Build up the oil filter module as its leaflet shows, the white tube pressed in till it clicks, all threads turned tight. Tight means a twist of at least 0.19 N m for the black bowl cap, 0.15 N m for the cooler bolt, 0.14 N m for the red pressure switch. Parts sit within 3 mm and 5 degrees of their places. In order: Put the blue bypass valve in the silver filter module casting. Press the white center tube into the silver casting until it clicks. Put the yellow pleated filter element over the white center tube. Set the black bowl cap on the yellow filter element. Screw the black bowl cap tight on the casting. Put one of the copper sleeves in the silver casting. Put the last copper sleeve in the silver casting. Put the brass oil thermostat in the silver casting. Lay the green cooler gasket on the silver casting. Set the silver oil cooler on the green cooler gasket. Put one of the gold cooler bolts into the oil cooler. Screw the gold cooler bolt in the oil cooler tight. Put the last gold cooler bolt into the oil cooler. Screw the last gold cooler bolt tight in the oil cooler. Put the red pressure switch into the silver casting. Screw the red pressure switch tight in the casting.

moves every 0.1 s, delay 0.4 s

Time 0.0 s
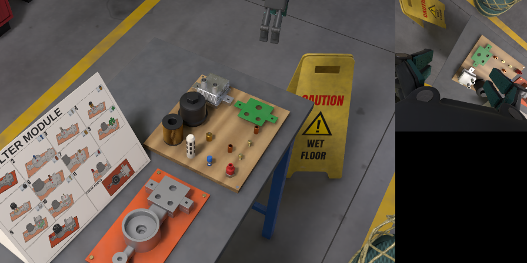C550 R552733541500600500472500404112e636591522

hold
B501500504
B504500515
B508500530
R497501498 B512500545
B514501556
R499500498 B517501565
R500499498 B519501571
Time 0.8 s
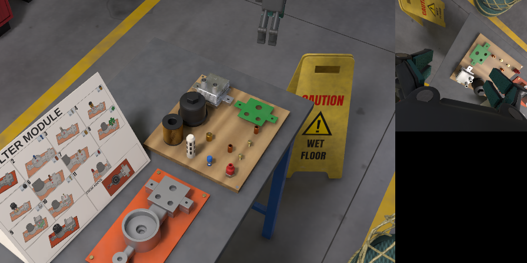C550 R548733537500600500475500403112e634591521

B519501573
B519501572
B518501567
B515501559
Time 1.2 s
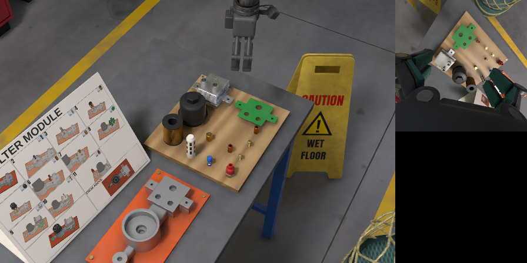C550 R523733505500600500494500400112e609591506

B513501548
R502499501 B509501533
B505500518
R502499503
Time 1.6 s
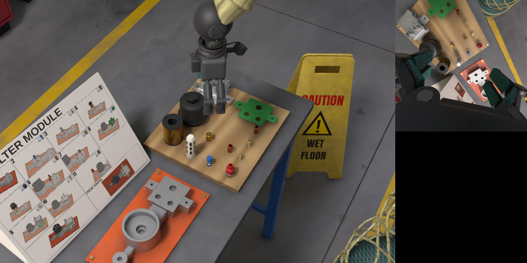C550 R505733469500600500514500401112e589591487

hold
hold
hold
hold
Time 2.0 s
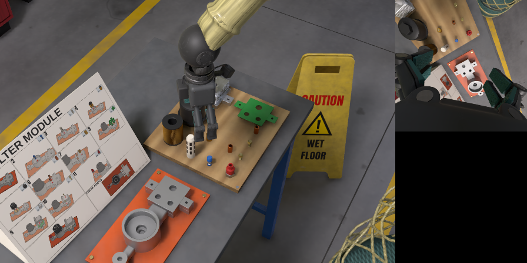C550 R501733457500600501521500402112e584591481

hold
hold
R501502501500503500500
R502506503500507500460
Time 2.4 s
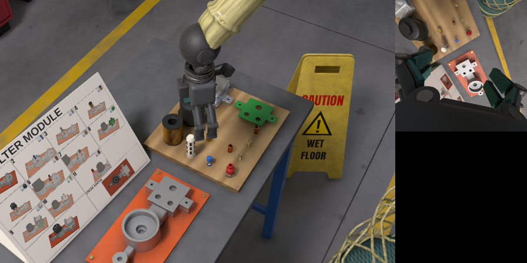C550 R501733458500600500521500402112e584591481

R505514506500516500460
R508523511500526500460
R510530514500534500460
R511534515500536500460
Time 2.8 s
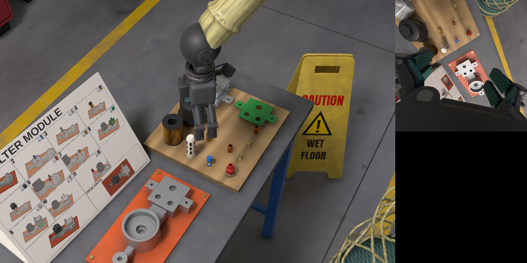C550 R501734458500600500517500402112e584591481

R510536513500532500472
R509536511500525500500
R505536507500516500500
R503536503500508500500
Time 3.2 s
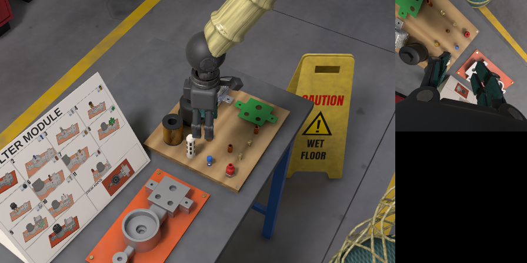C550 R505746464500600500470500405033e580595472

R501534500500503500500
R501531500
R500525500
R500518500
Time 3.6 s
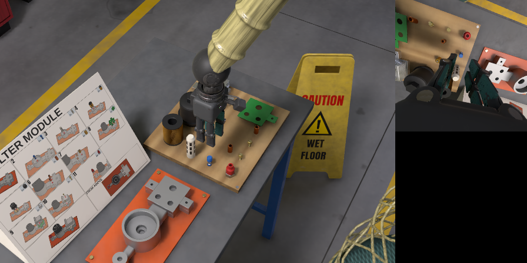C550 R507762468500600500446500416030e571602468

R501510499
R501504499
R500501500
R500500500
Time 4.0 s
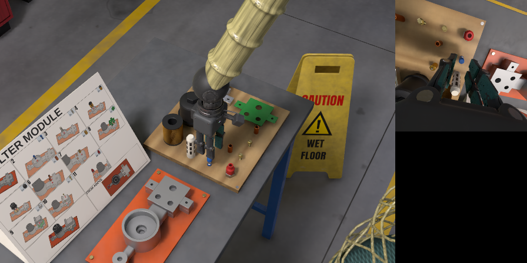C550 R507773468500600500446500416030e564608468

hold
hold
hold
hold
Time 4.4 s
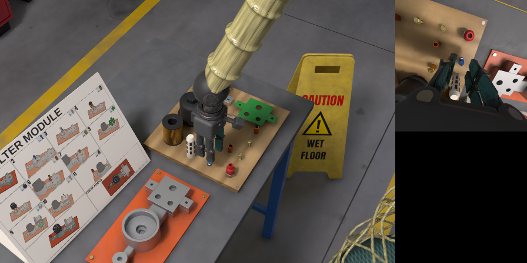C550 R507775468500600500446500416030e563610468

hold
R500499499
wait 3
R500503500
R501506500501500500500
R501512500
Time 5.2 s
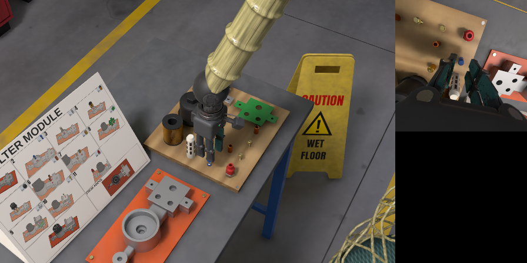C550 R507774467500600500446500416030e563610467

R500517499
R500518499
R500515500
R500509500
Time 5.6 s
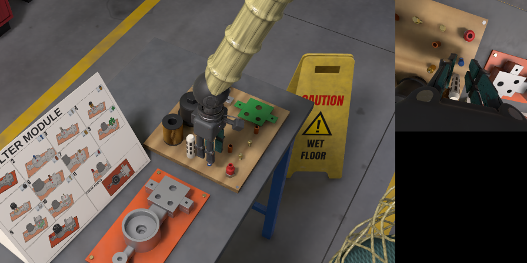C550 R508777467500600501446501416030e561612466

R501505500
hold
R500500500
R500499500500500501478
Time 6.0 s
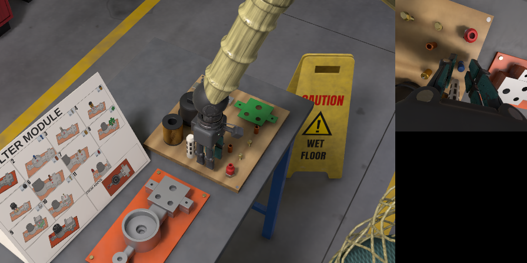C550 R507784467500600501446501416030e557616466

hold
hold
hold
hold
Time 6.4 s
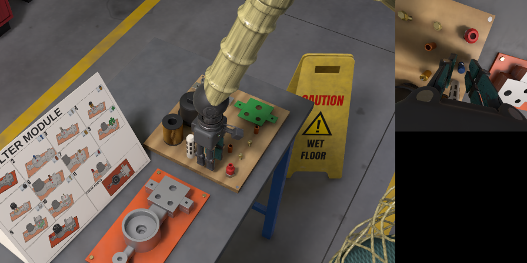C550 R508784467500600501446501416030e557616466

hold
R500497500500500499497
R500493499499500499500
R500483499
R499474498
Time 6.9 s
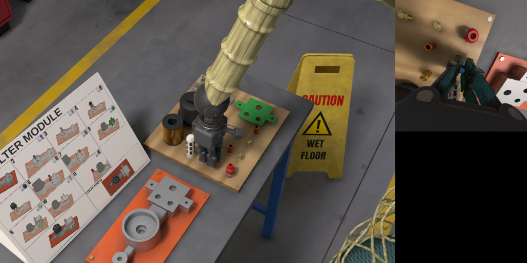C550 R508784467499600501446500416010e557616466

R495467492
R489466484
R479471475
R472480467
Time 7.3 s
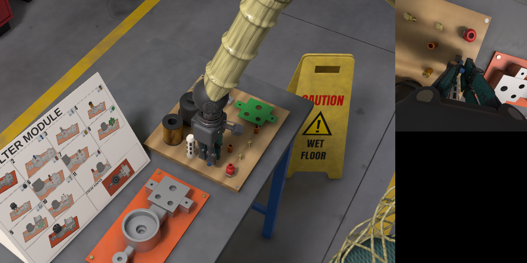C550 R507778467500600500446500416010e561612467

R468490460
R466496457
R465499456
R465500456500501500500
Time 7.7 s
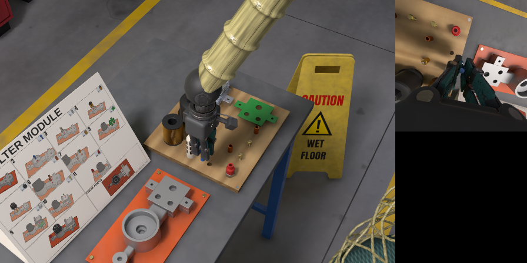C550 R501766459500600500446500416010e566607463

R466500457
R465500456
R467500459
R471501464
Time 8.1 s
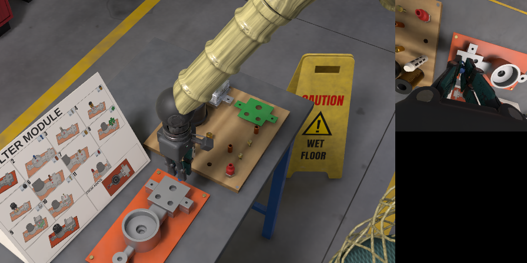C550 R484764439501600500445501416010e563616447

R476504471
R481508477
R488513485
R493515492
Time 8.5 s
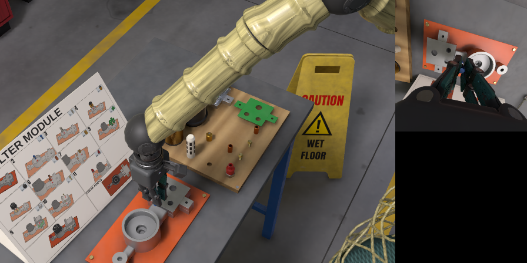C550 R470765421501600500445501416010e558627438

R497511497
R500505499
R501501500
hold
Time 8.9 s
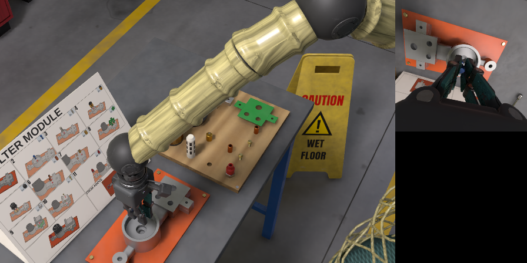C550 R465769414501600500445501416010e555633434

hold
R500500500
R500502499
R501504498
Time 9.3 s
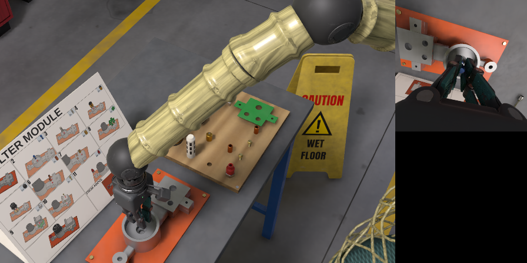C550 R464771413501600500445500416010e554636434

R501505499501500501500
R500505500
R500506500
R500506500
R500506500
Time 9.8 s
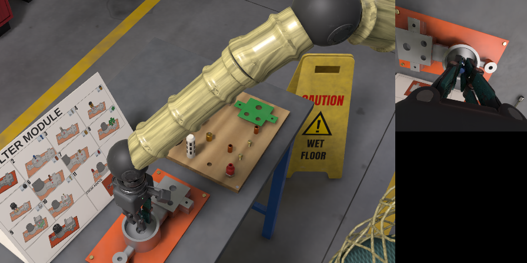C550 R464772413500600500445500416010e554636433

R500505499
R501505499
R501505500
R500505500
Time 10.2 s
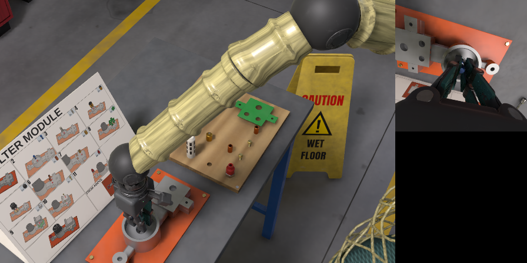C550 R464775413500600501445500416010e553638433

R500505500
R500506500
R500506500
R500506500
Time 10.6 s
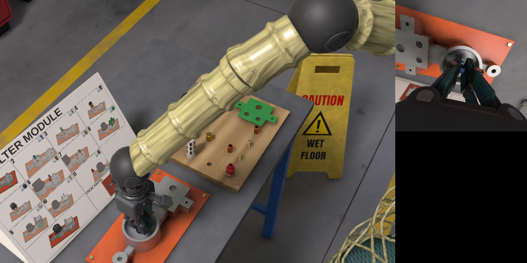C550 R464777413500600501445500416010e552639432

R500504500
hold
hold
R500501500499500499512
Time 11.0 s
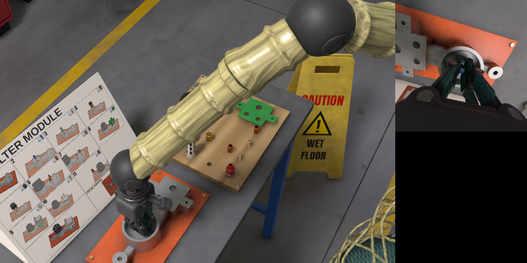C550 R464780413500600501445501416010e551641432

R500500500
hold
hold
hold
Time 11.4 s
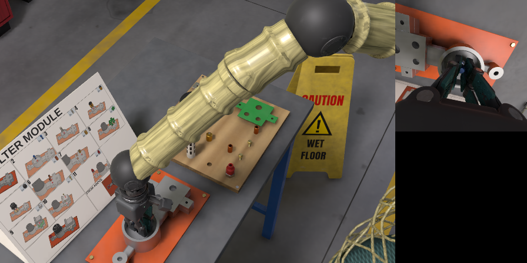C550 R464780413500600500445500416011e551641433

hold
hold
R501497500
R501491500
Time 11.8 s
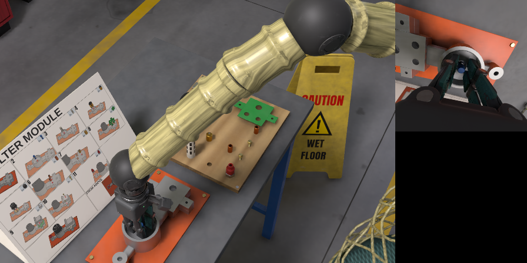C550 R464780413501600500445500416022e551641433

R501481501
R502472503500500500518
R506466511
R511467521
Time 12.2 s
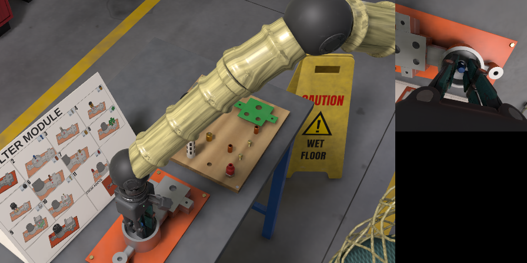C550 R464779413501600500445500416022e551641433

R517475534
R521486544
R524494551
R525498553
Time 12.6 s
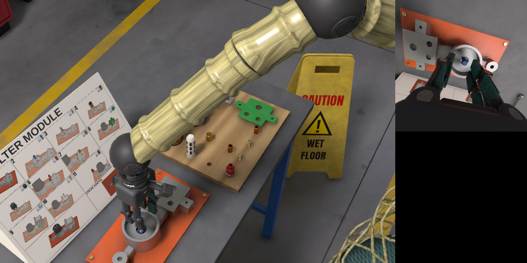C550 R466767416500600500445500416040e555633435

R526500554
R526500554
R526500553
R525500550
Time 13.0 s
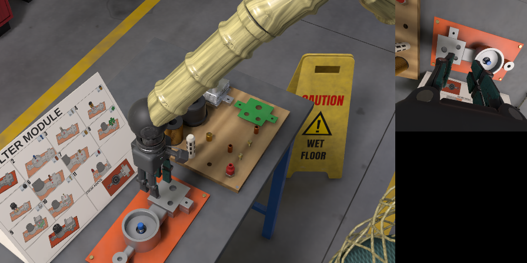C550 R476762438500600499445499416040e560618449

R522500545
R519500538
R514500528
R509499519
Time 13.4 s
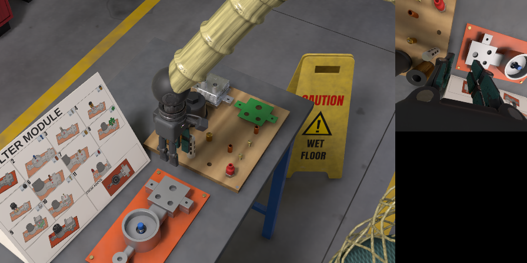C550 R487762461500600499445499416040e563610463

R505499510
R502500504
hold
R500500500
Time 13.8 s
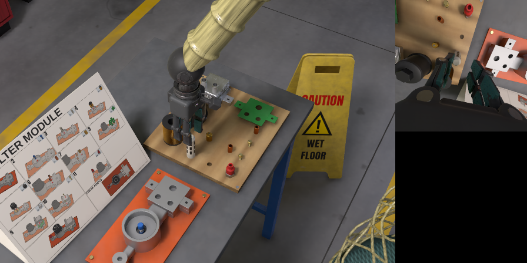C550 R494762474500600499445500416040e565607472

hold
hold
R501501499
R501504499500499501500
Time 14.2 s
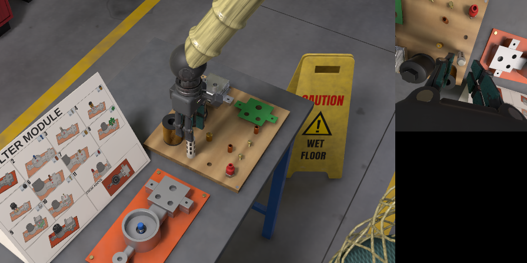C550 R494762475501600500445500416040e565607472

R501511499
R501517499500500500500
R500522499
R499522500
R500518500
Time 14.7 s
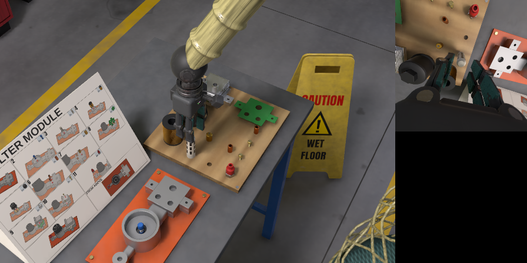C550 R495764475500600500446500416040e564608472

R501514500
R501508499
R500503499
hold
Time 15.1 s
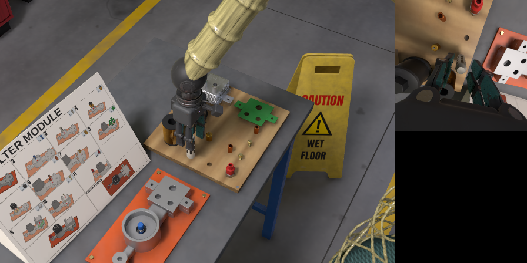C550 R494773475500600500446500416040e559613472

R501500500500500500460
hold
R500500500
hold
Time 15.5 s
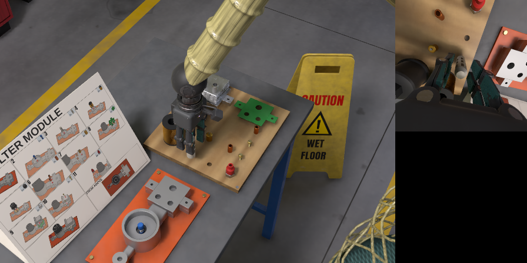C550 R495775475500600500446500416040e557615472

hold
hold
R500497500
R500492500
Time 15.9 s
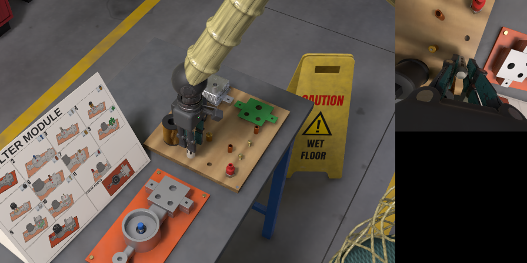C550 R495775475500600500446500416020e557615472

R501483500
R500474499
R499469495
R496469490
R491477480501500500500
R485486470
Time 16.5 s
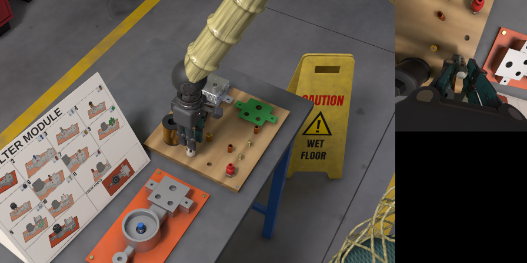C550 R495771475500600500446500416020e561611472

R480495460
R477498453
R476499450
R476500449
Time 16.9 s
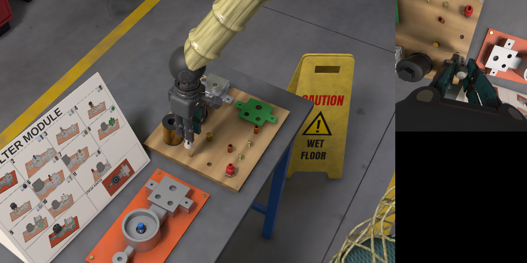C550 R492759469500600500445500416020e566607466

R475500450
R475500450
R476500451
R478500453
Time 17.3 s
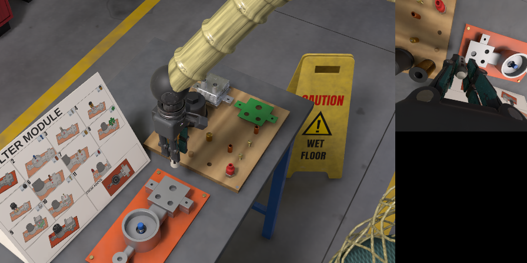C550 R482758449500600501446501416020e564613452

R481500459
R483499466
R488501476
R492502484
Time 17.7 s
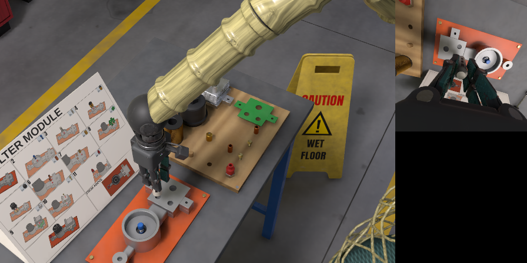C550 R473758430500600501445501416020e561620443

R496503491
R498503496
hold
hold
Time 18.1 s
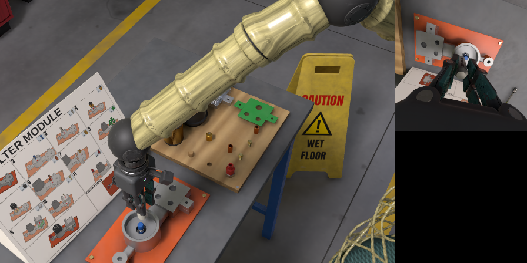C550 R465759414500600501446501416020e559629434

hold
hold
R500501500
R500504501
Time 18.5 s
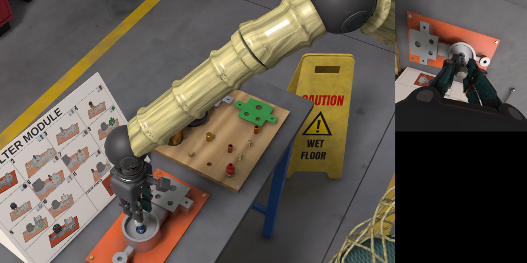C550 R464760413500600500446500416020e558629434

R500506501
R500508500
R501510499
R501511500
R500511500
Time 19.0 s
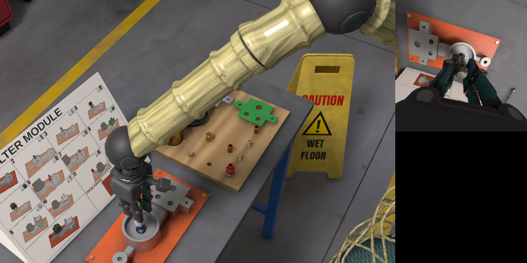C550 R464761413500600500446500416020e558630434

R500510500
R500510500
R501510500
R500509500
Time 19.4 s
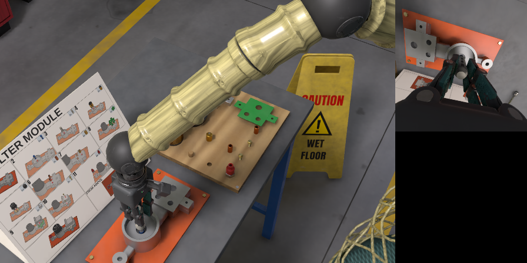C550 R464766413500600500446500416020e556633433

R500508500
R500505500
R500503500
R500503500
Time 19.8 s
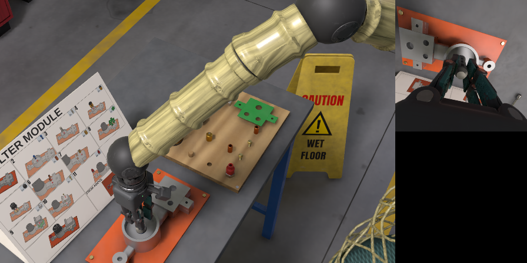C550 R464770413500600500446500416020e554635433

R500505500
R500506500
R500508500
R500509500
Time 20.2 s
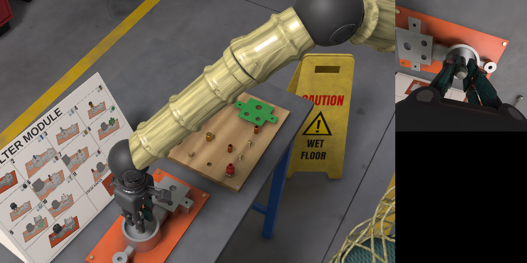C550 R464771413500600500446500416020e554636433

R500510500
R499510500
hold
hold
R499505500500500499513
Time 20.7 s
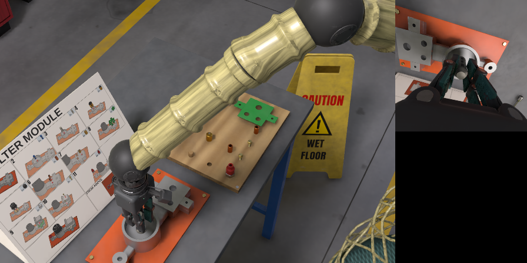C550 R464772413499600500446500416020e554636433

R499501500
R499500500
R501497500
hold
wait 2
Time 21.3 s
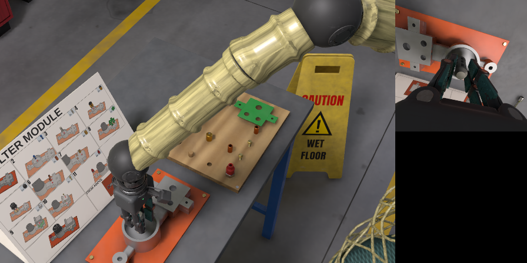C550 R464772413500600500446501416034e554637433

hold
hold
R500497500
R500493500
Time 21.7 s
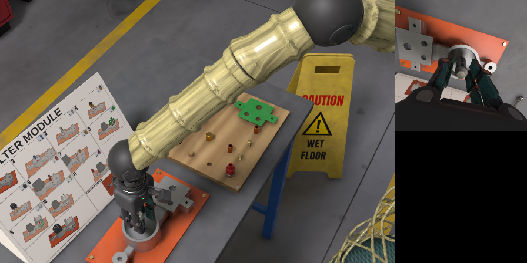C550 R464772413500600500446500416034e554636433

R500482500
R501473500
R501469502
R502471505500500500540
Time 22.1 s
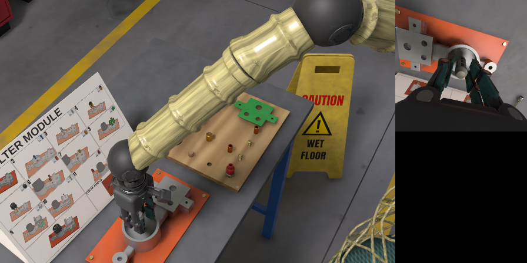C550 R464771413500600500446500416034e554635433

R502479514500500500540
R505489524500500500540
R509496537500500500524
R511498547
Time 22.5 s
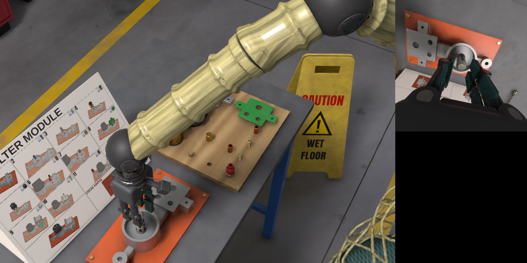C550 R464762413500600500446500416034e557630434

R512500554
R512500555
R513500556
R514500556
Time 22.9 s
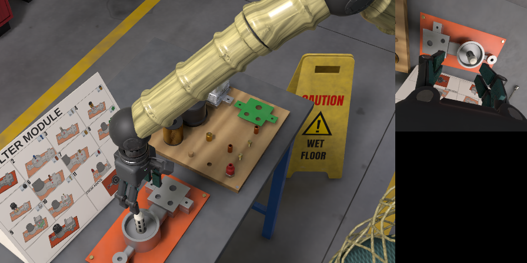C550 R467756423500600500446500416076e560623440

R513499556
R513500556
R512502555
R512505552
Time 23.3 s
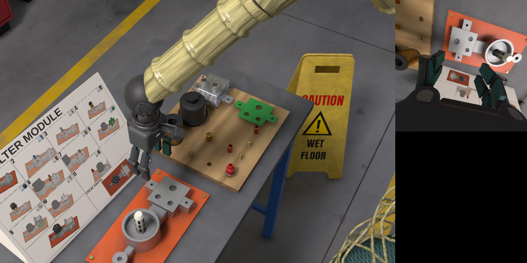C550 R472756447500600500446500416076e560616454

R510511546
R509517539
R506519529
R505518519
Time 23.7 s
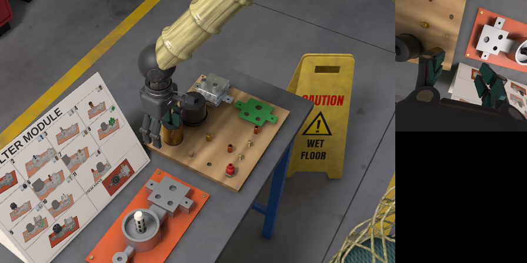C550 R478756474500600500446500416076e561611473

R503512510
R502505504500500500500
hold
hold
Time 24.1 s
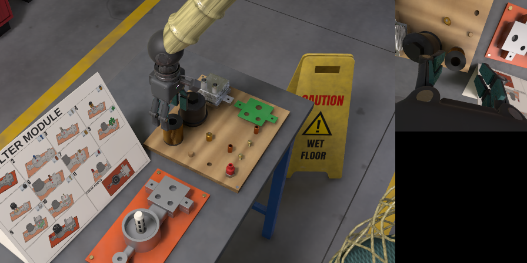C550 R481762488500600500446500416076e559612481

hold
R500502499
R500505499
R500510499
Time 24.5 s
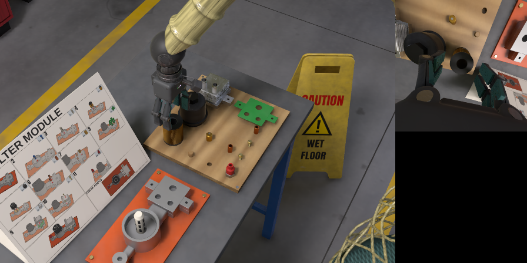C550 R482765491500600500446500416076e557614483

R500516499
R500521499
R500522499
R500518500
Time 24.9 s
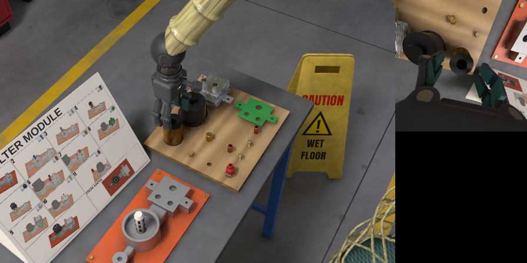C550 R482767491500600500446500416076e556615483

R501513500
R500507500
hold
hold
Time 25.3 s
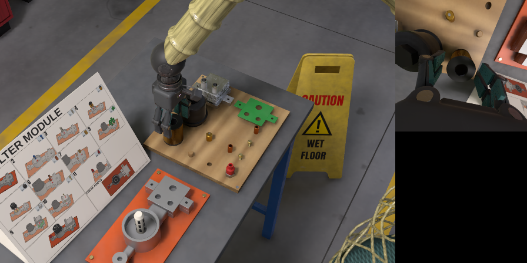C550 R482776491500600500446500416076e551621483

R501500500500500500460
R501500500500500500460
R500500499500500500460
R500500499500500500460
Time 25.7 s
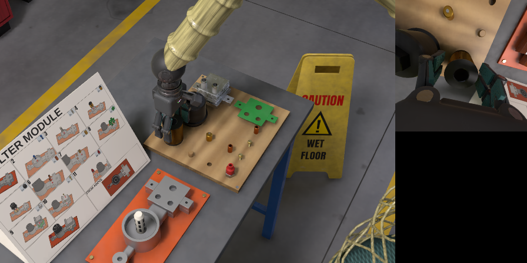C550 R482779491500600500446500416076e550622483

R500500500501500500490
R500500500501500500490
R500500500500500500490
hold
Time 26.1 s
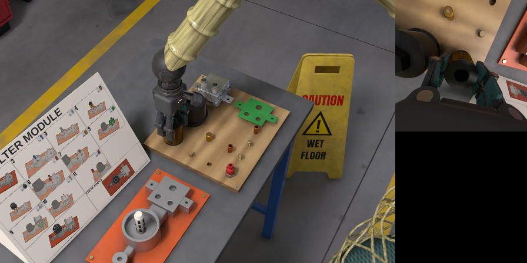C550 R482779491500600500446500416055e550622483

hold
hold
hold
R501497499
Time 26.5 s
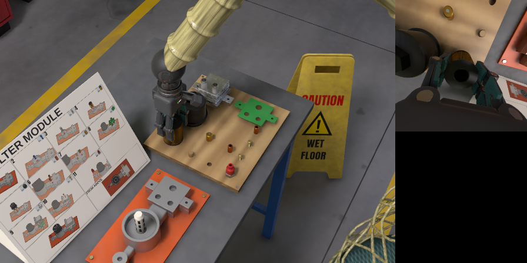C550 R482779491500600500446500416055e550622483

R501493499
R500483497
R498473492
R496465481
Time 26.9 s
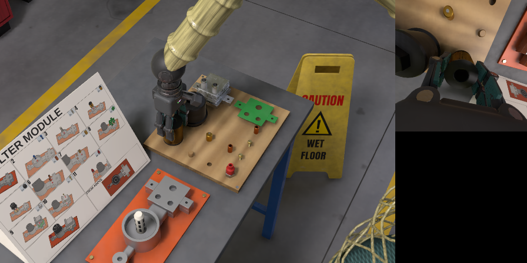C550 R482779491500600500446500416055e550622483

R494462470
R491461459
R490464451
R488471447
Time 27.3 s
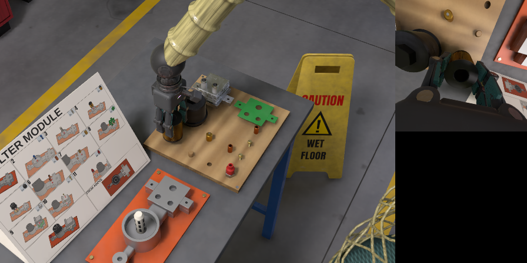C550 R481770489500600500446500416055e555616480

R488480445
R488489445
R487496444500500500500
R487499445
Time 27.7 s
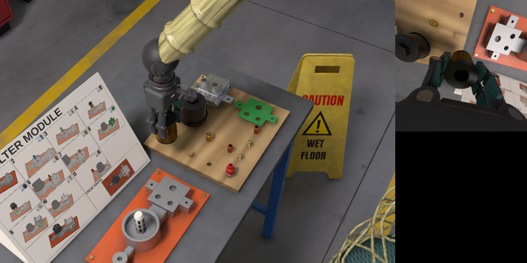C550 R477754470500600501446500416055e562611466

R488500445
R488499447
R489500449
R490500455
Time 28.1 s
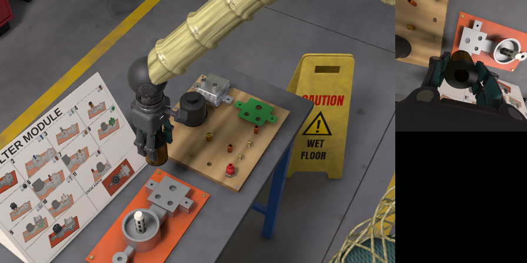C550 R472750446500600501445501416055e562615451

R492500463
R494499474
R496499483
R498500490
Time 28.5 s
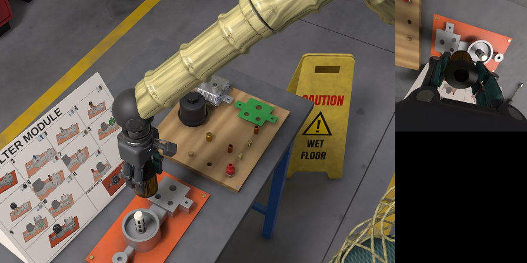C550 R467750424500600501445501416055e562622439

hold
R500500499
hold
hold
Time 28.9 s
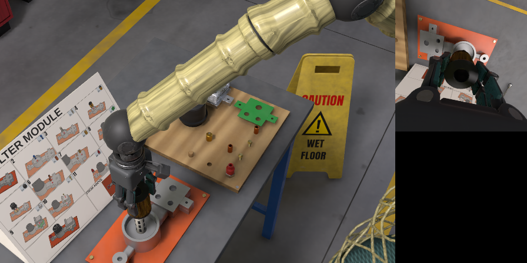C550 R464750413500600501446501416055e561625435

R501500500
R501501500
R501504500
R500507499
R500511499
R500513500
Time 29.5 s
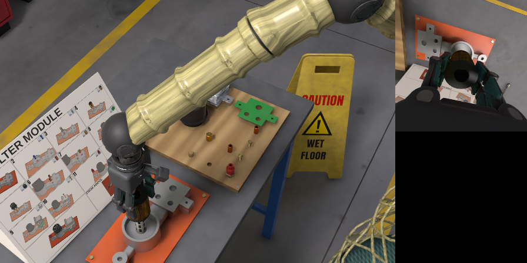C550 R464751413500600500446500416055e561625435

R500514500
R500514500
R500515500
R501515500
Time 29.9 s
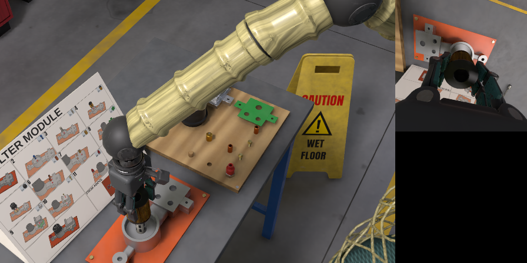C550 R464754412500600501446501416055e560626434

R501514500
R500514500
R500514500
R500514500
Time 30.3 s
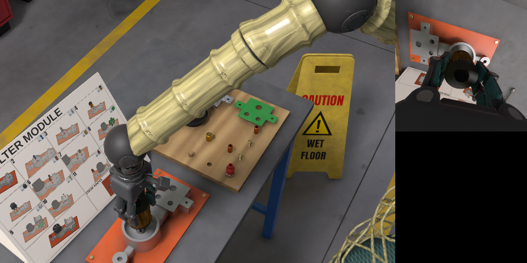C550 R464760413500600501446501416055e558630434

R500513500
R500511500
R501508500
R501505500
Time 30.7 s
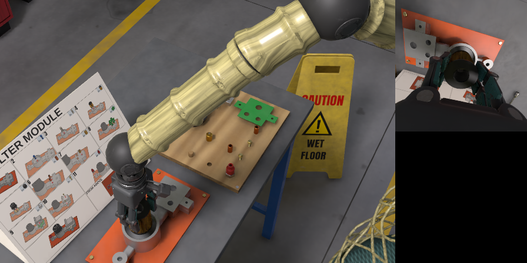C550 R464766413500600501446501416055e556633433

hold
R500501499
hold
hold
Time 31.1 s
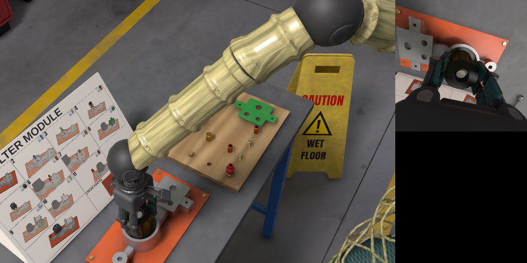C550 R464772413500600501446501416055e554636433

hold
R500501500500500500513
R500500500
hold
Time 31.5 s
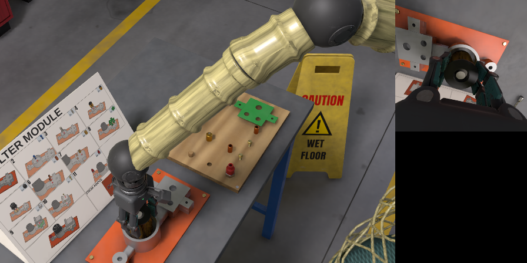C550 R464772413500600500446500416055e554636433

hold
hold
hold
hold
R501497500
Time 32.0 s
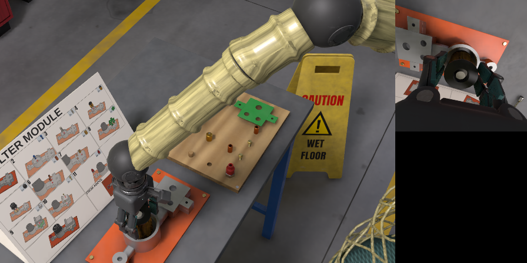C550 R464772413500600500446500416068e554636433

R501492500
R500482500
R500474500
R501470501
R502472504500498500524
R504479513500494500500
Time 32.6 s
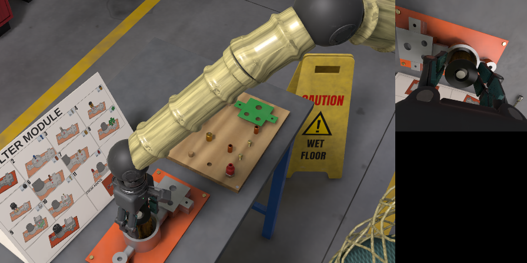C550 R464771413500600500446500416068e554635433

R507488523500489500500
R512496536500484499500
R515499545500480499500
R517500551500477500500
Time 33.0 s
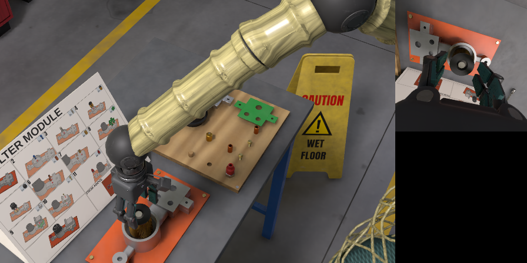C550 R465759413500600500446500416068e558628435

R518499553500475500500
R519499554500475500500
R518499554500475500500
R518500554500475499500
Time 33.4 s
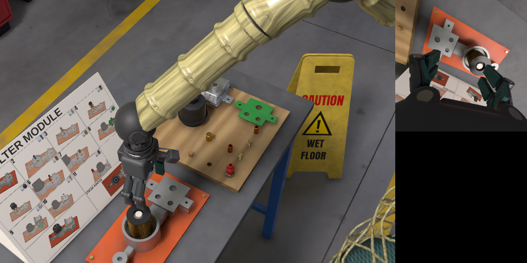C550 R469756428500600500467500406092e559621447

R518500554501475499500
R518500555501475500500
R518499555500475500500
R518499554500476500500
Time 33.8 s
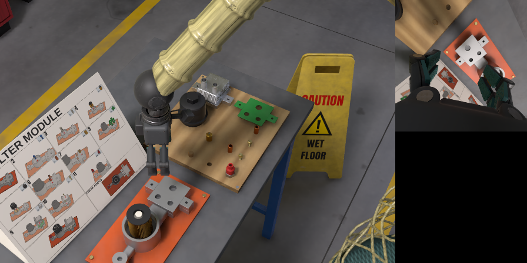C550 R478756454500600500508500400092e560611474

R518500554501476500500
R518501552501476500500
R517502550501477500500
R515507544501480500500
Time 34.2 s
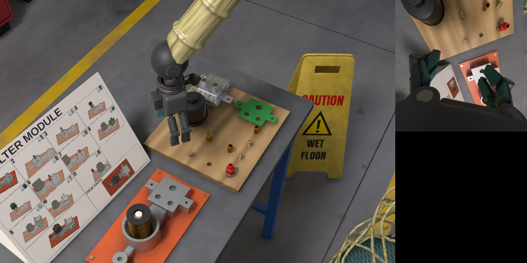C550 R485756477500600499545500411092e564607498

R512514537500483499500
R508517526500488499500
R506516518501492500500
R504510509501496500500
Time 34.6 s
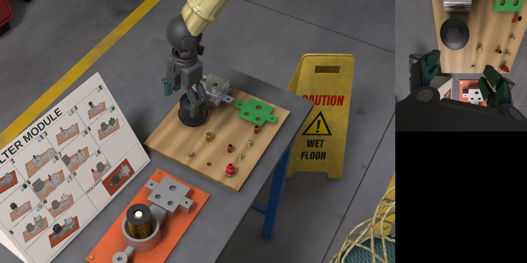C550 R493757500499600500573500432092e570608519

R502504503
R500501500
hold
hold
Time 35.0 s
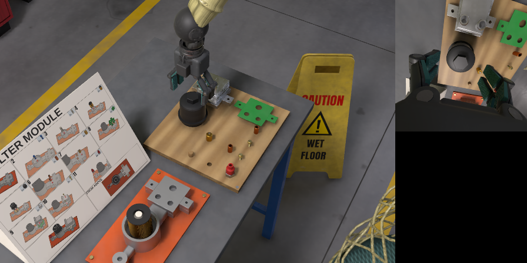C550 R496764510500600500583500445092e569612528

R500499499500499500500
hold
hold
R500502499
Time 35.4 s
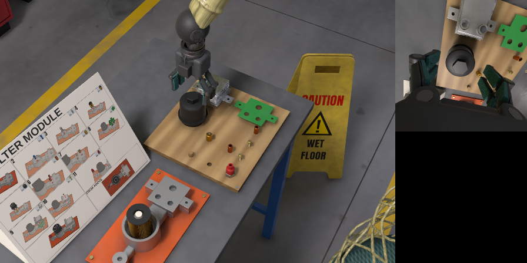C550 R497764511500600500583500445092e569612528

R499505498
R499511498500500501500
R500517499
R501521500
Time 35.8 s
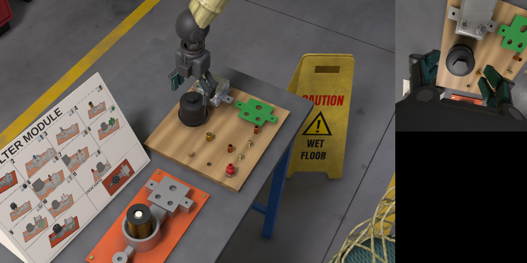C550 R496764511500600500584500446092e569612528

R500522500e487513499
R500519500e489512499
R500514500e492509499
R501507499e495505499
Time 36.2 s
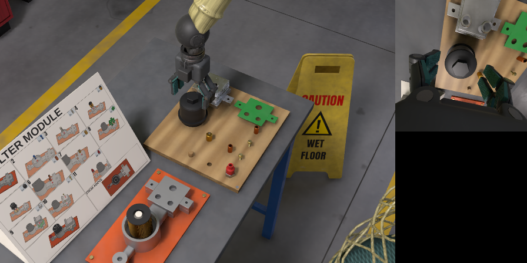C550 R496770510500600500584500446092e565615527

R501502499e498502500
Re499501500
hold
R500500500500500500460
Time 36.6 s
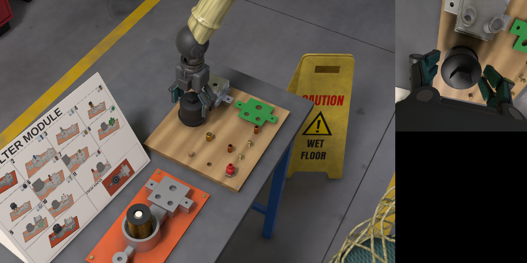C550 R496778510500600500584500446092e561619526

R500500500500500500460
R500500499501500500460
R500499499501500500460
R500500499500500500490
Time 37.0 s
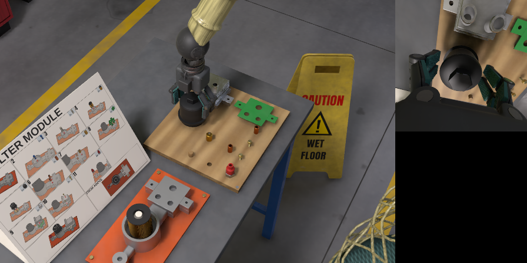C550 R496778510500600500584500446092e561619526

R501500500500501500490
R501500500500501500490
R500500500500500500500
hold
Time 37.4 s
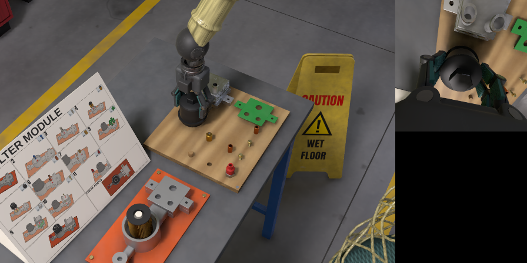C550 R496778510500600500584501446074e561619526

hold
hold
hold
R501496499
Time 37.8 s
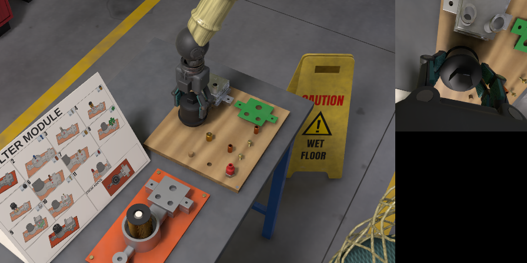C550 R496778510500600500584500445074e561620526

R500491499
R499480496500497500500
R497469490500493500500
R493462477500486500500
R489459465500478500500
R485460454500471500500
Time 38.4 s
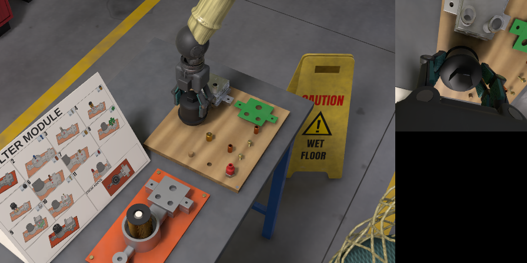C550 R496774510500600500585500447074e563617526

R483464447500466500500
R482474444500464500500
R481485443500463500500e484514494
R481493443500463500500
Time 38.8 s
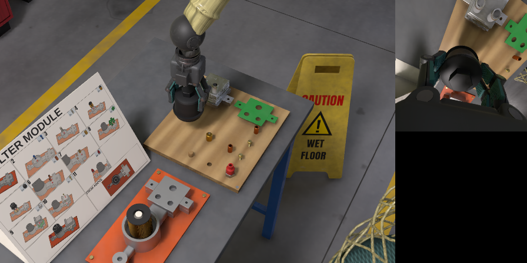C550 R492759499499600500595501469074e568612526

R481498443499463500500
R481499443499463500500
R481500443499463501500
R482500443499464501500
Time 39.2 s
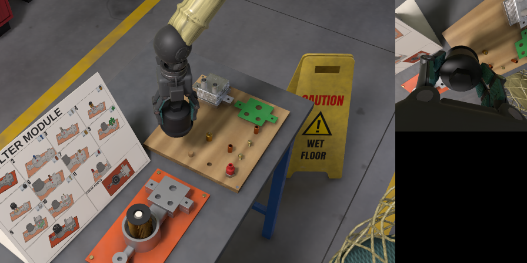C550 R483750472500600501595499530074e562616522

R482500443499464501500
R482500443500464500500
R482500444500464500500
R484500451499468501500
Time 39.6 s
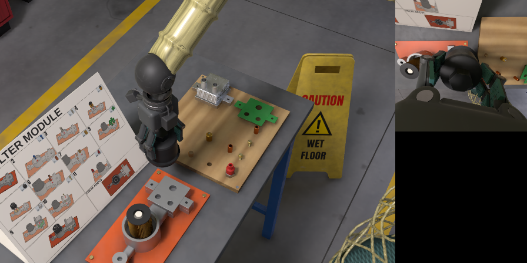C550 R476750450500600500570499572074e554623515

R486499458499473501500e484522479
R490499469499479501500
R493500478499485500500
R496500487500492500500
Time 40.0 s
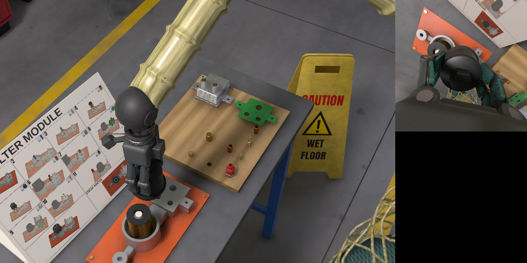C550 R468750426501600501523499597074e544634503

R498499494500497501500
hold
hold
hold
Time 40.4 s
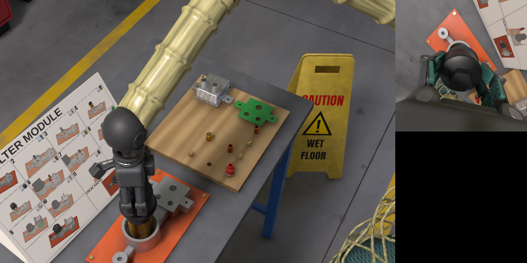C550 R464750413500600500494500600074e538642494

hold
R501500499500500499500
R502501499
R502504499
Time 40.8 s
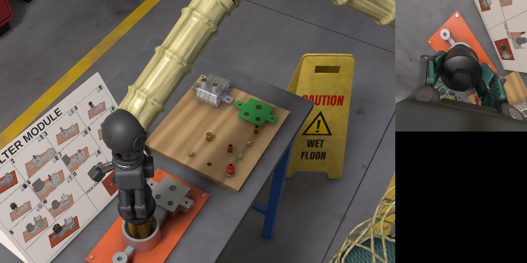C550 R464750413500600500494500600074e538642494

R502508499
R501511500
R500513500
R500514500
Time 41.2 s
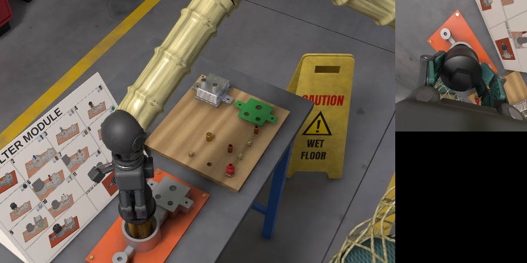C550 R464751412500600500494500600074e538642494

R500514499
R500514499
R500514500
R501514500
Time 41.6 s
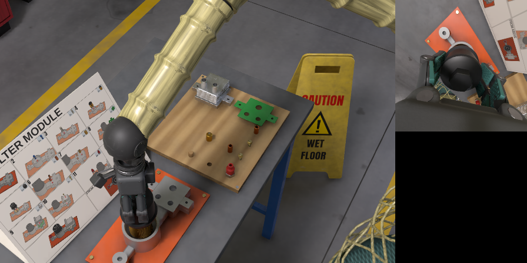C550 R465756412501600500494500600074e537645493

R501514500
R500512500
R500510500
R500508499
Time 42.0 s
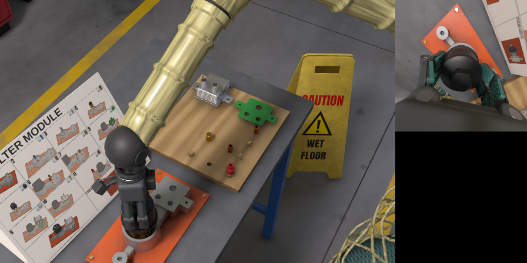C550 R465762412501600500494500600074e536647492

R501506499
hold
R501502500
hold
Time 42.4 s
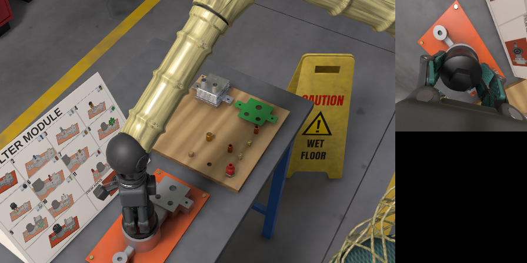C550 R465768412501600500494500600074e534650491

hold
R501503500500511500500
R501503500500525500500e502495493
R501502500500540500500
R501502500500550499500
R501502499500556499500
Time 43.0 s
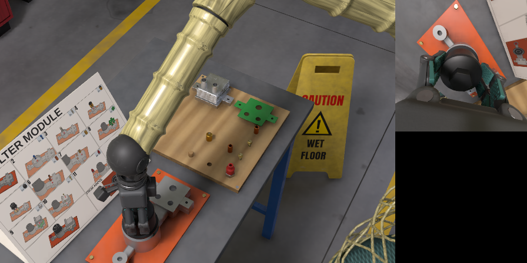C550 R465768412500600500494500600074e534650491

R501502499500556500500
R501502499500557500500e508486476
R501502499500556500500
R501502498500556500500
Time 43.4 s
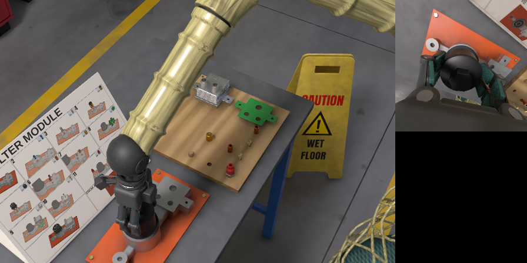C550 R464768413501600500555500584074e537644483

R501501497500556500500
R501501497500556499500
R501501497500557499500
R501501497500557499500
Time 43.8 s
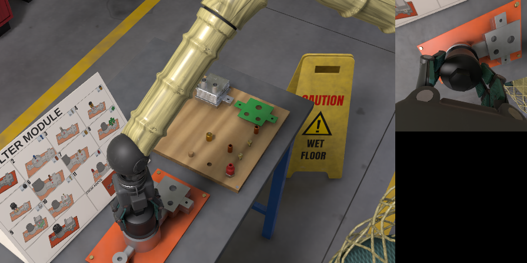C550 R465768413500600499599500514074e541638473

R501501497500556499500
R501501497500556499500
R501501498500556499500
R501501498500556499500
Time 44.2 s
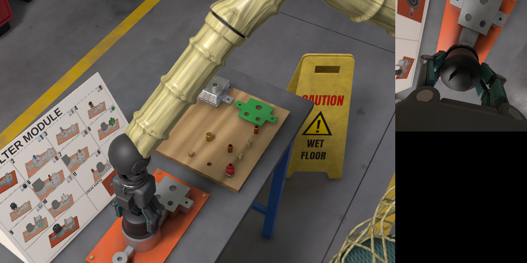C550 R465768413499600499583500444074e545634462

R501501498500557499500
R501501498500557500500
R501501498500556500500
R501502498500556500500
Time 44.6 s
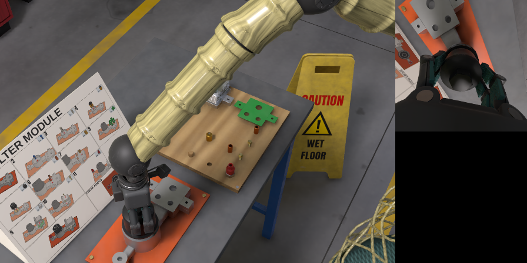C550 R465768413499600500503500400074e552632444

R501502499500555500500
R501502499500551500500e508507479
R501502499500546500500e504504490
R502502499500541500500e500501499
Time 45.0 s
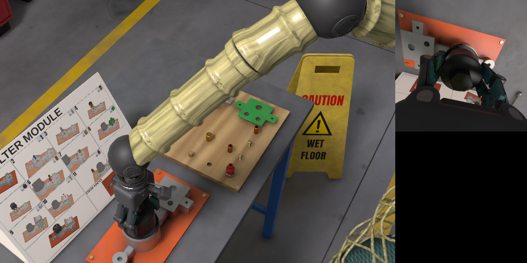C550 R464768413500600500428500431074e557634430

R502501499500535500500e495498509
R502502499500520500513e491494522
R502502499500496500500e488493530
R501501500499473500500e488493530
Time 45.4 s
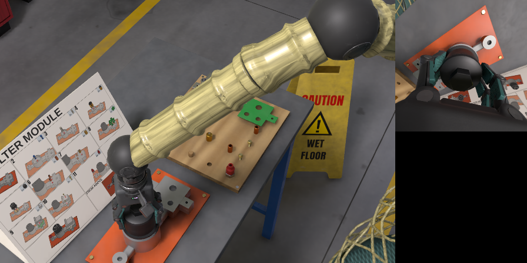C550 R464768413500600500400500497074e559636425

R499498500499456500500
R500499500500446500500
R500500500500444500500e487498535
R500499500500446500500
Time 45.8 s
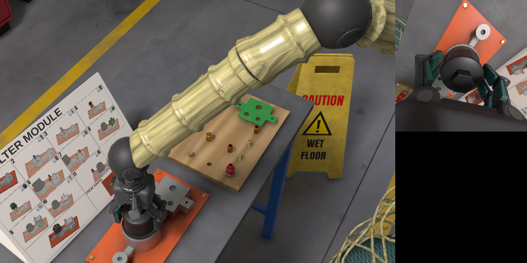C550 R465769412500600501401500510087e555634435

R500499501500451500500e491500526
R500500500500455500500
R500500499500452500500
R500499500499447500500
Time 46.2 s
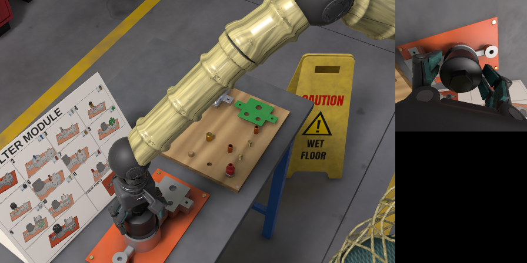C550 R465768412500600501416500445087e551633445

R500499501499445500500
R500499501500445500500
R500500499500444500500
R500500499500444500500
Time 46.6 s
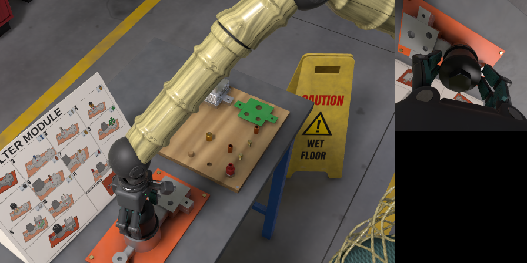C550 R465768412499600500485500401087e545634460

R500500501500444500500e489515531
R500500501500443500500
R500500500500443500500
R500499499500443500500
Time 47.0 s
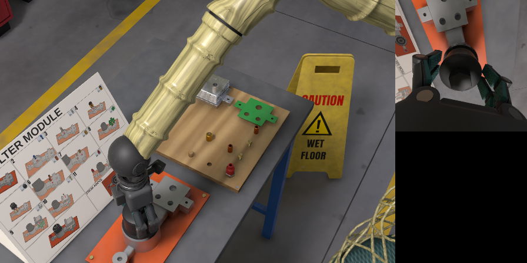C550 R465768412500600500564500423087e541638472

R500500499500444500500e491518525
R500500501500444500500
R500501501500444500500
R500500500500444500500e494518519
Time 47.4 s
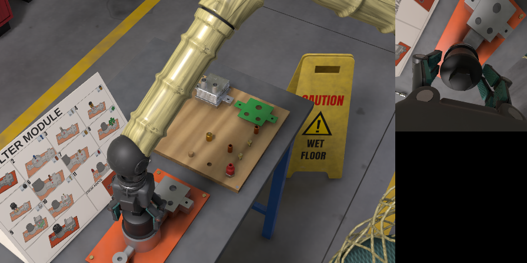C550 R465768412500600500599500487087e537643482

R500500499500445500500
R500500500500446500500
R501500500500454500500e496514513
R501500500500465500500
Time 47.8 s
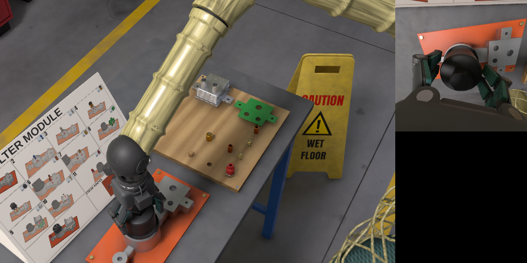C550 R465768412501600500568499573087e533653493

R500500500500479500500
R500499499500491500500
hold
hold
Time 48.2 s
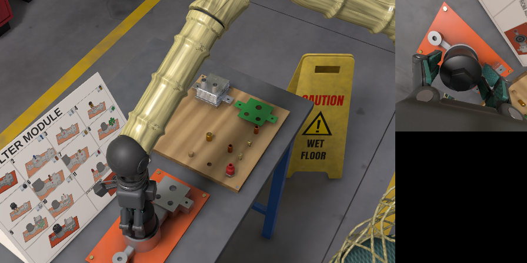C550 R465768412501600500501500600087e531659498

R500500500500512500460
R500500500500526500460
R501500499500540500460e503490492
R501500500500550500460
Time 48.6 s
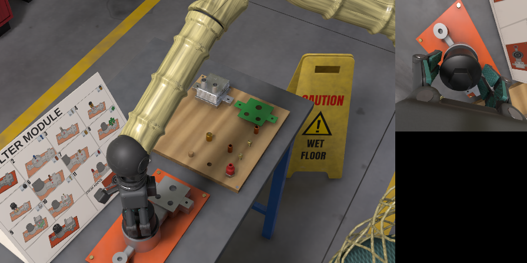C550 R465768412501600501488500599087e531659499

R501500499500555500490
R501500499500557500490
R501500499500556500490e506484484
R501500499500556500500
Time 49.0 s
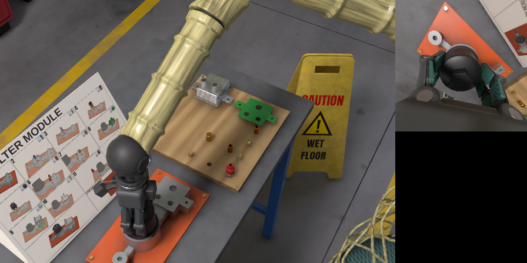C550 R465768412501600500532500595074e532655495

R500500499500556500500
R500500497500556500500
R500500498500556500500e508485476
R500501498500555500500
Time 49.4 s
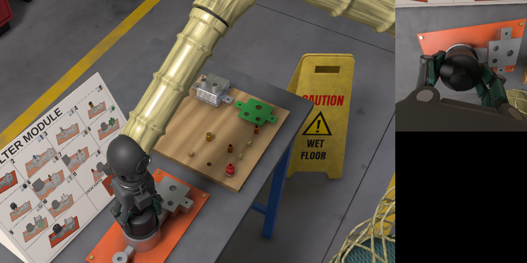C550 R465768413501600500587500549074e534649490

R500501497500556500500
R500501497500556500500
R500501498500555500500
R500501498500556500500e510491471
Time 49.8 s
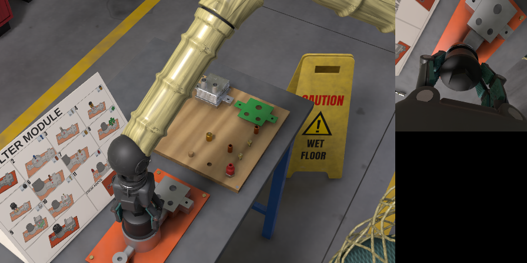C550 R465768413500600499591500458074e539640477

R500501499500556500500
R500501499500556500500
R500501498500555500500
R500501498500556500500
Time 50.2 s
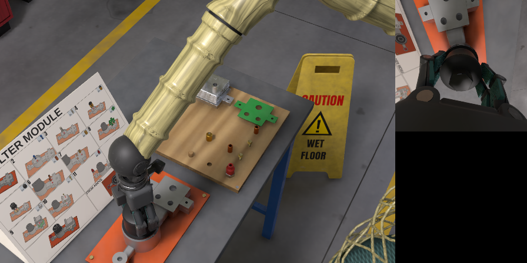C550 R465768413499600500530500405074e544635464

R501502499500555500500
R501502499500556500500
R501502499501555500500e511503468
R501502499501553500500
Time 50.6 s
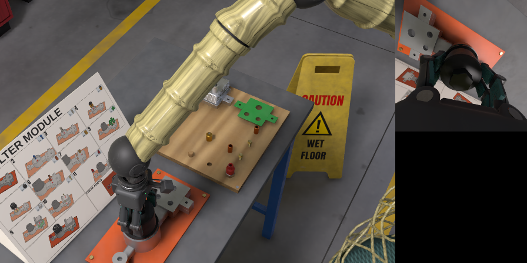C550 R465768413500600500449500414074e549633450

R502502499500544500500
R502502499500530499512e505503486
R502502499501505499500
R501501500501481500500e494499514
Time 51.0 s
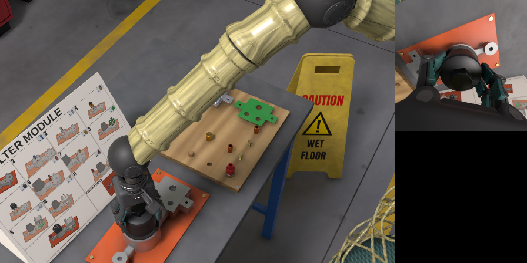C550 R464768413499600500404500471074e553633440

R500500501500461500500
R500499501499449500500
R500499500500443500500
R500500500500443500500
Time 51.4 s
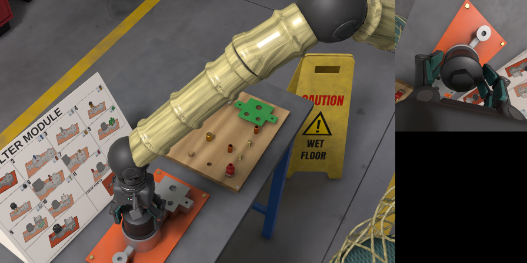C550 R465769412500600500401500513086e555634433

R500500499500443500500
R500499500500444500500
R500499501500443500500e487506537
R500499500499443500500
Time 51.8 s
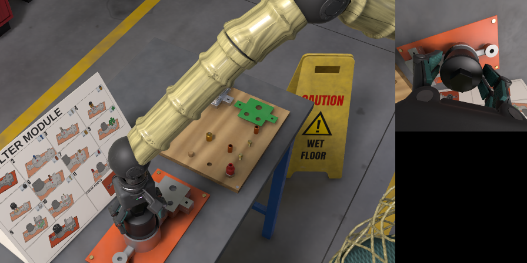C550 R465769412500600501422500437086e549633449

R499500500499443500500
R500500500500444500500
R500500500500444500500
R500500500500444500500e489514530
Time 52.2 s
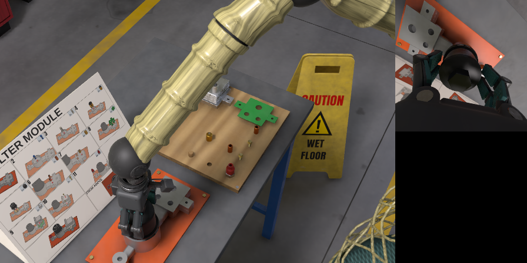C550 R465769412500600500497500400086e544635464

R500500501500443500500
R500500500500443500500
R500500500500444500500e491518526
R500499500500443500500
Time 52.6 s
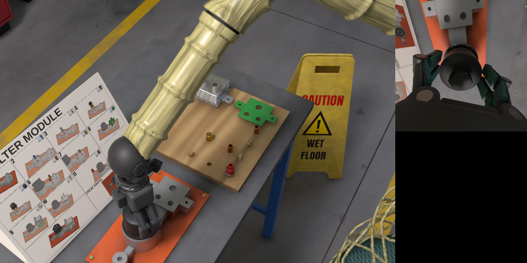C550 R465769412500600500573500432086e539641477

R500500501500443500500
R500500500500444500500e494518520
R501500499500444500500
R500500499500445500500
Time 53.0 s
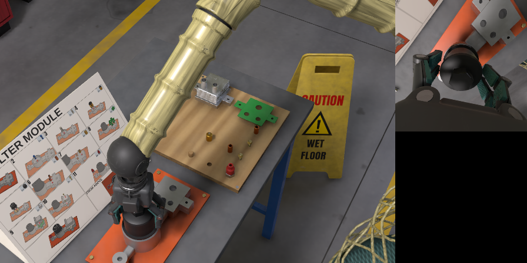C550 R465769412500600500599500510086e535648488

R500500500500446500500e495516515
R500500500500447500500
R500501501500455500500
R501500500500466500500e498510508
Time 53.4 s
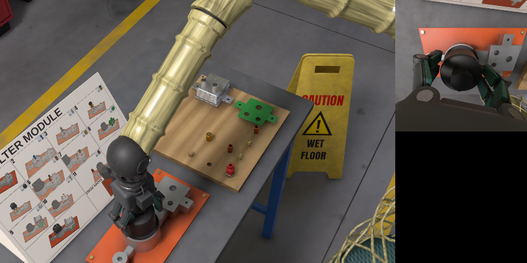C550 R465769412501600500558499581086e532655495

R501499499500480500500
R500500500500492500500
hold
hold
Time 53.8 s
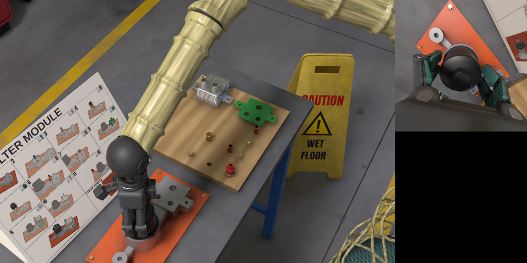C550 R465769413501600501490500600086e531661500

R501500499500513500460
R501500499500526500460
R501499499500539500460e502490493
R500500500500549500490
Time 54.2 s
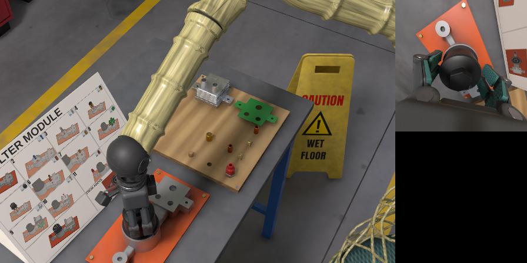C550 R465769412500600500478500597086e531661500

R500500500500553500490
R500500500500554500490
R501500500500555500500e506485487
R501500499500556500500
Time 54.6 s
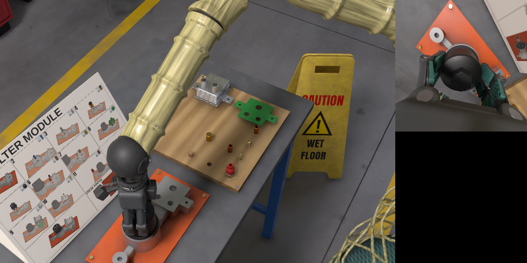C550 R465769412501600500513500599074e531659498

R501500499500556500500
R501500499500556500500
R501500499500557500500e507483478
R501500499500557500500
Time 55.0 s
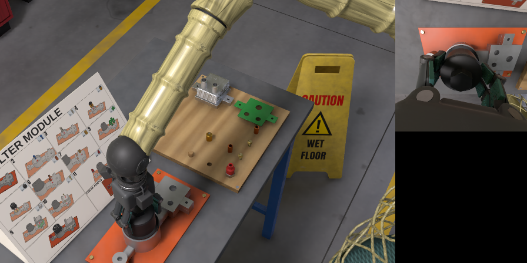C550 R465769413501600500587499550074e534650490

R500501499501557500500
R500501498501556500500e509487471
R500501498500557500500
R500501498500557500500
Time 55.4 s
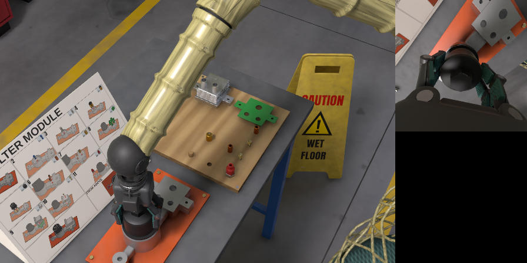C550 R465769413500600499598499478074e537645484

R500501498500556499500
R500501498500556499500
R500501498500557500500
R501501498500557500500e512495467
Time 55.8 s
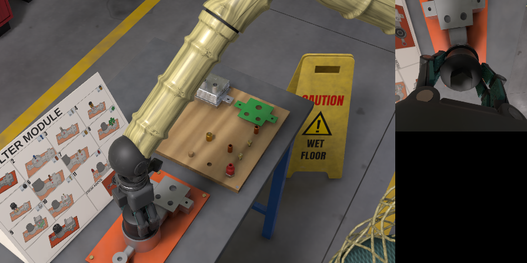C550 R465769413499600499547500412074e541638472

R501501498500557500500
R501501499500557500500
R501502499500556500500
R501502499501556500500e511503467
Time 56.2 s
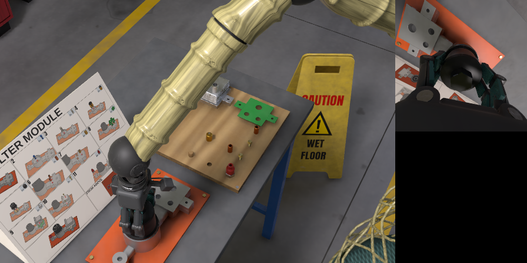C550 R465769413500600500455500410074e547633454

R501502499501547500500
R501502499500534499512
R501502499500510499500
R501501499501486500500
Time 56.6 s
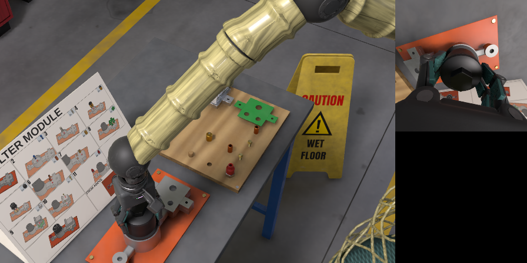C550 R464769413499600500403499475074e552633440

R501500500501464500500
R501499500500450500500
R500499501500444500500
R499499501500443500500
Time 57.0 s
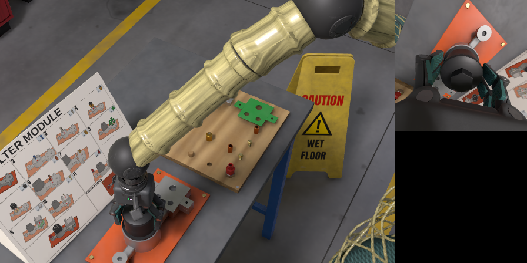C550 R465770412500600500400500509086e554634436

R499500500500443500500e486503537
R500500499500443500500
R500499500500443500500
R500499500500443500500
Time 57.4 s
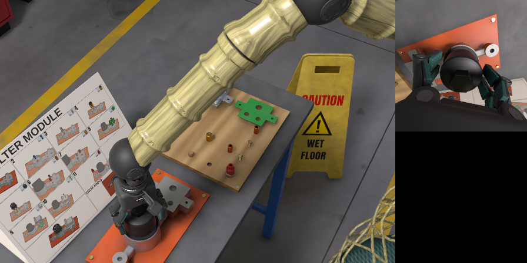C550 R465769412499600501414500449086e550633445

R500500500500443500500
R500500500500444500500e487513535
R500499500500443500500
R500500501500444500500
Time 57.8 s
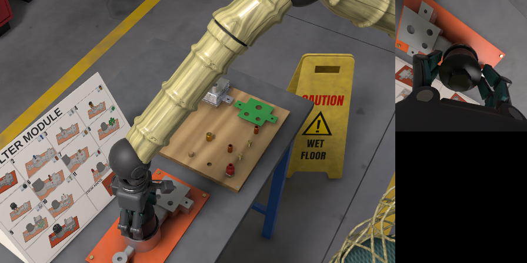C550 R465769412499600500483500401086e545635460

R500500500500443500500
R500500500500443500500
R500500500500444500500e491518526
R500500500500444500500
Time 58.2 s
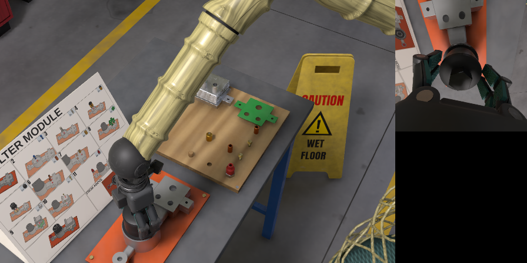C550 R465769412499600500571500430086e539641477

R500500500500444500500
R500500500500444500500e493518520
R500500500500446500500
R500500500500446500500e494518516
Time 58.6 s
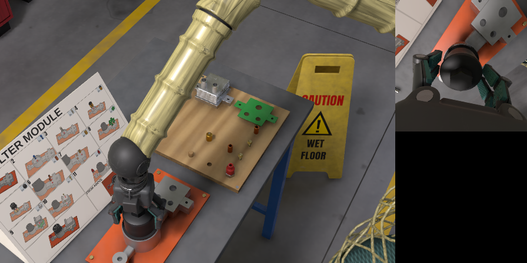C550 R465769412500600500600500497086e536646485

R501500500501446500500
R501500500500445500500
R500500500500452500500e496515512
R500500500500462500500
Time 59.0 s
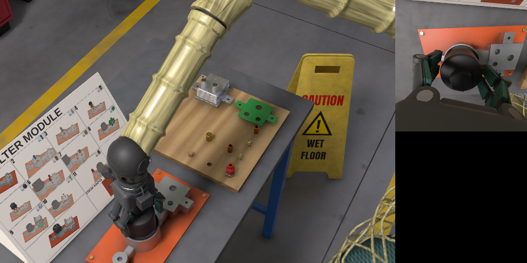C550 R464769412501600500562500579086e532656495

R500500500500475500500
hold
R501499499500498500500
hold
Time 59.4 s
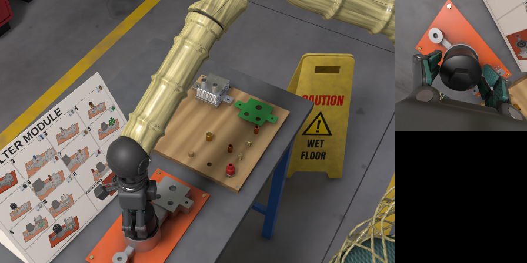C550 R465769412501600500491500600086e531661500

R500500500
R500500500500506500460
R500500500500517500460
R501499499500531500460e502493495
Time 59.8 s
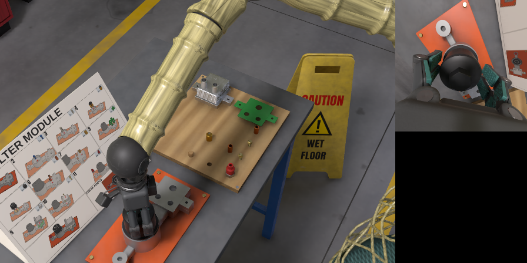C550 R465769412501600500476500597086e530662500

R500500500500544500460
R501500500500551500490
R501500500500554500490e504485487
R501500499500555500490
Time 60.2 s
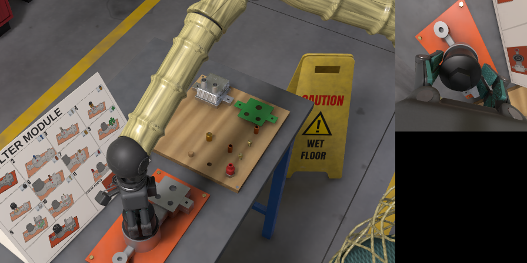C550 R465769412501600500493500600074e531660499

R501500499500556500500
R501500499500556500500e506483483
R500500499500555500500
R500500499500555500500
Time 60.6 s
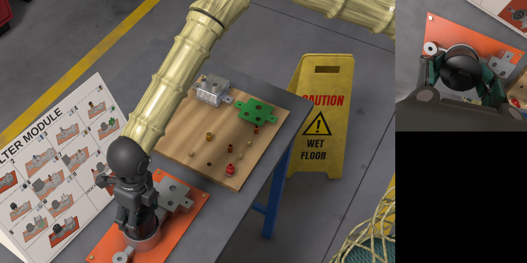C550 R465770412501600500564500577074e533654494

R500500498500556500500e507484476
R500500498500555499500
R500501498500555499500
R500501498500555499500
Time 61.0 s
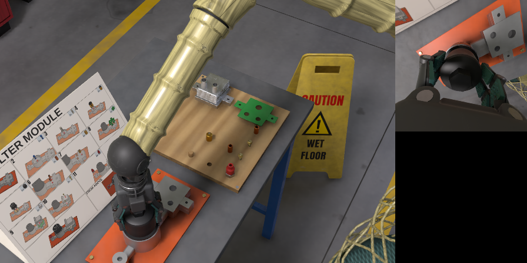C550 R465770413500600499600500504074e536646486

R500501498500556499500e509489472
R500501498500555500500
R500501498500555500500
R500501498500550500500
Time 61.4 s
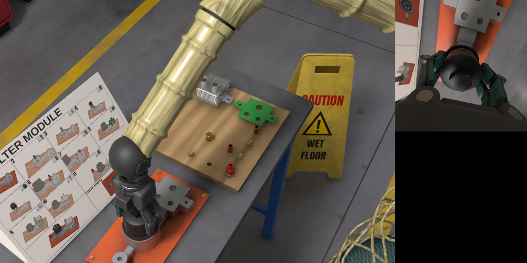C550 R465770413500600499570500429074e540640474

R500501498500539500500e507495480
R500501499500529500500
R500501499500524500500
R500501499500522500500
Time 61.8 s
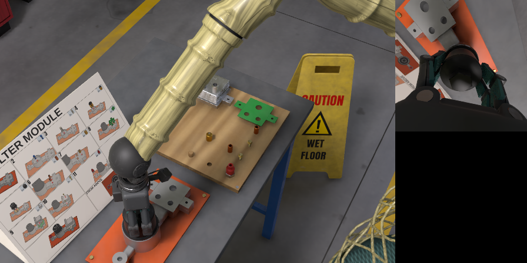C550 R465770413500600500505500400074e543636465

R500501499500521500500
R500501499500521500500
R500501499500522500500
R500501499500519500500
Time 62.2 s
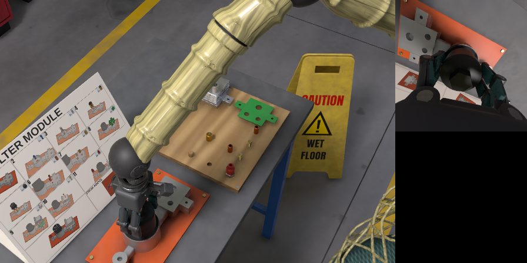C550 R465770413500600500453500412074e546634456

R500500500500498500500
hold
R500500500
hold
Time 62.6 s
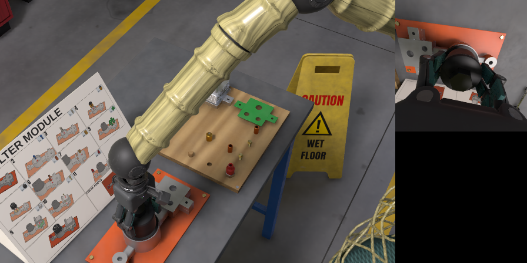C550 R465770413500600500429500430074e548633450

hold
R500500500500499500514
R500500500500499499500
hold
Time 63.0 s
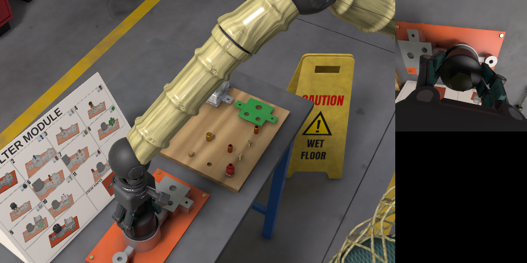C550 R465770413499600500431500427074e548633451

hold
hold
hold
hold
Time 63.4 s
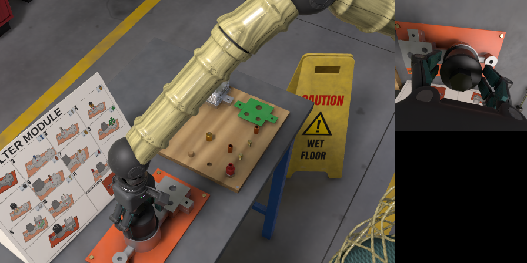C550 R464770413500600500432500427088e547634452

R500497500
R500492500
R501482499
R501473499
R501469500
R500470500
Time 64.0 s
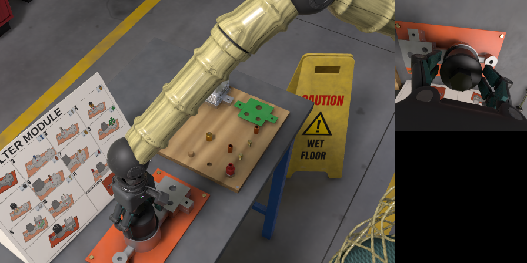C550 R464769413500600500432500427089e548633452

R500478500
R501487501500500500460
R506495507500500500460
R512499514500500500460
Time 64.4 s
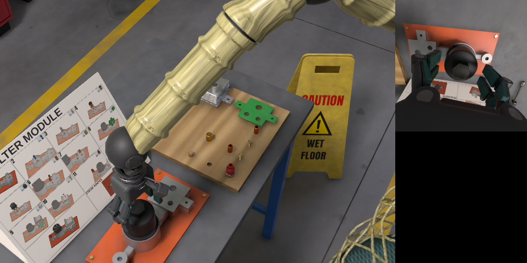C550 R465758413500600500432500427088e552626453

R521499523500500500463e508483517
R528499531
R534500538
R537500542
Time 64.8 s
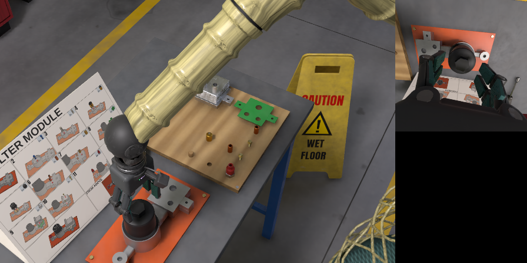C550 R465753414500600500432500427063e554623454

R538499543
R538500542
R538502543
R538505543e515484528
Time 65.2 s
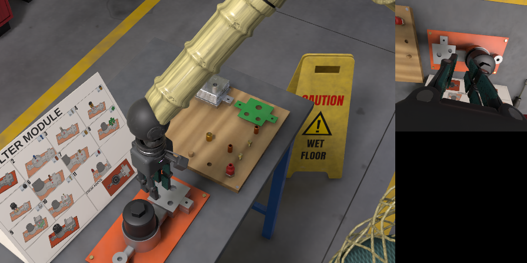C550 R479753429500600500432499427027e561612465

R538512543
R537521543
R535528541
R535533539
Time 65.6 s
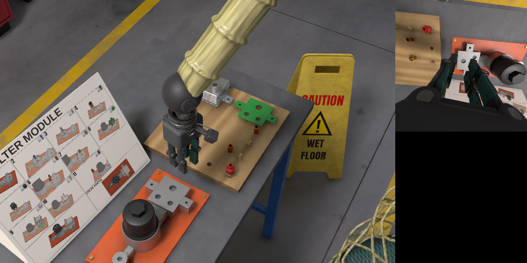C550 R493753445499600500432499427027e567604473

R531533534
R526529529
R519522521
R513516514
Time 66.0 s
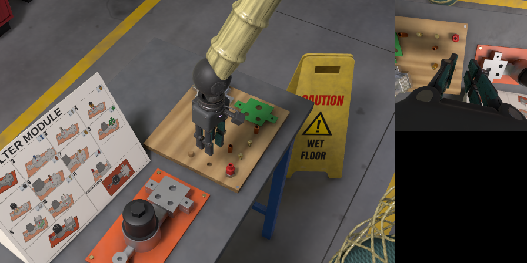C550 R509761464500600500432499427027e570601484

R507509507
R503504503
R501501501500499500500
hold
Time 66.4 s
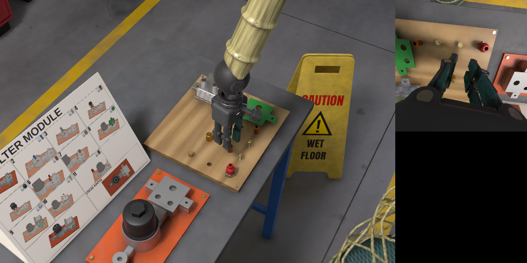C550 R521775477500600500432500427027e565606489

hold
R500501499
R500504499
R500510500
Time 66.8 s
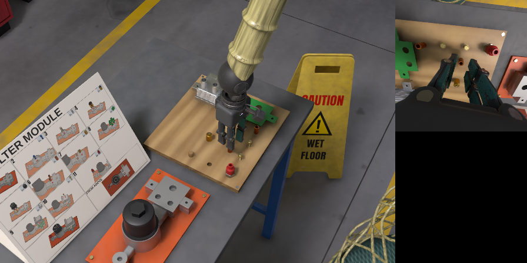C550 R522777479500600500432500426027e564606490

R500514500
R500515500
R500512499
R501508499
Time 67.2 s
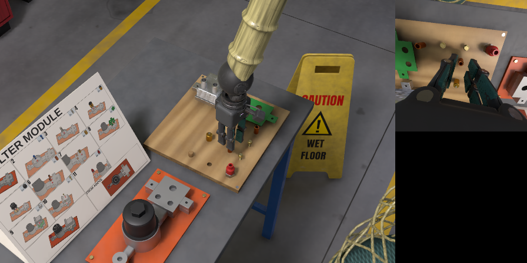C550 R522778479500600500432500426027e563608489

R500504500
R500501500
hold
R501499500500500500482
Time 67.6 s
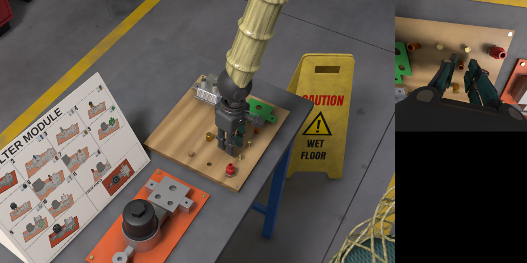C550 R522783479500600500432500426027e559611488

hold
hold
hold
R500500499500500500497
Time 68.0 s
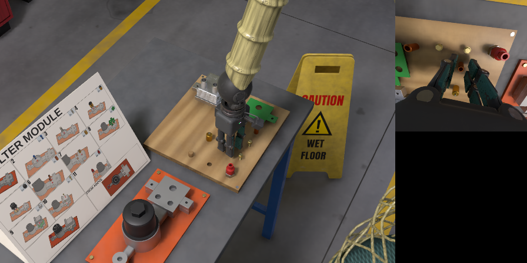C550 R522785479500600500432500426027e559612488

hold
hold
hold
R500496500
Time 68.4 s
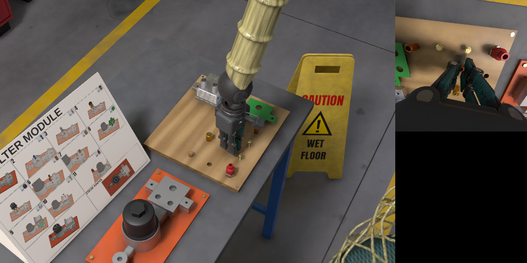C550 R522784479500600500432500426009e559612488

R499491500501500500500
R497482497
R494475492e515485503
R487476483500499500500e512488499
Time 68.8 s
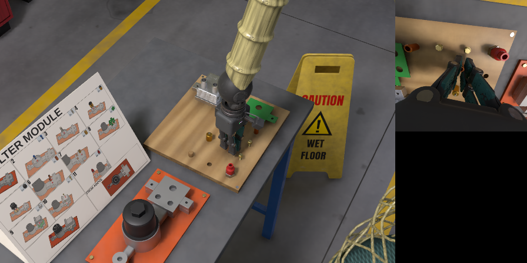C550 R522784479500600500432500426008e559612488

R478482474500498500500
R469491464500497499500
R463497458500496500500
R462500455500496500500
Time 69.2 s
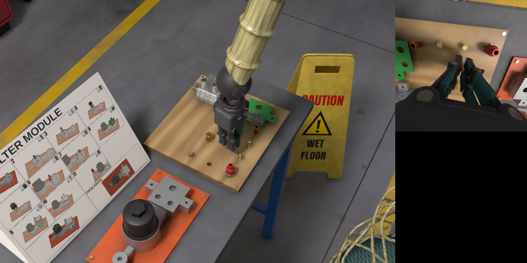C550 R521777477500600501432500426008e563607488

R462499455500497500500
R463499456500497500500e485518480
R463500458499497501500
R467500462499497501500
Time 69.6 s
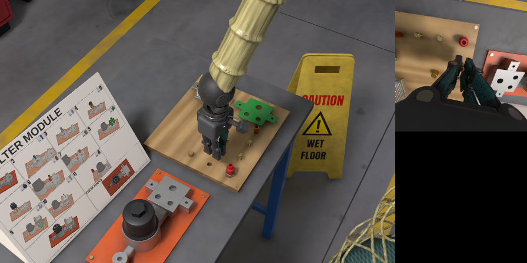C550 R506773460500600501436501423008e561610478

R472501467500497501500
R480504476500498501500
R486507483
R492508492
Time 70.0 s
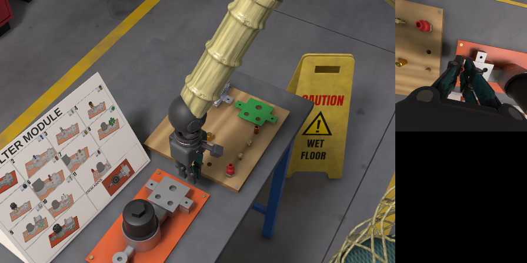C550 R492773444501600501439501420008e556616471

R496505497
R500502499
hold
R501500500500499500500
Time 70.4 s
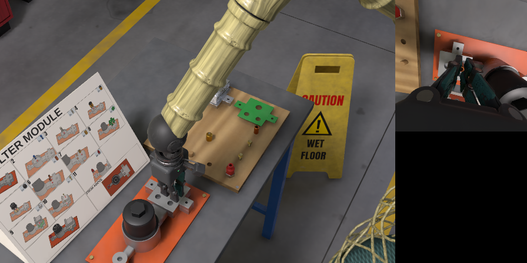C550 R482775432501600501442501419008e551624463

hold
hold
hold
hold
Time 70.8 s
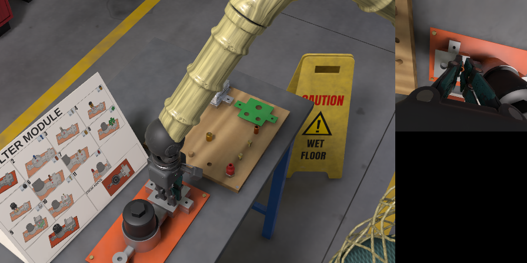C550 R482776432500600501442501419008e551624463

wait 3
R500501501
R500503501499500500500
R500505501
R500506501
R500505500
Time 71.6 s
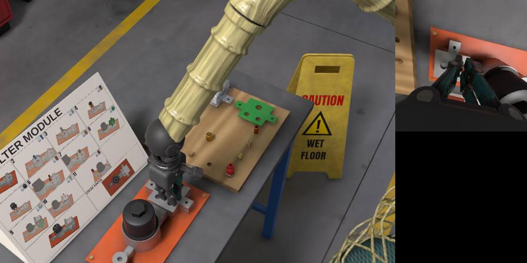C550 R482776432500600501443501418008e551625464

R500505500
R500505500
R500506500
R500506500
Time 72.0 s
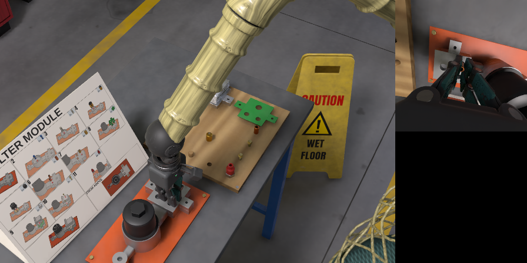C550 R482779432500600500443500418008e549626464

R500505500
R501505500
R501504500
hold
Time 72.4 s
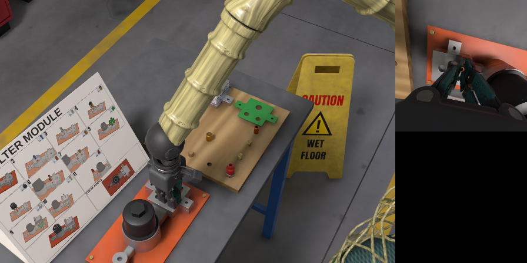C550 R482781432500600500443500418008e548628464

R500502500
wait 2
R500501500500500500513
hold
R500500500
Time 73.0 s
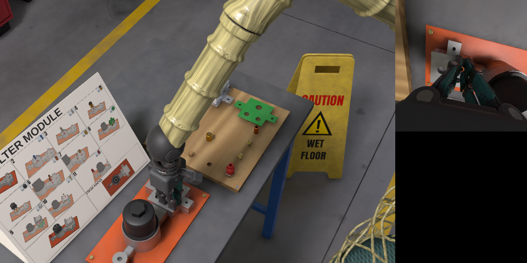C550 R482782432500600500443500418008e548629463

hold
hold
hold
hold
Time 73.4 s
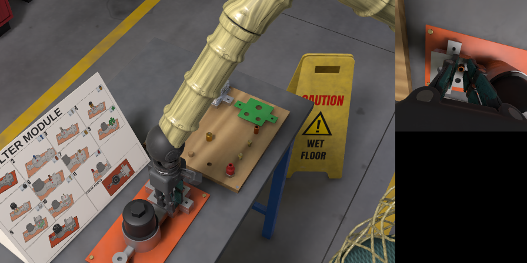C550 R482782432500600500443500418021e548629463

R500496500
R500491500
R501484500
R503481502500500500506
R508484507
R514490514e509486512
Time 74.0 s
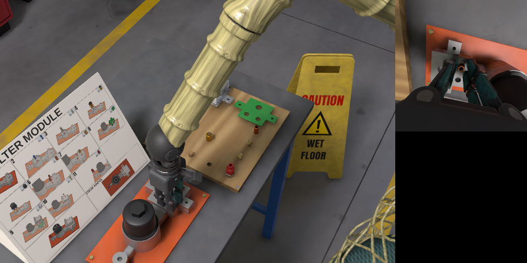C550 R482781432500600500443500418021e548627464

R522495523e509485516
R530498531e511483519
R536499537e513481521
R539500540e514482522
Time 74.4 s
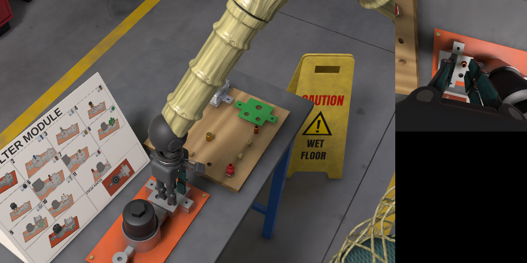C550 R485774436500600500443500418027e552621467

R539500541e514482523
R539500541e513484523
R539500540e513485522
R539500540e514486522
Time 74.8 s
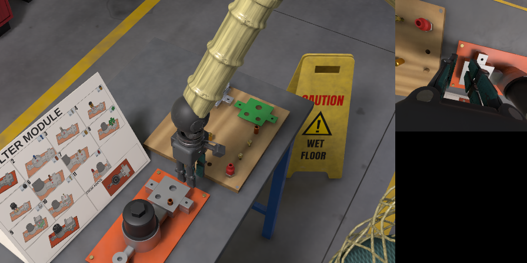C550 R497774449500600500443499418027e556616473

R539500541e514487522
R539500541e514488522
R538500540e513489521
R537500538e513491521
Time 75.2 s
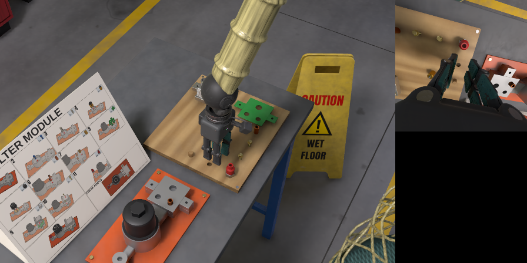C550 R516774468500600499442499418027e564607486

R532500533e511492518
R527501528e509495514
R519503520e504498508
R513505513e499501504
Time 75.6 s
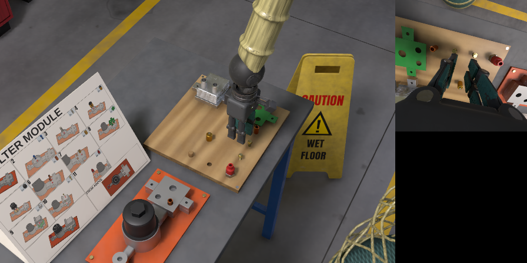C550 R531774484500600499442499418027e568603494

R507505507e496503500
R503505503e496503498
Re497502498
hold
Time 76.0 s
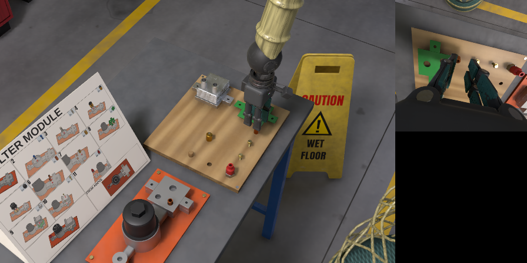C550 R542775495500600499442499418027e572601502

hold
hold
R499502499
R498504498
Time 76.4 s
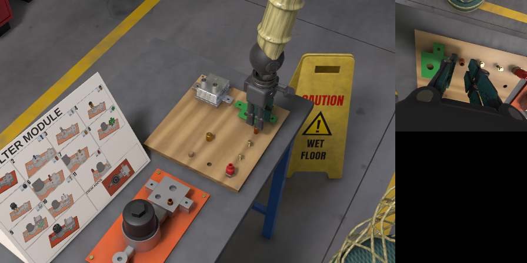C550 R542776496500600500442500418027e571602502

R499510498
R500514499
R500515500
R500512500
R500508499
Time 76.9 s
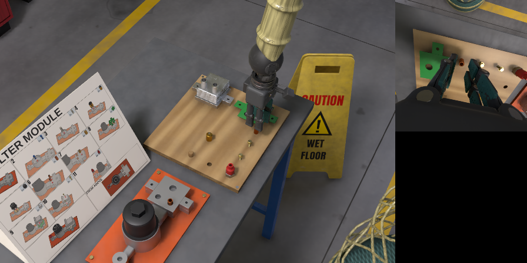C550 R542779496500600500442500418027e568604500

R501503499
R501501500
hold
R500500500
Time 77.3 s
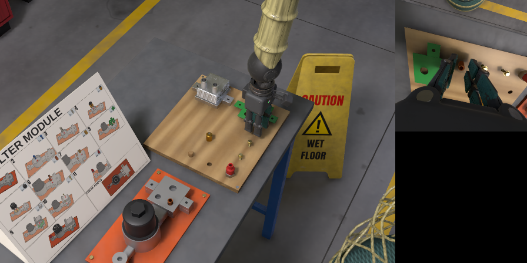C550 R542784496500600500442500418027e563608499

R500499499500500500481
hold
hold
R500500500
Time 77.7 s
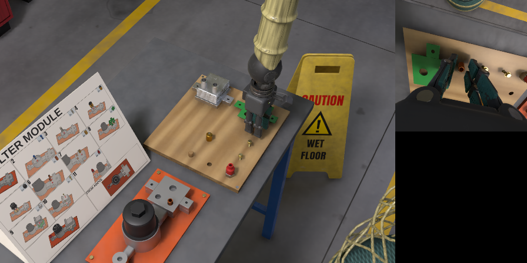C550 R542784496500600500442500418027e563608499

hold
hold
R500497500
R499492498501500500500
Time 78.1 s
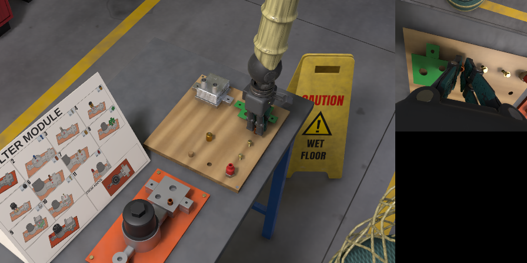C550 R542784496500600500442500418009e563608499

R494482494
R487474488
R476475479
R467481472e505495493
R459490466
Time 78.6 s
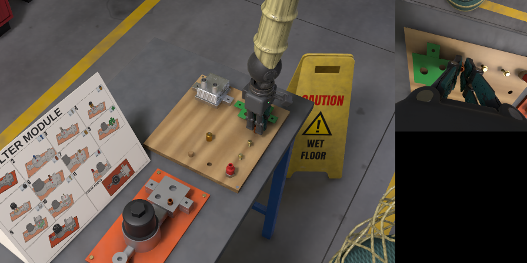C550 R542783496500600500442500418009e564607498

R456496463
R456499462
R456499461
R456500462
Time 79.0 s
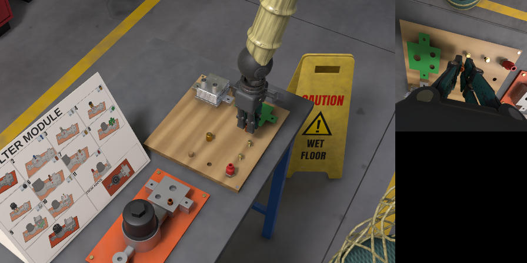C550 R532773487500600501442501418009e570602496

R455500462
R456500462e483519484
R456500462
R457500463
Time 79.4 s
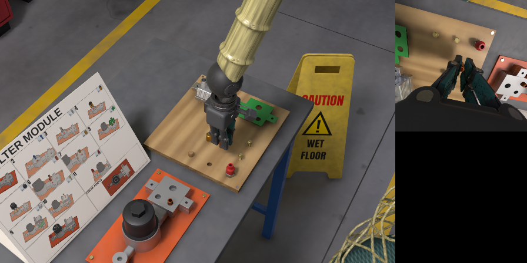C550 R511772469501600501442501418009e562608485

R458499465
R463500469
R469501473
R478504481
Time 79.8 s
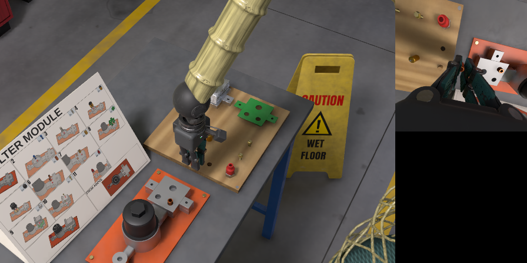C550 R492772453501600501442501418009e555617476

R485508488
R492508494
R497505497
hold
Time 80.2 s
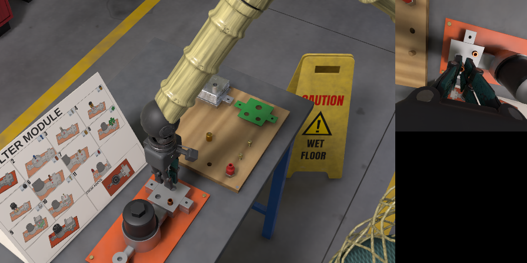C550 R477773440501600501443501418009e549625469

hold
hold
hold
R500501500
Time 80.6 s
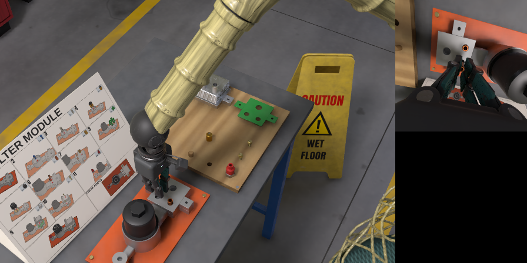C550 R474776437500600501443501418009e547628468

R500503500
R500505499
R500506499
R500506500
R500505500
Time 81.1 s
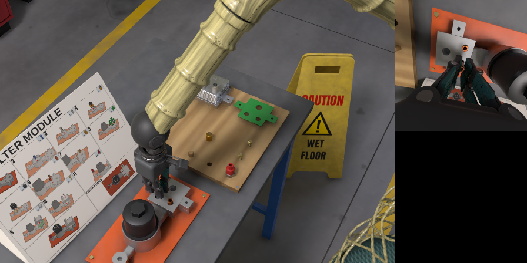C550 R474776437500600501443501418009e547628468

R500505500
R500505500e497503504
R501505500e497503504
R500505500e498503502
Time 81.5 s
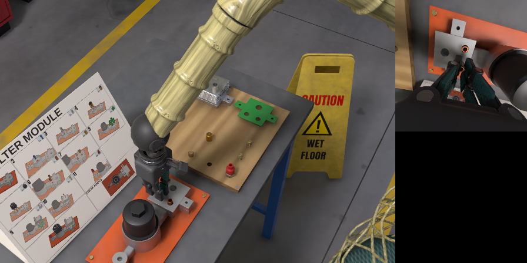C550 R474779437500600501443501418009e546630467

R500506499e498504500
R500506499e498504499
Re499502499
R500500500
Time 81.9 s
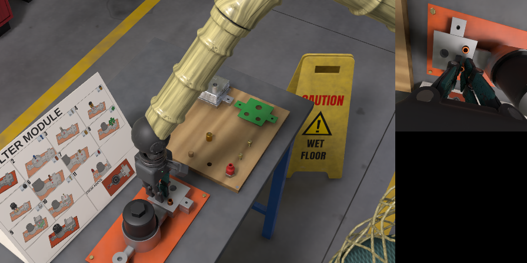C550 R474781437500600501443501418009e545631468

hold
hold
hold
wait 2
R500500500499500500512
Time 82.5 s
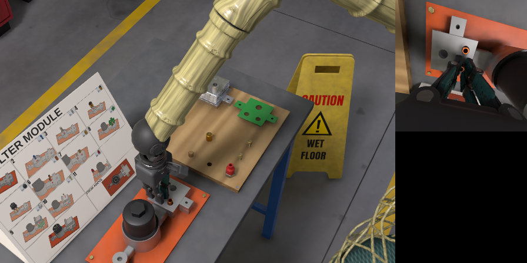C550 R473782437500600501443501418009e545632468

hold
hold
R501499499
R501499499
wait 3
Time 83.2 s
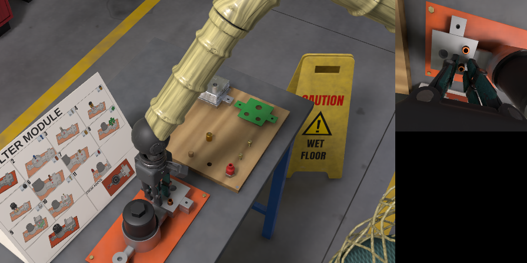C550 R473782437500600500443500418021e544632469

R500497500
R500492500
R501484500
R502478502500500501510
R506479508
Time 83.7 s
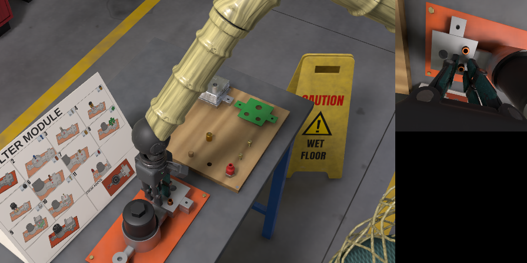C550 R474782437500600500443500418021e544632469

R511485516
R518493527
R524498537
R528499543
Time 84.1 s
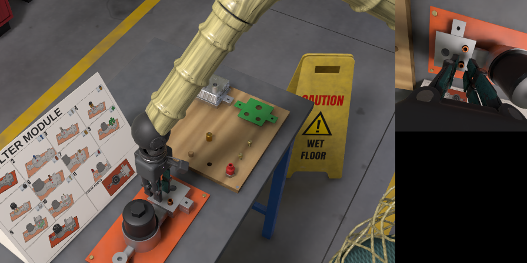C550 R474775438499600500443499418031e548626471

R530500546
R531500547e512485533
R531500547
R530500546
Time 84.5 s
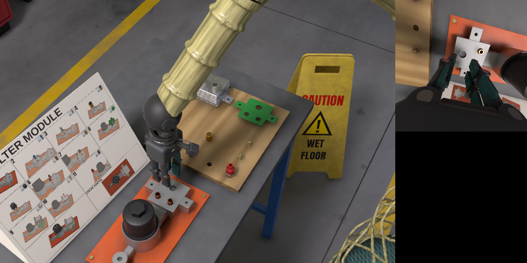C550 R482772451499600499443499418031e553619480

R528500543
R525500537
R521501531
R514504522
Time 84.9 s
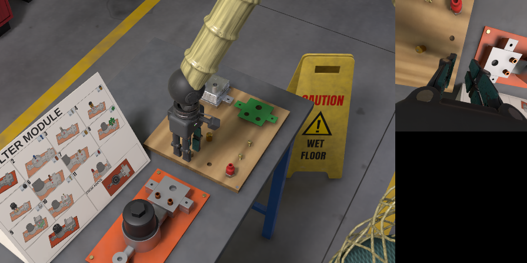C550 R496772471499600499443499418031e559612494

R510508515
R505508507
R502505503
hold
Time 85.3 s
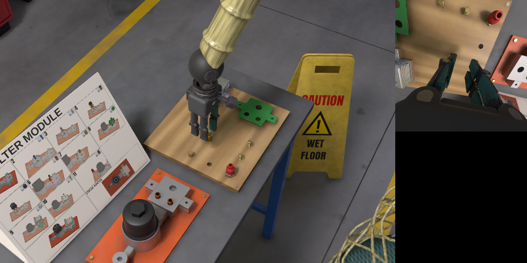C550 R505773486499600499442499418031e562610502

hold
hold
R501502499500500499500
R501505499
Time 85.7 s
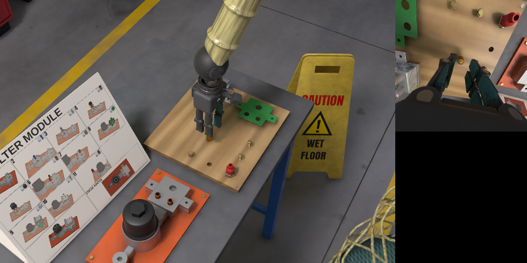C550 R507776490499600500442499418031e561611503

R501511499
R500515499501500500500
R500516499
R500514499500500500500
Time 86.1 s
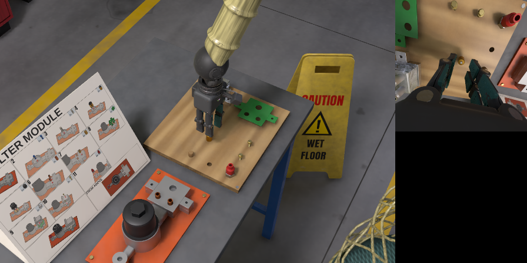C550 R508776489500600500442500418031e561611503

R500509500
R501504501
hold
hold
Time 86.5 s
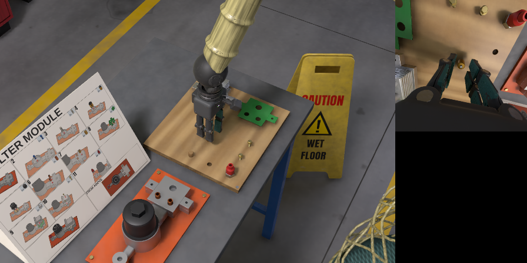C550 R508782489500600501442501418031e557615501

R500499499500500500481
hold
R500500500
hold
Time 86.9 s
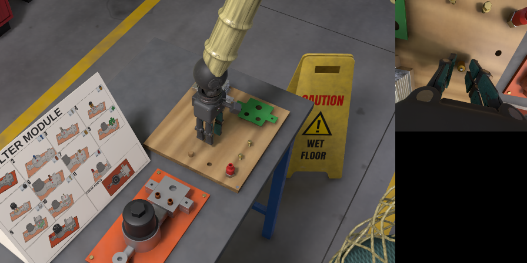C550 R508784489501600500442500418031e556617501

hold
R500500500500500500496
hold
hold
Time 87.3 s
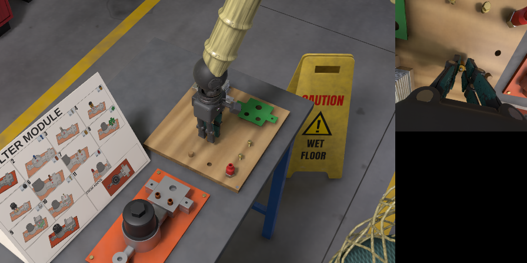C550 R508784489501600500442500418014e556617501

R501496499
R500490499
R498483496500502501500e510489500
R496479490500504500500e511488496
R489483478501508500500e505492483
R482491467501513500500e497499470
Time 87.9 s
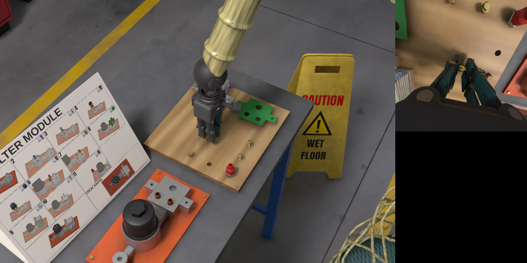C550 R508783489500600500442500418014e557615501

R476497456500518500500
R473499449500521500500
R472499447500521500500
R473500449499521500500
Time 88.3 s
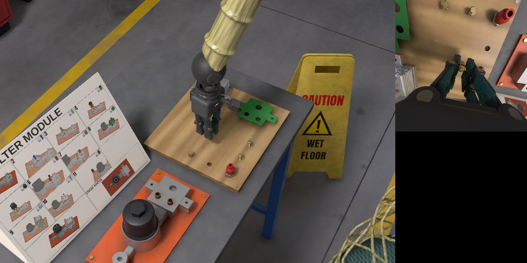C550 R504776483500600501435500424014e559612494

R475499453499520501500
R478500460500517501500
R484499469500512500500
R489499479499508500500
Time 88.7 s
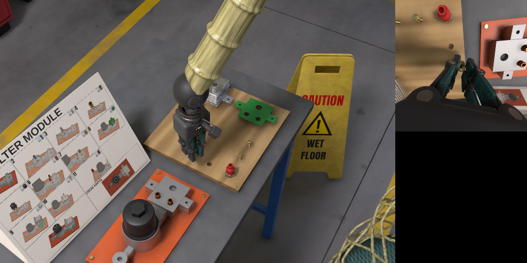C550 R494776465501600501418501443014e556615478

R494499489499505501500
R498500496
R499500498500501500500
hold
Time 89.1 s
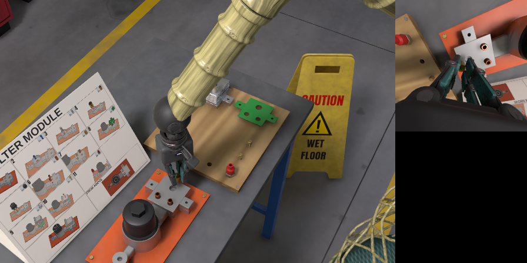C550 R485776447501600501406501466014e554621461

hold
hold
hold
R500502500500500501500
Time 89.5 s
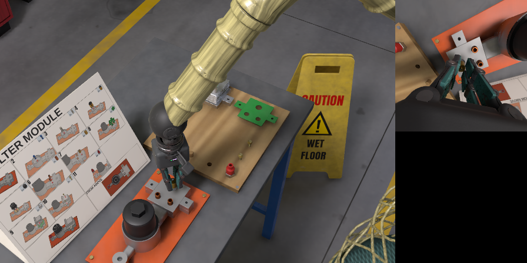C550 R483776444500600500405500470014e554622459

R500504501
R500505501
R500505500
R500505500
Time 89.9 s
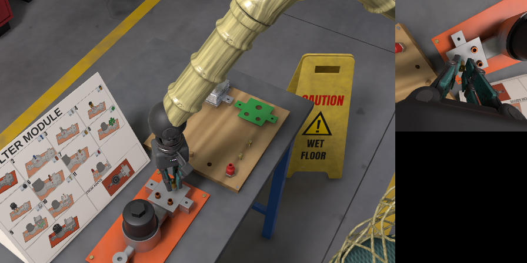C550 R483776444500600500404500470014e554622459

R500505500
R500505500
R500506500
R500506499
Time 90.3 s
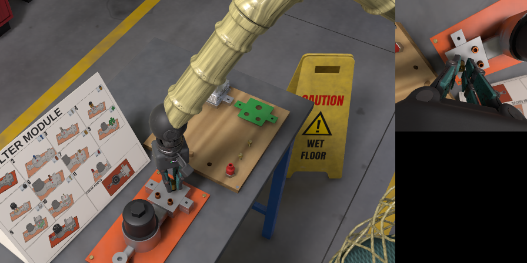C550 R483778444500600500404500470014e553623459

R500506499
R500505500
R500504500
hold
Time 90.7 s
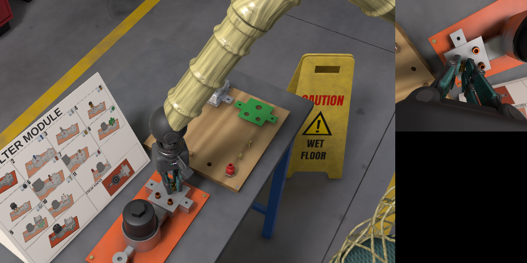C550 R483780444500600500404500470014e552625459

hold
R500502500500500500512
R500500500e499500505
Re499500505
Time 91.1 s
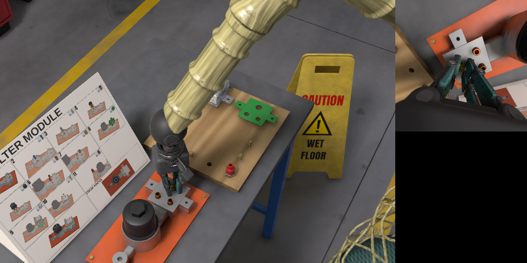C550 R483782444500600500404500470014e551626458

hold
hold
hold
hold
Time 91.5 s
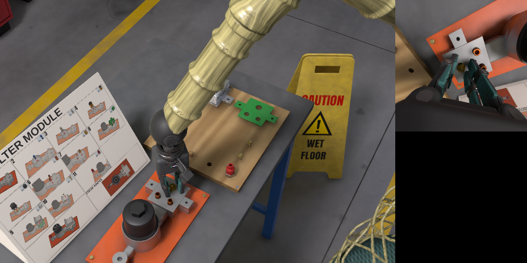C550 R483782444500600500404500470026e551626459

hold
R501496500
R501491500
R501482501
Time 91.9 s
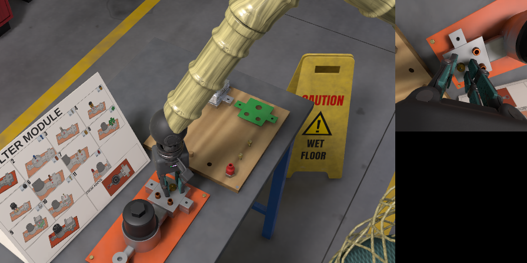C550 R483782444500600500404500470026e551626459

R503476503500499499540
R508478509500497499540
R515485516500495500540
R523492527500492500540
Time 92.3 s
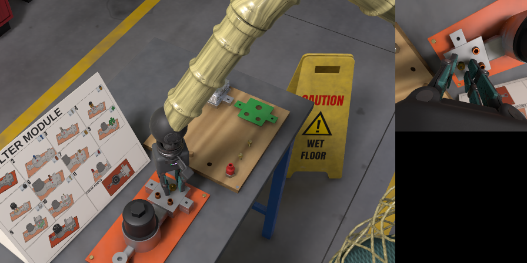C550 R483778444500600500404500470026e553623460

R531497536500489500534
R536499541500488500500
R538500543500488500500
R539500544500487499500
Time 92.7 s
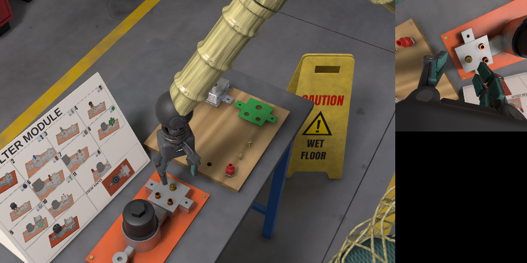C550 R487771449500600500406500465074e557617464

R538500544501487499500
R538500545501487499500e513488538
R538500544501487500500
R538500544500487500500
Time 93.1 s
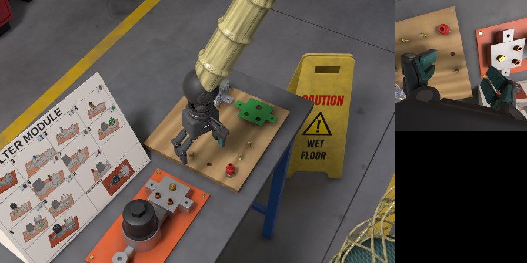C550 R505771469499600499416499446102e563608482

R539500544500487499500
R538500544501487499500
R535501542501488500500
R531506536501489500500
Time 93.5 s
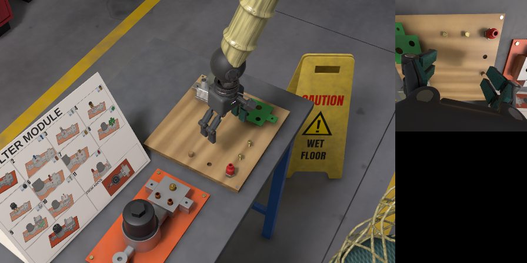C550 R521771489499600500428499431102e569603499

R526512530501491499500
R519516523501494499500
R513516515501496499500
R506511508501498500500
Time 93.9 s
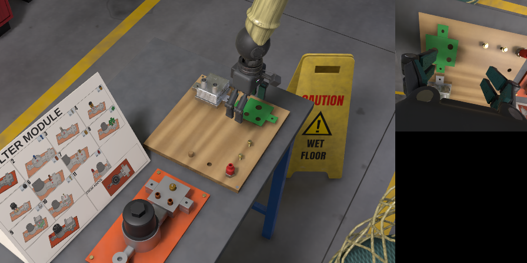C550 R537772506499600499442499419102e576600513

R503505503
hold
hold
hold
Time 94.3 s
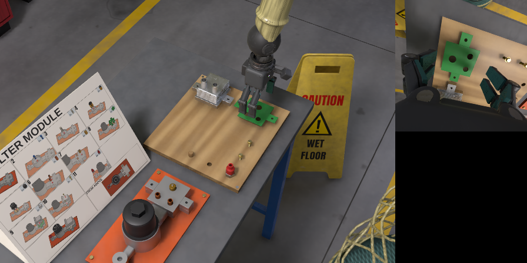C550 R543778514500600500448500415102e573604517

R500501499
R500504499
R500508500
R500513500
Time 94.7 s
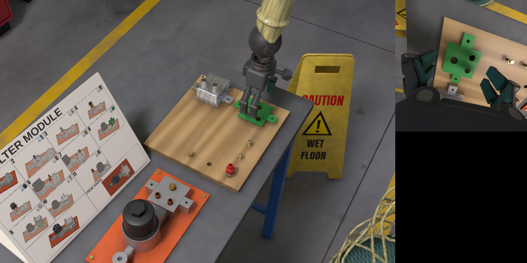C550 R543778514500600500448500415102e573604517

R500516500
R500516499
R500513499
R500510500
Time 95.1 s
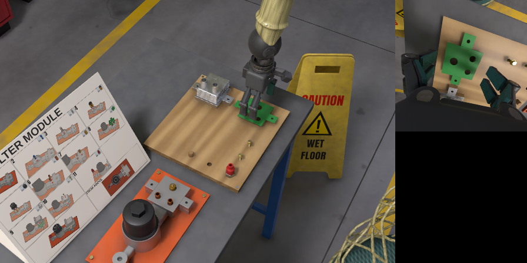C550 R543781514500600500448500415102e571605516

R501506500
hold
hold
R500499500500500500478
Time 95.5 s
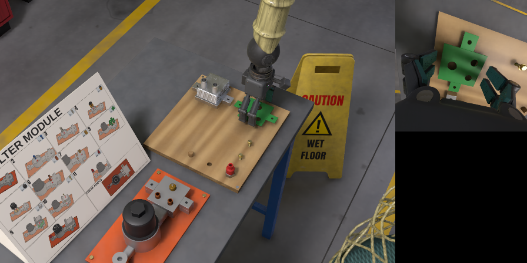C550 R543788514500600500448500415102e564612514

R500500500
hold
hold
hold
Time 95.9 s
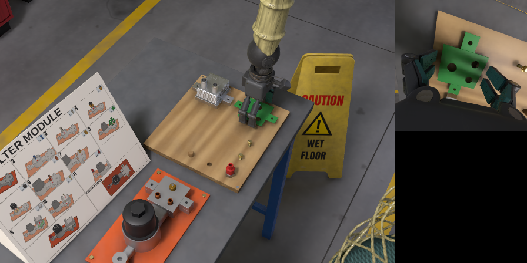C550 R543788514500600500448500415101e563612514

R500500499500500500493
hold
R500500500500500500504
hold
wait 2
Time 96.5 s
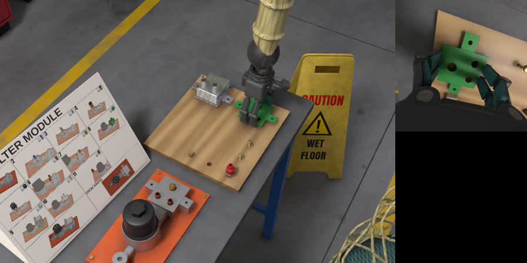C550 R543789514500600500448500415085e563612514

hold
R500496499
R500491499
R500482499
R498475497
R492478489
R485486480e506492493
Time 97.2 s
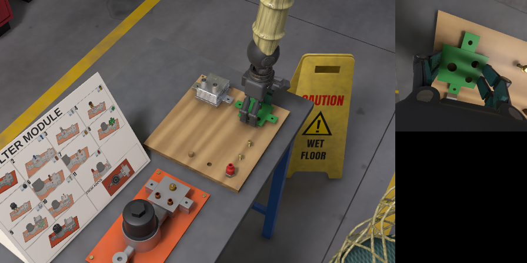C550 R543788514500600500448500415085e564611514

R474493470
R467498462
R464500457
R462499454
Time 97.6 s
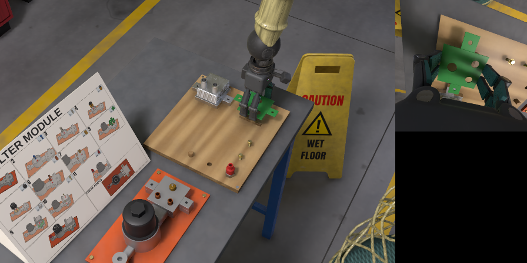C550 R541779511500600500448500415085e571605513

R461499453
R461500454
R461500454e485513478
R461499454e485514479
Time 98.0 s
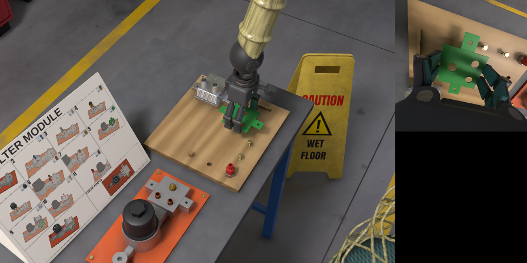C550 R528778497501600501448501415085e566606505

R462499454e486514477
R461499454e486516475
R462500455e486517475
R463499456e486518476
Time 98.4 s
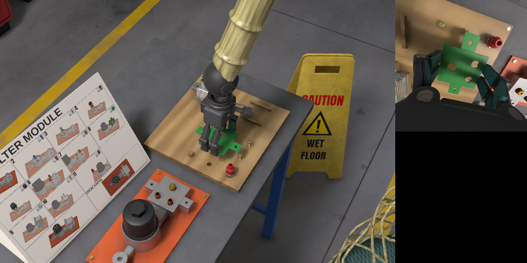C550 R510778474501600501448501415085e558613490

R467499461e488517479
R472500467e490515482
R479500475e492512486
R485500483e495508491
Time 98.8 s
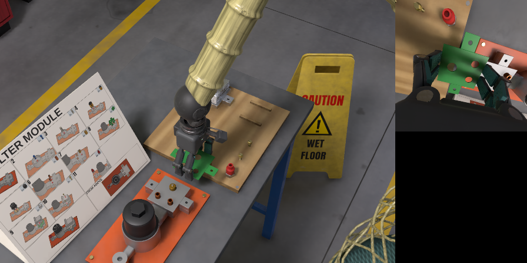C550 R493778454501600501448501415085e552620479

R492500491e497505495
R497501496e498503498
Re499501500
hold
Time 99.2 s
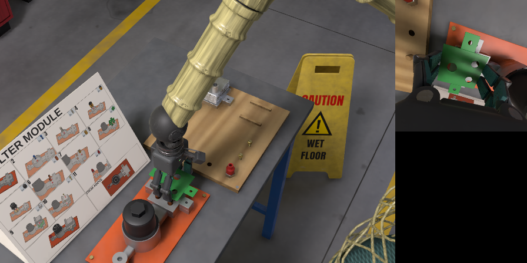C550 R483778442501600500448501415085e549625473

hold
R500501500
R501503500
R501505500
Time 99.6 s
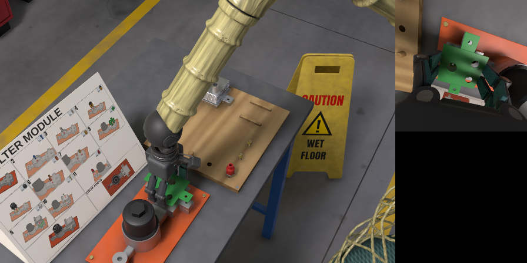C550 R480779440500600500448500415085e548626472

R501505500
R500505500
R500506500
R501506500
R501505500
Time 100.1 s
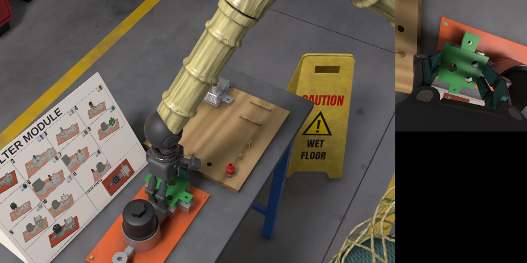C550 R481780440500600500448500415085e547627472

R500505500
R500505499
R500505499
R500503500
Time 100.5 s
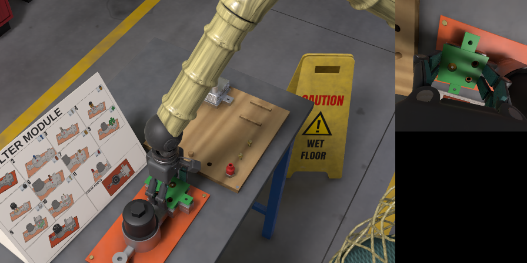C550 R481783440500600500448500415085e546629471

hold
hold
R500501500500500500515
R500500500
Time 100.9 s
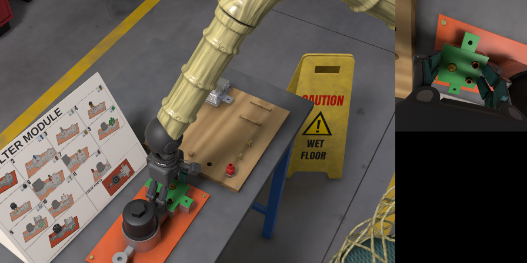C550 R481785440500600500448500415085e545630470

hold
hold
hold
hold
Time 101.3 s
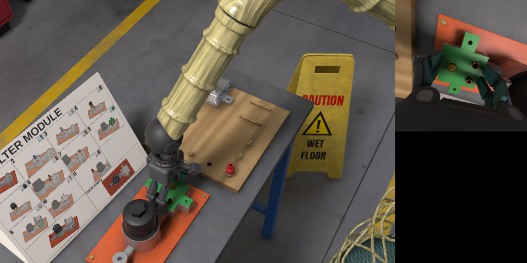C550 R481785440500600500448500415093e545630470

hold
R501497500
R501492500500500500496
R501481503
R503472508
R507470520
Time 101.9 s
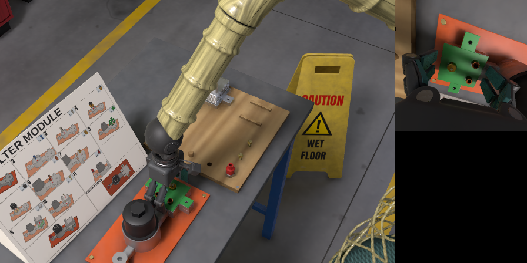C550 R481785440500600500448500415101e546630470

R511472532e516476528
R514481544e515479535
R517491551e513484537
R519497554e511488537
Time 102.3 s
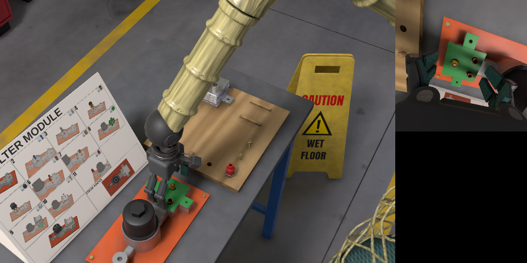C550 R481776442500600500448500415097e551622475

R519499555e511490537
R518499556e511491537
R519500555e512493536
R518500555e513494536
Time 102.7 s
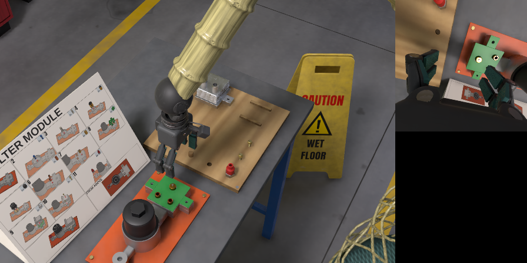C550 R488769462500600500448500415096e556615490

R518501555e514495535
R519500555e515495536
R519500555e516496536
R518500554e517497535
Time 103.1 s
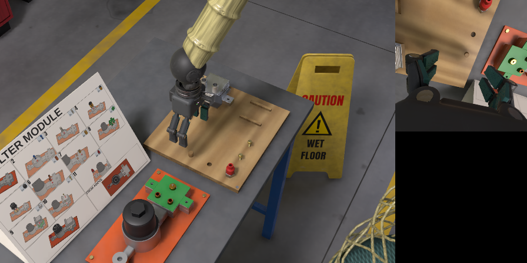C550 R496769486500600500448500415096e562611507

R517499552e517498533
R516500546e516499529
R513500539e514500524
R509500529e510500517
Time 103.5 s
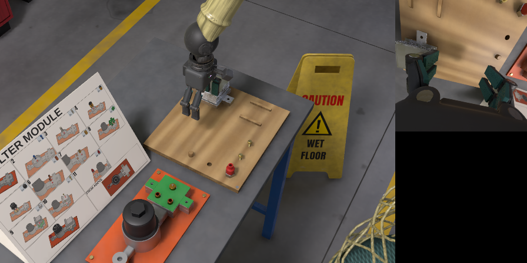C550 R504769510500600500448500415096e569610524

R506499520
R504499511
R502499504
hold
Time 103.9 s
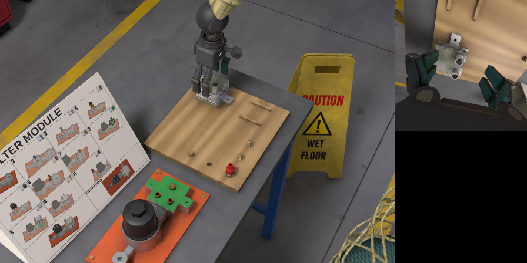C550 R510769527500600499448499415097e574610534

hold
hold
R499501498
R499504498
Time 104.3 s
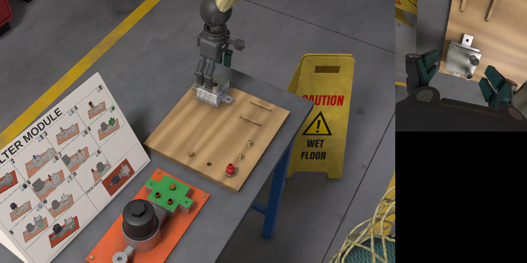C550 R512769533500600500448500415097e577610538

R500511498
R500517499
R500522499
R500522499
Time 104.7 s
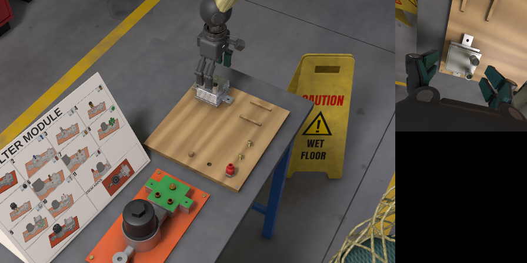C550 R512769533500600500448500415097e576610537

R501519500
R501514500500500501500
R501508499
R501503499
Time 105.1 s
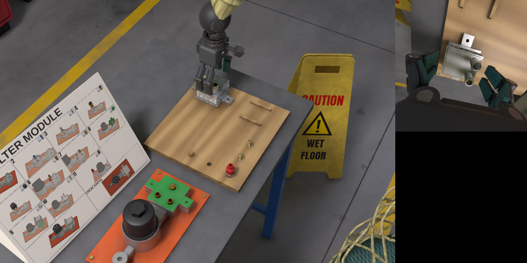C550 R511777533500600500448500415096e570615536

hold
R500500500
R500500500500500500460
R500500500500500500460
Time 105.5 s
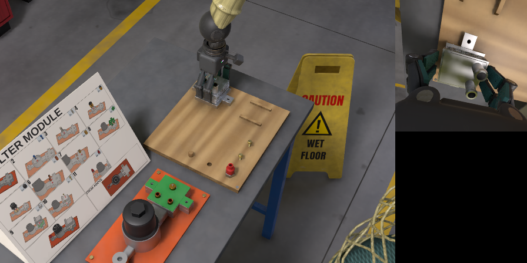C550 R511782533500600500448500415097e567618536

R501499499500500500460
R501500499500500500460
R500499499500500500490
R500499499500500500490
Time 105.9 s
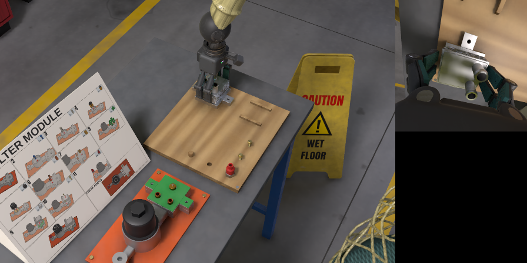C550 R511783533500600500448500415084e567618536

R500499500500500500490
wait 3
R500499499
hold
hold
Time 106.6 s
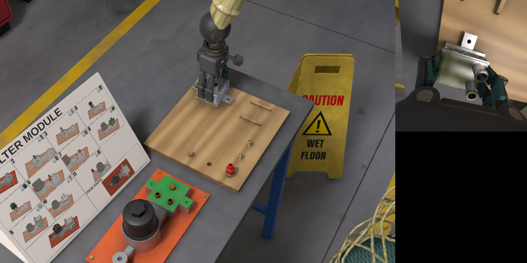C550 R511783533500600500448500415078e567618536

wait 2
R500496499
R500491497
R498481491e510488497
R495472482e511484492
R491470469e506484482
R487477458e498488473
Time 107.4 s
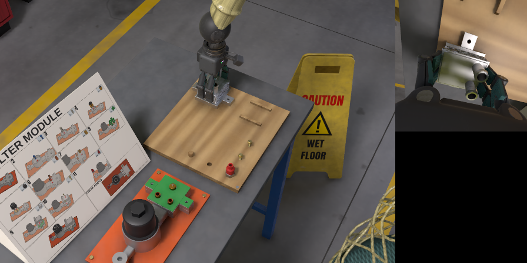C550 R511783533500600500448500415078e567618536

R483487450e490494466
R481494445e485500464
R482497443e484503463
R482498443e485504463
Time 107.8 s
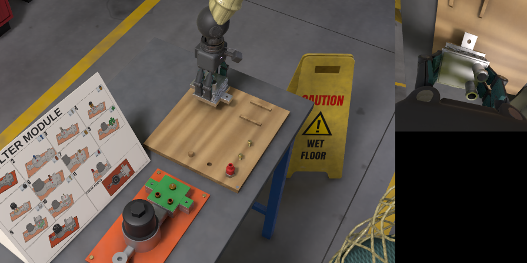C550 R508772523500600500448500415078e570611528

R482498444e485505463
R482498444e486506464
R482498444e487507464
R482498444e488508464
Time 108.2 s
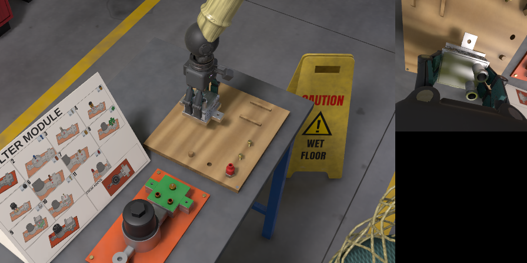C550 R500770500500600501448501415078e563611511

R482498443e489509464
R482498444e490510465
R483498447e491510467
R484497452e492510470
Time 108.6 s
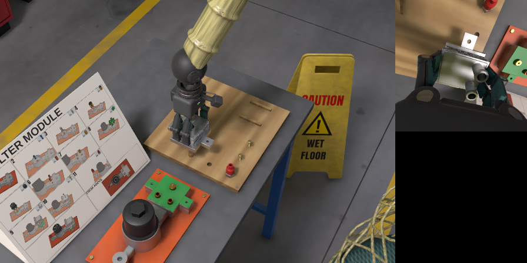C550 R493770476500600501448501415078e557614495

R487498460e494509475
R490498468e495508481
R494498480
R496498488
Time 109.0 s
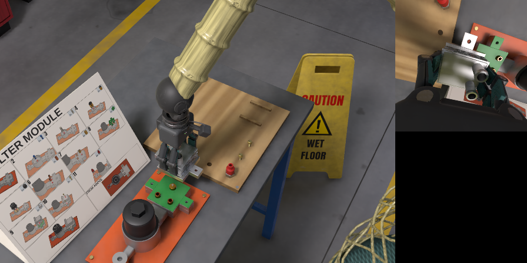C550 R485770453500600501448501415078e553618480

R499499495
R499498498500500500500
R500498500
hold
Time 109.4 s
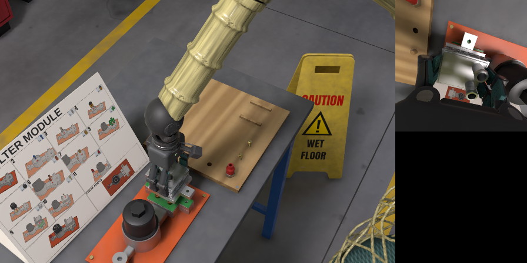C550 R481770441500600500448500415078e552621474

hold
R500498500
hold
R500501500
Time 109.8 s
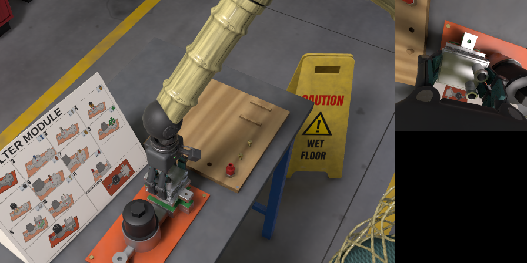C550 R480770439500600500448500415078e552621473

R501503500
R501504500
R500504500
R500504500
R500504500
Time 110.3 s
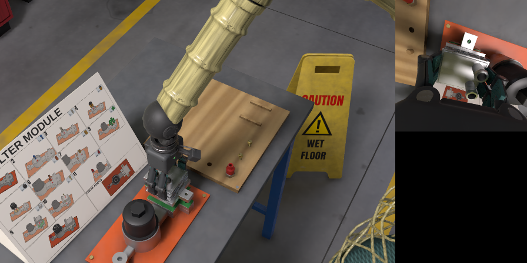C550 R481771440500600500448500415078e551621473

R501504500
R501503500
R501504500
R500504500
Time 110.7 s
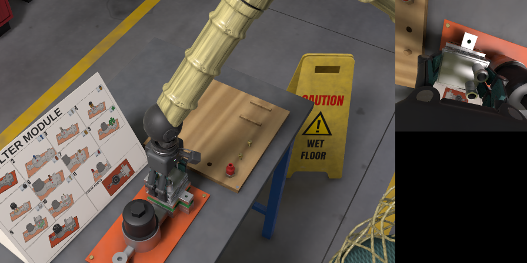C550 R480774440500600500448500415078e550623473

R500504499
R500502499
R501501500
hold
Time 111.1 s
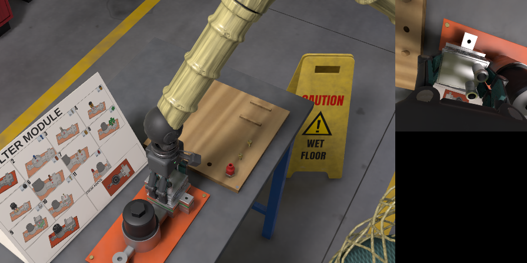C550 R481776440500600500448500415078e549625472

hold
R501501500500501500514
R501500500
hold
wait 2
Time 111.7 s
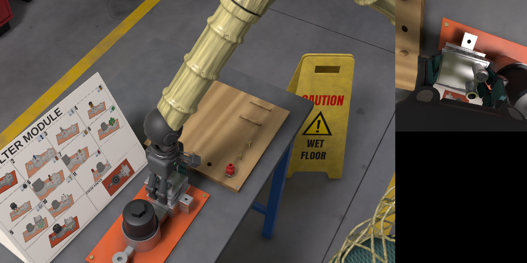C550 R480777440500600500448500415078e549625472

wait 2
R500496500
R500491500
R500481500
R501471500
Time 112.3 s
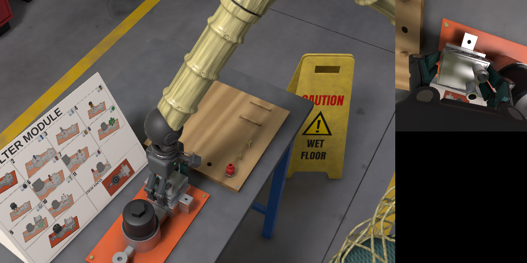C550 R481777440500600500447500415092e549625472

R501463500e515480509
R501462500500499499460e515480510
R502468501501496499460e513484510
R505478502501491500460e511487512
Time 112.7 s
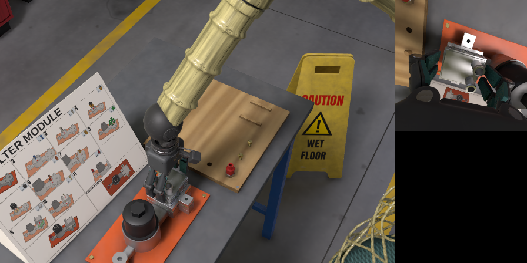C550 R480771440500600500447500415092e551622472

R512488506500480500460e507491521
R519494510500468500472
R525499515500458500500
R528500516500451500500
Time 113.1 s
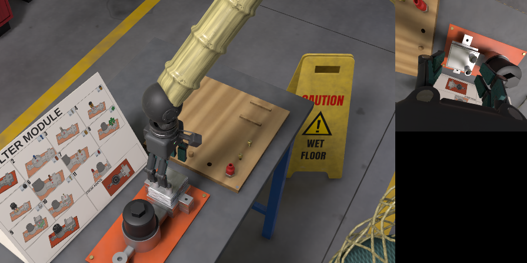C550 R482756440500600501453501412052e558613478

R530500517500448500500e505500551
R531500517500447500500e506503553
R531499517501447500500e507505551
R531500517501447499500
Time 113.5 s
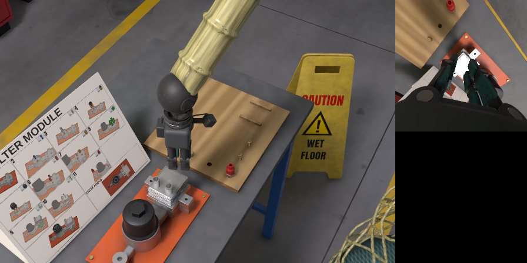C550 R492755446499600500510500400025e561610493

R531500516501447499500
R530502517500447500500e508512549
R531508518500447500500e505517548
R531516517501448500500e502521543
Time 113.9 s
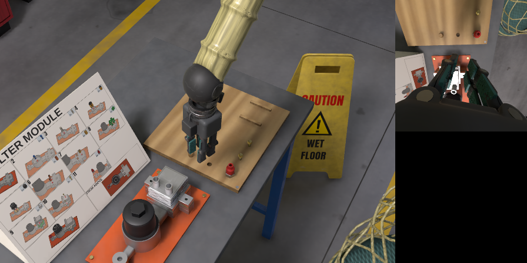C550 R505755453499600500579501438025e564612515

R530526516501448500500
R530533516501449499500
R527534514500454499500e492525523
R523532512500461500500e492523518
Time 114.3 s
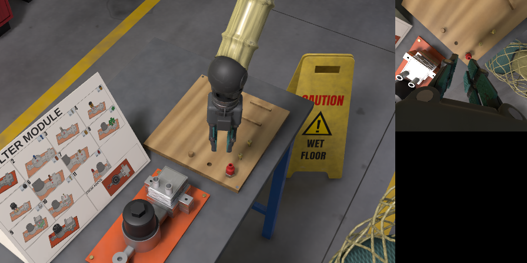C550 R517757460499600500600501503025e566616531

R517526509500471500500e493518511
R512518506501480500500e495512506
R506509503500489500500e497506503
R504505501500496500500e498503501
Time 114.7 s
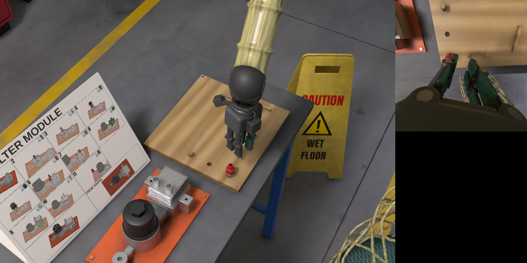C550 R530772467499600499569501573025e563629545

R501501500500499500500e499501499
hold
hold
hold
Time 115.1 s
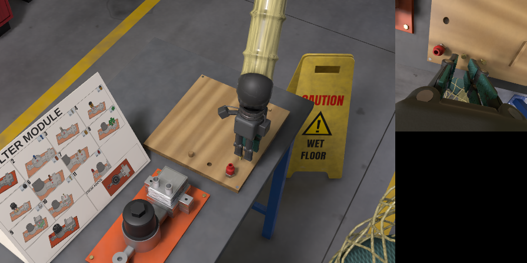C550 R533778469500600499553501585025e562632547

R502502500500499500500
R503504500501497500500
R503508499
R501512499
R500513500
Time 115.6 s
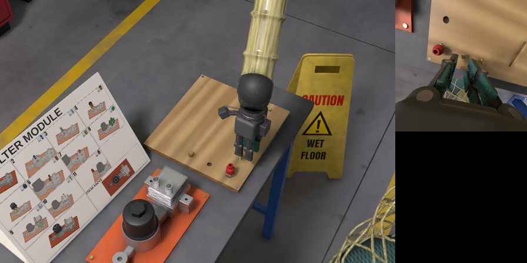C550 R534778469500600500552501585025e562632547

R500511500
R500507500
hold
hold
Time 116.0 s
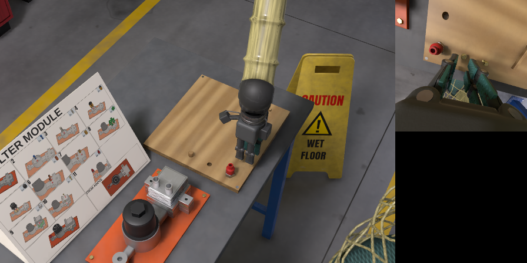C550 R534783469500600500550500587025e559634544

R501500499500500500475
hold
R500500500
hold
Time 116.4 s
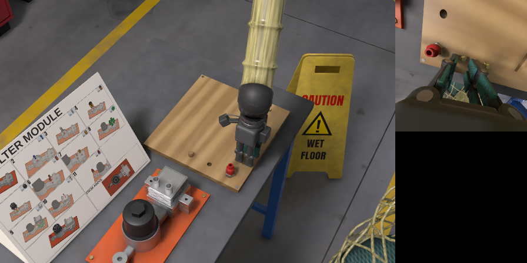C550 R534784469500600500550500586025e558634543

hold
hold
R500497499e502502505
R500492499e505499507
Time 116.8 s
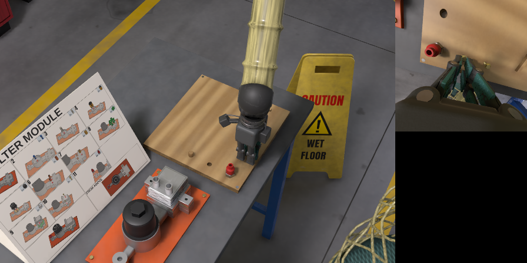C550 R534784469500600500550500586009e558634543

R500482499
R498472497
R493466491
R486466484e508489500
R476474474500501499500e496496489
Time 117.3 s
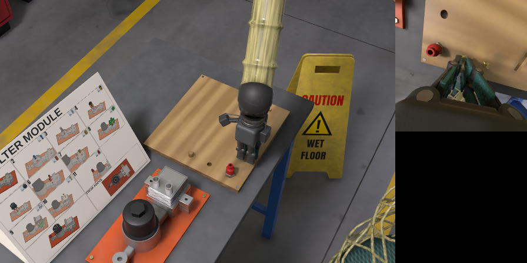C550 R534782469500600500550500586009e560633545

R467483466e485500476
R462492460e477504467
R460497458e475508464
R461499459499501501500e476510464
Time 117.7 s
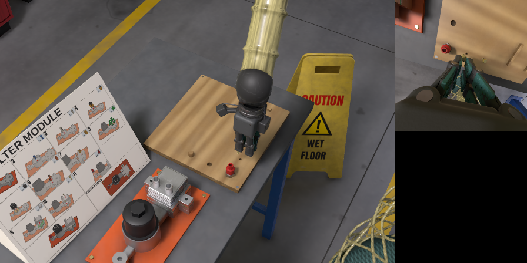C550 R530768464500600500550500586009e563629544

R462500461e478511465
R466500465e481511469
R471500469e484511473
R478501477500501501500e488508480
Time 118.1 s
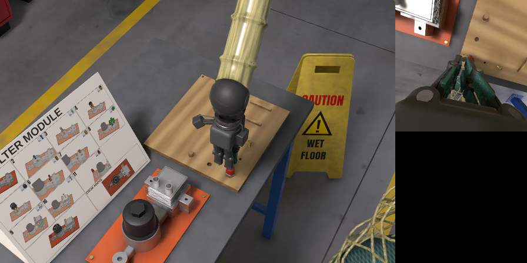C550 R513765447501600501551499586009e553631529

R486502486
R492503493
R497504496
hold
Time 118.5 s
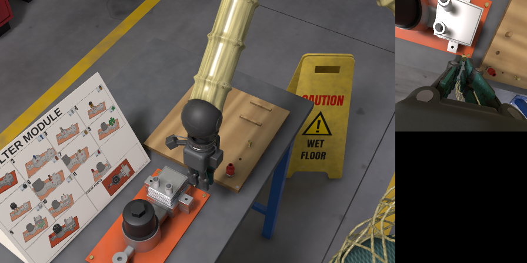C550 R501765434501600500552499586009e547635519

R500501500
hold
hold
hold
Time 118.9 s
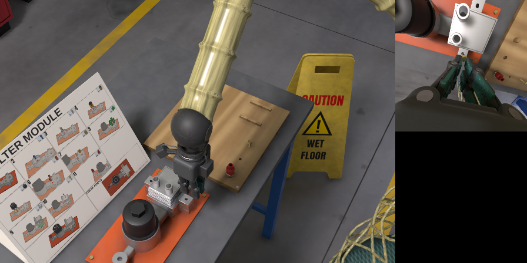C550 R496767430500600500552500585009e544637515

R501502499
R502504499
R502505499
R501505500
R501505500
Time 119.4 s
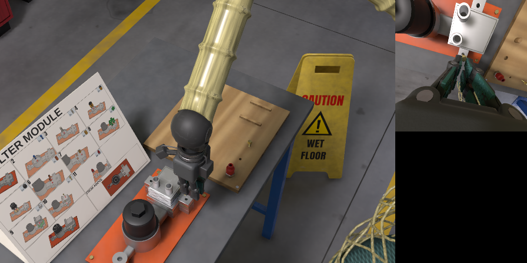C550 R496767430500600500552500585009e544637514

R501506500
R500506499
R500506499
R500506500
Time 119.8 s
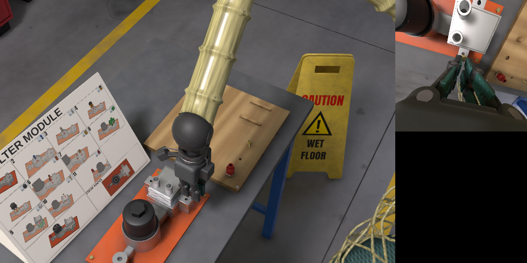C550 R497769430500600500552500585009e543638514

R500506500
R500505500
R500505500
R500505500
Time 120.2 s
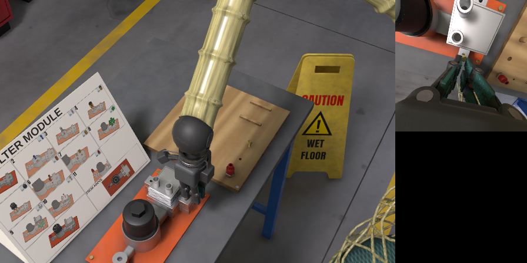C550 R497772430500600500552500585009e542639513

R500505499
R500505499
R500506500
R501506500
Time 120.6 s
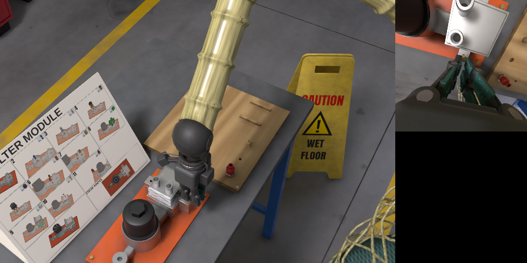C550 R497774430500600500552500585009e542640512

R501505500
hold
hold
R498501497499519499500e500498494
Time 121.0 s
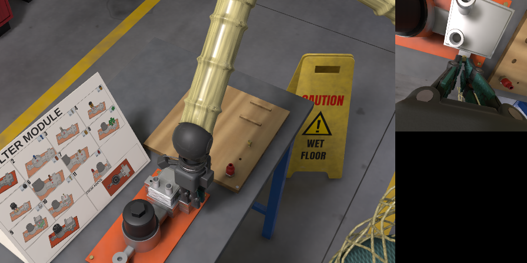C550 R497777430500600500552500585009e541642511

R495500495499539499500
R493500494500547500500e503487478
R492500495500548500500
R492500497500548500500
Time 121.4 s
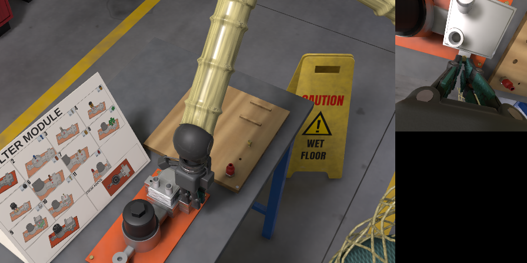C550 R497777430500600500555500584009e541641510

R493500498500540501510
R499500500500504501506
R506500501500465501500
R509500505500447501500e495516530
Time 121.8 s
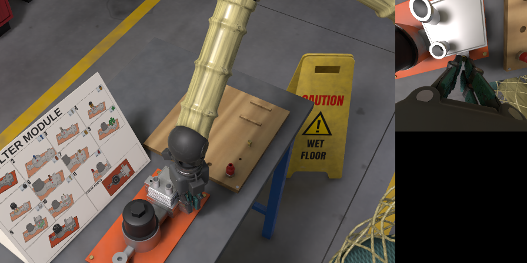C550 R494777428501600499596499529009e542636500

R508500506500443501500e495519532
R507500506501443500500e496519531
R505500507501443500500e497519529
R503499509500444500500e498518528
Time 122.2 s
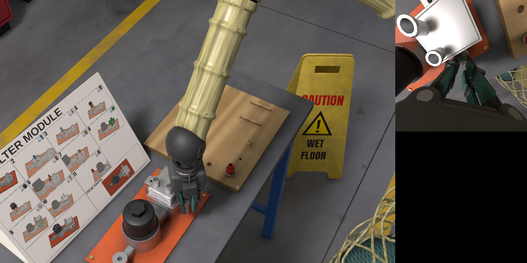C550 R495777428501600499592500539015e541638504

R502500510500446500500e499517526
R500500509500447500500e499517523
R499501508500449500485e499516520
R499500503500479500500e500506509
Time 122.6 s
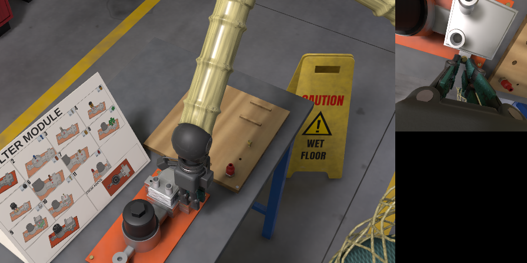C550 R497777431501600500531500595015e540646517

R502500496500520500500
R502500491500545500500e500486481
R501499489500553500500e501484478
R499499490500554500500e501484476
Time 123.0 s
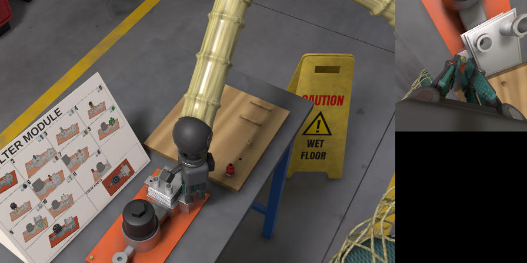C550 R497777435501600500460500592015e540651524

R497500491500556500500e502483473
R495500492500556500500e503482472
R493500493500556500500e503483471
R492500494500557500500e504482470
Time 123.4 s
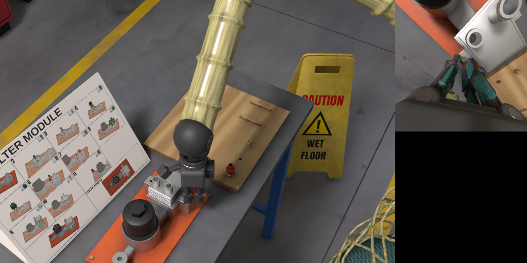C550 R497777432501600500513500599013e540647518

R491500496499557501500e505482469
R494500498500535501510
R502500500500491501506
R507500502500456501500
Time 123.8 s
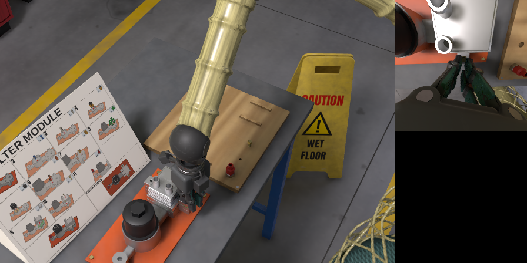C550 R495777428501600500588499547009e541638503

R508500505500444501500e496517530
R508499506500443500500e496519532
R507500507501443500500e497519531
R504500508501443501500e497518528
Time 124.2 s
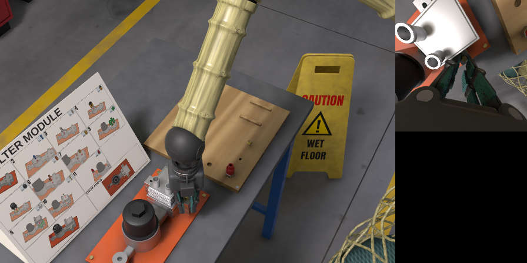C550 R493777427501600499598499518015e542636500

R503500509500445500500e498518526
R501499509500446500500e499517525
R500501509500448500500e499518522
R498500507500458500485e500513516
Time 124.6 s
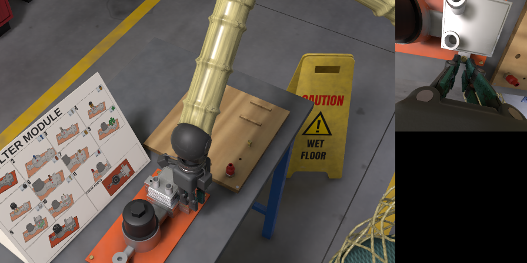C550 R497777430500600500543500590015e540645515

R500500501500495500500e500502502
R501500494500532500500e500490488
R501500491500551500500e500484479
R500500490500554500500e501483476
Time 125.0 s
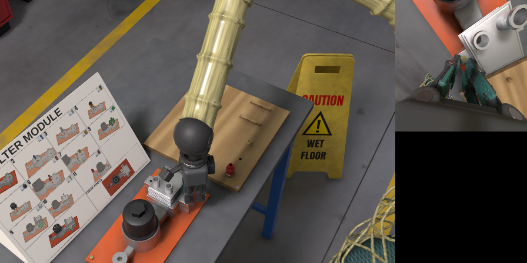C550 R497777434500600500467500594015e540652525

R499500493500542500500e501487481
R499500495500528500500
R499500497500520500500
R499500497500518500500
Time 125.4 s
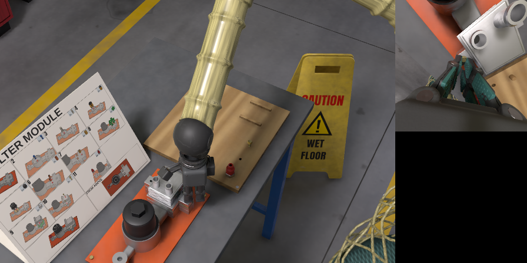C550 R497777432500600500501500600009e540648520

R499500497500518500500
R498499497499518500500
R497500496499528500500e501494489
R494500494500544500500e502489479
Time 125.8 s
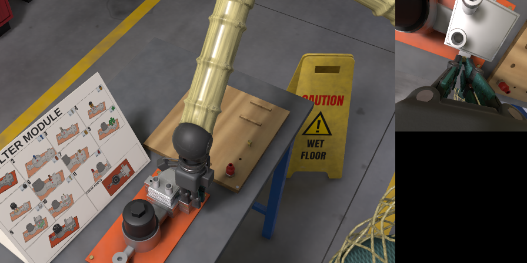C550 R497777430500600500551500586009e540643512

R492500494500553500500
R491500496500555500510
R496500498500527501506
R503500500500482501500
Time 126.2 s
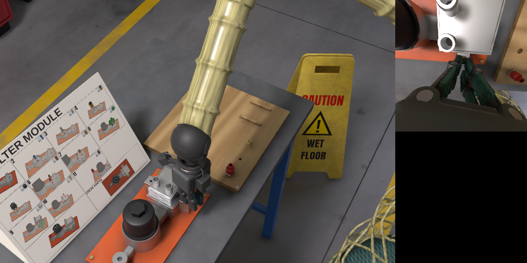C550 R496777429500600499574500567009e541641509

R508499503500452500500e496515528
R508499506500444500500e495519533
R507500507500443500500e496518531
R506500506500444500500e497517528
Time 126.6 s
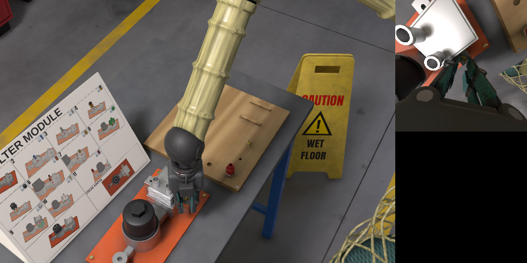C550 R493777427501600500600499508017e542635498

R505500507500446500500e498518527
R503500509500446500500e499518526
R501500510500447500500e499517524
R499500509500448500500e499516521
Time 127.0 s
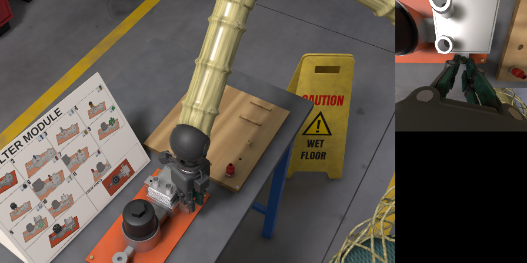C550 R496777430501600500558500582015e540644513

R498500506500461500485e499513514
R501501499500500500500e500501500
R502500494500533500500e500491488
R501500494500536500500
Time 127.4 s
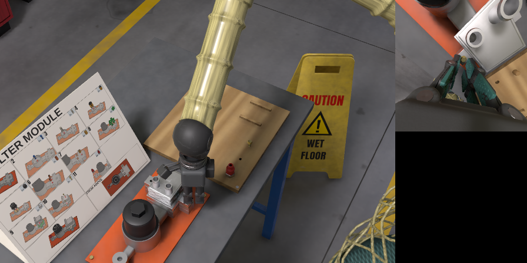C550 R497777433501600500492500600015e540650521

R501500496500525500500
R500500497500519500500
R500500497500518500500
R500500497500518500500
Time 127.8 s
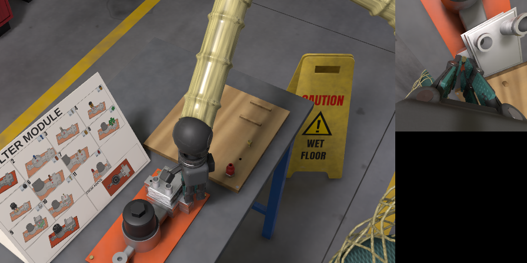C550 R497777433501600500482500598010e540651523

R500500497500518500500
R499500497500518500500e500496493
R499500497500518500500
R499500497500518500500
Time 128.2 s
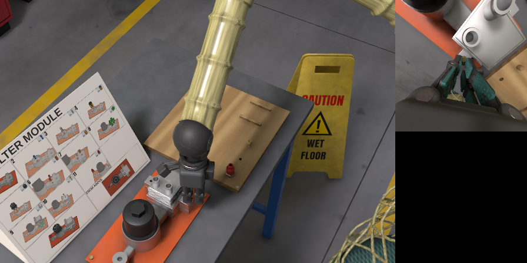C550 R497777431501600500518500598010e540646517

R499500497500518500500
R499500497500518500500
R499500497500518500500e500497493
R497500496500526500500
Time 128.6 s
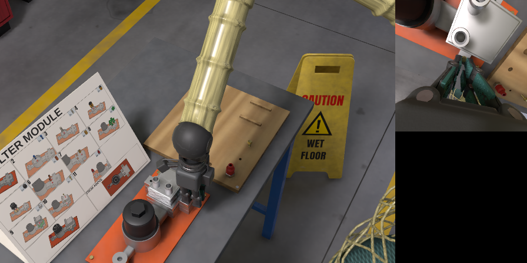C550 R497777430501600500544500590010e540644514

R495500495499541500500
R493500494499552500500
R492500495500555500500e504484471
R493500497500545500500e504487475
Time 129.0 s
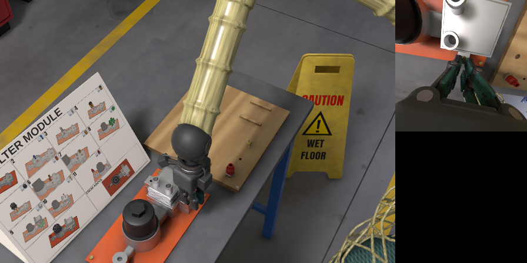C550 R496777429500600500567500574010e540642510

R496500498500524501500e503493486
Re501498495
hold
hold
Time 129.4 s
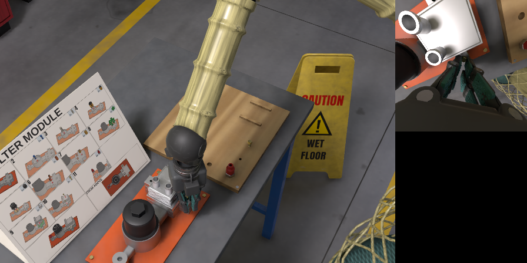C550 R493777428501600499600499508010e542635499

R504500499500475500510
R508500500500452500505
R509500503500443500500
R508500506500443500500e496519533
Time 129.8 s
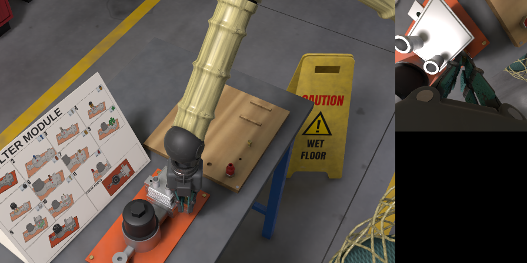C550 R492777428500600500600500495010e542635498

R507500507500444500500e496520533
R505500508500446500500e497519529
R504500508500446500500e498517526
R502500509500446500500e499517525
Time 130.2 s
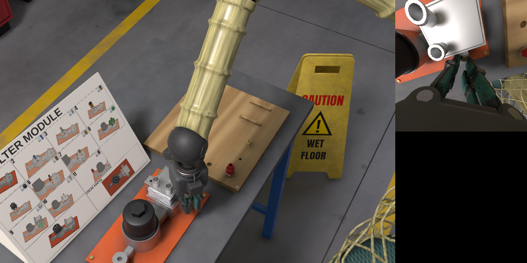C550 R495777428500600500581500558015e540641509

R501500509500446500500e500517523
R499500509500448500485e500516520
R499500504500476500500e500508509
R500500496500517500500e499496493
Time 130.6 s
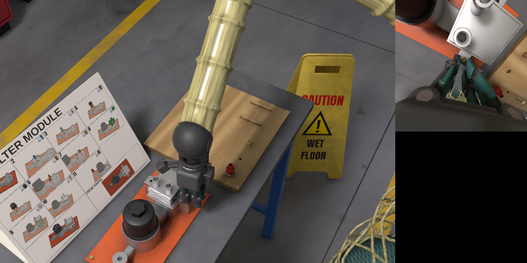C550 R497777432500600500514500599015e540649520

R501500494500537500500e500489486
R500500494500532500500e500490487
R500500496500523500500e500493490
R499500497500519500500e500494492
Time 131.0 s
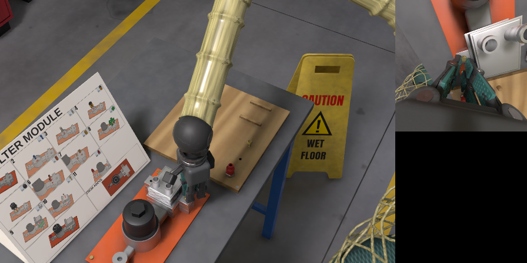C550 R497777434501600500461500592010e540653525

R499500497500519500500
R499500497500519500500
R499500497500521500500
R497500495500533500500e501490486
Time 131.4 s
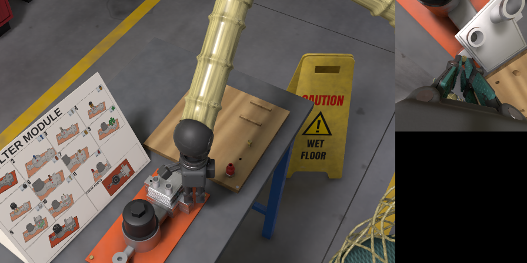C550 R498777432501600500507500600010e540648520

R496500493500545500500e501488479
R496500494500540500500e502488481
R496500496500528501500e502491486
R497500498500521501500
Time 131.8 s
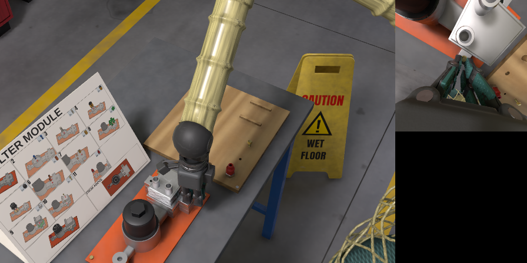C550 R497777430501600500537500593010e540645515

R497500498500519500500
R497500498500519500500
R497500498500520500500
R495500498500532500500
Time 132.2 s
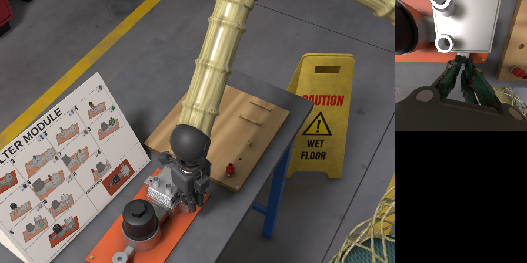C550 R496777428501600500579500562010e540641509

R493500498500542500510e504487478
R498500499500513501505e501497494
R505500501501471501500
R508500504500448500500
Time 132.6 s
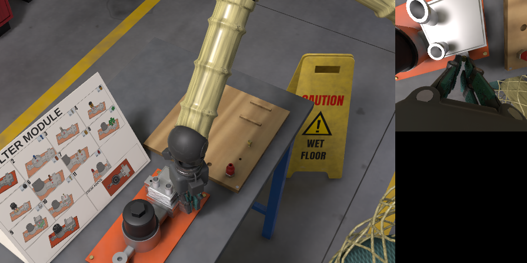C550 R494777428501600499594499534010e541638503

R508500506500443500500e495518530
R507500506500444501500e497518530
R506500507500446501500e498517527
R504500509501446500500e498518525
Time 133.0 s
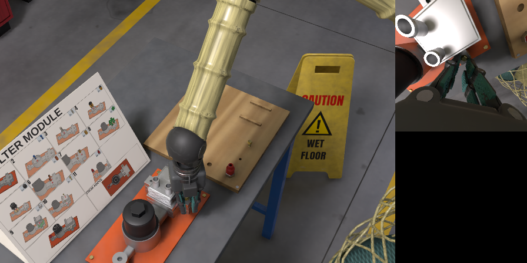C550 R494777428500600500593500537015e541640506

R502499509501446500500e499517524
R501501509500447500500e499517522
R499500508500447500500e500515520
R499499505500471500485e500508510
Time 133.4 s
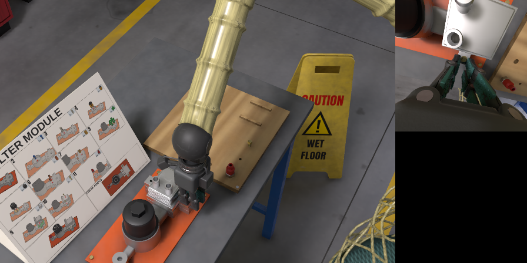C550 R497777431500600500535500594015e540647518

R500500497500512500500e500498496
R501500492500542500500
R500499491500553500500
R499500491500555500500e500483477
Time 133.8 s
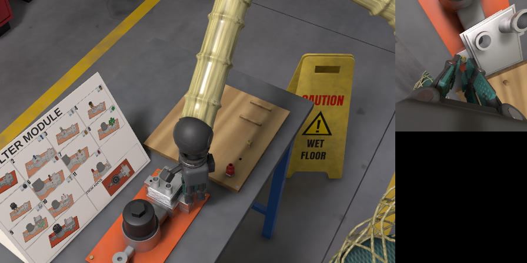C550 R497778434500600500461500592015e540653525

R497500491500555500500e501484478
R495500492500554500500e502484476
R494500493500556500500e503483473
R492500494500557500500e504482472
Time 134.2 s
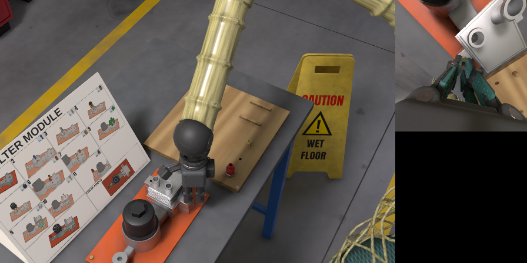C550 R497778431501600500519500598009e540647517

R492500496500556501500e504482471
R493500498500545501510
R499500499500505501506
R506500501500465501500
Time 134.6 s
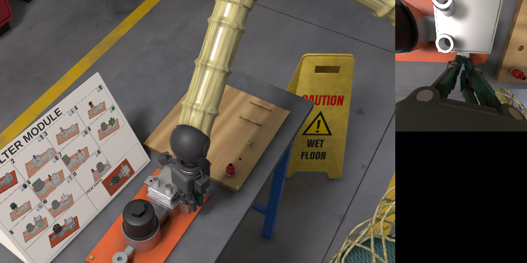C550 R495778428501600500585499552009e540640506

R509500504500446501500e496516527
R508499506500443500500e497517530
R507499507501444500500e497518528
R505500507501446500500e498518526
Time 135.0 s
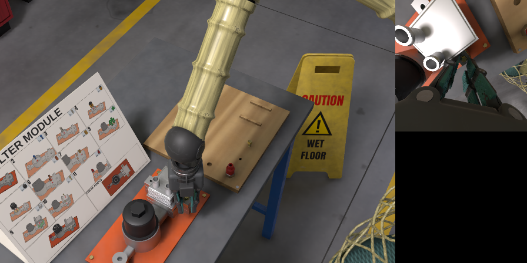C550 R494778427500600499598500522015e541639504

R503500508500446500500e499517525
R502500509500446500500e499517524
R500500509500447500500e499516522
R498500508500449500485e500515519
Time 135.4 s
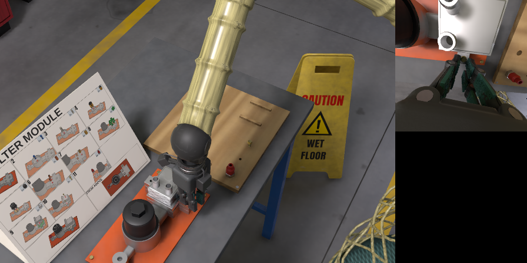C550 R497778430501600500558500581015e540644513

R499501503500479500500e500507508
R501500496500521500500
R502500492500546500500e500486483
R501499491500554500500e501484480
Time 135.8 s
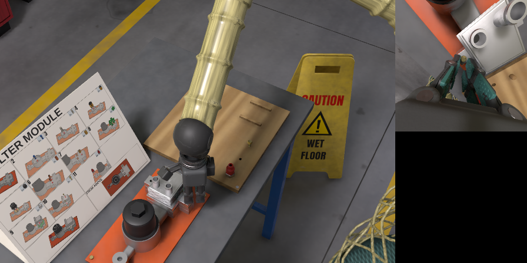C550 R497778434501600500472500596015e539653525

R499499492500548500500e501486480
R499499494500534500500
R499499496500523500500
R499499497500519500500
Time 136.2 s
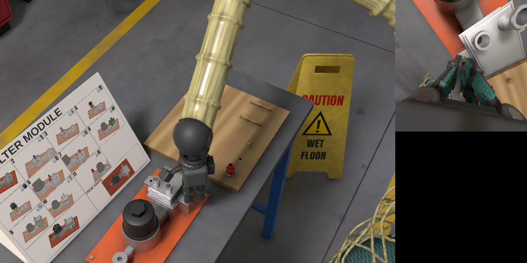C550 R497778433501600500493500600009e539651522

R499499497500518500500
R499499497500518500500
R498500497500523500500e500494491
R496500495500537500500
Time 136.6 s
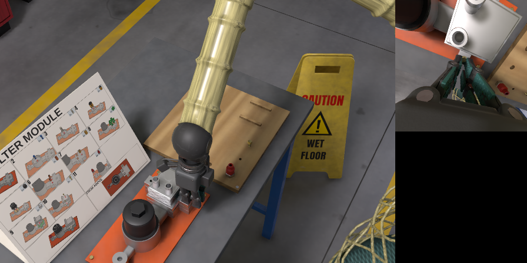C550 R497778430501600500549500587009e540645514

R493500495500550500500e503485476
R492500495500556500500e504484473
R492500497500549501500e505485475
R495500499500528501500
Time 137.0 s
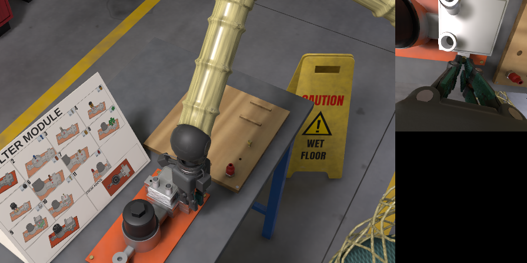C550 R496778429501600500570500571009e540643511

R498500499500509501500
hold
hold
R504500499500476500510
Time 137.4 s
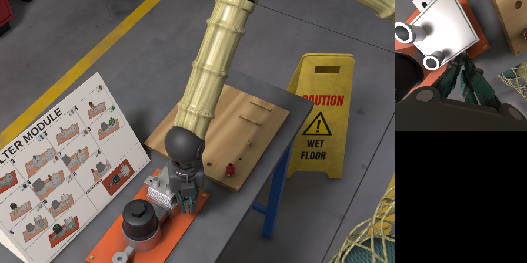C550 R493778428501600499600499504009e541637501

R508500500500452500506
R510500504500443501500e496517530
R508499506500443501500e496518531
R507499507500444500500e497518529
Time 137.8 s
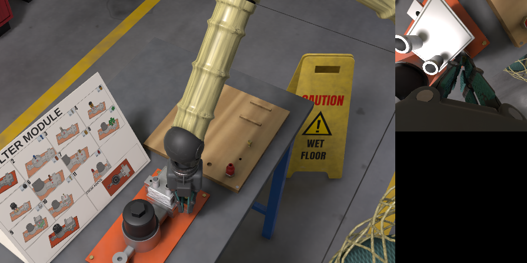C550 R492778428500600500600500499009e541637501

R506500507500445500500e498518526
R504500508500446500500e499517524
R502500509500447500500e499517523
R500500509501447500500e499517521
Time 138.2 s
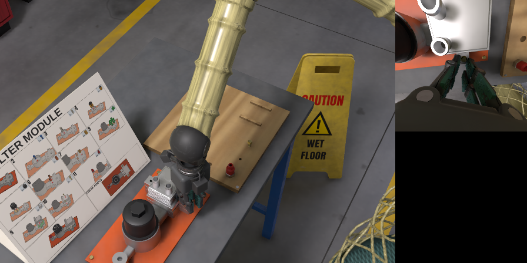C550 R496777429500600500567500574015e540645514

R498500508501448500485e499516519
R499501504500475500500e500507509
R501500497500517500500e500495495
R502500493500544500500
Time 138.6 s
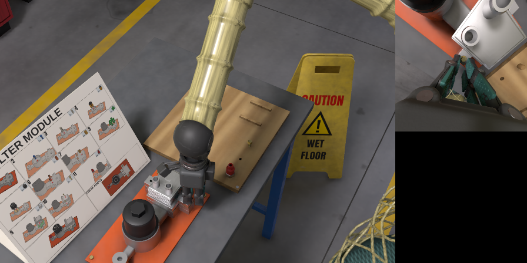C550 R498778433500600500494500600015e539652524

R501500491500553500500
R499500491500555500500e501484477
R497500491499555500500e501485478
R495500492499555500500e502484476
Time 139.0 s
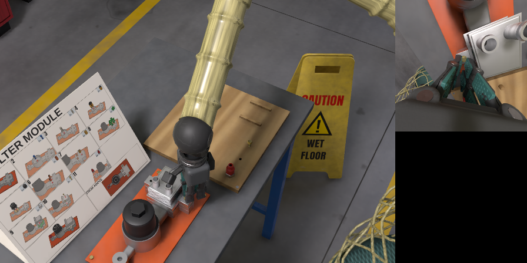C550 R497778433501600500481500598009e539651523

R494500493500555500500e502483474
R493500494500556500500e503483473
R492500496500557500500e504482472
R493500498500543501510
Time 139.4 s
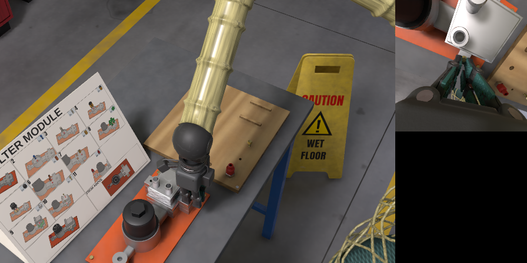C550 R497778430501600500550500587009e540646515

R500500499500501501506
R507500501500462501500
R509500505500445500500e496517528
R507499507500443500500e496520529
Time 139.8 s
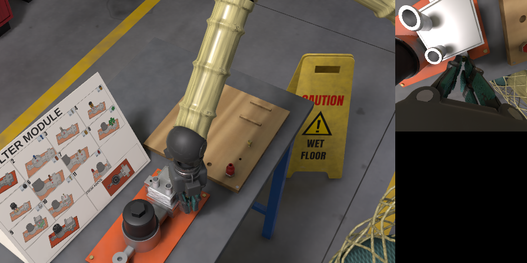C550 R493778428501600499599499513009e541638502

R506500507501444500500e497519528
R505500507500446501500e498518525
R504500508500446500500e499516524
R502500509500446500500e500515522
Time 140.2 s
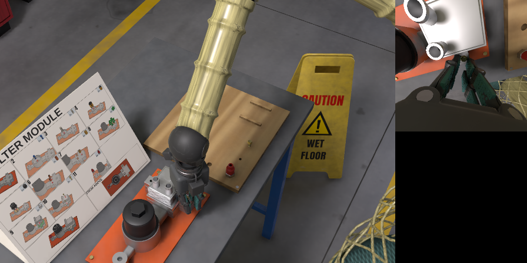C550 R495778428501600499585500552015e540641508

R500500509500447500500e500516521
R498500508501451500485e500515518
R499500502500483500500e500505506
R501500496500524500500
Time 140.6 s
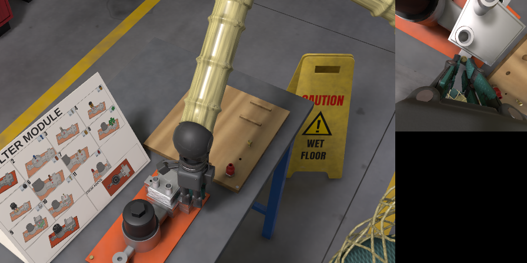C550 R498778432501600500509500600015e539651522

R502500494500538500500e500489487
R501500495500530500500e500493491
R500500497500521500500e500495493
R500500497500518500500
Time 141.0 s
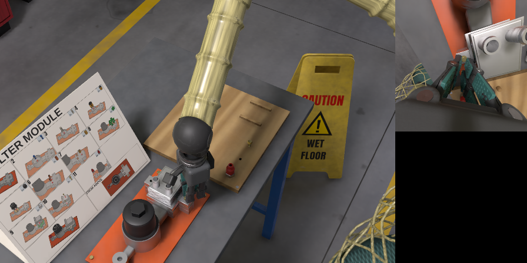C550 R497778434501600500467501595009e539653524

R500500497500518500500
R500500497500518500500
R499500497500521500500
R498500495500534500500e500491486
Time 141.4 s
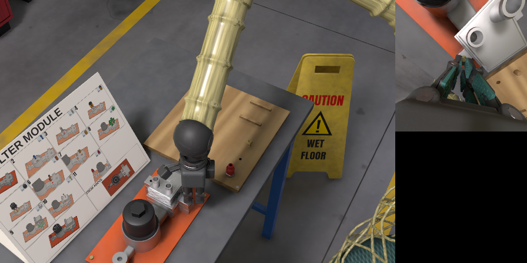C550 R498778432501600500508500600009e539650521

R496500493500547500500e501488481
R494500493500554500500e502485476
R493500494500556500500e503483474
R492500495500557500500e504482472
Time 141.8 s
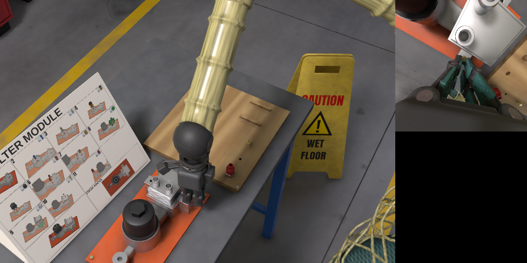C550 R497778430501600500539500592009e539647516

R492500497500549500510e504484475
R499500499500510501506e501496495
R506500501500467501500
R509500503500446501500
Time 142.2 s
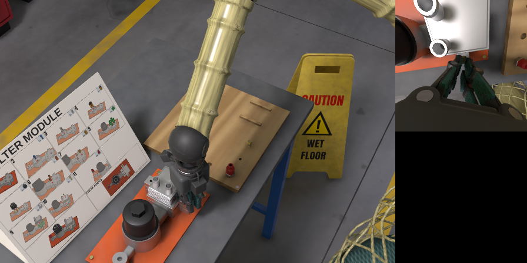C550 R494778428501600500593499536009e540640505

R508500505500445500500e497517528
R506500504500458500500e497516524
R503500503500472500500
R502499502500480500500
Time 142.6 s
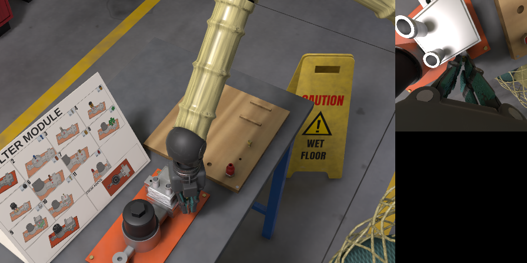C550 R494778428500600500596500528009e540640505

R502500503500482500500
R502500503500482500500
R502500503500481500500
R502500504500471500500e499511514
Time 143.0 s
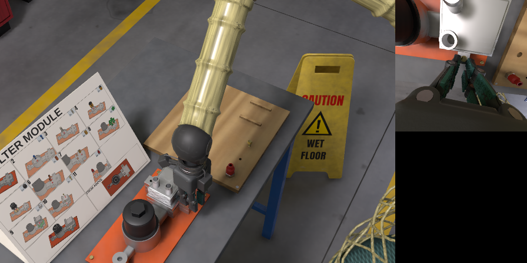C550 R496778429500600500558500582015e539646515

R502499507501458500500e499515519
R500500509501451500500e500516520
R498500509500448500500e500516519
R499500505500468500485
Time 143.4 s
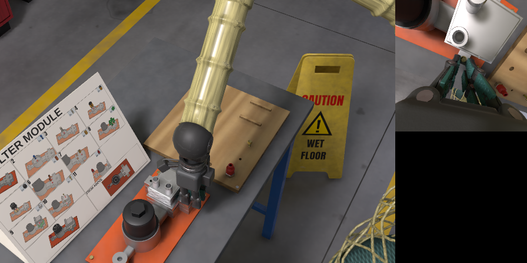C550 R497778431500600500536500593015e539647517

R501500498500508500500
R502500492500539500500e499490485
R501500491500551500500e500487482
R499500491500552500500e500485480
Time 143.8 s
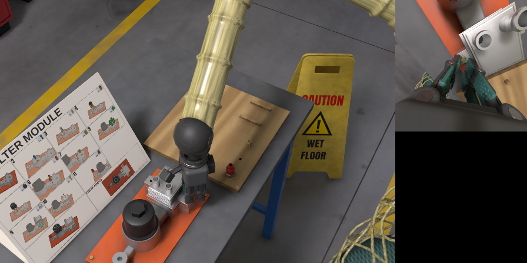C550 R497778434500600500463500593015e539654527

R498499492499552499500e500485478
R496500492499554500500e501484477
R494500493500555500500e502484475
R493500494500555500500e503484474
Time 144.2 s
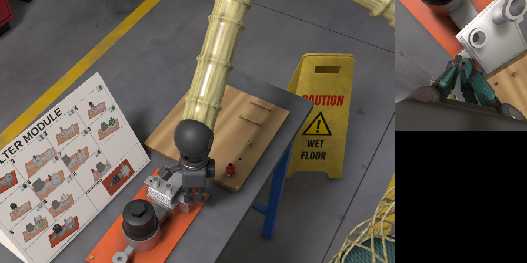C550 R498778431500600500516500599009e539649519

R494500496500543500500e503486479
R496500498500528501500e502490486
R497500499500520501500
R497500499500518500500
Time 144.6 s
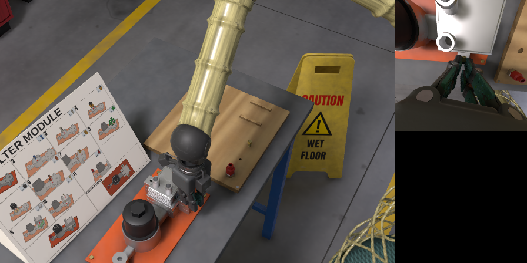C550 R496778429501600499576500565009e539644512

R497500499500518500500
R497500499500518500500
R498500499500512500500
hold
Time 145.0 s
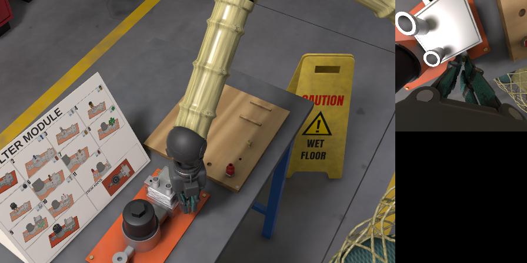C550 R493778428500600499599500517009e541639504

hold
R504500500500476501510e498508513
R508500501500452501506e496515525
R510500504500444500500e496518529
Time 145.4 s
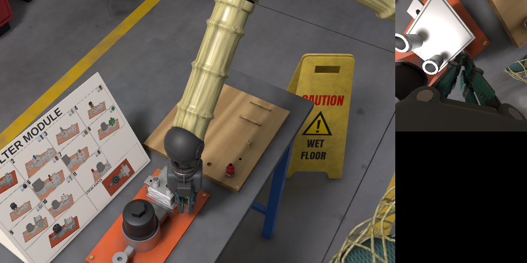C550 R492778428500600499600499496009e541638501

R508499506501443500500e497518528
R507500506501444500500e497519526
R505500507500446500500e499515525
R504500509500447500500e499516523
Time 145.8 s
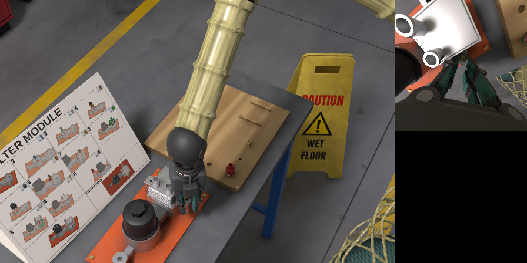C550 R494778428500600499592500540016e540642509

R502500509500448500500e500515522
R500500508500448500500e500516520
R499500509501448500500e500516519
R499500504500472500485e500508510
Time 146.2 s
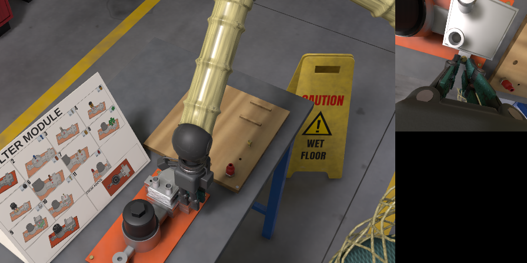C550 R497778430500600500543500590015e539648517

R501500497500513500500e500495496
R502500492500541500500
R500500491500551500500e500486481
R499500491500553500500e500486480
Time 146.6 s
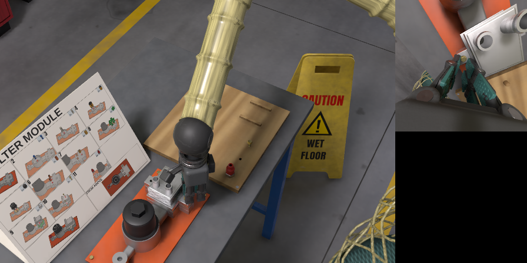C550 R497778435500600500461500592015e539655527

R497500492500554500500e500485478
R495500492500555500500e501484477
R494500493500555500500
R493500495500553500500
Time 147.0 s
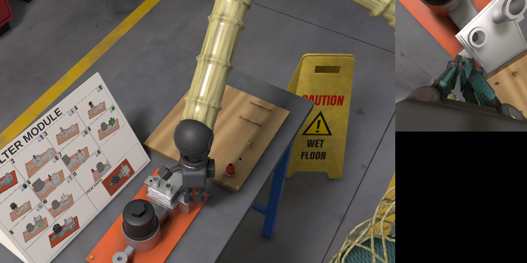C550 R498778431501600500517500598009e539650519

R494500497500541501500
R496500498500527501500e502491487
R497500499500520501500e501495492
R497500500500519500500
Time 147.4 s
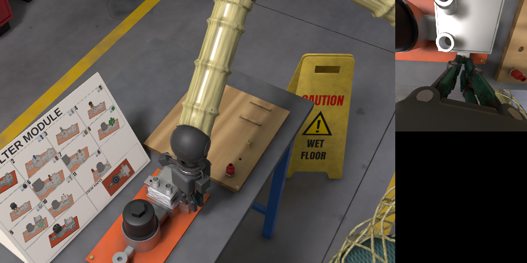C550 R495778428501600500583499555009e540643509

R497500500500519500500
R498500500500513500510
R503500500500487500506
R507500501500459501500
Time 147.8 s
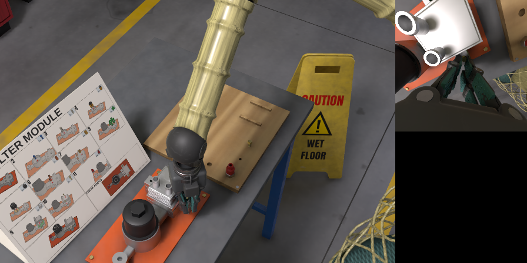C550 R494778428500600499598500520009e540640506

R508500504500446501500e497516526
R508500505501443500500e497518529
R507500506501445500500e497518526
R505500507500445500500e499516525
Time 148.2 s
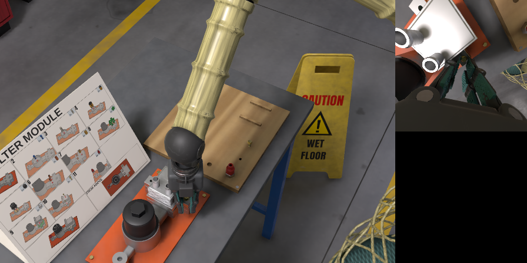C550 R493778427501600499599499511018e540640504

R504500508500447500500e499516523
R502500509500448500500e500515522
R500500509500449500500e500515520
R499500509501449500500e500515518
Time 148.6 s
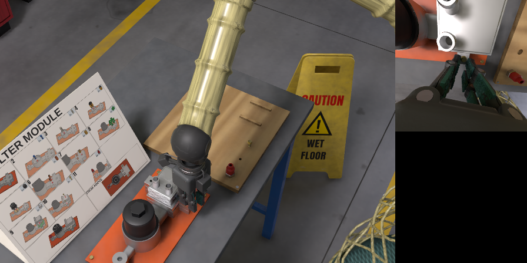C550 R497778430500600500551500586015e539648518

R499499504501471500485
R501500497500513500500
R502500492500542500500
R501500491500551500500e500486483
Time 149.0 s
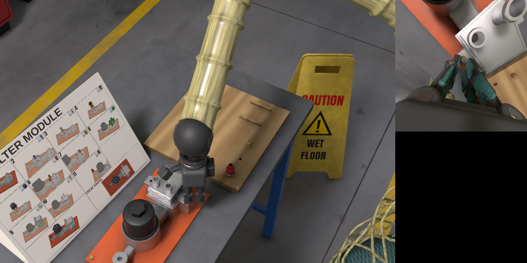C550 R497778434501600500476500597015e539655526

R499500492500549500500e500488484
R499500494499537500500e501490486
R499500496500525500500e501493491
R499500497500520500500
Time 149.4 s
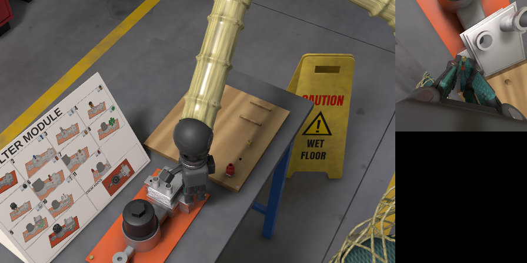C550 R498778433501600500489500599009e539652523

R499500498500518500500
R499500498500517500500
R498500498500518500500
R498500498500518500500
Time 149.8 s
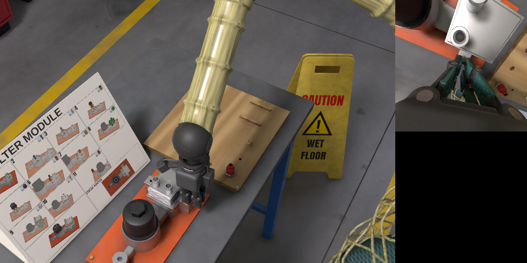C550 R497778430501600500547500588009e539648517

R498500498500518500500e500496493
R498500498500518500500
R498500498500518500500
R498500498500519500500
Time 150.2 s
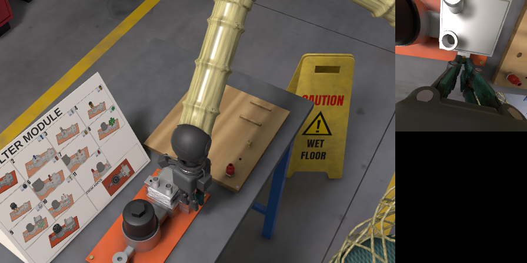C550 R496778429501600500566500575009e539646514

R497500498500519500500
R496500498500529500500e502492487
R493500498500543500510e503488481
R497500499500521500506e501495491
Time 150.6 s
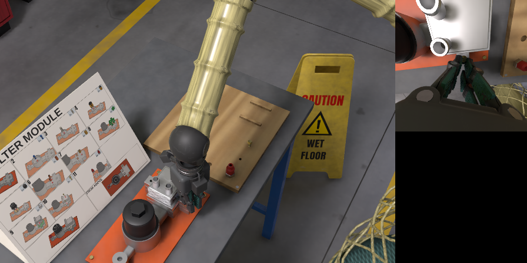C550 R495778428501600499586500551009e540643510

R504500501500478501500
R508500503500451501500e497514523
R509500505500443500500e496519527
R508500506501443500500e497519527
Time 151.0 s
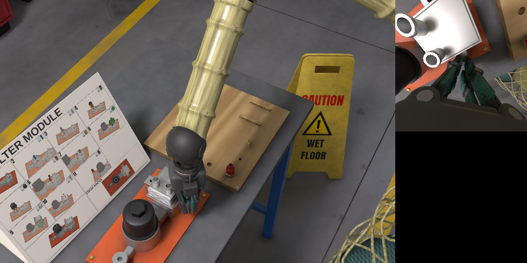C550 R493778428501600499600499507009e540640505

R506500507500444500500e499517525
R504500508500446500500e499516523
R502499509500447500500e500515523
R501500508500449500500e500515520
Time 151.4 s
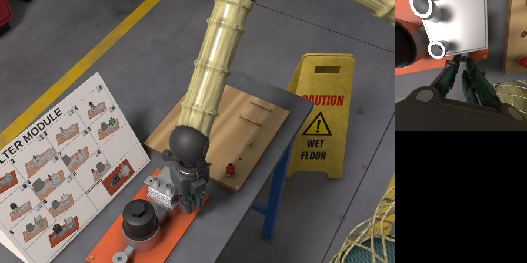C550 R496778429501600500572500569015e539646515

R500501508500449500500e500515518
R498500506500461500485e500511513
R500500500500499500500
R502500493500535500500e500490488
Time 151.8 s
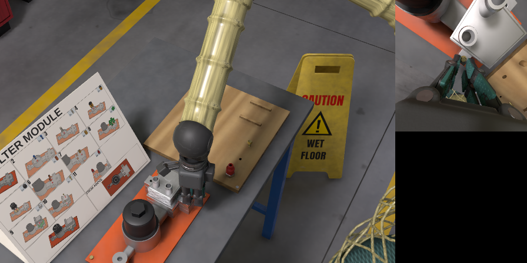C550 R497778433501600500501500600015e539653524

R501500491500551500500e500487483
R499500491500553500500e500486481
R498500492500553500500e500485479
R496500492500554500500e501484478
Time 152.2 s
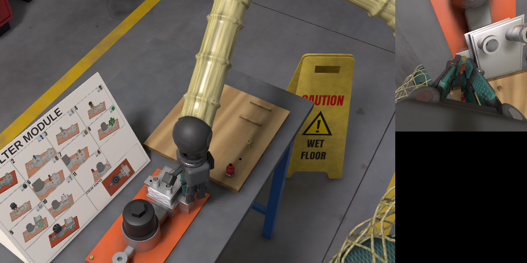C550 R497778434501600500473500596010e539654525

R494500493500555500500e501484476
R493500494500556500500e502483475
R492500495500557500500e503482473
R491500497500556500500e504482473
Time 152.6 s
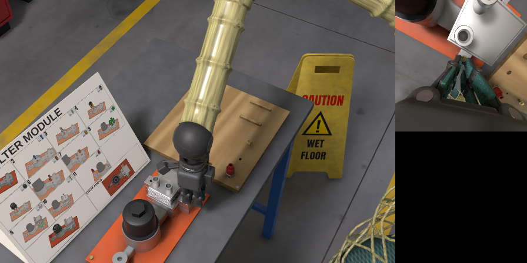C550 R497778430501600500550500587010e539648516

R494500499500540501500e503487480
R497500500501517501500e502493490
hold
hold
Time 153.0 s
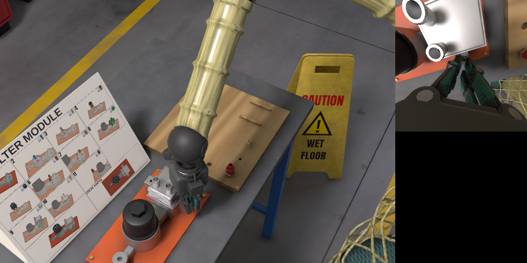C550 R494778428501600499595499532010e540643508

R504500500500476500510
R508500501500453500505
R509500504500444500500e497517527
R508500505500443500500e497518528
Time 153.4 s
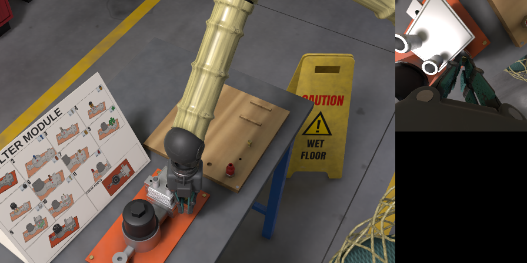C550 R492778427500600500600500496010e540639503

R507500506500444500500e498518527
R506500507500445501500e499516525
R504500508500447501500e500515523
R502499509501448500500e500515521
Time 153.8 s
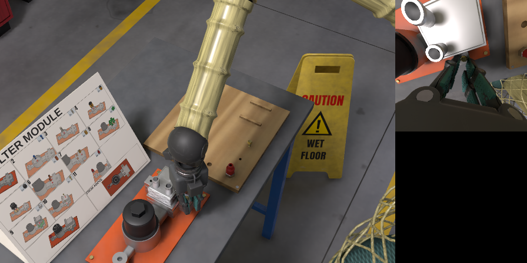C550 R495778428501600500582500558015e539646513

R501500509501449500500e500515519
R498500508500448500500e500515518
R499500505500471500485
R501500498500513500500
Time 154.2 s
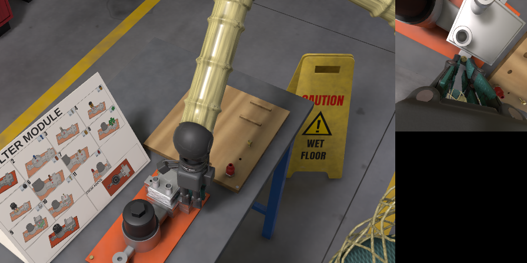C550 R497778431500600500524500597015e539651521

R502500492500542500500e500487485
R500500499500498500500e500501501
hold
hold
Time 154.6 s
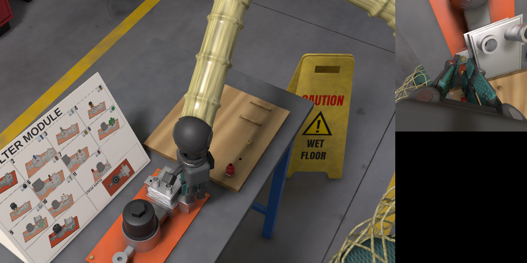C550 R497778434500600500464500593013e539655526

hold
hold
R501496498501512500510
R501494496501526501508
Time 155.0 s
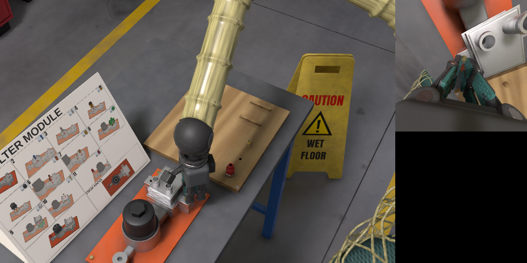C550 R498778434501600500470501596010e539655527

R500495492500539501500e501486486
R500498491500547500500e500488484
R499499492500543500500e500489483
R498500494500535500500
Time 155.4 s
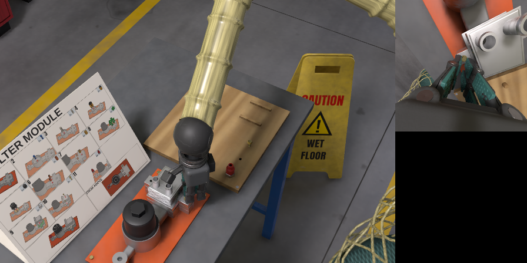C550 R498778434501600500476500597015e539654526

R499500497500521500500
hold
hold
hold
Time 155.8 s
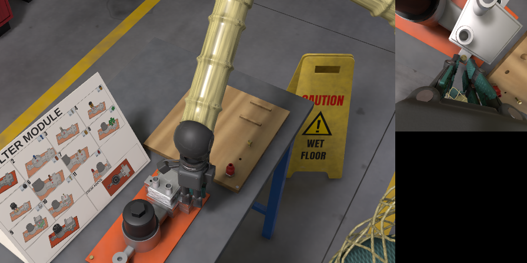C550 R497777430500600501542499591018e539648518

R500503499500500500497
R499505499499499500500
hold
R500501500500500500500
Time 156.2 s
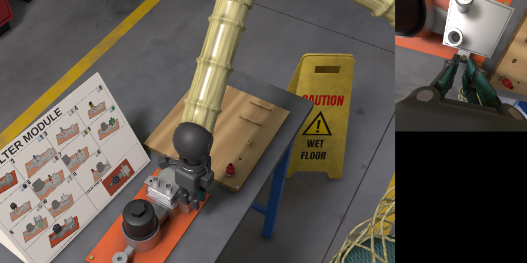C550 R497777430500600501553500585018e540647517

hold
hold
hold
hold
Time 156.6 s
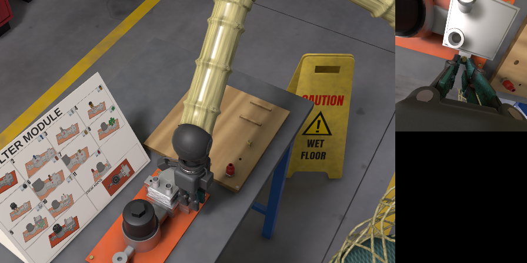C550 R497778430500600500552500585015e539648517

R498500498500519500485
R496500495500539500500e500490484
R494499493500547500500e501488480
R494499494499547500500e502487479
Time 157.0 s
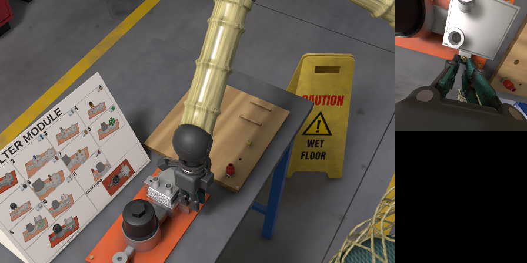C550 R497778430500600500552500585015e539648517

R493499495499547500500e503486478
R494499497500540500505e502488481
R499499497500504501500e500498497
R506499499500466501500e498509514
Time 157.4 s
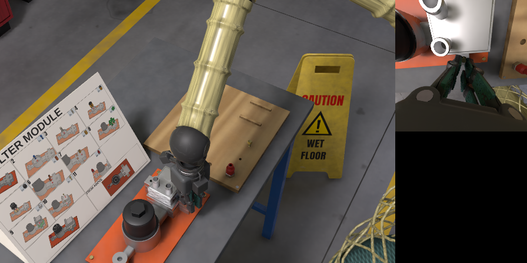C550 R495778428500600500589500546010e540643509

R509499501500446500500e497516524
R508500504500443500500e497518526
R507500506500444500500e498517526
R506500508500445500500e499517525
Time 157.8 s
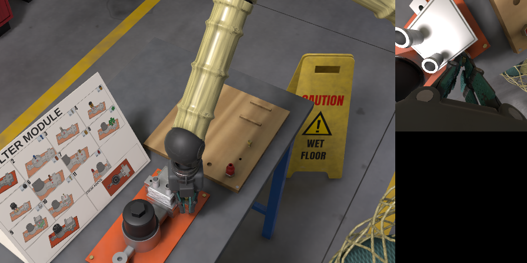C550 R493778428500600500598500520010e540642508

R503500509500447500500e500516524
R502500509500448500500e500516522
R501500509501448500500e500515520
R499500508500449500500e500515517
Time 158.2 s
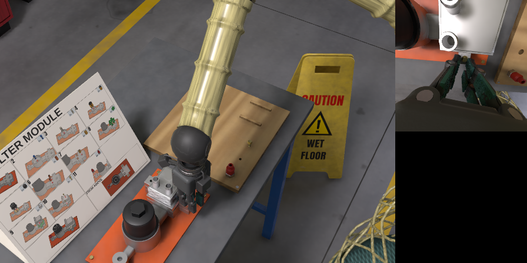C550 R496778429500600500560500580015e539648515

R499501505500472500485
R501500498500513500500
R502499492500541500500e500487485
R500499491500551500500e499487482
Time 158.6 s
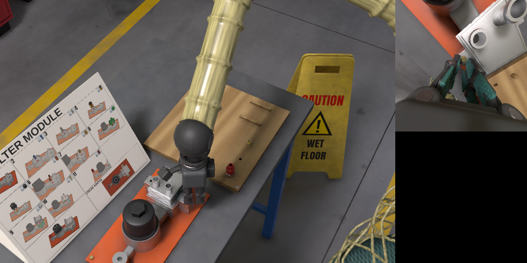C550 R497778433500600500476500597015e539656527

R498499490500553500500e500486481
R497499491500554500500e500485478
R495499491499555500500e501484478
R494499492499555501500e502483477
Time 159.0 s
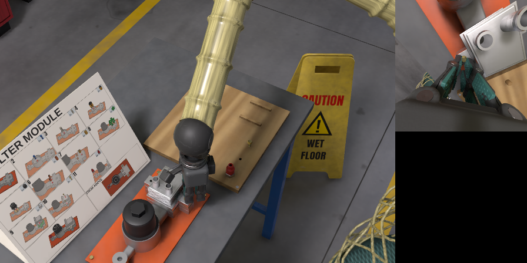C550 R498778432500600500498500600009e539653523

R492500494500556501500e502483475
R491500495500557501500e503483474
R492500496500548501510
R498500499500509501506
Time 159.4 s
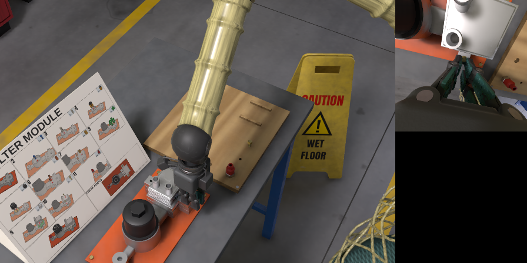C550 R496778429501600500571499571009e539646513

R505500501500467501500
R509500504500447500500e497515524
R508499507501443500500e497518527
R507499507501445500500e498518526
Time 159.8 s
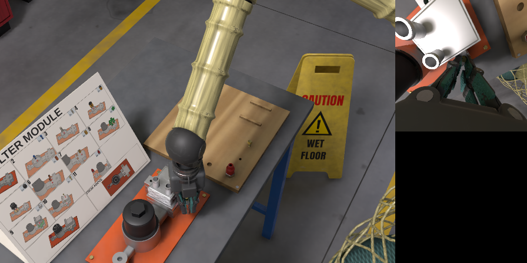C550 R493778427500600500600500507019e540641506

R506500507500446500500
R504500508500447500500
R502500509500448500500e500515521
R500500509500448500500e500516521
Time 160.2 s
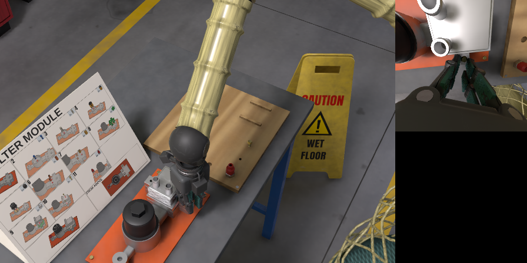C550 R496778429500600500567499574015e539648516

R498500508500448500500e500516518
R499500504500472500485
R501500497500513500500
R502499492500541500500e500488486
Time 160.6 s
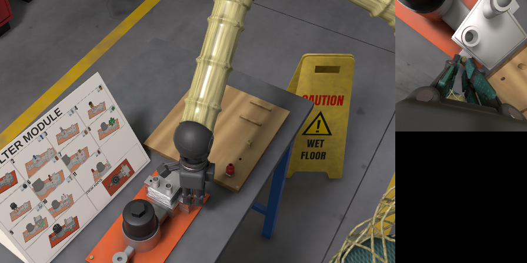C550 R498778432500600500505500600015e539653523

R501500491500551500500e500486482
R499500491500553500500e499487480
R497500491500553500500e500485479
R496500491499554500500e500486478
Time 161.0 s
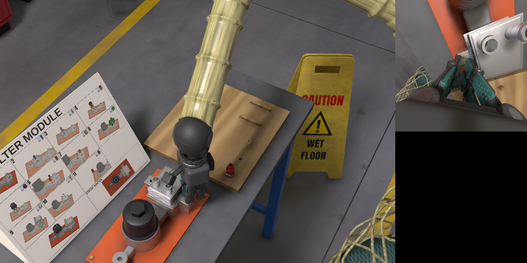C550 R497778433500600500479500598010e539654525

R494500492499555501500e501484477
R492500494500556501500e502483476
R491500495500556500500
R492500497500549500510
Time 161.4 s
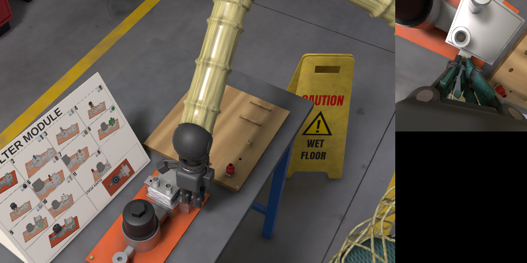C550 R497778430501600500555499584010e539648516

R498500499500509501506
R505499501500467501500e499508515
R509499503500446501500e497516525
R508500506500443501500e498517527
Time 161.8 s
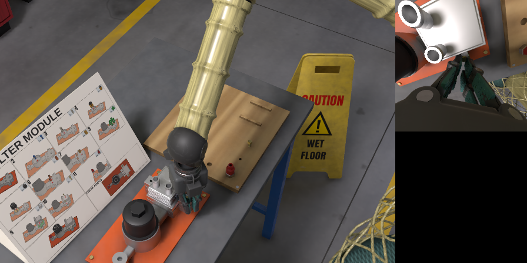C550 R494778428501600500597499525009e539643508

R507500507500444501500e499516525
R506500507500445500500e499517524
R504499508501447500500e500515522
R502501509501448500500e500515520
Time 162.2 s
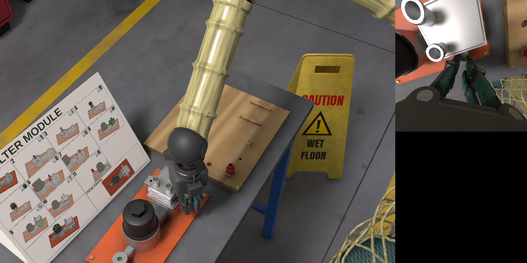C550 R495778428500600500587500549015e539645511

R500501509500448500500e500515518
R499500508500448500500e501513519
R499499505500471500485
R501500498500512500500
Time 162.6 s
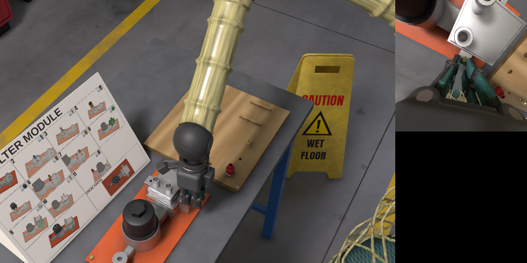C550 R497778432500600500515500599015e539653523

R501499493500542500500e499490486
R501499491500552500500e499487482
R499499491500552500500e500485480
R497499491500553500500e500485479
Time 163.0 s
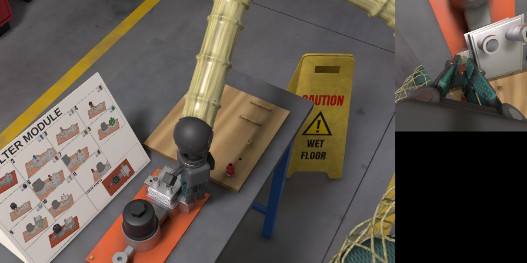C550 R497778434500600500461500592011e539657528

R496499491499554500500e501485479
R494499492499555500500e501484477
R493499493500556501500e502484476
R492499494500556501500
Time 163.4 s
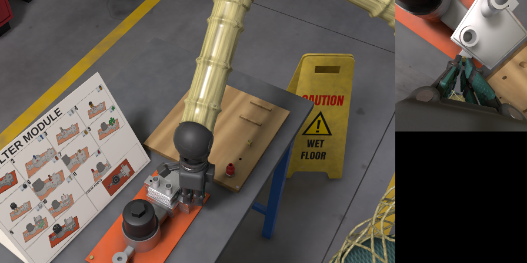C550 R497778431500600500537500593009e538650519

R491499496500552501500
R494499497500533501500
R498499498500512501500
hold
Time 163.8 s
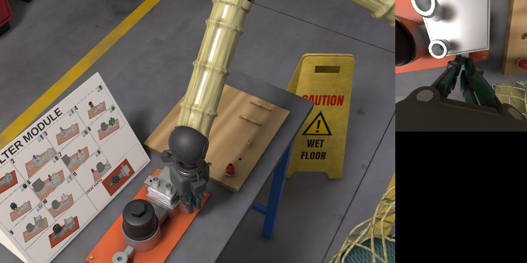C550 R495778428501600500589499545009e539646512

R500499498
R501499498500495500510
R504499498500476500506e498508513
R508499501500455500500e497514523
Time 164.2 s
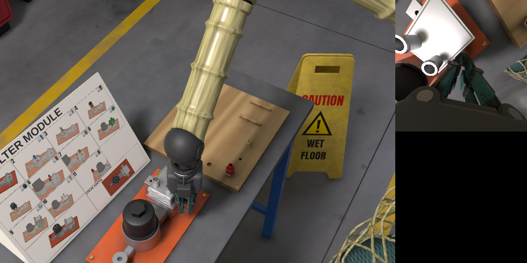C550 R492778428500600500600500496009e540641504

R510501505500445500500e497516527
R508500506500443501500e498516526
R507500506500444500500e499516525
R505500507500446500500e500516524
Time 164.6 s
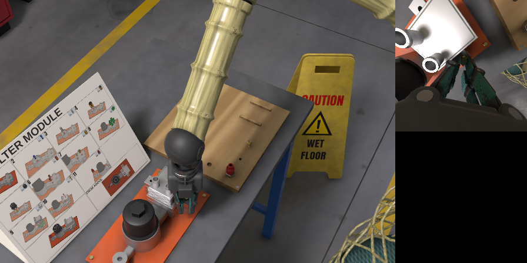C550 R494778427500600500598500519015e539644509

R504500509500447500500e500515522
R502500509500448500500e500515520
R500500509500448500500e501514519
R499500508501448500500e501513517
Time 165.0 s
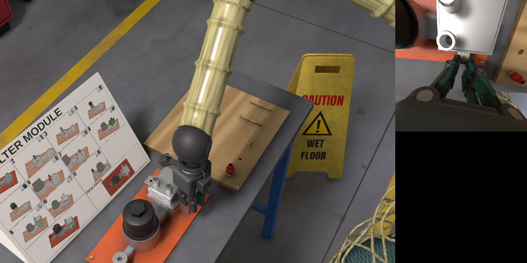C550 R497778429500600500560500580015e539649517

R499500504501472500485
R501500497500513500500
R502499492500541500500e499490487
R501499491500551500500e499488483
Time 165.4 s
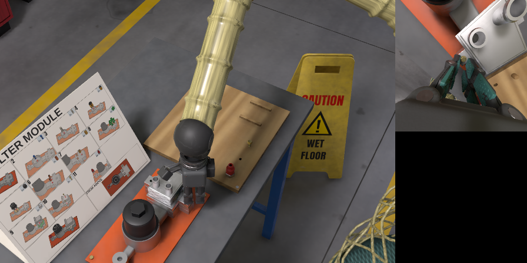C550 R497778434500600500476500597015e539657528

R499499492499549500500e500487483
R499499494499537500500e500490487
R499499496500525500500e500494492
R499499497500519500500
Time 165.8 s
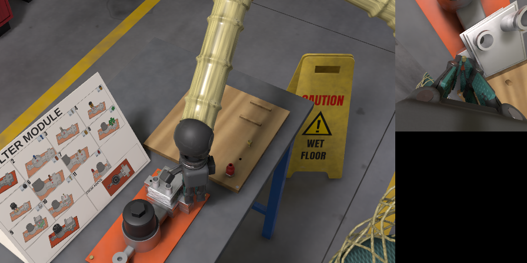C550 R498779432500600501498499600009e538654523

R499499498500518500500
R498499498500518500500
R498499498500518501500
R498499498500518501500
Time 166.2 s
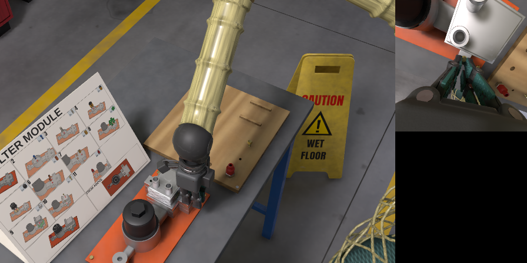C550 R497779430501600500547500588009e538650519

R498499498500518500500
R498499498500518500500e500496494
R498499498500518500500
R498499498500518500500
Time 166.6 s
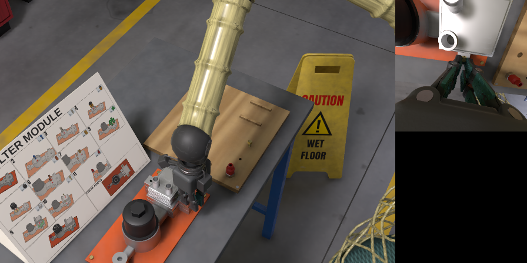C550 R496779429500600500566500575009e539648516

R497499498500519500500
R496499498500530500500e502491487
R493499498500544500510e503488481
R497499499501521500506e501494491
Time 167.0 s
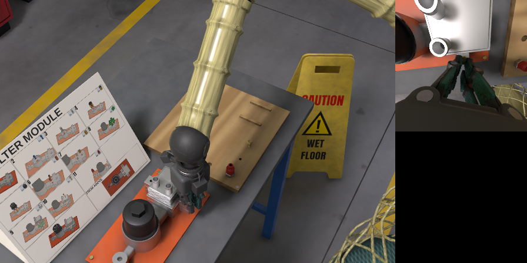C550 R495778428501600499586500551009e539646512

R504499500501478501500
R508500503500451501500e498513521
R508500506500444501500e498517525
R507500507500444500500e499517525
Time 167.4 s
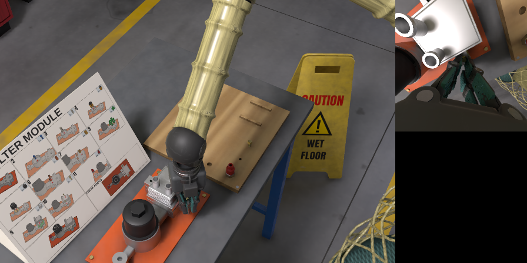C550 R493778427501600499600499507013e539643507

R506500506501445500500e499516523
R505500507501446500500e500514521
R503500509500448500500e500514520
R501500509500449500500e501514520
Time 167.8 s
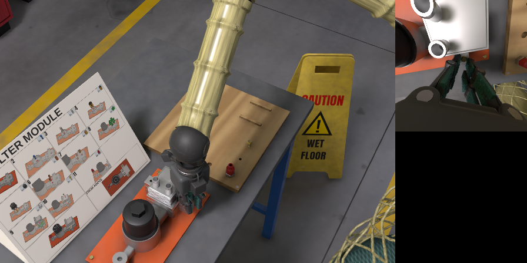C550 R496778429500600500572500569015e539649517

R499500509500448500500e501514518
R498500506500461500485e500512512
R500499500500499500500
R502499493500535500500e499491488
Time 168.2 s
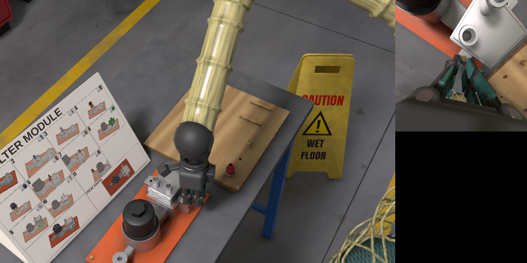C550 R498778432500600500511500599015e539653523

R500499500500497500500e500501501
hold
hold
hold
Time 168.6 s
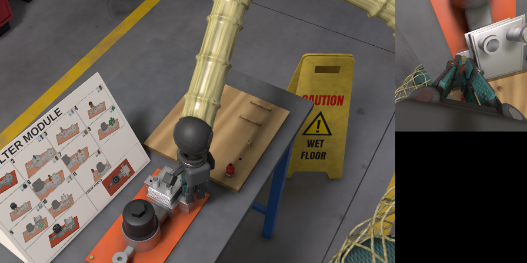C550 R498778434500600500473500596010e539656526

hold
R500499499501508500510
R499499498501516501506
R498500497501519501500
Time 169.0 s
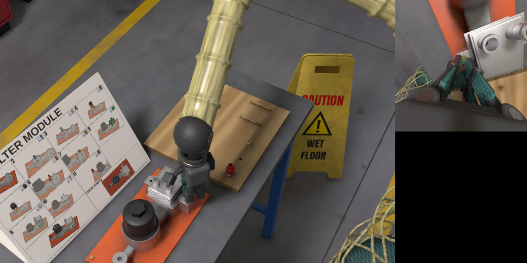C550 R497778434501600499463501593009e539657528

R499500496500518500481e499497494
R499500497500511500500e499500498
R499500500500504500500
hold
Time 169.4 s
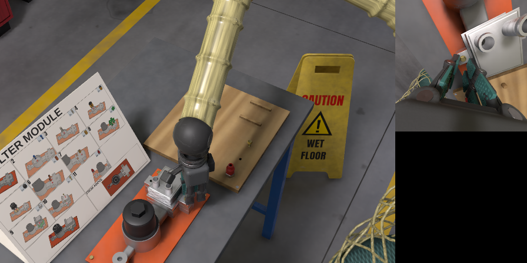C550 R497778434500600500477500597016e539655526

R499501501
R499505501
R499509501500501500500
R499511500500505500500
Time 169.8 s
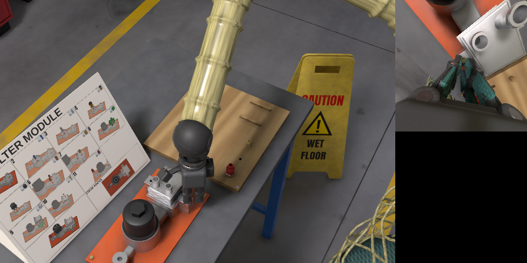C550 R497778433500600500490500600010e538655525

R499513500500510499500
R499512499500516499500
R499512498500522499500
R499512498500525498500e497502491
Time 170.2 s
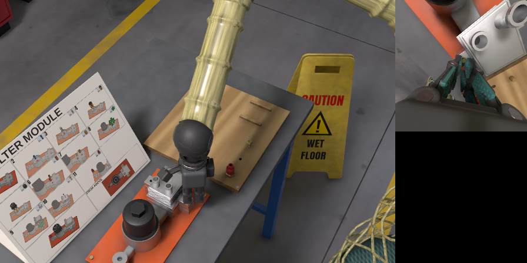C550 R497779433499600500492500600010e538655525

R499512498500525498500e497503492
R499512498499525498500e497502492
R499512497499525498500e497501491
R499512497500525498500e497500490
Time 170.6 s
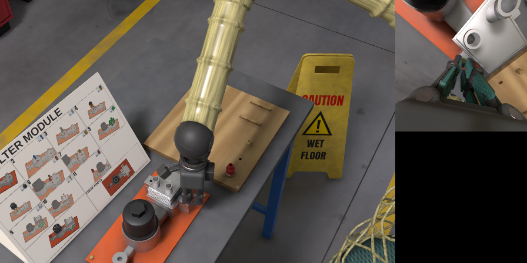C550 R497779432498600500518500598010e538653521

R499512497500525499500e497500490
R499512498499525499500
R499512498499525499500
R498512498499525499500
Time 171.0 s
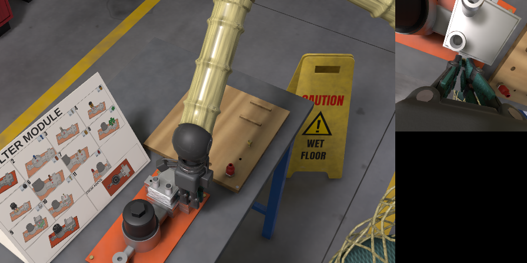C550 R496779430500600501552500586010e538650518

R498512498499525499500
R498512498499525498500e497503493
R498512498499524499500e497503494
R499512499498516499500e497505496
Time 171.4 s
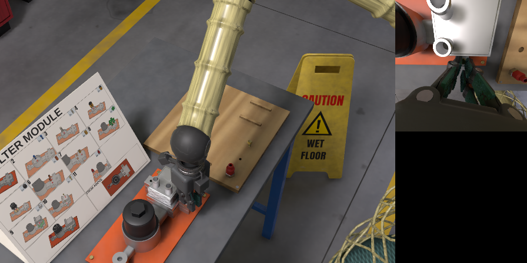C550 R495779429499600501576500565009e538648514

hold
hold
R501512499
R501511499499500499510
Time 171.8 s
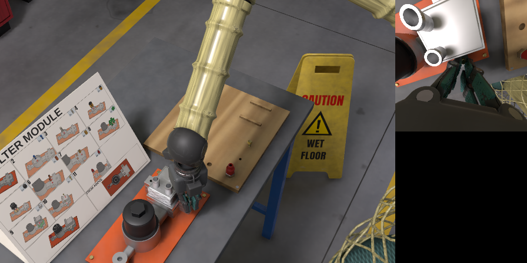C550 R494779429500600502594499534010e539645510

R501506499499500499505
R501501499
R501500499
hold
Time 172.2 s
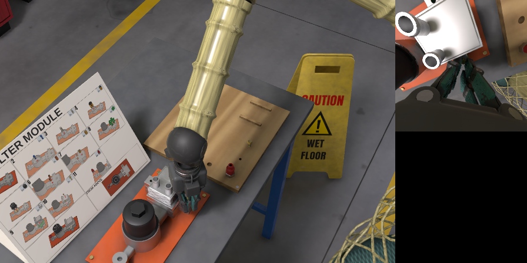C550 R494779429500600501596500529010e539645510

R501500500
hold
hold
hold
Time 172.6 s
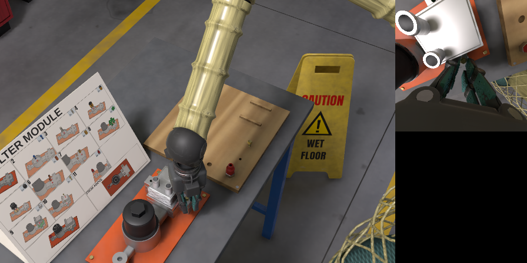C550 R494779429501600501596499529015e539645510

R500497500
R500493500
R500483500
R500473500e508488508
R500465499e511485511
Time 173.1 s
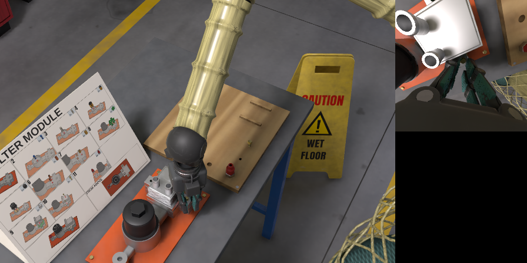C550 R494779429501600500596499529015e539645511

R501464499e511484510
R501468500e510485508
R502476502500502500510e509488507
R506487507500506500500
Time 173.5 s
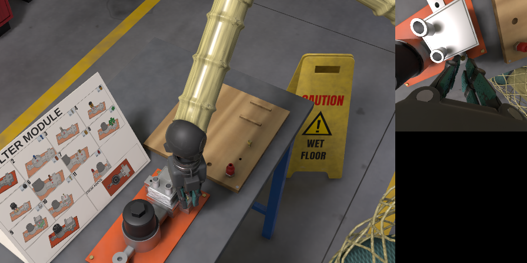C550 R494770429501600500596499529015e542640514

R512495515500511500500
R519498525500519500500
R526499535500526500500
R532500542500532499500e525478526
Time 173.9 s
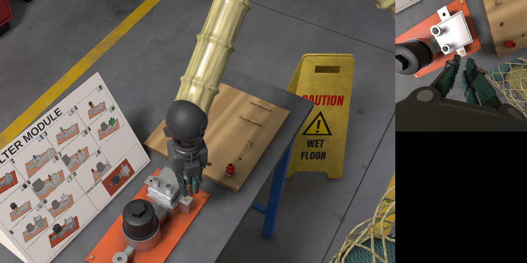C550 R494758429500600500596500527024e547634517

R534502545500534499500e527478526
R534507546500535499500e527479521
R534513545500535499500e525480515
R534522544501534499500e519484508
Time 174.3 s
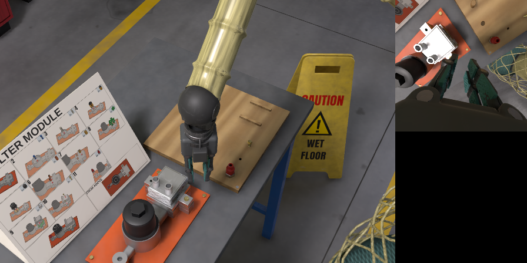C550 R503757442500600500600500496025e555626526

R533529543501533499500e512487500
R529532539501530500500e506490493
R524530533501525500500e500493487
R519524524500518499500e497495486
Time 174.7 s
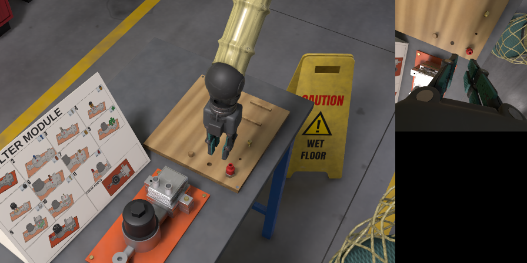C550 R516760459500600499588499452025e564619532

R513516516500512499500e497497488
R507509509501507500500e497499491
R503504504501503500500
hold
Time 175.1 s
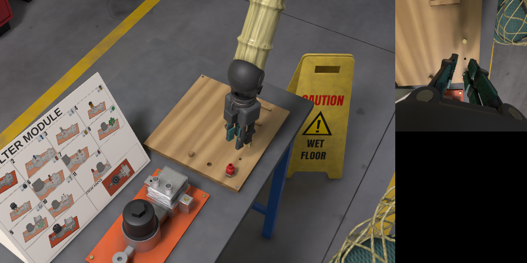C550 R530774477500600499555499417025e567614530

hold
R500500499
hold
hold
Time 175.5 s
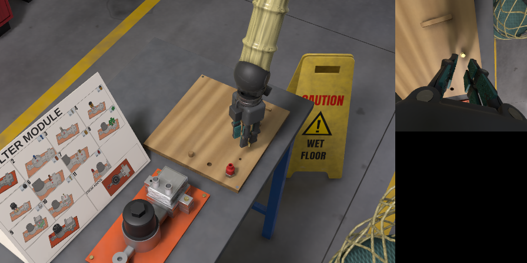C550 R532777481500600499548499412025e566614528

hold
hold
R500500499
hold
hold
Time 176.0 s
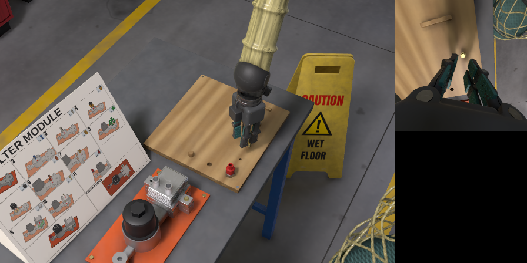C550 R532778481500600500548499412025e566614527

hold
R500501500500502500500
R499504501500504501500
R499508500
R500512499501501500500
R501513500
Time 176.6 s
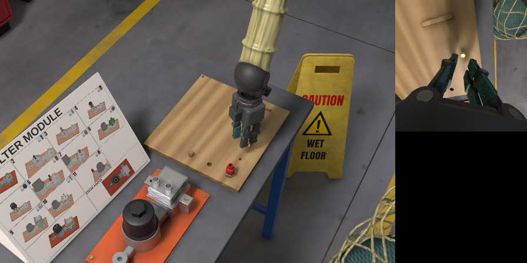C550 R532778481500600500547499412025e566614527

R500511500500500500500
R500507500
hold
hold
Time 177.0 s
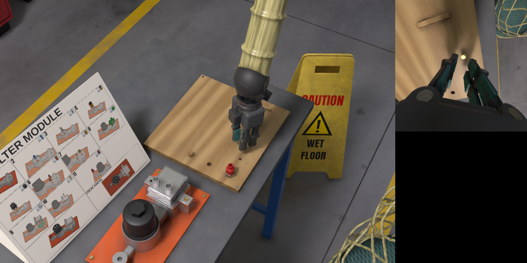C550 R532782481500600500544500410025e563615523

R500500499500500500475
hold
R500500500
hold
hold
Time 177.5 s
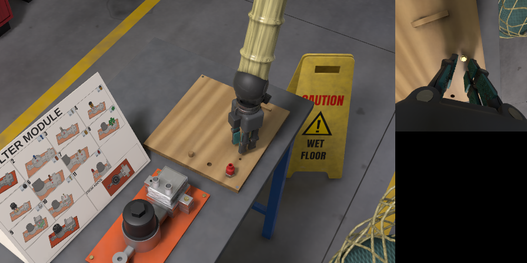C550 R532784481500600500544500410025e561616520

hold
hold
hold
hold
hold
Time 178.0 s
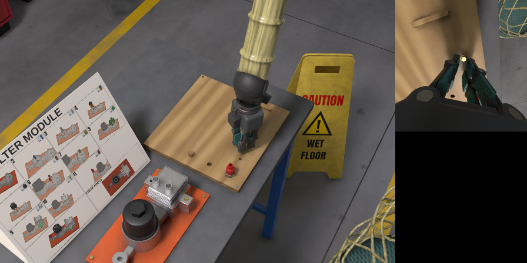C550 R532784481500600500544500410010e561616520

R500497500
R500492500
R500482499e514492516
R498472498500501500500e520489522
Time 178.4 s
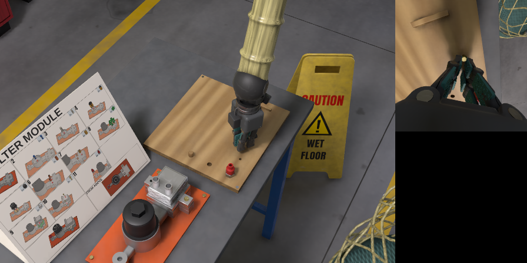C550 R532785481500600500544500410009e561616520

R491465495500505500500e522488522
R481462491500509500500e519490518
R469464485500513500500e511494507
R460469480500517499500e500498495
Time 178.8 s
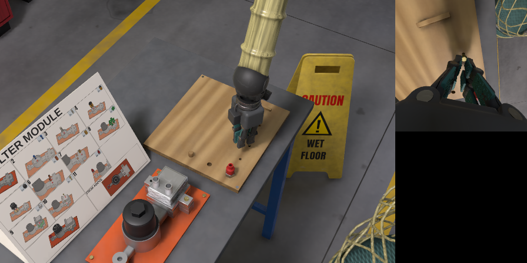C550 R532779481500600500544500410009e564615523

R452478476500520499500e489502483
R449487475500522500500e481506475
R448495475500523501500e477510470
R447499475500523501500
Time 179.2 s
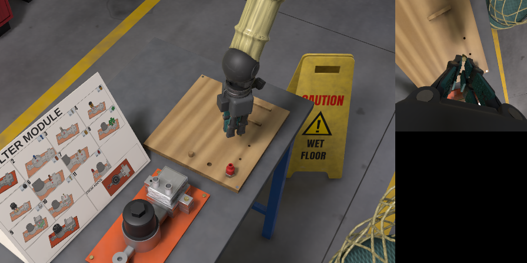C550 R522764476500600500530500405009e571610530

R448501475500522501500
R448500475500522501500
R451500476500521501500e478518470
R454500478499520501500
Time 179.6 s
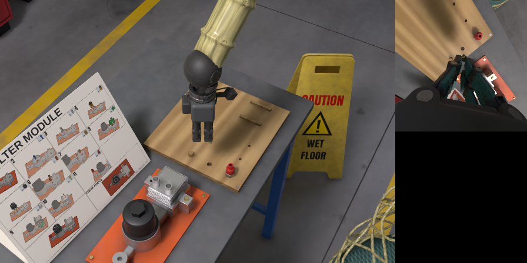C550 R500759466501600501497501400009e564612520

R461501482499517501500
R469502486500514501500
R480508490500509501500
R488514494500505501500
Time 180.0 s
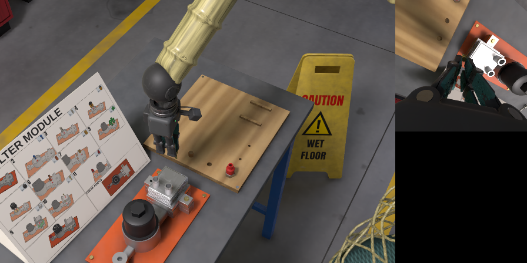C550 R476759454501600500462501407009e552622503

R494517498500503501500
R497516500
R499510500
R501505499
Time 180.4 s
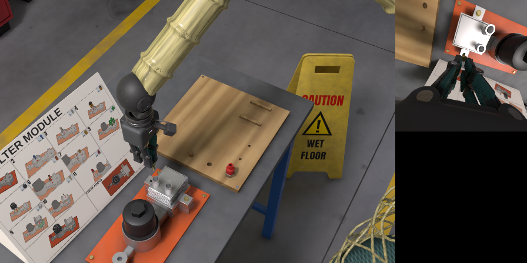C550 R466762449501600500449500414009e547628495

hold
hold
hold
R500501500
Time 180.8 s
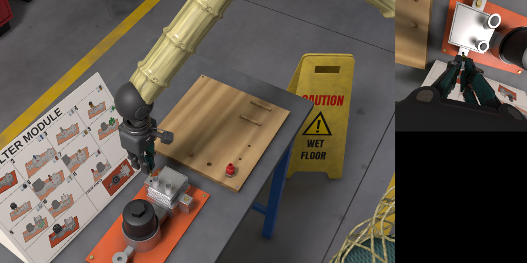C550 R465767449500600500448500415009e545630493

R499503500
R498504500
R498505499
R500505499e497504502
R501505500
R501505500
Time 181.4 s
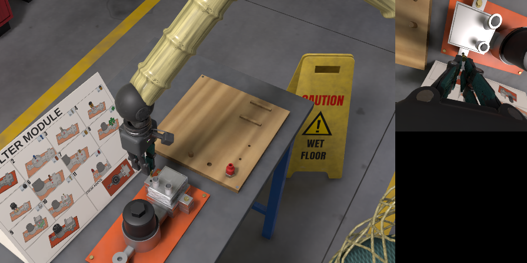C550 R465768449500600500448500415009e544631493

R500506500
R500506500
R500506500
R501505500
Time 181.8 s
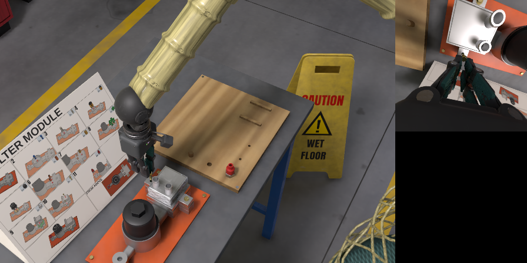C550 R464770449500600500448500415009e543633493

R501505500
R500505500
R500505499
R500505499
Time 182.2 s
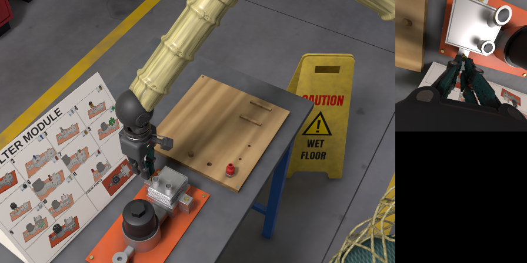C550 R464773449500600500448500415009e542634493

R501506500
R501506500
R501505500
hold
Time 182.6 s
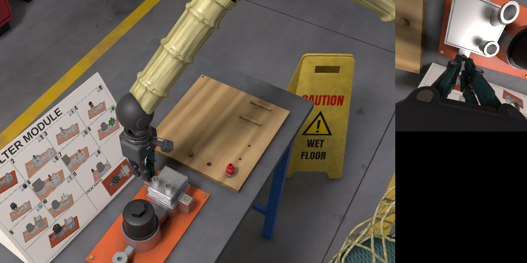C550 R464775449500600500448500415009e541636492

R500502499
hold
hold
R503501502500520500500
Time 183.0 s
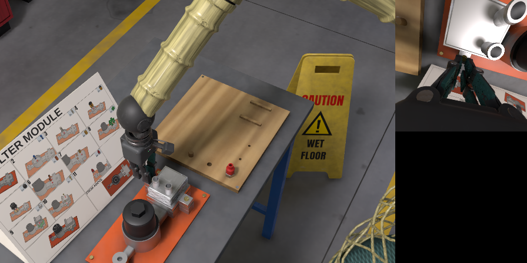C550 R465777449500600500448500415009e541636492

R505500504500539500500e506489480
R507500504501547500500e507488475
R508500503501547499500
R509500501500547499500
R508500500500540499510
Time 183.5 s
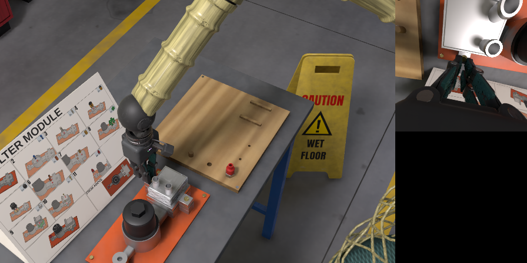C550 R466777450500600499426499433009e542634488

R501500498501504499506
R495500497501466500500e494508520
R491500498500447500500
R491499497500443500500
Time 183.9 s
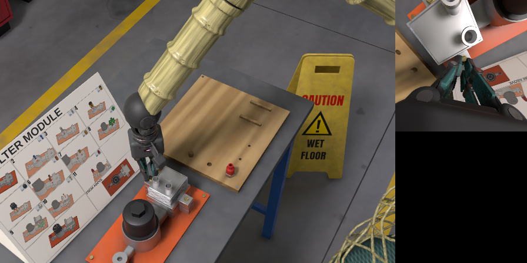C550 R469777452500600499400500492009e545630477

R493499494500443500500e491516531
R495499491500443500500e492517530
R496499491500444501500e493517527
R498500491500444501500e493517526
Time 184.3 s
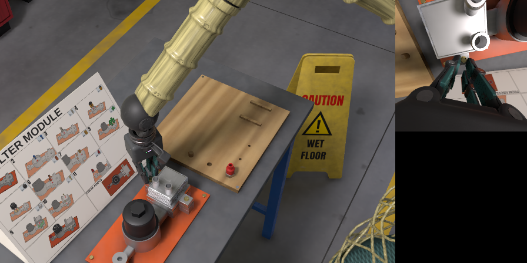C550 R466777450500600500425500434015e542634487

R500500490500443500500e494517524
R502500491500451500485e495515519
R501500498500491500500e499503504
R499499506500533500500
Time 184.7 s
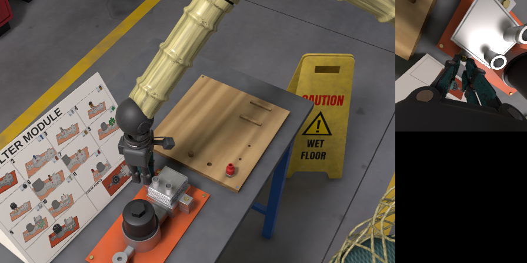C550 R464777446500600500501500400015e539641500

R500500509500553500500
R502500510500557500500e506483476
R504500509501558500500e507483474
R506500508501558499500
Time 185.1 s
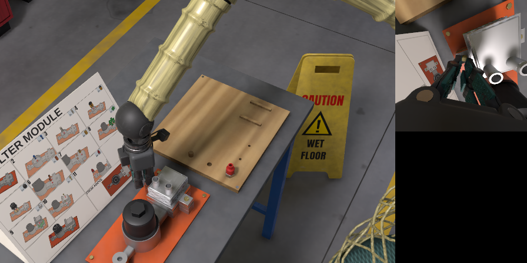C550 R464777445500600500518500402009e538643502

R508500507501558499500
R509500505501557499500
R510500502501557499500e509487463
R509500499501549499510e508491468
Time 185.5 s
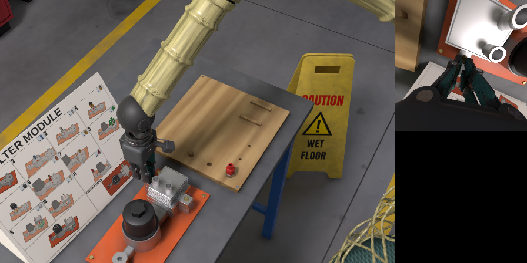C550 R465777450500600499438499422009e541636492

R502500498501510499506e501499492
R495500497501467500500
R491500498500447500500
R491500498500444500500e491515534
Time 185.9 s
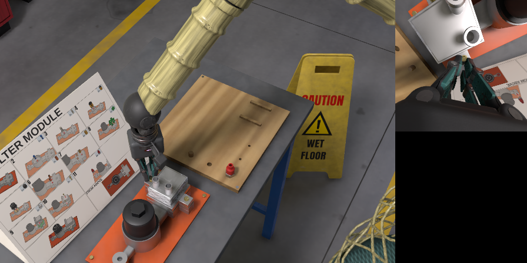C550 R469777452500600500400500491011e545630478

R493499494500443500500e491517534
R495499491500443500500e492517530
R496499491500444500500e493517527
R498500491500444500500e493518525
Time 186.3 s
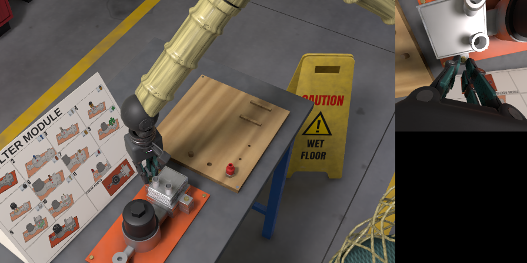C550 R466777450500600500425500434015e542634488

R500500491500443501500e495516524
R502500492500451501485e496513520
R501500498500490500500
R500500505500533500500
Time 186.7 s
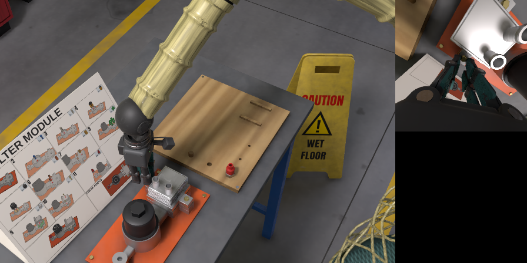C550 R464777446500600500500500400015e539641500

R500500509500554500500
R501500510500557500500e506484477
R503500509500558500500e506485476
R505500508501557499500e507484472
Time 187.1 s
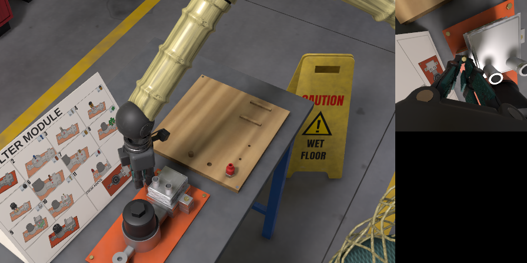C550 R464777445500600500528500404010e538644504

R507500507501557499500e508484467
R509500505501557499500e509484465
R510500502501556499500e509486462
R509500500501548499510e508489466
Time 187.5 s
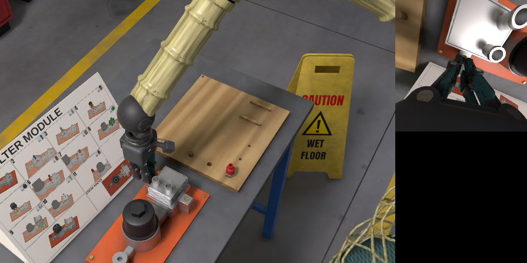C550 R465777450500600499438499422009e541636492

R502500499501510499506e501499492
R495500498501468500500
R491500498501446500500
R491500497500443500500e491515534
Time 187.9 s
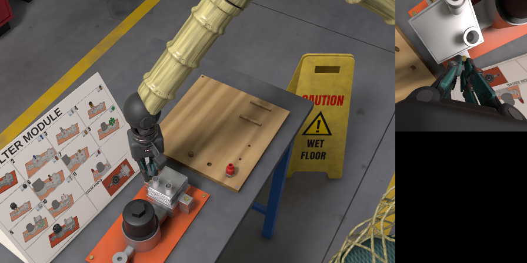C550 R469777452500600499400500491010e545630478

R493499493500443500500e491517535
R495499492500444500500e492517531
R496499491500444500500e493517527
R498500491500443500500e493518525
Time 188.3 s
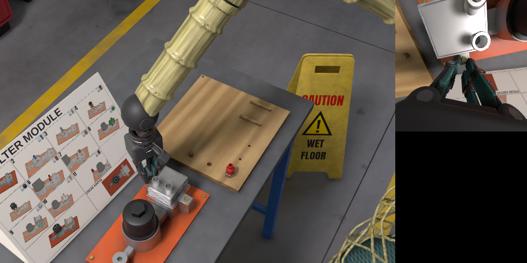C550 R466777451500600500419500442015e543632484

R500500490500443501500e494517524
R502500492500451501485e496514520
R501500498500491500500e499503504
R499500505500532500500
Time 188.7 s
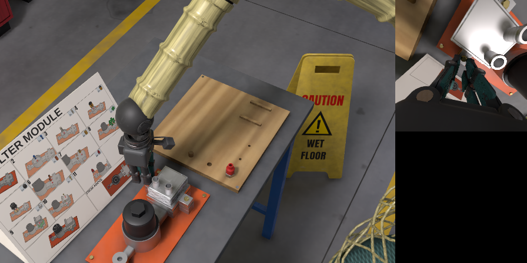C550 R464777447500600500490500401015e539640498

R500500509500553500500
R502500510500558500500e506483476
R504500509500558499500e507484475
R506500508501558499500e507484471
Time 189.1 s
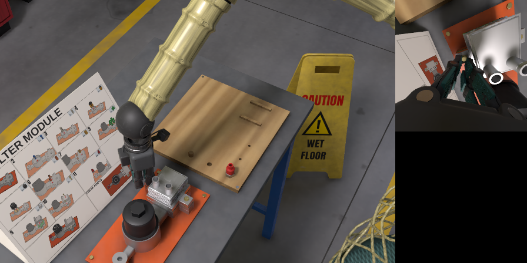C550 R464777445500600500518500402009e538643502

R508500506501557499500
R509500504501556499500
R510500502501557499500
R510500500501553499500e508489464
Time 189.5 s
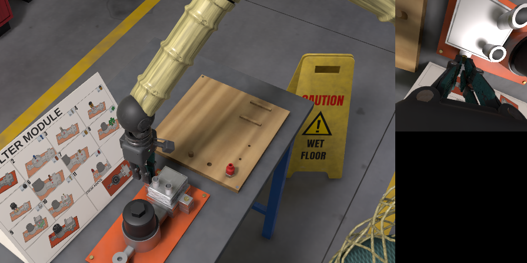C550 R465777450500600499437499422009e541636493

R506500498501533499500
R503500497500512499500
hold
hold
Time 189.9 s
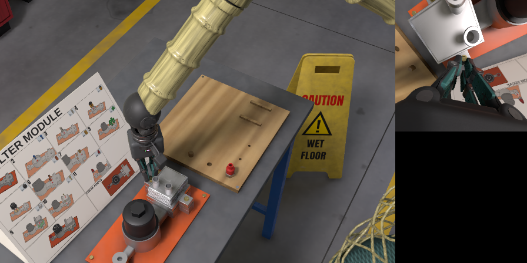C550 R468777452500600500401500484009e544631482

R496500498500476500510
R492500498500453500506
R490500499500443500500e490514538
R491500498500443500500e491516538
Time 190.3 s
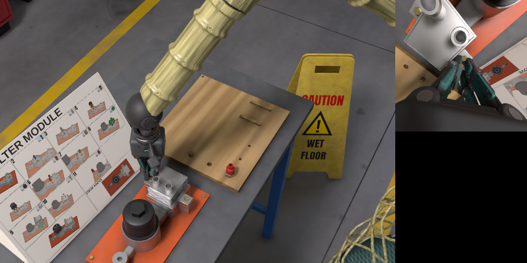C550 R469777452500600500400500504009e545629476

R492500494499443500500
R494499491499443500500
R496499491500443501500
R499500491500443501500e494517525
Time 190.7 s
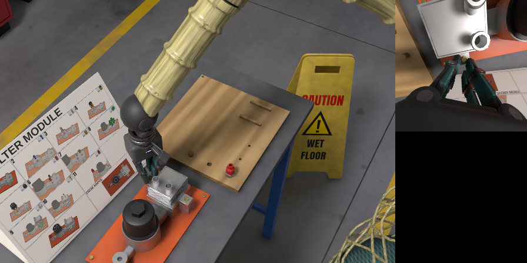C550 R466778451500600501425501434015e542635489

R501500490500443500500e494518526
R502500492500452500485e495515520
R500500498500490500500e499503504
R500500506500533500500
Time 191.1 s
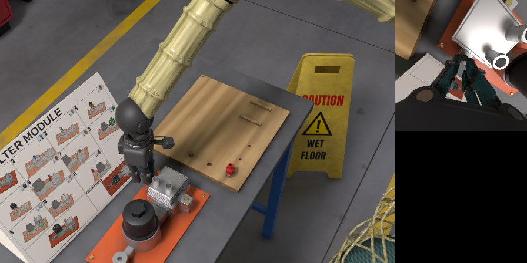C550 R464777447500600500491500400015e539640498

R499500511500554500500
R501500511500558500500e506483477
R503500511501558500500e507483475
R506500510501558499500e507482471
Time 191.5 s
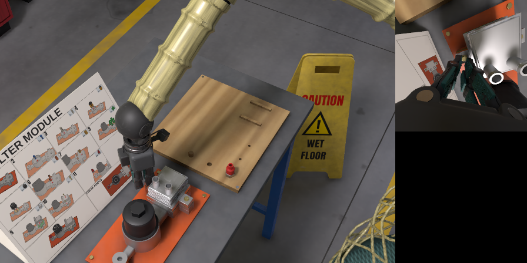C550 R464778445500600500518500402009e538643503

R507500508501558499500e508482467
R509500506502557499500e508484465
R510500504502557499500
R509500502501549499510
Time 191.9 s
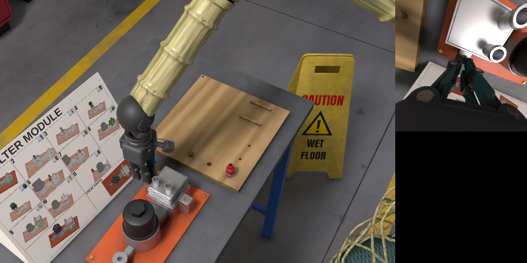C550 R465778450500600499438499422009e541636494

R502500499501510499506
R494500498501468500500e494509518
R491500498500447500500e491514532
R491499497500443500500e491515533
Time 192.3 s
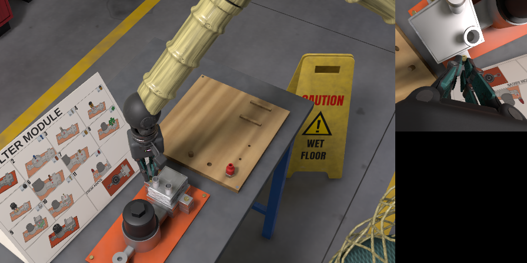C550 R469777452500600499400500491010e545630480

R493499494500443500500e492516531
R495499492500444501500e493517529
R496500491500444501500e493518526
R498500491500443500500e493518524
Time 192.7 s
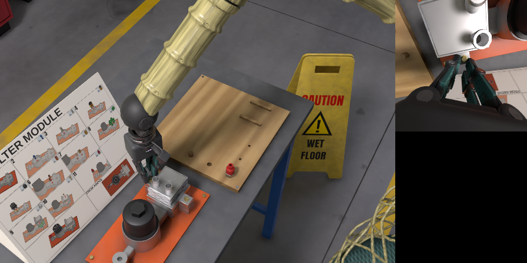C550 R466778451500600500419500442015e543633486

R500500490500443500500e494517523
R502500492500451500484e496514519
R501500499500490501500e500503505
R500500506500533500500
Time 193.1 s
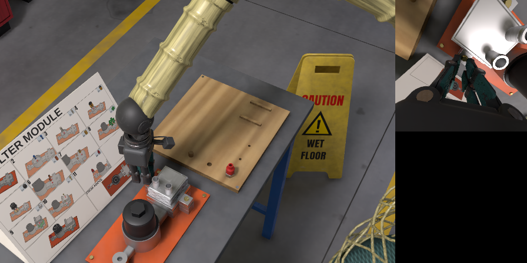C550 R464777447500600500501500400016e539642501

R499500511500553500500
R501500511500558500500e506482477
R504500511501559500500e506482475
R506500510501558499500
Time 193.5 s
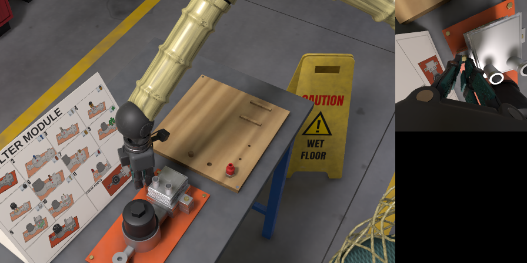C550 R464778445500600500518500402010e538644503

R508500508501558499500
R509500506501558499500
R510500504501558499500e509486463
R509500501501550498510e507490468
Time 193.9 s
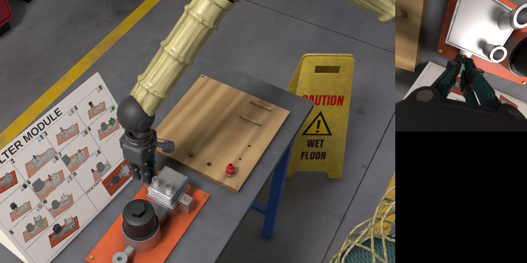C550 R465778450500600499438499421010e541636494

R502500499501510499505e501499491
R494500498501468500500
R491500498501447500500e491514531
R491499496501443500500e491516533
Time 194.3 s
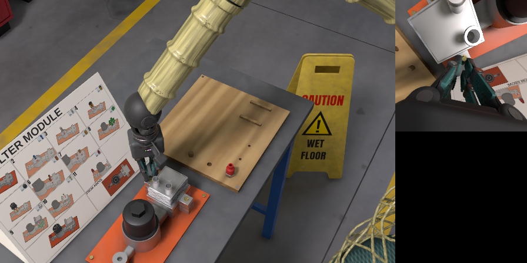C550 R469778452500600499400500491011e544630480

R493500494500443500500e491517531
R495499492500444500500e493517529
R496499491500443500500e493518527
R498500492500447500500e494517523
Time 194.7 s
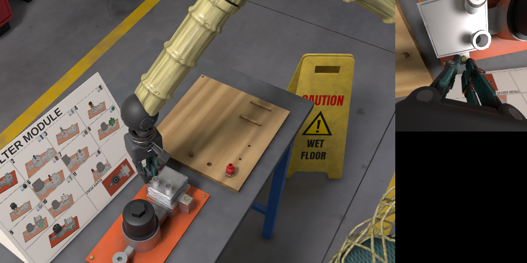C550 R466778450500600500426500433015e542635490

R499500494500460500500e496512517
R501500495500473501500e498508511
R502500496500480501500
R502500497500482500500
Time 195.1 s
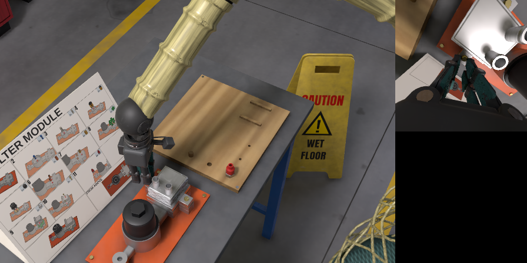C550 R464778447500600500499500400015e539642501

R501500497500482500500
R501500498500486500485
R500500503500512500500
R499500507500541500500e503489487
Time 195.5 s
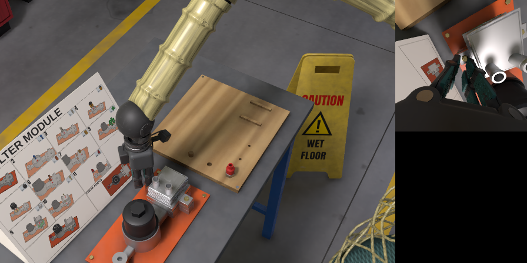C550 R464778445500600500534501406015e538645505

R498500511500555500500
R500500511500558500500
R503500511501558500500
R505500510501557499500e507483472
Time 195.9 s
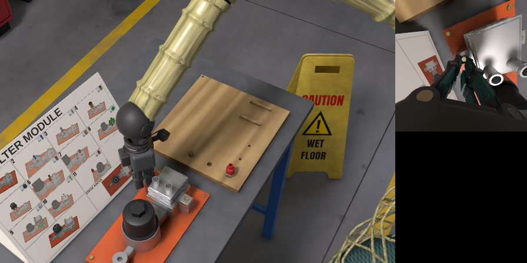C550 R464778445500600500518500402009e538644504

R506500509501558499500e507484471
R508500507501557499500e508484467
R509500505502558499500e509485463
R509500503502554499500e509487463
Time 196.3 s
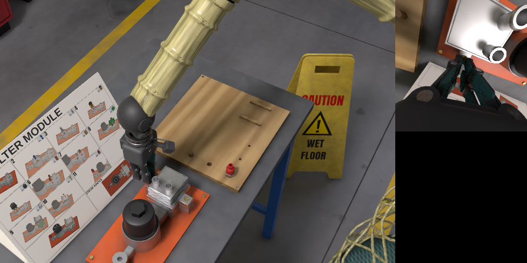C550 R465778450500600499438499421009e541637494

R506500501501534499500
hold
R500500501501502500500
hold
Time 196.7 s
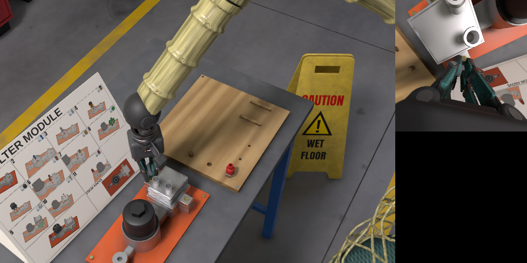C550 R469778452500600499400500492009e544630481

hold
R496500500500477500510
R492500499500453500506
R491500497500444500500e491514534
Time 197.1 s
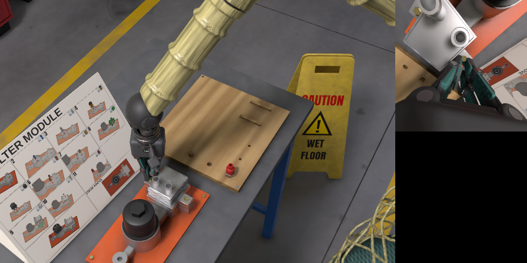C550 R469778452500600500400500503009e545630478

R491500495500444500500e491516534
R493499493500443501500e492517531
R494499491500443501500e493517528
R496500491500444500500e493518526
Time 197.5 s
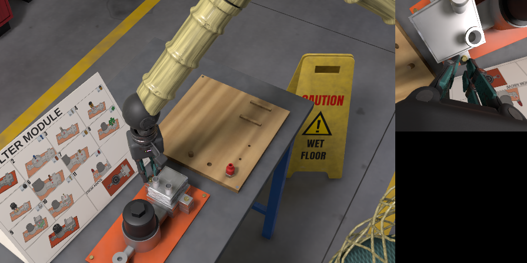C550 R467778451501600500408500460015e543632483

R498500491500444500500e494517524
R501500490500443500500e495517523
R502499492500452501485e496514519
R501500499500491501500
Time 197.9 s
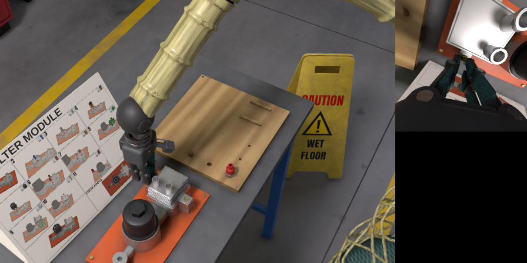C550 R464778448500600500469500405015e540639497

R500500506500533500500
R500500508500553500500e505485481
R501500509500557500500
R502500511500558500500
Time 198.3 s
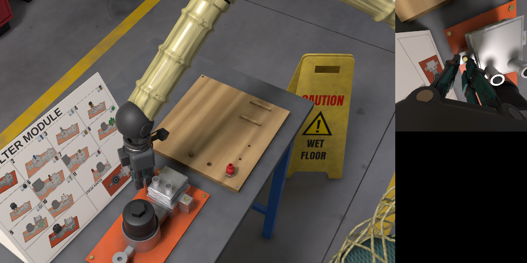C550 R464778445500600500535501406016e538645506

R504500510501558500500
R506500508501558499500e508482469
R508500507501558499500e508484468
R509500505501558499500e509485464
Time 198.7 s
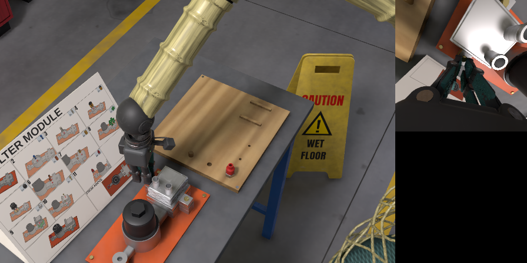C550 R465778449500600499456499410010e540639497

R508500503502550499510e508488466
R502500501502510500505
R494500499501468500500
R492500498501447500500
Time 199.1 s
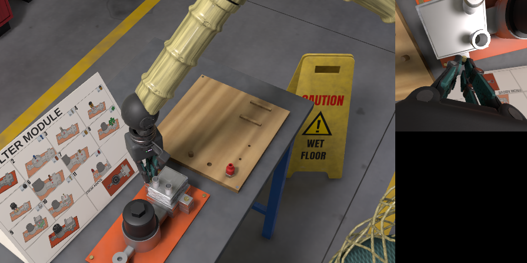C550 R468778451500600499403500474010e543632485

R491499496500443500500e491516533
R493499493500443500500e491518534
R494499492500444500500e492518529
R496500491500444500500e493518525
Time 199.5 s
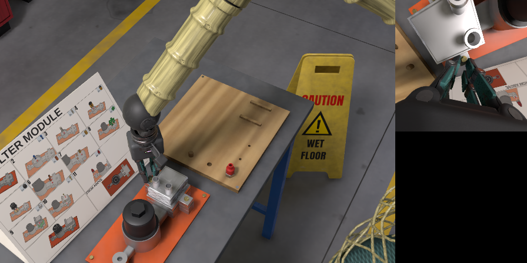C550 R467778451500600500413500451015e542633487

R499500491500444501500e494517524
R501500490500443501500e495517523
R502499492500451500485e496515518
R501500499500491500500e499504504
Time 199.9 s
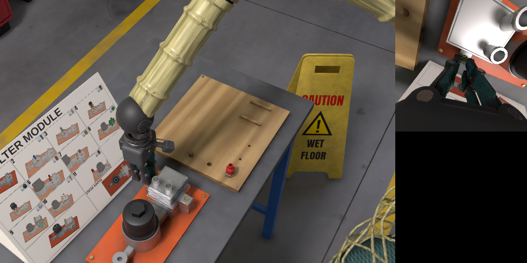C550 R464778448500600500479500402015e539641500

R499500505500532500500
R499500510500553500500
R501500511500558500500e506482477
R503500511501559500500e507481475
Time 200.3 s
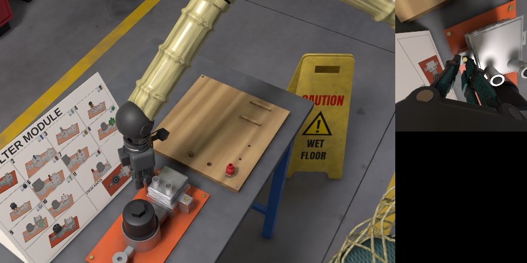C550 R465778444500600500540500408010e537646506

R505500510501558500500e507482471
R507500508501557499500e507482467
R508500506501558499500e508483465
R509500504501558499500e508485463
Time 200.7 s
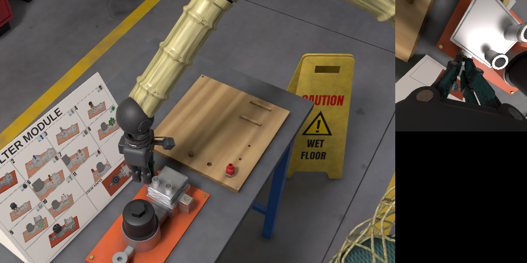C550 R465778449500600499456499410009e540639498

R509500502501550499510e508489466
R502500501501510499506e501499491
R494500499501468499500
R490500498501447500500e490515529
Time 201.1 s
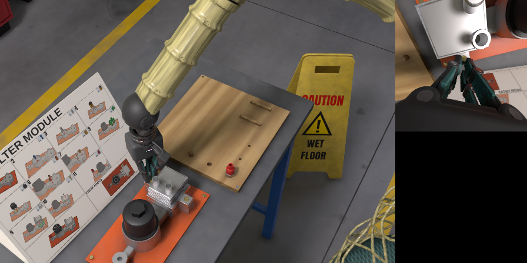C550 R468778452499600499403499474009e543632485

R491500495501443500500e491517532
R493499494501443500500
R495499492500443500500
R496500491500444500500e494517527
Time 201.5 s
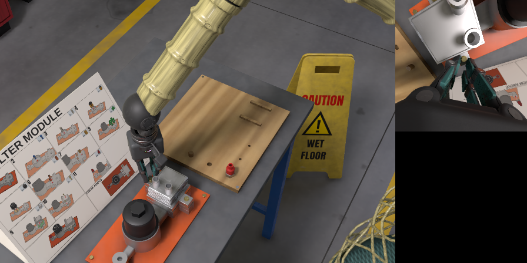C550 R466778451500600500413500451015e542634488

R498500491500444501500e494517525
R501500491500444500500e495517523
R502499492500451500485
R501500499499491500500
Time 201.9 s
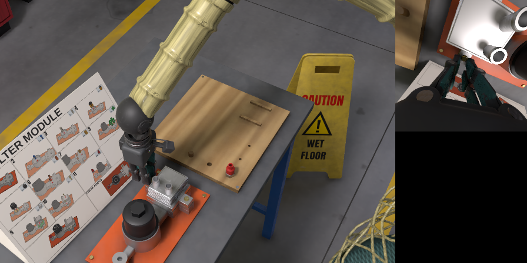C550 R464778448500600501470501405015e540639497

R500500506499533500500
R499500510500553500500e505484481
R501500511501557500500e505483478
R504500510501558500500e506482475
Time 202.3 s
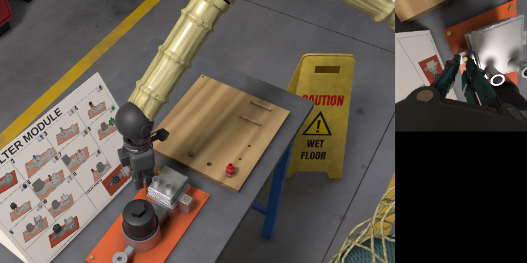C550 R464778444500600500540500408011e537646506

R506500509501558499500
R508500508501558499500
R509500506501558499500
R510500503501557499500e508485464
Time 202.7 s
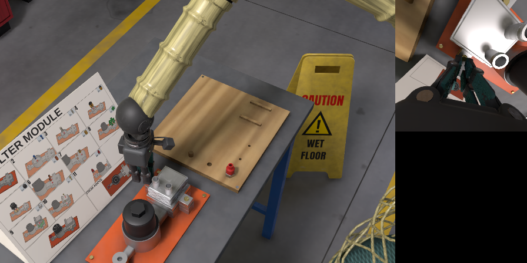C550 R464778449499600499456499410009e540639498

R510500500501553499500e508488467
R506500499501533499500e505494477
R502500498500512499500
hold
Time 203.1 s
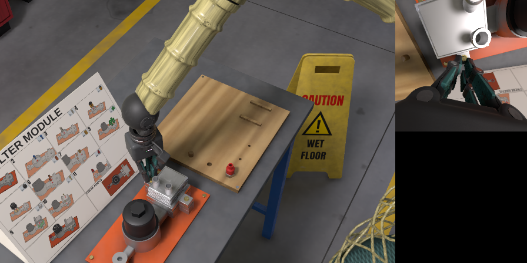C550 R468778452500600499403499474009e543632485

hold
R496500498500477500510
R492500498500453500506
R491500497500443500500e491514536
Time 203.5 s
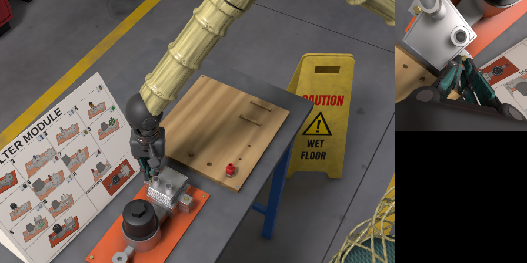C550 R469778452501600500400501503009e545630479

R491500497499444501500
R493499494499444501500
R495499492500444500500e493518528
R496500491500443500500e493519526
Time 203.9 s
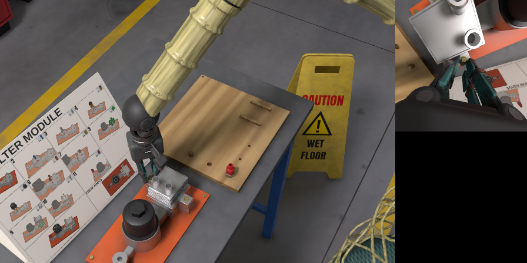C550 R467778451501600501413501450015e542634488

R498500491500443500500e494518524
R501500491500443501500e495517522
R502500492500451501484e497514519
R501500499500491500500e499504505
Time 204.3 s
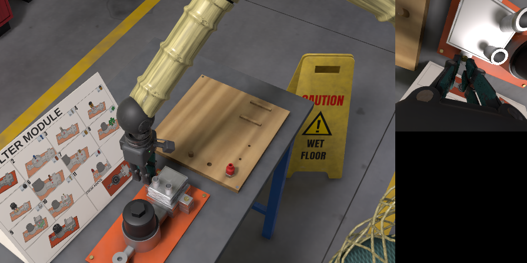C550 R464778448500600500479500402015e539641501

R500500506500533500500
R499500511500553500500
R501500512500557500500e506482478
R503500511501558499500e506483476
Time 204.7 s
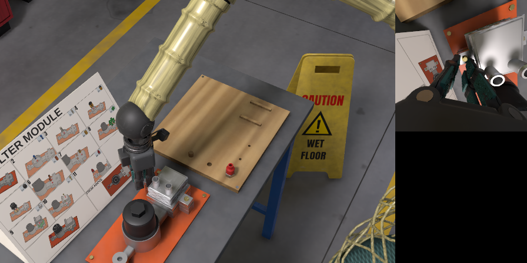C550 R464778444500600500535500406011e537647507

R506500510501558499500e507481472
R507500509501558499500e508481468
R509500507502558499500e509482465
R510500505502558499500e509484463
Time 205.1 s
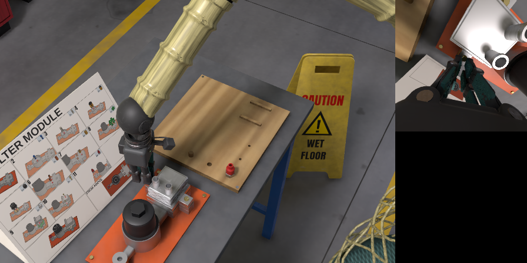C550 R465778449500600499456499410010e540640499

R509500503501550499510
R502500501501511499505
R495500499501468499500
R491500497501447500500e491514530
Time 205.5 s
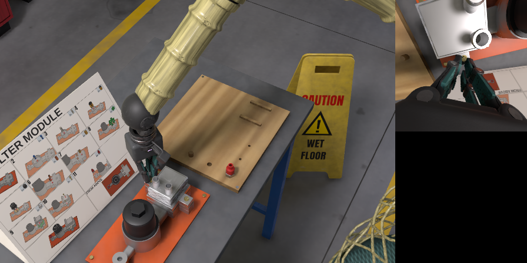C550 R468778452500600499404499474010e543632486

R491500496500443500500e491517532
R493499493500443500500e492518530
R495499492500444500500e493518528
R496499492500444501500e494517526
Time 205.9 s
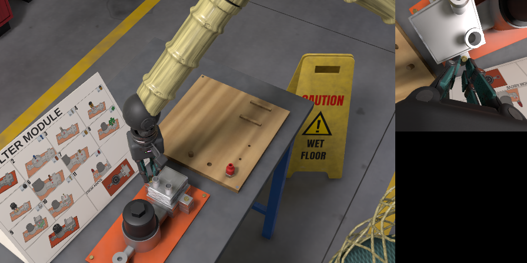C550 R467778451500600500413500451015e542634489

R498500492500444501500e494518524
R501500491500444500500e495517521
R502500492500451500484e496514517
R501500498500490500500e499503504
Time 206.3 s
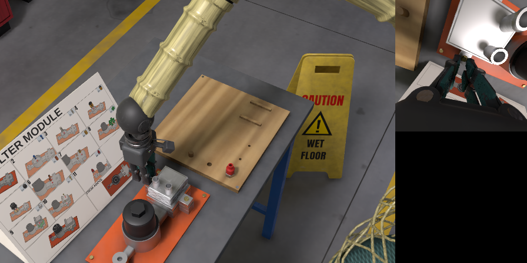C550 R464778448500600500480500402015e539642501

R499500507500533500500
R499500511500553500500e505484482
R501500512501557500500e506482479
R503500511501558500500e507481475
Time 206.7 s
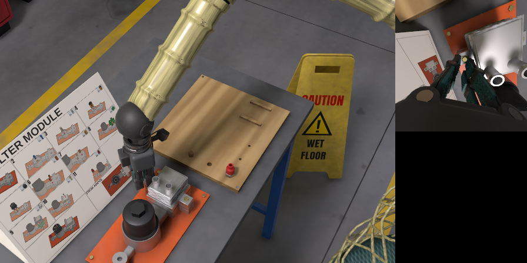C550 R465778444500600500535500406009e537647507

R505500510501558500500e508480471
R507500509501558499500e508481468
R508500507502557499500e508482465
R510500505502558499500
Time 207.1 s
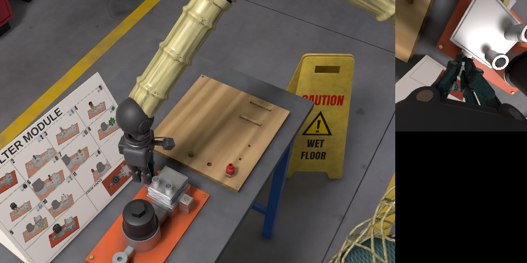C550 R465778449500600499456499410009e539640499

R509500503501550499510
R502500502501511499506
R494500500501468500500e495509518
R491500497501448500500e491515531
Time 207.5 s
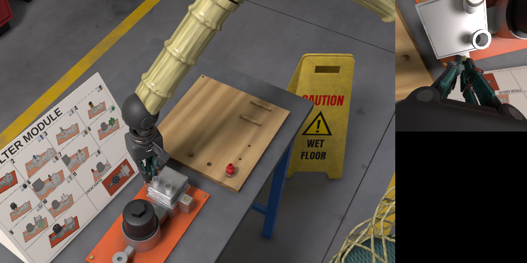C550 R468778451500600499404499473009e543632486

R491500495501443500500
R493499493500443500500
R495499492500443500500e493518528
R496499492500444500500e494519527
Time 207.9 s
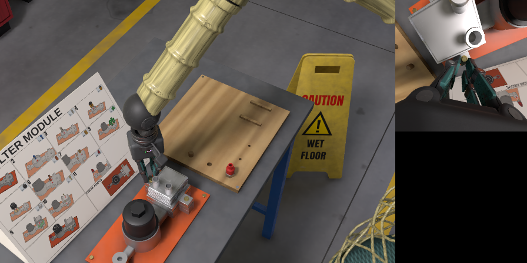C550 R467778451500600500413500451015e542634490

R498500492500444500500e494519524
R501501491500443500500e495517522
R502500492500451501484e497513518
R501500499500490500500e500503505
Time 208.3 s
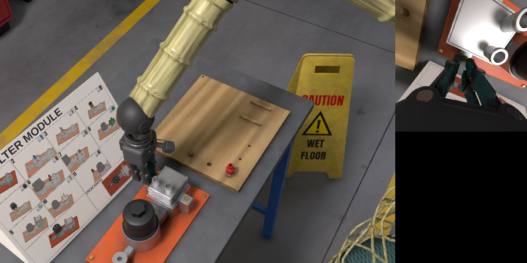C550 R464778448500600501479501402015e539642501

R500500507499533500500
R499500511500554500500
R501500512500558500500e506481478
R504500511501558500500e506482477
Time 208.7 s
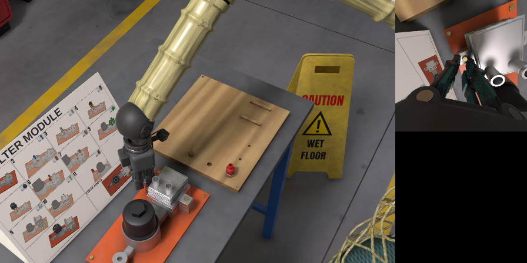C550 R464778444500600500535500406011e537647507

R506500511501558499500
R507500509501558499500
R509500507501558499500
R510500505502557499500e508484463
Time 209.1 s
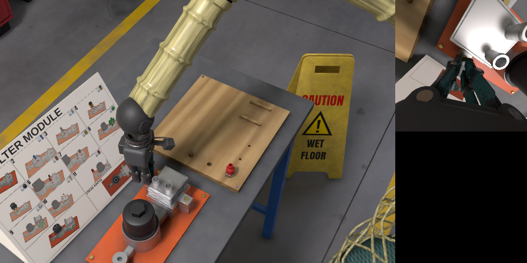C550 R464778448500600499466499406010e539642502

R510500503501554498500
R506500501501534499500
R502500500501513499500
R501500501
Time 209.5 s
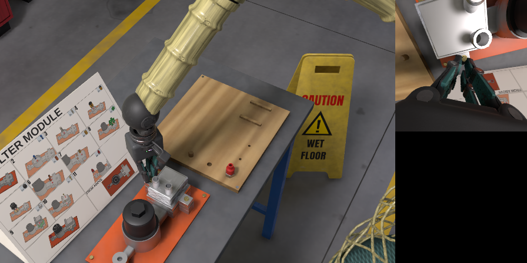C550 R468778452499600499404499473010e543632487

hold
R500500501500496500510
R496500500500476500505
R492500499500455500500e493512528
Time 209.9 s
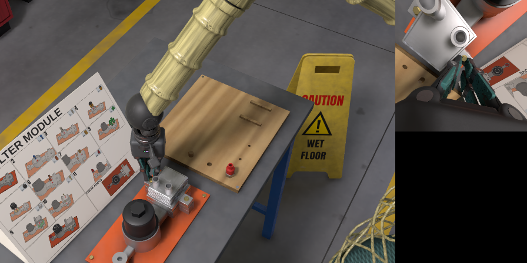C550 R469778452500600500400500504010e544630481

R490500497500445500500e491516534
R491500496500444501500e492516532
R493499493500444501500e493516529
R495499491500443500500e493519527
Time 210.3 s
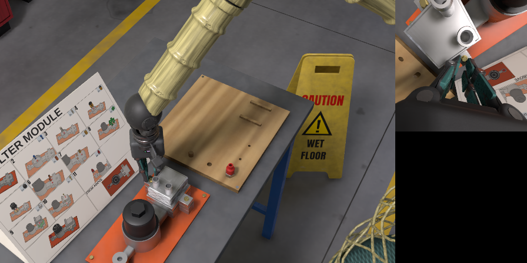C550 R468778452500600500402500480015e544631483

R496500491500443500500e493519525
R498500491500443501500e494518523
R501500491500444501500e495517521
R503500492500452500484e496515518
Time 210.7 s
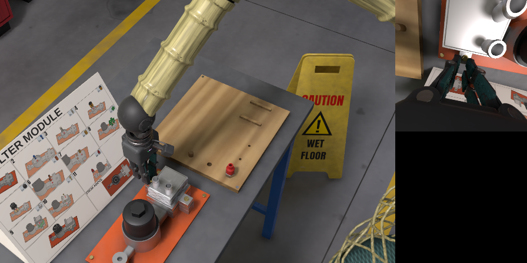C550 R465778449500600500459501409015e539640499

R501500498500491500500e499504504
R499500506500533500500
R498500511500553500500
R500500512500557500500e506481479
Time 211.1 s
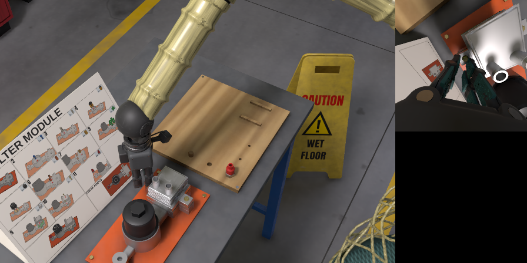C550 R464778445500600500538500407015e537648508

R503500511501558500500e506481477
R505500510501558500500
R507500509501558499500
R508500507502557499500e508483466
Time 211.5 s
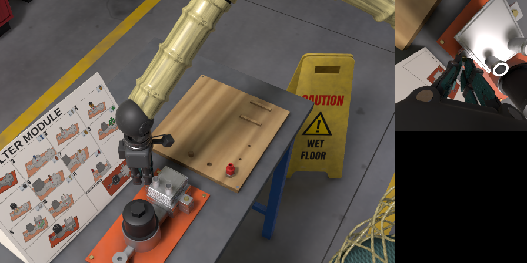C550 R464778448500600499476499403009e539642502

R509500505502557499500
R509500504501551499510
R502500502501511499506
R494500499501468500500e494509517
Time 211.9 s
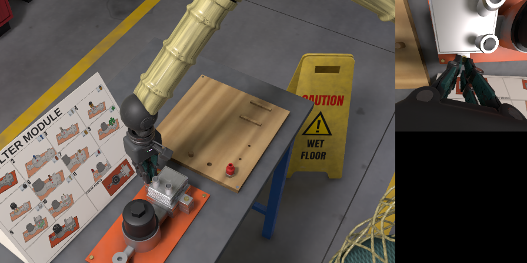C550 R466778451500600499417499444009e541636494

R491500497501448500500e491515530
R491500495501443500500e491518531
R493499493500443500500
R495499492500443500500
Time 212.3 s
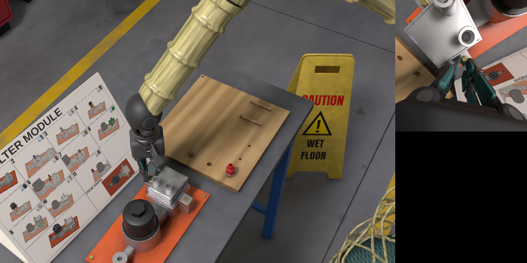C550 R468778451500600500405500470015e543633487

R496499492500444500500e494518524
R498500491500444500500e494519524
R500501491500444500500e495518522
R502500492500451500484e497514518
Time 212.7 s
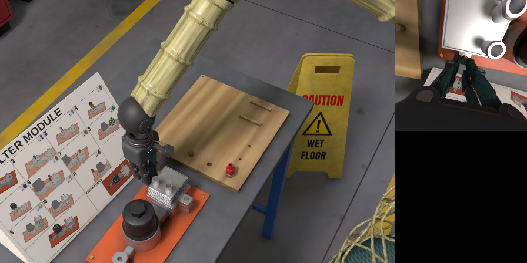C550 R465778449500600500459501409015e539640500

R501500499500490500500e500503505
R499500507500532500500
R499500511500553500500
R501500512500557500500e506481480
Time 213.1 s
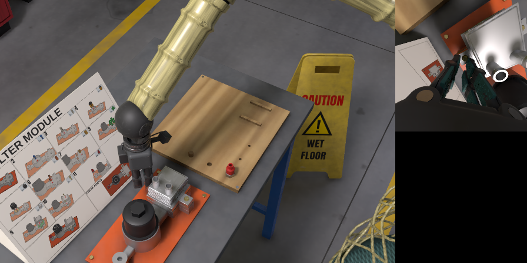C550 R464778444500600501537500407013e537648508

R504500511501558500500e507481477
R506500510501558500500e507480473
R507501509501558499500e508480469
R509501507502558499500e508482466
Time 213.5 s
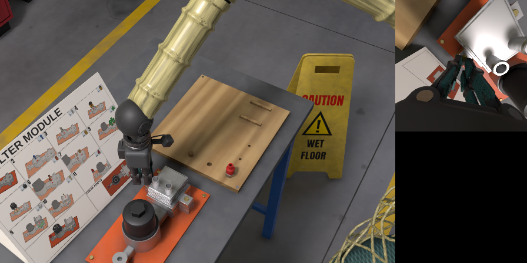C550 R464778448500600499477499403010e539643503

R510501505502558499500
R509501502501550499510
R502500501501511499505
R494500499501468499500e494509517
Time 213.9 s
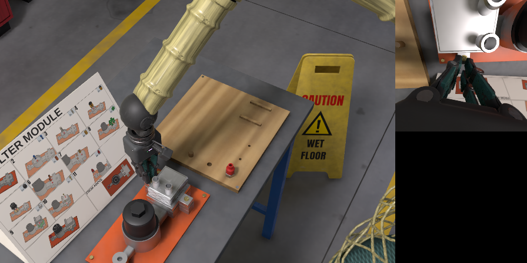C550 R467778451500600499411499454010e542635492

R491500498501447500500e491516531
R491500496500443500500e491518531
R493499493500444500500e493518528
R495499492500444500500e493518527
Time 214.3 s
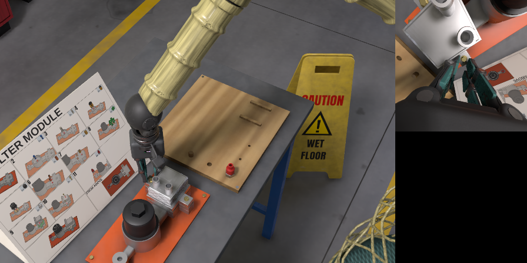C550 R468778451500600500405500470015e543633488

R496499492500444501500e494518525
R498499491500443501500e494518523
R501500490500444500500e495518520
R502500492500451500485e496515517
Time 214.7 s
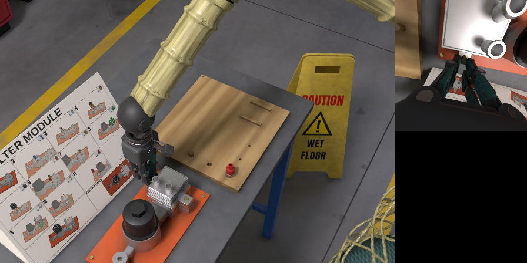C550 R465778449501600500459501409015e539641500

R501500499500490500500e499504504
R499500506500532501500
R499500511500554500500e505483482
R501500512500558500500e506481480
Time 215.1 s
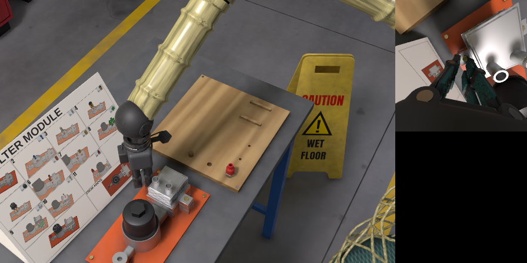C550 R464778445500600500538500407013e537648509

R503500511501558500500e506481476
R505500510501557500500e507480473
R506500509501557499500e507481469
R508500507501558499500e508481466
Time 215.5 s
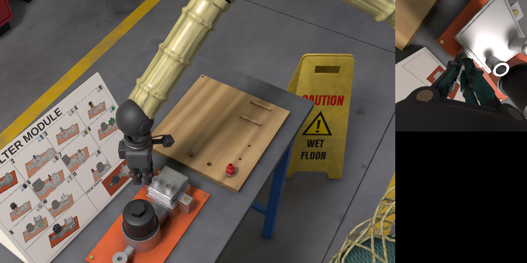C550 R464778447500600499486499401009e538645505

R509500505502558499500e508483464
R509500503501555499500e508485464
R506500502501534499500
R502500501501512499500
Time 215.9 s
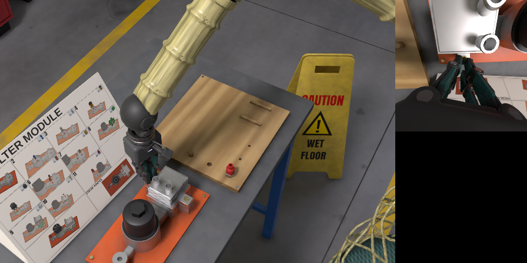C550 R466778451500600499417499444009e541637496

hold
hold
R496500500501477500510
R492500499500454500506e493512528
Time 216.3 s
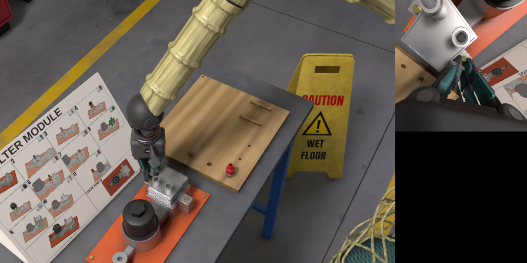C550 R469778452500600500400500503009e544631483

R491500497500444500500e491517535
R491500496500443501500e492518533
R493499493500443501500e493518529
R495499491500443500500e493519526
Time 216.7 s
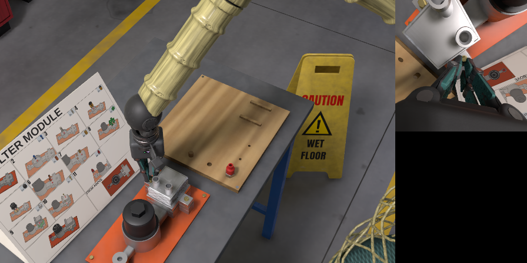C550 R468778451501600500405501470015e542633488

R497499491500443500500e493519524
R498500491500444500500e494518522
R500501490500444500500e495518520
R502500491500451500485e496516517
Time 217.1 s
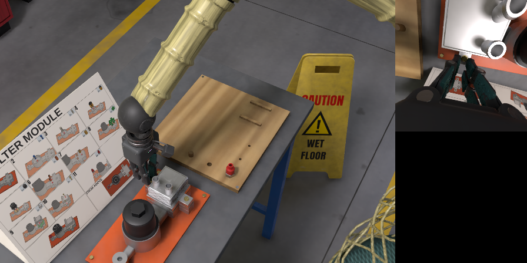C550 R465778449500600500459501409015e539641501

R501500498500490500500
R499500507500533501500
R499500511500554501500e505483483
R501500511500558500500e506482481
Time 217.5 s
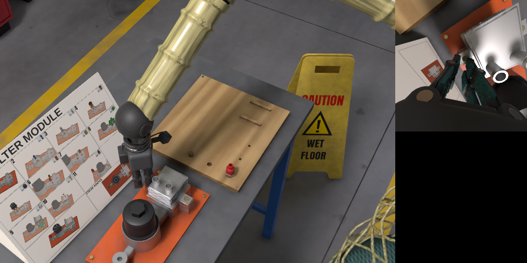C550 R464778445500600501531500405015e537647507

R503500511500558499500e506481477
R506500509501558499500e507480473
R507500508502558499500e507480469
R509500506501557499500e508481466
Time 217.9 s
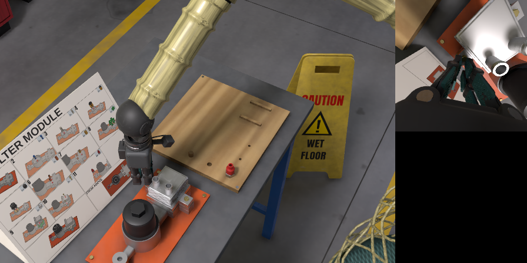C550 R464778448500600499476499403010e538643504

R510500504501558499500e509482464
R509500502501550499510e508486468
R502500500501510499506e501498492
R495500499501468500500
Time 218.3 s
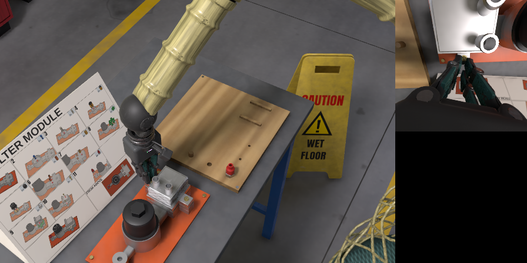C550 R467778451500600499412500453010e542635492

R491500499501447500500e492515530
R491500496500443500500e491519533
R492499493500443500500e492519530
R495499492500444500500e493519526
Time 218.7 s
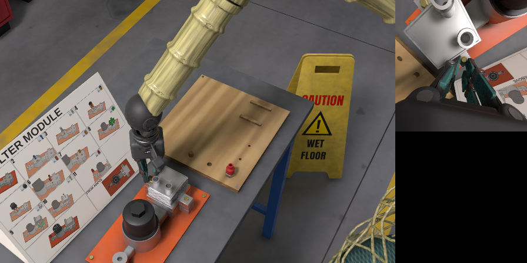C550 R468778451500600500402500480015e543632486

R496499491500444501500e494518524
R499500491500443501500e494519522
R500500490500443500500e495518520
R502500492500451500485e496515516
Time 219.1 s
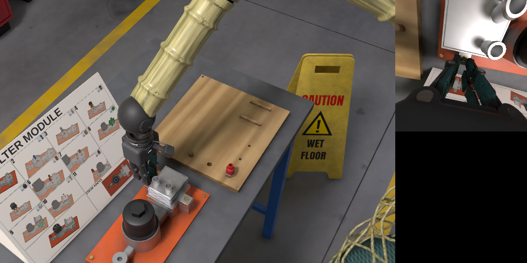C550 R465778449500600500450501414015e540639498

R501500498500491500500e499503504
R499500506500532500500
R499500510500553500500
R501500511500557500500e506481480
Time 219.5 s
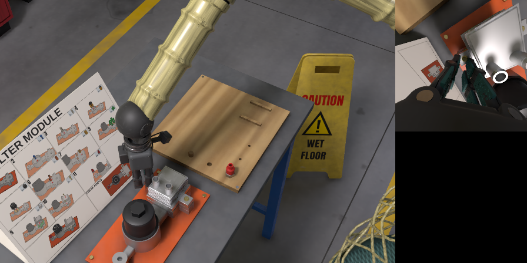C550 R464778445500600500530500405015e537647508

R504500510501558500500e507481478
R506500510501559499500e507481474
R507500508501558499500e508480470
R509500506501557499500e508481467
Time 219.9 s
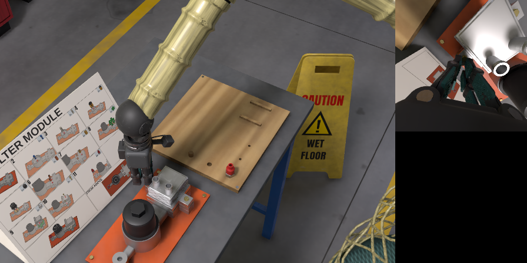C550 R464778448500600499477499403010e538643504

R510500504501557499500e508482464
R509500502501550499510e507486468
R502500500501510499506
R495500499501467499500
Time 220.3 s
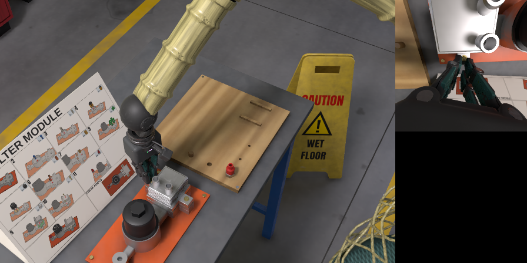C550 R467778451499600499411499454010e542635493

R491499498501447499500e492516530
R491499496500444500500e492518531
R492499493500443501500e493518529
R495500491500443501500e493519526
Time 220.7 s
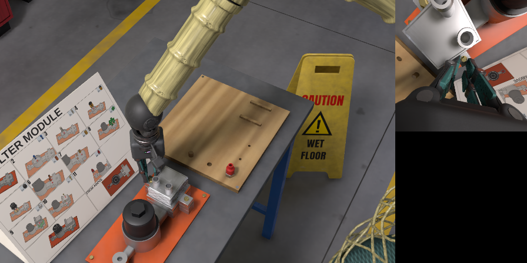C550 R468778451500600500405500470016e542634489

R496499491500444500500e494519524
R498500492500444500500e494519522
R500500491500443500500e495518520
R502500491500450500484e496515516
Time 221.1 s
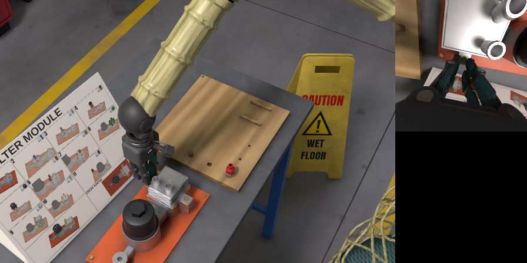C550 R465778448500600500459500409016e539641501

R501500498500490500500e499504504
R500500505500533501500
R499500510500554500500e505483483
R501500511500557500500e505482481
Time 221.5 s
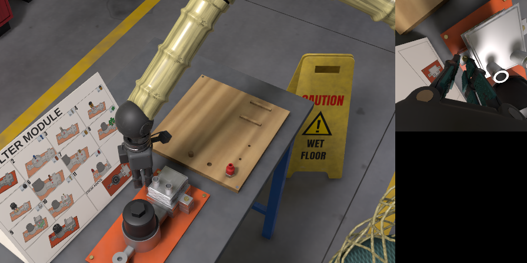C550 R464778445500600500538500407016e537649510

R503500511501558500500e506480477
R505500510501557500500e507480473
R507500508501558499500e508480470
R509500506501558499500e508481467
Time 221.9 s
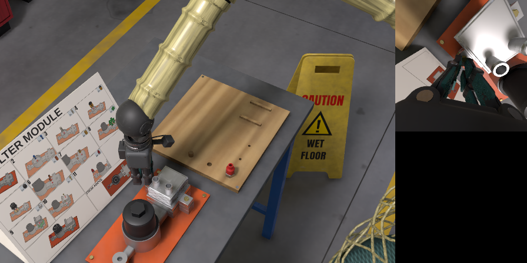C550 R464778447500600499486499401009e538646506

R510500504501558499500e508481464
R510500502501554499500e508484465
R506500501501534499500
R502499501501512499500
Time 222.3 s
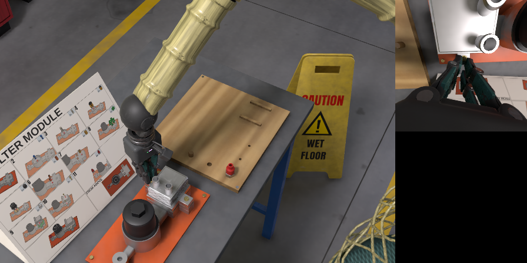C550 R466778451500600499417499444010e541638497

hold
R500500501
R500500501500496500510
R497500500500477500506
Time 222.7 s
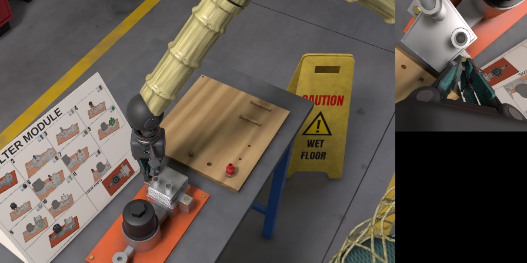C550 R469778451500600500400500504010e544631484

R493500498501455500500e493513526
R491501496501444500500
R491500495500443500500
R493500493500444500500e492519529
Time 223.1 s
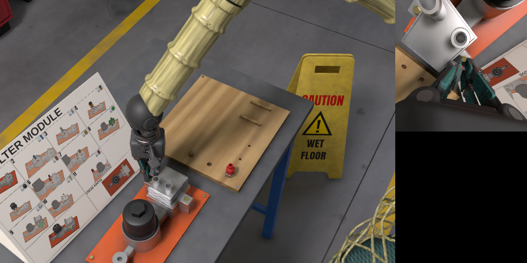C550 R469778451500600500400500490016e543632486

R495500492500444501500e493520528
R496500492500444501500e494519524
R498500491500443500500e494519521
R500500490500444500500e495518519
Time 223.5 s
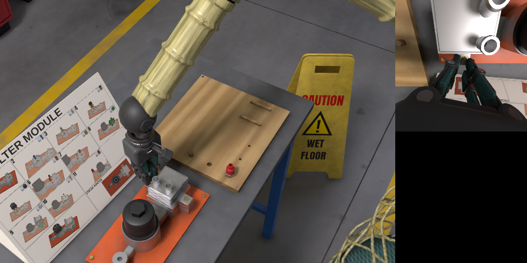C550 R465779449501600501441501419016e539640499

R502500491500452500484e496515516
R501500498500491500500
R500500505499532500500
R499500509500553500500e505484484
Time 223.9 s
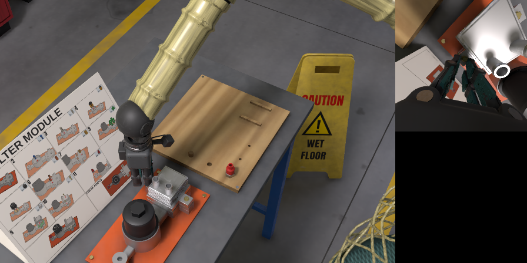C550 R464779445500600501522501402016e537648508

R501500510500558500500e505482480
R500500498500488500500e499503504
hold
hold
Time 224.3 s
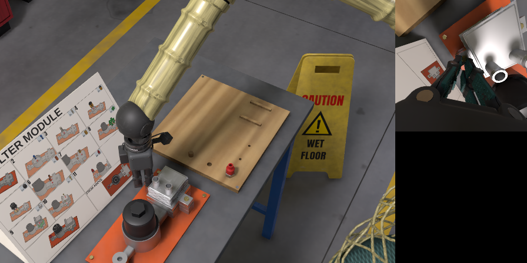C550 R464779446500600500508500400010e537647508

hold
hold
R501500500500499501510
R502500500500499501506
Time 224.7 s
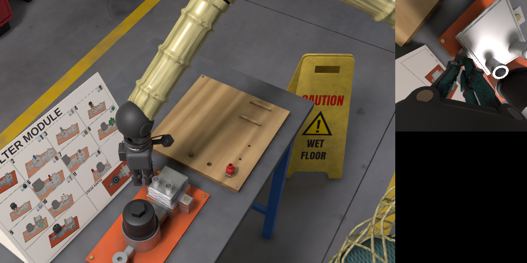C550 R464779446501600500508500400009e537647507

R502500500500499501500
R502500500500499500482
R501500500500499500500
hold
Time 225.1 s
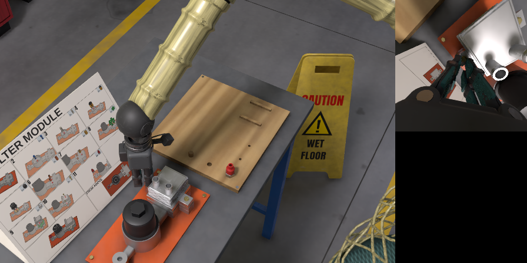C550 R465779446500600500509500400018e537646508

hold
R501501501
R501505501
R501509501500501500500
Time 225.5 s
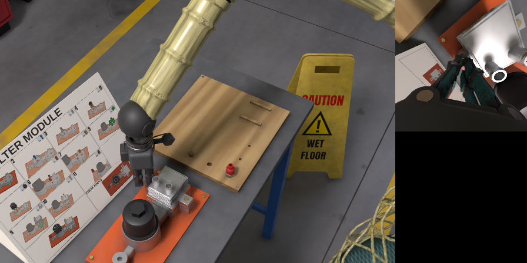C550 R465779446499600500511500401009e538646508

R501512501500505500500
R501514502500510500500
R501514503500517500500
R501514504501522500500
R502514504501525500500e500497487
R502514504501526501500e500496487
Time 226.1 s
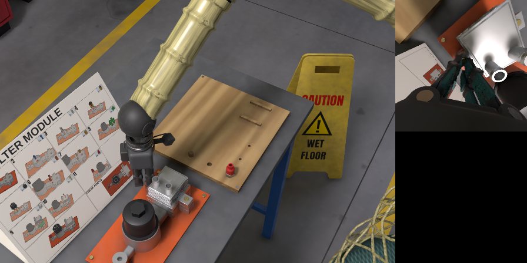C550 R465779446499600499508499400009e537646507

R502514504501526501500
R502514503501525500500
R502514503501525500500
R503514503501526500500
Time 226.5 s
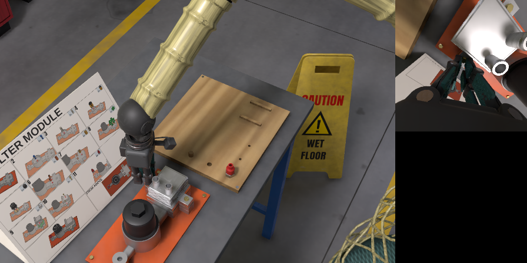C550 R465779447500600499480499402010e538644505

R504514502500526501500
R504514502501525501500e500497483
R504514501501525500500
R504514501501525500500
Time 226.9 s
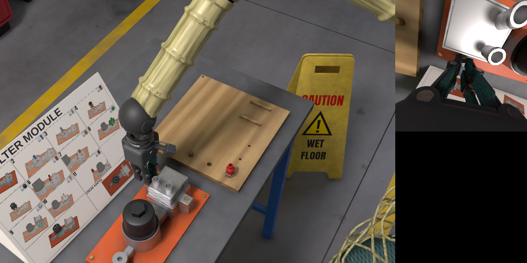C550 R466779449500600500446500416010e539641500

R504514500501526500500
R504514500501525500500
R503514499501516500500
R501514499502507500500
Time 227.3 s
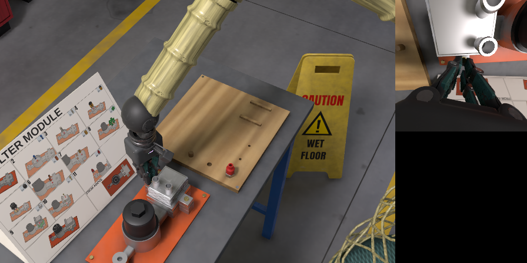C550 R467779450499600499417499445009e541636493

hold
hold
R501508498501501500510
R501502498501500500505
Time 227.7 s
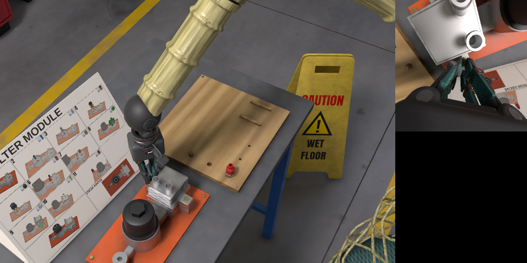C550 R468779451499600499405499469010e542634489

R500500498501500500500
Re500501500
hold
hold
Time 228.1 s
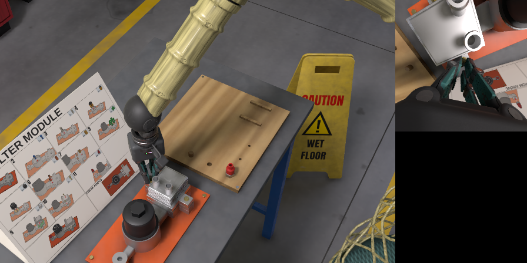C550 R468779451500600500405500470018e542633489

hold
hold
hold
hold
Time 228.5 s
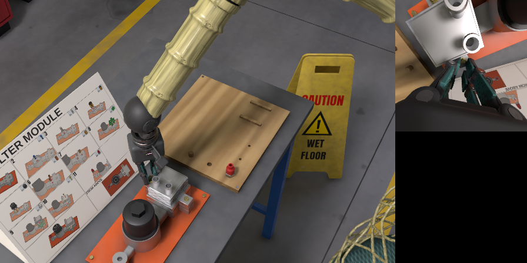C550 R468778450500600500405500470015e542634489

R500501501
hold
R500501501
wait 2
R500498500
R500493500
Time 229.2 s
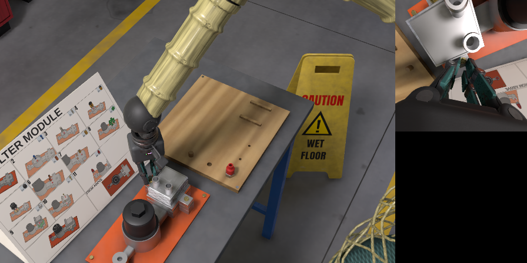C550 R468778450500600500405500470015e542634489

R501481500
R501471500500500500523
R503464500500498500500
R506463500500494500500e515479512
R513469502500485500500e515480519
R521478504500475500500e514484525
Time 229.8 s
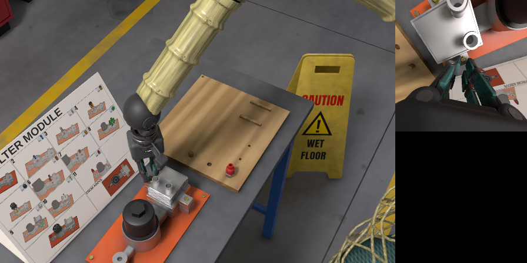C550 R468775451500600500405500470015e544631489

R531488505500463500500e513488532
R539495506501454500500e513492539
R543499506501449500500e512496542
R544500507500448499500e512500543
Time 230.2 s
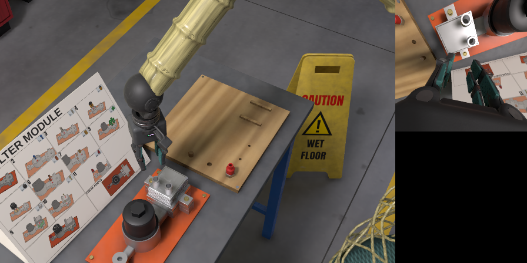C550 R471760451499600500409499460038e550622494

R544500507500447499500e512502543
R544503506500448499500e510505541
R543509506501448500500e506510537
R542517506501450500500e502514532
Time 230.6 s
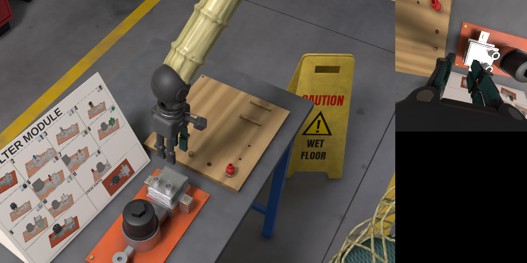C550 R489757454498600500460499408038e558618514

R538525506500455499500e498517525
R532528505500462499500e494517516
R524525503500471499500e493515510
R516519502500481500500e494511505
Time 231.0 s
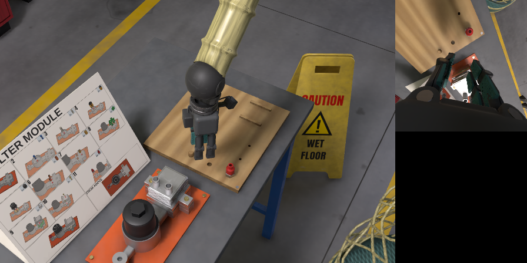C550 R507760457498600500537500407038e561621530

R509512501501489500500e495507501
R505505500
R502501500500499500500
hold
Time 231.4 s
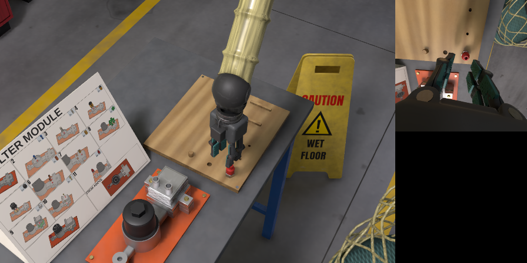C550 R520770459500600499578499437038e558627535

R500500500
hold
hold
hold
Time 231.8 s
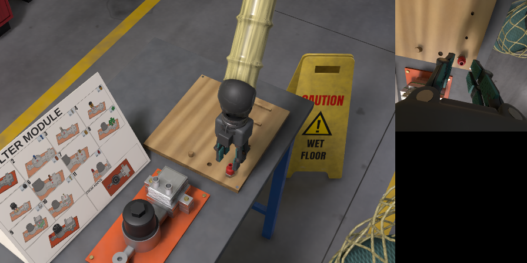C550 R522773459500600499582500443038e558628535

hold
R500499499
hold
hold
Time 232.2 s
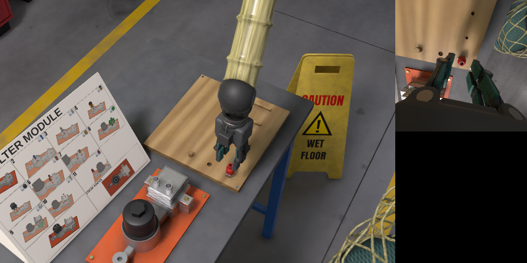C550 R522773459500600499582500443038e558628535

hold
R501502499
R501504499501500499500
R501510499
R501516499
R501520500
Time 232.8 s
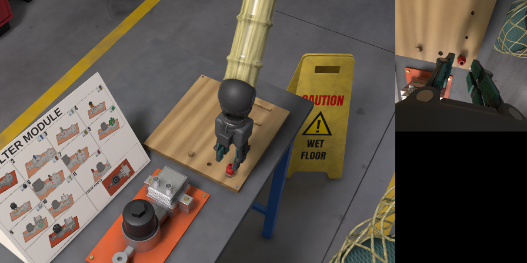C550 R522772459500600499582500443038e558628535

R500520500e490510493
R500517500e491510495
R500512500e493507496
R500507500
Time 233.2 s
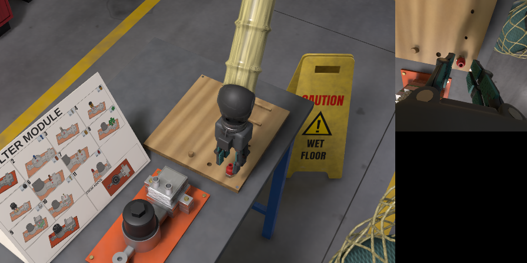C550 R522778459501600500582500443038e554630531

R500503499
hold
hold
R500500500500500500462
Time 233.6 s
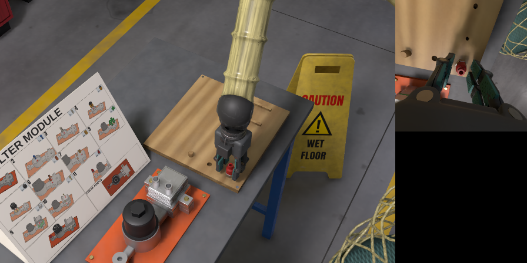C550 R522785459501600500582500443038e551633529

hold
hold
hold
hold
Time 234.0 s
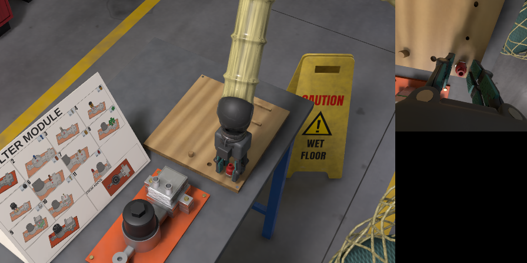C550 R522785459501600500582500443037e551634529

hold
R500497500500500501500
R500492500
R500482499500499500500
R498472497500498500500e513489512
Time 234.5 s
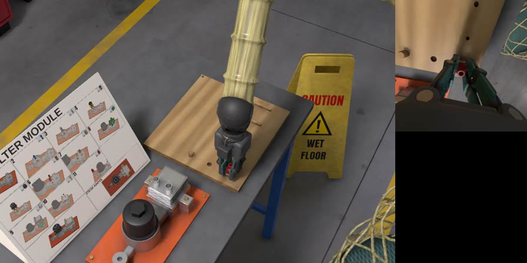C550 R522785459501600500582500443019e551634529

R493465492500492500500e513491513
R486462486500485500500e510494511
R476460477501475500500e502501505
R467460469501467500500e495507499
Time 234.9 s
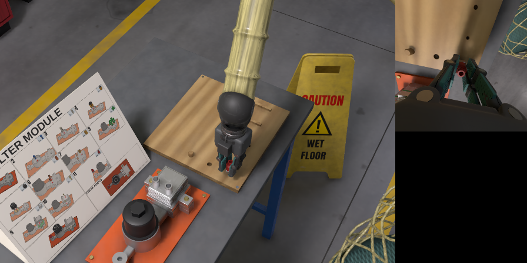C550 R521778458500600500583500444019e554630532

R461461463500461500500e489510492
R459463461500458500500e484513485
R458469460500457500500e481516481
R459478460500458500500e478520476
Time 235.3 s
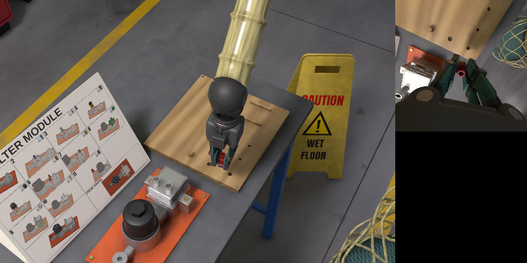C550 R512761449500600500597500476019e556630534

R458488460500457501500e475523472
R458496460500457501500e475526469
R458500460500457501500e475528465
R458501460499458501500e477529463
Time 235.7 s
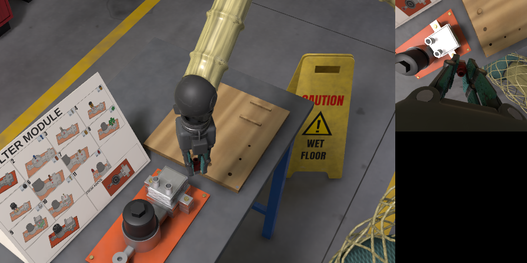C550 R496749435501600500595499530019e551634529

R458501461499458501500e479529462
R459503461500458501500e481530459
R462506463500461501500e483530458
R466512467500464501500e486530460
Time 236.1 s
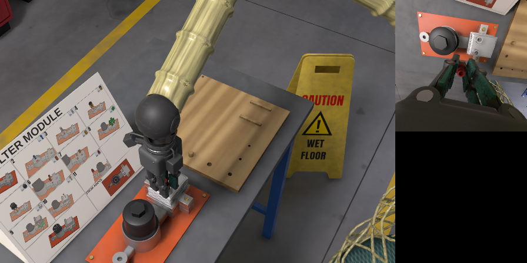C550 R478746418501600500559499581019e540645515

R472521474500471502500e488531466
R479529480500478502500
R487535487500486501500
R492536492500492501500
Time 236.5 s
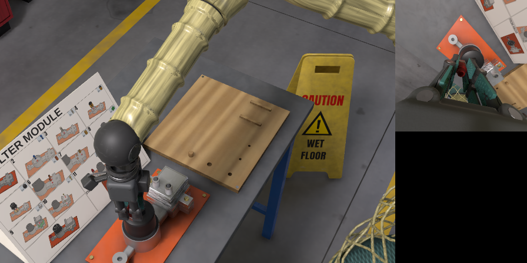C550 R460748400502600500496500600019e530661493

R497535497
R499531499
R500525500e497516500
R500517500e498512501
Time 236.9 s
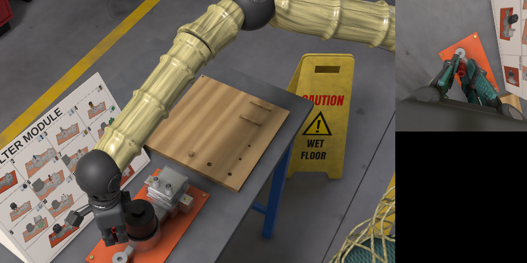C550 R453762394501600500473500596019e527673484

R501510500
R501504500
hold
hold
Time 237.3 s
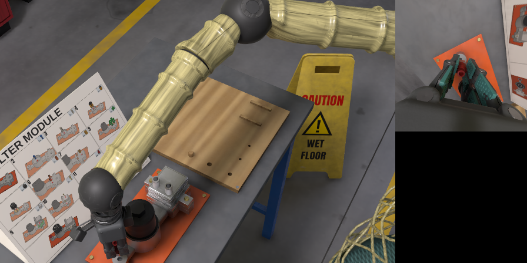C550 R453773393500600500472500596019e526679483

hold
R500501499
R501502498
R502504497
R501505498
R500506499
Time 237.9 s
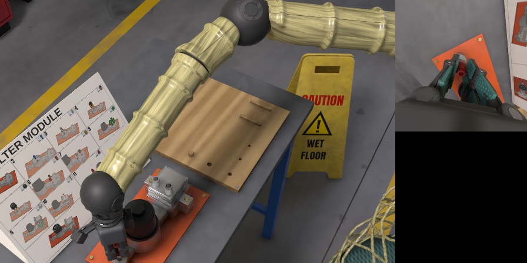C550 R453774393500600500472500596019e525679482

R500506500
R501506500
R501505500
R500505500
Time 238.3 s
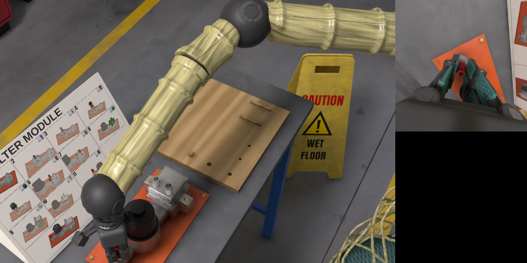C550 R453776393500600500472500596019e525680482

R500504500
hold
hold
R500503500499512500500
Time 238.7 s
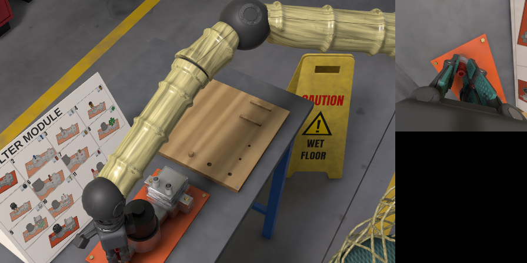C550 R453778393500600500472500596019e525681481

R500503499499526500500
R500503499500539500500
R500502499500548500500
R500502499500552500500
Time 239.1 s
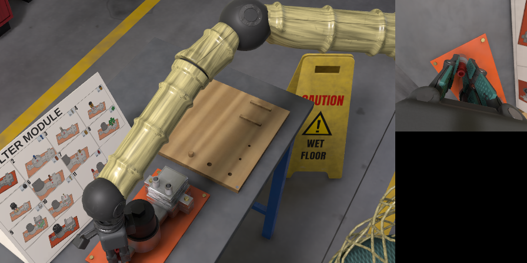C550 R453778393500600500479500598019e525681481

R500502499500553501500
R500502499499554501500e502489493
R500502499499554500500
R500501499500553500500
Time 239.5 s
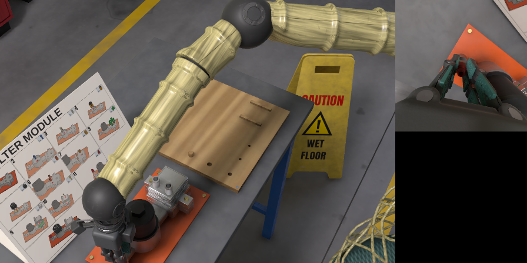C550 R453779393500600500543500590019e526676478

R501501499500555501500e503489490
R501501499500555501500
R501501499500556500500
R501500498500555500500
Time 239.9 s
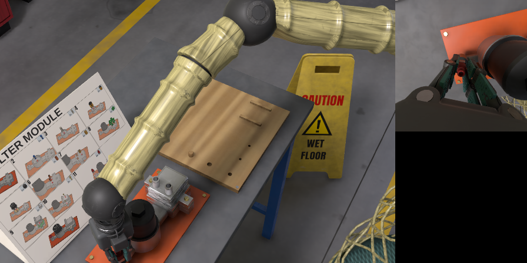C550 R453779393500600500595500532019e528671474

R501500498500555500500e505489487
R501500498500555500500
R501500499500556500500
R501500498500556500500
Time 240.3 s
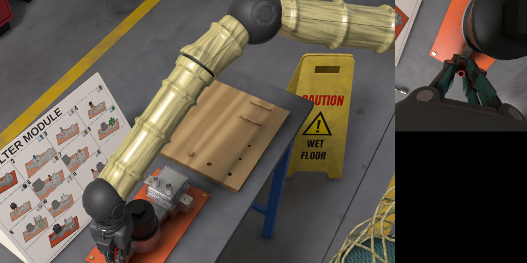C550 R453779393500600500588500452019e529666469

R501500498500557500500e507489483
R501500498500557500500
R501500498500558500500
R501500498500558500500e508492480
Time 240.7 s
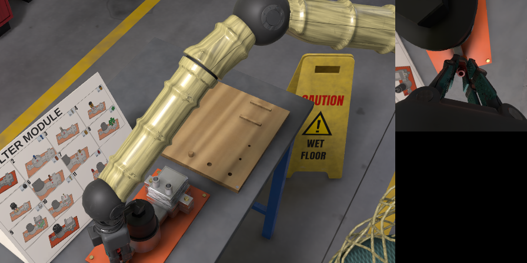C550 R453779393500600500524500403019e532661462

R501500498500558500500
R502500498500558500500
R502501498500558500500
R502501498500556500500e509495479
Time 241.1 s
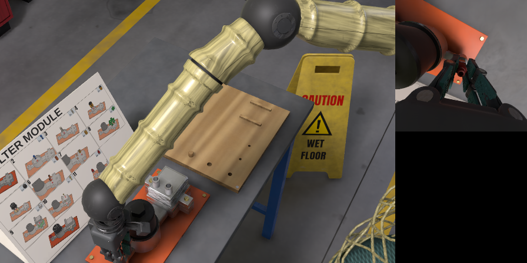C550 R453779393500600500451501413019e534658456

R502501498500546500500
R502501498500532500512
R502501498500507500500
R502500498500482500500
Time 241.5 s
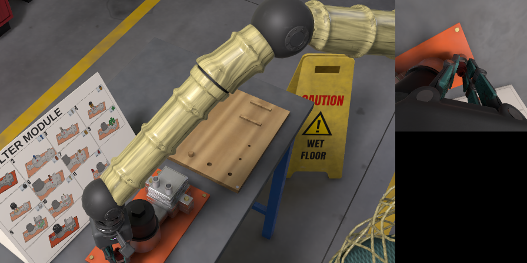C550 R453778393500600500400500490019e539654444

R500499501500462500500
R499500501500450500500e490505523
R500500500500445500500
R500499500500445500500
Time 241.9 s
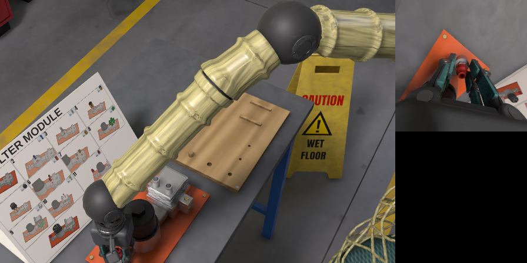C550 R453779392500600500400500505031e540654442

R500499500500444500500
R500500500500445500500e491510523
R500500500500444500500
R499500501500445500500
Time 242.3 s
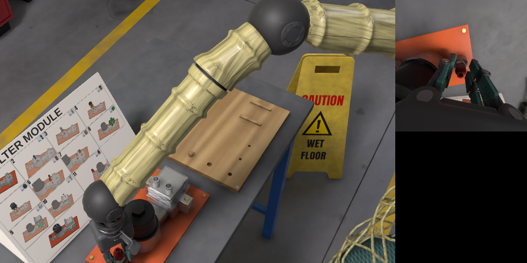C550 R453779393500600500419500441031e537655449

R500499500500445500500
R501500499500445500500e492512519
R500500500500445500500
R499500501500445500500
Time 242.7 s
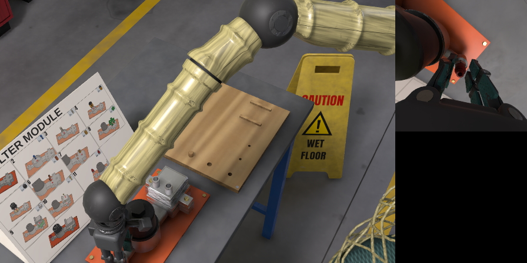C550 R453779393500600500500500400031e533660460

R500500500500444500500e494513516
R501500499500445500500
R500500500500445500500
R500500500500445500500e495514513
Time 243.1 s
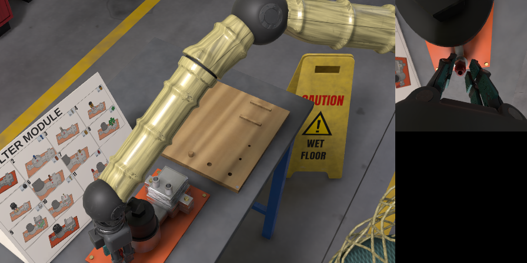C550 R453779393500600500573500432031e530665467

R500499500500446500500
R501501501500447500500
R500500500500447500500e497511510
R500499500500447500500
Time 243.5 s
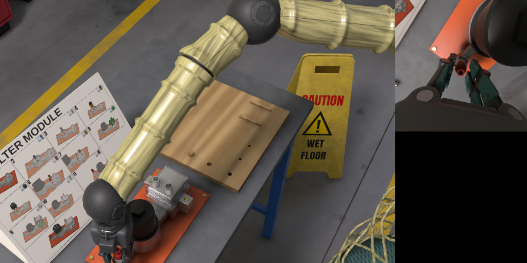C550 R453779393500600500600500498031e528668471

R500500500500448500500e497512509
R500501500500447501500
R500500500500447501500e497511507
R501500500500447500500
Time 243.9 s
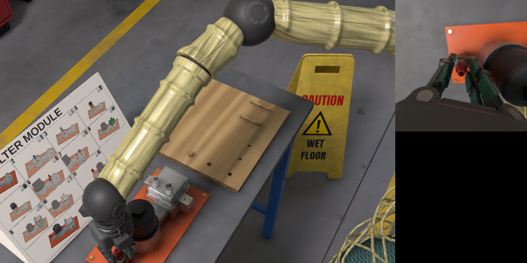C550 R453778393500600500564500577031e526675477

R501500500500454500500
R500499500500464500500e498508504
R500499499500477500500
hold
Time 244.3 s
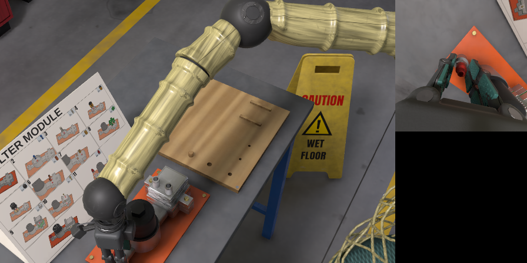C550 R453779393500600500491500600031e526679480

hold
R501500500500502500469
R501500500500511500500
R500500500500524500500
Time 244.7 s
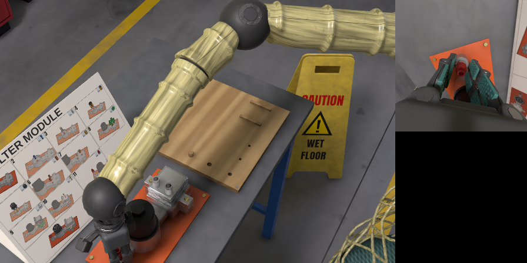C550 R453779393500600499455501590031e525681482

R500500499500537500500e503485489
R500500499500547500500
R500500499500552500500
R500500499500553500500
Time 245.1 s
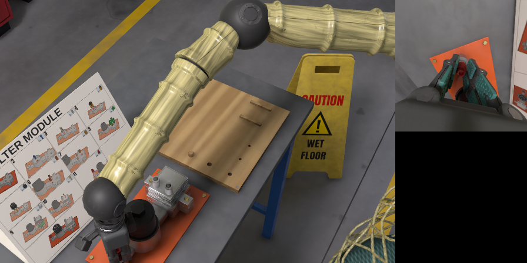C550 R453779393500600499466501594020e525681482

R500500499500552500500
R500500499500553500500e503489489
R501500499500554500500
R501500499500555500500
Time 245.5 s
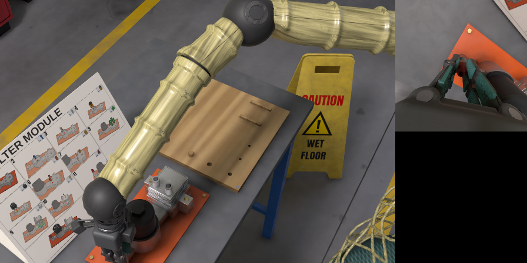C550 R453779393500600500544500590019e527673476

R501500499500555500500e504489487
R501500499500556500500
R501500499500555500500
R501500498500556500500
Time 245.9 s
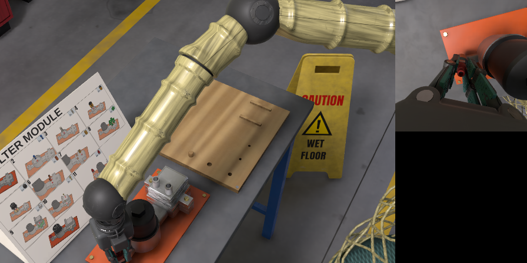C550 R453779393500600500592500540019e528669472

R501500498500556500500e506490485
R501500498499555500500
R501500498499555500500
R501500498500556500500
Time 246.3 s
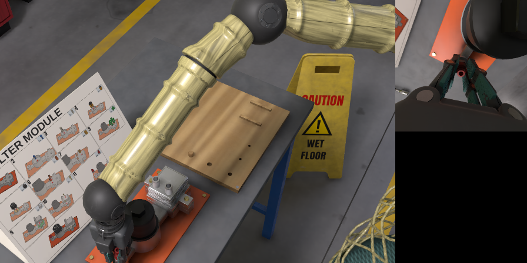C550 R453779393500600501587500450019e531663464

R501500498500555500500e507492482
R501500498500555500500
R501500498500555500500
R502501498500555500500
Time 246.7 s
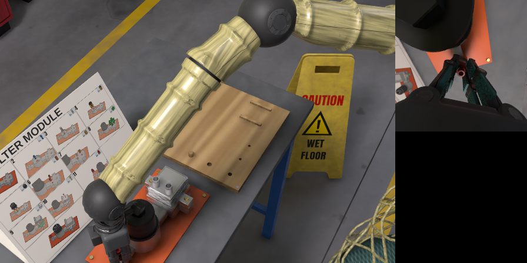C550 R453779393500600500531500405019e533659459

R502501498500555500500
R502501498500555500500e509496480
R502501498500556500500
R502501498499555500500
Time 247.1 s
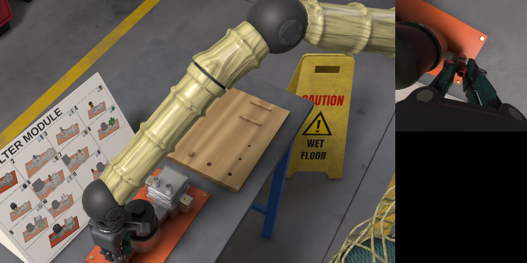C550 R453779393500600501443501418019e538655448

R502501498500547500500e507498485
R502501498500535500512
R502501498500513500500
R502501498500489500500
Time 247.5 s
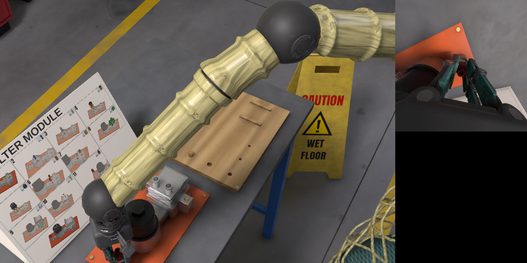C550 R453779393500600500401500487019e542654439

R501500499500468500500
R500500501500453500500e490502522
R500500501500446500500
R500499500500444500500
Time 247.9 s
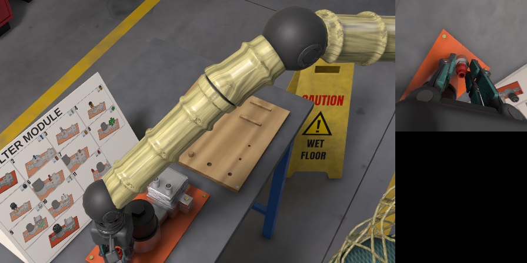C550 R453779392500600500400500508031e543653437

R500499499500444500500
R499499500500445500500e490508524
R499500501500445500500
R500500501500445500500
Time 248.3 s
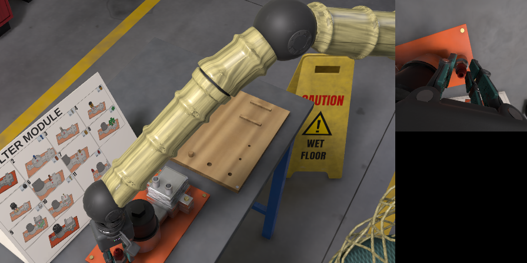C550 R453779393500600500422500437031e539655446

R501500500500445500500
R501499500500445500500e491510521
R500499500500445500500
R499500501500445500500
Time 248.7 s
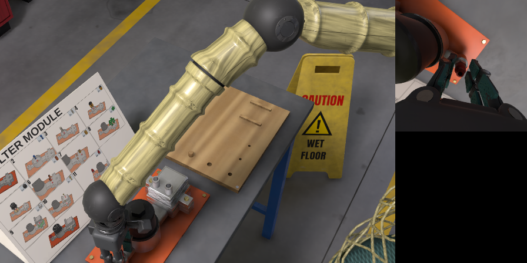C550 R453779393500600500494500400031e535658455

R500501500500445500500
R500500499500445500500e493514517
R500500500500445500500
R500500501500445500500
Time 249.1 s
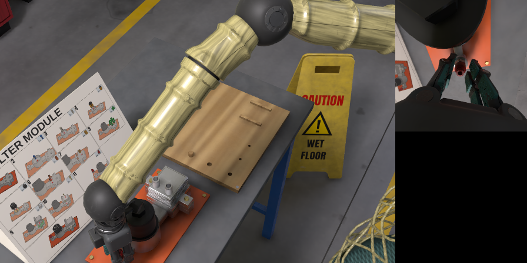C550 R453779393500600500569500428031e532662463

R500499500500445500500e495512514
R501500499501445500500
R500500500500446500500e496512512
R500500500500447500500
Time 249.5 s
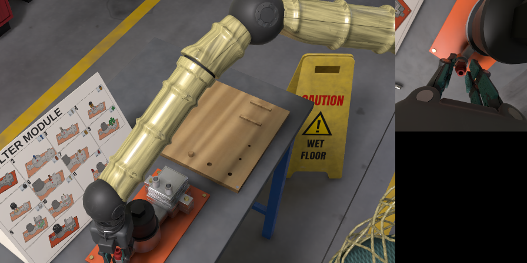C550 R453779393500600500600500492031e530666469

R500500500500446500500e497513513
R500500499500447500500
R501501500500448500500
R500500500500448500500e498510508
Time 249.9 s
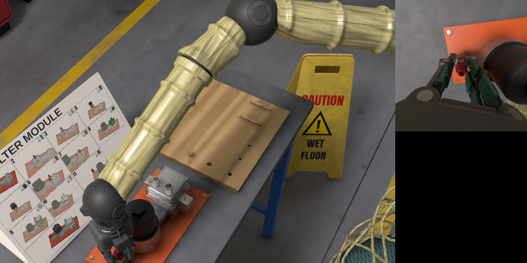C550 R453779393500600500574500567031e528671474

R500499500500452500500
R500500500500462500500
R501500500500475500500e498506503
R501500499500488500500
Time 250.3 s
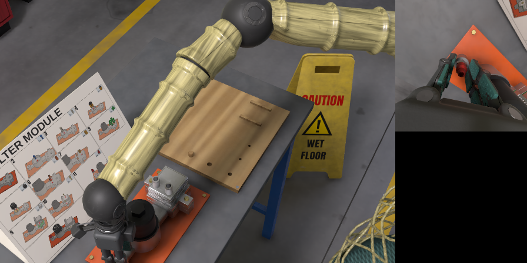C550 R453779393500600500494500600031e526677479

hold
hold
R500499500500512500469
R500499500500525500500
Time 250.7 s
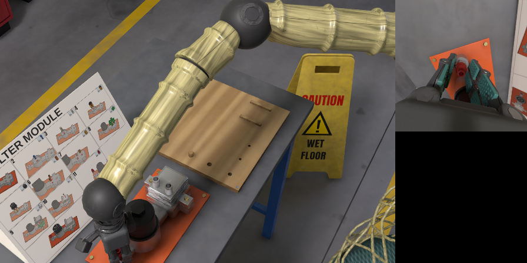C550 R453779393500600500456500590031e525680480

R500499500500538500500e502493497
R501500499500547500500
R501500499500552500500
R501500499500553500500e502491492
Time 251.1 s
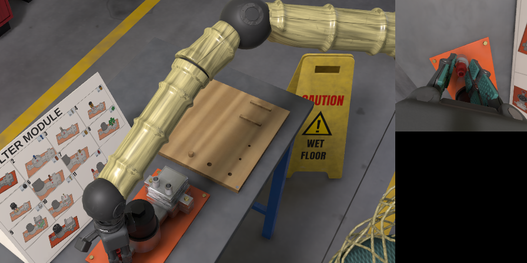C550 R453779393500600500472500596020e526678479

R501500499500553500500
R501500499499553500500
R501500499500553500500e504488490
R501500499500553500500
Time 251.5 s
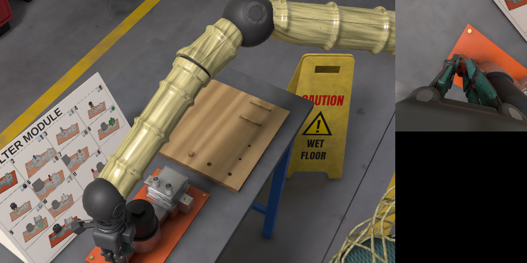C550 R453779393500600500544500590019e527674476

R501500498500553500500
R501500498500554500500e504490487
R501500498500556500500
R501500498500555500500
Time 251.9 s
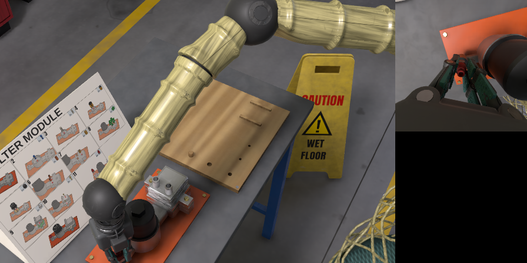C550 R453779393500600500595500531019e528669472

R501500498500555500500e506488483
R501500498500555500500
R501500498500555500500e506490484
R501500498500555500500
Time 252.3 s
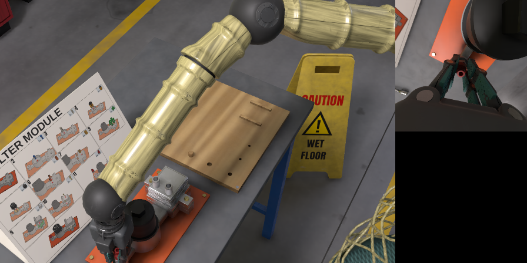C550 R453779393500600500587500452019e530664466

R501500498500556500500
R501500498500556500500
R501500498500556500500e508493481
R501500498500555500500
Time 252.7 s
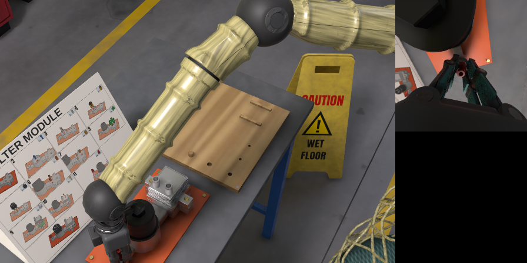C550 R453779393500600500524500403019e533660459

R501500498500556500500
R501500498500555500500
R502501498500555500500e509495479
R502501498500556500500
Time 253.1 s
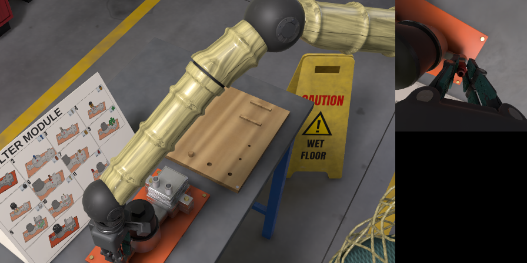C550 R453779393500600500444500417019e537656451

R502501498500549500500
R502501498500537500512
R502501498500516500500
R502500499500491500500
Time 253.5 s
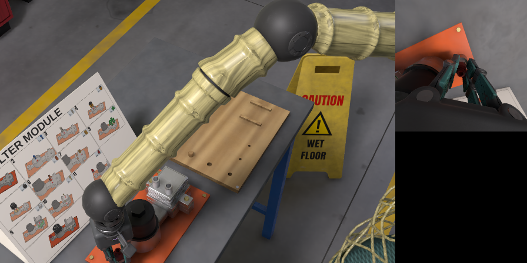C550 R453779393500600500403500476019e540654443

R500500501500469500500
R500500501500454500500e490503522
R500500500500447500500
R500499500500445500500
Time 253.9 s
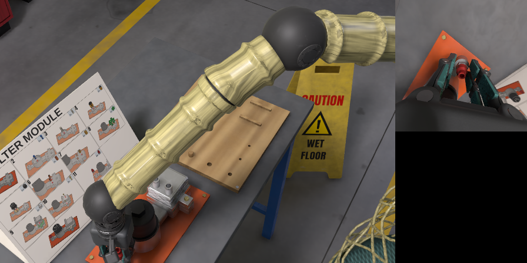C550 R453779392500600500401500511032e542653437

R500499500500445500500
R500499500500444500500e490507524
R499500501500445500500
R499500501500444500500
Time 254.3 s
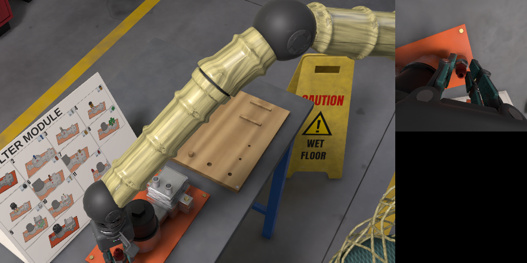C550 R453779393500600500419500441032e538655446

R500500500500445500500
R501499499500445500500e492510521
R501500500500445500500
R500501501500445500500
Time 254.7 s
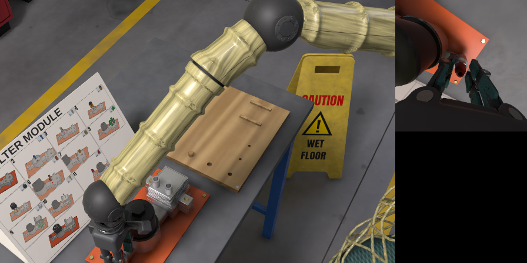C550 R453779393500600500479500402032e535657454

R499500500500445500500
R500499499500445500500e493513517
R500500500500445500500
R500500501500445500500
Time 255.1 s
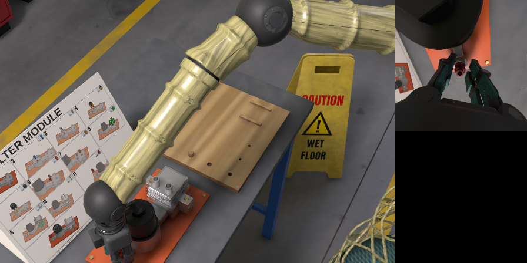C550 R453779393500600500567500425032e531662464

R500500500500445500500e495513514
R501500499500444500500
R500500500500445500500
R500500500500447500500e496513511
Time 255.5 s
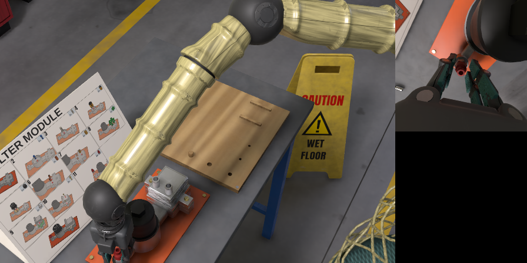C550 R453779393500600500599500488032e529666469

R500500500500447500500
R500500500500448500500
R501500499500447500500e498511510
R501500500500448500500
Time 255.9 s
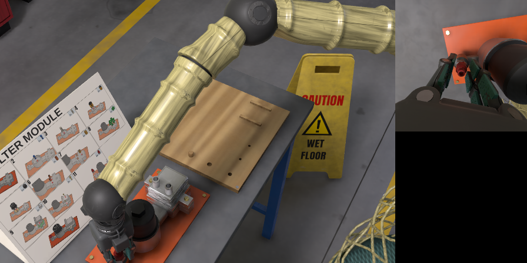C550 R453779393500600500570500572032e527673475

R500500501500452500500
R500500500500461500500e499507505
R500500499500473500500
R500499499500487500500
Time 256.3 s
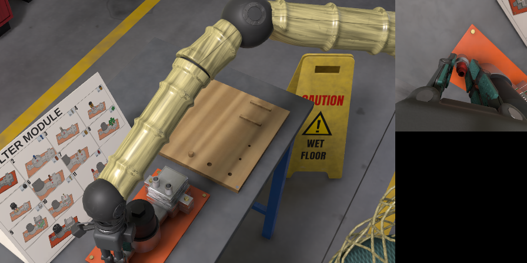C550 R453779393500600500508500600032e526676478

hold
hold
hold
R501500500500511500469
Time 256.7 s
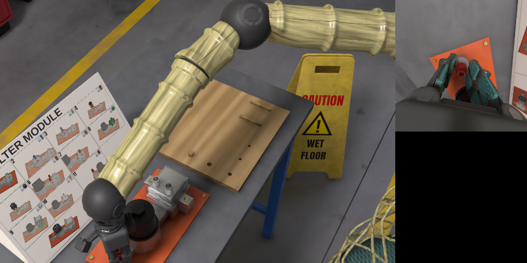C550 R453779393500600500458500591032e525680480

R501500500500525500500e501497500
R500500500500538500500
R500500499500548500500
R500500499500552500500e503489493
R500500499500552500500
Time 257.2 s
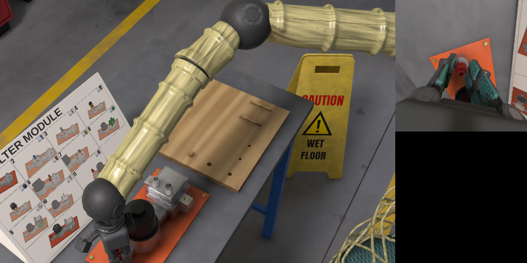C550 R453779393500600500468500595023e526679480

R500500499500553500500e503490492
R500500499500553501500
R500500499500554501500
R500500499500554500500e504489490
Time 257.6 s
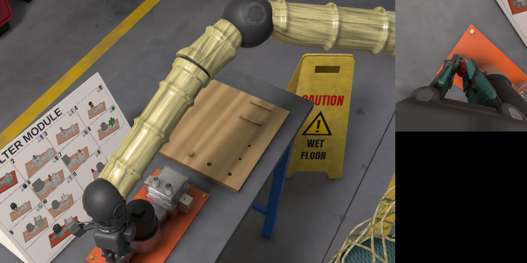C550 R453779393500600500537500593019e527675477

R501500499500555500500
R501500499500556500500
R501500499500555500500e505488487
R501500499500555500500
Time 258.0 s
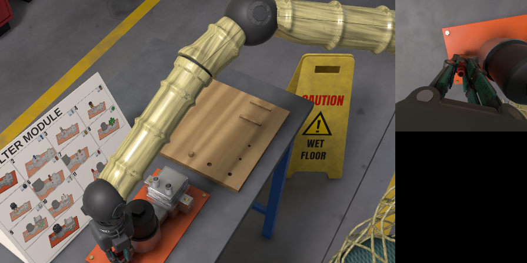C550 R453779393500600500592500539019e528670472

R501500499500555500500
R501500498500555500500e506490485
R501500498500556500500
R501500498500556500500
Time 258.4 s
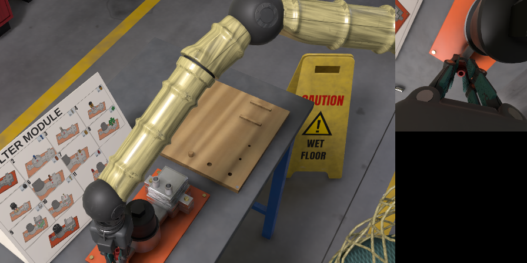C550 R453779393500600500591500458019e530665467

R501500498500555500500
R501500498500555500500e507492482
R502500498500556500500
R502500498500555500500
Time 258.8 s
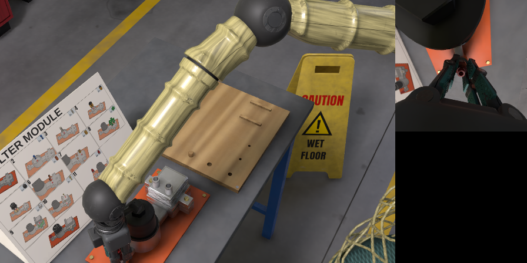C550 R453779393500600500540500408019e532661461

R502500498500555500500
R502500498500555500500e509494480
R502501498500556500500
R502501498500555500500
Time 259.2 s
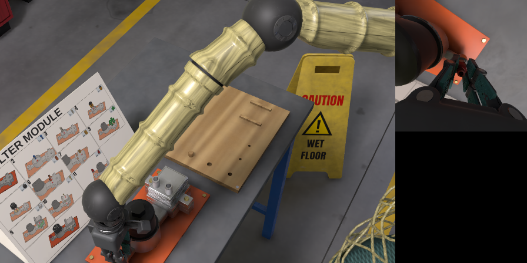C550 R453779393500600500459500409019e535657453

R502501498500547500500
R502501497500536500512
R502501498500513500500
R502500498500488500500
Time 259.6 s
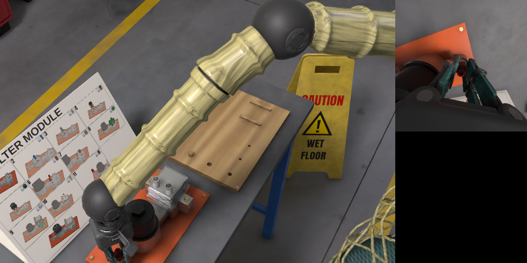C550 R453779393500600500405500468019e539655444

R502500498500467500500e493501516
R502500498500452500500
R502500498500445500500
R500500500500444500500
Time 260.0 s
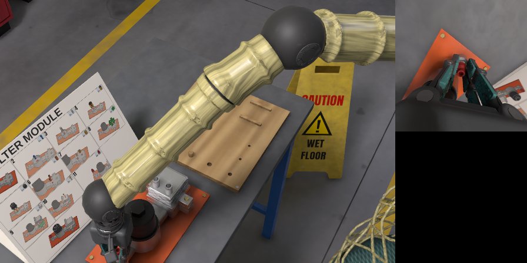C550 R453779393500600500402500518019e542654437

R499500501500444500500e489507525
R499500500500445500500
R500500500500445499500
R501500500500445499500
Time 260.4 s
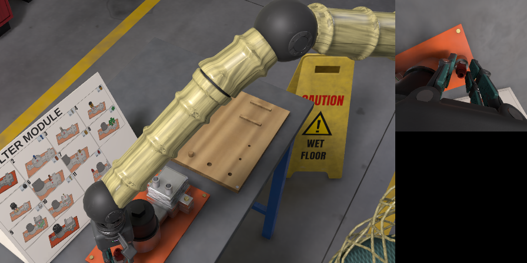C550 R454779392500600501415500448031e538655447

R500499500500445500500e491510522
R500499501500445500500
R500500501500445500500
R500500500500444500500
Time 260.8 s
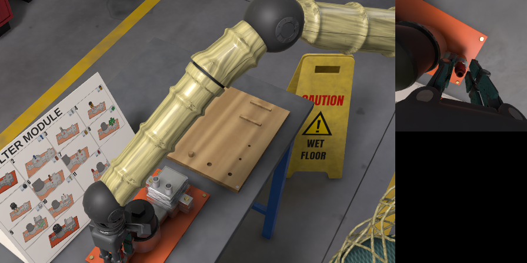C550 R453779393500600501481501402031e534659456

R500500499500445500500e493513519
R500500500500445500500
R500501501500445500500
R500500500500445500500
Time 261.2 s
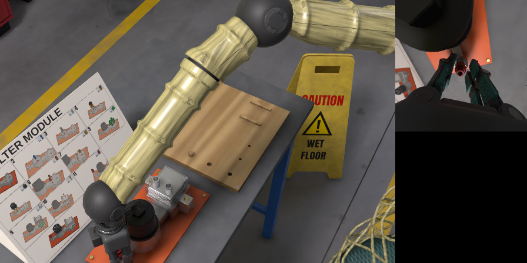C550 R453779393500600501551501414031e532662462

R501500499500445500500e495513514
R500499500500444500500
R499500501500445500500
R500500500500447500500e496513511
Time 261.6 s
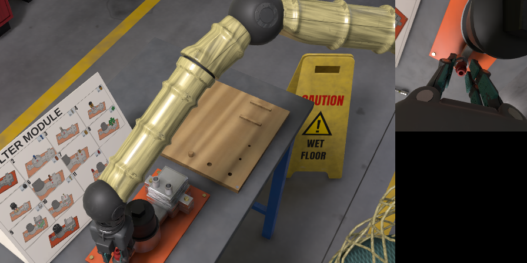C550 R453779393500600500599500490031e529668470

R500500499500447500500
R500500500500448500500
R501500500500448500500e497512509
R501499500500447500500
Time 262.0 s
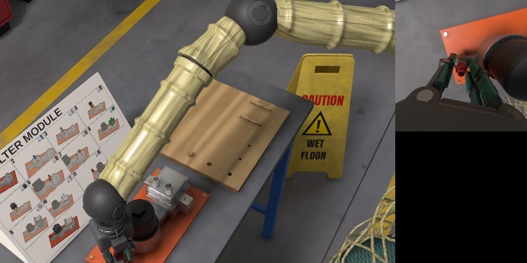C550 R453779393500600500581500558031e527672474

R500500501500452500500
R500501500500461500500
R500500499500475500500e499506503
R500499500500489500500
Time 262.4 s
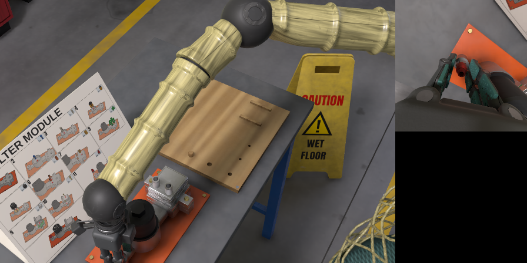C550 R453779393500600500507500600031e526678479

R500500500500497500500
hold
hold
R501499500500511500469
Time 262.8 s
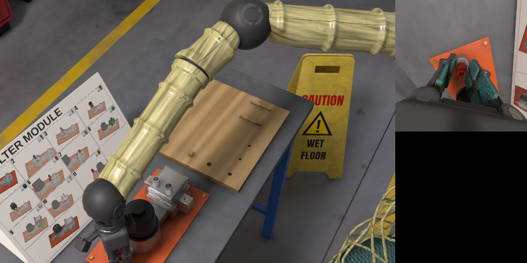C550 R453779393500600500458500591031e525680481

R501499500500524500500
R500499500500538500500e501494496
R500500499500547500500
R500500499500552500500
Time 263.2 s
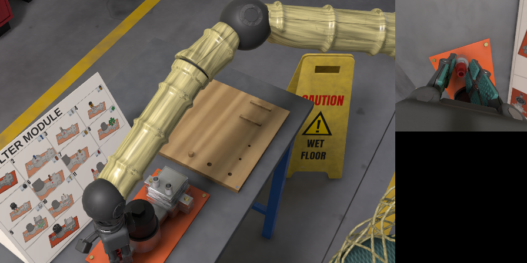C550 R453779393500600500459500591031e525680480

R501500500500553500500e503489493
R501499500500553500500
R500499499500553500500e503490492
R500499499500554500500
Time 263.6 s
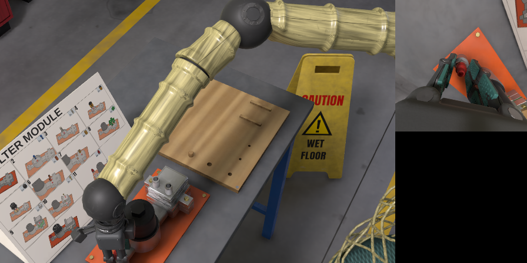C550 R453779393500600499508500600031e526677479

R500499499500553500500
R501499499500553500500e504488489
R501499499500553500500
R501499499500553500500
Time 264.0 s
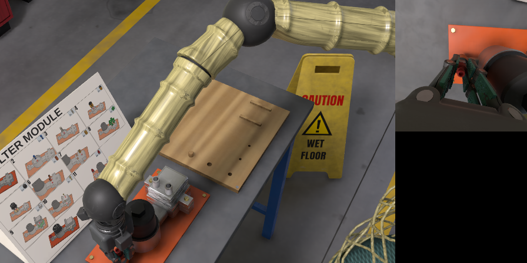C550 R453780393500600500577500564019e527673475

R501499499500553500500e505489487
R501499498500554500500
R501499499500554500500
R501499498500553500500e506490485
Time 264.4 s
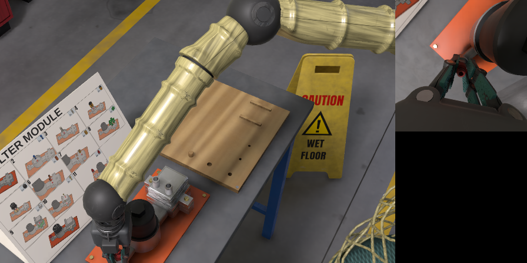C550 R453780393500600500598500480019e529666468

R501499498500553500500
R501499498500553500500
R501499498500551500500
R501499498500543500500
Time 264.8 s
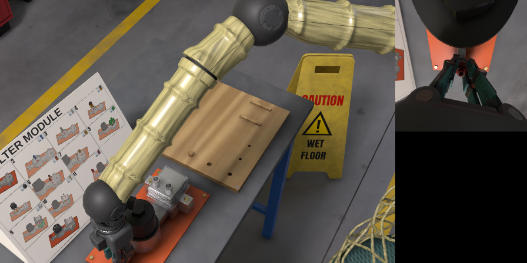C550 R453780393500600500554500416019e532662462

R501499498500532500500e504495492
R501499498500525500500
R501499498499522500500
R501499498500521500500
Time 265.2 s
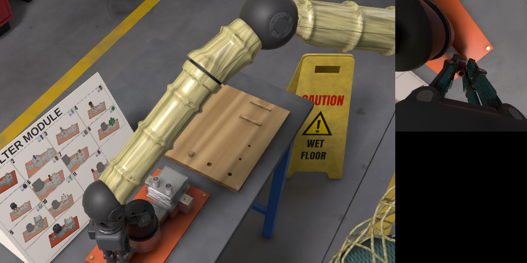C550 R453780393500600501488501401019e534659456

R502499498500521500500
R502499498499521500500
R502499498500521500500
R502500498500521500500
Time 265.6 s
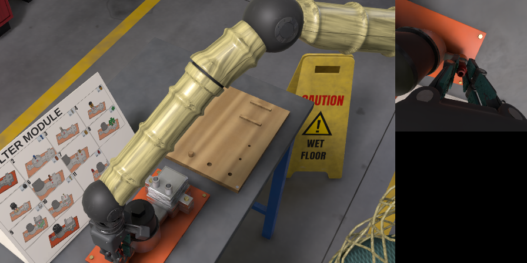C550 R453780393500600500446501416019e536657451

R502500498499521500500
R502500498499521500500
R502500498500521500500
R502500498500521500500e503499494
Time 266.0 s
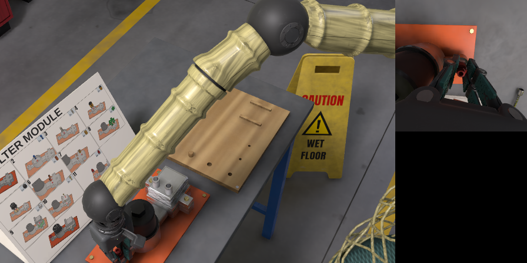C550 R453780393500600501422501438019e538656447

R502500498499521500500
R502500498499521500500
R502500498500521500500
R502500497500521500500
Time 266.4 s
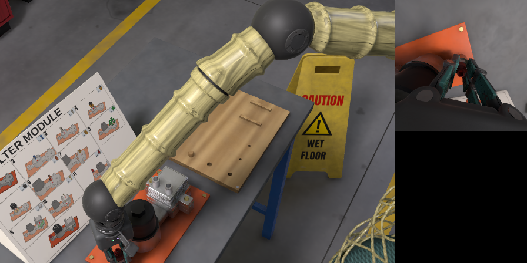C550 R453779393500600500406500465019e539655444

R502500498500519500500
R502500498500512500500
R500499500500500500500
hold
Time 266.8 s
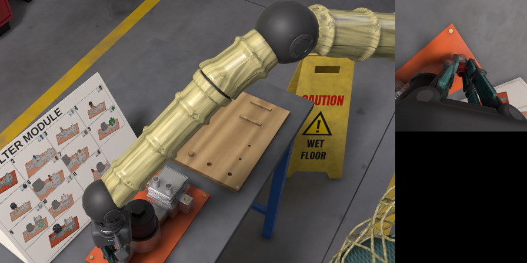C550 R453779393500600500400500496019e541654440

hold
R501499499
hold
R501499499500499500513
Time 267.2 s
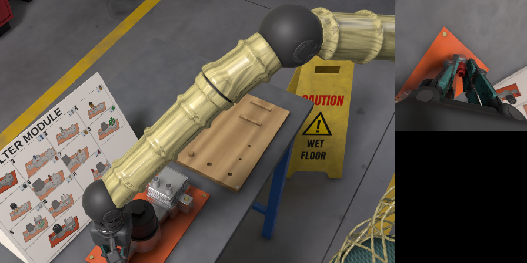C550 R453779393500600500400500509019e541654439

hold
hold
R500501500500499500500
hold
hold
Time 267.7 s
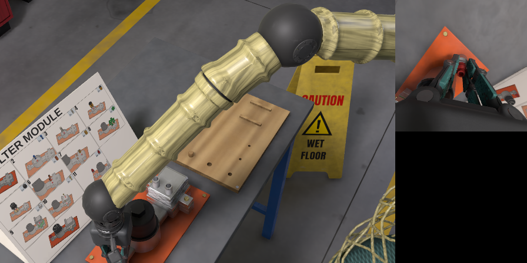C550 R453779393500600500400500508030e541654439

hold
hold
hold
hold
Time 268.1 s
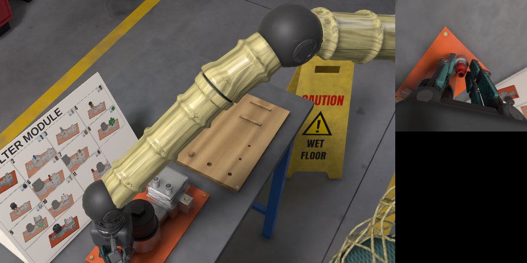C550 R453779393500600500400500507032e541654439

R500499501
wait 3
R501498500
R501493500
R500482500
R500472500
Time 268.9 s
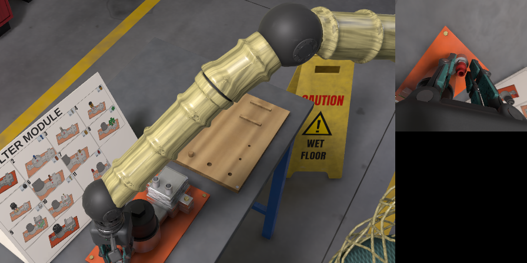C550 R453779393500600500400500507032e541654440

R501464500
R503461500500500500540
R509459501500500500540
R518460503500500500540e516465508
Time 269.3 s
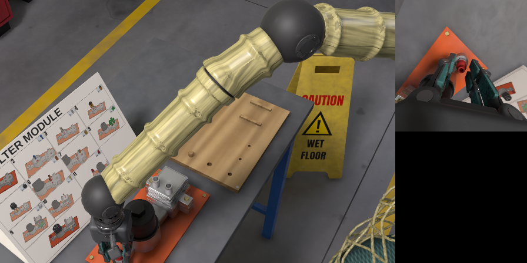C550 R453774393500600500400500507032e542652440

R526460504500500500540
R531461506500500499539
R530467505
R523475503
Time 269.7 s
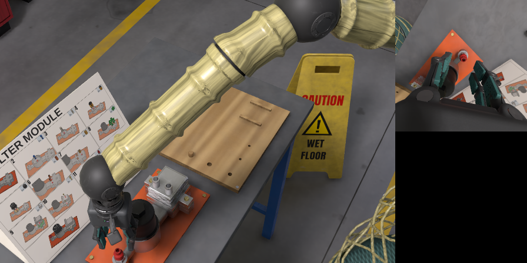C550 R456758394500600500400500507063e547641441

R514486502
R506495501
R501499501
hold
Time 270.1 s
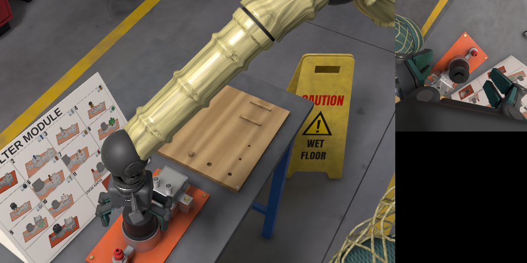C550 R469742396499600500400499507112e559621445

hold
hold
hold
hold
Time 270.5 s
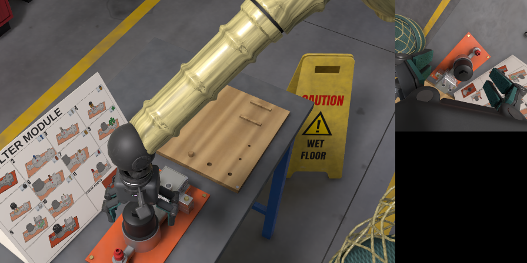C550 R470740397500600500400500507112e560619446

hold
hold
hold
hold
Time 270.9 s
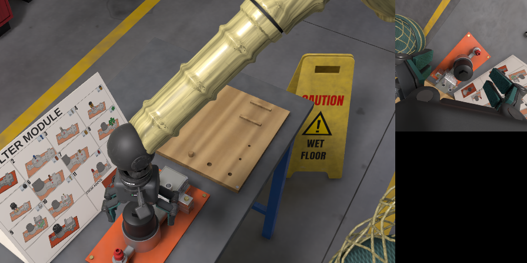C550 R470740397500600500400500507112e560619446

hold
hold
hold
hold
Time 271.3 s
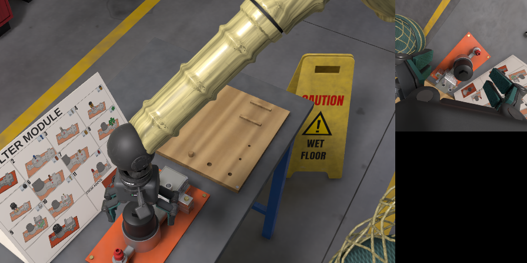C550 R470740397500600500400500507112e560619446

done
